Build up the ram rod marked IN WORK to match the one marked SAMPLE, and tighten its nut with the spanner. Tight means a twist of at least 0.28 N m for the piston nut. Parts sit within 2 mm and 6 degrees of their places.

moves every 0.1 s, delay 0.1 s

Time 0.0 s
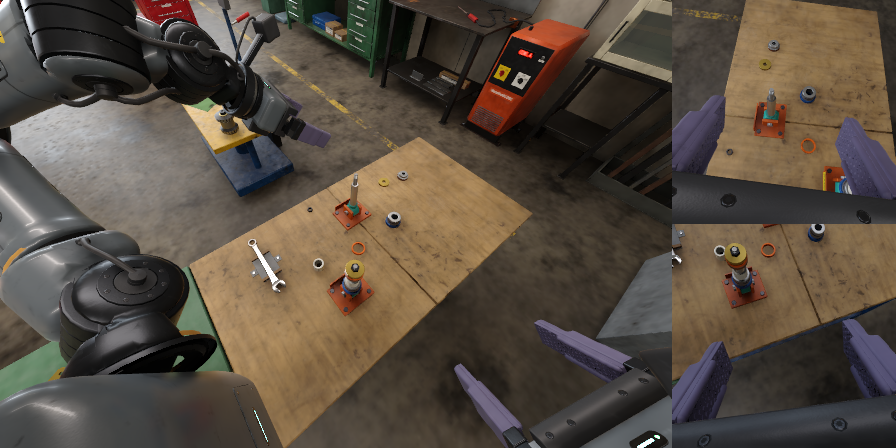C558 R544574255493581557589479541094e584532151 L484568353559566547557507418094e373541315 E553558

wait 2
L500501501
L501503503499499498500
L502504505498499497500
L503505506497499496500e500511505
L504507507497498496500e501514509
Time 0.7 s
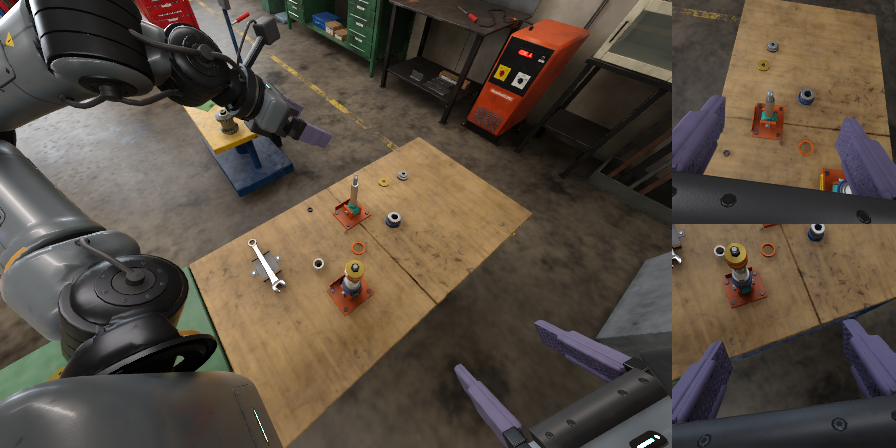C558 R544574255493582557589479541094e584532151 L485569354560565546558503419094e372545316 E553558

L506509509496498495500e503516510
L508511510495498494500e503518510
L510513509495497494500e505519512
L513515508495498494500e508519513
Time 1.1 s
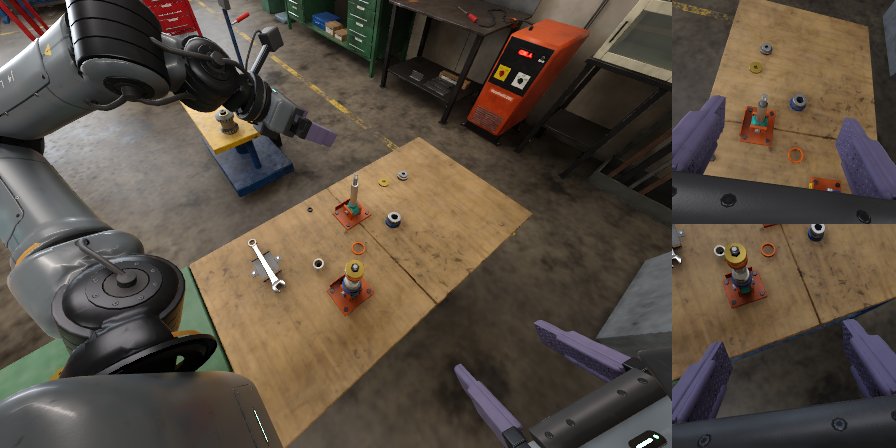C558 R544574255493581557589479541094e584532151 L489574359565563543561491421094e374552321 E553558

L515517508495498495500e509520515
L518518508495498495500e512519516
L521520506495499495500e514519516
L524520504495499496500e517518518
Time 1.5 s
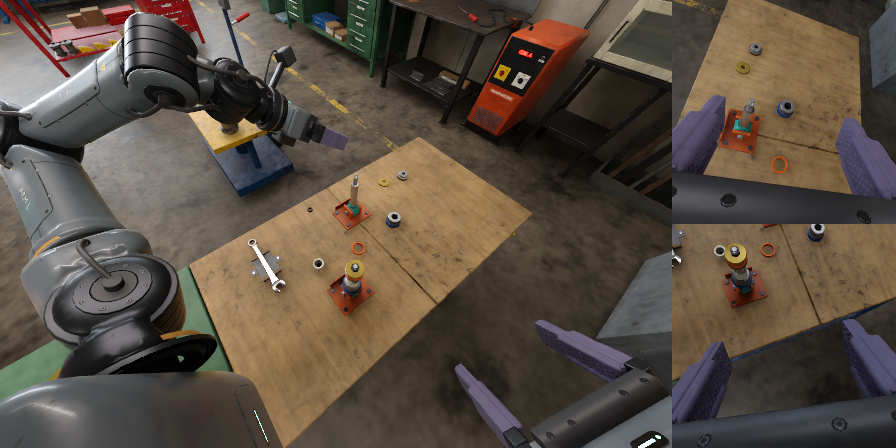C558 R544574255493582557589479541094e584532151 L497583362569561540562480424094e379561328 E553558

L526520502496499497500e519515519
L527521500497500498500e521512518
L527520499498500499500
L527520498
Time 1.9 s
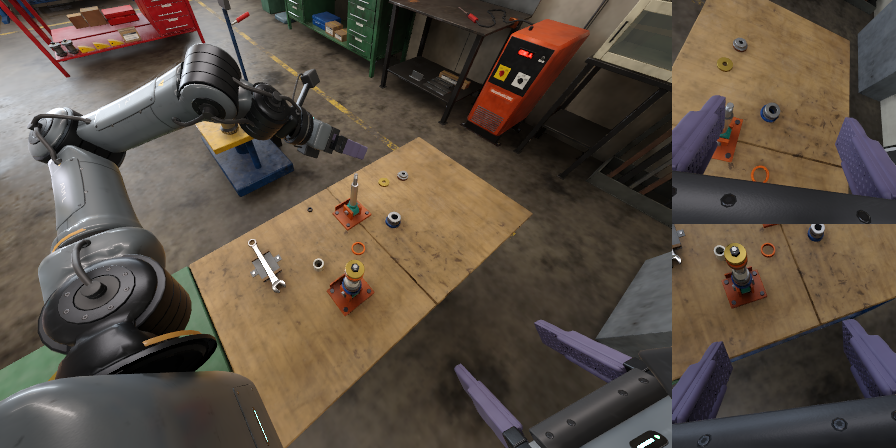C558 R544574255493582557589479541094e584532151 L509592362570561537561474425094e388566336 E553558

L527519498500500501500e526504515
Re500498500 L525519498501500503500e526498514
Re499499500 L523517498503499503500e525494512
L522516500504499503500e526492511
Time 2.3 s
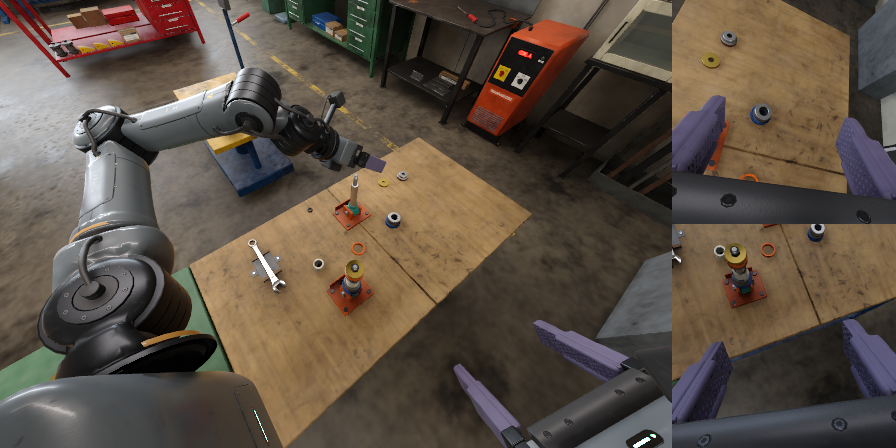C558 R544574255493582557589479541094e584532151 L518599362569562537562476425094e400567343 E553558

L518514501504499504500e522491508
L513513502505499504500e519489506
L510511503506499504500e518486505
L507508506506499504500e516488504
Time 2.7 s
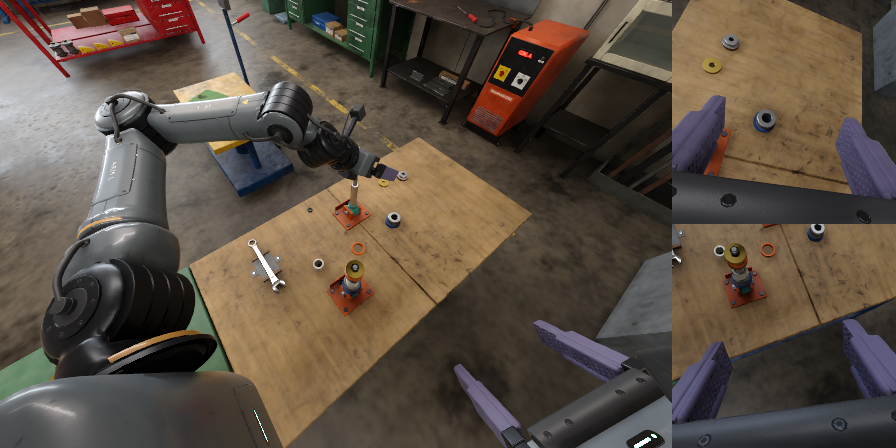C558 R544574255493582557589479541094e584532151 L526605362565563543564485425094e409561346 E553558

L506506507505498504500e514489503
L504505507505498503500e512489502
L502504506505499503500e509489501
L501503506504499502500e508492501
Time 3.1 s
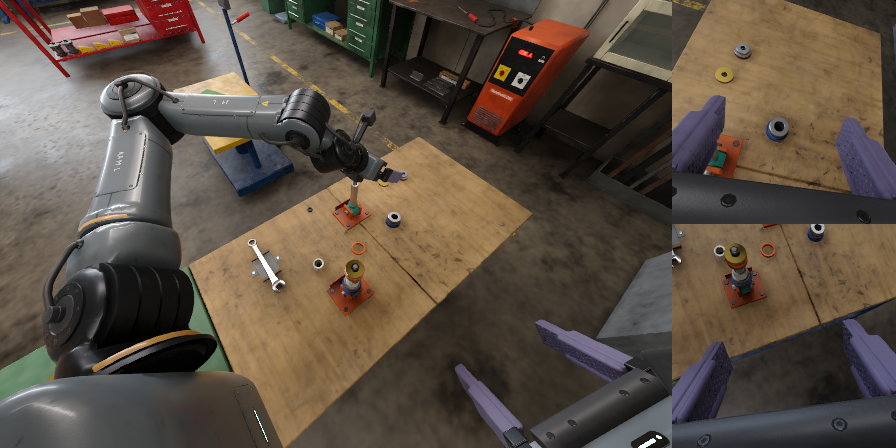C558 R544574255493582557589479541094e584532151 L529608365560563550567495426094e414557347 E553558

L501502505503499501500e505493500
L500501503502499501500
hold
hold
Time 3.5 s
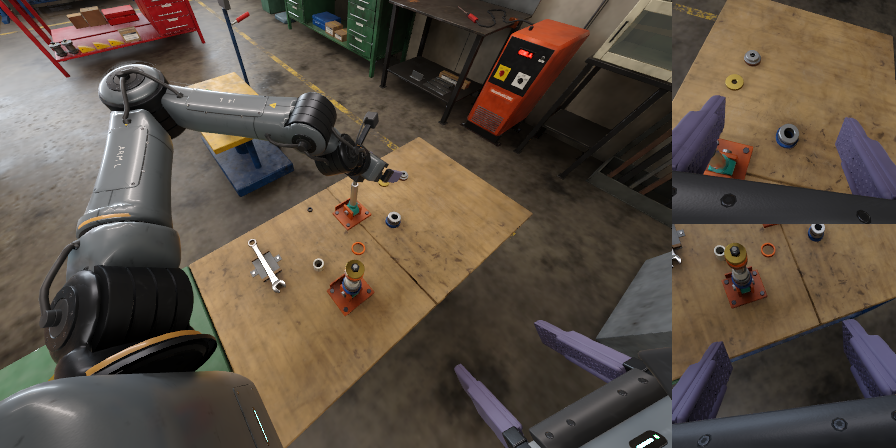C558 R544574255493582557589479541094e584532151 L529608367558562553568500426094e416555347 E553558

L504512501500500500479
L509525502
L515538503
L518546503
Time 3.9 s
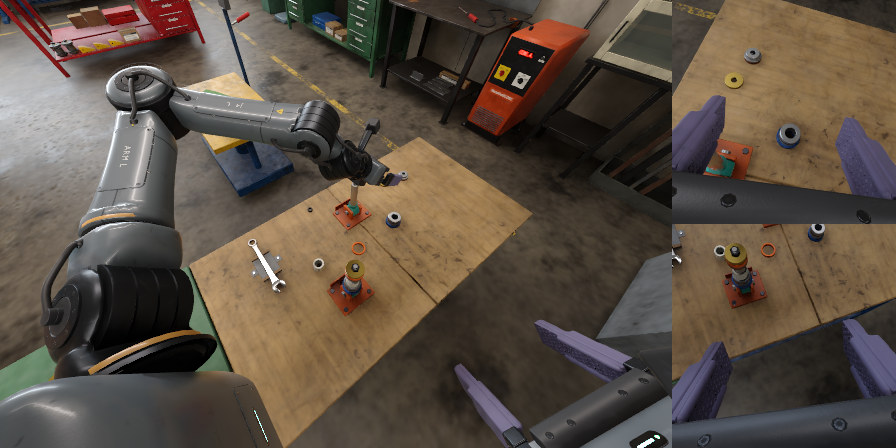C558 R544574255493582557589479541094e584532151 L532616368558562553568500426094e421557348 E553558

L519550503501500500500e527510505
L519551503e530510504
L519551503e529517503
L519551503e527527503
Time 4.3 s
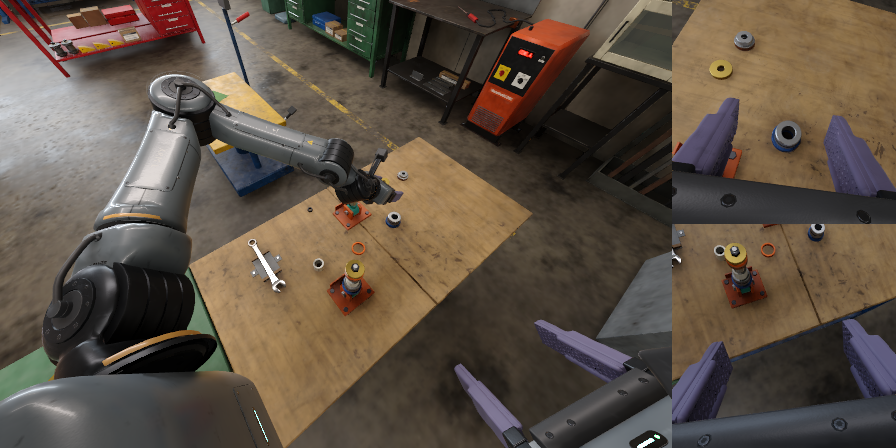C558 R544574255493582557589479541094e584532151 L541641370558562554568501427073e434563350 E553558

L519551503e528528501
L518549503
L515540503
L511529502
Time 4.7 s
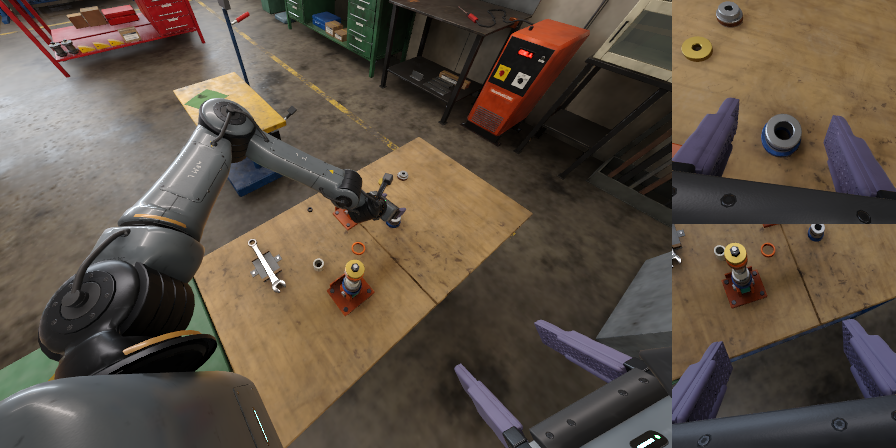C558 R544574255493582557589479541094e584532151 L549662371558562554568500427073e446574350 E553558

L506515501
hold
L500500500
hold
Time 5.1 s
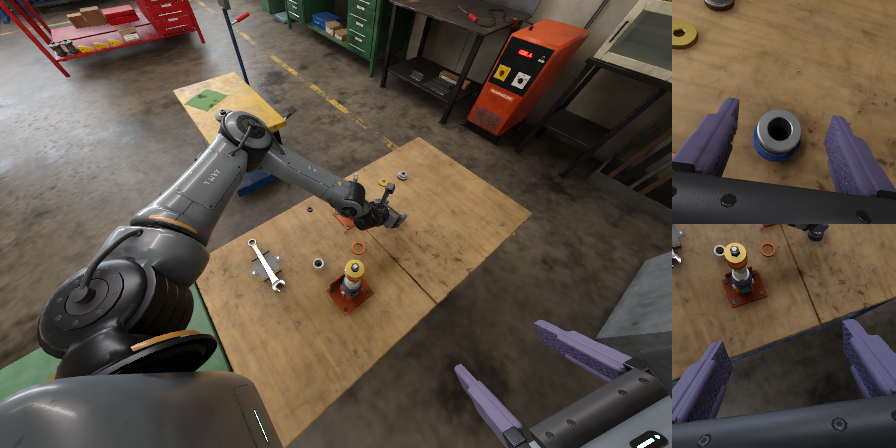C558 R544574255493582557589479541094e584532151 L551666372558561554568500427073e449576350 E553558

L501501500
L504508503
L507516506
L508522507
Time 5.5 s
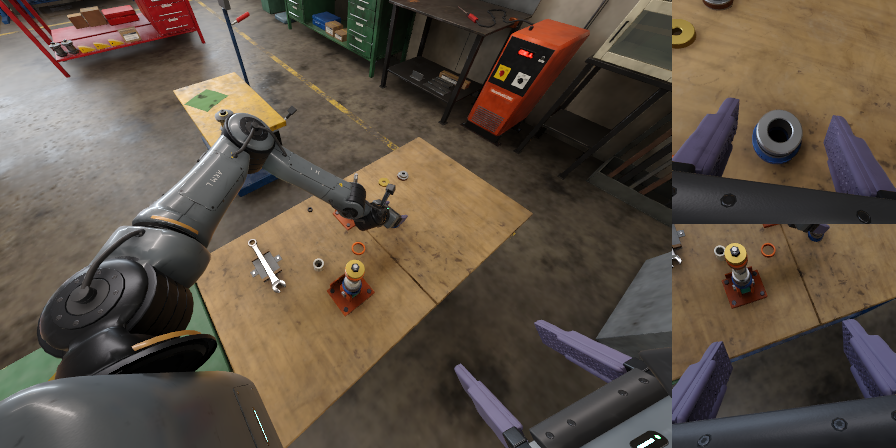C558 R544574255493582557589479541094e584532151 L553671373558561554568500427073e451578349 E553558

L507526506e510521495
L504524503e505519496
L501519500500500500460
L500511500500500500460
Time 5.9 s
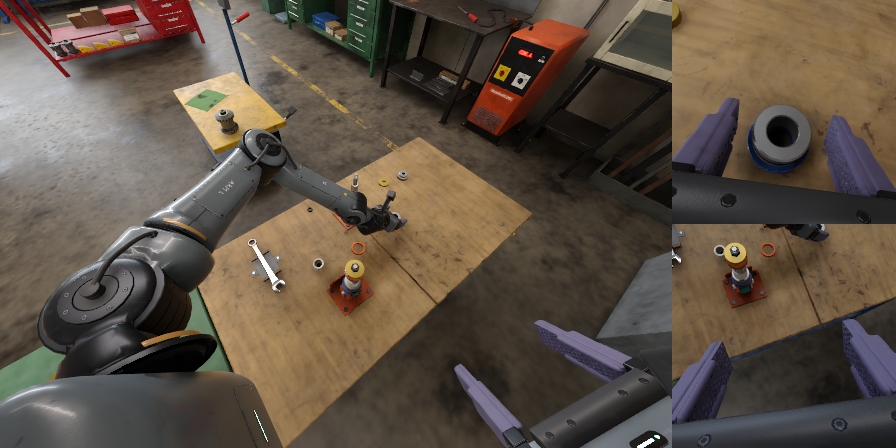C558 R544573255493582557589479541094e584532151 L554680375558562554568500426073e455585347 E553558

L500504500500500500460
hold
L500500500500500500460
L500500500500500500460
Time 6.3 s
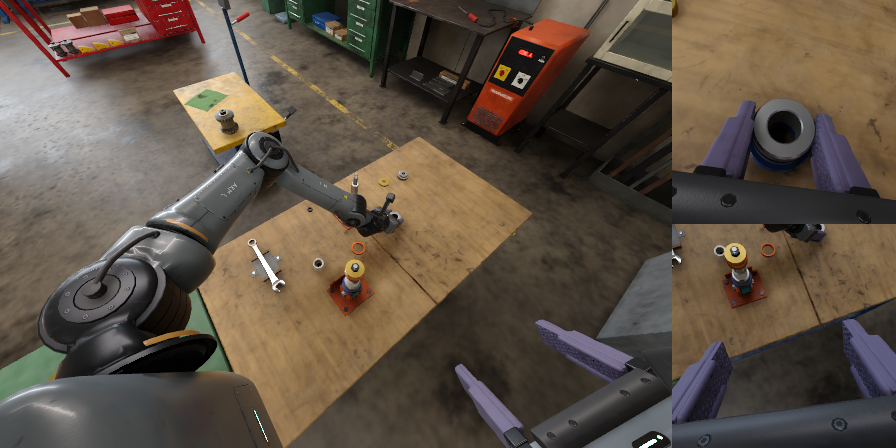C558 R544573255493581557589479541094e584532151 L554681375558562554568501427048e456586347 E553558

L500500500500500500490
L500500500500500500490
L500500500500500500490
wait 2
L500491500
L498480501
L494467503500497499500
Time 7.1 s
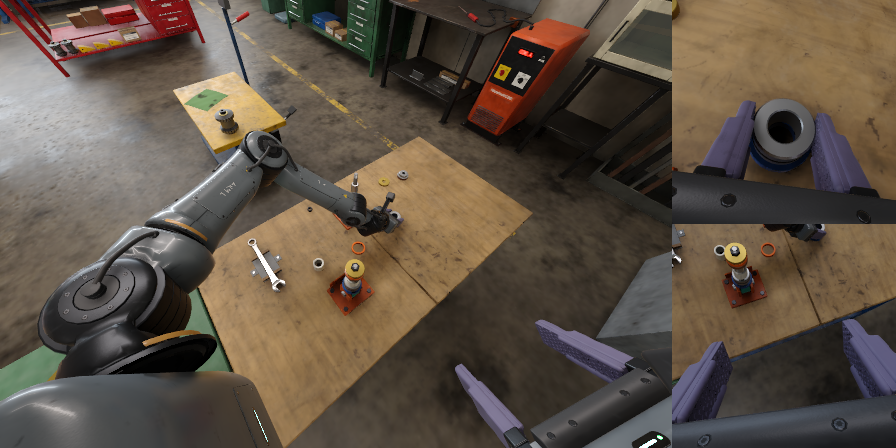C558 R544573255493582557589479541094e584532151 L553675375557562554568500427048e454584348 E553558

L488459503500493499500
L484455502500491500500
L481453502500490500500
L480452503500490499500e481481503
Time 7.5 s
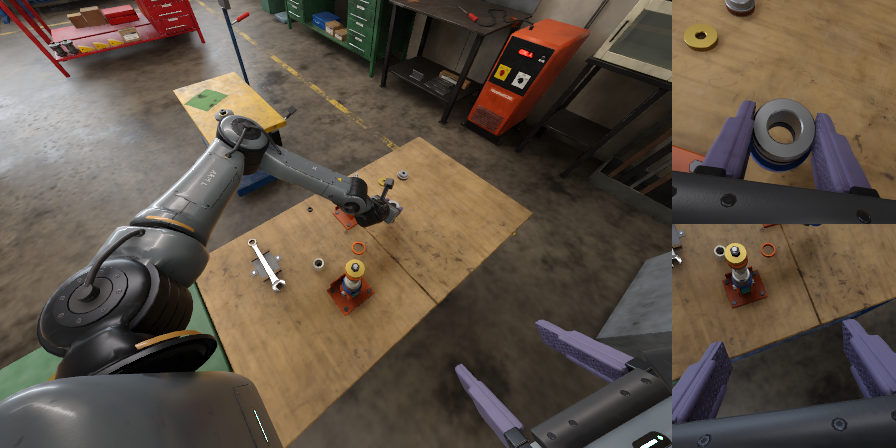C558 R544573255493581558589479541094e584532151 L547658375551562560576500435048e444577350 E553558

L480452503501490500500
L480452503501489500500
L480452502500489500500
L479452503500489500500
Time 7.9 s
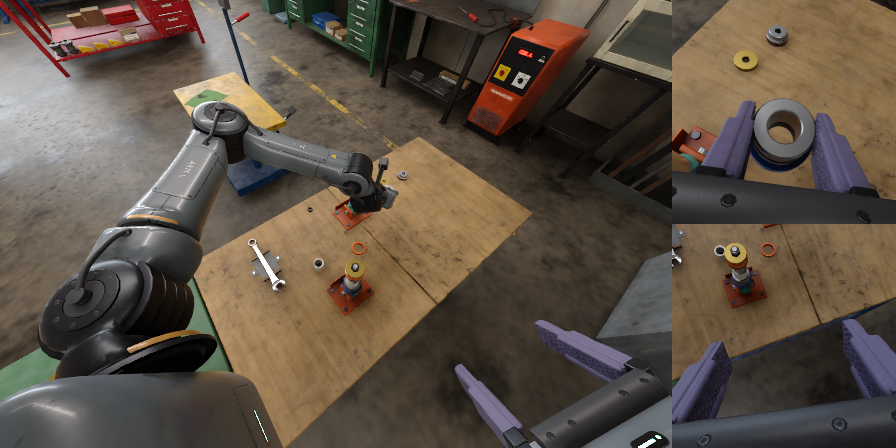C558 R544574255493581557589479541094e584532151 L536636376539562568586500450048e439570351 E553558

L480453503501489500500
L484462502501491500500e506483499
L489472501501494500500e503482498
L494485501e502488499
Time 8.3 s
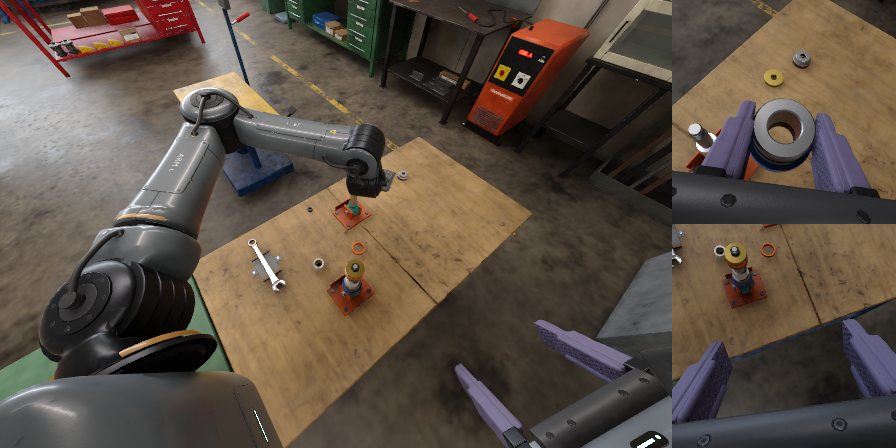C558 R544574255493582557589479541094e584532151 L530622376532562572591500459048e440564350 E553558

L499495501500499500500e501494499
Le502499500
hold
hold
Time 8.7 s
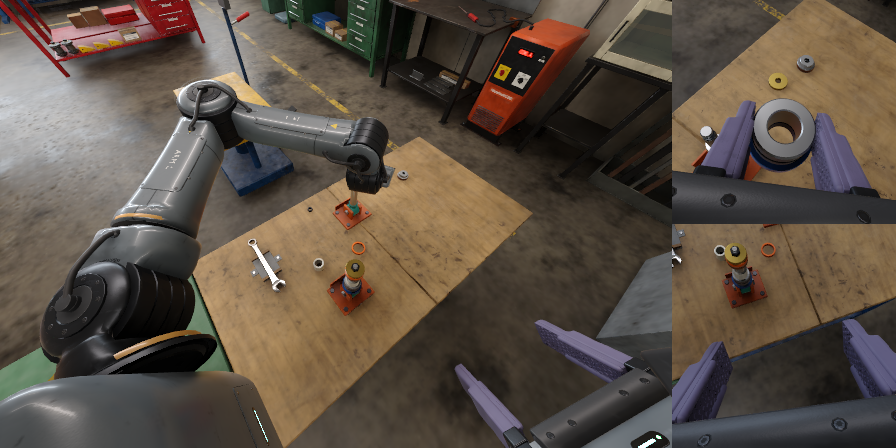C558 R544574255493581557589479541094e584532151 L529621377531562572592500460048e440562350 E553558

L492499503e491496500
L483499507e481493500
L477498511e473498500
L475499512e469502499
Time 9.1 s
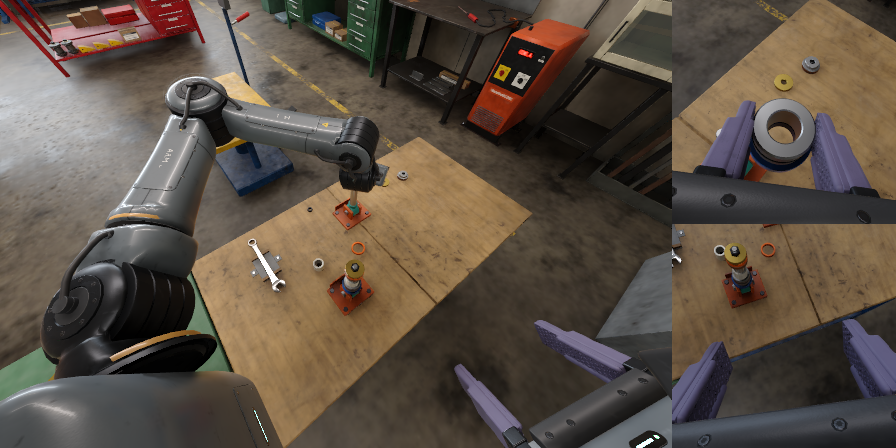C558 R544574255493582557589479541094e584532151 L522621380531562572592500460048e433561350 E553558

L475501511
L477505510
L485515507
L494525503
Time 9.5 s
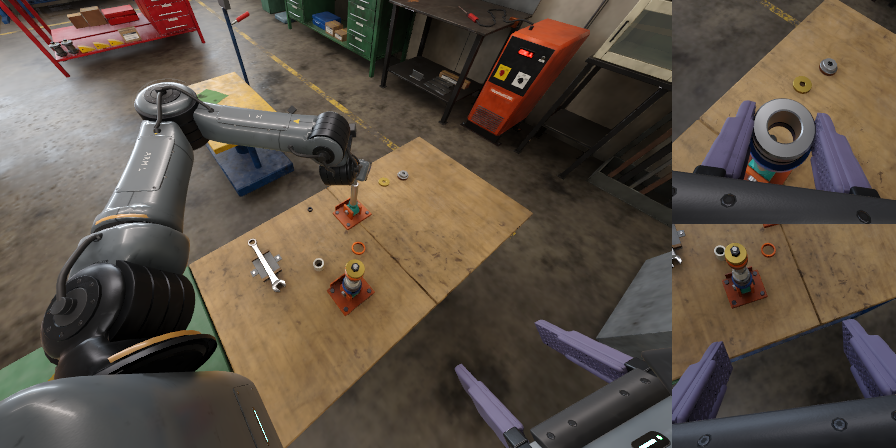C558 R544574255493581558589479541094e584532151 L513626384531562572592500460048e421564349 E553558

L499528501
L500526500
L500521500
L500517500
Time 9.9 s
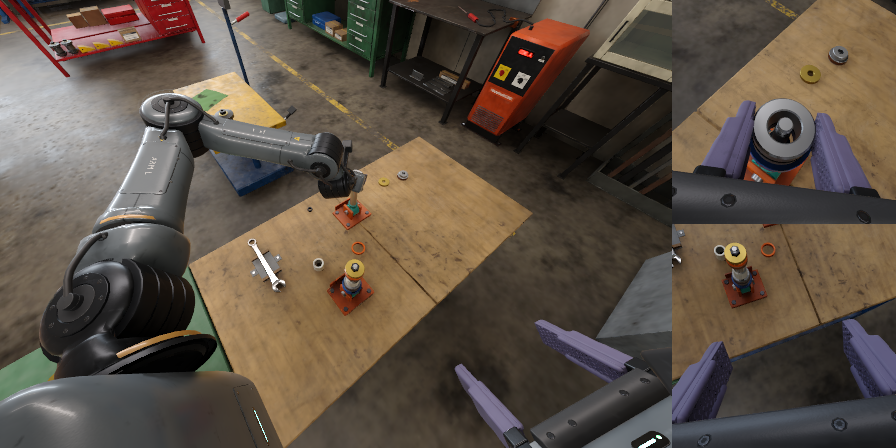C558 R544574255493582557589479541094e584532151 L513637384531562572592500460048e421568349 E553558

L500521500
L500527500
L500529499
L499530500
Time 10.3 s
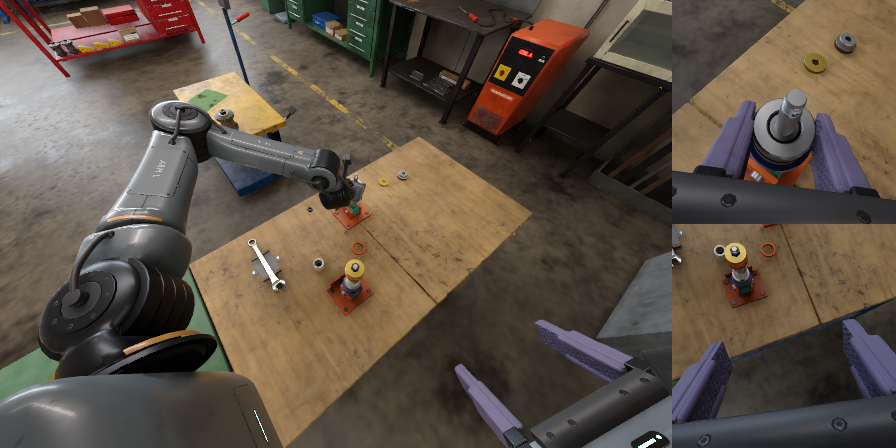C558 R544574255493582557589479541094e584532151 L514648384531562572592501460048e422572350 E553558

L500529500
L500528499
L500521500
L499513500
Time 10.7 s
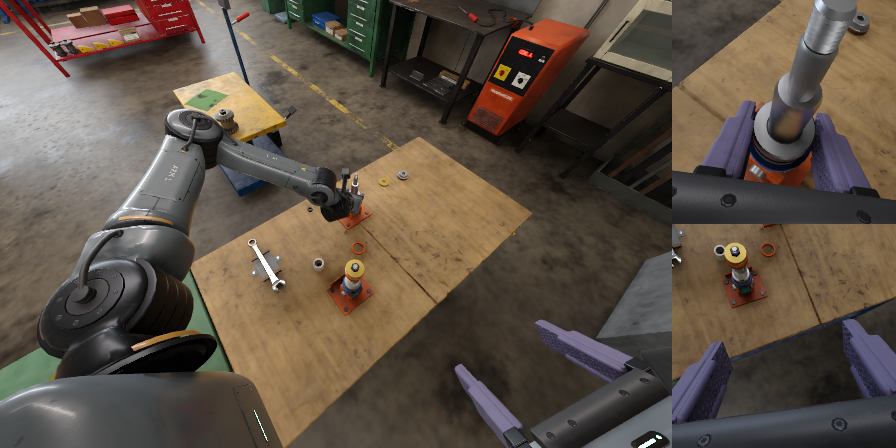C558 R544574255493582557589479541094e584532151 L513660384531562572592500460048e425576350 E553558

L499506500
L500501500
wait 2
L500501500500500500521
L500500500
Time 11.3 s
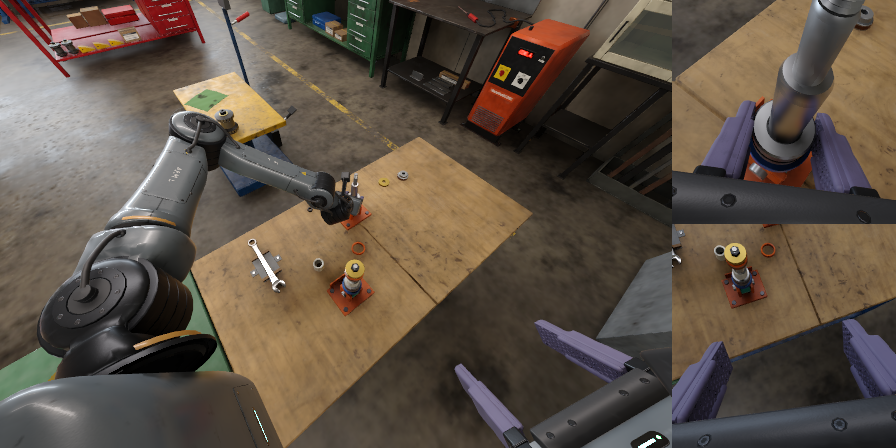C558 R544574255493581557589479541094e584532151 L513662384531562572592500460048e425576350 E553558

hold
hold
hold
hold
hold
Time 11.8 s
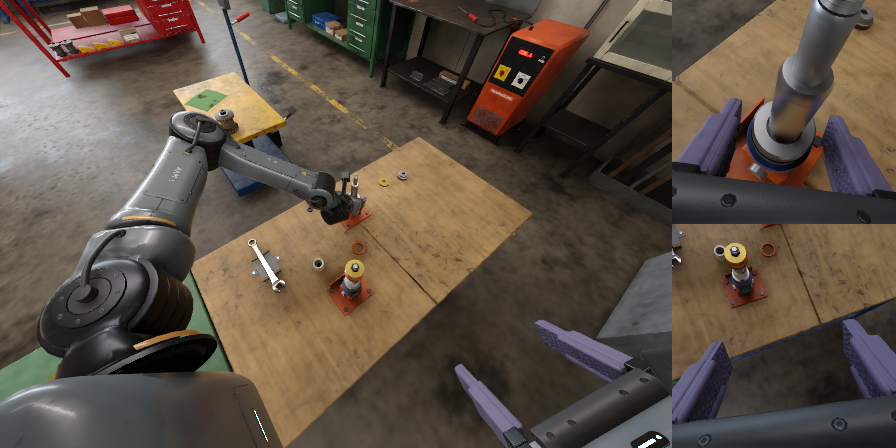C558 R544574255493581557589479541094e584532151 L513662384531562572592500460069e425576350 E553558

R506500498500504501500 L497493493
R512500497501508501500 L494487485500501500492
R519501495502512502500 L491488478498504501500e486493497
R524501493502515502500 L490491474496508503500
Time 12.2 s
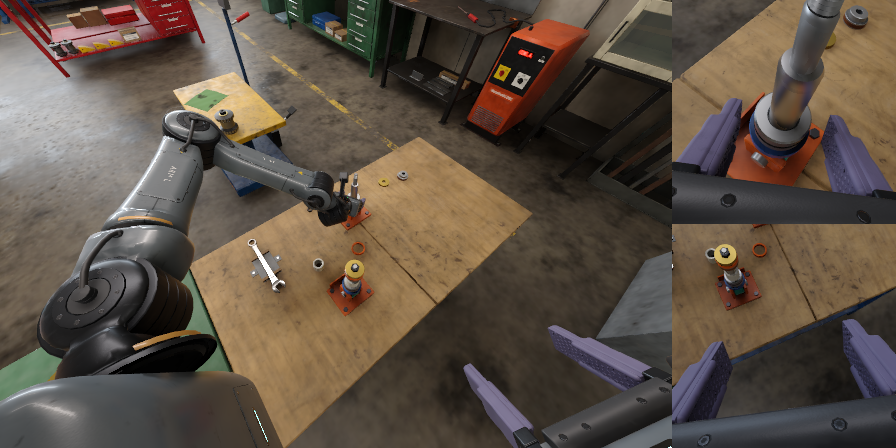C558 R549574254498581559593480530094e584533148 L511658378533563571590501457066e421575349 E553558

R526501492501517502500 L490497472495512504500
R526501492501518503500 L490504471494515505500
R527500492502518503500 L491507471494516505500
R527500492502517502500 L492507472493516505500
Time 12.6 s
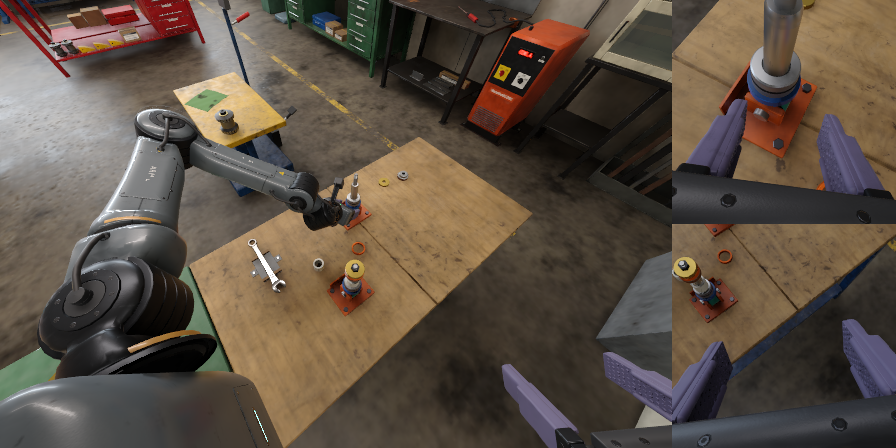C558 R561574250510579560599484504094e584535143 L507658365542571557579502439061e410573346 E553558

R527501492501517502500e496497491 L491508472493516505500
R527501492501518502500e494493490 L491508473494515505500
R526501491502518502500e493493490 L492507478495513504500
R526501491502517502500e493493491 L495504485496509502500
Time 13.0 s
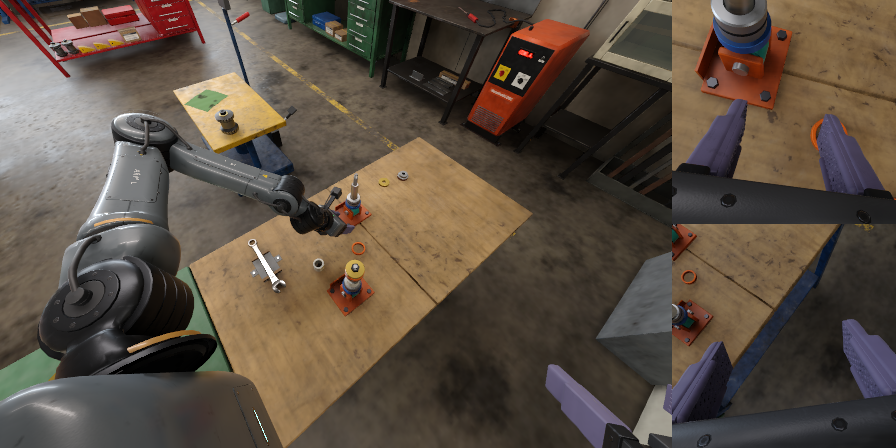C558 R573575246523578557597488477094e581534139 L503662353547578540563501423061e402573344 E553558

R527500492502517502500e493492494 L497502492497505501500
R527500492502517502500e493491495
R526501491502517502500e493491497
R526501491501518503500e494490498
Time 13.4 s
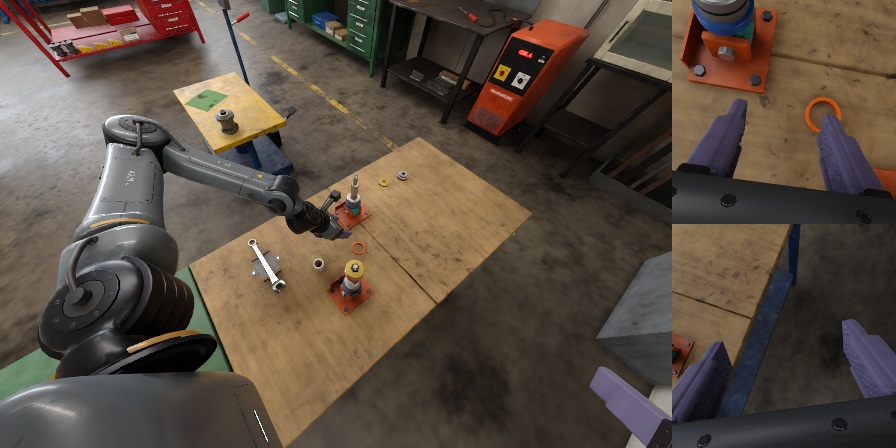C558 R586575242536578551586493449094e578530136 L502662351548580536560500420061e400573343 E553558

R526501491501518503500e493489500
R526501490502517502500e493489500
R526501490502517502500e494489501
R524501491501516502500e494489504
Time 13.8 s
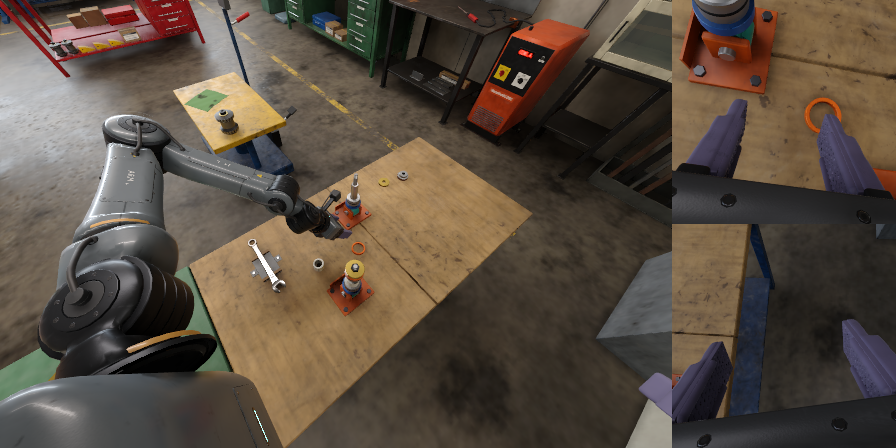C558 R598576238545579542569498428094e576526136 L502662351548580536560500420061e400573343 E553558

R520501493501513502500e496493505
R514500495501510501500
R507500497
R502500499500502500500
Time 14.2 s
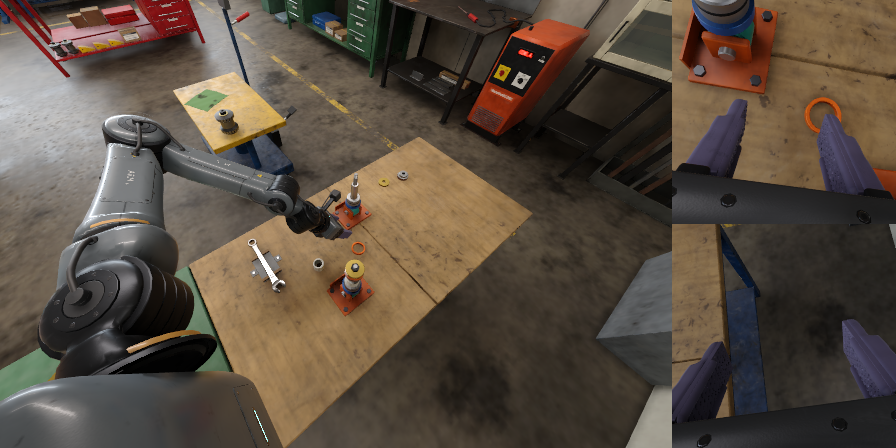C558 R603576236549579537560500420094e575523138 L502662351548580536560500420061e400573343 E553558

hold
hold
hold
B502505502
B505513505
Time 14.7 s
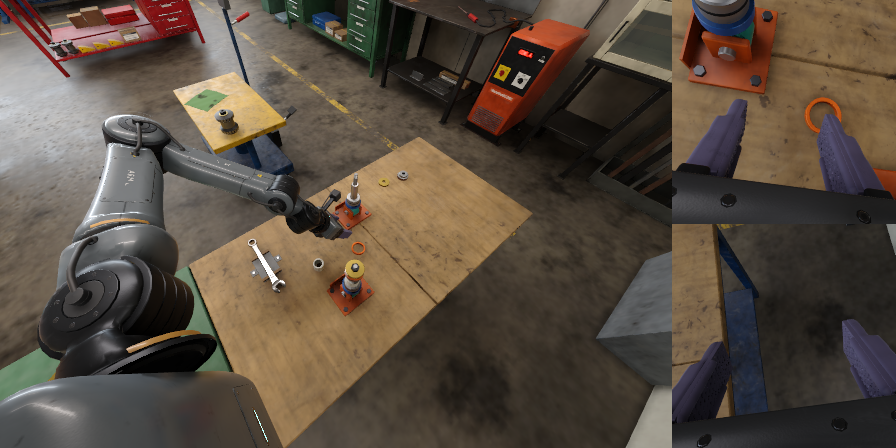C558 R603576236549579537560500420094e575523139 L502662351548580536560500420061e400573343 E553558

B508521508
B511530512
L500499501 B514538515
B517545517
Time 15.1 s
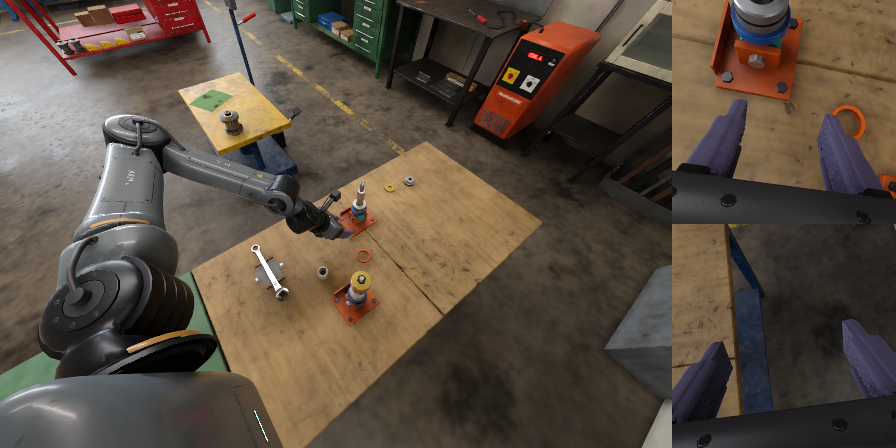C558 R603576236549579537560500420094e575523138 L502662351548580536560500420061e400573343 E553558

B519551519
B520555522
B521559523
B522561524
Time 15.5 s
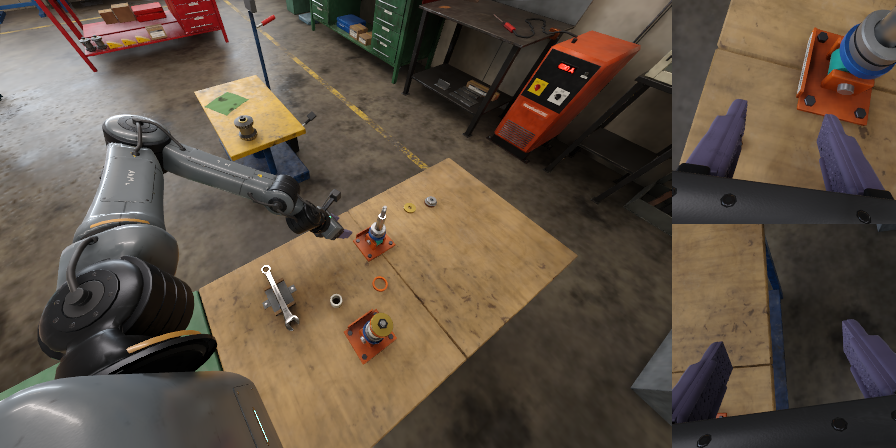C558 R603576236549579537560500420094e574523142 L502662351548580536560500420061e398573346 E553558

B523563524
B523563525
B522561524
B521558523
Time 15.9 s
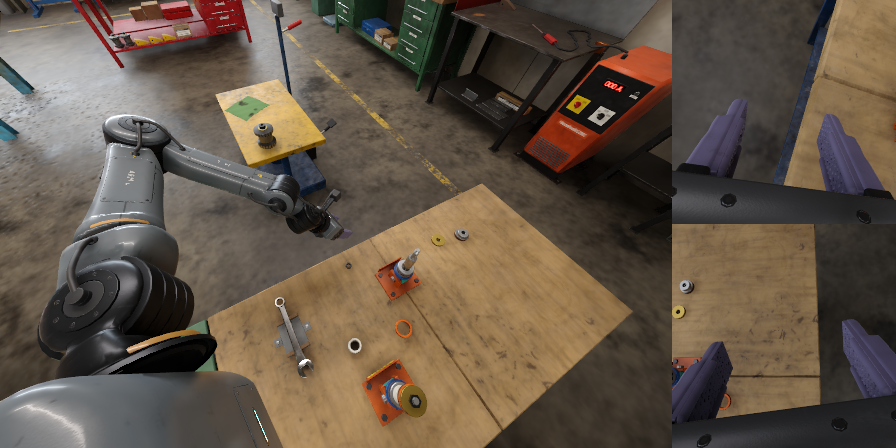C558 R603576236549579537560500420094e575523138 L502662351548580536560500420061e400573343 E553558

B520555521
B518550519
B516544517
B513537515
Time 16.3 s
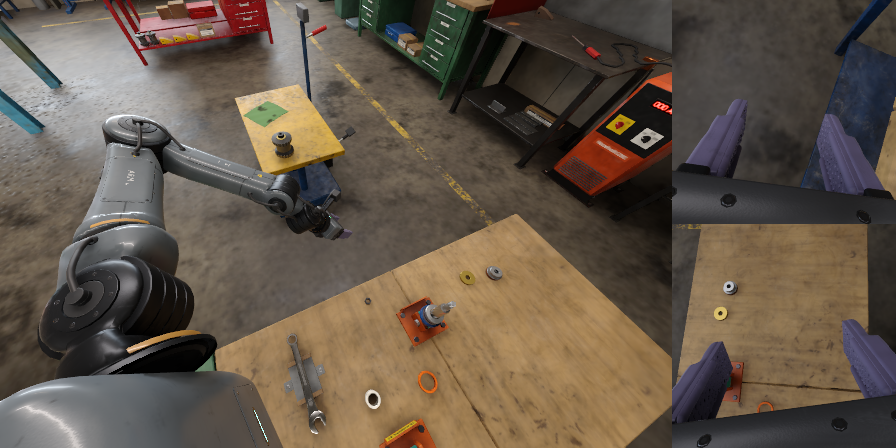C558 R603576236549579537560500420094e575523138 L502662351548580536560500420061e400573343 E553558

B511529512
B508520508
B505511504
hold
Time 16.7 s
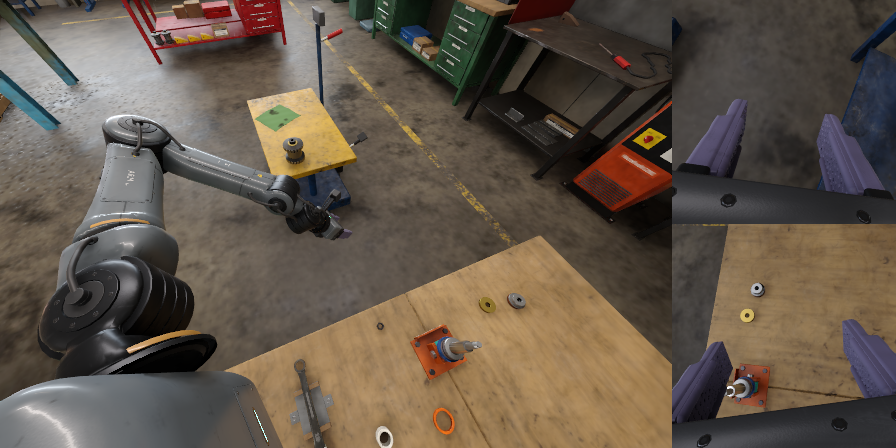C558 R603576236549579537560500420094e575523138 L502662352548580536560500420061e400573343 E553558

hold
hold
hold
hold
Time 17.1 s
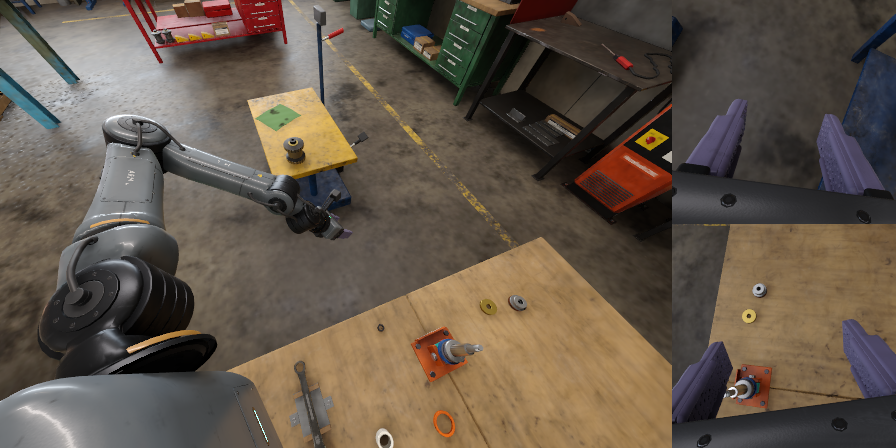C558 R603576236549579537560500420094e575523138 L502662351548580536560500420061e400573343 E553558

hold
hold
E496501
E480504
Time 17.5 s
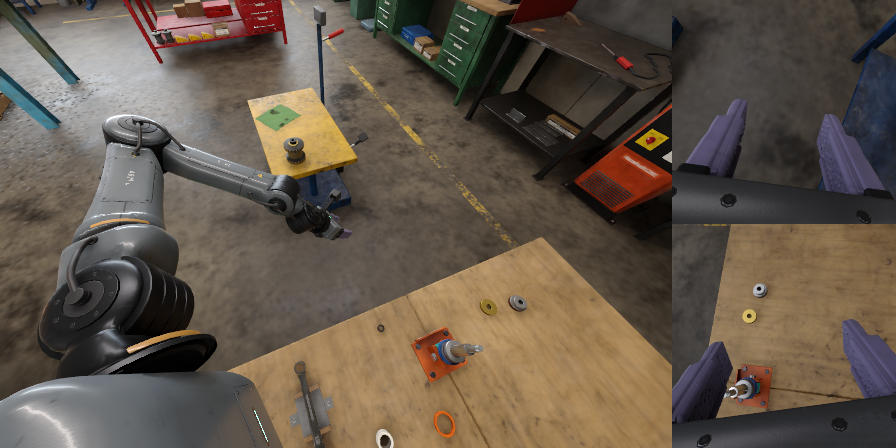C558 R603576237549579537561500420094e576523139 L501662351548580536561500420061e399573342 E553558

E451509
E418514
E389519
E369523
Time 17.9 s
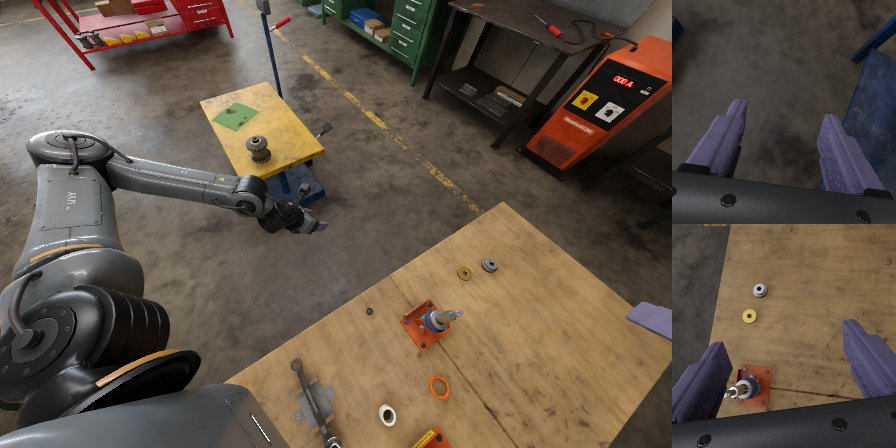C561 R598575269536579550581500441094e600522167 L467661348535580549581500441061e372573310 E536561

E360525
E364524
E380521
E407516
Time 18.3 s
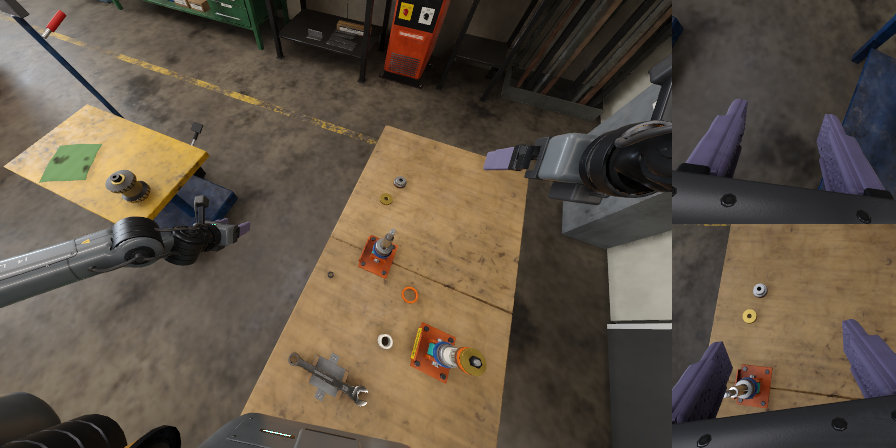C567 R557573325498579561600500503094e621521245 L405660309498580560600500503061e353571221 E498567

E442510
hold
hold
hold
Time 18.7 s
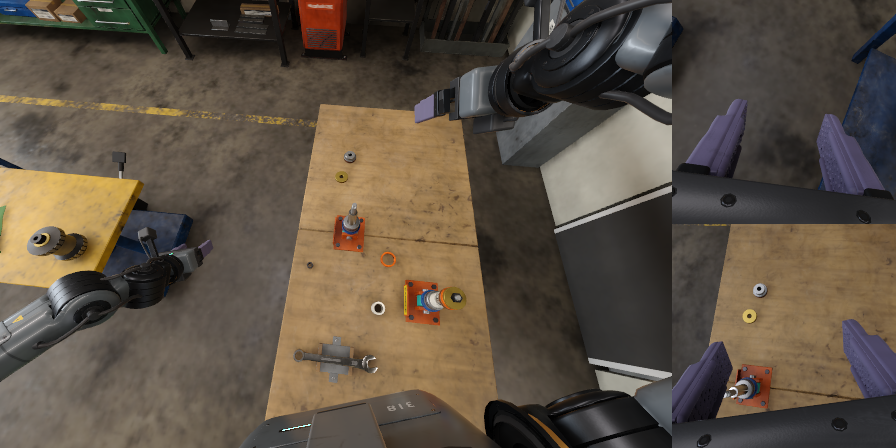C569 R544573333490579561599500517094e618521263 L395659295490580559599500517061e357571201 E490569

hold
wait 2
L512501496500503500500
L526501492500507500500
L540502488500510500500
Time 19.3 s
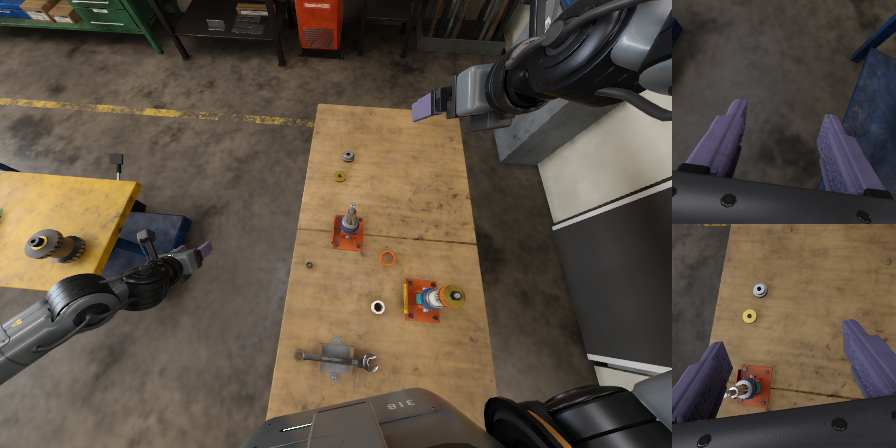C569 R543573333489579561599500517094e618521264 L399659294492580560599500514061e357571201 E490569

L549503486501512500500
L553503484501513500500
L553503484500514499500
L554503484500514499500e503505526
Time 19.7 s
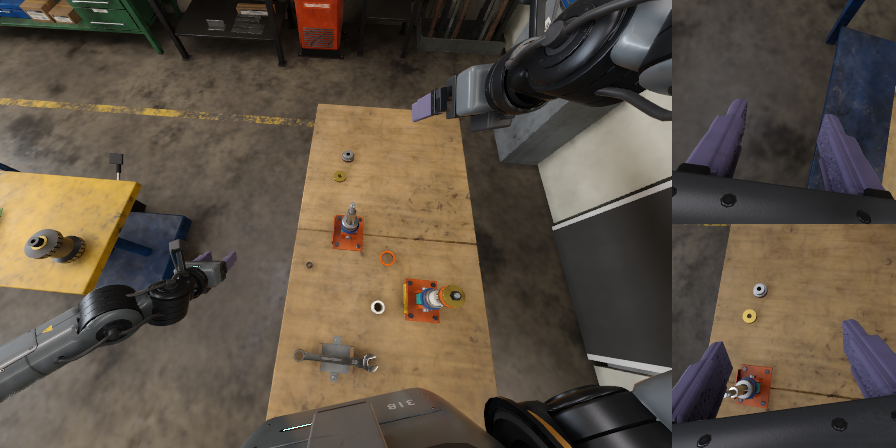C569 R543573333489579560599500517094e618521264 L423661287505579561600500493061e357574208 E490569

L554503483501513500500e505507531
L553502484501513500500e508509534
L553503483500514499500
L553503483500514499500
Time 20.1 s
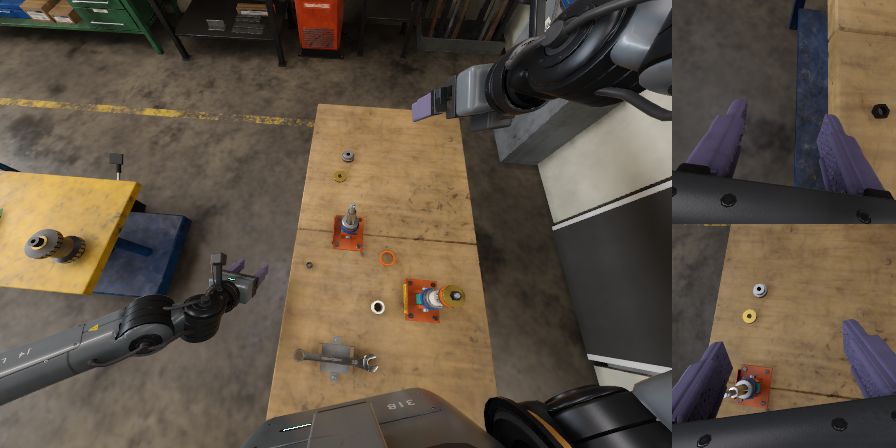C569 R543573333489579561599500517094e618521264 L447662279518579559596500472061e361578223 E490569

L553502484500514499500
L554502483500514500500
L553503483501513500500e529518545
L553503483501513499500
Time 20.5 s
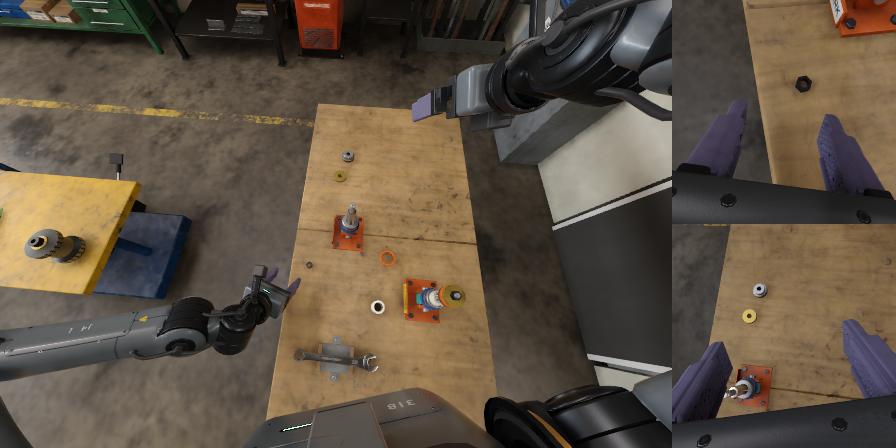C569 R543573333489579561599500517094e618520264 L471663272530578555588500453061e372586242 E490569

L553503483500514499500
L553502483500514500500
L553502483500513500500
L553503483501513500500
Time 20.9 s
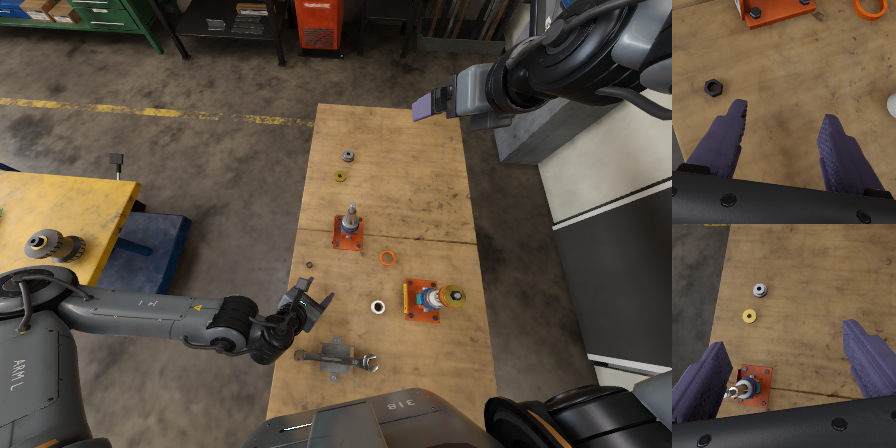C569 R543573333489579561599500517094e618520264 L495664264541578547576500435061e391595260 E490569

L552503482501514500500
L552502482500514499500
L550502482500513499500
L541502485500510500500e542510512
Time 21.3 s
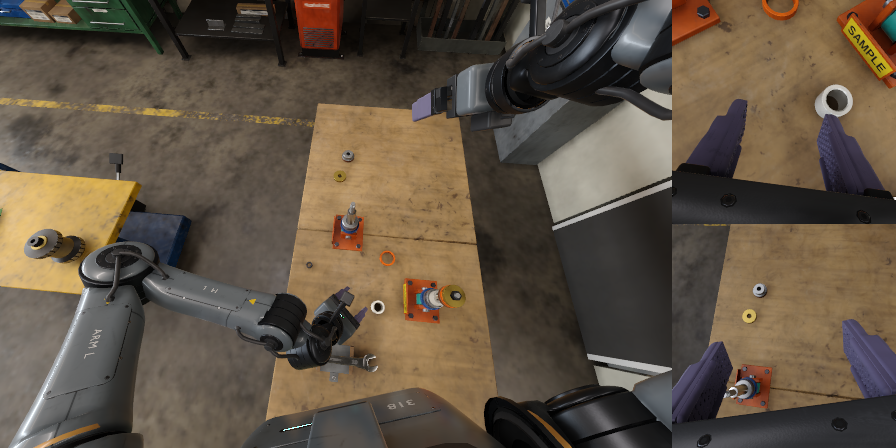C569 R543573333489579561599500517094e618520264 L516665257549577540563500422061e412604268 E490569

L530501489500508500500e530505507
L515501495e514503503
hold
hold
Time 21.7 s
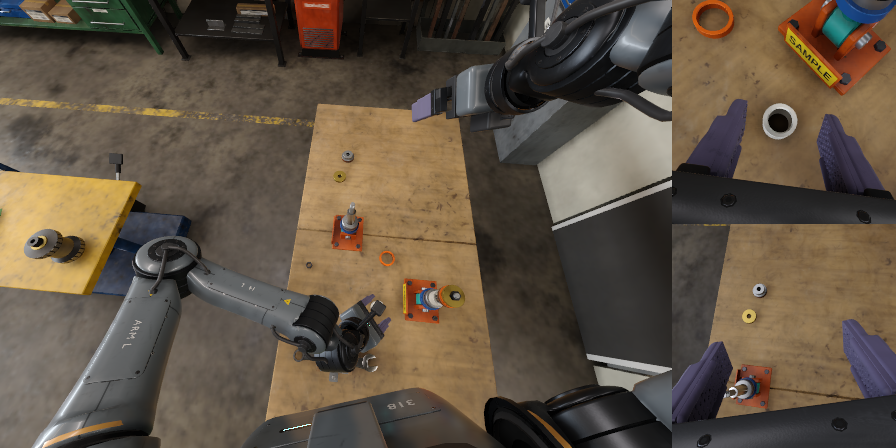C569 R543573333489579560599500517094e618521264 L527666253553577535555500417061e421605270 E490569

hold
L505507503
L508515506
L509521506
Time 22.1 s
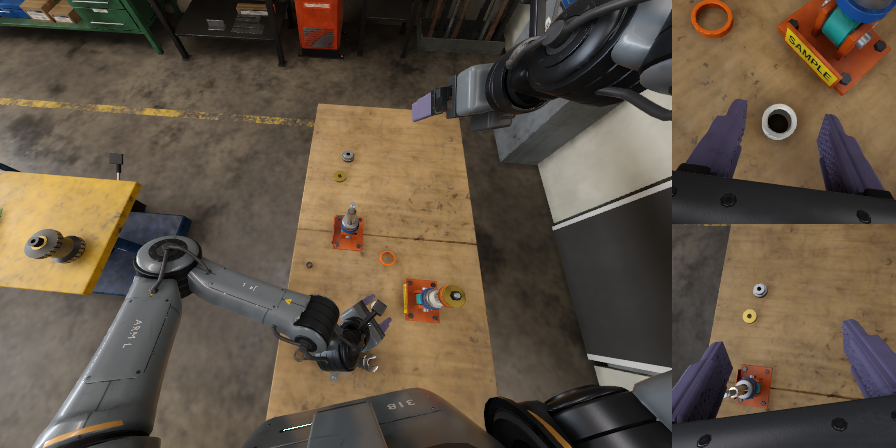C569 R543573333489579561599500517094e618521264 L528669254553577535555500417061e422605271 E490569

L507524505
L504523503
L501518502500500500460
L500510501500500500460
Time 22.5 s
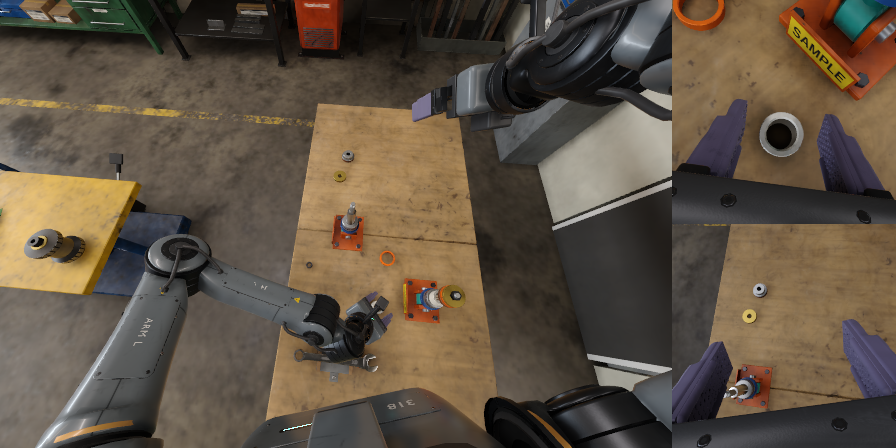C569 R543573333489579561599500517094e618521264 L530678256553577535555500417061e425606271 E490569

L500504499500500500460
hold
L500500500500500500460
L500500500500500500463
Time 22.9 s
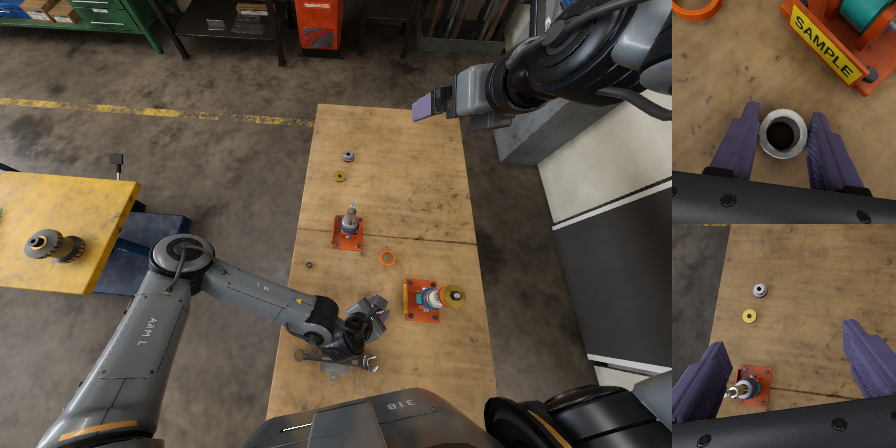C569 R543573333489579561599500517094e618521264 L530680256553577535555500417036e425606271 E490569

hold
L500500500
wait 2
L499490501
L499480503
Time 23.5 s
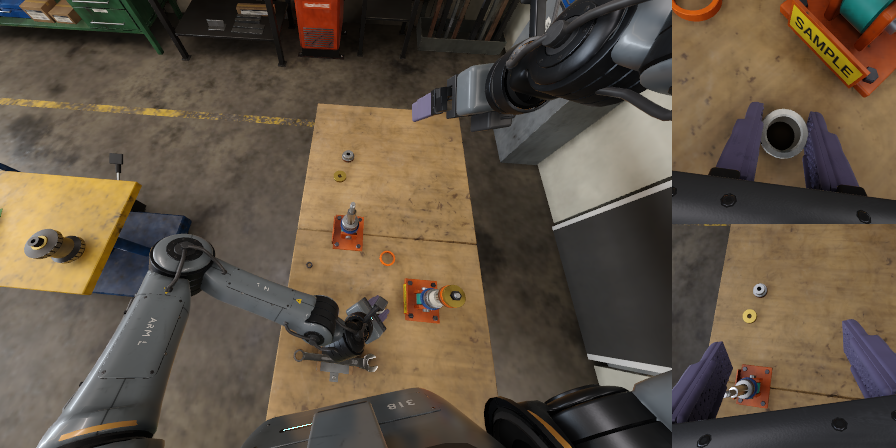C569 R543573333489579560599500517094e618521264 L530677257553577535555500417036e424605271 E490569

L496471513500497500500
L493466522500494500500
L490463529500493500500e494493501
L489461533500492500500e499486507
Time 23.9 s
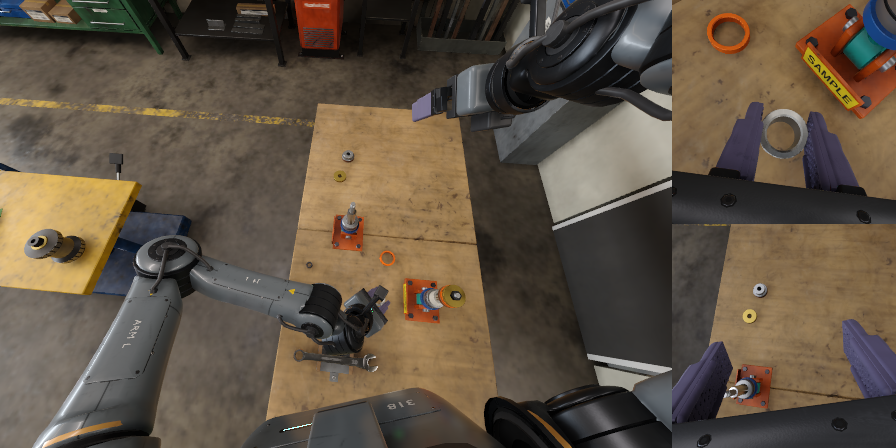C569 R543573333489579561598500517094e618521264 L527662267550577539562500422036e420604271 E490569

L488461535500492501500e503480510
L488461534500491501500e506475512
L489461534500491500500e504459515
L489462534500492500500e502440516
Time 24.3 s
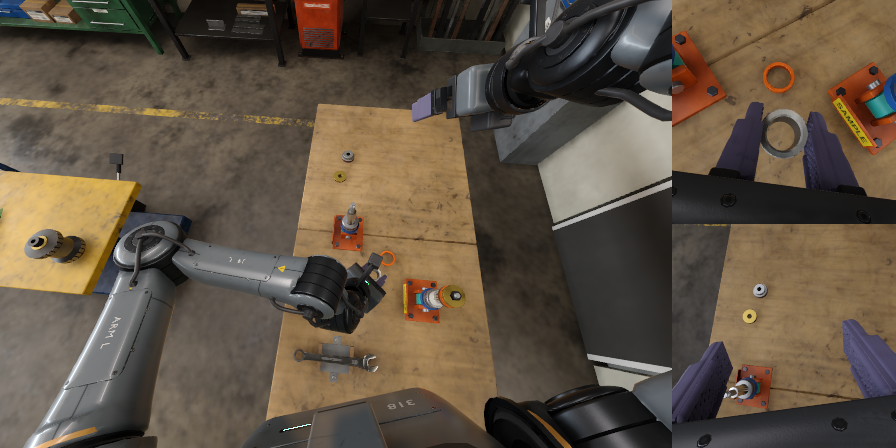C569 R543573333489579561599500517094e618521264 L522647280545577545571499429036e421591276 E490569

L488461535500492501500e500435513
L488462535500492501500e498440505
L488464536500491500500e494454501
L486467539500491500500e490470497
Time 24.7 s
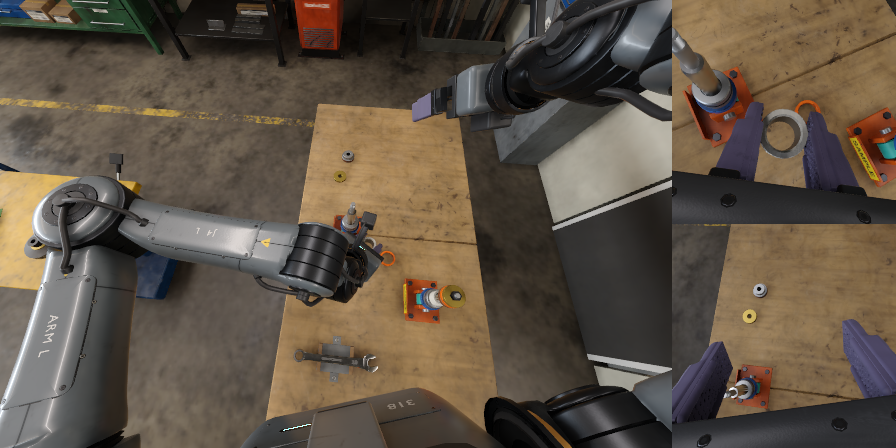C569 R543573333489579561599500517094e618520264 L516628298538577551580500440036e419566279 E490569

L485473542500491500500
L485479544500492500500
L487489537500493500500
L490496527501495500500
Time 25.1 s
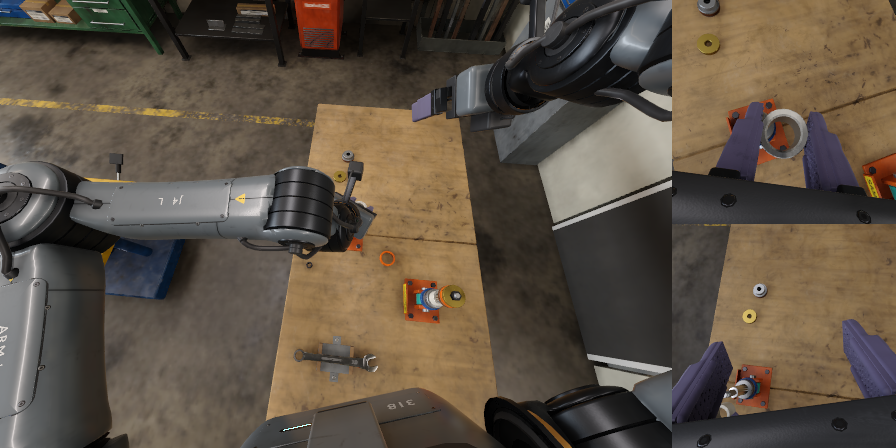C569 R543573333489579561599500517094e618521264 L510621314532578554586500449036e415561278 E490569

L495500514
hold
L500500500
L500500500
L500501500
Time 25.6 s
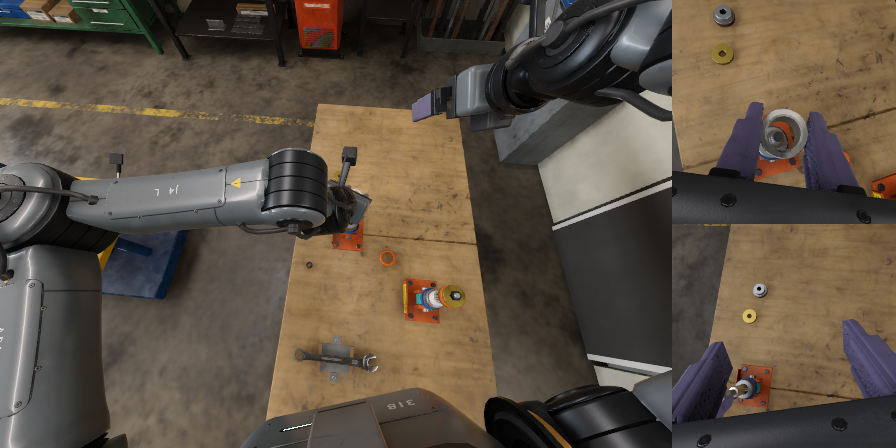C569 R543573333489579561599500517094e618521264 L509620317531577555587500451036e414561278 E490569

L500510500
L500519500
L500526500
L500530500
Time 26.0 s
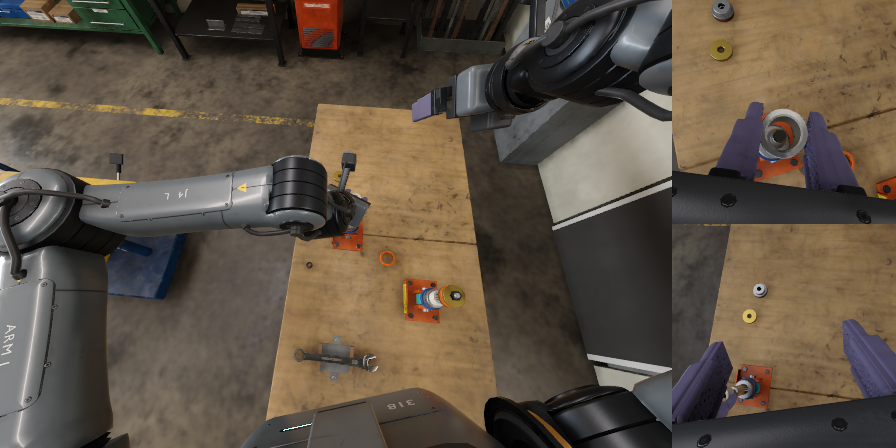C569 R543573333489579561599500517094e618521264 L509628317531577555587500451036e414566278 E490569

L500525500
L500519500
L500520500
L500526500
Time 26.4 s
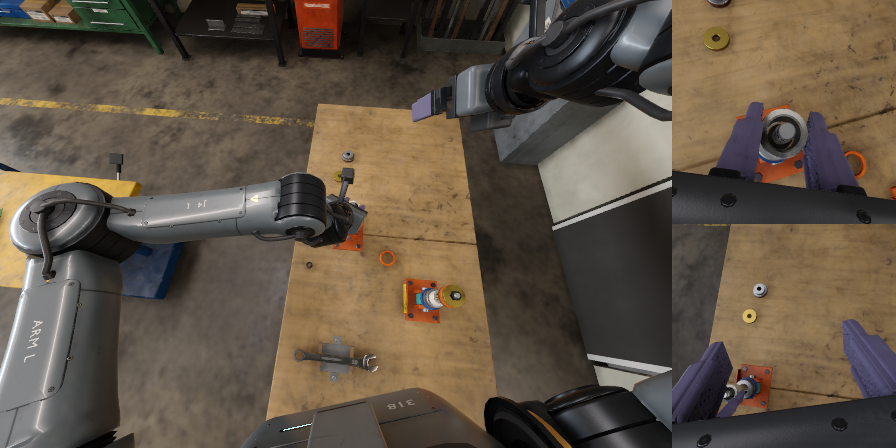C569 R543573333489579561599500517094e618521264 L509638317531577555587500451036e414573277 E490569

L500530500
L500529500500500499500e499514497
L500522500e499509498
L500514500e500508498
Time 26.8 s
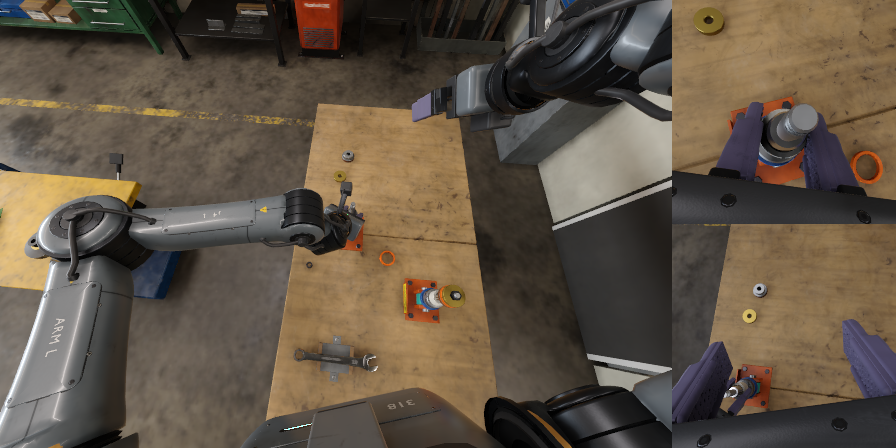C569 R543573333489579560599500517094e618520264 L509651317531577555587500451036e413579277 E490569

L500507500
hold
hold
L500501500499500500521
L500500500
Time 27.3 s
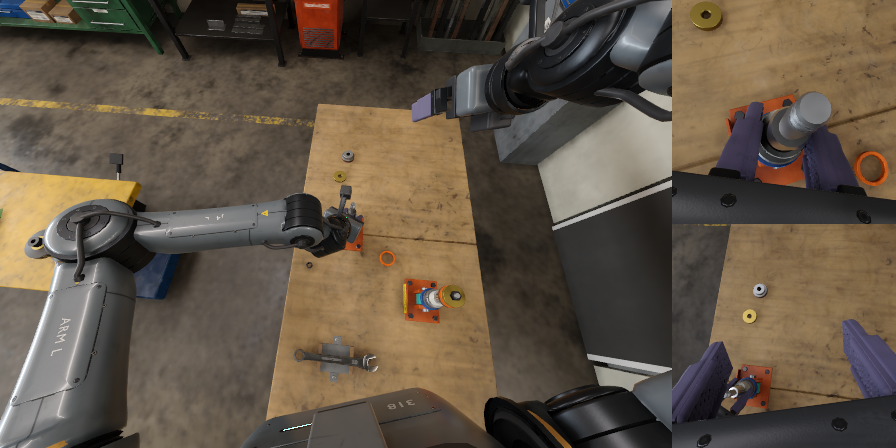C569 R543573333489579561599500517094e618521264 L509652317531577555587500451036e413580276 E490569

hold
hold
hold
hold
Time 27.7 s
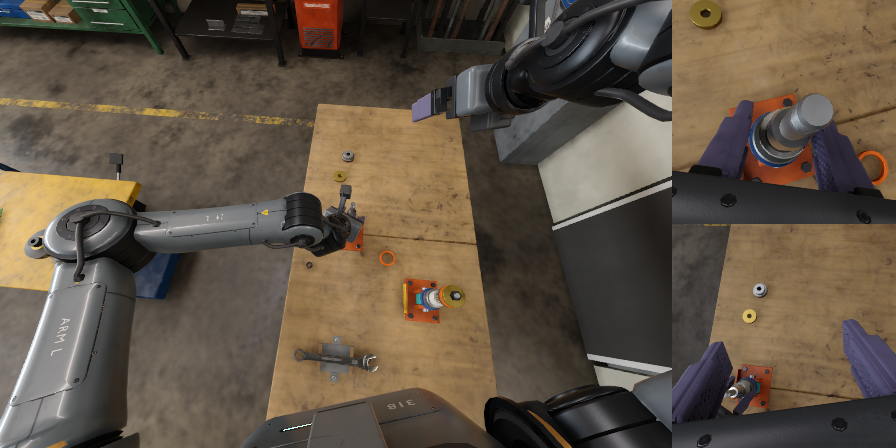C569 R543573333489579560599500517094e618521264 L509652317531577555587499451057e413580276 E490569

R497509506500500500479 L495495492
R493520513501499500500 L490490484
R488531519 L482489481500499501500
R486538523502499501500 L476491481500497501500
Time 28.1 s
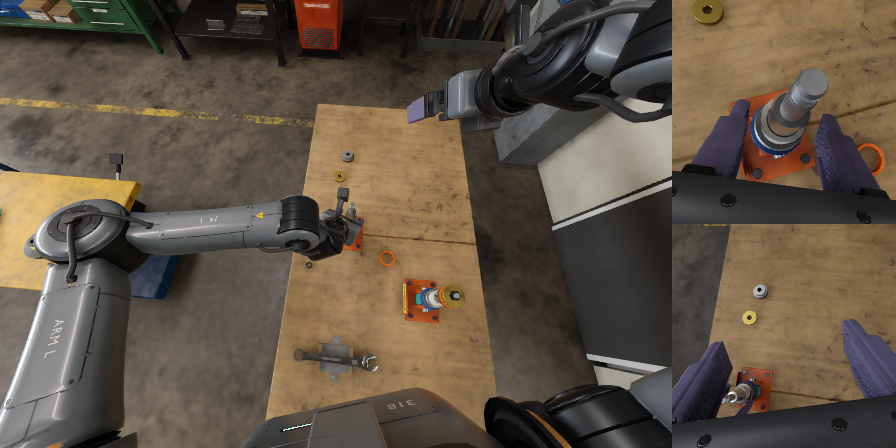C569 R540581338489579561598500518094e616523269 L504648312531578555587500451057e409578275 E490569

R485542526503498501500e488513522 L464498489500493500500
R484543526e485513523 L453505498500490500500
R484543527502498501500e484516524 L446510504499488500500
R484542527502498501500 L445513508499487500500
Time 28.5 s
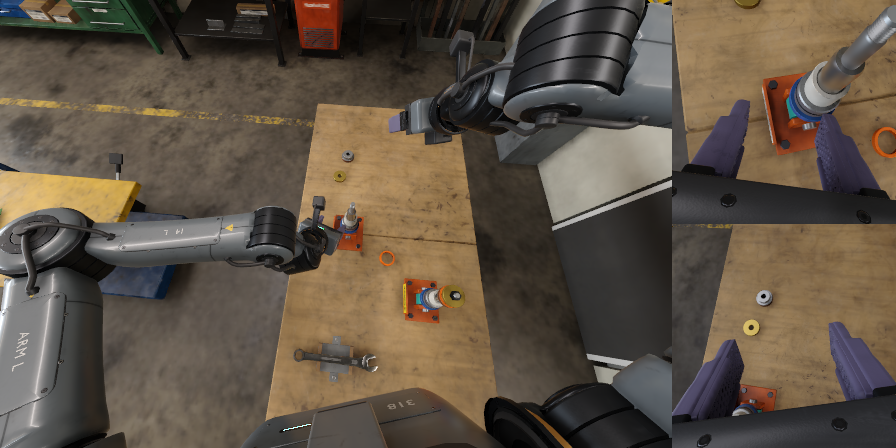C569 R534598349487577563598500520073e609529279 L488649309524577558592500462057e395578268 E490569

R485542526502498500500 L446514509500487500500
R485542526503498500500 L445513509500487501500
R485542527503498501500 L444513509499486501500e473498476
R485542527502498501500 L447513509499487500500
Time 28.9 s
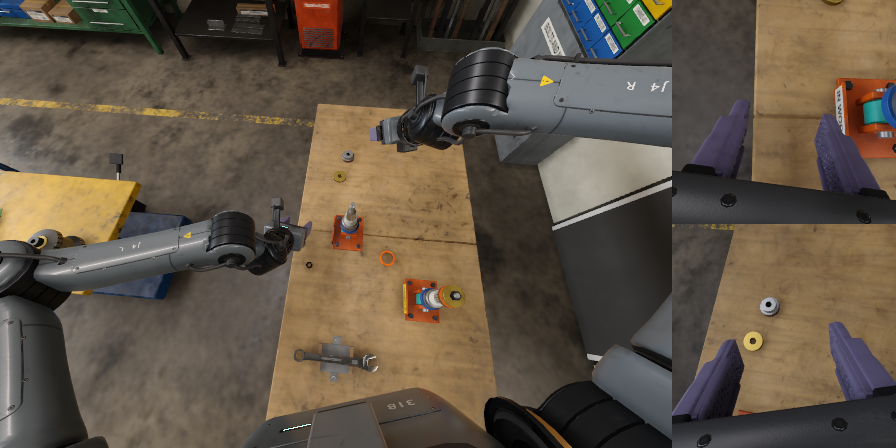C569 R527617360485575565597500523073e601538289 L463655313512578561598500481057e381579256 E490569

R485542527502498501500 L457510507500490500500
R484542526502498501500e481532518 L469507504500492500500
R485543526502499500500e480534516 L484504502
R486542527503499500500e477531514 L495501501
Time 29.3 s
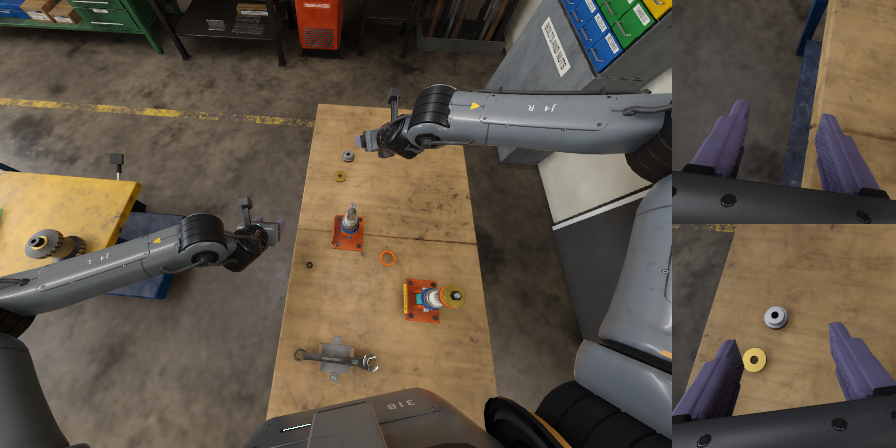C569 R520636372483573566597500525073e592552298 L446659316503579562600500496057e375579249 E490569

R485541527503498501500
R485542527502498501500
R485542526502498501500
R485540525502498501500e473539505
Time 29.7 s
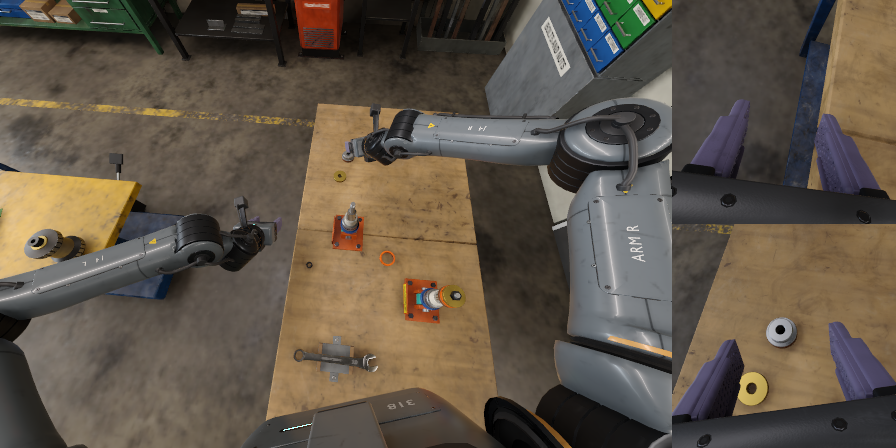C569 R513657386480571568596500528073e579566302 L446659316503578562600500496057e375579248 E490569

R488533521502498500500e479535502
R492523514502499500500
R496511508
hold
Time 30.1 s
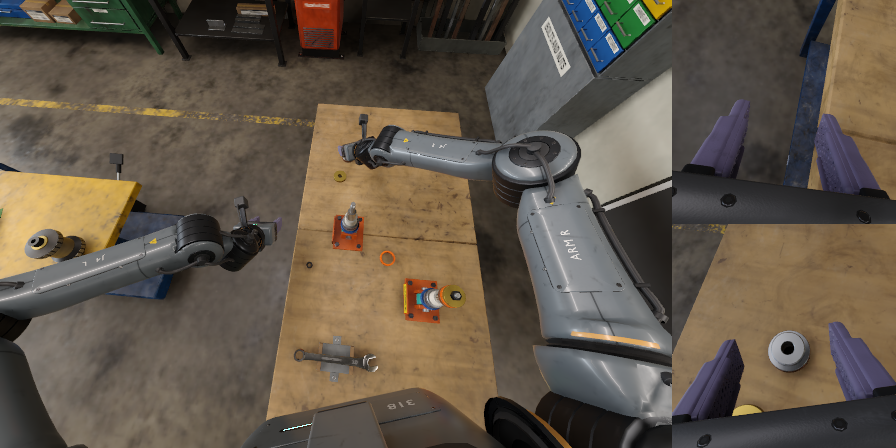C569 R509668392479569569596500529073e572577303 L446659316503578562600500496057e375579248 E490569

hold
R500500500
R499501501
R498507504
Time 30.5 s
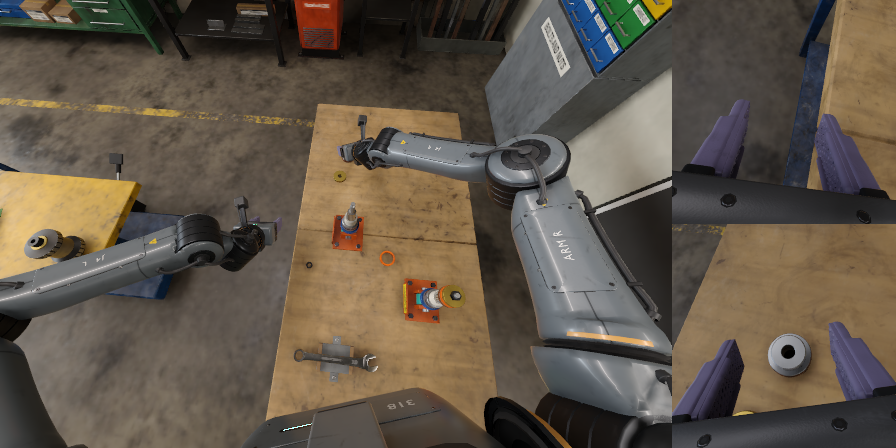C569 R509668393479569569596500529073e571577303 L446659316503578562600500496057e375579248 E490569

R498514507
R497522507
R498525507
R498523504
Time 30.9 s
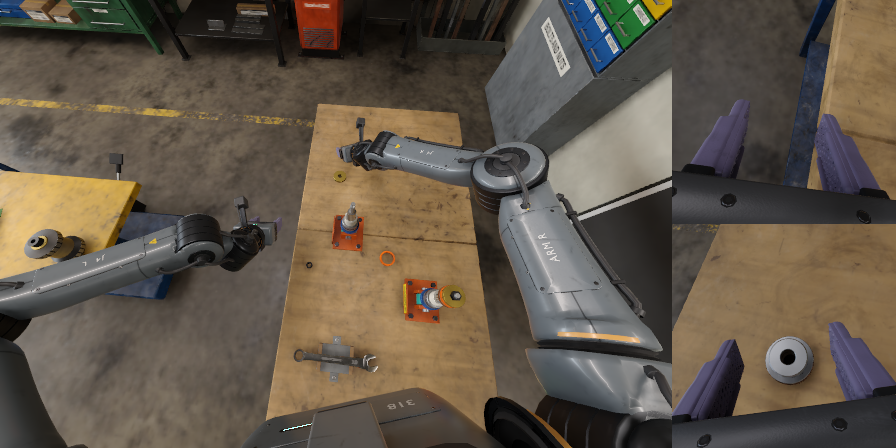C569 R508675396479569569596500529073e565585302 L446659316503578562600500496057e375579248 E490569

R500518501500500500460
R501510500500500500460
R500503500500500500460
hold
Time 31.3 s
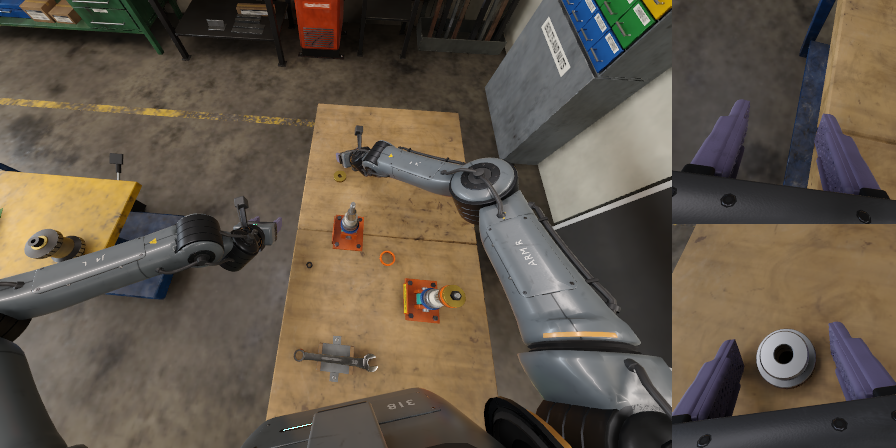C569 R508682396479569569596500529073e562589301 L446659316503578562600500496057e375579248 E490569

hold
R500500500500500500460
R500500500500500500460
R500500500500500500490
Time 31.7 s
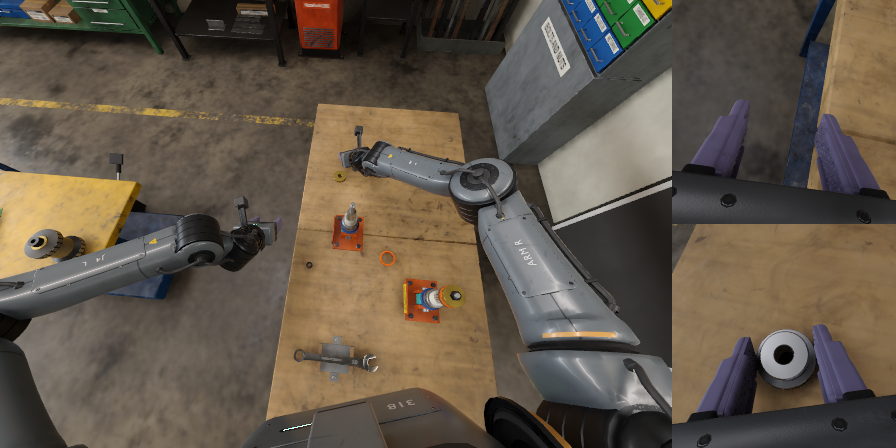C569 R507682396479569569596500529048e562589301 L446659316503578562600500496057e375579248 E490569

R500500500500500500490
R500500500500500500490
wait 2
R501490499
R501479495500501500500
R502469485501504500500
R503465473500507500500
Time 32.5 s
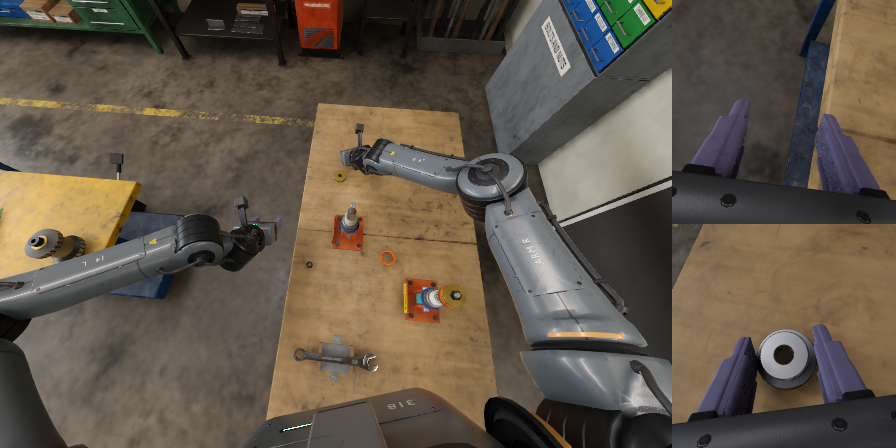C569 R508676394480569569596500528048e569582302 L446659316503578562600500496057e375579248 E490569

R503463464500508500500e526470501
R503464461500509500500e521472500
R503463460500510500500
R503464459500510500500
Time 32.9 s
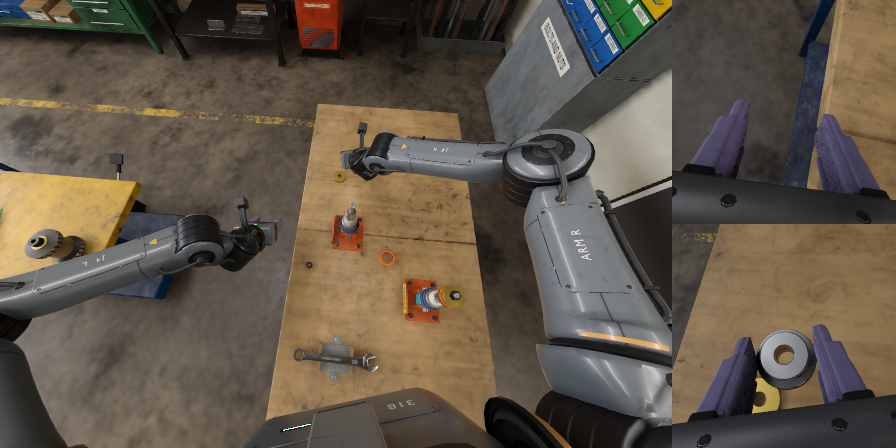C569 R509660378489569571599500515048e579571302 L446659316503578562600500496057e375579248 E490569

R503463459500510500500
R504464459499511500500e498487500
R503464459500511500500e488483502
R502465459500510500500e480472502
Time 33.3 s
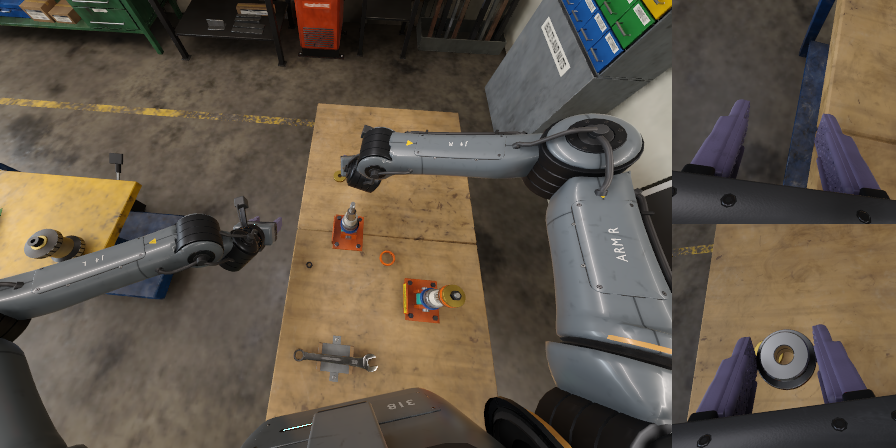C569 R511642357501569572600501498048e580564302 L446659316503578562600500496057e375579248 E490569

R502466457500510500500e469454500
R504468455500510499500e458438494
R504470454500511499500e450428484
R506474454499511499500e450433476
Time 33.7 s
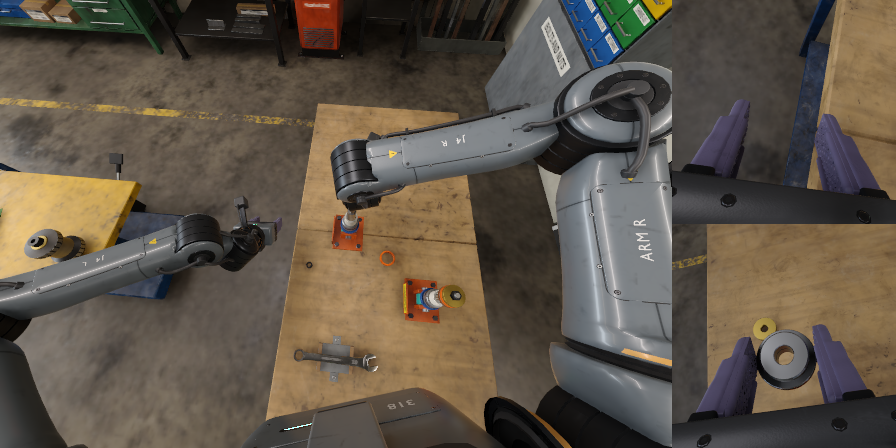C569 R512628337510569572599502484048e563539299 L446659316503578562600500496057e375579248 E490569

R506480460499509499500e459450475
R505487471500507499500e470466479
R503494485500504499500e482483487
R501498495e493494495
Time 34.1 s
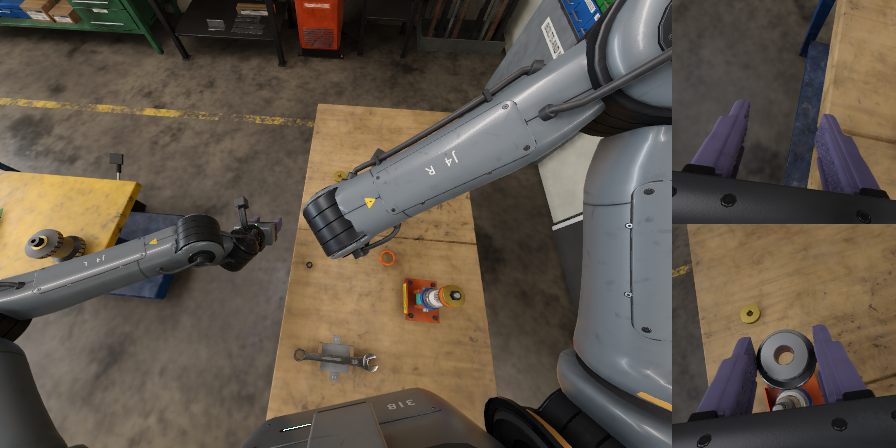C569 R514622324518569570597501475048e551523291 L446659316503579562600500496057e375580248 E490569

hold
hold
R493501494e487495494
R487501488e474489487
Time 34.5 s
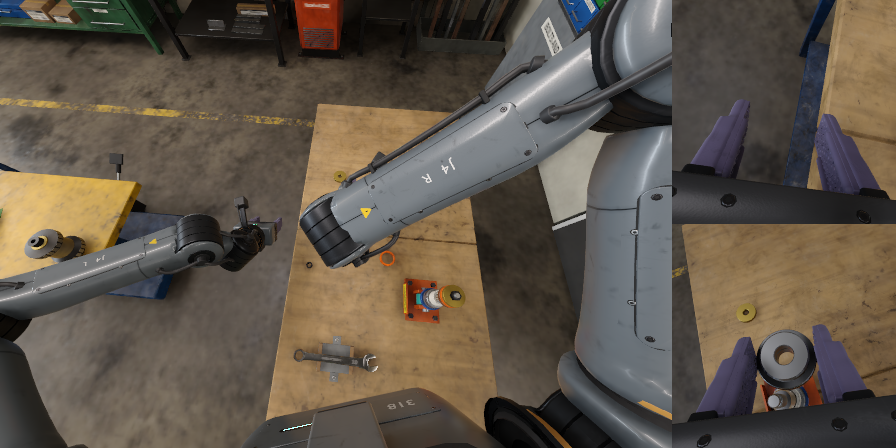C569 R513622323518569570597500474048e548522289 L446659316503578562600500496057e375579248 E490569

R485501485e471488484
R487502486e473490484
R493505492e480494488
R498508498e487498493
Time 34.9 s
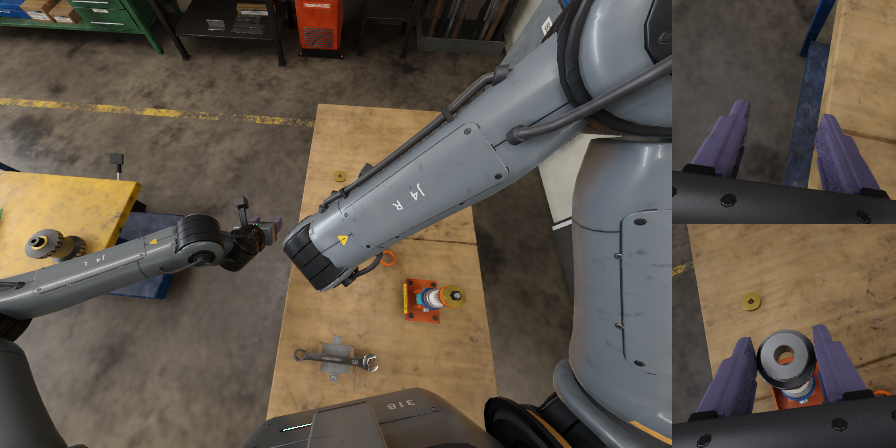C569 R508624317519569570597500474048e537518283 L446659316503578562600500496057e375579248 E490569

R499511501e487500494
R500515500e487506498
R500520499e488513504
R500523500e487517506
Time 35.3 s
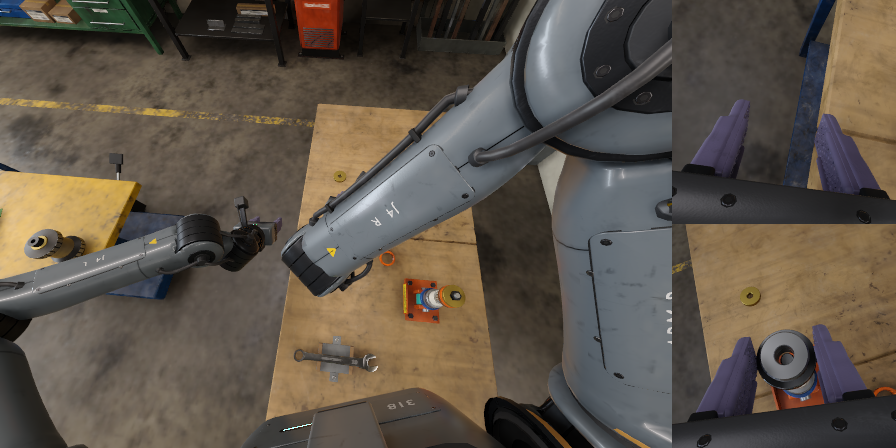C569 R508629317519569570597500474048e531521283 L446659316503578562600500496057e375579248 E490569

R500519500
R500511500
R500504500
R500501500
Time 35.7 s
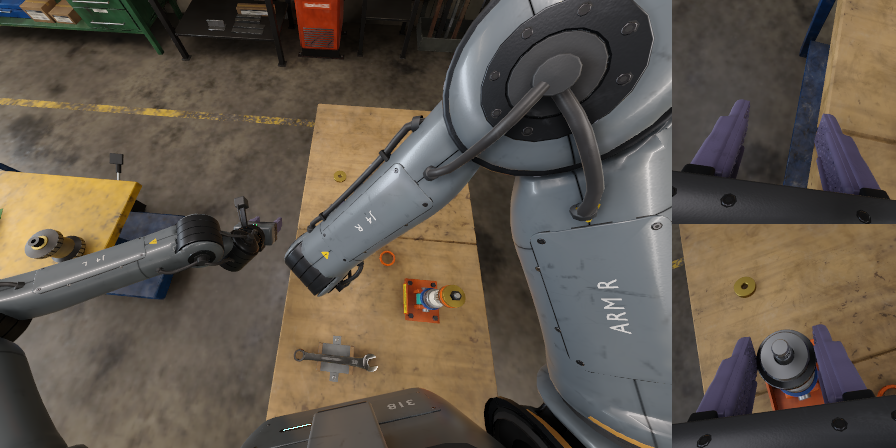C569 R508636317519569570597500474048e528525284 L446659316503578562600500496057e375579248 E490569

hold
hold
R500500500500500500521
hold
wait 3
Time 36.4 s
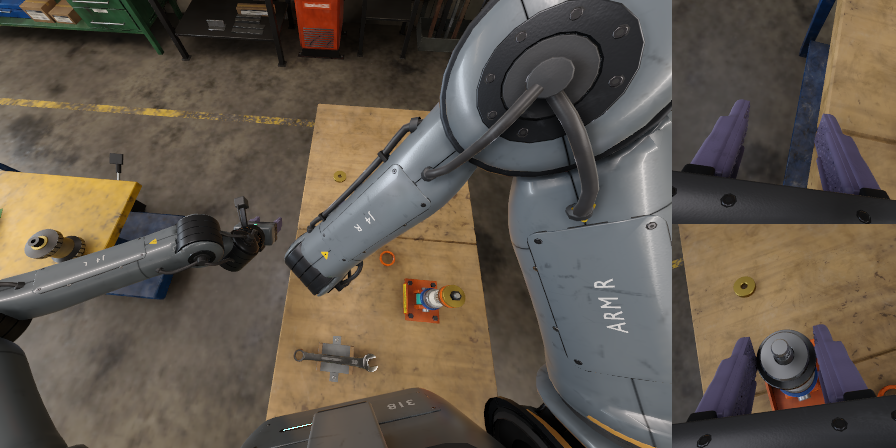C569 R508636317519569570597500474069e528525284 L446659316503578562600500496057e375580248 E490569

hold
hold
R500490500 L511501496500502500517
R502481501 L523503490500505500500
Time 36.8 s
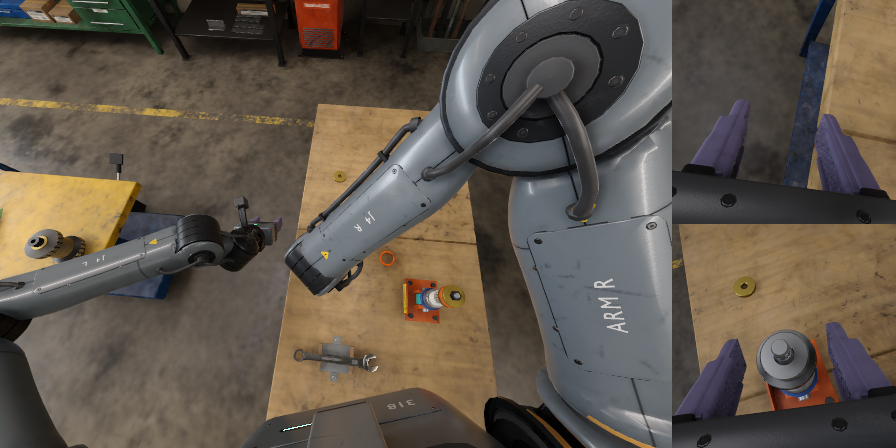C569 R508635317519569570597500474069e529524284 L448659315503578562600500495057e376580249 E490569

R510476508499499500500 L537504485501509500500
R518476515499496500500 L546505481500511500500e518507520
R529481521498494500500 L549505479500512500500e522507522
R537488525498493501500e568491508 L549504480501512500500
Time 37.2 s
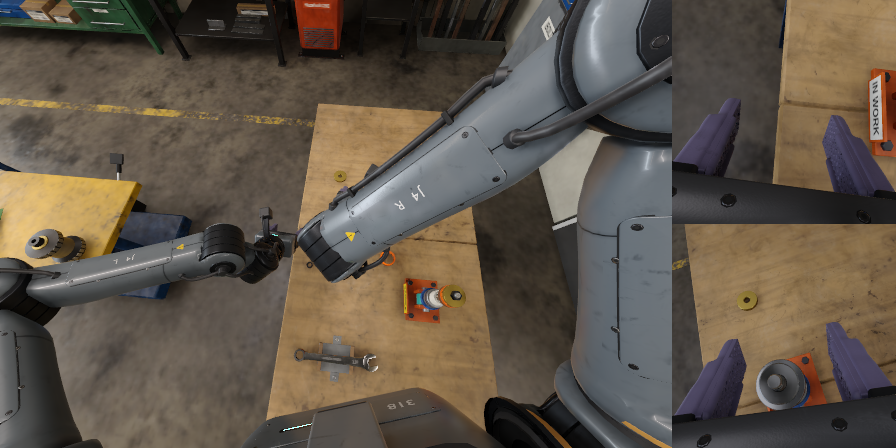C569 R518624325514571569598500481069e545515284 L469661306514578561597500477074e383583257 E490569

R542495523498492501500e585508515 L550505480500512500500
R546501518498491500500e591518511 L551505481500512500500
R548506514498492500500 L552505484500513499500
R548509511498492500500 L552505485500513499500
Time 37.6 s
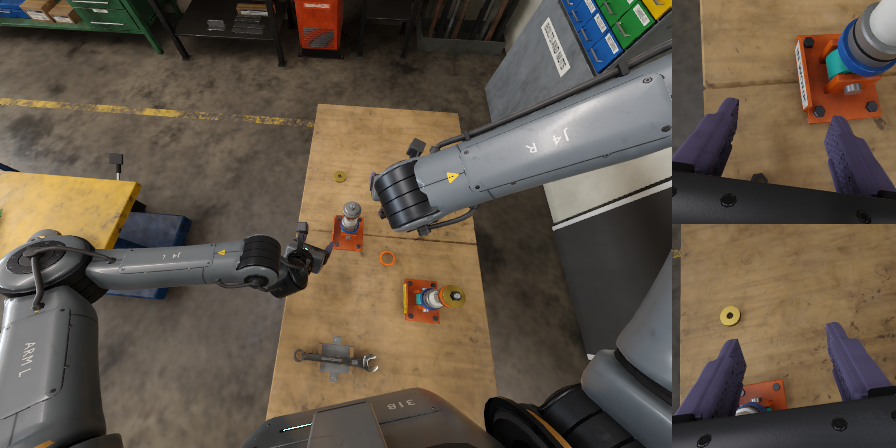C569 R536625332506573568600500492069e583520287 L489663299525578558592500461074e396588266 E490569

R548511509498492500500 L551505487500512500500
R548511508498492500500 L552505489500512500500
R546511507498492500500e578540461 L550504492500512500500
R543510507498492500500e571550456 L547504493500511500500
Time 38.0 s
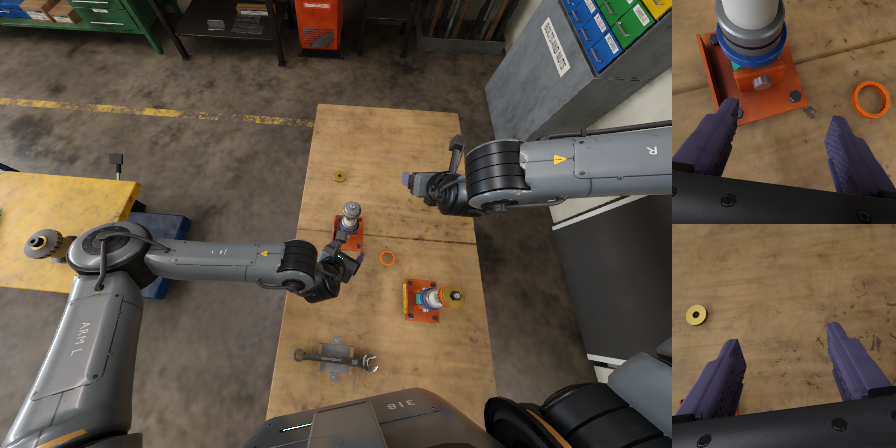C569 R559630336497576565600500505069e618534274 L515666294536578552582500443074e413592273 E490569

R543511507498492500500e561556451 L548504494500511499500
R545511507498492500500e551561446 L550505494500512499500
R540510506498493500500e535553453 L544504495501510500500
R531508505499495500500e519535468 L533502496501508500500
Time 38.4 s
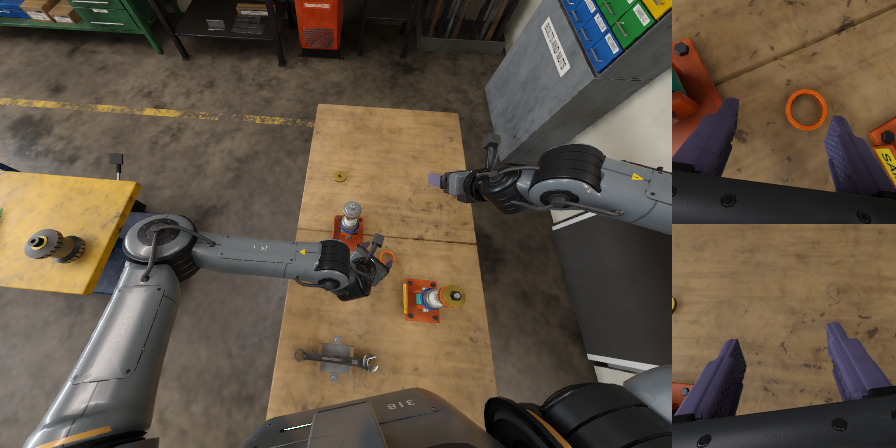C569 R577634339490578562599500516069e640558253 L535668292544577546572500430074e429594277 E490569

R518504504500497500500e509518482 L518501498
R506501501500499500500e503506493 L505500500500501499500
R500500500e501502500
hold
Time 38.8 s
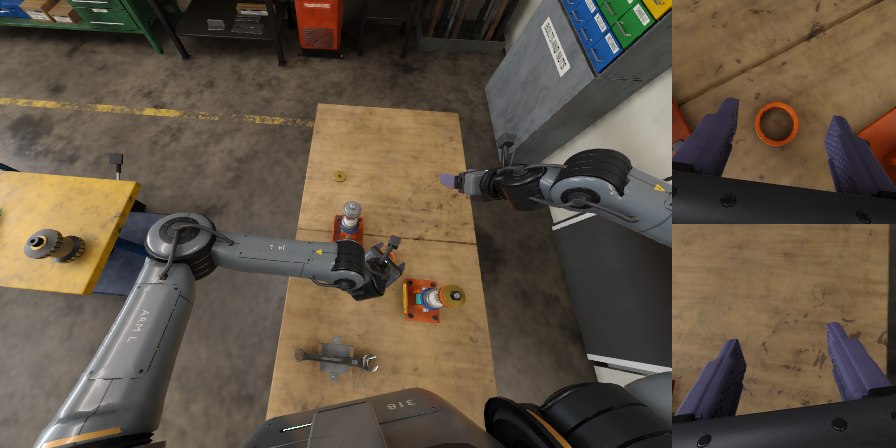C569 R580635340489578562598500518069e643563248 L538668291546577545570500429074e432595277 E490569

hold
L502507502
L504514505
L507522507
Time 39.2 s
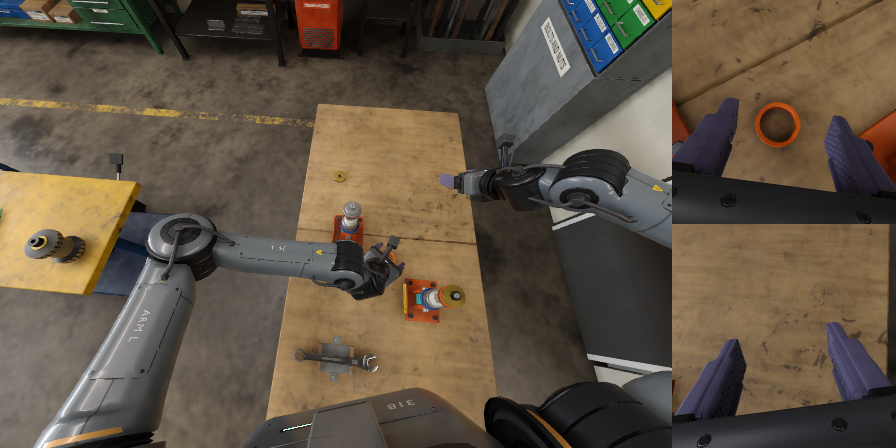C569 R580635340489578562598500517069e643563248 L539671292546577545570500428074e433596277 E490569

L508527508
L505524505
L501517502500500500460
L499509501500500500460
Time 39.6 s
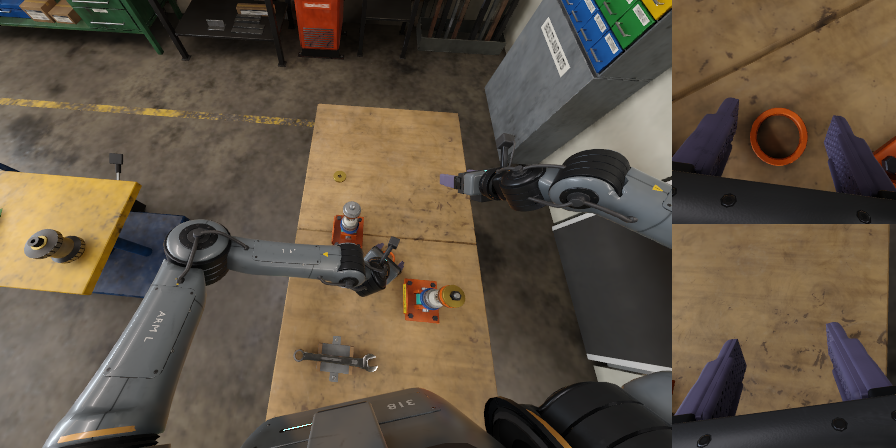C569 R580635340489578562598500517069e642563248 L541681295546577544570500429074e437600276 E490569

L500503500500500500460
hold
L500500500
L500500500500500500460
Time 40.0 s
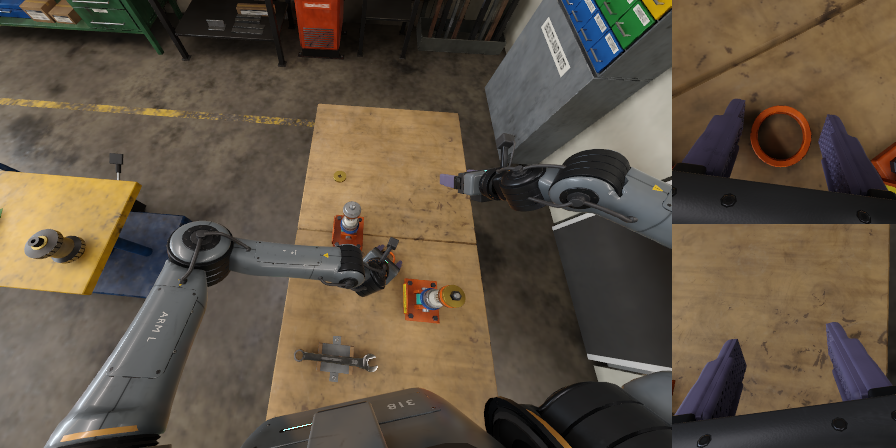C569 R580635340489578562598500517069e642563248 L541682295546577544570500429050e437600276 E490569

L500500500500500500460
L500500500500500500490
L500500500500500500490
L500500500500500500490
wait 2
L499490500
L498479501
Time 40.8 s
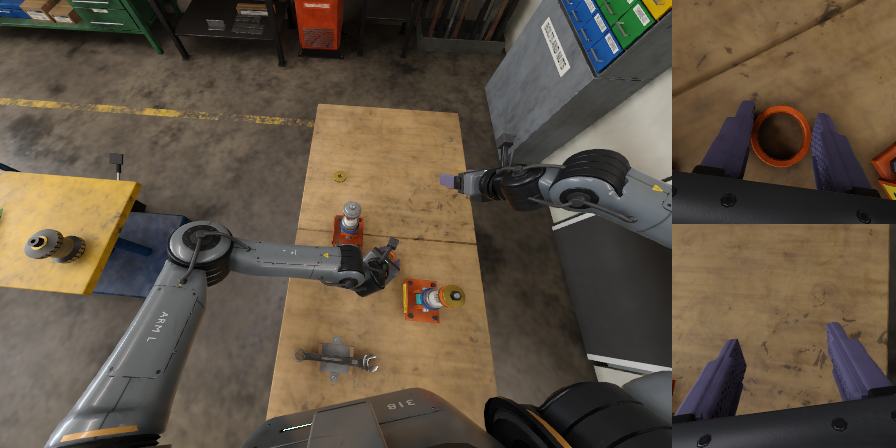C569 R580635340489578562598500517069e642563248 L541680294546577544570500428049e436599276 E490569

L493469503500498500500
L488461504500496500500
L485456504500496500500e489481505
L482453505500495501500
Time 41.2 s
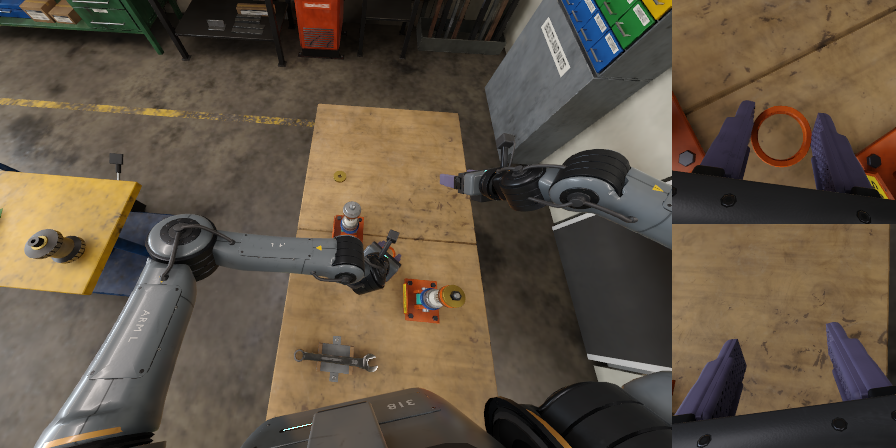C569 R580635340489578562598500518069e643563248 L535661296544577547573500432049e431593278 E490569

L482451506500494501500
L482451506500494500500
L481452506499494500500
L479453509499494501500e494458506
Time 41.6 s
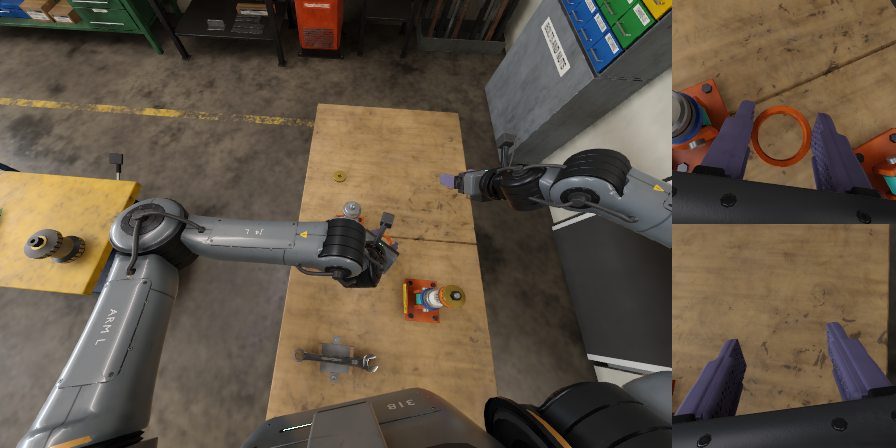C569 R580635340489578562598500518069e643563248 L528642298540577550578499438049e427582280 E490569

L477456514500494501500e491449503
L475461520500493501500e485446499
Re500500500 L472470528500493500500e479461495
L472480534500494500500
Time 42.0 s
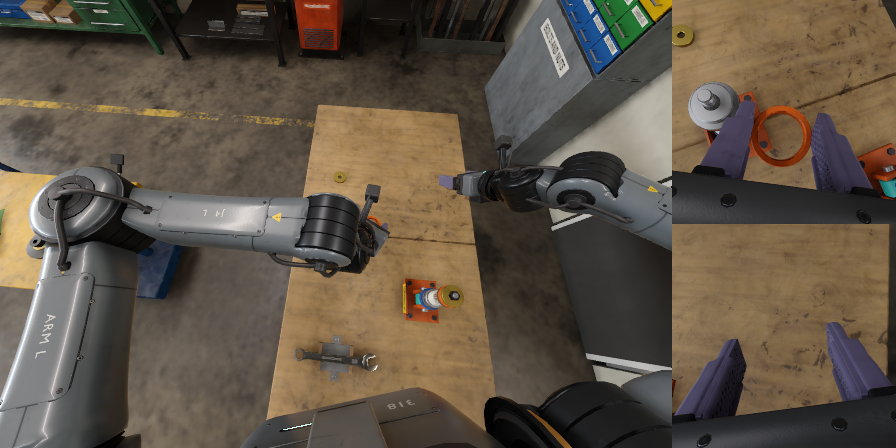C569 R580636340489578562598500518069e642563248 L517626307534577554584500446049e421563280 E490569

L476490530499495500500
L483494524500496500500
L492500513
L498501504
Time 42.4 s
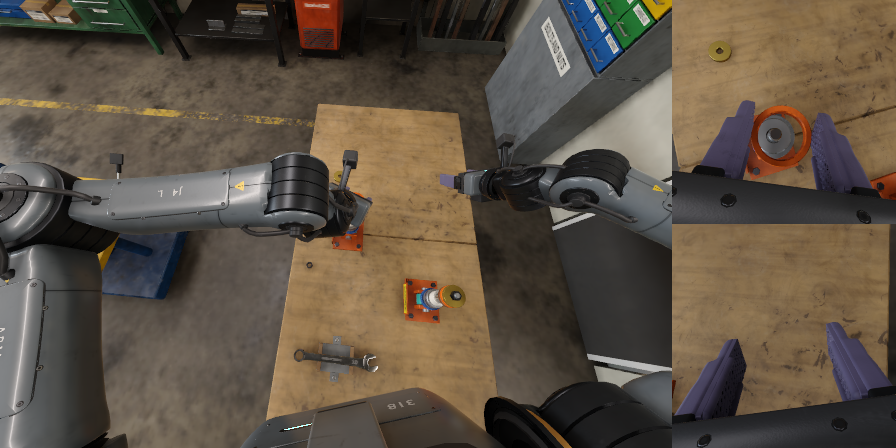C569 R580635340489578562598500517069e643563248 L509622317531577555587500451049e414561278 E490569

hold
hold
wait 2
L500510499
L500520499
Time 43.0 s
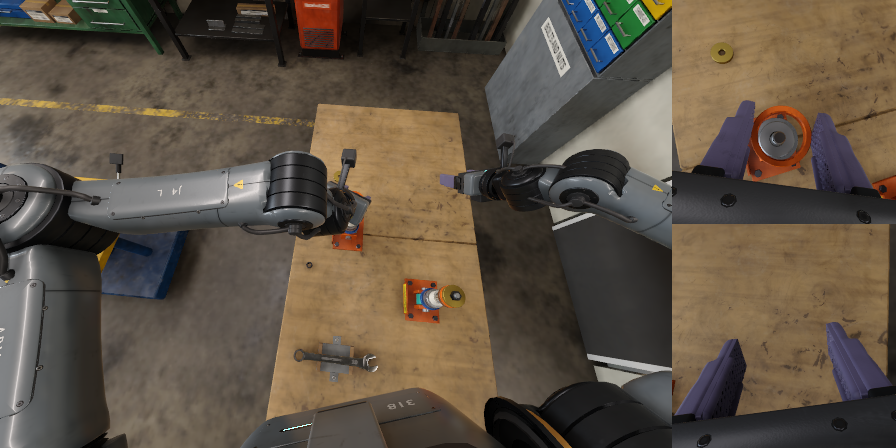C569 R580635340489578562598500517069e643563248 L509623318531577555587500451049e414562278 E490569

L500521500
L500518500
L500515500
L500511500
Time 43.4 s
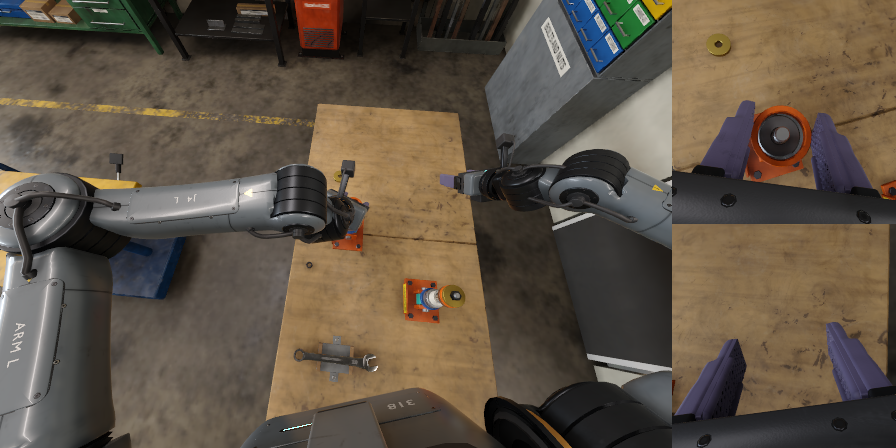C569 R580635340489578562598500517069e643563248 L509632317531577555587500451049e414568278 E490569

L499506500
hold
L500501500
hold
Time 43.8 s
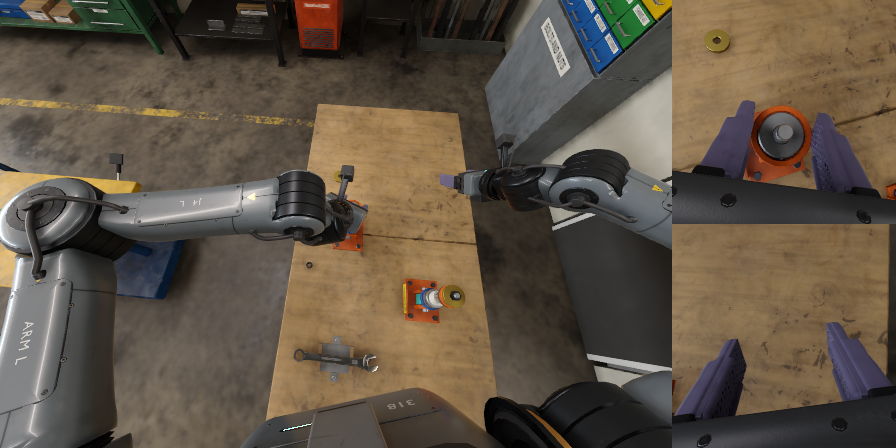C569 R580635340489578562598500517069e643563248 L509634317531577555587500451049e414569278 E490569

L500501500500500500521
hold
L500500500
hold
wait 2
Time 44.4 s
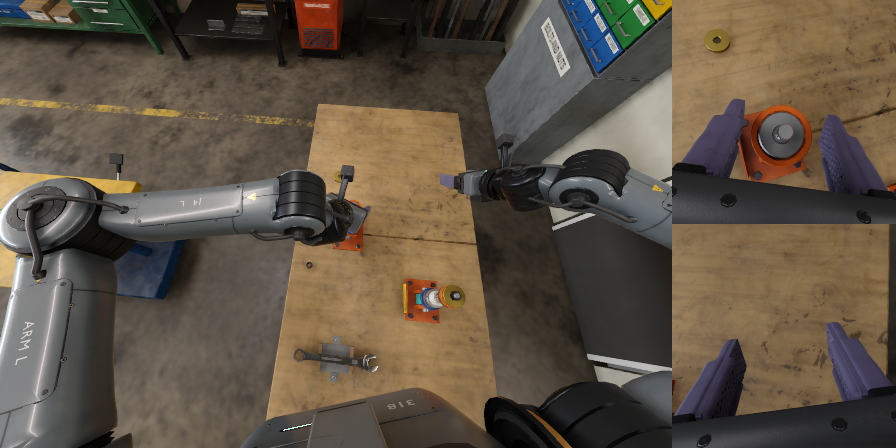C569 R580635340489578562598500517069e643563248 L509634317531577555587500451070e414569278 E490569

hold
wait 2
L500490501
L499481504500500500503
L497480516
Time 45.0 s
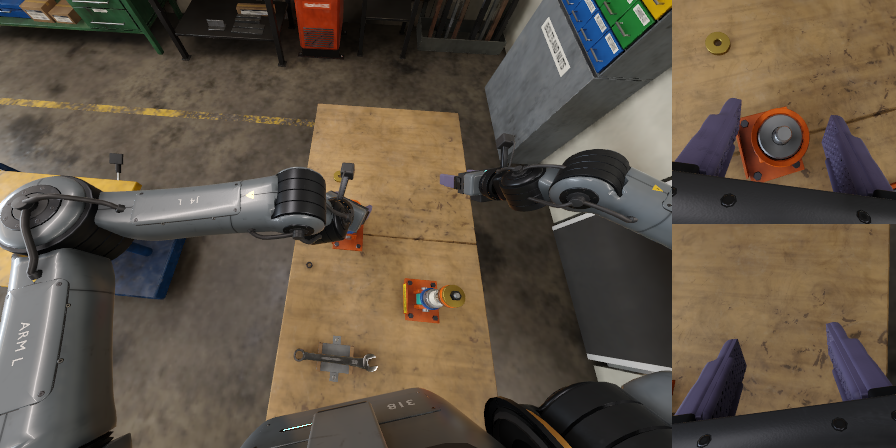C569 R580635340489578562598500518069e643563248 L509629318531577555587500451070e413566278 E490569

L495484530501499499500
L493493542502498499500
L491503549502498499500e499502500
L492516548503498499500
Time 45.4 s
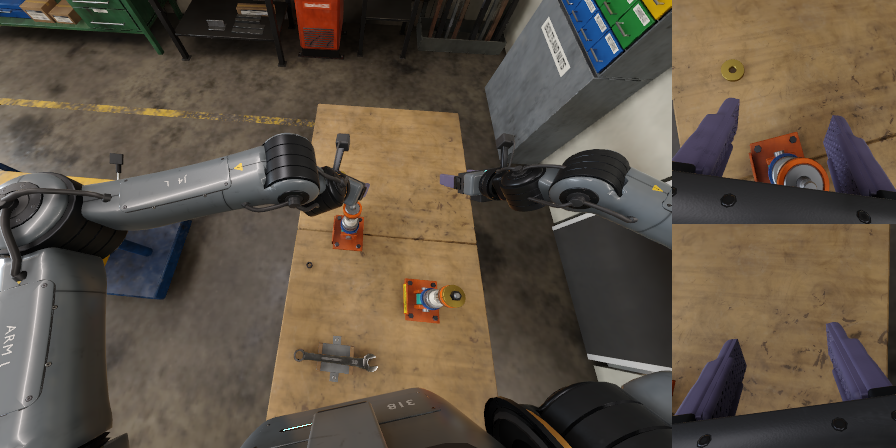C569 R580635340489578562598500517069e643563248 L506626335531576558588500453073e413565277 E490569

L492527543503498499500
L493536537503498498500
L494541533503498498500
L494544530503498499500
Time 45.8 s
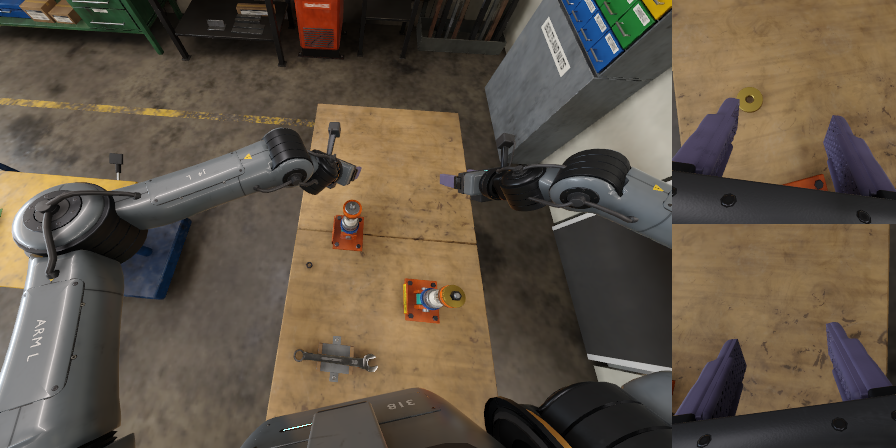C569 R580635340489578562598500517069e643563248 L503641353530573561590500456073e415574278 E490569

L495545528503498499500
L496547526502498499500
L496545525502498499500
L496537521503498499500
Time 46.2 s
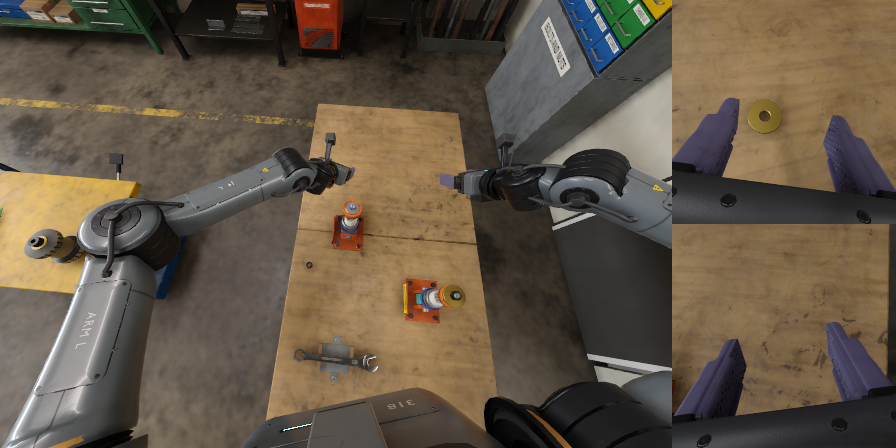C569 R580635340489578562598500517069e642563248 L500660365529571564591500459073e422586278 E490569

L497527515
L499514507
hold
L500501499
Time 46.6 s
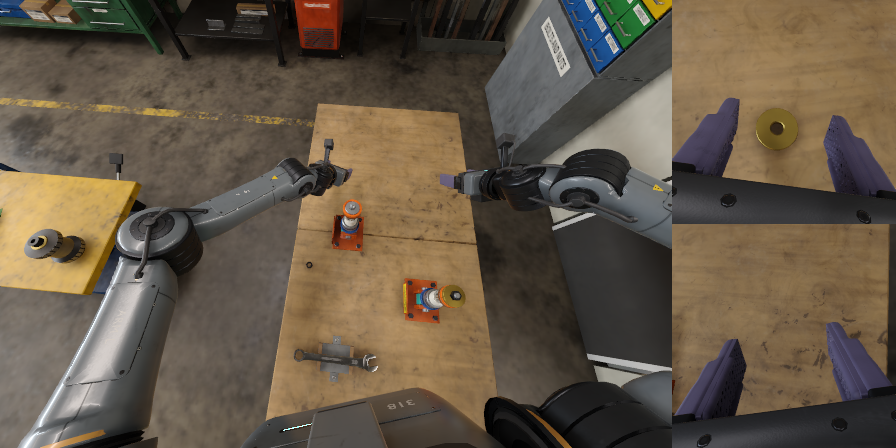C569 R580635340489578562598500517069e643563248 L500667370529569566591500460073e426590278 E490569

hold
hold
hold
L501507503
L502515507
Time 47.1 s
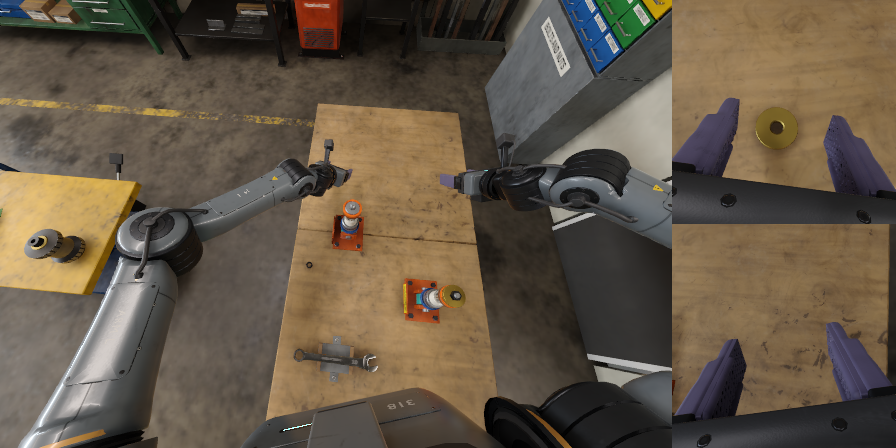C569 R580635340489578562598500517069e643563248 L500668370529569566591500460073e427591278 E490569

L505522509
L505526510
L503524506
L501518502500500499460
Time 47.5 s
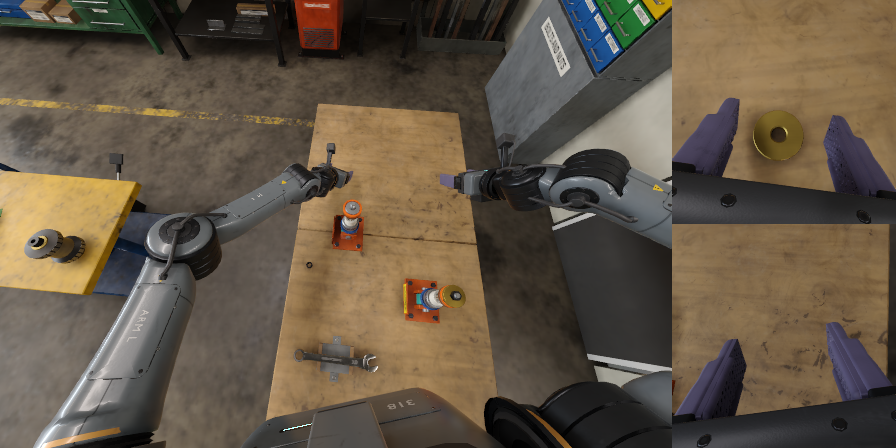C569 R580635340489578562598500517069e642563248 L501678374529569566591500459073e436597277 E490569

L499510500500500500460
L499504500500500500460
L500500501500500500460
L501500500500500500460
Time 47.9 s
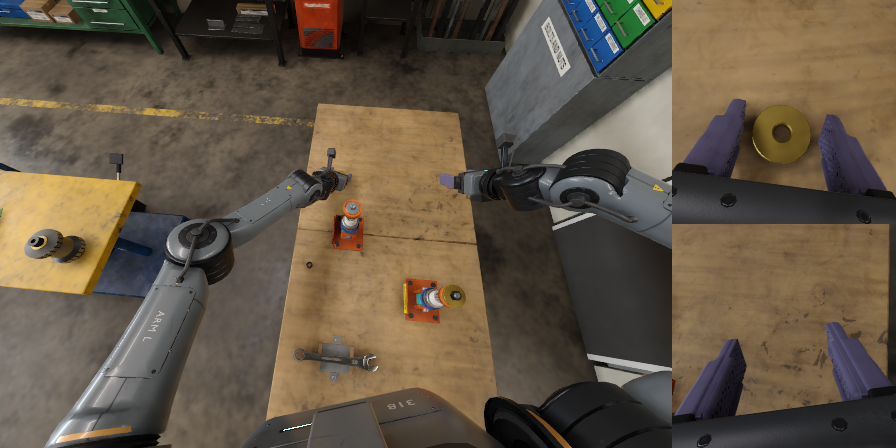C569 R580635340489578562598500517069e643563248 L501682374529569566591500459048e438599276 E490569

L501499500500500500490
L500499500500500500490
L500499500501500500490
hold
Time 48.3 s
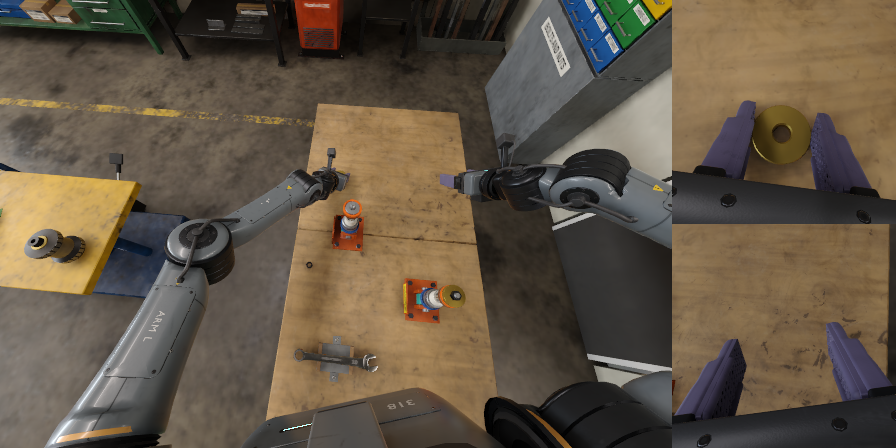C569 R580635340489578562598500517069e643563248 L501682374529569566591500459048e437599276 E490569

hold
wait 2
L500490500
L500479498
L500469492
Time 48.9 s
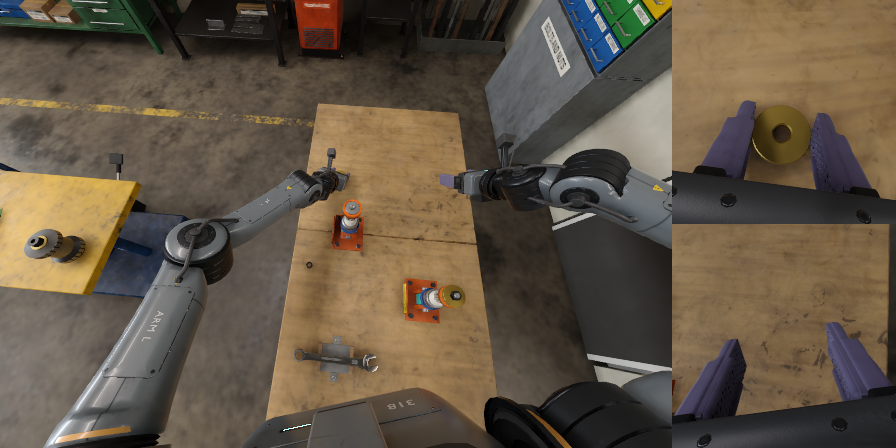C569 R580635340489578562598500517069e642563248 L501679374529569566591500460048e434596277 E490569

L501462485499501500500
L503457480e472472503
L504455477500502500500e474472502
L504454476500502500500e476474500
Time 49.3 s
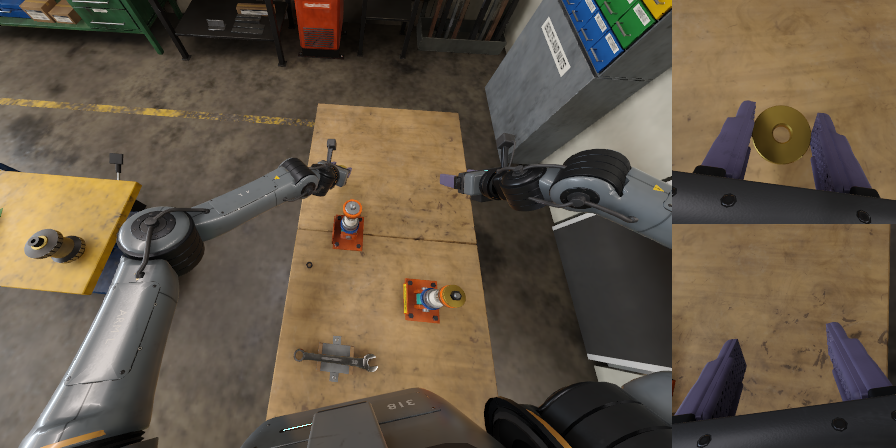C569 R580635340489578562598500518069e643563248 L502659365530569566591500458048e422585278 E490569

L503454476500502500500e480475499
L503454475
L504455474499502500500
L505459470499502500500
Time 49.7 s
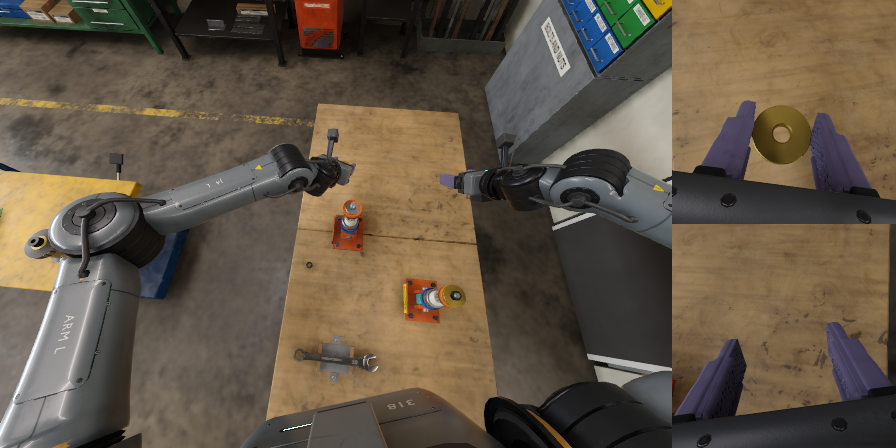C569 R580635340489578562598500518069e643563248 L504641355532569565590500456048e414574277 E490569

L505462465500502500500
L505469460500502500500
L505476455
L507485452499502500500
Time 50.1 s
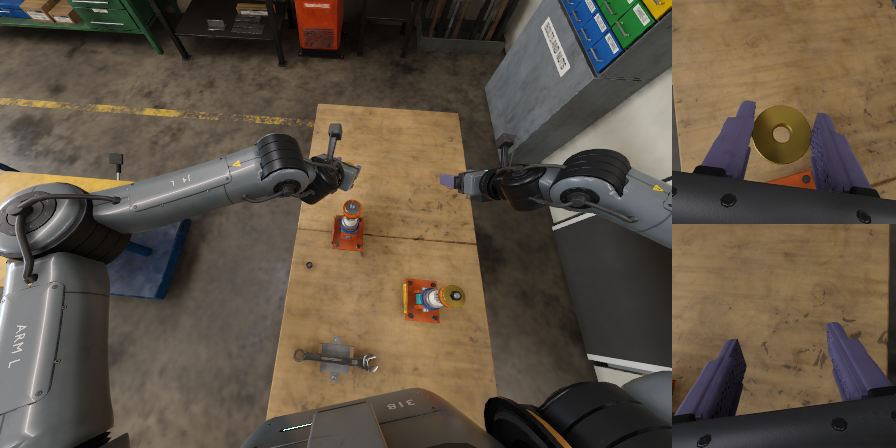C569 R580635340489578562598500518069e643563248 L506624336534569564588500453048e409568276 E490569

L507491452e500490500
L505497459
L504500470500501500500
L503500485
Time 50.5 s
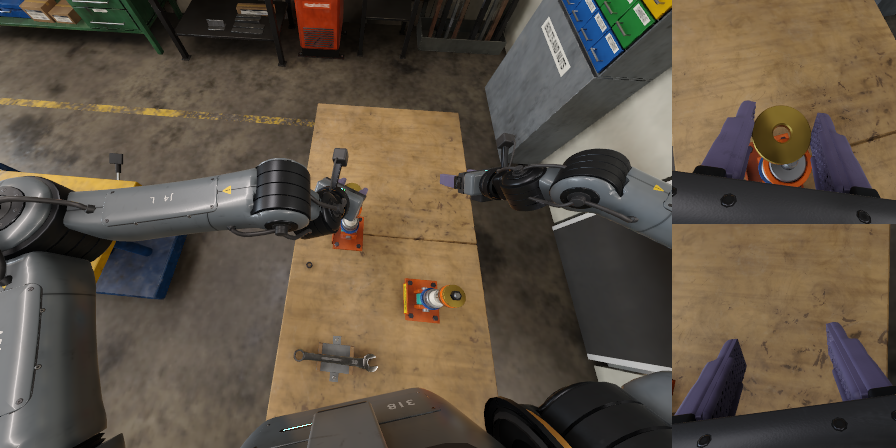C569 R580635340489578562598500518069e643563248 L508622319535569564588500452048e409565276 E490569

L501500496
hold
hold
hold
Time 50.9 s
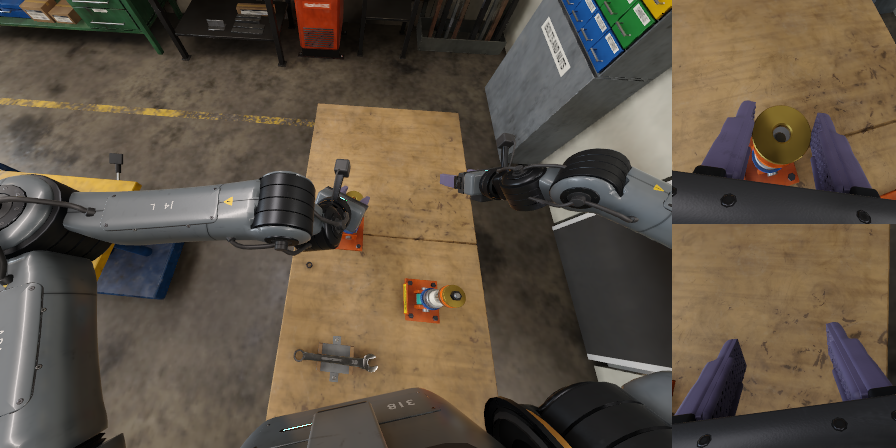C569 R580635340489578562598500517069e643563248 L509622317536569563587500451048e410564276 E490569

hold
L500505500
L500511499
L500515499
L500516500
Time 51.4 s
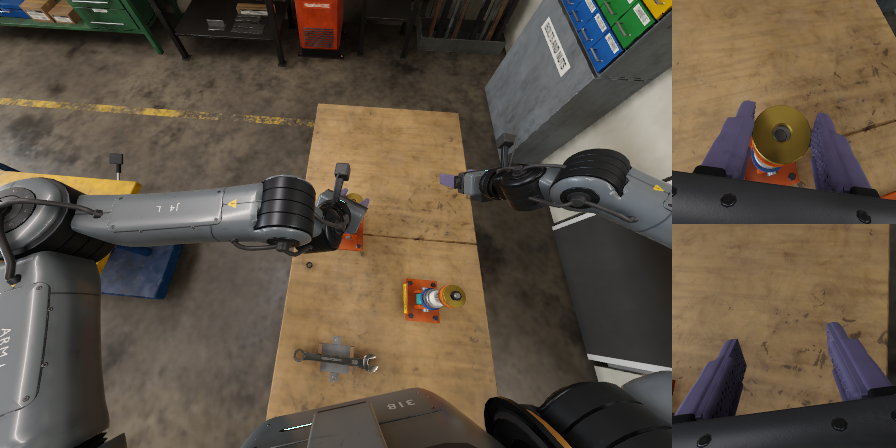C569 R580635340489578562598500517069e643563248 L509626317536569563587500451048e409567276 E490569

L500514501
L500511500
L500507500
L500502500
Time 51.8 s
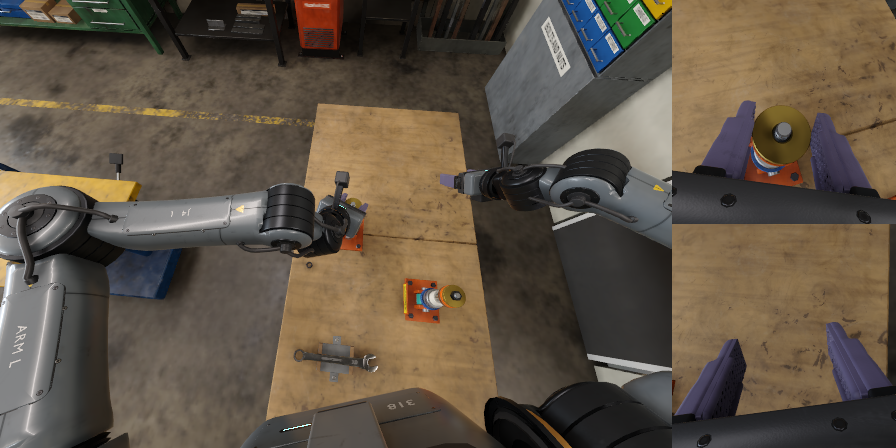C569 R580635340489578562598500517069e643563248 L509631317536569563587500451048e409571276 E490569

hold
hold
L500500500500500501521
hold
hold
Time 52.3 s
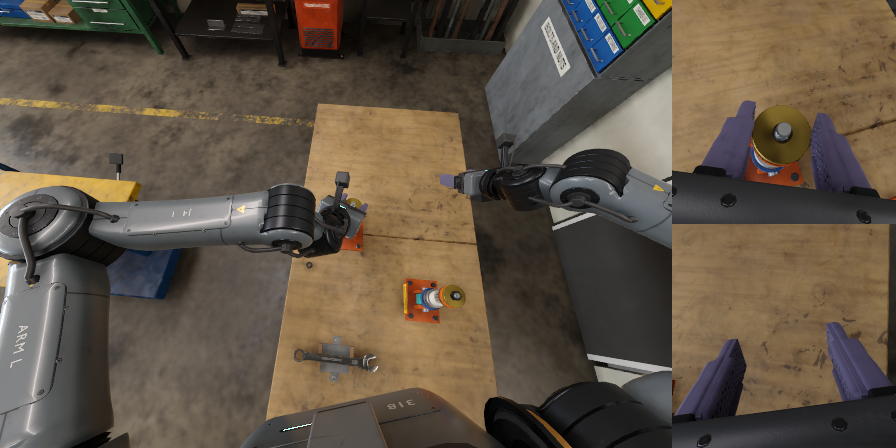C569 R580635340489578562598500517069e643563248 L509631317535569563587500451048e409571276 E490569

hold
hold
hold
hold
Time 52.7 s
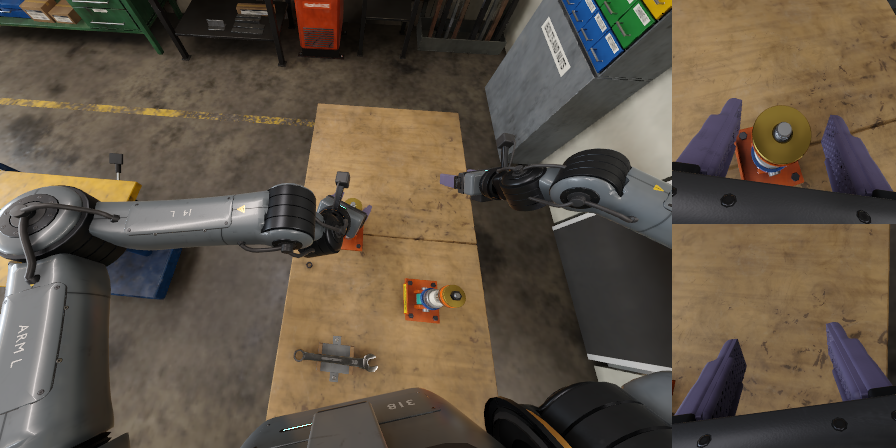C569 R580635340489578562598500517069e643563248 L509631317535569563587500451069e410571276 E490569

L496493494
L492488487499499500471
L486490482496493500500
L480496479493487501500e513473505
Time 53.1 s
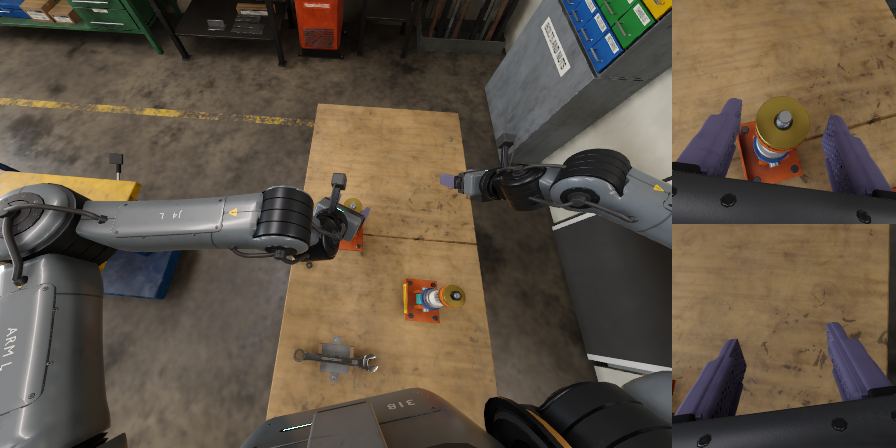C569 R580635340489578562598500518069e643563248 L505627312532571563589499455069e409567276 E490569

L476507479490479502500e530457508
L471518481486471503500e541451507
L471524482485468502500e540458504
L473527483485467500500e533468501
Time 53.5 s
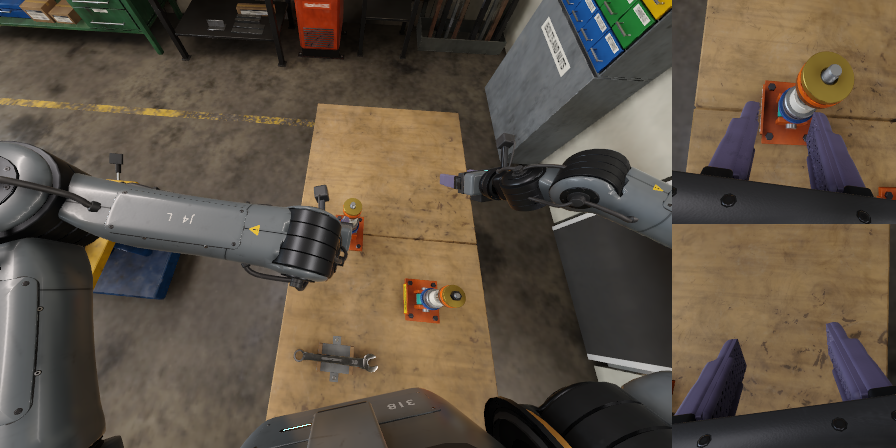C569 R580635340489578562598500517069e642563248 L492635302504584554600495499040e423549278 E490569

L477529484485468497500e525477499
L480530484485468495500e517484498
L482531485485468494500e506497500
L484532486486469492500e493516503
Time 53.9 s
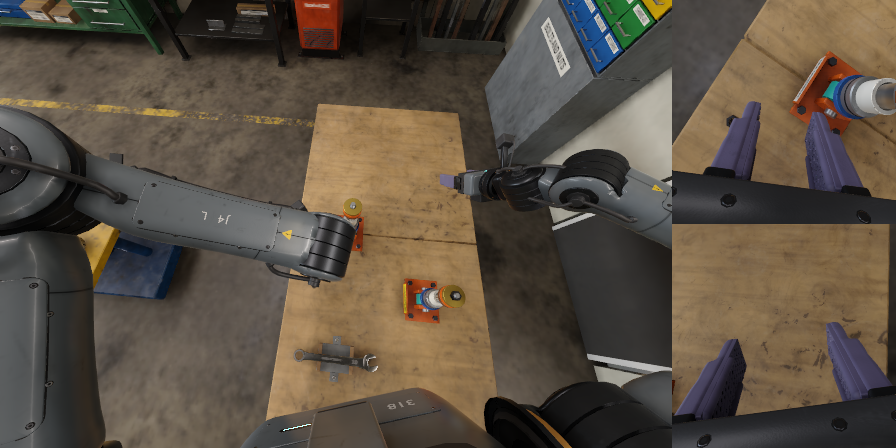C569 R580635340489578562598500517069e642563248 L484647296491593535590493543040e430543278 E490569

L485533486487469491500e482527504
L486533486487469491500e477530502
L488533486487470491500e472533499
L489531487488471491500e468539496
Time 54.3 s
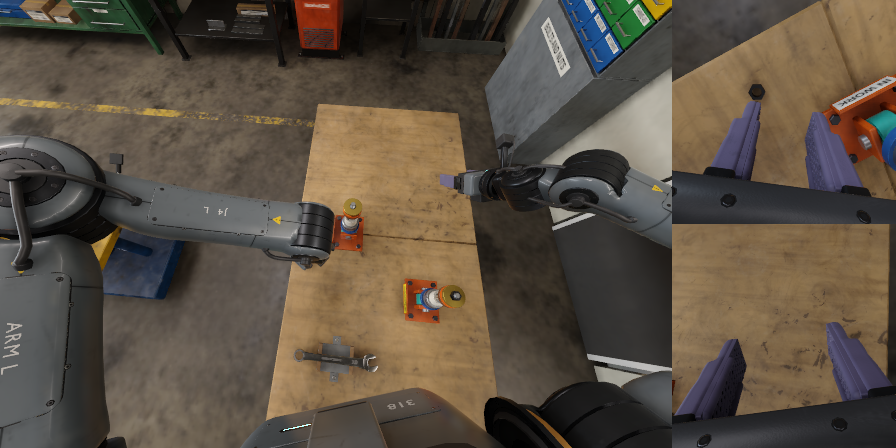C569 R580635340489578562598500517069e643563248 L478663289494599509554495584040e420555279 E490569

L491525490490476493500e473532495
L494517493493483495500e482518496
L497509497497491497500
hold
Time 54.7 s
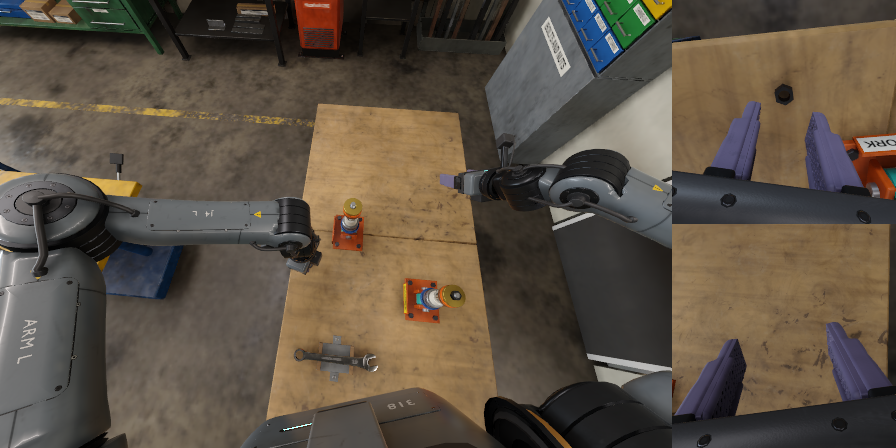C569 R580636340489578562598500518069e642563248 L475671287500600500534500594040e412567277 E490569

hold
hold
L500500500
hold
L500503500500497500500
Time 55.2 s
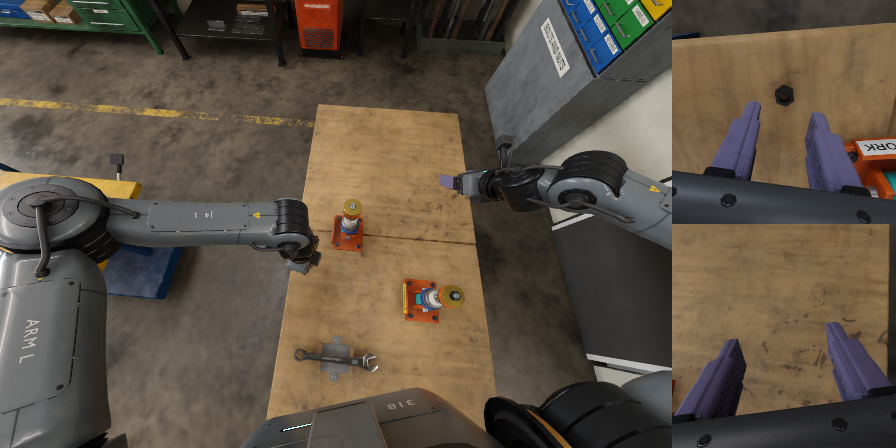C569 R580636340489578562598500518069e642563248 L475671287500600500534500594040e412567277 E490569

L500509500500492500500
L500516500500486500500
L499522500500481500500
L499524501500482500500
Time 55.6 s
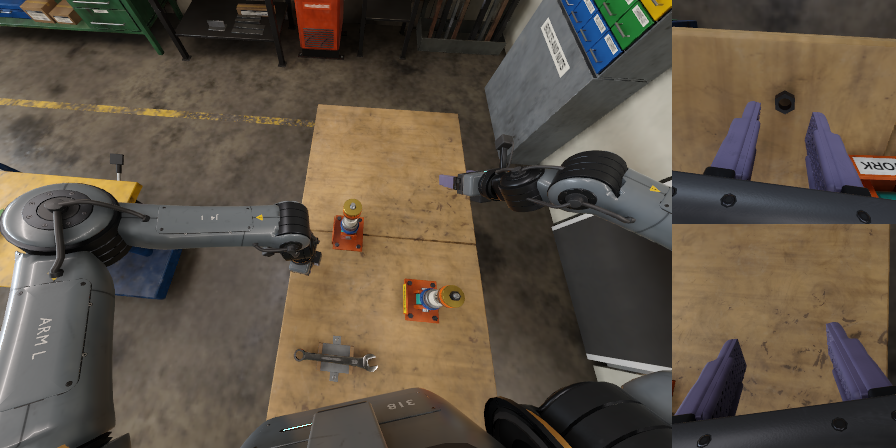C569 R580636340489578562598500517069e642563248 L475679287500600500511500599040e412573277 E490569

L500523500500489500500
L500517500500496500460
L500508500500499500500
hold
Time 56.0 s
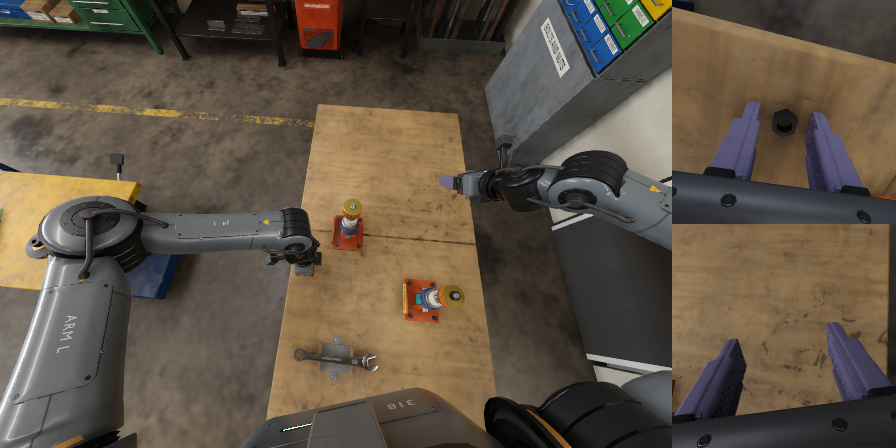C569 R580636340489578562598500517069e642563248 L475685287500600500504500600040e413579277 E490569

hold
hold
hold
hold
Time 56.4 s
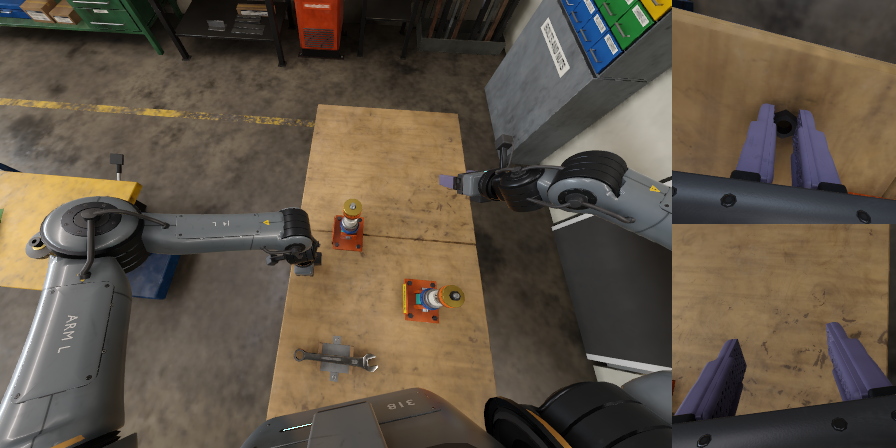C569 R580636340489578562598500518069e642563248 L475685287500600500504500600018e413579277 E490569

L500490501500499500500
L502479502500496500500e499484502
L507468507500485500500
L512460513500474500500
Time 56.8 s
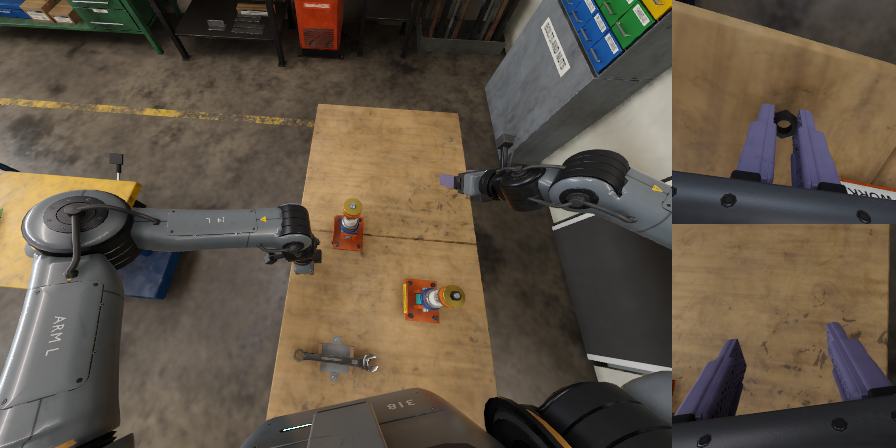C569 R580635340489578562598500517069e643563248 L476675288500600500493500600018e413572277 E490569

L516457516500467500500e509477504
L518457518500463500500e518462505
L518456519499462500500e521460504
L517456518499462500500e520462501
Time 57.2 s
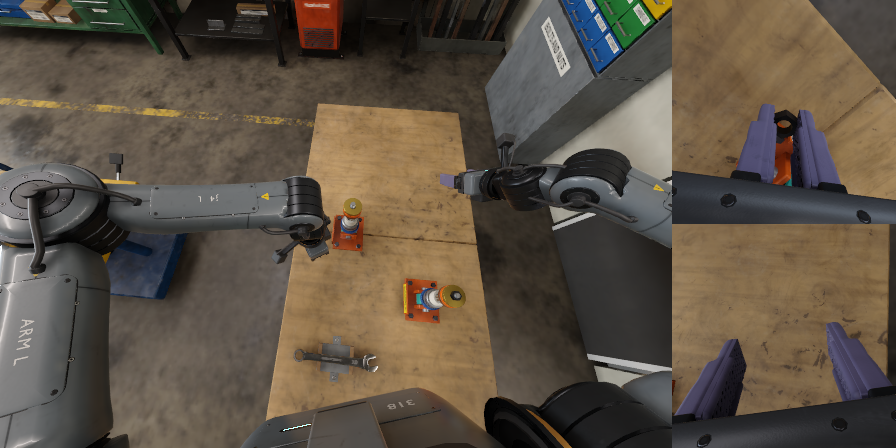C569 R580636340489578562598500517069e643563248 L485654297500600500436500577018e419559279 E490569

L517456518500462500500e521460498
L517456518500462500500e519464496
L518456518500462500500e518472496
L517457518500463500500e519474495
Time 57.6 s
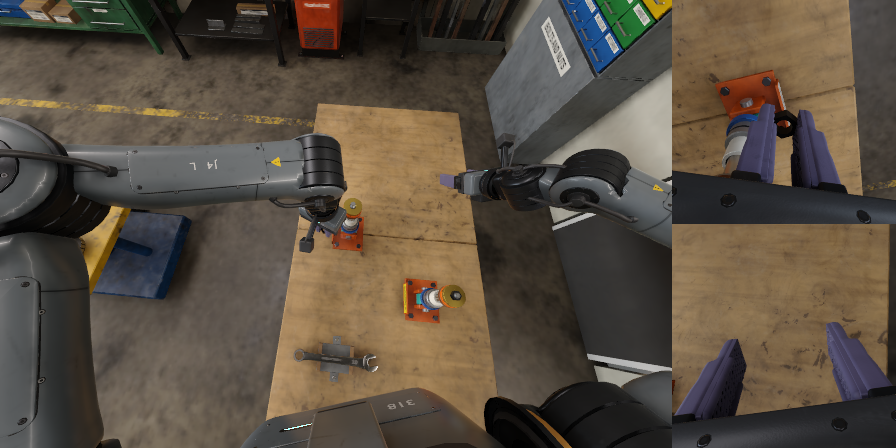C569 R580635340489578562598500517069e643563248 L493634305500600500404500529018e427543277 E490569

L514465514500470500500e516480496
L510475510500478500500e511489498
L505487505500488500500
hold
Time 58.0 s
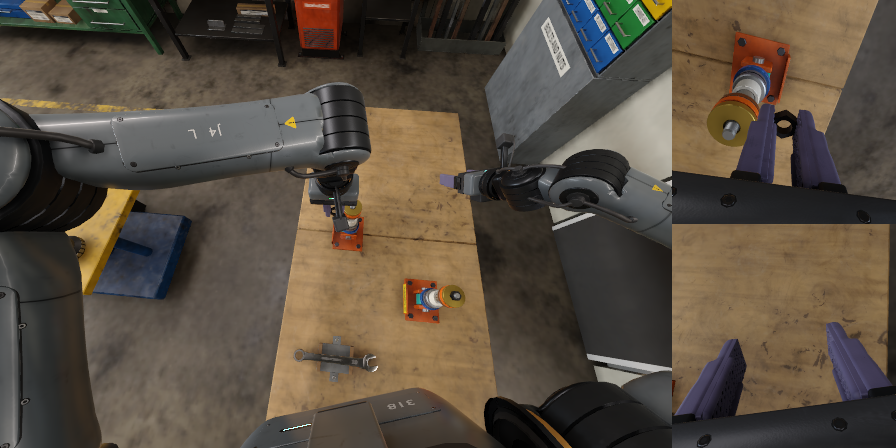C569 R580635340489578562598500517069e643563248 L496625309500600500400500501018e433537276 E490569

L500500500
hold
L501500501
L506501504
L512502507
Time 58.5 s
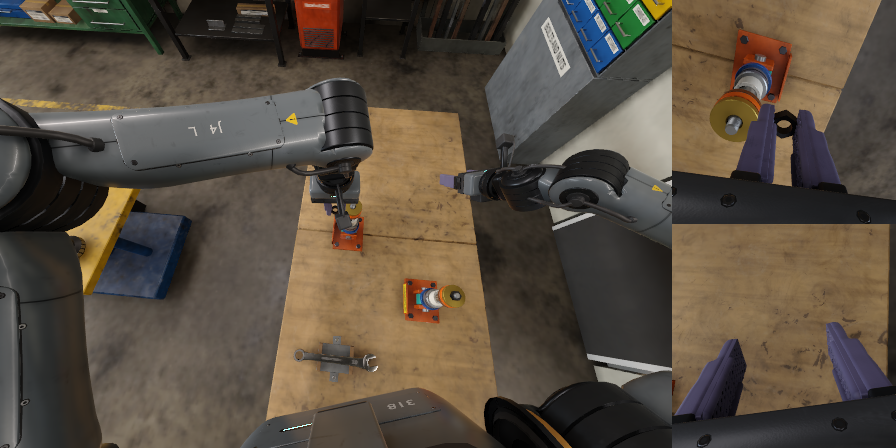C569 R580635340489578562598500517069e643563248 L497625310500600500400500502018e434537277 E490569

L518502509
L521501511
L519501510
L514502508
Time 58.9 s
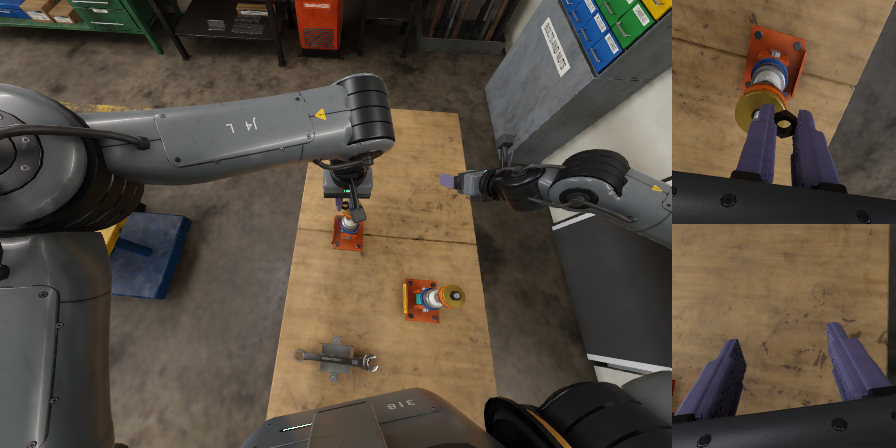C569 R580635340489578562598500517069e642563248 L506626314500600499400500501018e444539277 E490569

L508505505
L502508502
L500509500
L500508500
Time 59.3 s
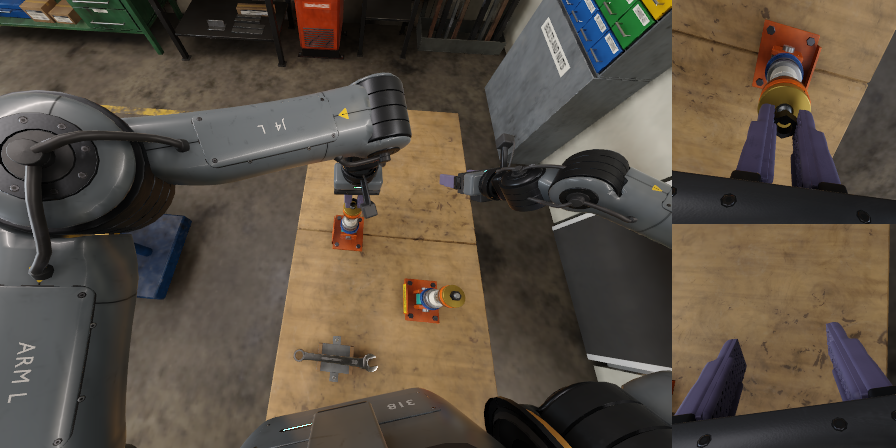C569 R580635340489578562598500517069e643563248 L507629315500600500400500501018e446541278 E490569

L500505500
hold
hold
L500503500500523500500e503493497
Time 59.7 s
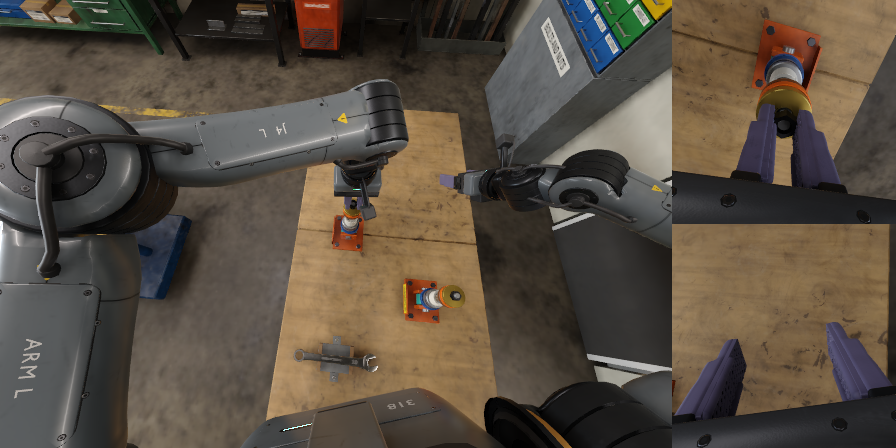C569 R580636340489578562598500517069e643563248 L508629315500600500400500506018e446541278 E490569

L500503500500547500500
L500503500500554500500
L500503500500554500500e506486494
L500503500500555500500
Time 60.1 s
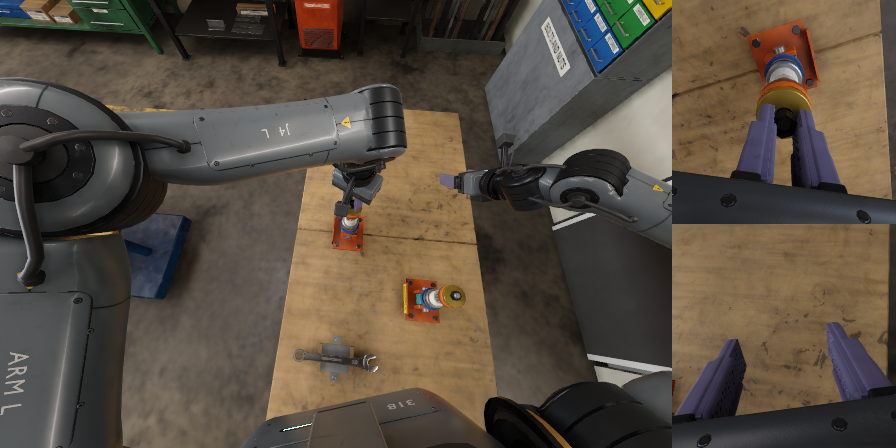C569 R580635340489578562598500517069e643563248 L508629315500600500436500577018e448535276 E490569

L500503500500555500500
L500503500501555500500e508485492
L500503500501555500500
L499503500500555500500
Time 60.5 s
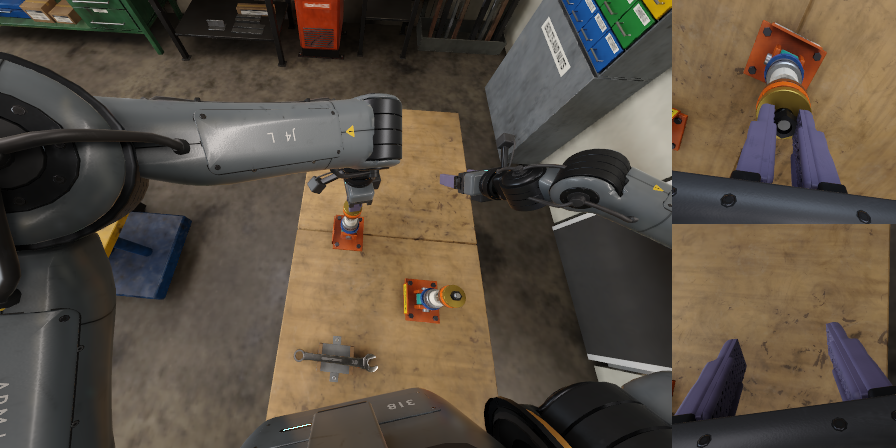C569 R580635340489578562598500517069e643563248 L508629315500600500515500599018e452528272 E490569

L499502500500555500500e505493496
L499502500500555500500e502498499
L500502500500555500500e500501501
L500502500500554500500e501500500
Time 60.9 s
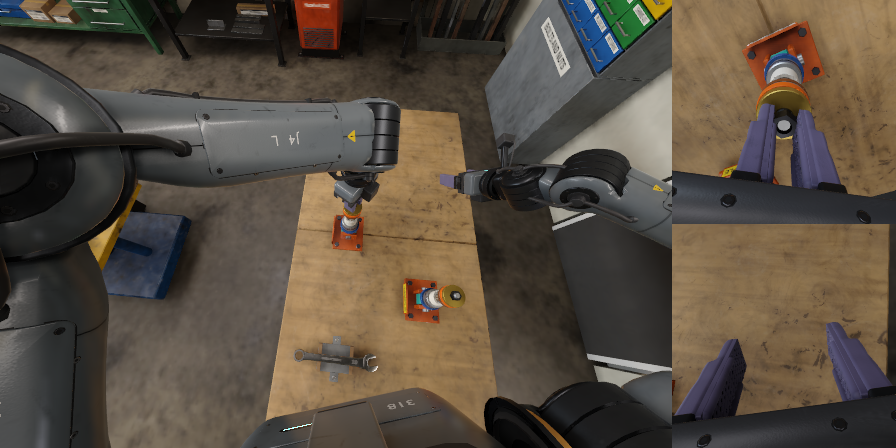C569 R580635340489578562598500517069e643563248 L508629315500600500578500563018e453527271 E490569

L500502500500554500500e501499499
L500502500500555500500e500501500
L500502500500555500500e498503502
L500502500500555500500e498502501
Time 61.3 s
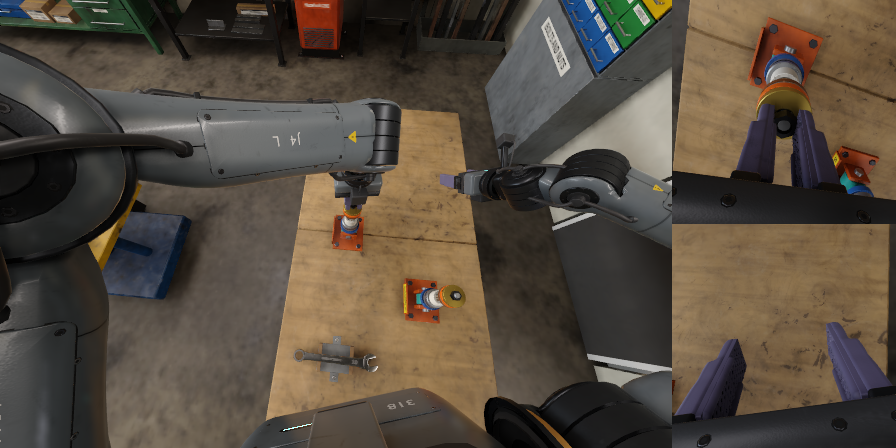C569 R580635340489578562598500517069e643563248 L508629315500600500597500475018e453527271 E490569

L500502500500555500500e500500500
L500502500500555500500e501499499
L500502500500555500500e500500500
L500502500500555500500e499502501
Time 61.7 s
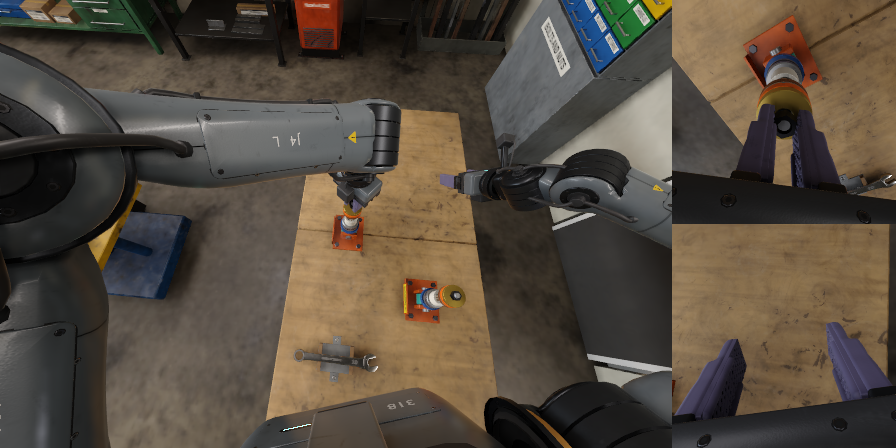C569 R580635340489578562598500517069e643563248 L508629315500600500555500417018e453526271 E490569

L500502500500555500500e499502501
L500502500500555500500e500500500
L500502500500555500500e501499500
L500502500500555500500e501500500
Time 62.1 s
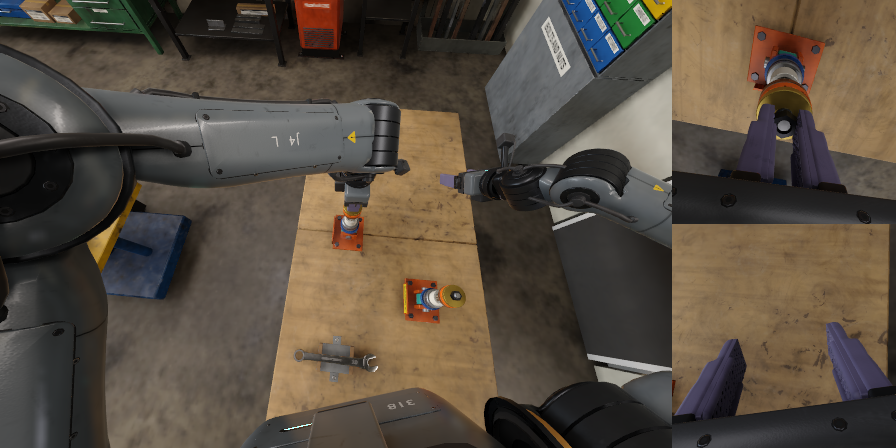C569 R580635340489578562598500517069e643563248 L508629315500600500465500406018e453526271 E490569

L500501500500555500500e500501500
L500501500500555500500e503499499
L500501500500554500500
L500501500500549500500
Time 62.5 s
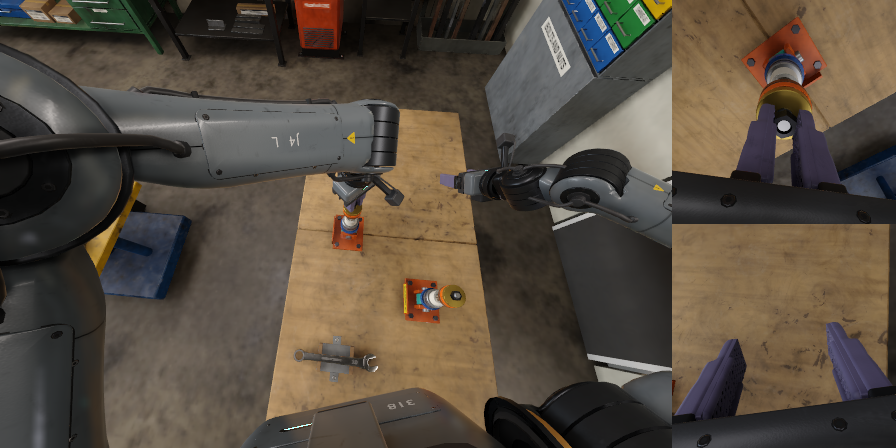C569 R580635340489578562598500517069e643563248 L508629315500600500407500462018e454524270 E490569

L500501500500541500515
L500501500500524500512
L500500500
hold
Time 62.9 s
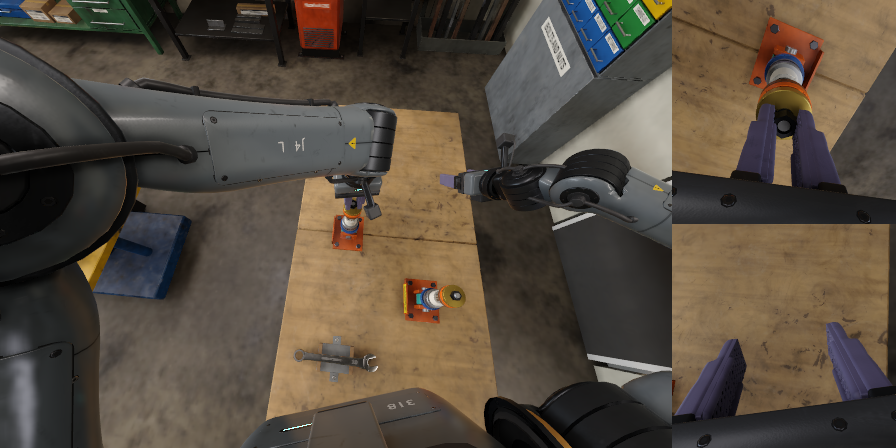C569 R580635340489578562598500517069e643563248 L508629315500600500400500491033e457522268 E490569

hold
hold
hold
hold
L500500500500477500500
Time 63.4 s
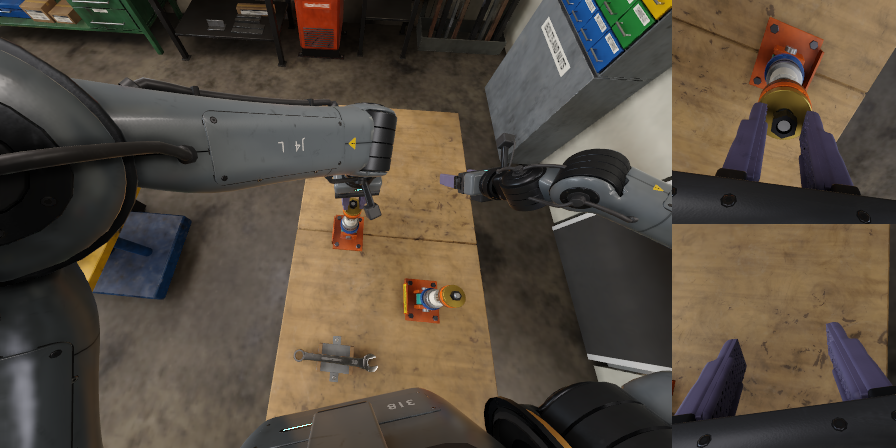C569 R580635340489578562598500517069e643563248 L508629315500600500400500491030e457522268 E490569

L500500500500454500500
L499500500500446500500
L500500500500446500500
L500500500499446500500
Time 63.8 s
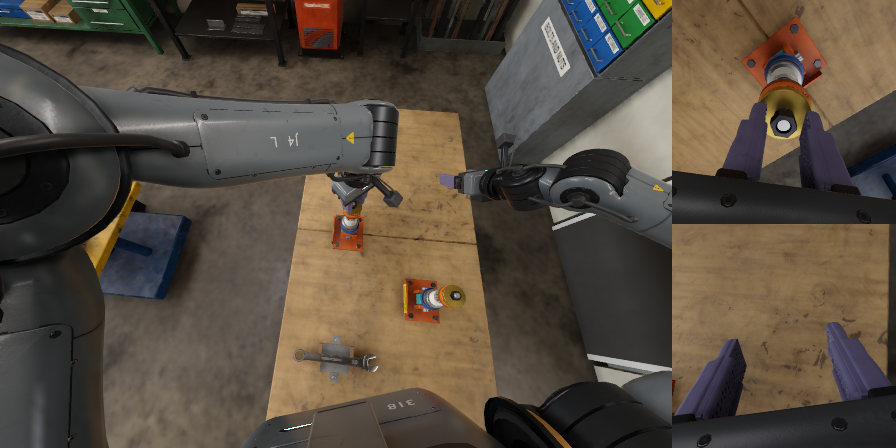C569 R580635340489578562598500517069e643563248 L508629315500600500435501424030e452527272 E490569

L500500500500446500500
L500500500500446501500
L500500500500446500500
L500500500500446500500
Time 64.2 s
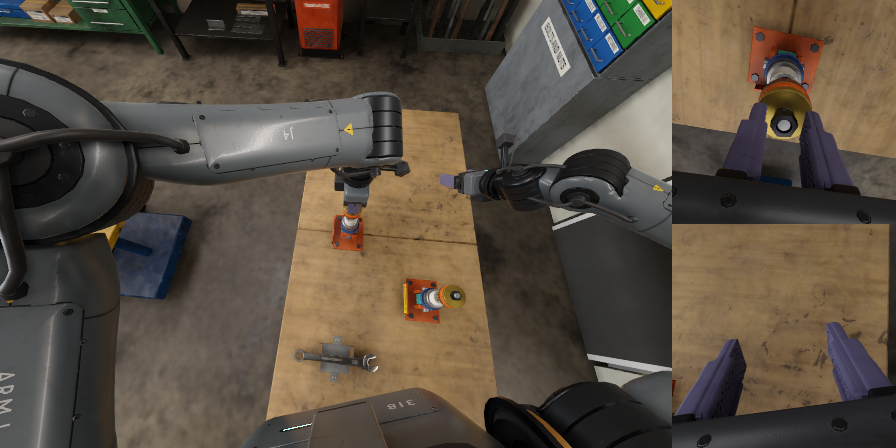C569 R580635340489578562598500517069e643563248 L508629315500600500513500401030e449534275 E490569

L500500500500446500500
L501500500500446500500
L500500500500446500500e500505502
L500500500500446500500e502497499
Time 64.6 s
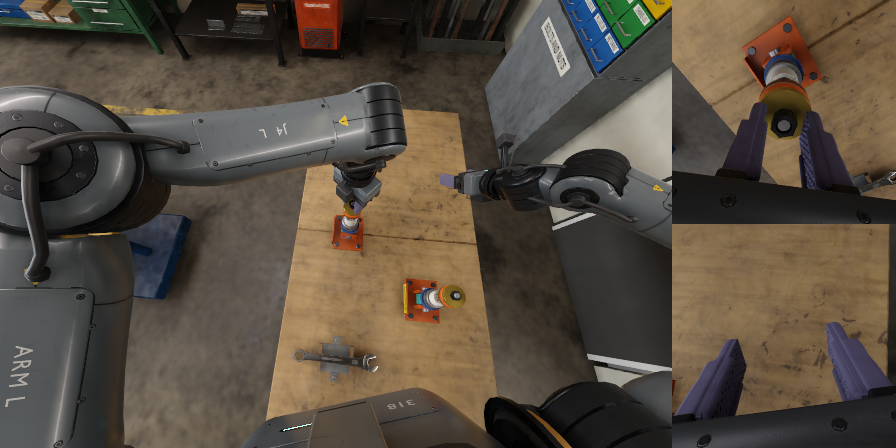C569 R580635340489578562598500517069e643563248 L508629315500600500582500443030e447539277 E490569

L500500500500446500500e501500500
L500500500500446500500e501502501
L500500500500446500500e501497499
L500500500500446500500e501499500
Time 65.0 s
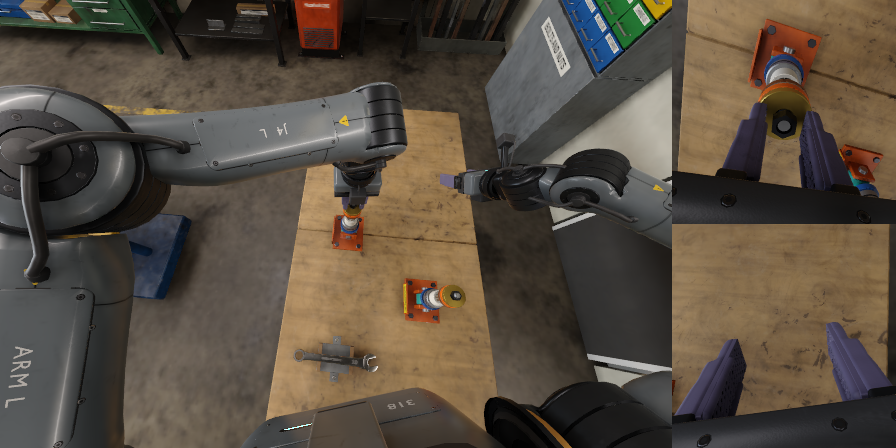C569 R580635340489578562598500517069e643563248 L508629315500600500597500523030e447538277 E490569

L500500500500446500500e501500500
L500500500500446500500e500501500
L500500500500446500500e500501500
L500500500500446500500e500500500
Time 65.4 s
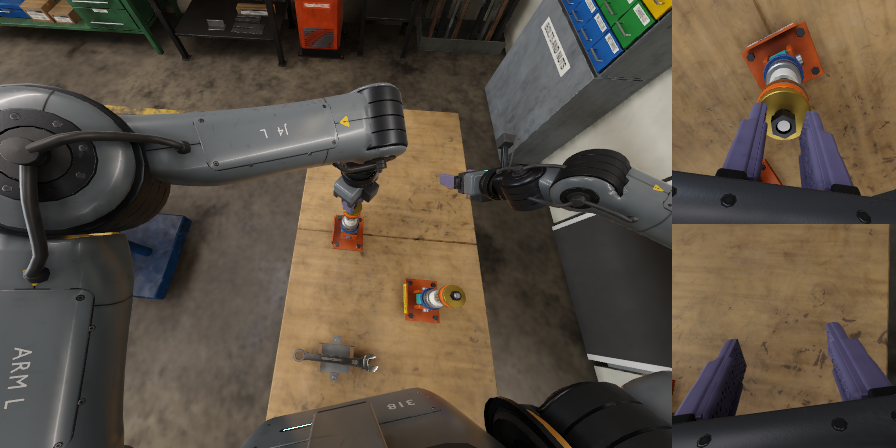C569 R580635340489578562598500517069e643563248 L508629315500600500539500592030e447538277 E490569

L500500500500446500500e500500500
L500500500500445500500e500499500
L500500500500446500500e500499500
L500500500500446500500e500501500
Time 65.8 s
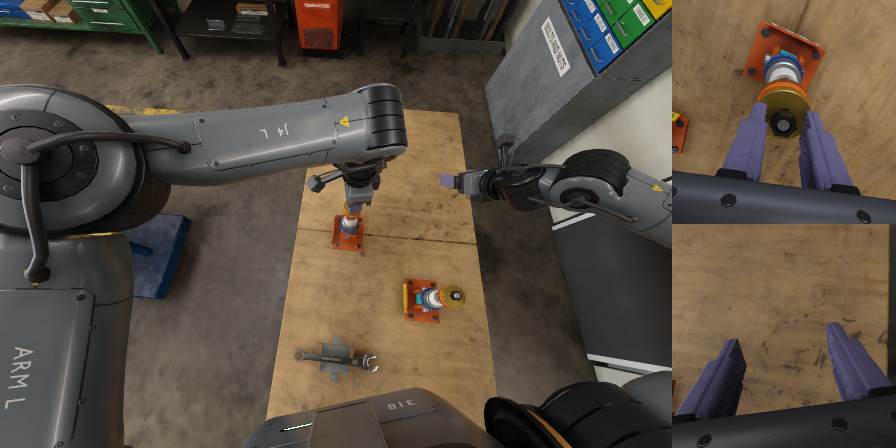C569 R580635340489578562598500517069e643563248 L508629315500600500457500590030e447539277 E490569

L500500500500446500500e500501500
L500500499500446500500e499503501
L500500500500446500500e499500500
L500500500500446500500
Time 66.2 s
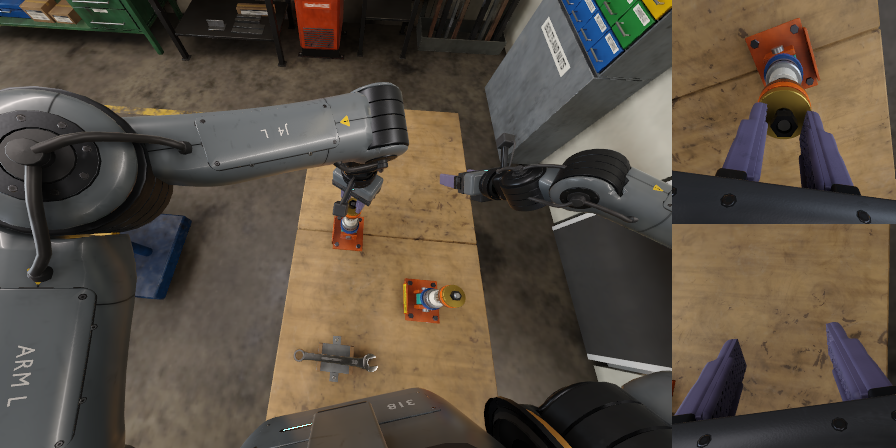C569 R580635340489578562598500517069e643563248 L507629315500600500408500539030e447539277 E490569

L500499500500450500500e497509503
L500500500500469499500
L500500500500489500500
hold
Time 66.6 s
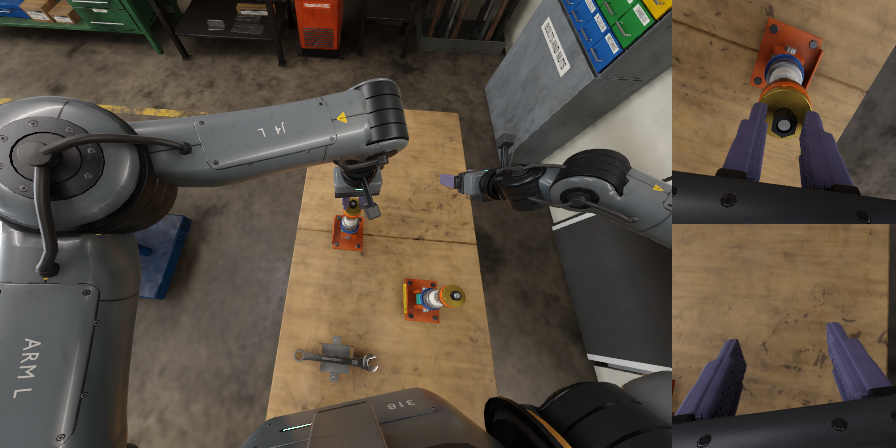C569 R580635340489578562598500517069e643563248 L508629315500600500400500490030e446542278 E490569

L500500500500501500470
hold
L500500500500500500500
hold
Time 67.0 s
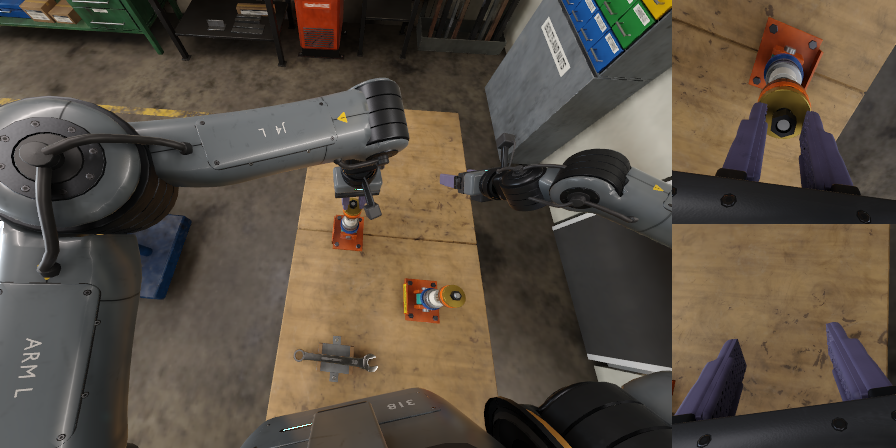C569 R580635340489578562598500517069e643563248 L507629315500600500400500491020e446542278 E490569

hold
L500500500
L500500500500504500500
L500500500500523500500
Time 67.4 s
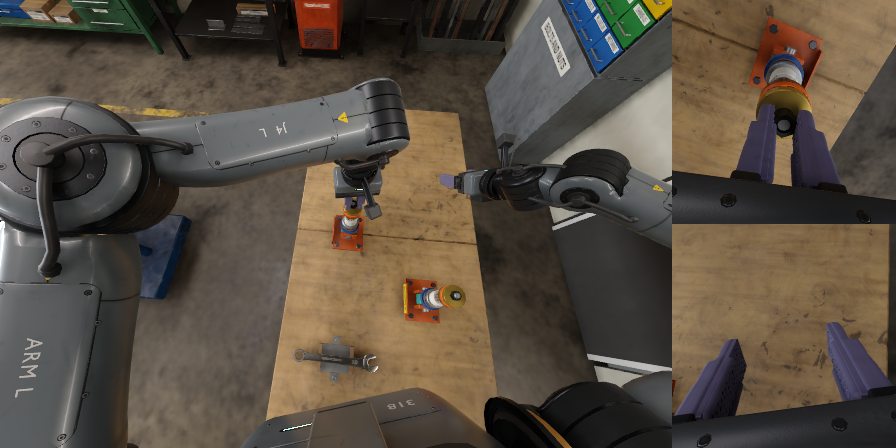C569 R580635340489578562598500517069e643563248 L508629315500600500400500493018e446542278 E490569

L500500500500544500500e503488496
L500500500500553500500
L500500500500554500500
L500500500500554500500e506484493
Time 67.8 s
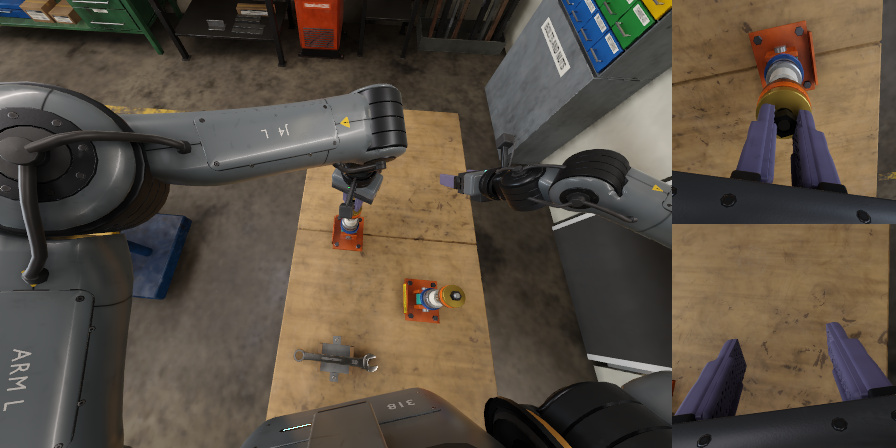C569 R580635340489578562598500517069e643563248 L508629315500600500429500571018e448537276 E490569

L500500500500554500500
L500500500500554500500
L500500500500554500500e508485492
L500500500500554500500
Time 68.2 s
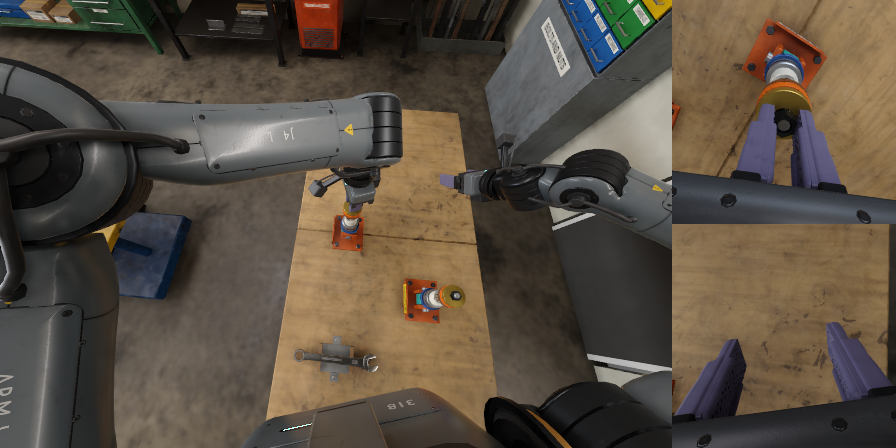C569 R580635340489578562598500518069e643563248 L508629315500600500506500600018e451530273 E490569

L500500500500554500500
L500500500500554500500e505492495
L500500500500554500500e502498498
L500500500500554500500e499502501
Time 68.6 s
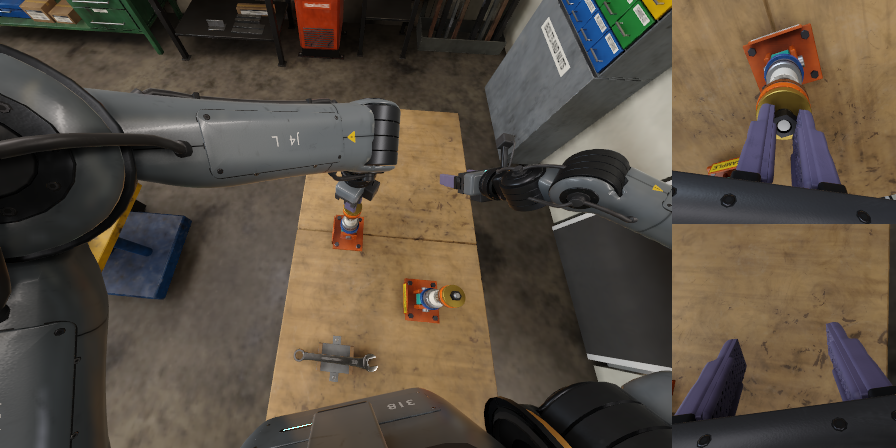C569 R580635340489578562598500517069e643563248 L508629315500600500571500571018e453526271 E490569

L500500500500554500500e499501501
L500500500500554500500e500499500
L500500500500554500500e501498499
L500500500500554500500e500499499
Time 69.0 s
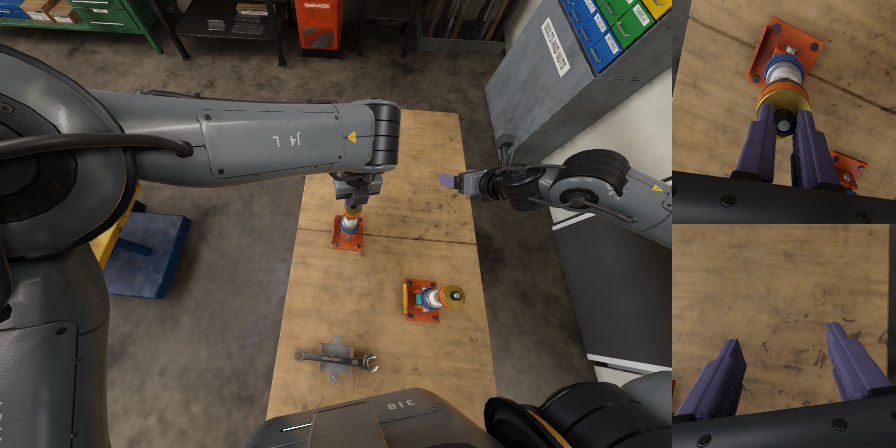C569 R580635340489578562598500517069e643563248 L508629315500600500600500495018e453526271 E490569

L500500500500554500500e499500500
L500500500500554500500e498501501
L500500500500554500500e499500500
L500500500500555500500e500499499
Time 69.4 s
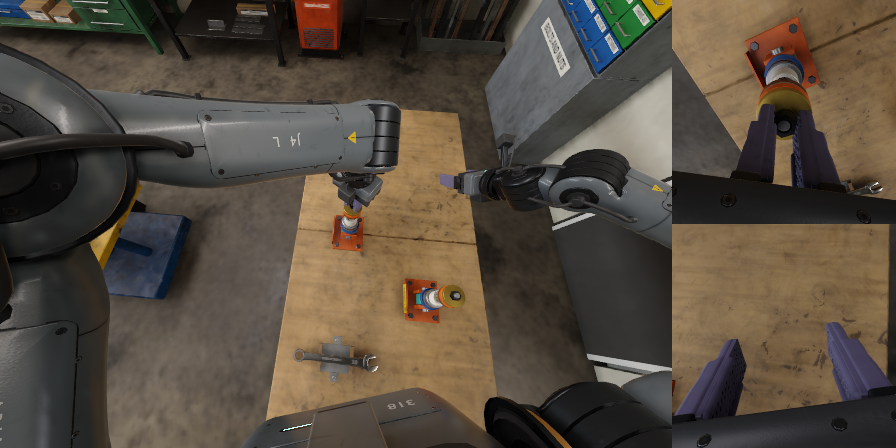C569 R580635340489578562598500517069e643563248 L508629315500600500555500416018e453526271 E490569

L500500500500555500500e500500500
L500500500499554500500e500500500
L500500500499554500500e499502501
L500500500500554500500e500500500
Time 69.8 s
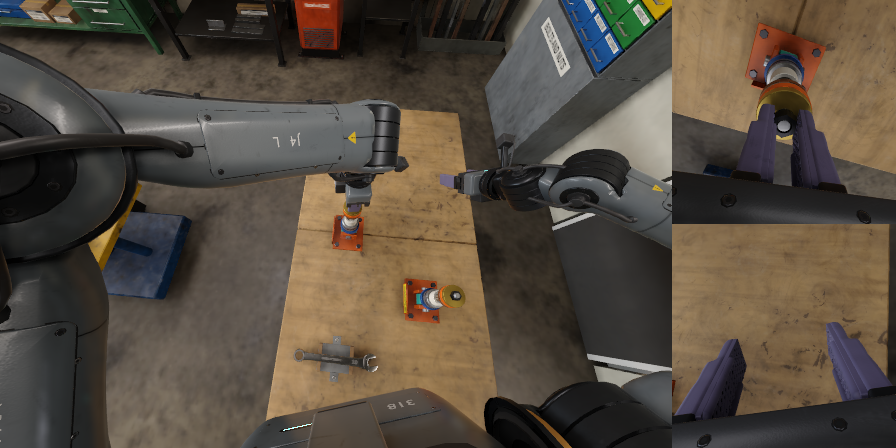C569 R580635340489578562598500517069e643563248 L508629315500600500474500403018e453526271 E490569

L500500500500554500500e501498499
L500500500500554500500
L500500500500554500500
L500500500500554500500
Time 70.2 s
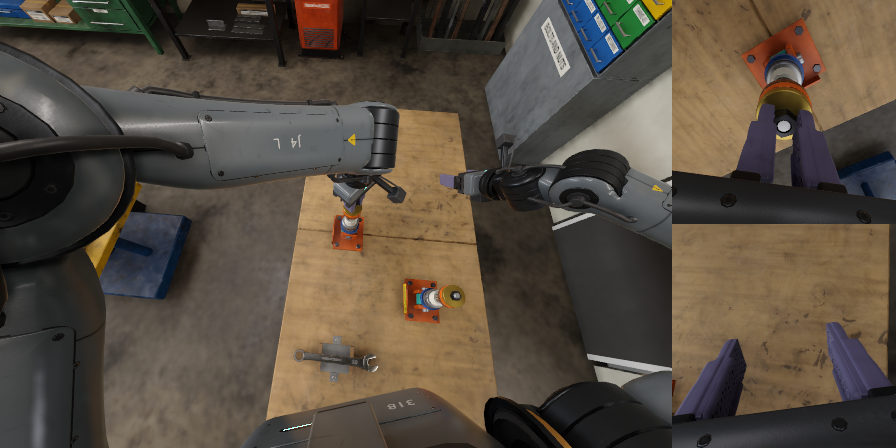C569 R580635340489578562598500517069e643563248 L508630315500600500411500454018e455524269 E490569

L500500500500551500515
L500499500500531500512
L500499500500510500500
hold
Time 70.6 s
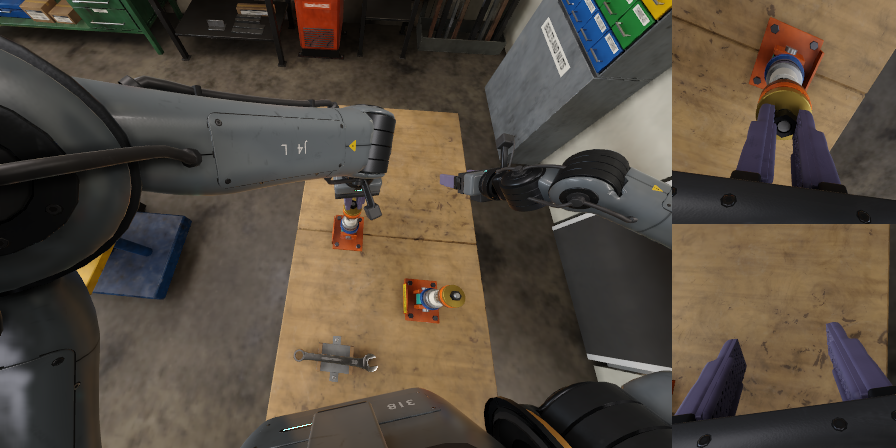C569 R580635340489578562598500517069e642563248 L508629315500600500400500491024e458521266 E490569

hold
hold
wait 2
L500500500500477500500
L500500500500453500500
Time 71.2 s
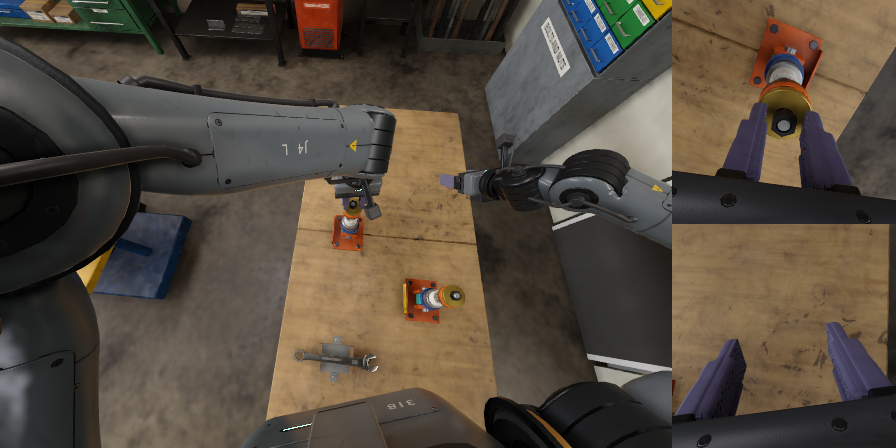C569 R580635340489578562598500517069e642563248 L508629315500600500403500477030e457521267 E490569

L499500500500446500500
L499500500500446500500
L500500500500446500500
L500500500500446500500
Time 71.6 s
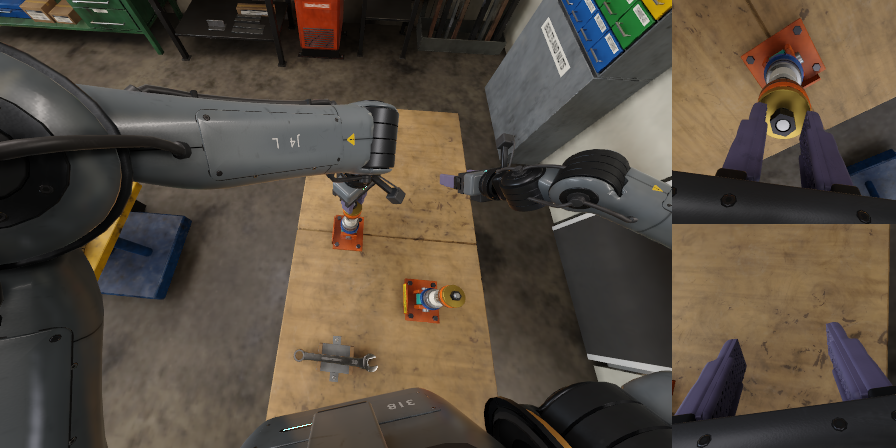C569 R580635340489578562598500517069e643563248 L507629315500600500443500418030e452527272 E490569

L500501500500446500500
L500501500500446500500
L501500500500446500500
L500500500500446500500
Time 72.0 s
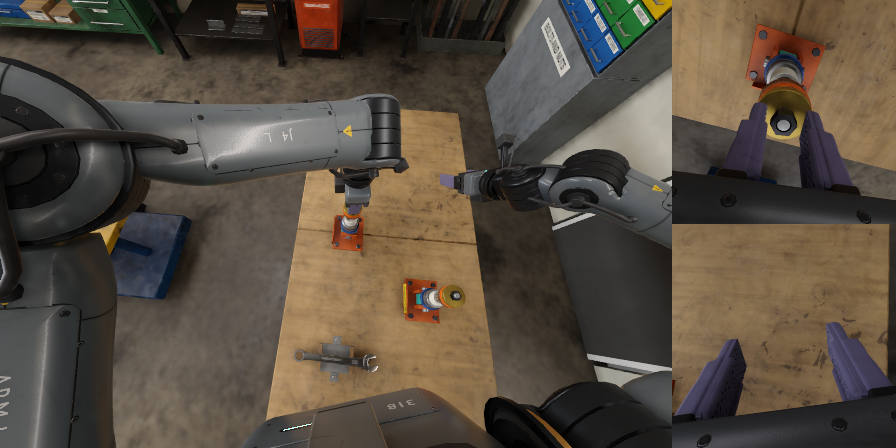C569 R580635340489578562598500517069e643563248 L508629315500600500523500403030e449534275 E490569

L500500500500447500500
L500500500500446500500
L500500500500446500500e500505502
L500500500499446500500e503498499
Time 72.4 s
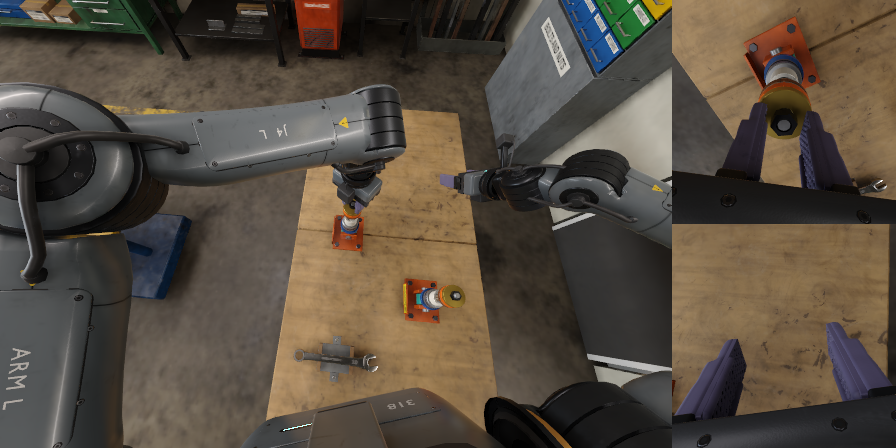C569 R580635340489578562598500517069e643563248 L507629315500600500592500462030e447539277 E490569

L500500500500446500500e502500500
L500501500500446500500e501500500
L500500500500446500500e500500500
L500500500500446500500e501502501
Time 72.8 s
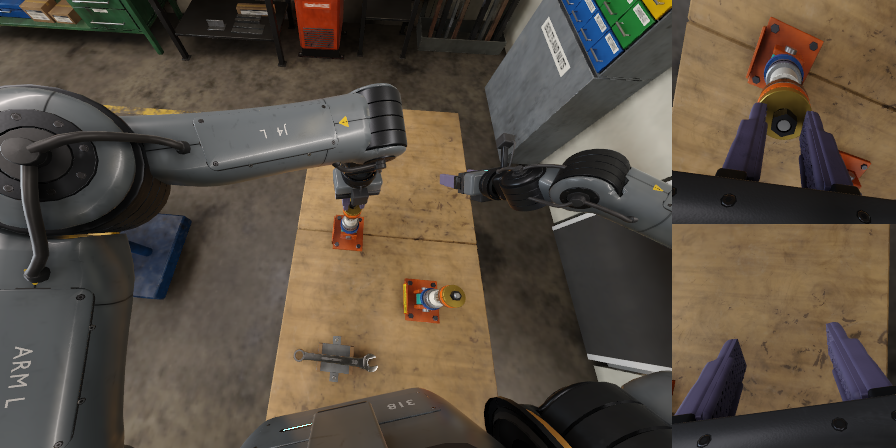C569 R580635340489578562598500517069e643563248 L507629315500600500590500543030e447539277 E490569

L500500500500446500500e501499500
L500500500500446500500e501500500
L500500500500446500500e501501500
L500501500500446500500e501500500
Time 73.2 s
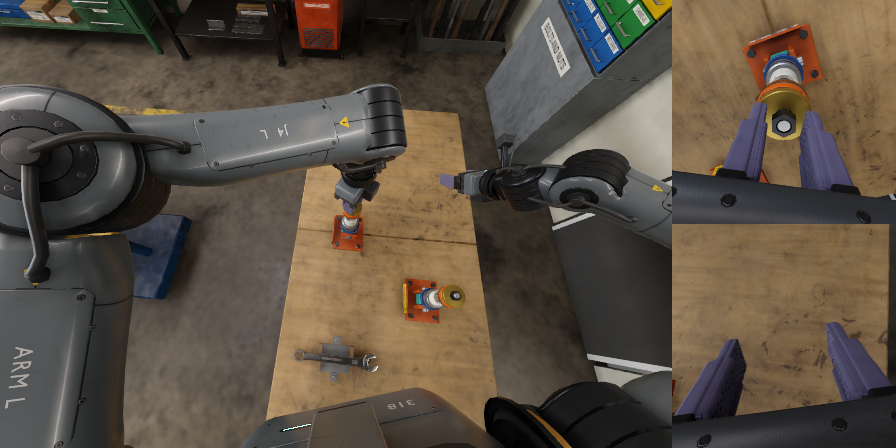C569 R580635340489578562598500517069e643563248 L508629315500600500539500592030e447539277 E490569

L500500500500446500500e500502501
L500500500500446500500e500500500
L500500500500446500500e501497499
L500500500500446500500e500500500
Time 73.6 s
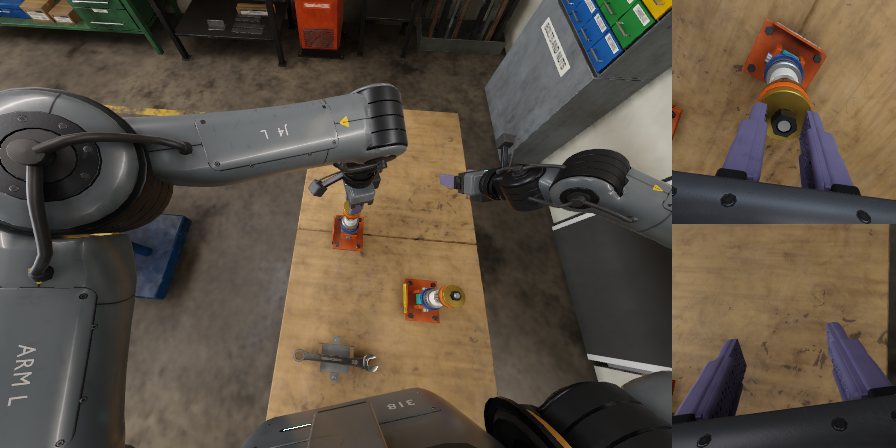C569 R580635340489578562598500517069e643563248 L508629315500600500448500586030e447539277 E490569

L500500500500446500500e500500500
L500500500500445500500e499503501
L500500500500445500500
L500501500500450500500
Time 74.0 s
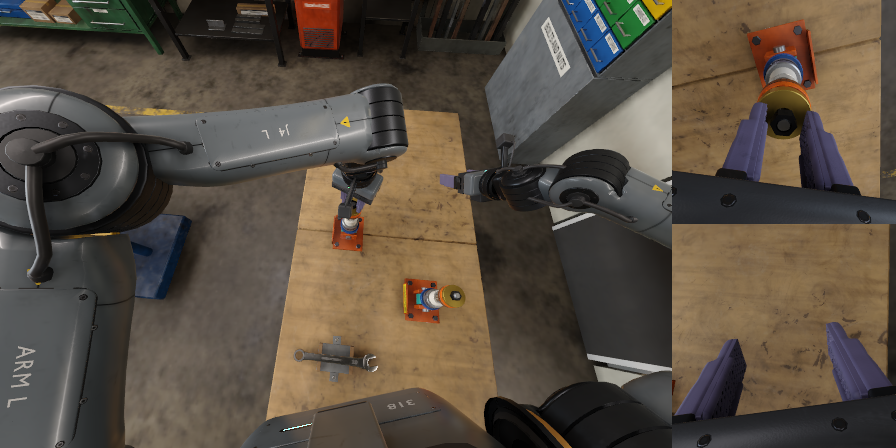C569 R580635340489578562598500517069e643563248 L508629315500600500404500529030e447541278 E490569

L500500500500469500500
hold
hold
L500500500500500500470
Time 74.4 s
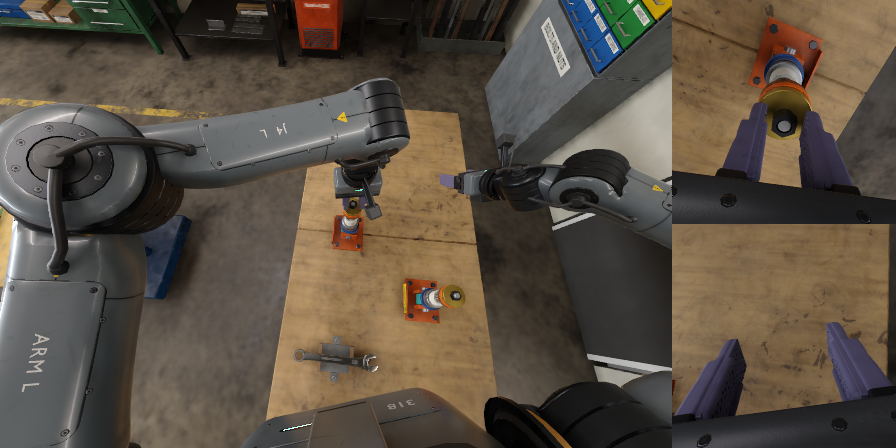C569 R580635340489578562598500517069e643563248 L508629315500600500400500491030e446544279 E490569

hold
hold
hold
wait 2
L500500500500504499500
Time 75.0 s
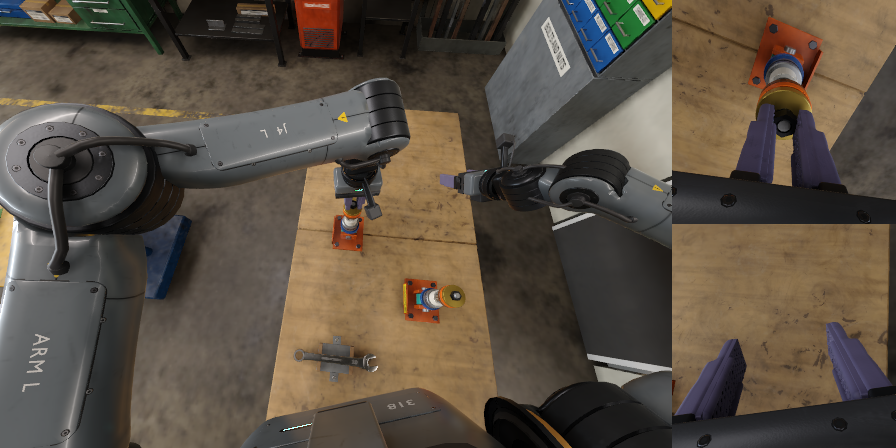C569 R580635340489578562598500517069e643563248 L508629315500600500400500491018e446544279 E490569

L500500500500524500500e501491497
L500500500500544500500
L500500500500552500500
L500500500500554500500e505485494
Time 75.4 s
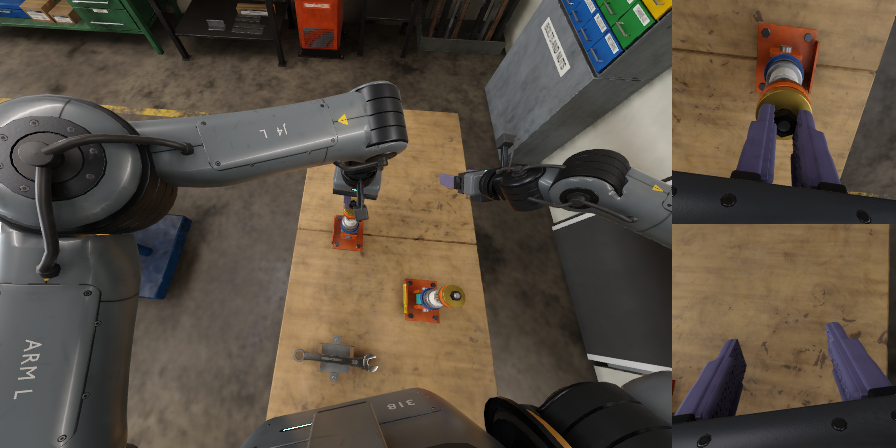C569 R580635340489578562598500517069e643563248 L508630315500600500407500536018e447539278 E490569

L500500500500554500500
L500500500500554500500
L500500500500554500500e507483492
L500500500500554500500
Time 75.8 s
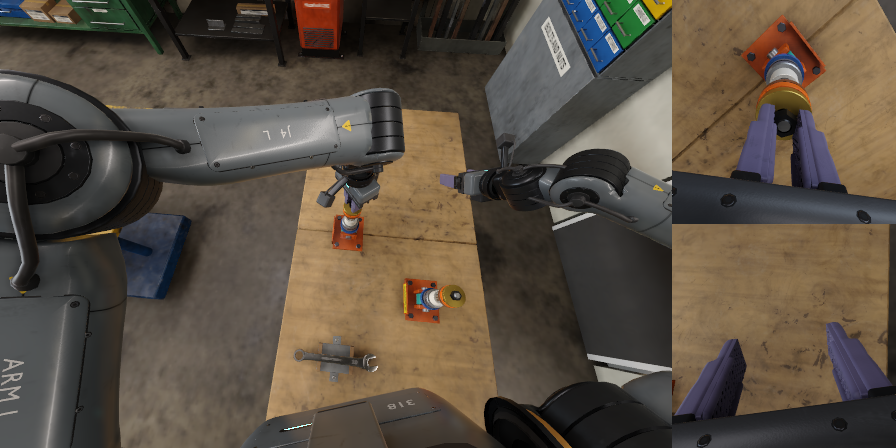C569 R580635340489578562598500517069e643563248 L508629315500600500464500593018e450532274 E490569

L500500500500554500500
L500500500500554500500
L499500500500554500500
L499500500500554500500e502495497
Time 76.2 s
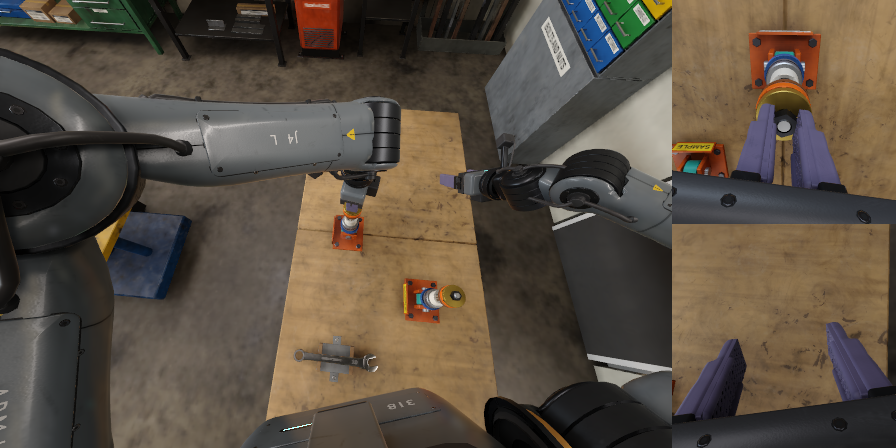C569 R580635340489578562598500517069e643563248 L508630315500600500555500584018e453527271 E490569

L499500500500554500500e500500500
L500500500500554500500e500500500
L500500500500554500500e500500500
L500500500500554500500e499501501
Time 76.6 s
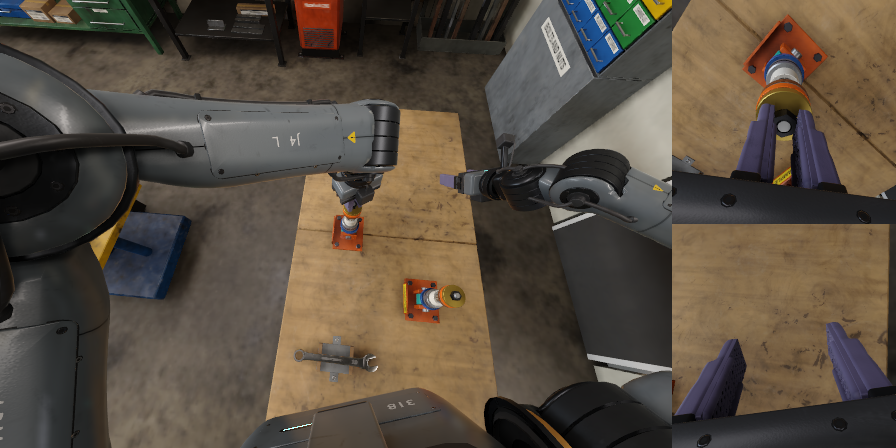C569 R580635340489578562598500517069e643563248 L508630315500600500597500526018e453527271 E490569

L500500500500554500500e498501501
L500500500500554500500e500499499
L500500500500554500500e501498498
L500500500500555500500e500500500
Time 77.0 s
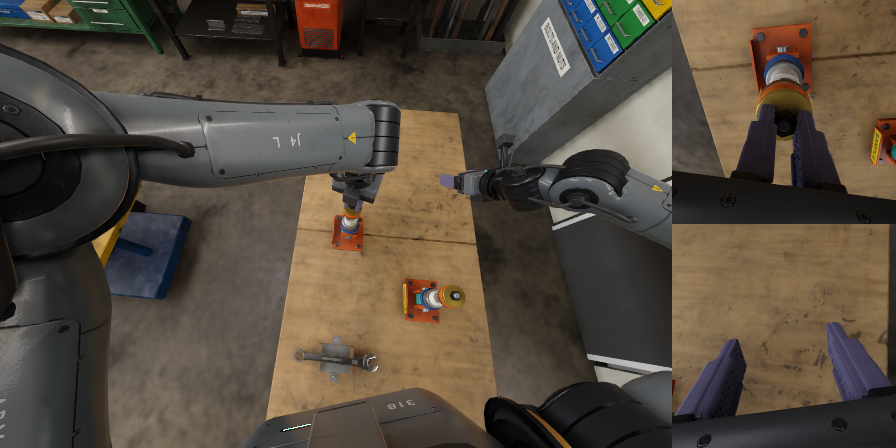C569 R580635340489578562598500517069e643563248 L508630315500600500584500446018e453526271 E490569

L500500500500554500500e499500500
L500500500499554500500e499501501
L500500500499554500500e500500500
L500500500500554500500e500499499
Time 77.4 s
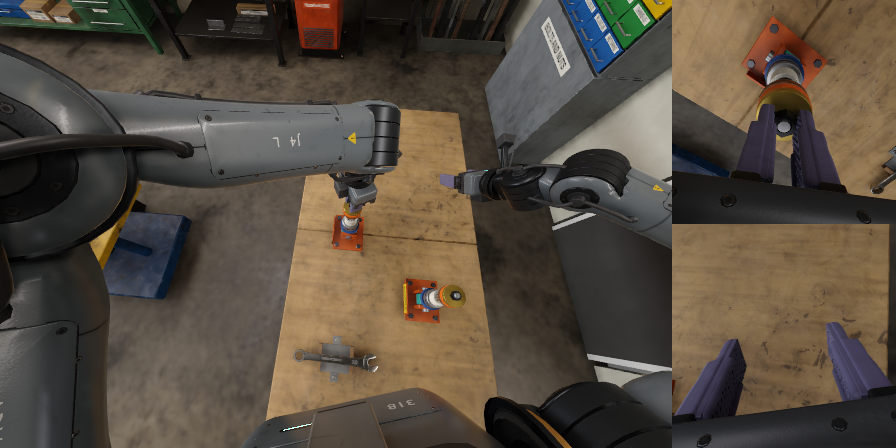C569 R580635340489578562598500517069e643563248 L508630315500600500506500400018e453527271 E490569

L500500500500555500500e500500500
L500500500499554500500e500500500
L500500500499554500500e502497498
L500500500500554500500
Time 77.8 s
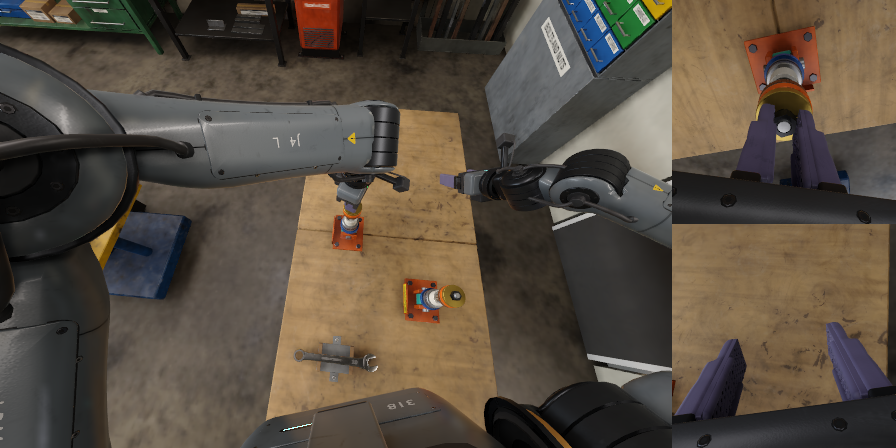C569 R580635340489578562598500517069e643563248 L508630315500600500429500429018e454526271 E490569

L500500500500554500500
L500500500500550500514
L500499500500531500512
hold
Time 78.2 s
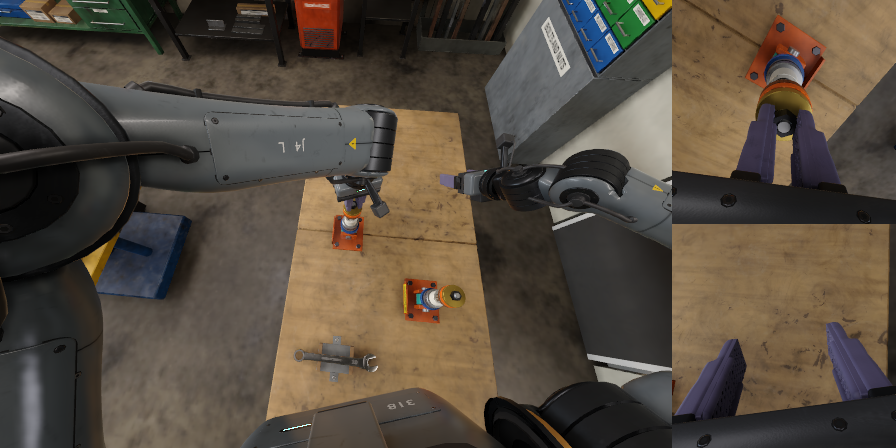C569 R580635340489578562598500517069e642563248 L508630315500600500400500490018e458522267 E490569

hold
R500500500
hold
hold
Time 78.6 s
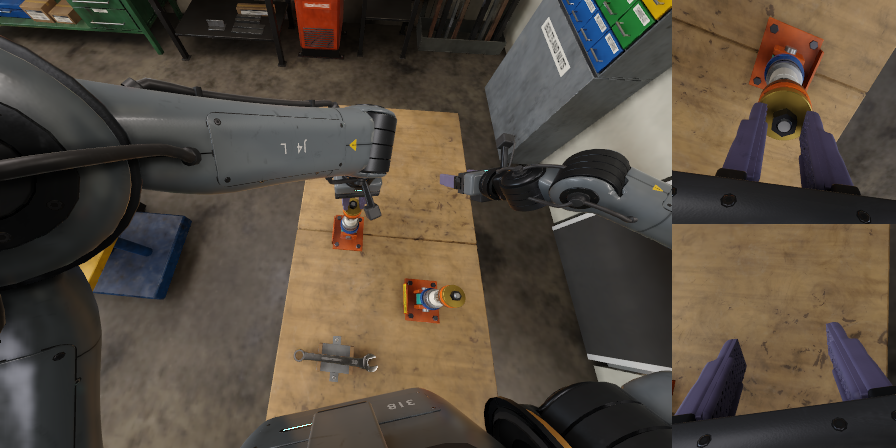C569 R580635340489578562598500517069e643563248 L508630315500600500400500491030e458521267 E490569

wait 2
L500500500500477500500
L500500500500454500500
L500500500500447500500
L500500500500446500500
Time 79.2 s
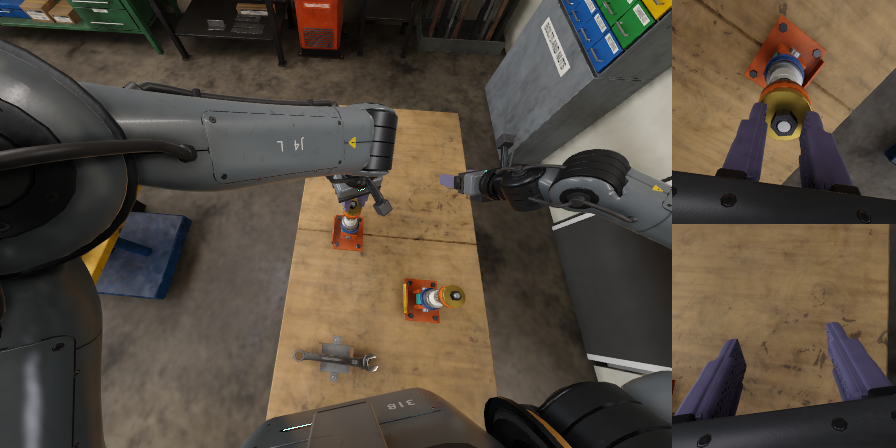C569 R580635340489578562598500517069e643563248 L508630315500600500414500448030e454525270 E490569

L500500500500445500500
L500500500500446500500
L500500500500446500500
L500500500500446500500
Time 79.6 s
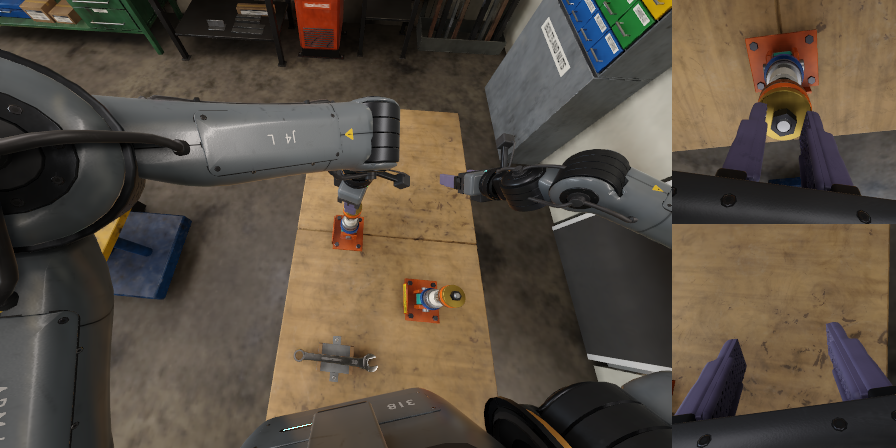C569 R580635340489578562598500517069e643563248 L507630315500600500481500402030e450532274 E490569

L500500500500446500500
L500500500500446500500
L500501500500446500500
L500501500500446500500e499508503
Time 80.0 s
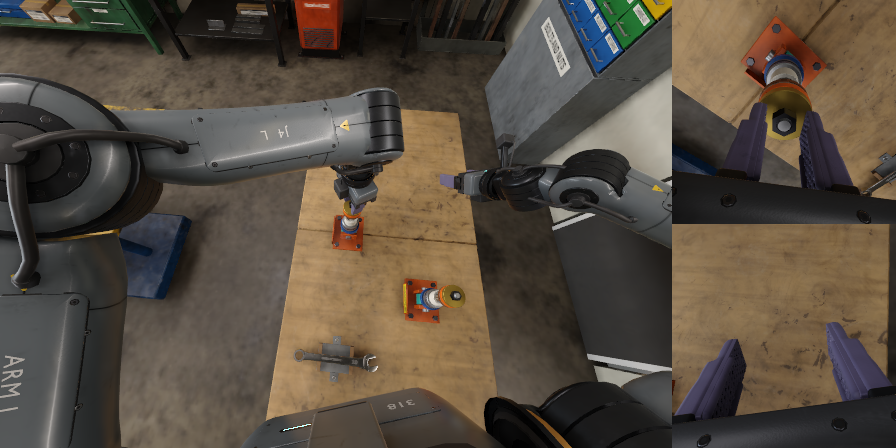C569 R580635340489578562598500517069e643563248 L507630315500600500569500427030e447539277 E490569

L500500500500446500500e502500500
L500500500500446500500e502499500
L500500500499446500500e501500500
L500500500500446500500e501502501
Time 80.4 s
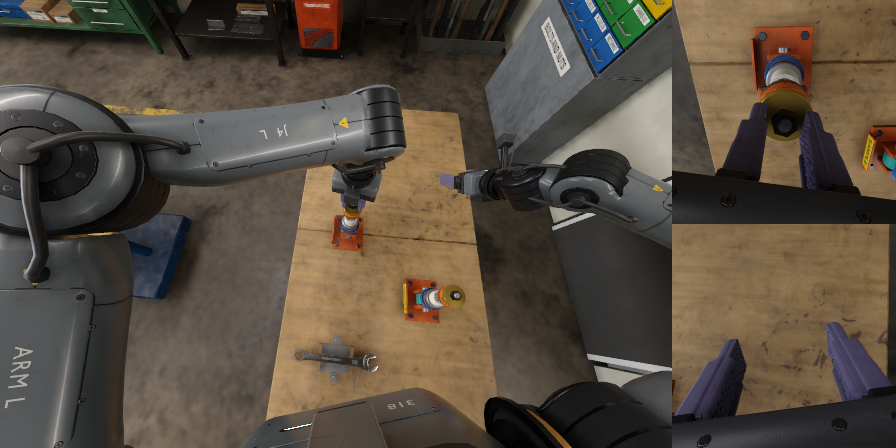C569 R580635340489578562598500517069e643563248 L507630315500600500600500492030e447539277 E490569

L500500500500446500500e501500500
L500500500500446500500e500501500
L500500500500446500500e501500500
L500500500500446500500e501497499
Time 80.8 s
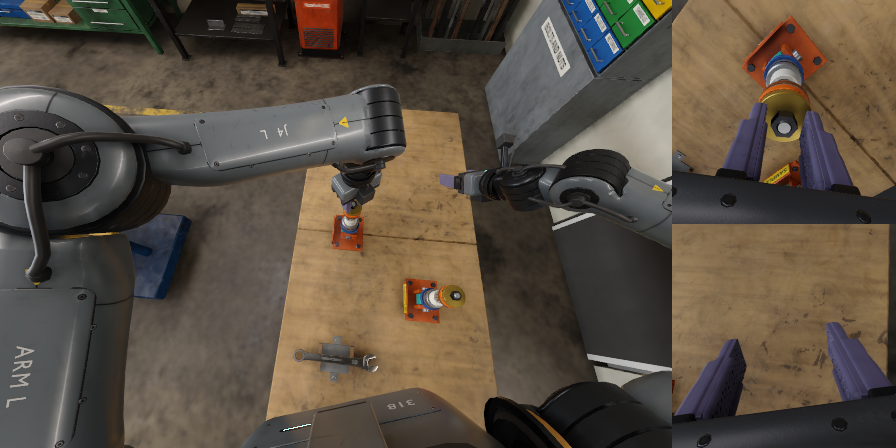C569 R580635340489578562598500517069e643563248 L507630315500600500565500576030e447539277 E490569

L500500500500446500500e501500500
L500500499500446500500e500502501
L500500500500446500500e499500500
L500500500500446500500e500502501
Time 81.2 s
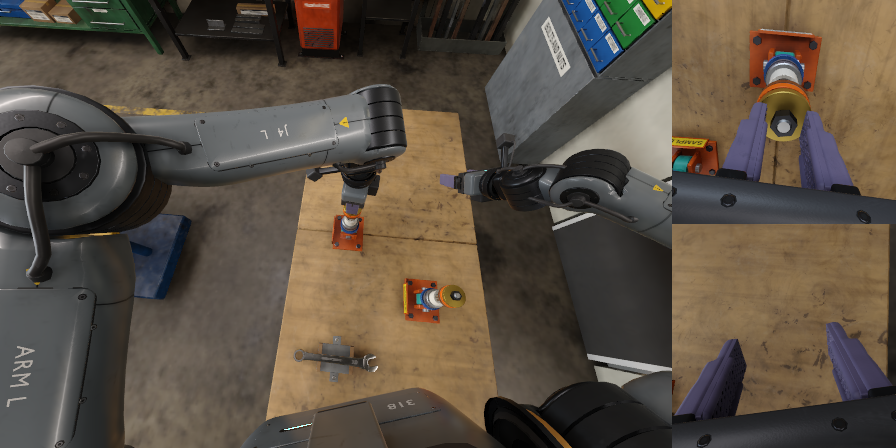C569 R580635340489578562598500517069e643563248 L508630315500600500498500600030e447539277 E490569

L500501500500446500500e501501500
L500501500500446500500e501498499
L500500500500446500500e500500500
L500500500500445500500
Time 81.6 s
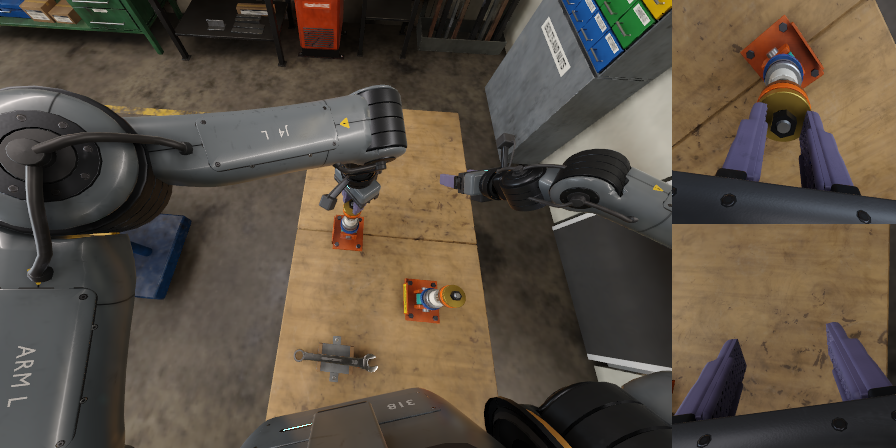C569 R580635340489578562598500517069e643563248 L507630315500600500425500566030e447539277 E490569

L500500500500445500500e496512504
L500500500500450500500e497504501
L500500500500469500500
hold
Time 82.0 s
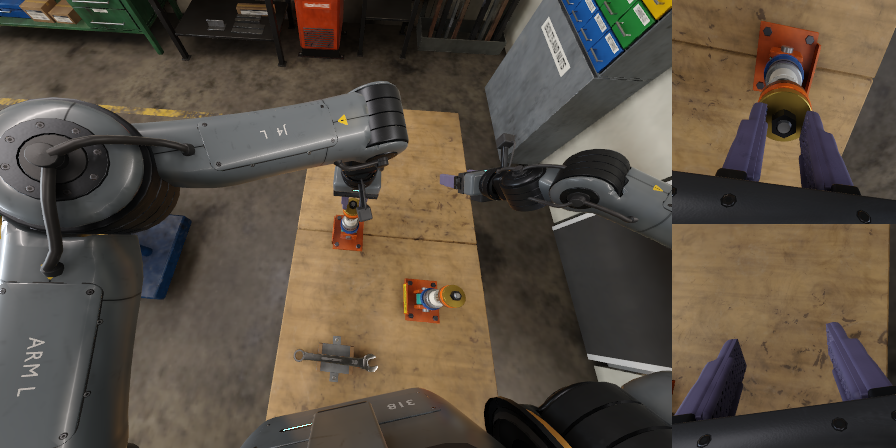C569 R580635340489578562598500517069e643563248 L507630315500600500400500495030e446542278 E490569

hold
L500500500500500500470
hold
hold
hold
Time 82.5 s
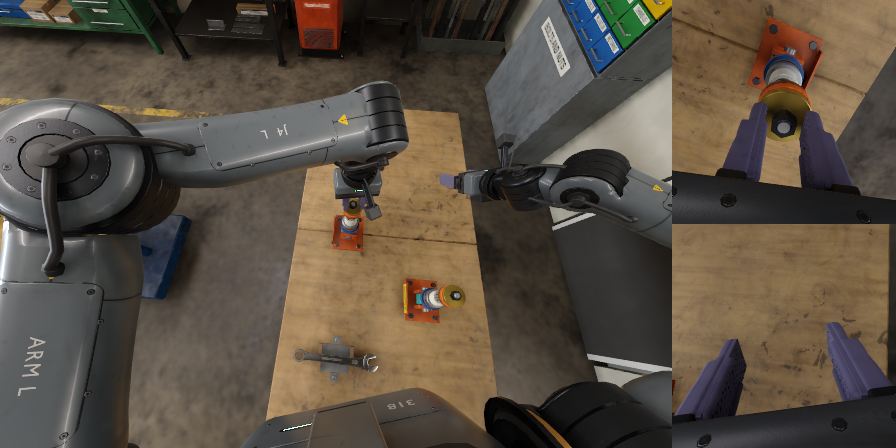C569 R580635340489578562598500517069e643563248 L508630315500600500400500491019e446542278 E490569

hold
hold
L500500500500504500500
L500500500500523500500e502491497
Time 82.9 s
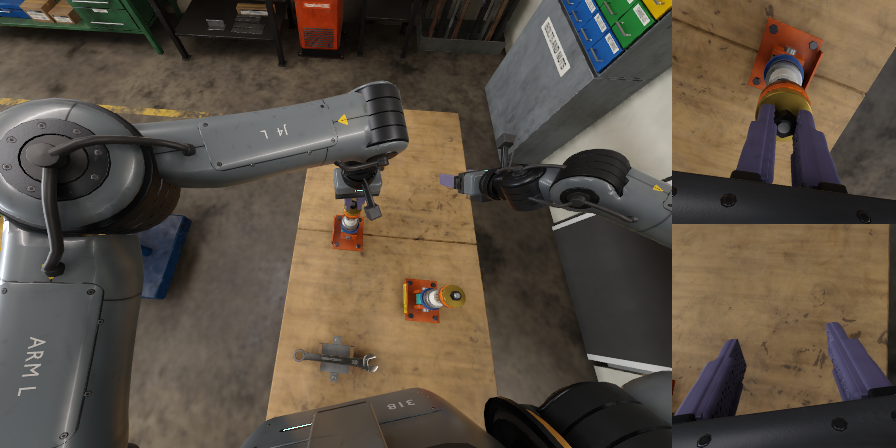C569 R580635340489578562598500517069e643563248 L508630315500600500400500492018e446542278 E490569

L500500500500544500500
L500500500500553500500
L500500500500554500500e505485494
L500500500500554500500
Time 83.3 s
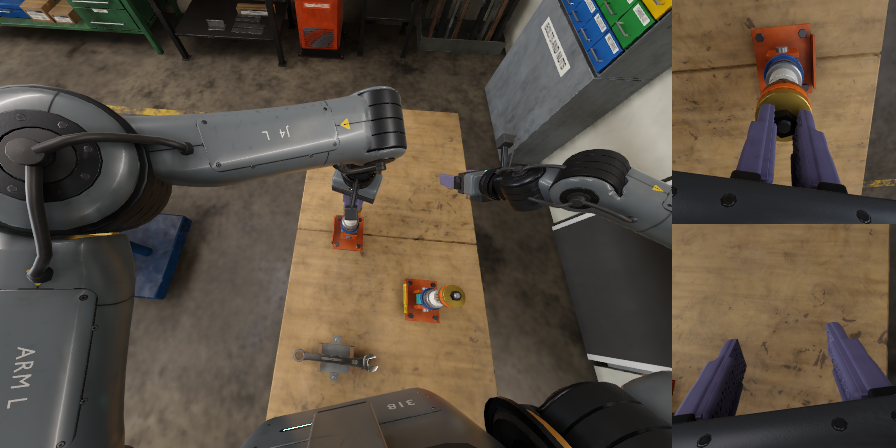C569 R580635340489578562598500517069e643563248 L508630315500600500416500555018e448536276 E490569

L500500500500554500500
L500500500500554500500e508484492
L500500500500554500500
L500500500500554500500
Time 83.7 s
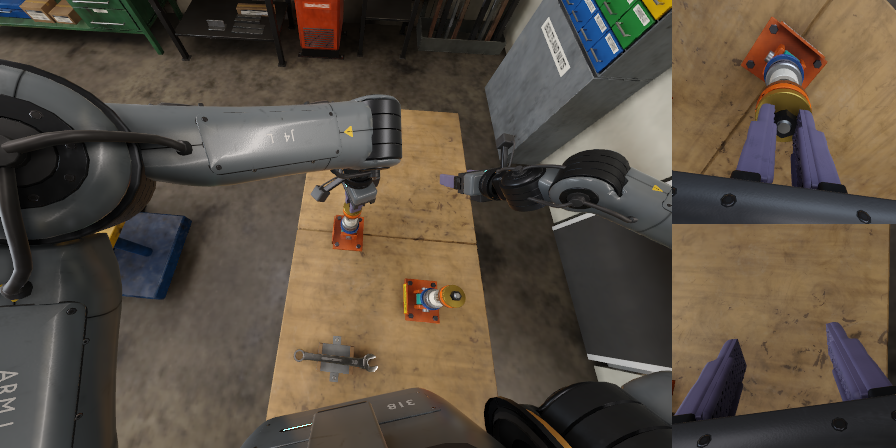C569 R580635340489578562598500517069e643563248 L508630315500600500495500600018e451530273 E490569

L500500500500554500500
L500500500500554500500e503496497
L500500500500554500500e500500500
L500500500500554500500e500500500
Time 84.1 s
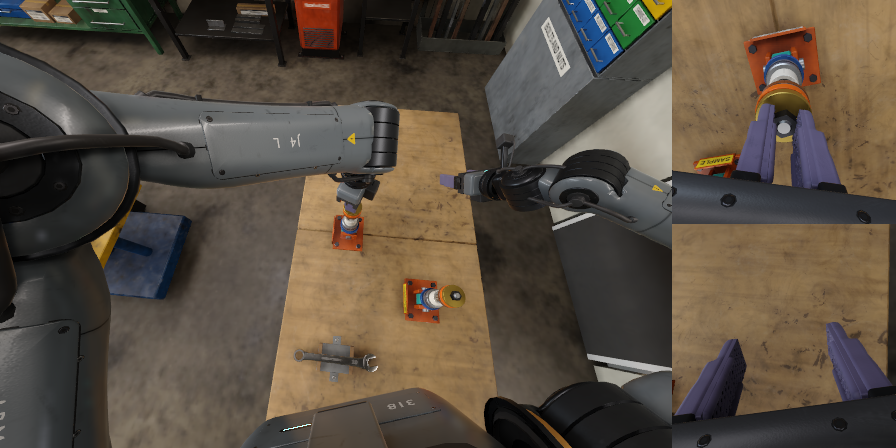C569 R580635340489578562598500517069e643563248 L508630315500600500563500578018e453527271 E490569

L500500500500554500500e500500500
L500500500500554500500e499501501
L500500500500554500500e499501501
L500500500500554500500e500499499
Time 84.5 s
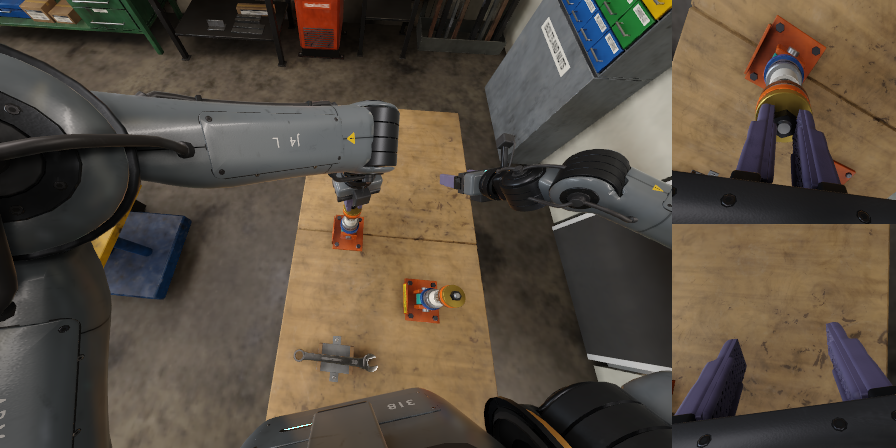C569 R580635340489578562598500518069e643563248 L508630315500600500600500495018e453527272 E490569

L500500500500554500500e501499499
L500500500500555500500e500500500
L500500500500554500500e500500500
L500500500500554500500e499501501
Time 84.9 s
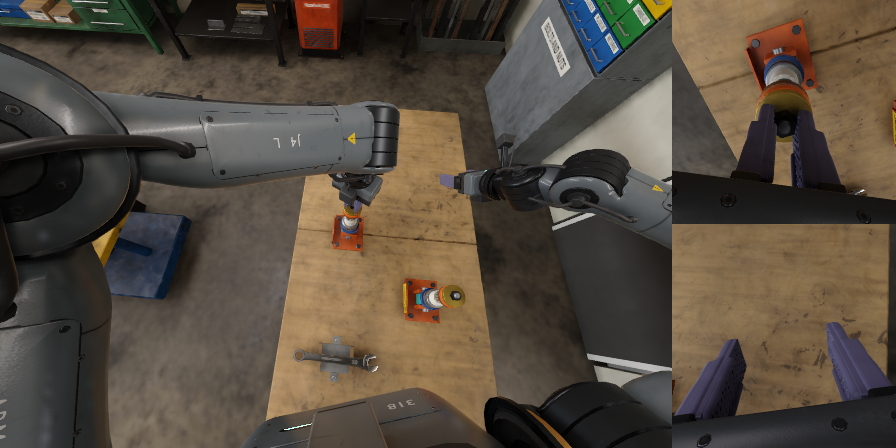C569 R580635340489578562598500517069e643563248 L508630315500600500571500429018e453527271 E490569

L500500500500555500500e499500500
L500500500500554500500e500499499
L500500500500554500500e500500500
L500500500500554500500e500500500
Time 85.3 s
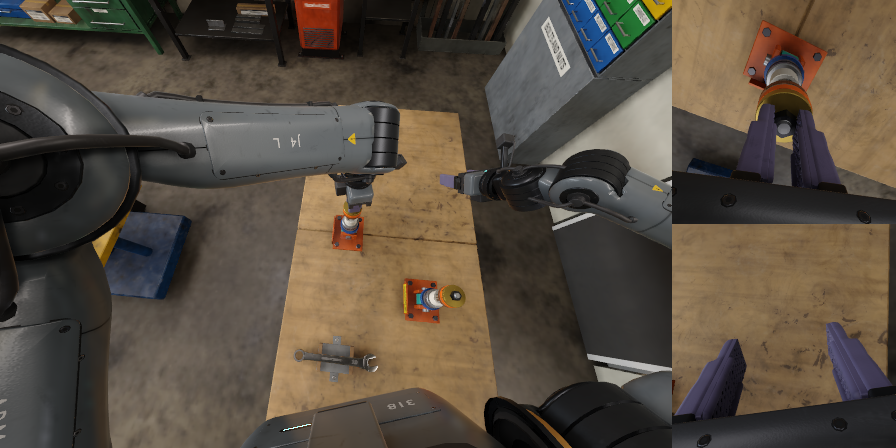C569 R580635340489578562598500517069e643563248 L508630315500600500484500401018e453527271 E490569

L500500500500554500500e501498499
L500500500500554500500e501498499
L500500500500554500500
L500500500500554500500
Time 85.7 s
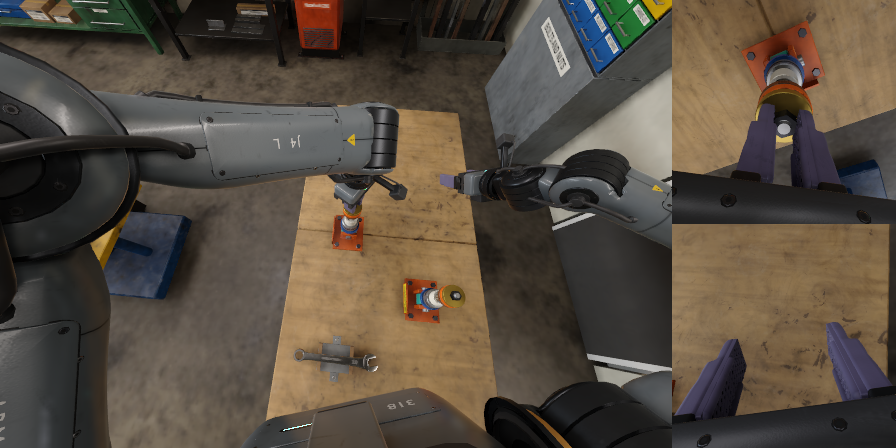C569 R580635340489578562598500517069e643563248 L508630315500600500423500437018e454525270 E490569

L500500500500551500514
L500499500500531500512
L500498500500510500500
hold
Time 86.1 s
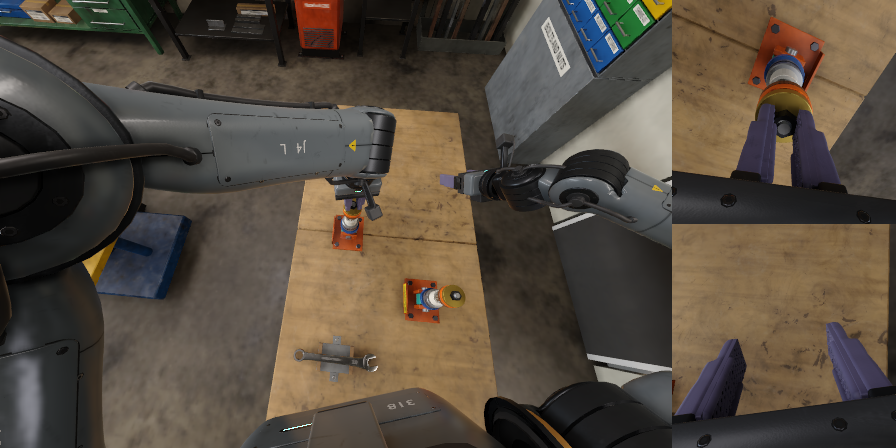C569 R580635340489578562598500517069e643563248 L508630315500600500400500491019e457522268 E490569

hold
hold
hold
hold
hold
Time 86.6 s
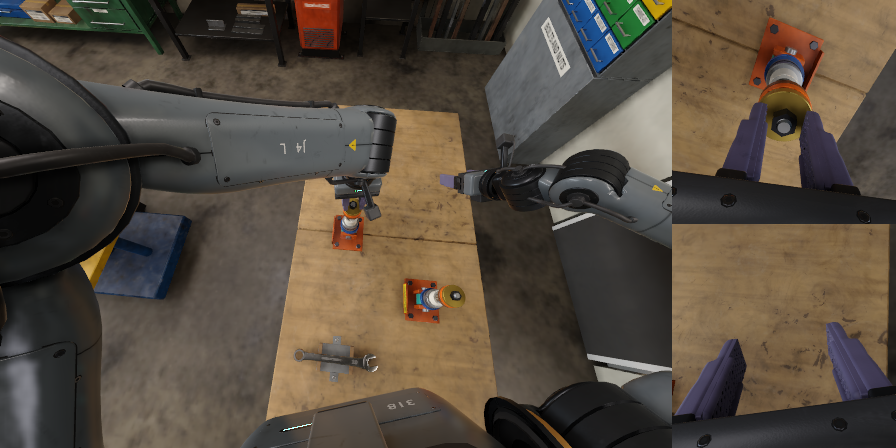C569 R580635340489578562598500517069e643563248 L508630315500600500400500491030e457522268 E490569

L500500500500477500500
L500500500500454500500
L499501500500446500500
L500501500500446500500
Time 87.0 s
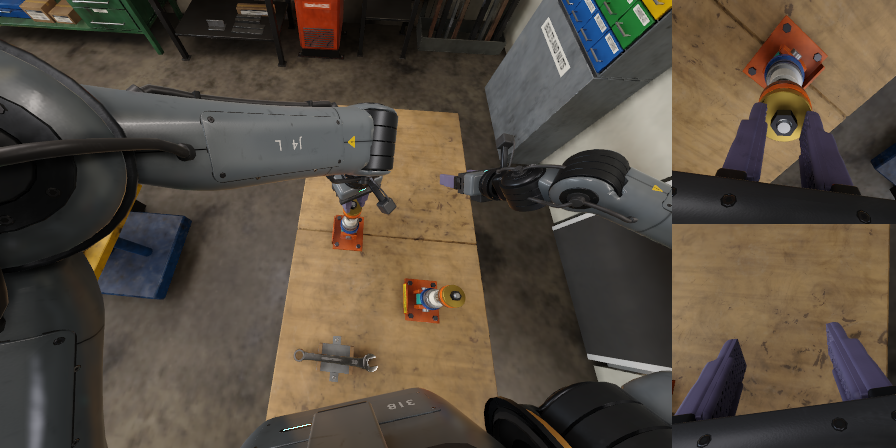C569 R580635340489578562598500517069e643563248 L507630315500600500427500431030e454526271 E490569

L500500500500446500500
L500500500500446500500
L500500500500446500500
L500500500499446500500
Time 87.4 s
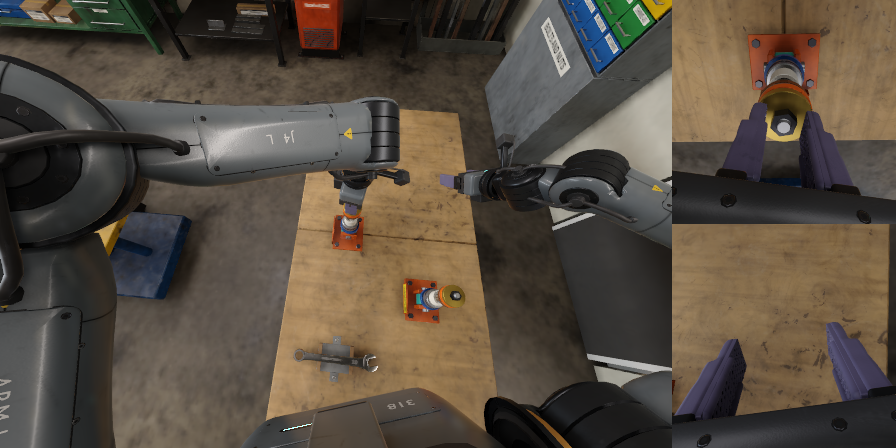C569 R580635340489578562598500517069e643563248 L508630315500600500492500400030e449532275 E490569

L500500500499446500500
L500500501500446501500
L500501500500446501500
L500501499500446500500e498508503
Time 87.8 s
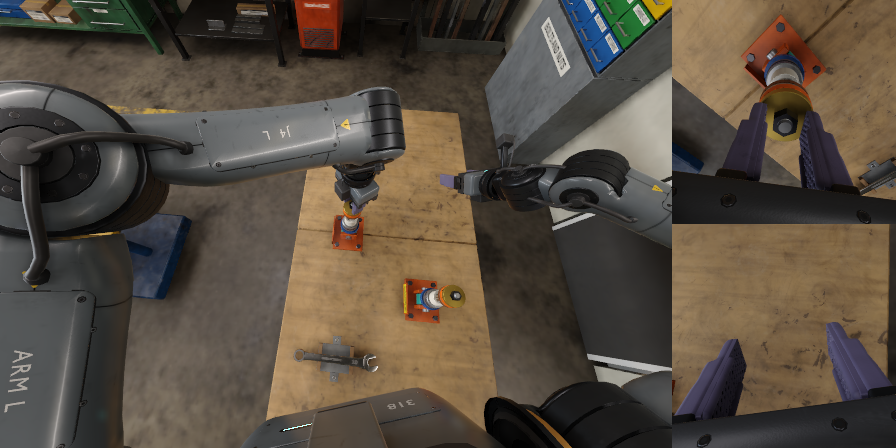C569 R580635340489578562598500517069e643563248 L508630315500600499576500435030e447539278 E490569

L500500500500447500500e499501500
L500500500500446500500e500499500
L500500500500446500500e501499500
L500500500500446501500e501500500
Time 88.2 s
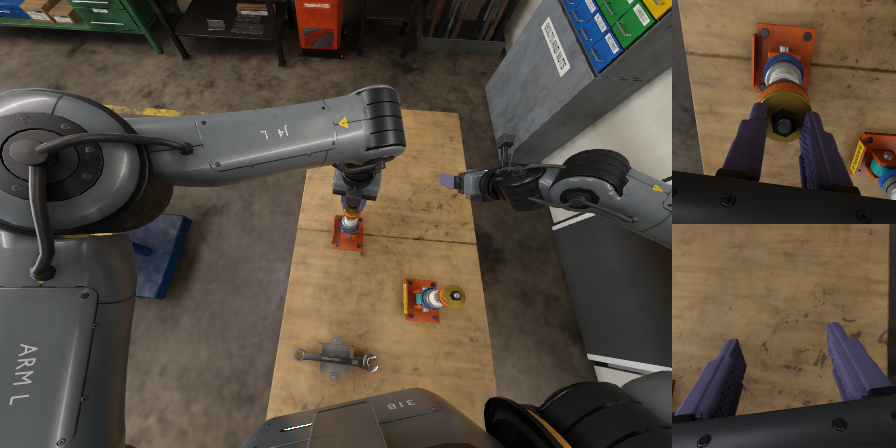C569 R580635340489578562598500517069e643563248 L507630315500600500599500512030e447539278 E490569

L500500500500446500500e501500500
L500500500500445500500e500500500
L500500500500446500500e500501500
L500500500500446500500e501500500
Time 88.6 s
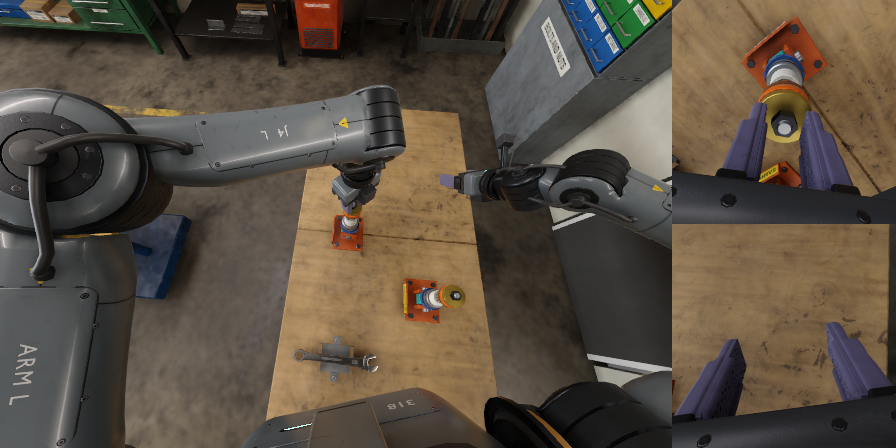C569 R580635340489578562598500517069e643563248 L508630315500600500557500582030e447539278 E490569

L500500500500446500500e501499500
L500500500500446500500e500499500
L500500500500446500500e501499500
L500500500500445500500e501500500
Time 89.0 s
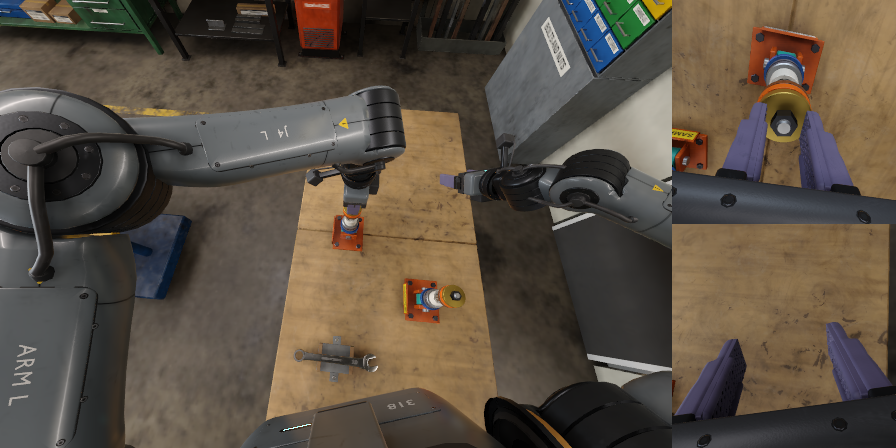C569 R580635340489578562598500517069e643563248 L507630315500600500477500597030e447539278 E490569

L500500500500446500500e502502501
L500501500500446500500e500501500
L500500500500446500500e500502501
L500500500500446500500
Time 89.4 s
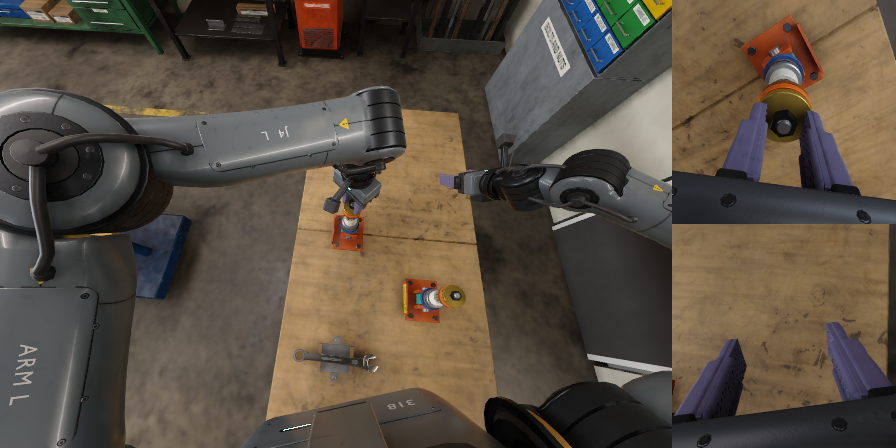C569 R580635340489578562598500517069e643563248 L508630315500600500418500557030e447540278 E490569

L500500500500446500500e499505502
L500501500500449500500
L500500500500469500500e499501500
L500500500500490500500
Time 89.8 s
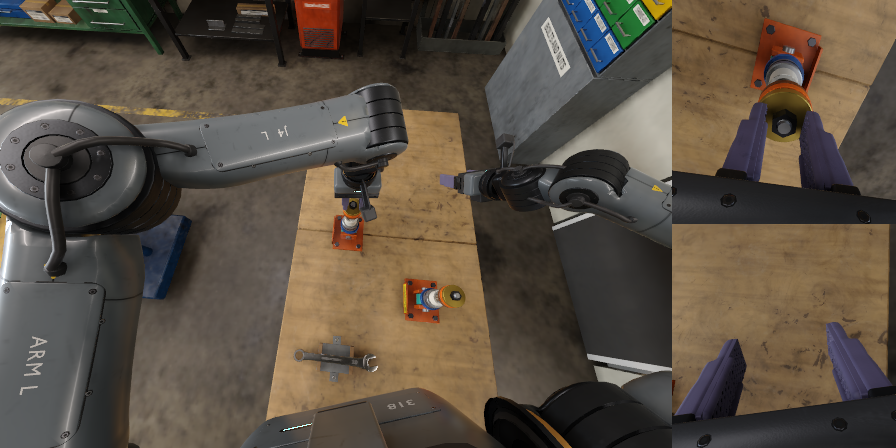C569 R580635340489578562598500517069e643563248 L508631315500600500400500492030e446542279 E490569

hold
L500500500500500500470
hold
hold
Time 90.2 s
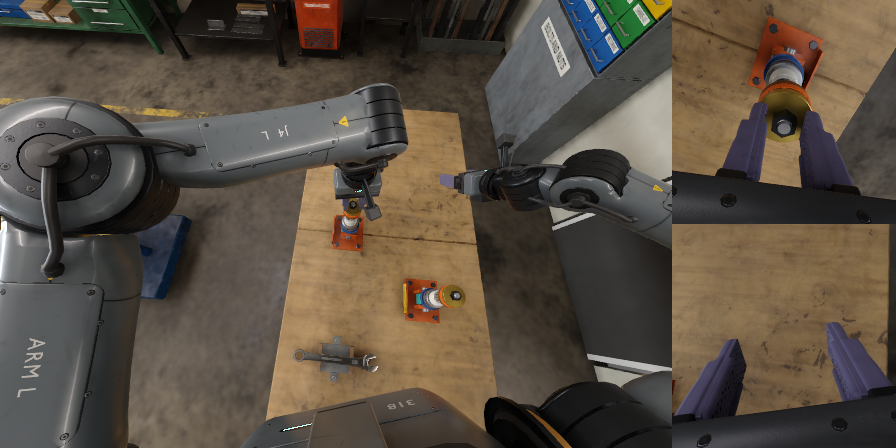C569 R580635340489578562598500517069e643563248 L508630315500600500400500491023e446542278 E490569

hold
hold
hold
L500500500500504500500
L500500500500523500500
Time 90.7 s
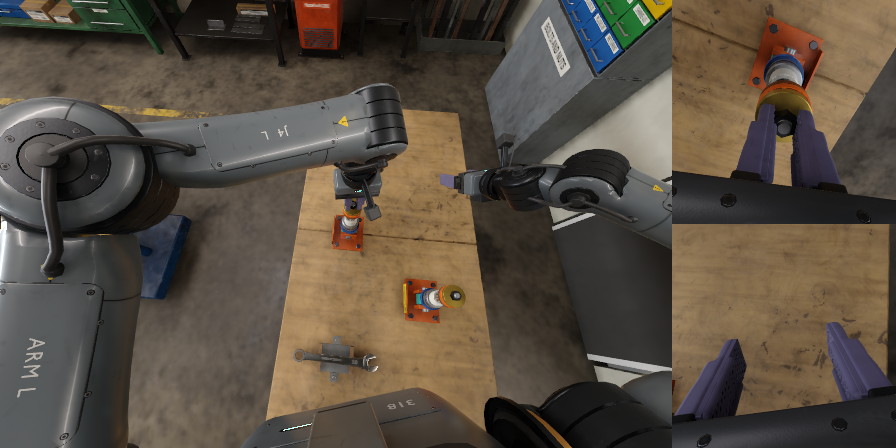C569 R580635340489578562598500517069e643563248 L508630315500600500400500493018e446542278 E490569

L500500500500544500500
L500500500500553500500
L500500500500554500500e506484494
L500500500500554500500
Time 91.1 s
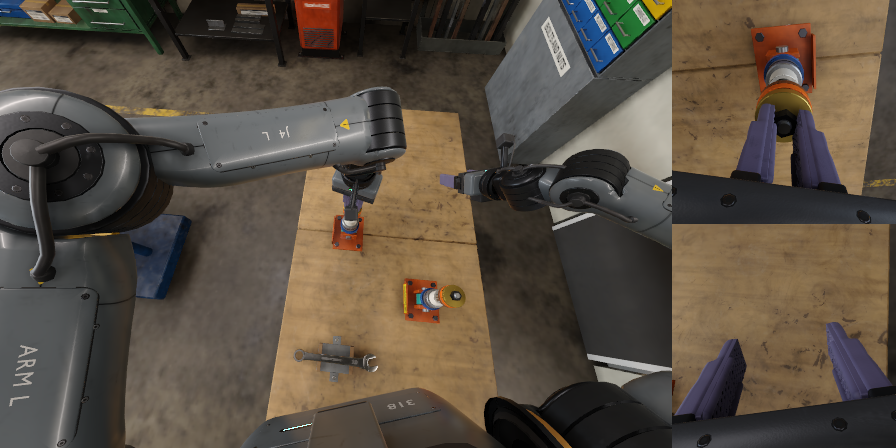C569 R580635340489578562598500518069e643563248 L508631315500600500422500563018e448537276 E490569

L500500500500554500500
L500500500500554500500e508485492
L500500500500554500500
L500500500500554500500
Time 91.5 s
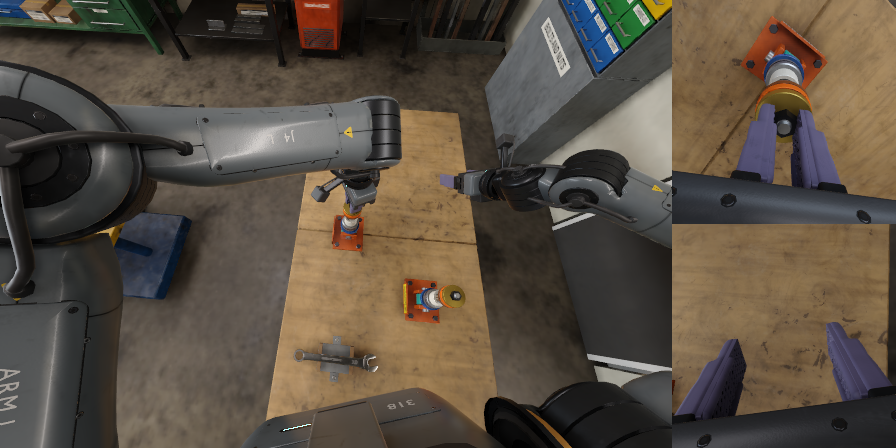C569 R580635340489578562598500517069e643563248 L508630315500600500484500599018e451530273 E490569

L499500500500554500500
L499500500500554500500e503495497
L499500500500554500500e501500500
L500500500500554500500e501500500
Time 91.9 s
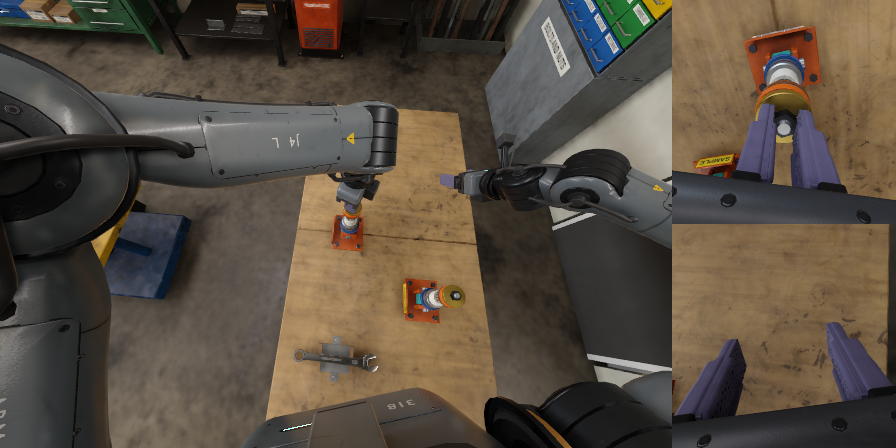C569 R580635340489578562598500517069e642563248 L508630315500600500563500578018e453527272 E490569

L500500500500554500500e500500500
L500500500500554500500e500500500
L500500500500554500500e500499499
L500500500500554500500e499500500
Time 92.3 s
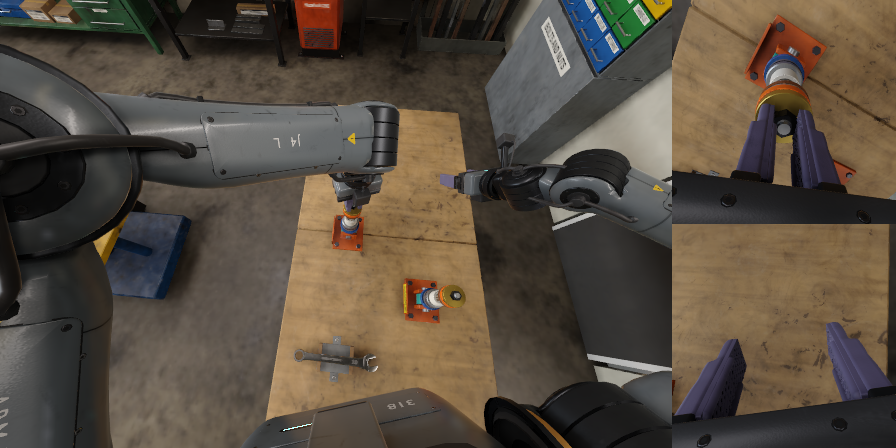C569 R580635340489578562598500517069e643563248 L508630315500600500600500506018e453527271 E490569

L500500500500554500500e499501501
L500500500500554500500e499500500
L500500500500555500500e499500500
L500500500500555500500e500498499
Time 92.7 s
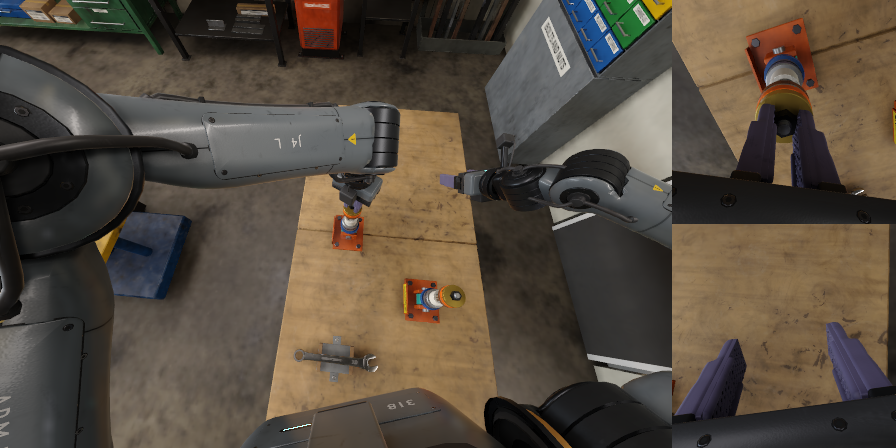C569 R580635340489578562598500517069e643563248 L508631315500600500571500429018e453527272 E490569

L500500500500554499500e500498499
L500500500500554500500e499500500
L500500500500554500500e498502501
L500500500499554500500e499501501
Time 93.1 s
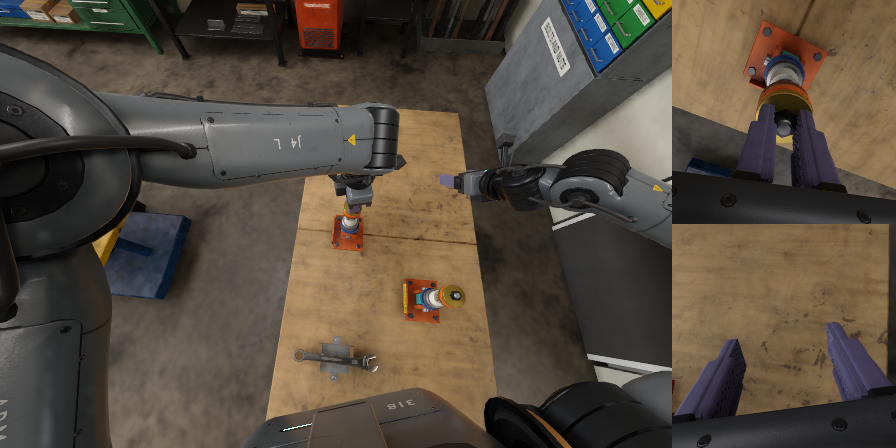C569 R580635340489578562598500517069e643563248 L508631315500600500495500400018e453527272 E490569

L500500500499554500500e501499499
L500500500500555500500e501498499
L500500500500553500500
L500500500500542500500
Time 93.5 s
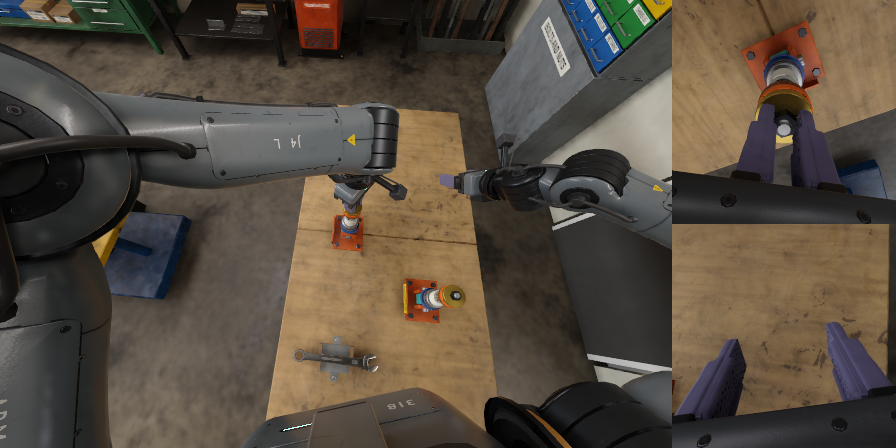C569 R580635340489578562598500517069e643563248 L508631315500600500417500445018e454526271 E490569

L500500500500530500500
L500500500500516500500
L500500500500505500500
hold
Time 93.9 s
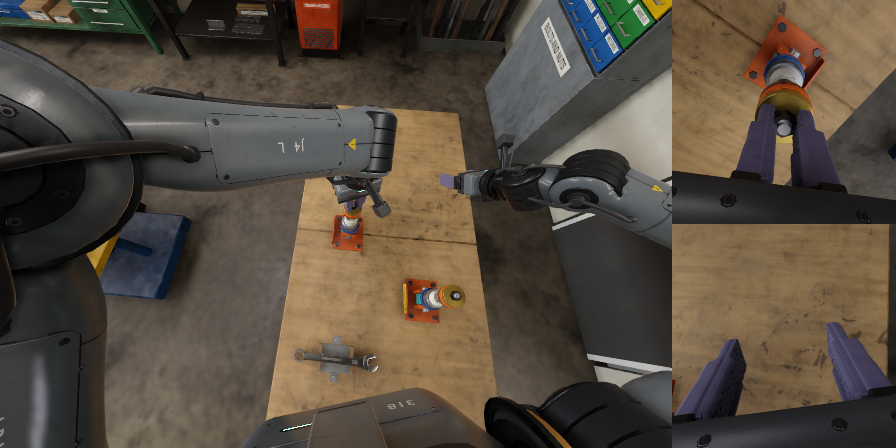C569 R580635340489578562598500517069e643563248 L508631315500600500404500471018e456524269 E490569

hold
L500499500500500500521
hold
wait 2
L500499500
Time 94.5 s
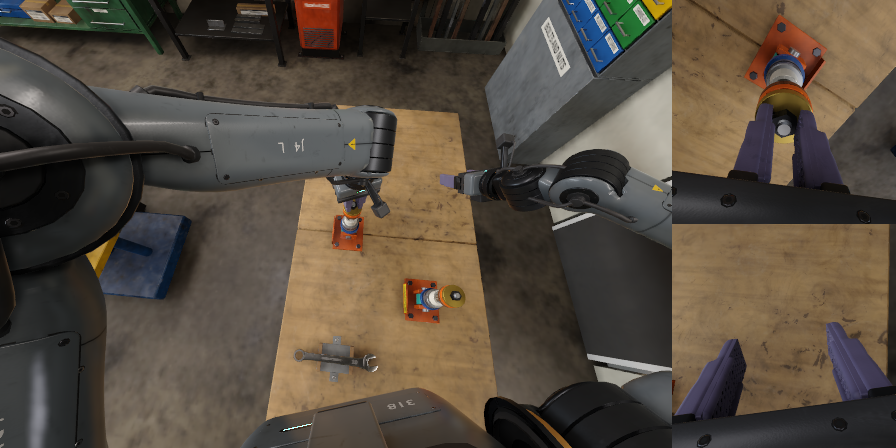C569 R580635340489578562598500517069e643563248 L508631315500600500404500471035e456524269 E490569

hold
hold
L498491499499498500500
L496482498498494499500
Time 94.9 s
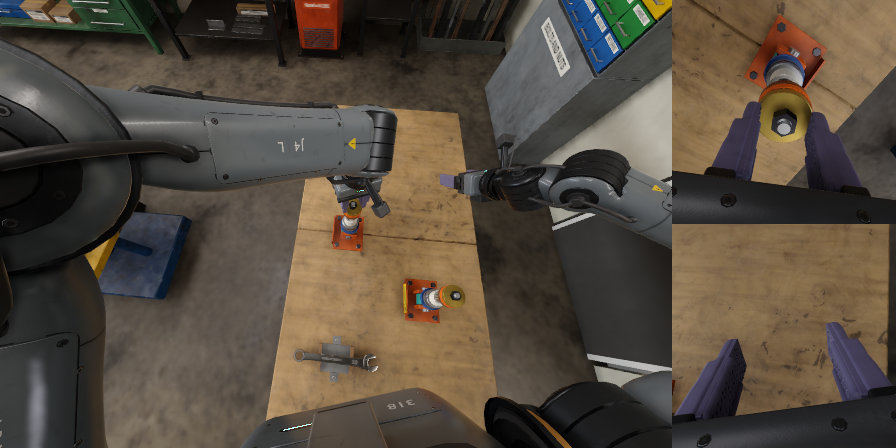C569 R580635340489578562598500517069e643563248 L507629315500600500405500470039e455523269 E490569

L489481496496484498500
L482485494494473497500
L480493493494468495500
L481503493494466493500
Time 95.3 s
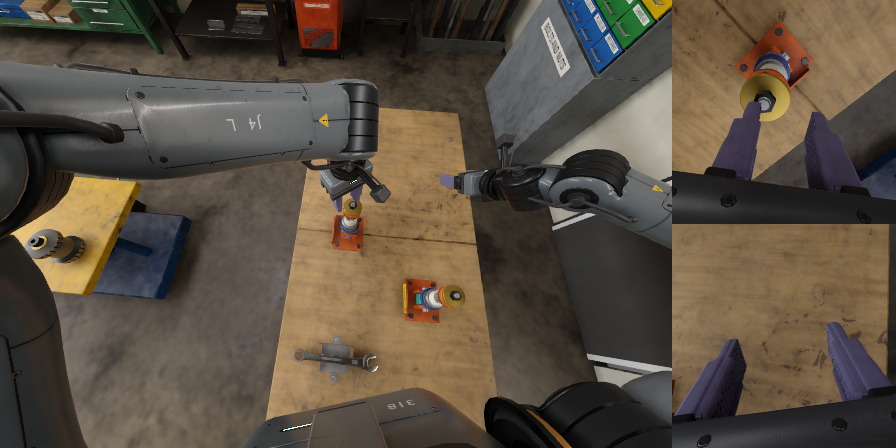C569 R580635340489578562598500518069e643563248 L501623313507600494422502438039e442522269 E490569

L483511494495465492500
L485515495496466492500
L486518495497466492500
L487521496497466491500
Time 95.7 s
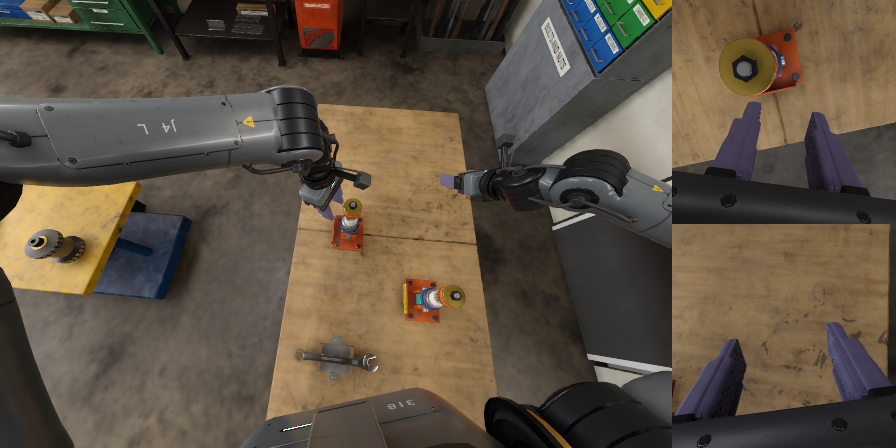C569 R580635340489578562598500518069e643563248 L493630310525597497472504404039e421531272 E490569

L486522497498466491500
L486522498500465491500
L486522499502465491500
L485522499503466491500
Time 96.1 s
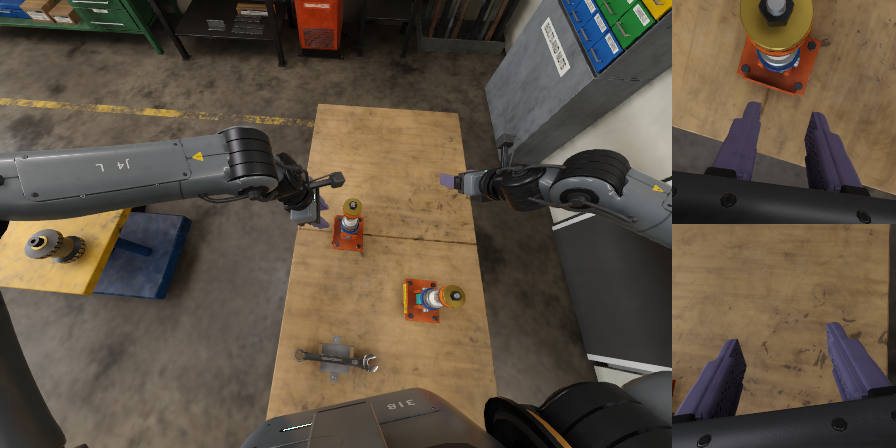C569 R580635340489578562598500518069e643563248 L487639309535593511519505402039e403544269 E490569

L484522499503466491500
L484522499504466492500e478522491
L483522499505466493500e484520493
L482522499505465493500e489522496
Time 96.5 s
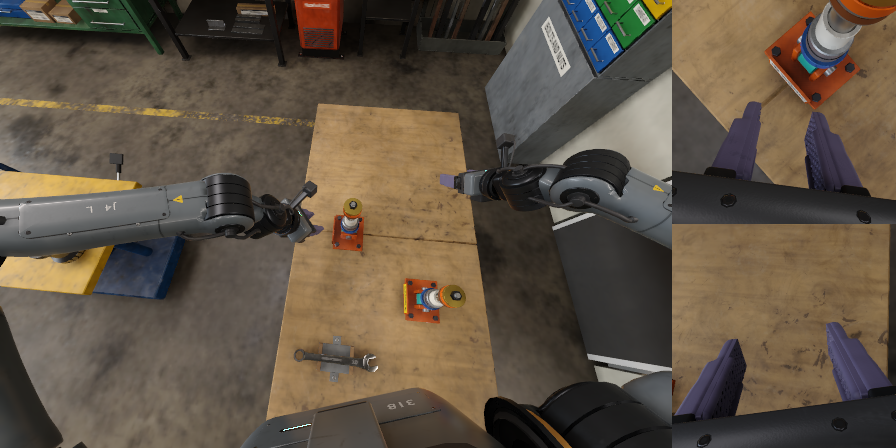C569 R580635340489578562598500518069e643563248 L480648309534587535566504425039e392554265 E490569

L482522499506465493500
L482521500507467493500
L485517500506473495500
L489512499504481497500
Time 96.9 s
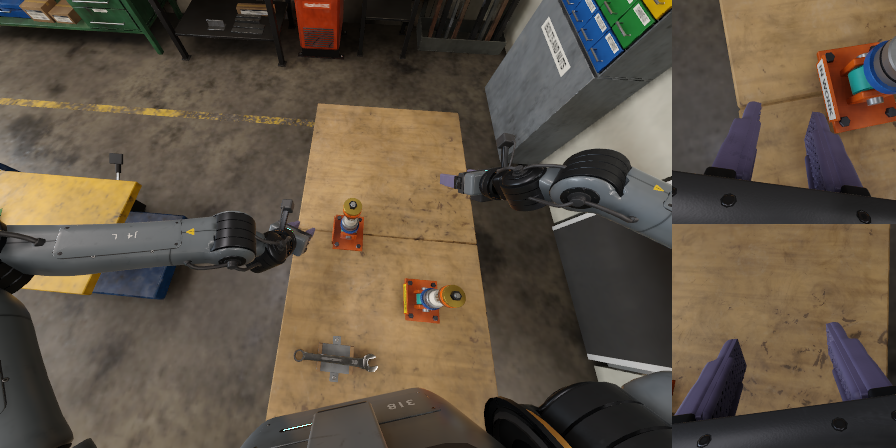C569 R580635340489578562598500517069e643563248 L472658308518580558595500469039e391565265 E490569

L495506500502490498500
hold
hold
B499500499
B493500496
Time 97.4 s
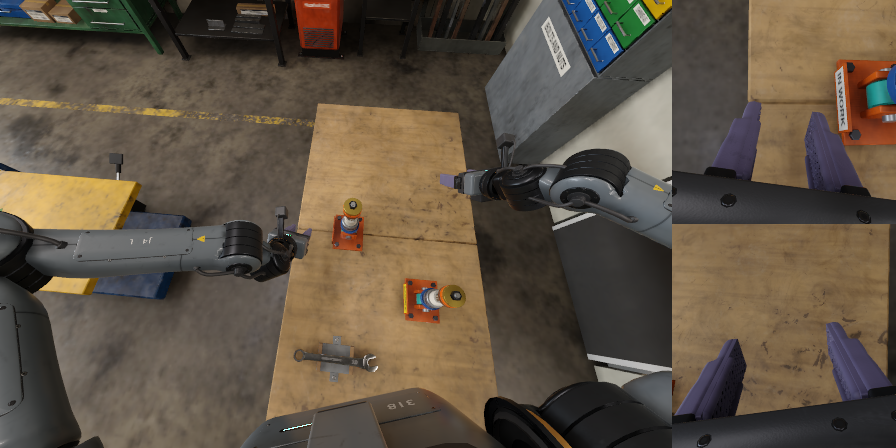C569 R580635340489578562598500517069e643563248 L471659308516579559597500474039e391567266 E490569

B482502489
B469504480
B457506473
B448507468
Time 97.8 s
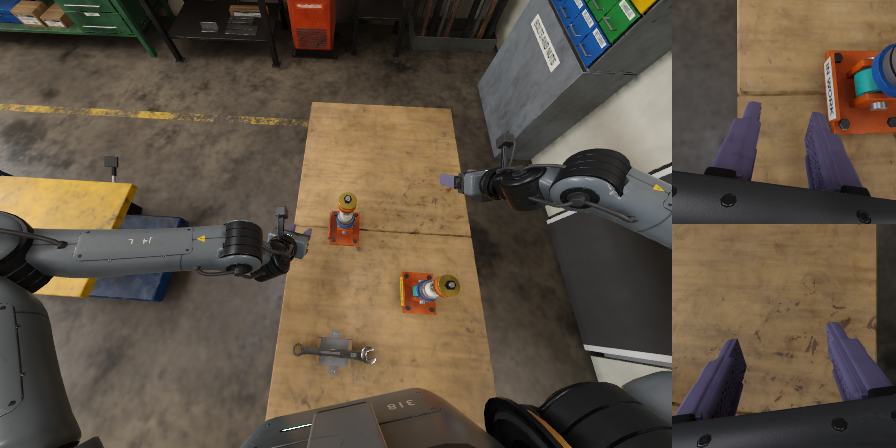C569 R580635340489578562598500517069e643563243 L471659309516579559597500474039e392567264 E490569

B443508464
B440509462
B440509461
B443509463
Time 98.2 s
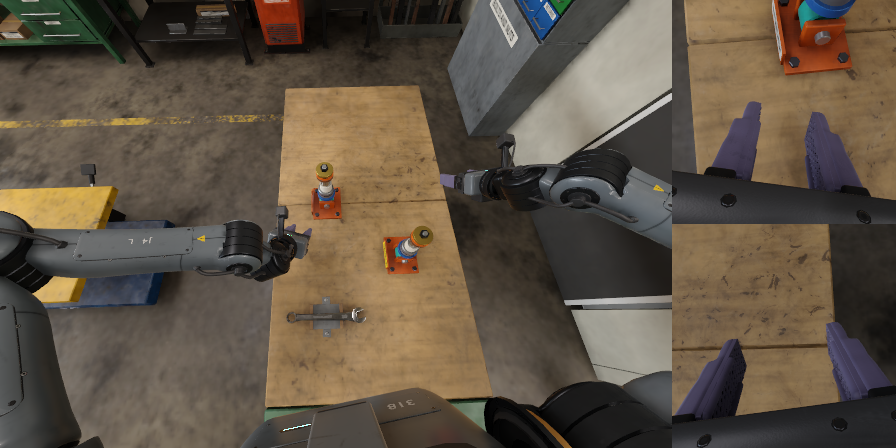C569 R580635340489578562598500518069e643563242 L471659308516579559597500474039e393567264 E490569

B449508467
B457506473
B468504479
B480502487
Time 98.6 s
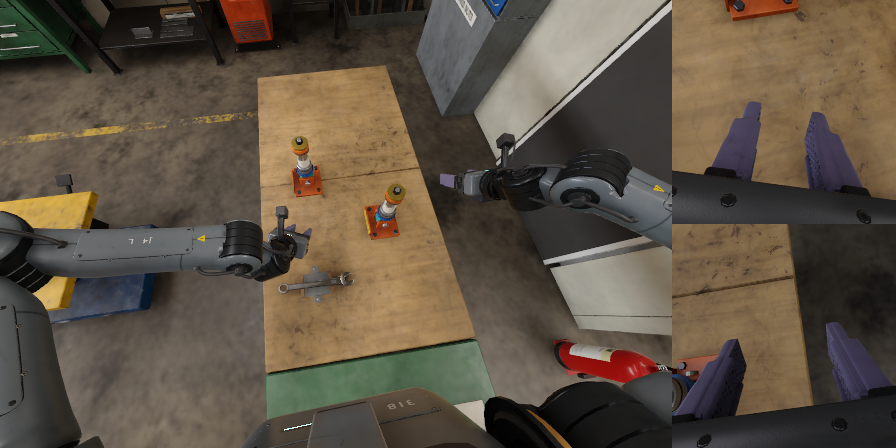C569 R580635339489578562598500518069e643563248 L471659308516579559597500474039e391567266 E490569

B492501495
hold
hold
hold
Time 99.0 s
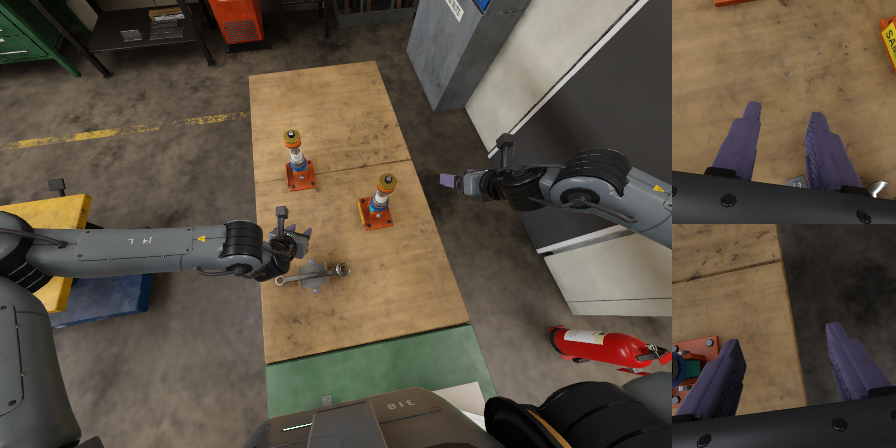C569 R580635340489578562598500518069e643563248 L471659308516579559597500474039e391567266 E490569

hold
hold
hold
L501501497501504499500
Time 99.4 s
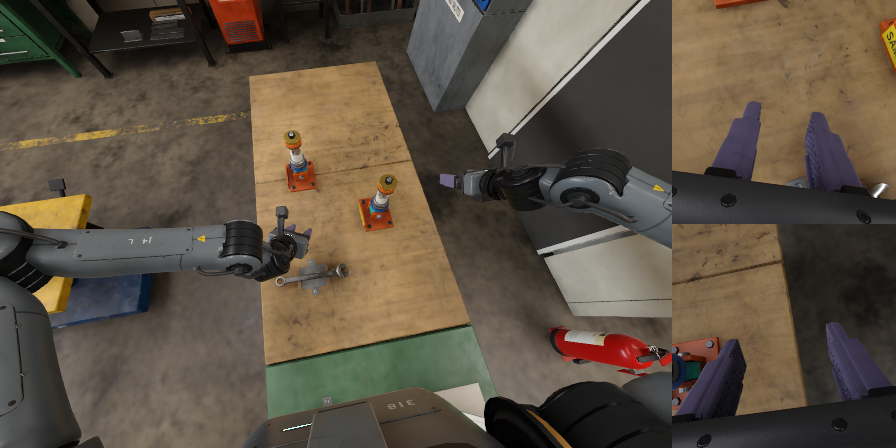C569 R580635340489578562598500517069e643563248 L471659308516579559597500474039e391567266 E490569

L503502493501509498500
L505503488502513498500
L506504485502517497500
L507504484503518497500
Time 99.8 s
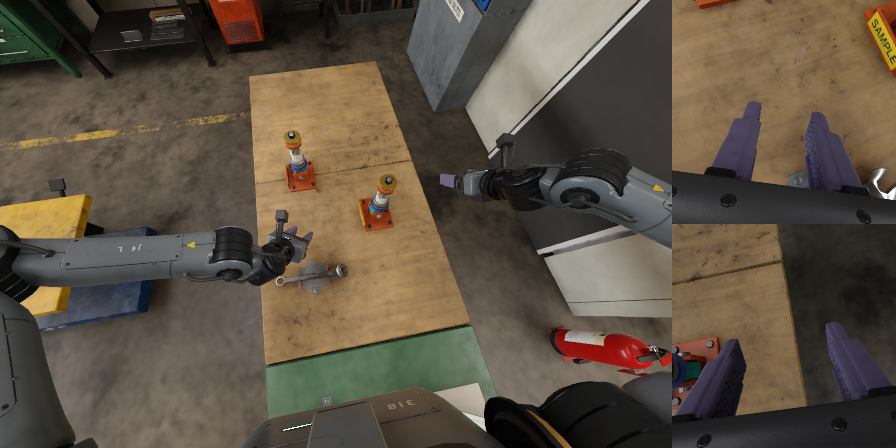C569 R580635340489578562598500518069e643563248 L473660304530577557590498456039e384569260 E490569

L507504484503518497500e477517476
L507504484503518496500
L507504484503519496500e482515477
L506504484503519496500e485515478
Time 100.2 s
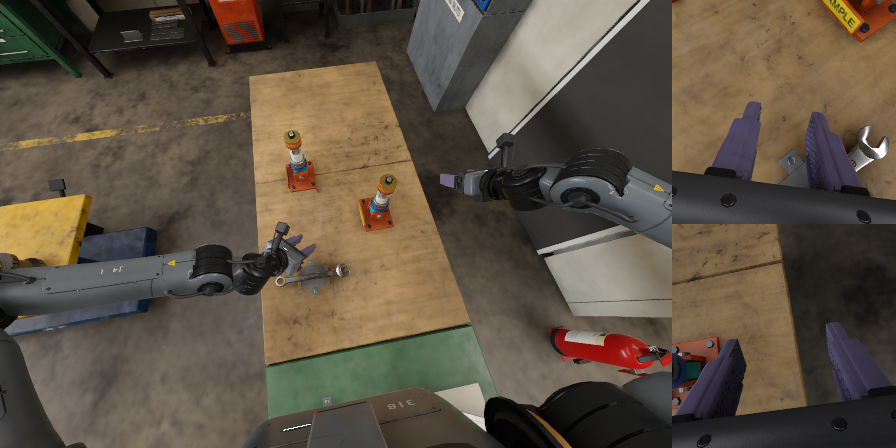C569 R580635340489578562598500518069e643563248 L476662297548572549574496433039e375575250 E490569

L506504484503518496500e489510483
L506504483503518497500e493505489
L506504484503518497500e495507490
L506504483503518496500e494510488
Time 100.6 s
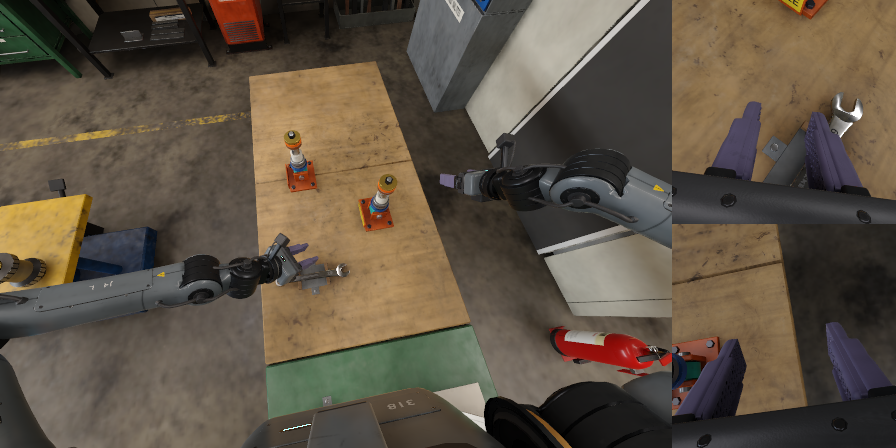C569 R580635340489578562598500518069e643563248 L479664289564568537552497415039e371579244 E490569

L505504482503518497500e496506492
L505504483502518497500
L505504484502518497500
L504503487502515497500
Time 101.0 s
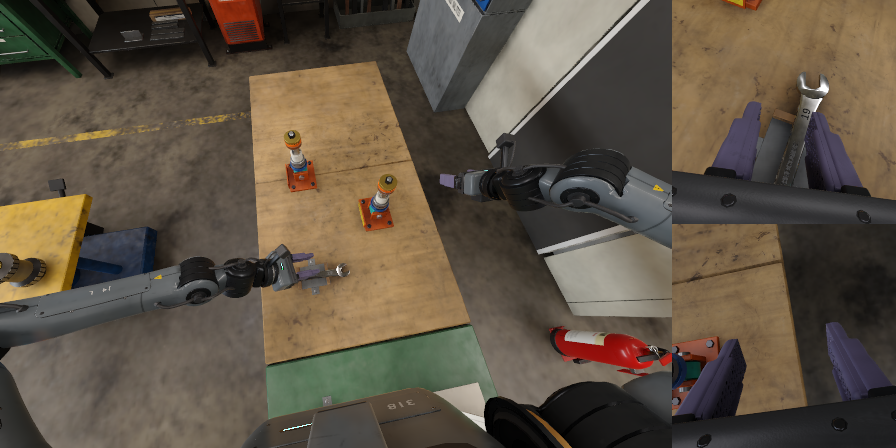C569 R580635340489578562598500517069e643563248 L481666282575563520527499404039e371581242 E490569

L503502490502510498500
L501501494501505499500
L500501498
hold
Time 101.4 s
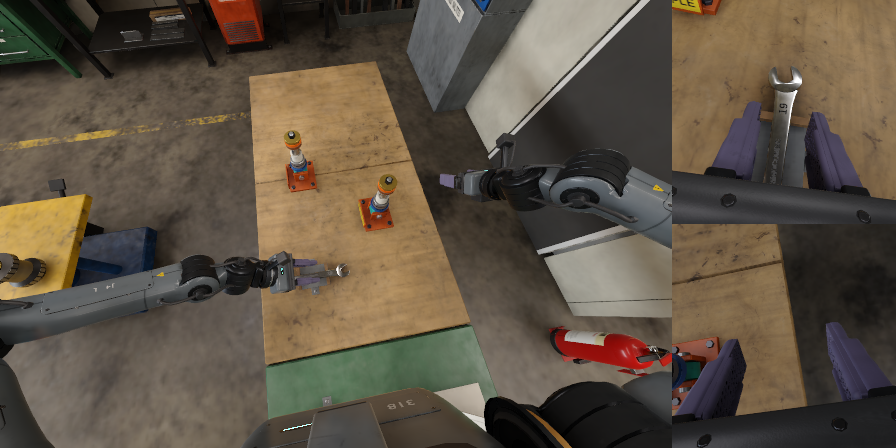C569 R580635340489578562598500517069e643563248 L482666279578561514517500402039e371581243 E490569

hold
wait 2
L505507501
L509515501
L511521501
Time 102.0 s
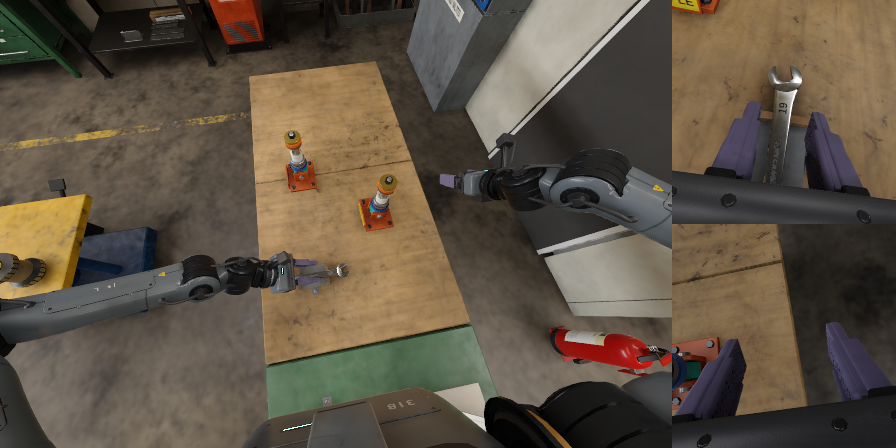C569 R580635340489578562598500517069e643563248 L483669279578561514517500402039e373584245 E490569

L510525501
L506524500
L502518500500500500461
L500510500
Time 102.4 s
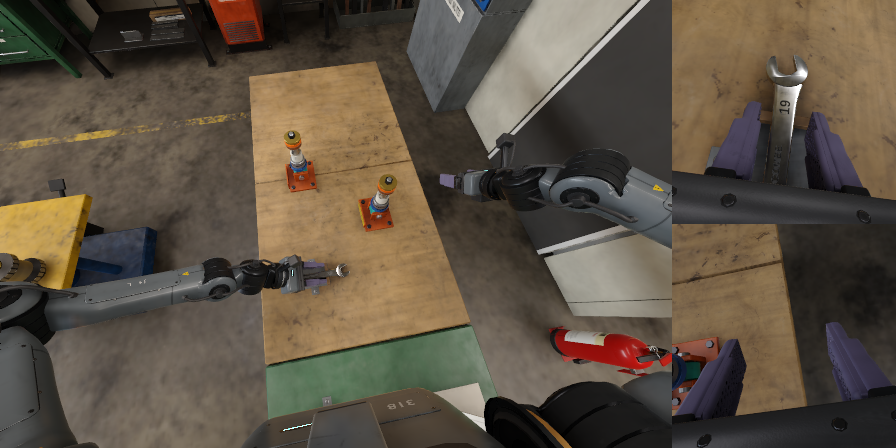C569 R580635340489578562598500517069e642563248 L487680279578561514517500401039e377590248 E490569

L500504500
hold
hold
hold
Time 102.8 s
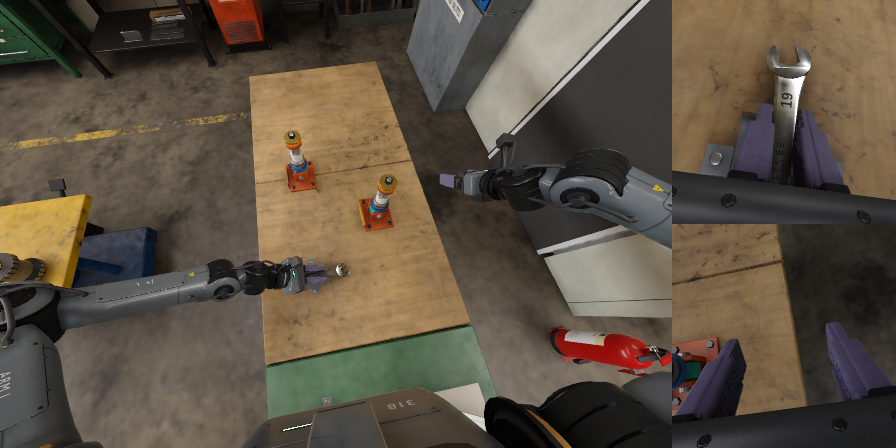C569 R580635340489578562598500517069e643563248 L487681279578561514517500402020e377591248 E490569

hold
hold
L500490501500499500500
L499480504500497500500e494486499
L498475514500492500500
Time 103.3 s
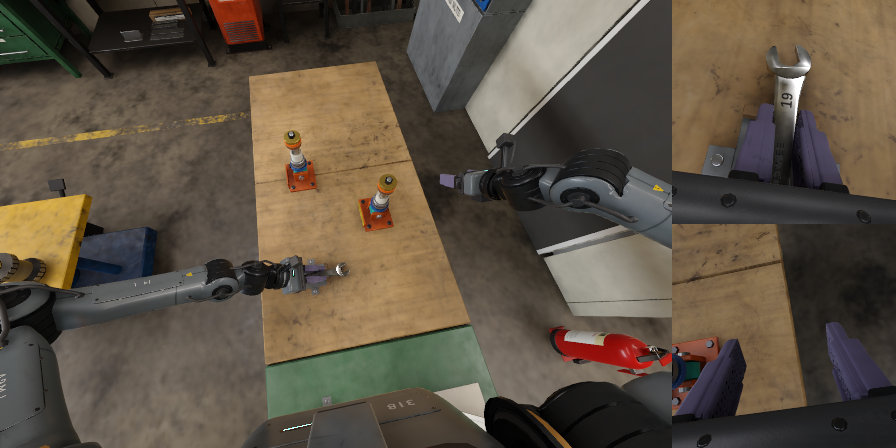C569 R580635340489578562598500517069e643563248 L487675281577561517521500402020e376588247 E490569

L497475523500487499500
L497477527499483499500
L497479528499482499500
L496480528500482499500
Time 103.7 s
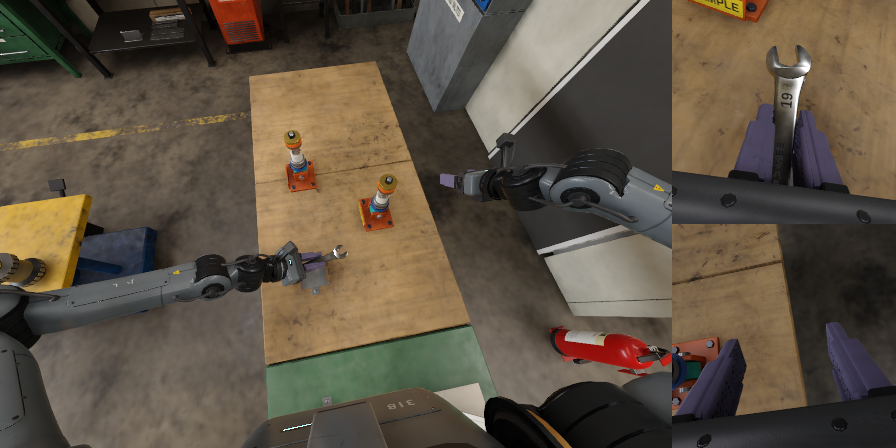C569 R580635340489578562598500517069e643563248 L486666291572561533542498409020e374585245 E490569

L495480529500481499500
L496480529500481499500
L496480529500482499500
L495480528500482499500e506494509
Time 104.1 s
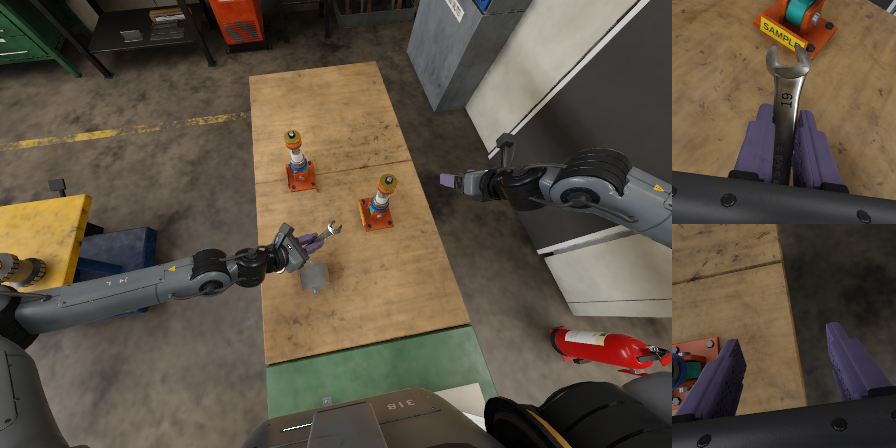C569 R580635340489578562598500517069e643563248 L483657304561560552566497425020e374584246 E490569

L495480528500481499500
L495480528500481499500
L495481527500481499500
L494480527500482499500
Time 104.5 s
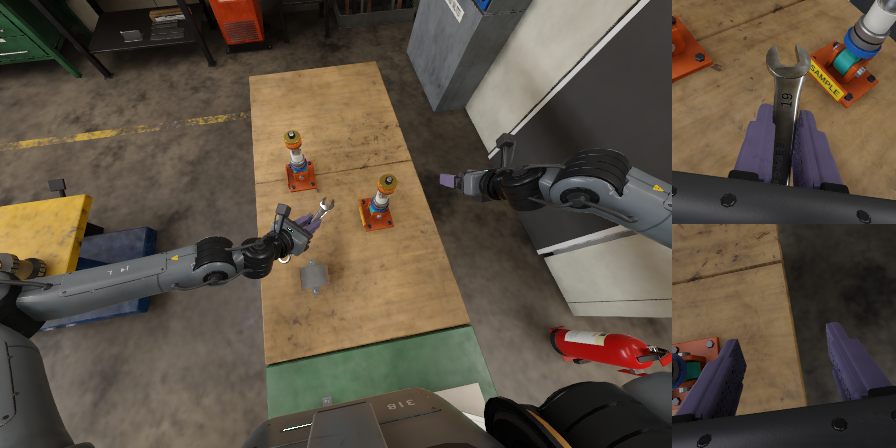C569 R580635340489578562598500517069e643563248 L481648318542559569587496451020e378582251 E490569

L494481527500482500500
L494481527499481500500
L495480527499481499500
L494480527500481499500
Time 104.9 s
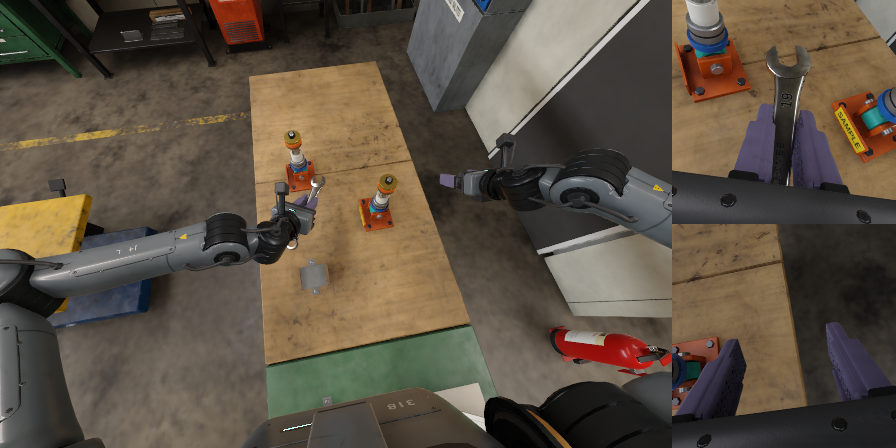C569 R580635340489578562598500517069e642563248 L478639330522559578597494478020e385580260 E490569

L493481527500481500500
L494481526499482500500e532501524
L494481526499482499500
L493481526500481499500
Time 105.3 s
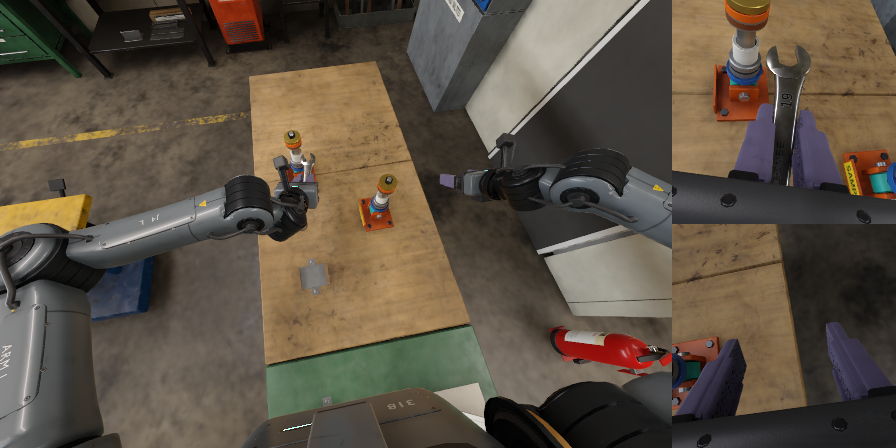C569 R580635340489578562598500517069e643563248 L475630342500559581600492505020e398581269 E490569

L493482525500481500500e542493522
L493487525499483500500e537482520
L491492525499487500500e527477513
L489500520499492500500e511483507
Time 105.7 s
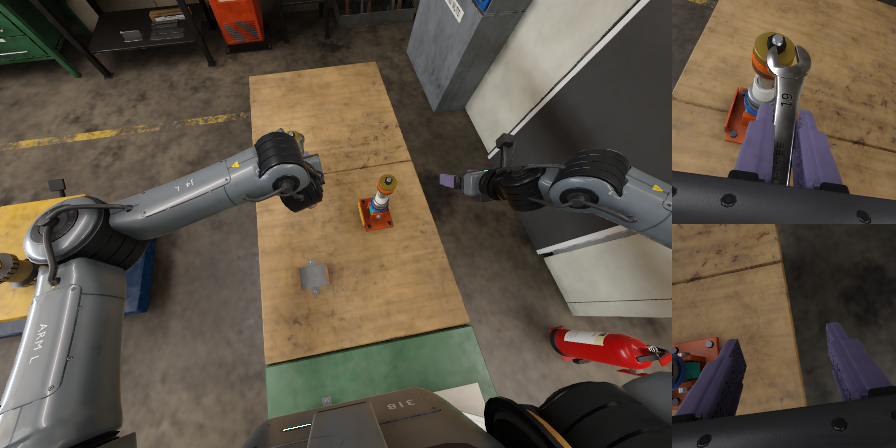C569 R580635340489578562598500517069e642563248 L472625352484560579596491526020e413575277 E490569

L490505515500497500500e501493500
L495505508e497499499
hold
L500499500
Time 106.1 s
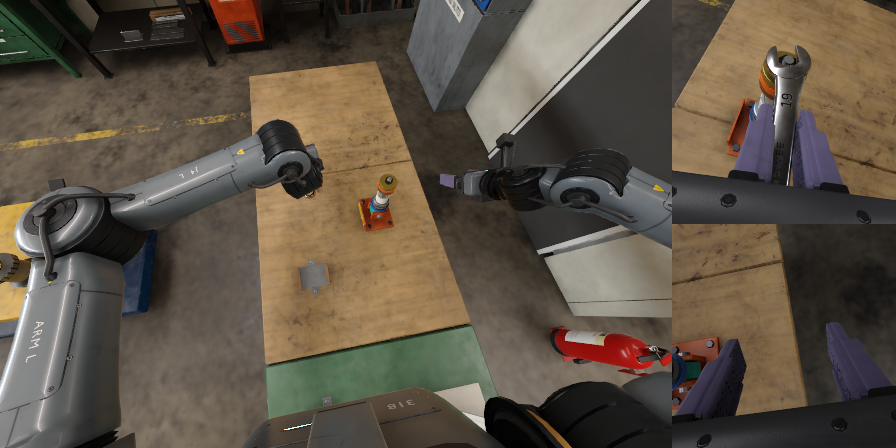C569 R580635340489578562598500517069e643563248 L469627356481560578595491529020e413573277 E490569

hold
hold
hold
L500502500500501500500
L499503500500502500500
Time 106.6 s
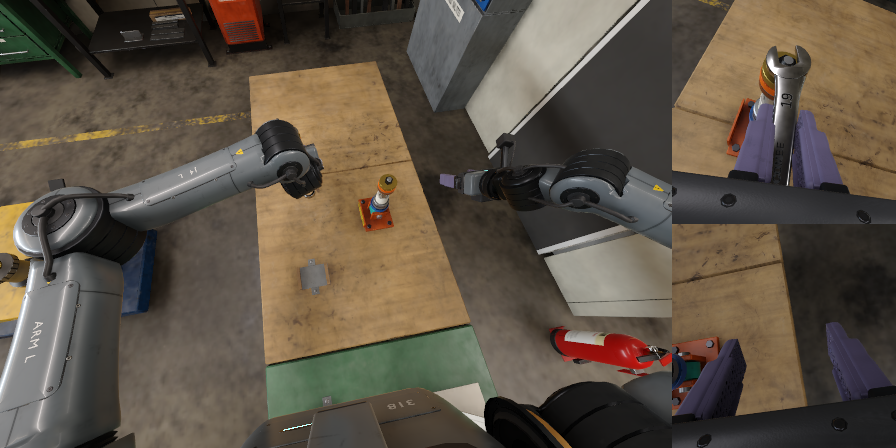C569 R580635340489578562598500517069e643563248 L469627356482560578595492528020e412573277 E490569

L499503500
L499502500
L501501501
L503501502
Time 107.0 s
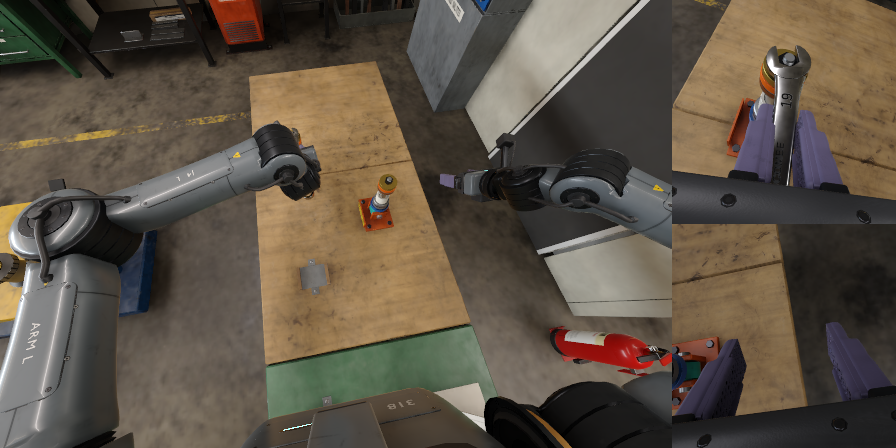C569 R580635340489578562598500517069e643563248 L469628356483559579596491527020e411573277 E490569

hold
hold
L501500501499501501500
L501500500498501503500
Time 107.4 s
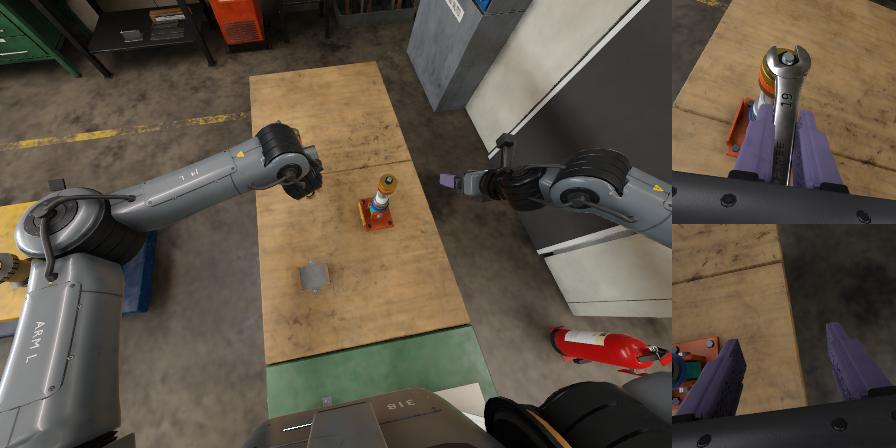C569 R580635340489578562598500517069e643563248 L469628356482560578596493528020e413573277 E490569

L501501500497501504500
L501501500496501505500
L500502500497501505500e509494503
L500501501498501504500
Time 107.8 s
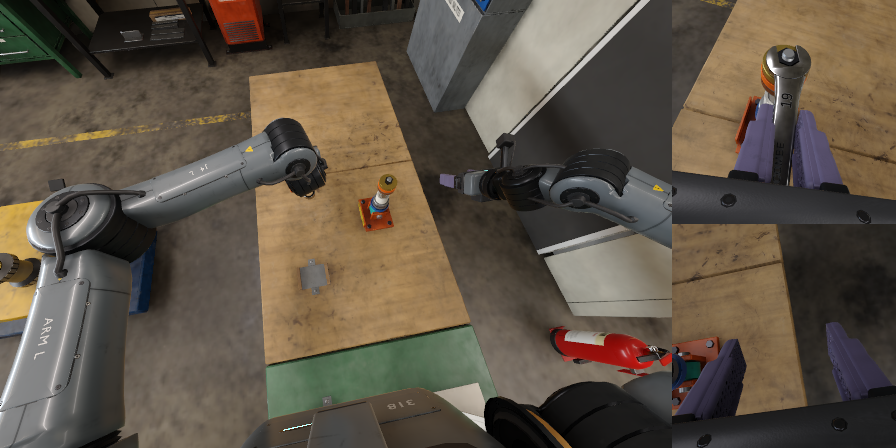C569 R580635340489578562598500517069e643563248 L469629356477562575596501528020e417572279 E490569

L500501500
hold
hold
hold
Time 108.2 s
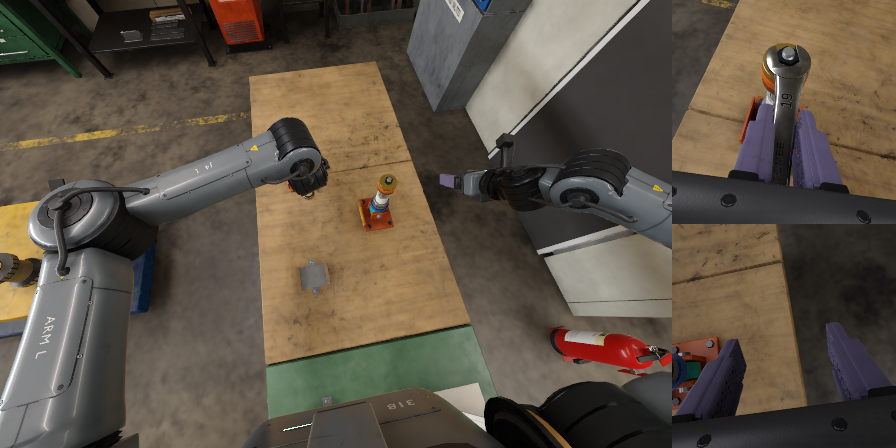C569 R580635340489578562598500517069e643563248 L469630356477562575596503527020e418572279 E490569

hold
hold
L500499501
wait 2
L497500500500506500500
L494500499500512500500
L492499499500515500500e463490486
L491499500500515500500e464489484
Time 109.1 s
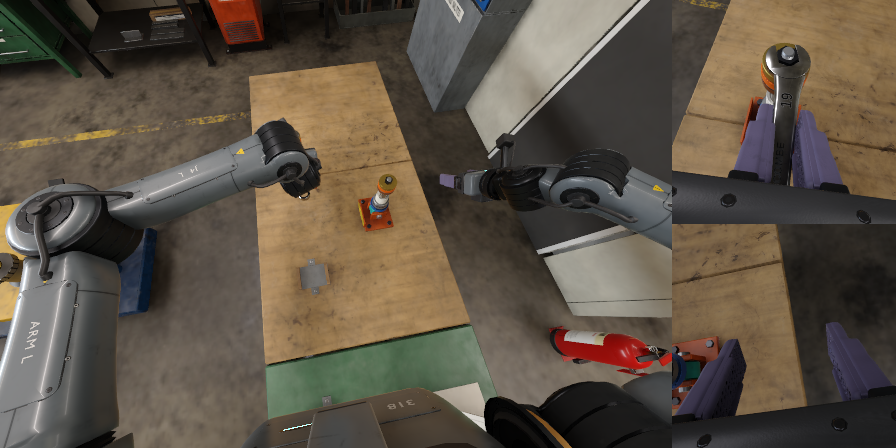C569 R580635340489578562598500518069e643563248 L467630356489562577599503512020e407569275 E490569

L491499500500515500500e465493483
L491499500500515500500
L491499501500515500500
L491499501500515500500
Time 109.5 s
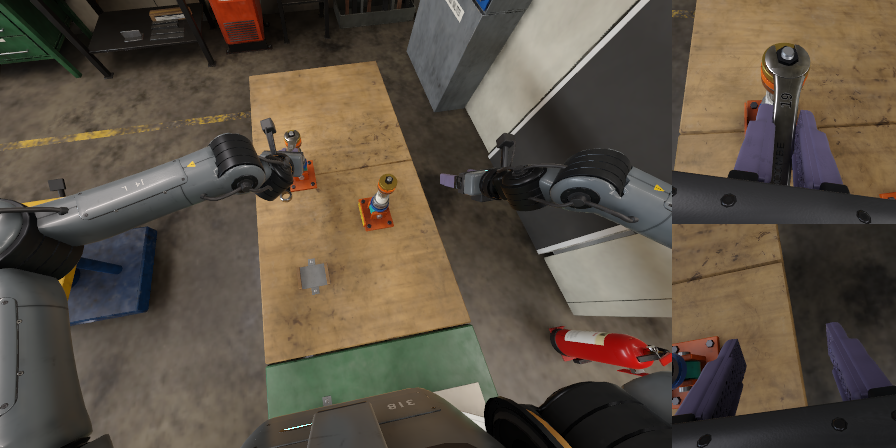C569 R580635340489578562598500518069e643563248 L464630355505563578600503492020e392567267 E490569

L492499502500514500500
L493499502501512500500
L493499502501510501500
L494499502500509501500
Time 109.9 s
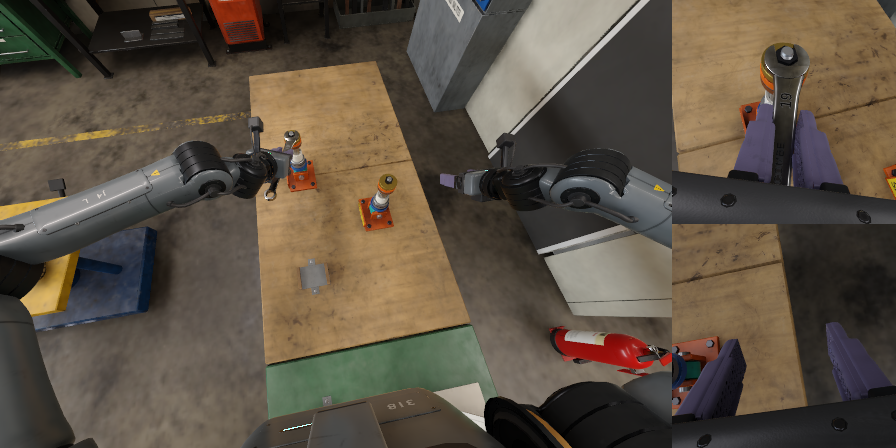C569 R580635340489578562598500518069e643563248 L460630356521562575596503471020e385567261 E490569

L496499502
hold
hold
L500499501500498500500
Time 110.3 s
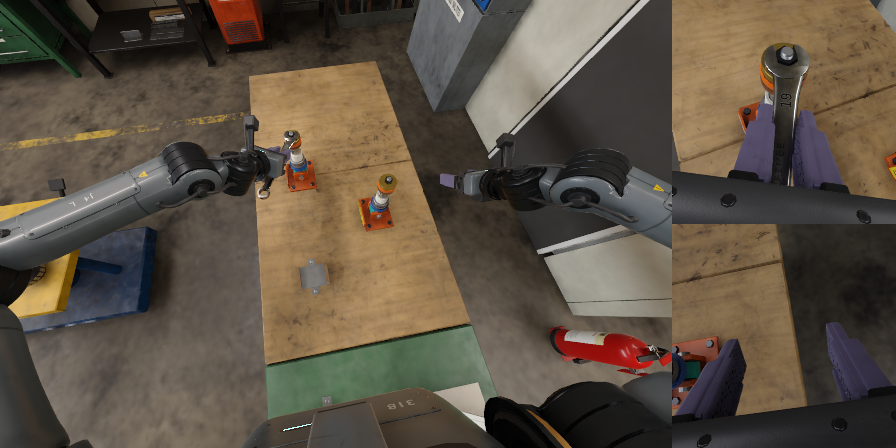C569 R580635340489578562598500517069e642563248 L460630356524563574595503468020e384567260 E490569

L502499500500495500500
L502497499
L501495498501499498500
L500493496
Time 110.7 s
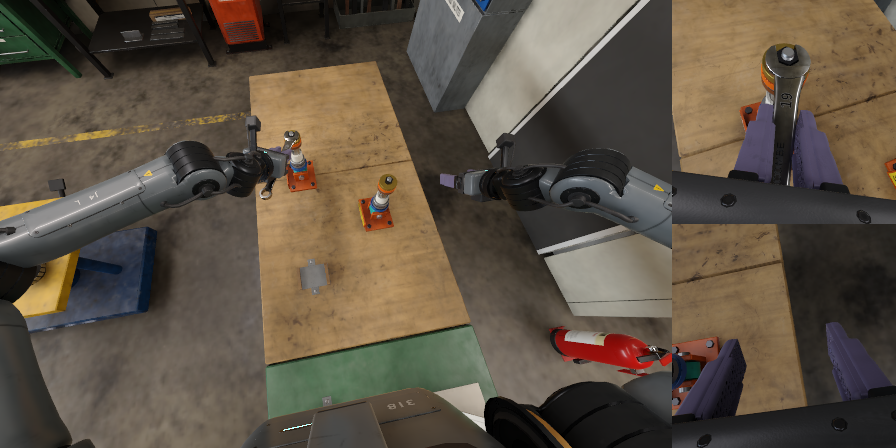C569 R580635340489578562598500517069e642563248 L460629356521562575596502472020e385567260 E490569

L500491492500500498500
L501489487
L502492481500502500500
L506504473500508500500
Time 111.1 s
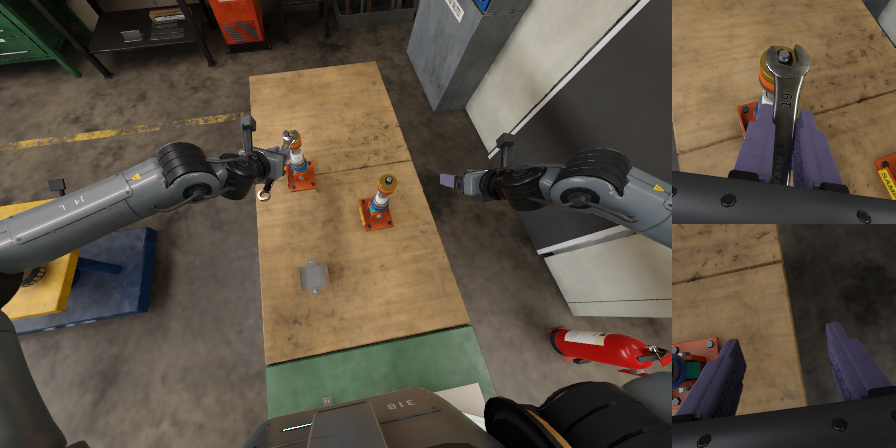C569 R580635340489578562598500518069e643563248 L461624349523561576596500471020e381565257 E490569

L511516466499513500500e485507484
L514524462499516500500e486509483
Re500499500 L516526462500518499500e486512483
L516527463500519499500
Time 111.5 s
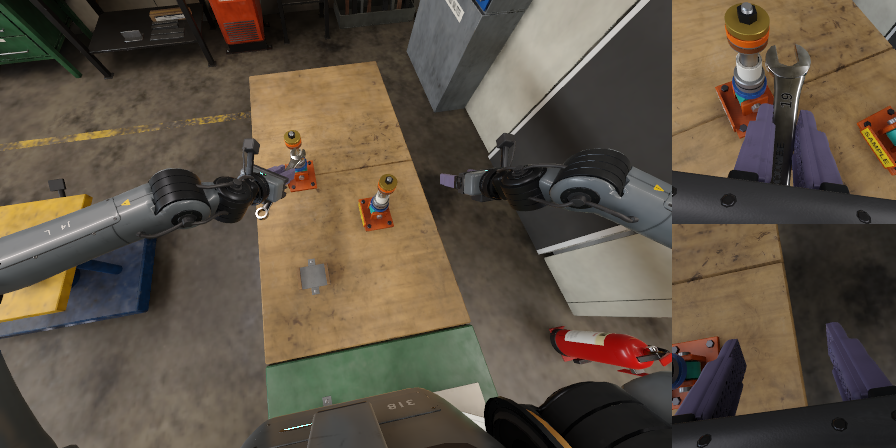C569 R580635340489578562598500518069e643563248 L466632336537562569588500453020e375570250 E490569

L516527462500519500500
L516527462500519500500
L515528462500518500500
L514527461500518499500
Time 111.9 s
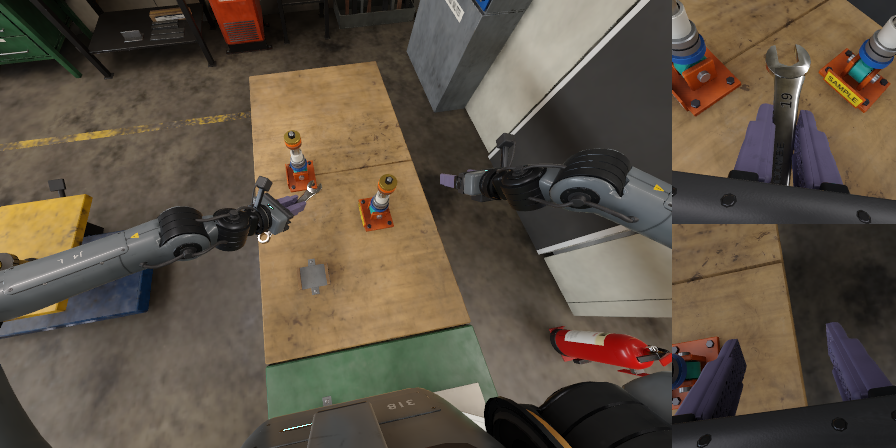C569 R580635340489578562598500518069e643563248 L474646317557562554568500427020e372576245 E490569

L514527461500518499500e499511495
L515527461500518500500e501509499
L515527461500519500500e502509501
L514528460500519500500
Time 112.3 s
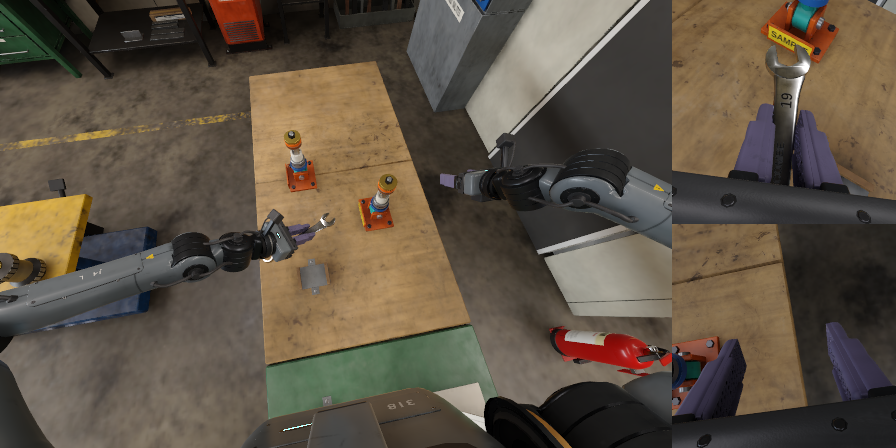C569 R580635340489578562598500517069e643563248 L480657301569561538548500412020e372581244 E490569

L513528461500518500500
L512528463499517500500
L511527467499515500500
L508526478500510500500
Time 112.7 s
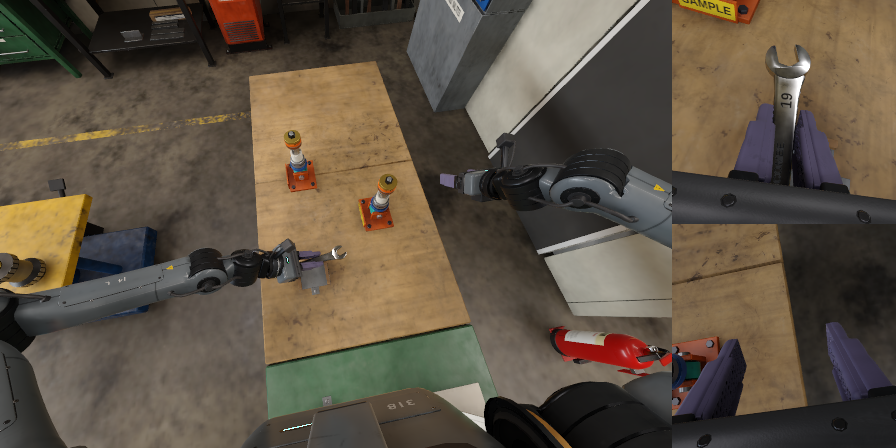C569 R580635340489578562598500517069e643563248 L486671283577561516520500402020e374587246 E490569

L504525489500505500500
L500519496
L499512499
L500505500
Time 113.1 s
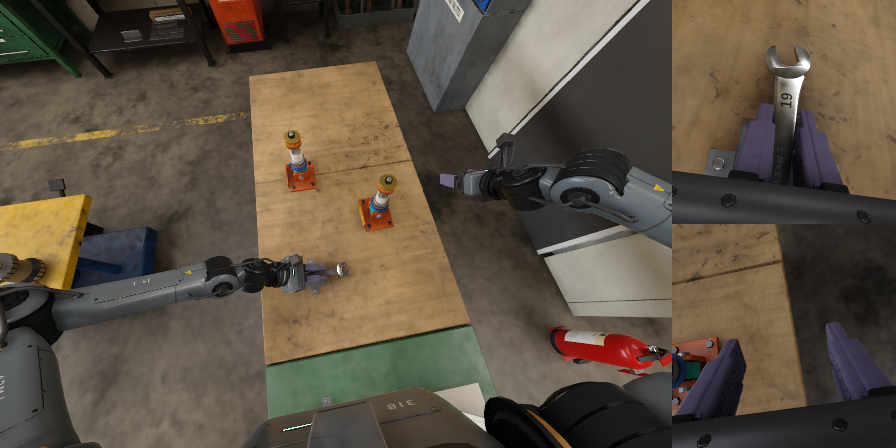C569 R580635340489578562598500517069e643563248 L487680279578561512516499401020e377592247 E490569

hold
L500500501
hold
L499500500500500500522
hold
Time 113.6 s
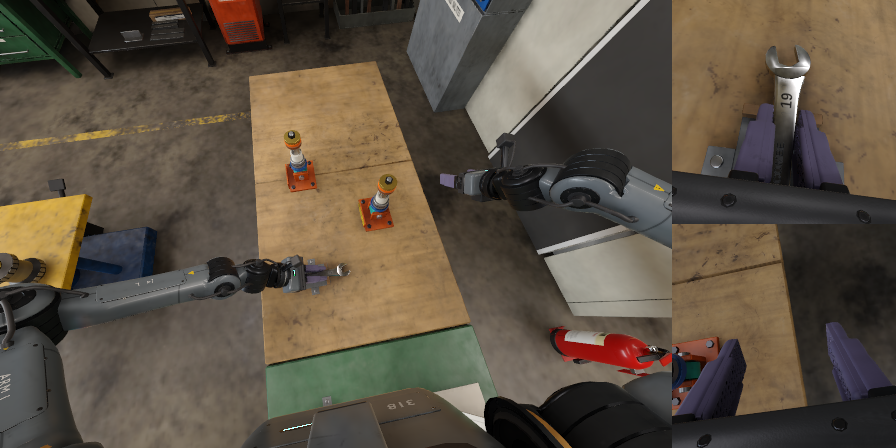C569 R580635340489578562598500517069e643563248 L487680280578561512516499401020e377592247 E490569

L500500500
hold
hold
hold
L500499500
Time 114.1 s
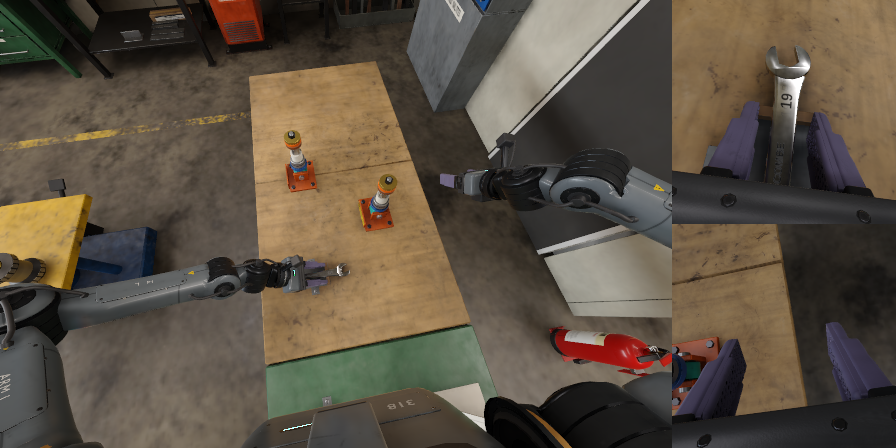C569 R580635340489578562598500517069e643563248 L487680280578561512516499401042e377592247 E490569

L499491500
L498481500500500500514
L494472500e491480496
L489466498
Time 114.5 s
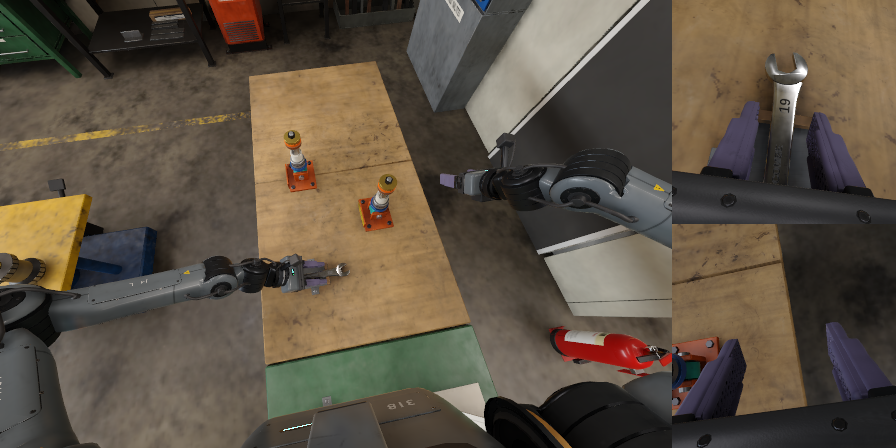C569 R580635340489578562598500518069e642563248 L486673280578561512516500401042e374587246 E490569

L482461497
L478460497
L481466497
L488476497
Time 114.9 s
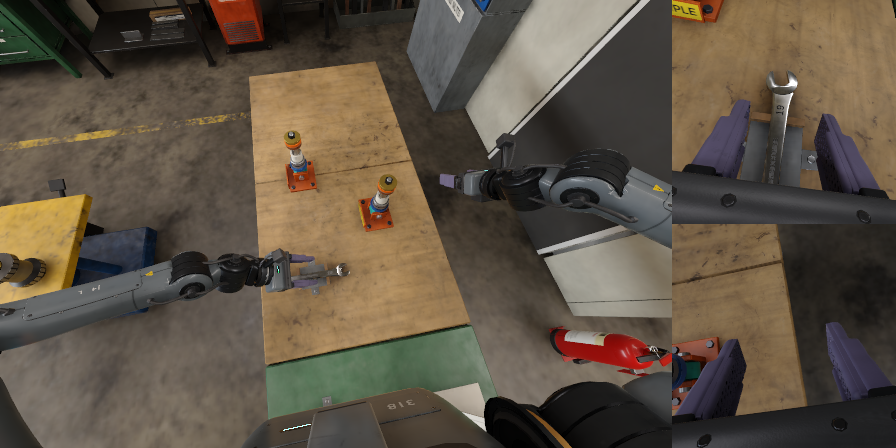C569 R580635340489578562598500518069e643563248 L478658278578561513516500401056e366576236 E490569

L495488499500501500500
hold
L500500501
hold
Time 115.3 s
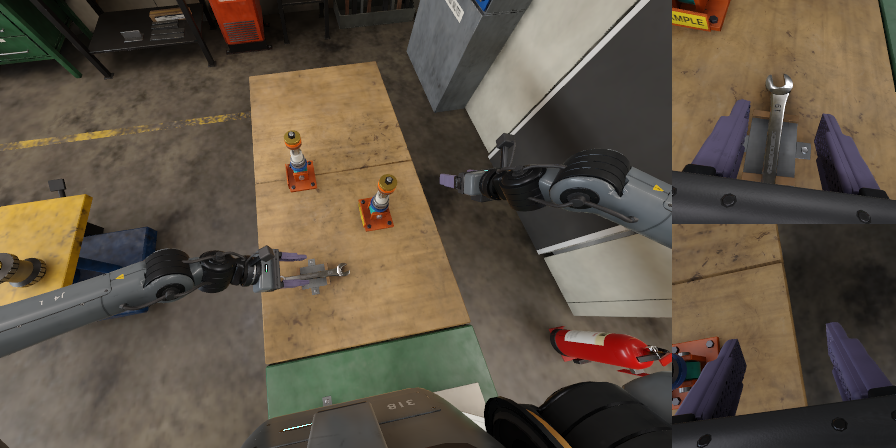C569 R580635340489578562598500517069e643563248 L476653278578561512515500401056e365575234 E490569

hold
hold
L500500500
hold
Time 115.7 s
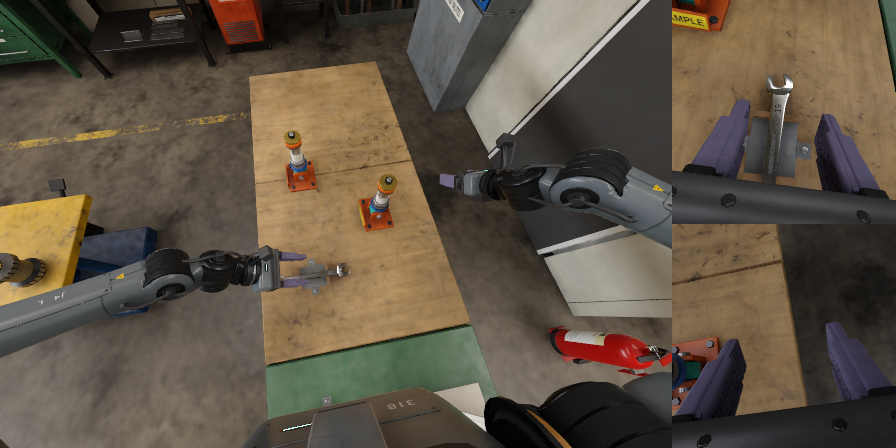C569 R580635340489578562598500517069e643563248 L476653278578561512515500401056e365575234 E490569

hold
hold
hold
hold
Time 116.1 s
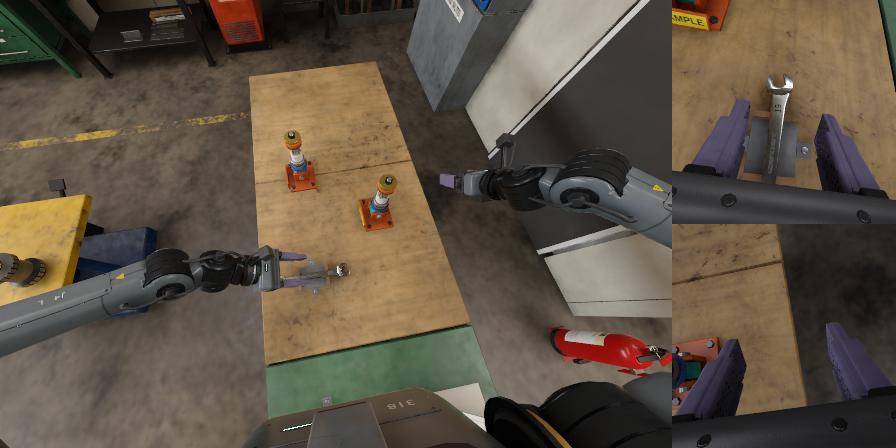C569 R580635340489578562598500517069e643563248 L476653278578561512515500401056e365575234 E490569

done
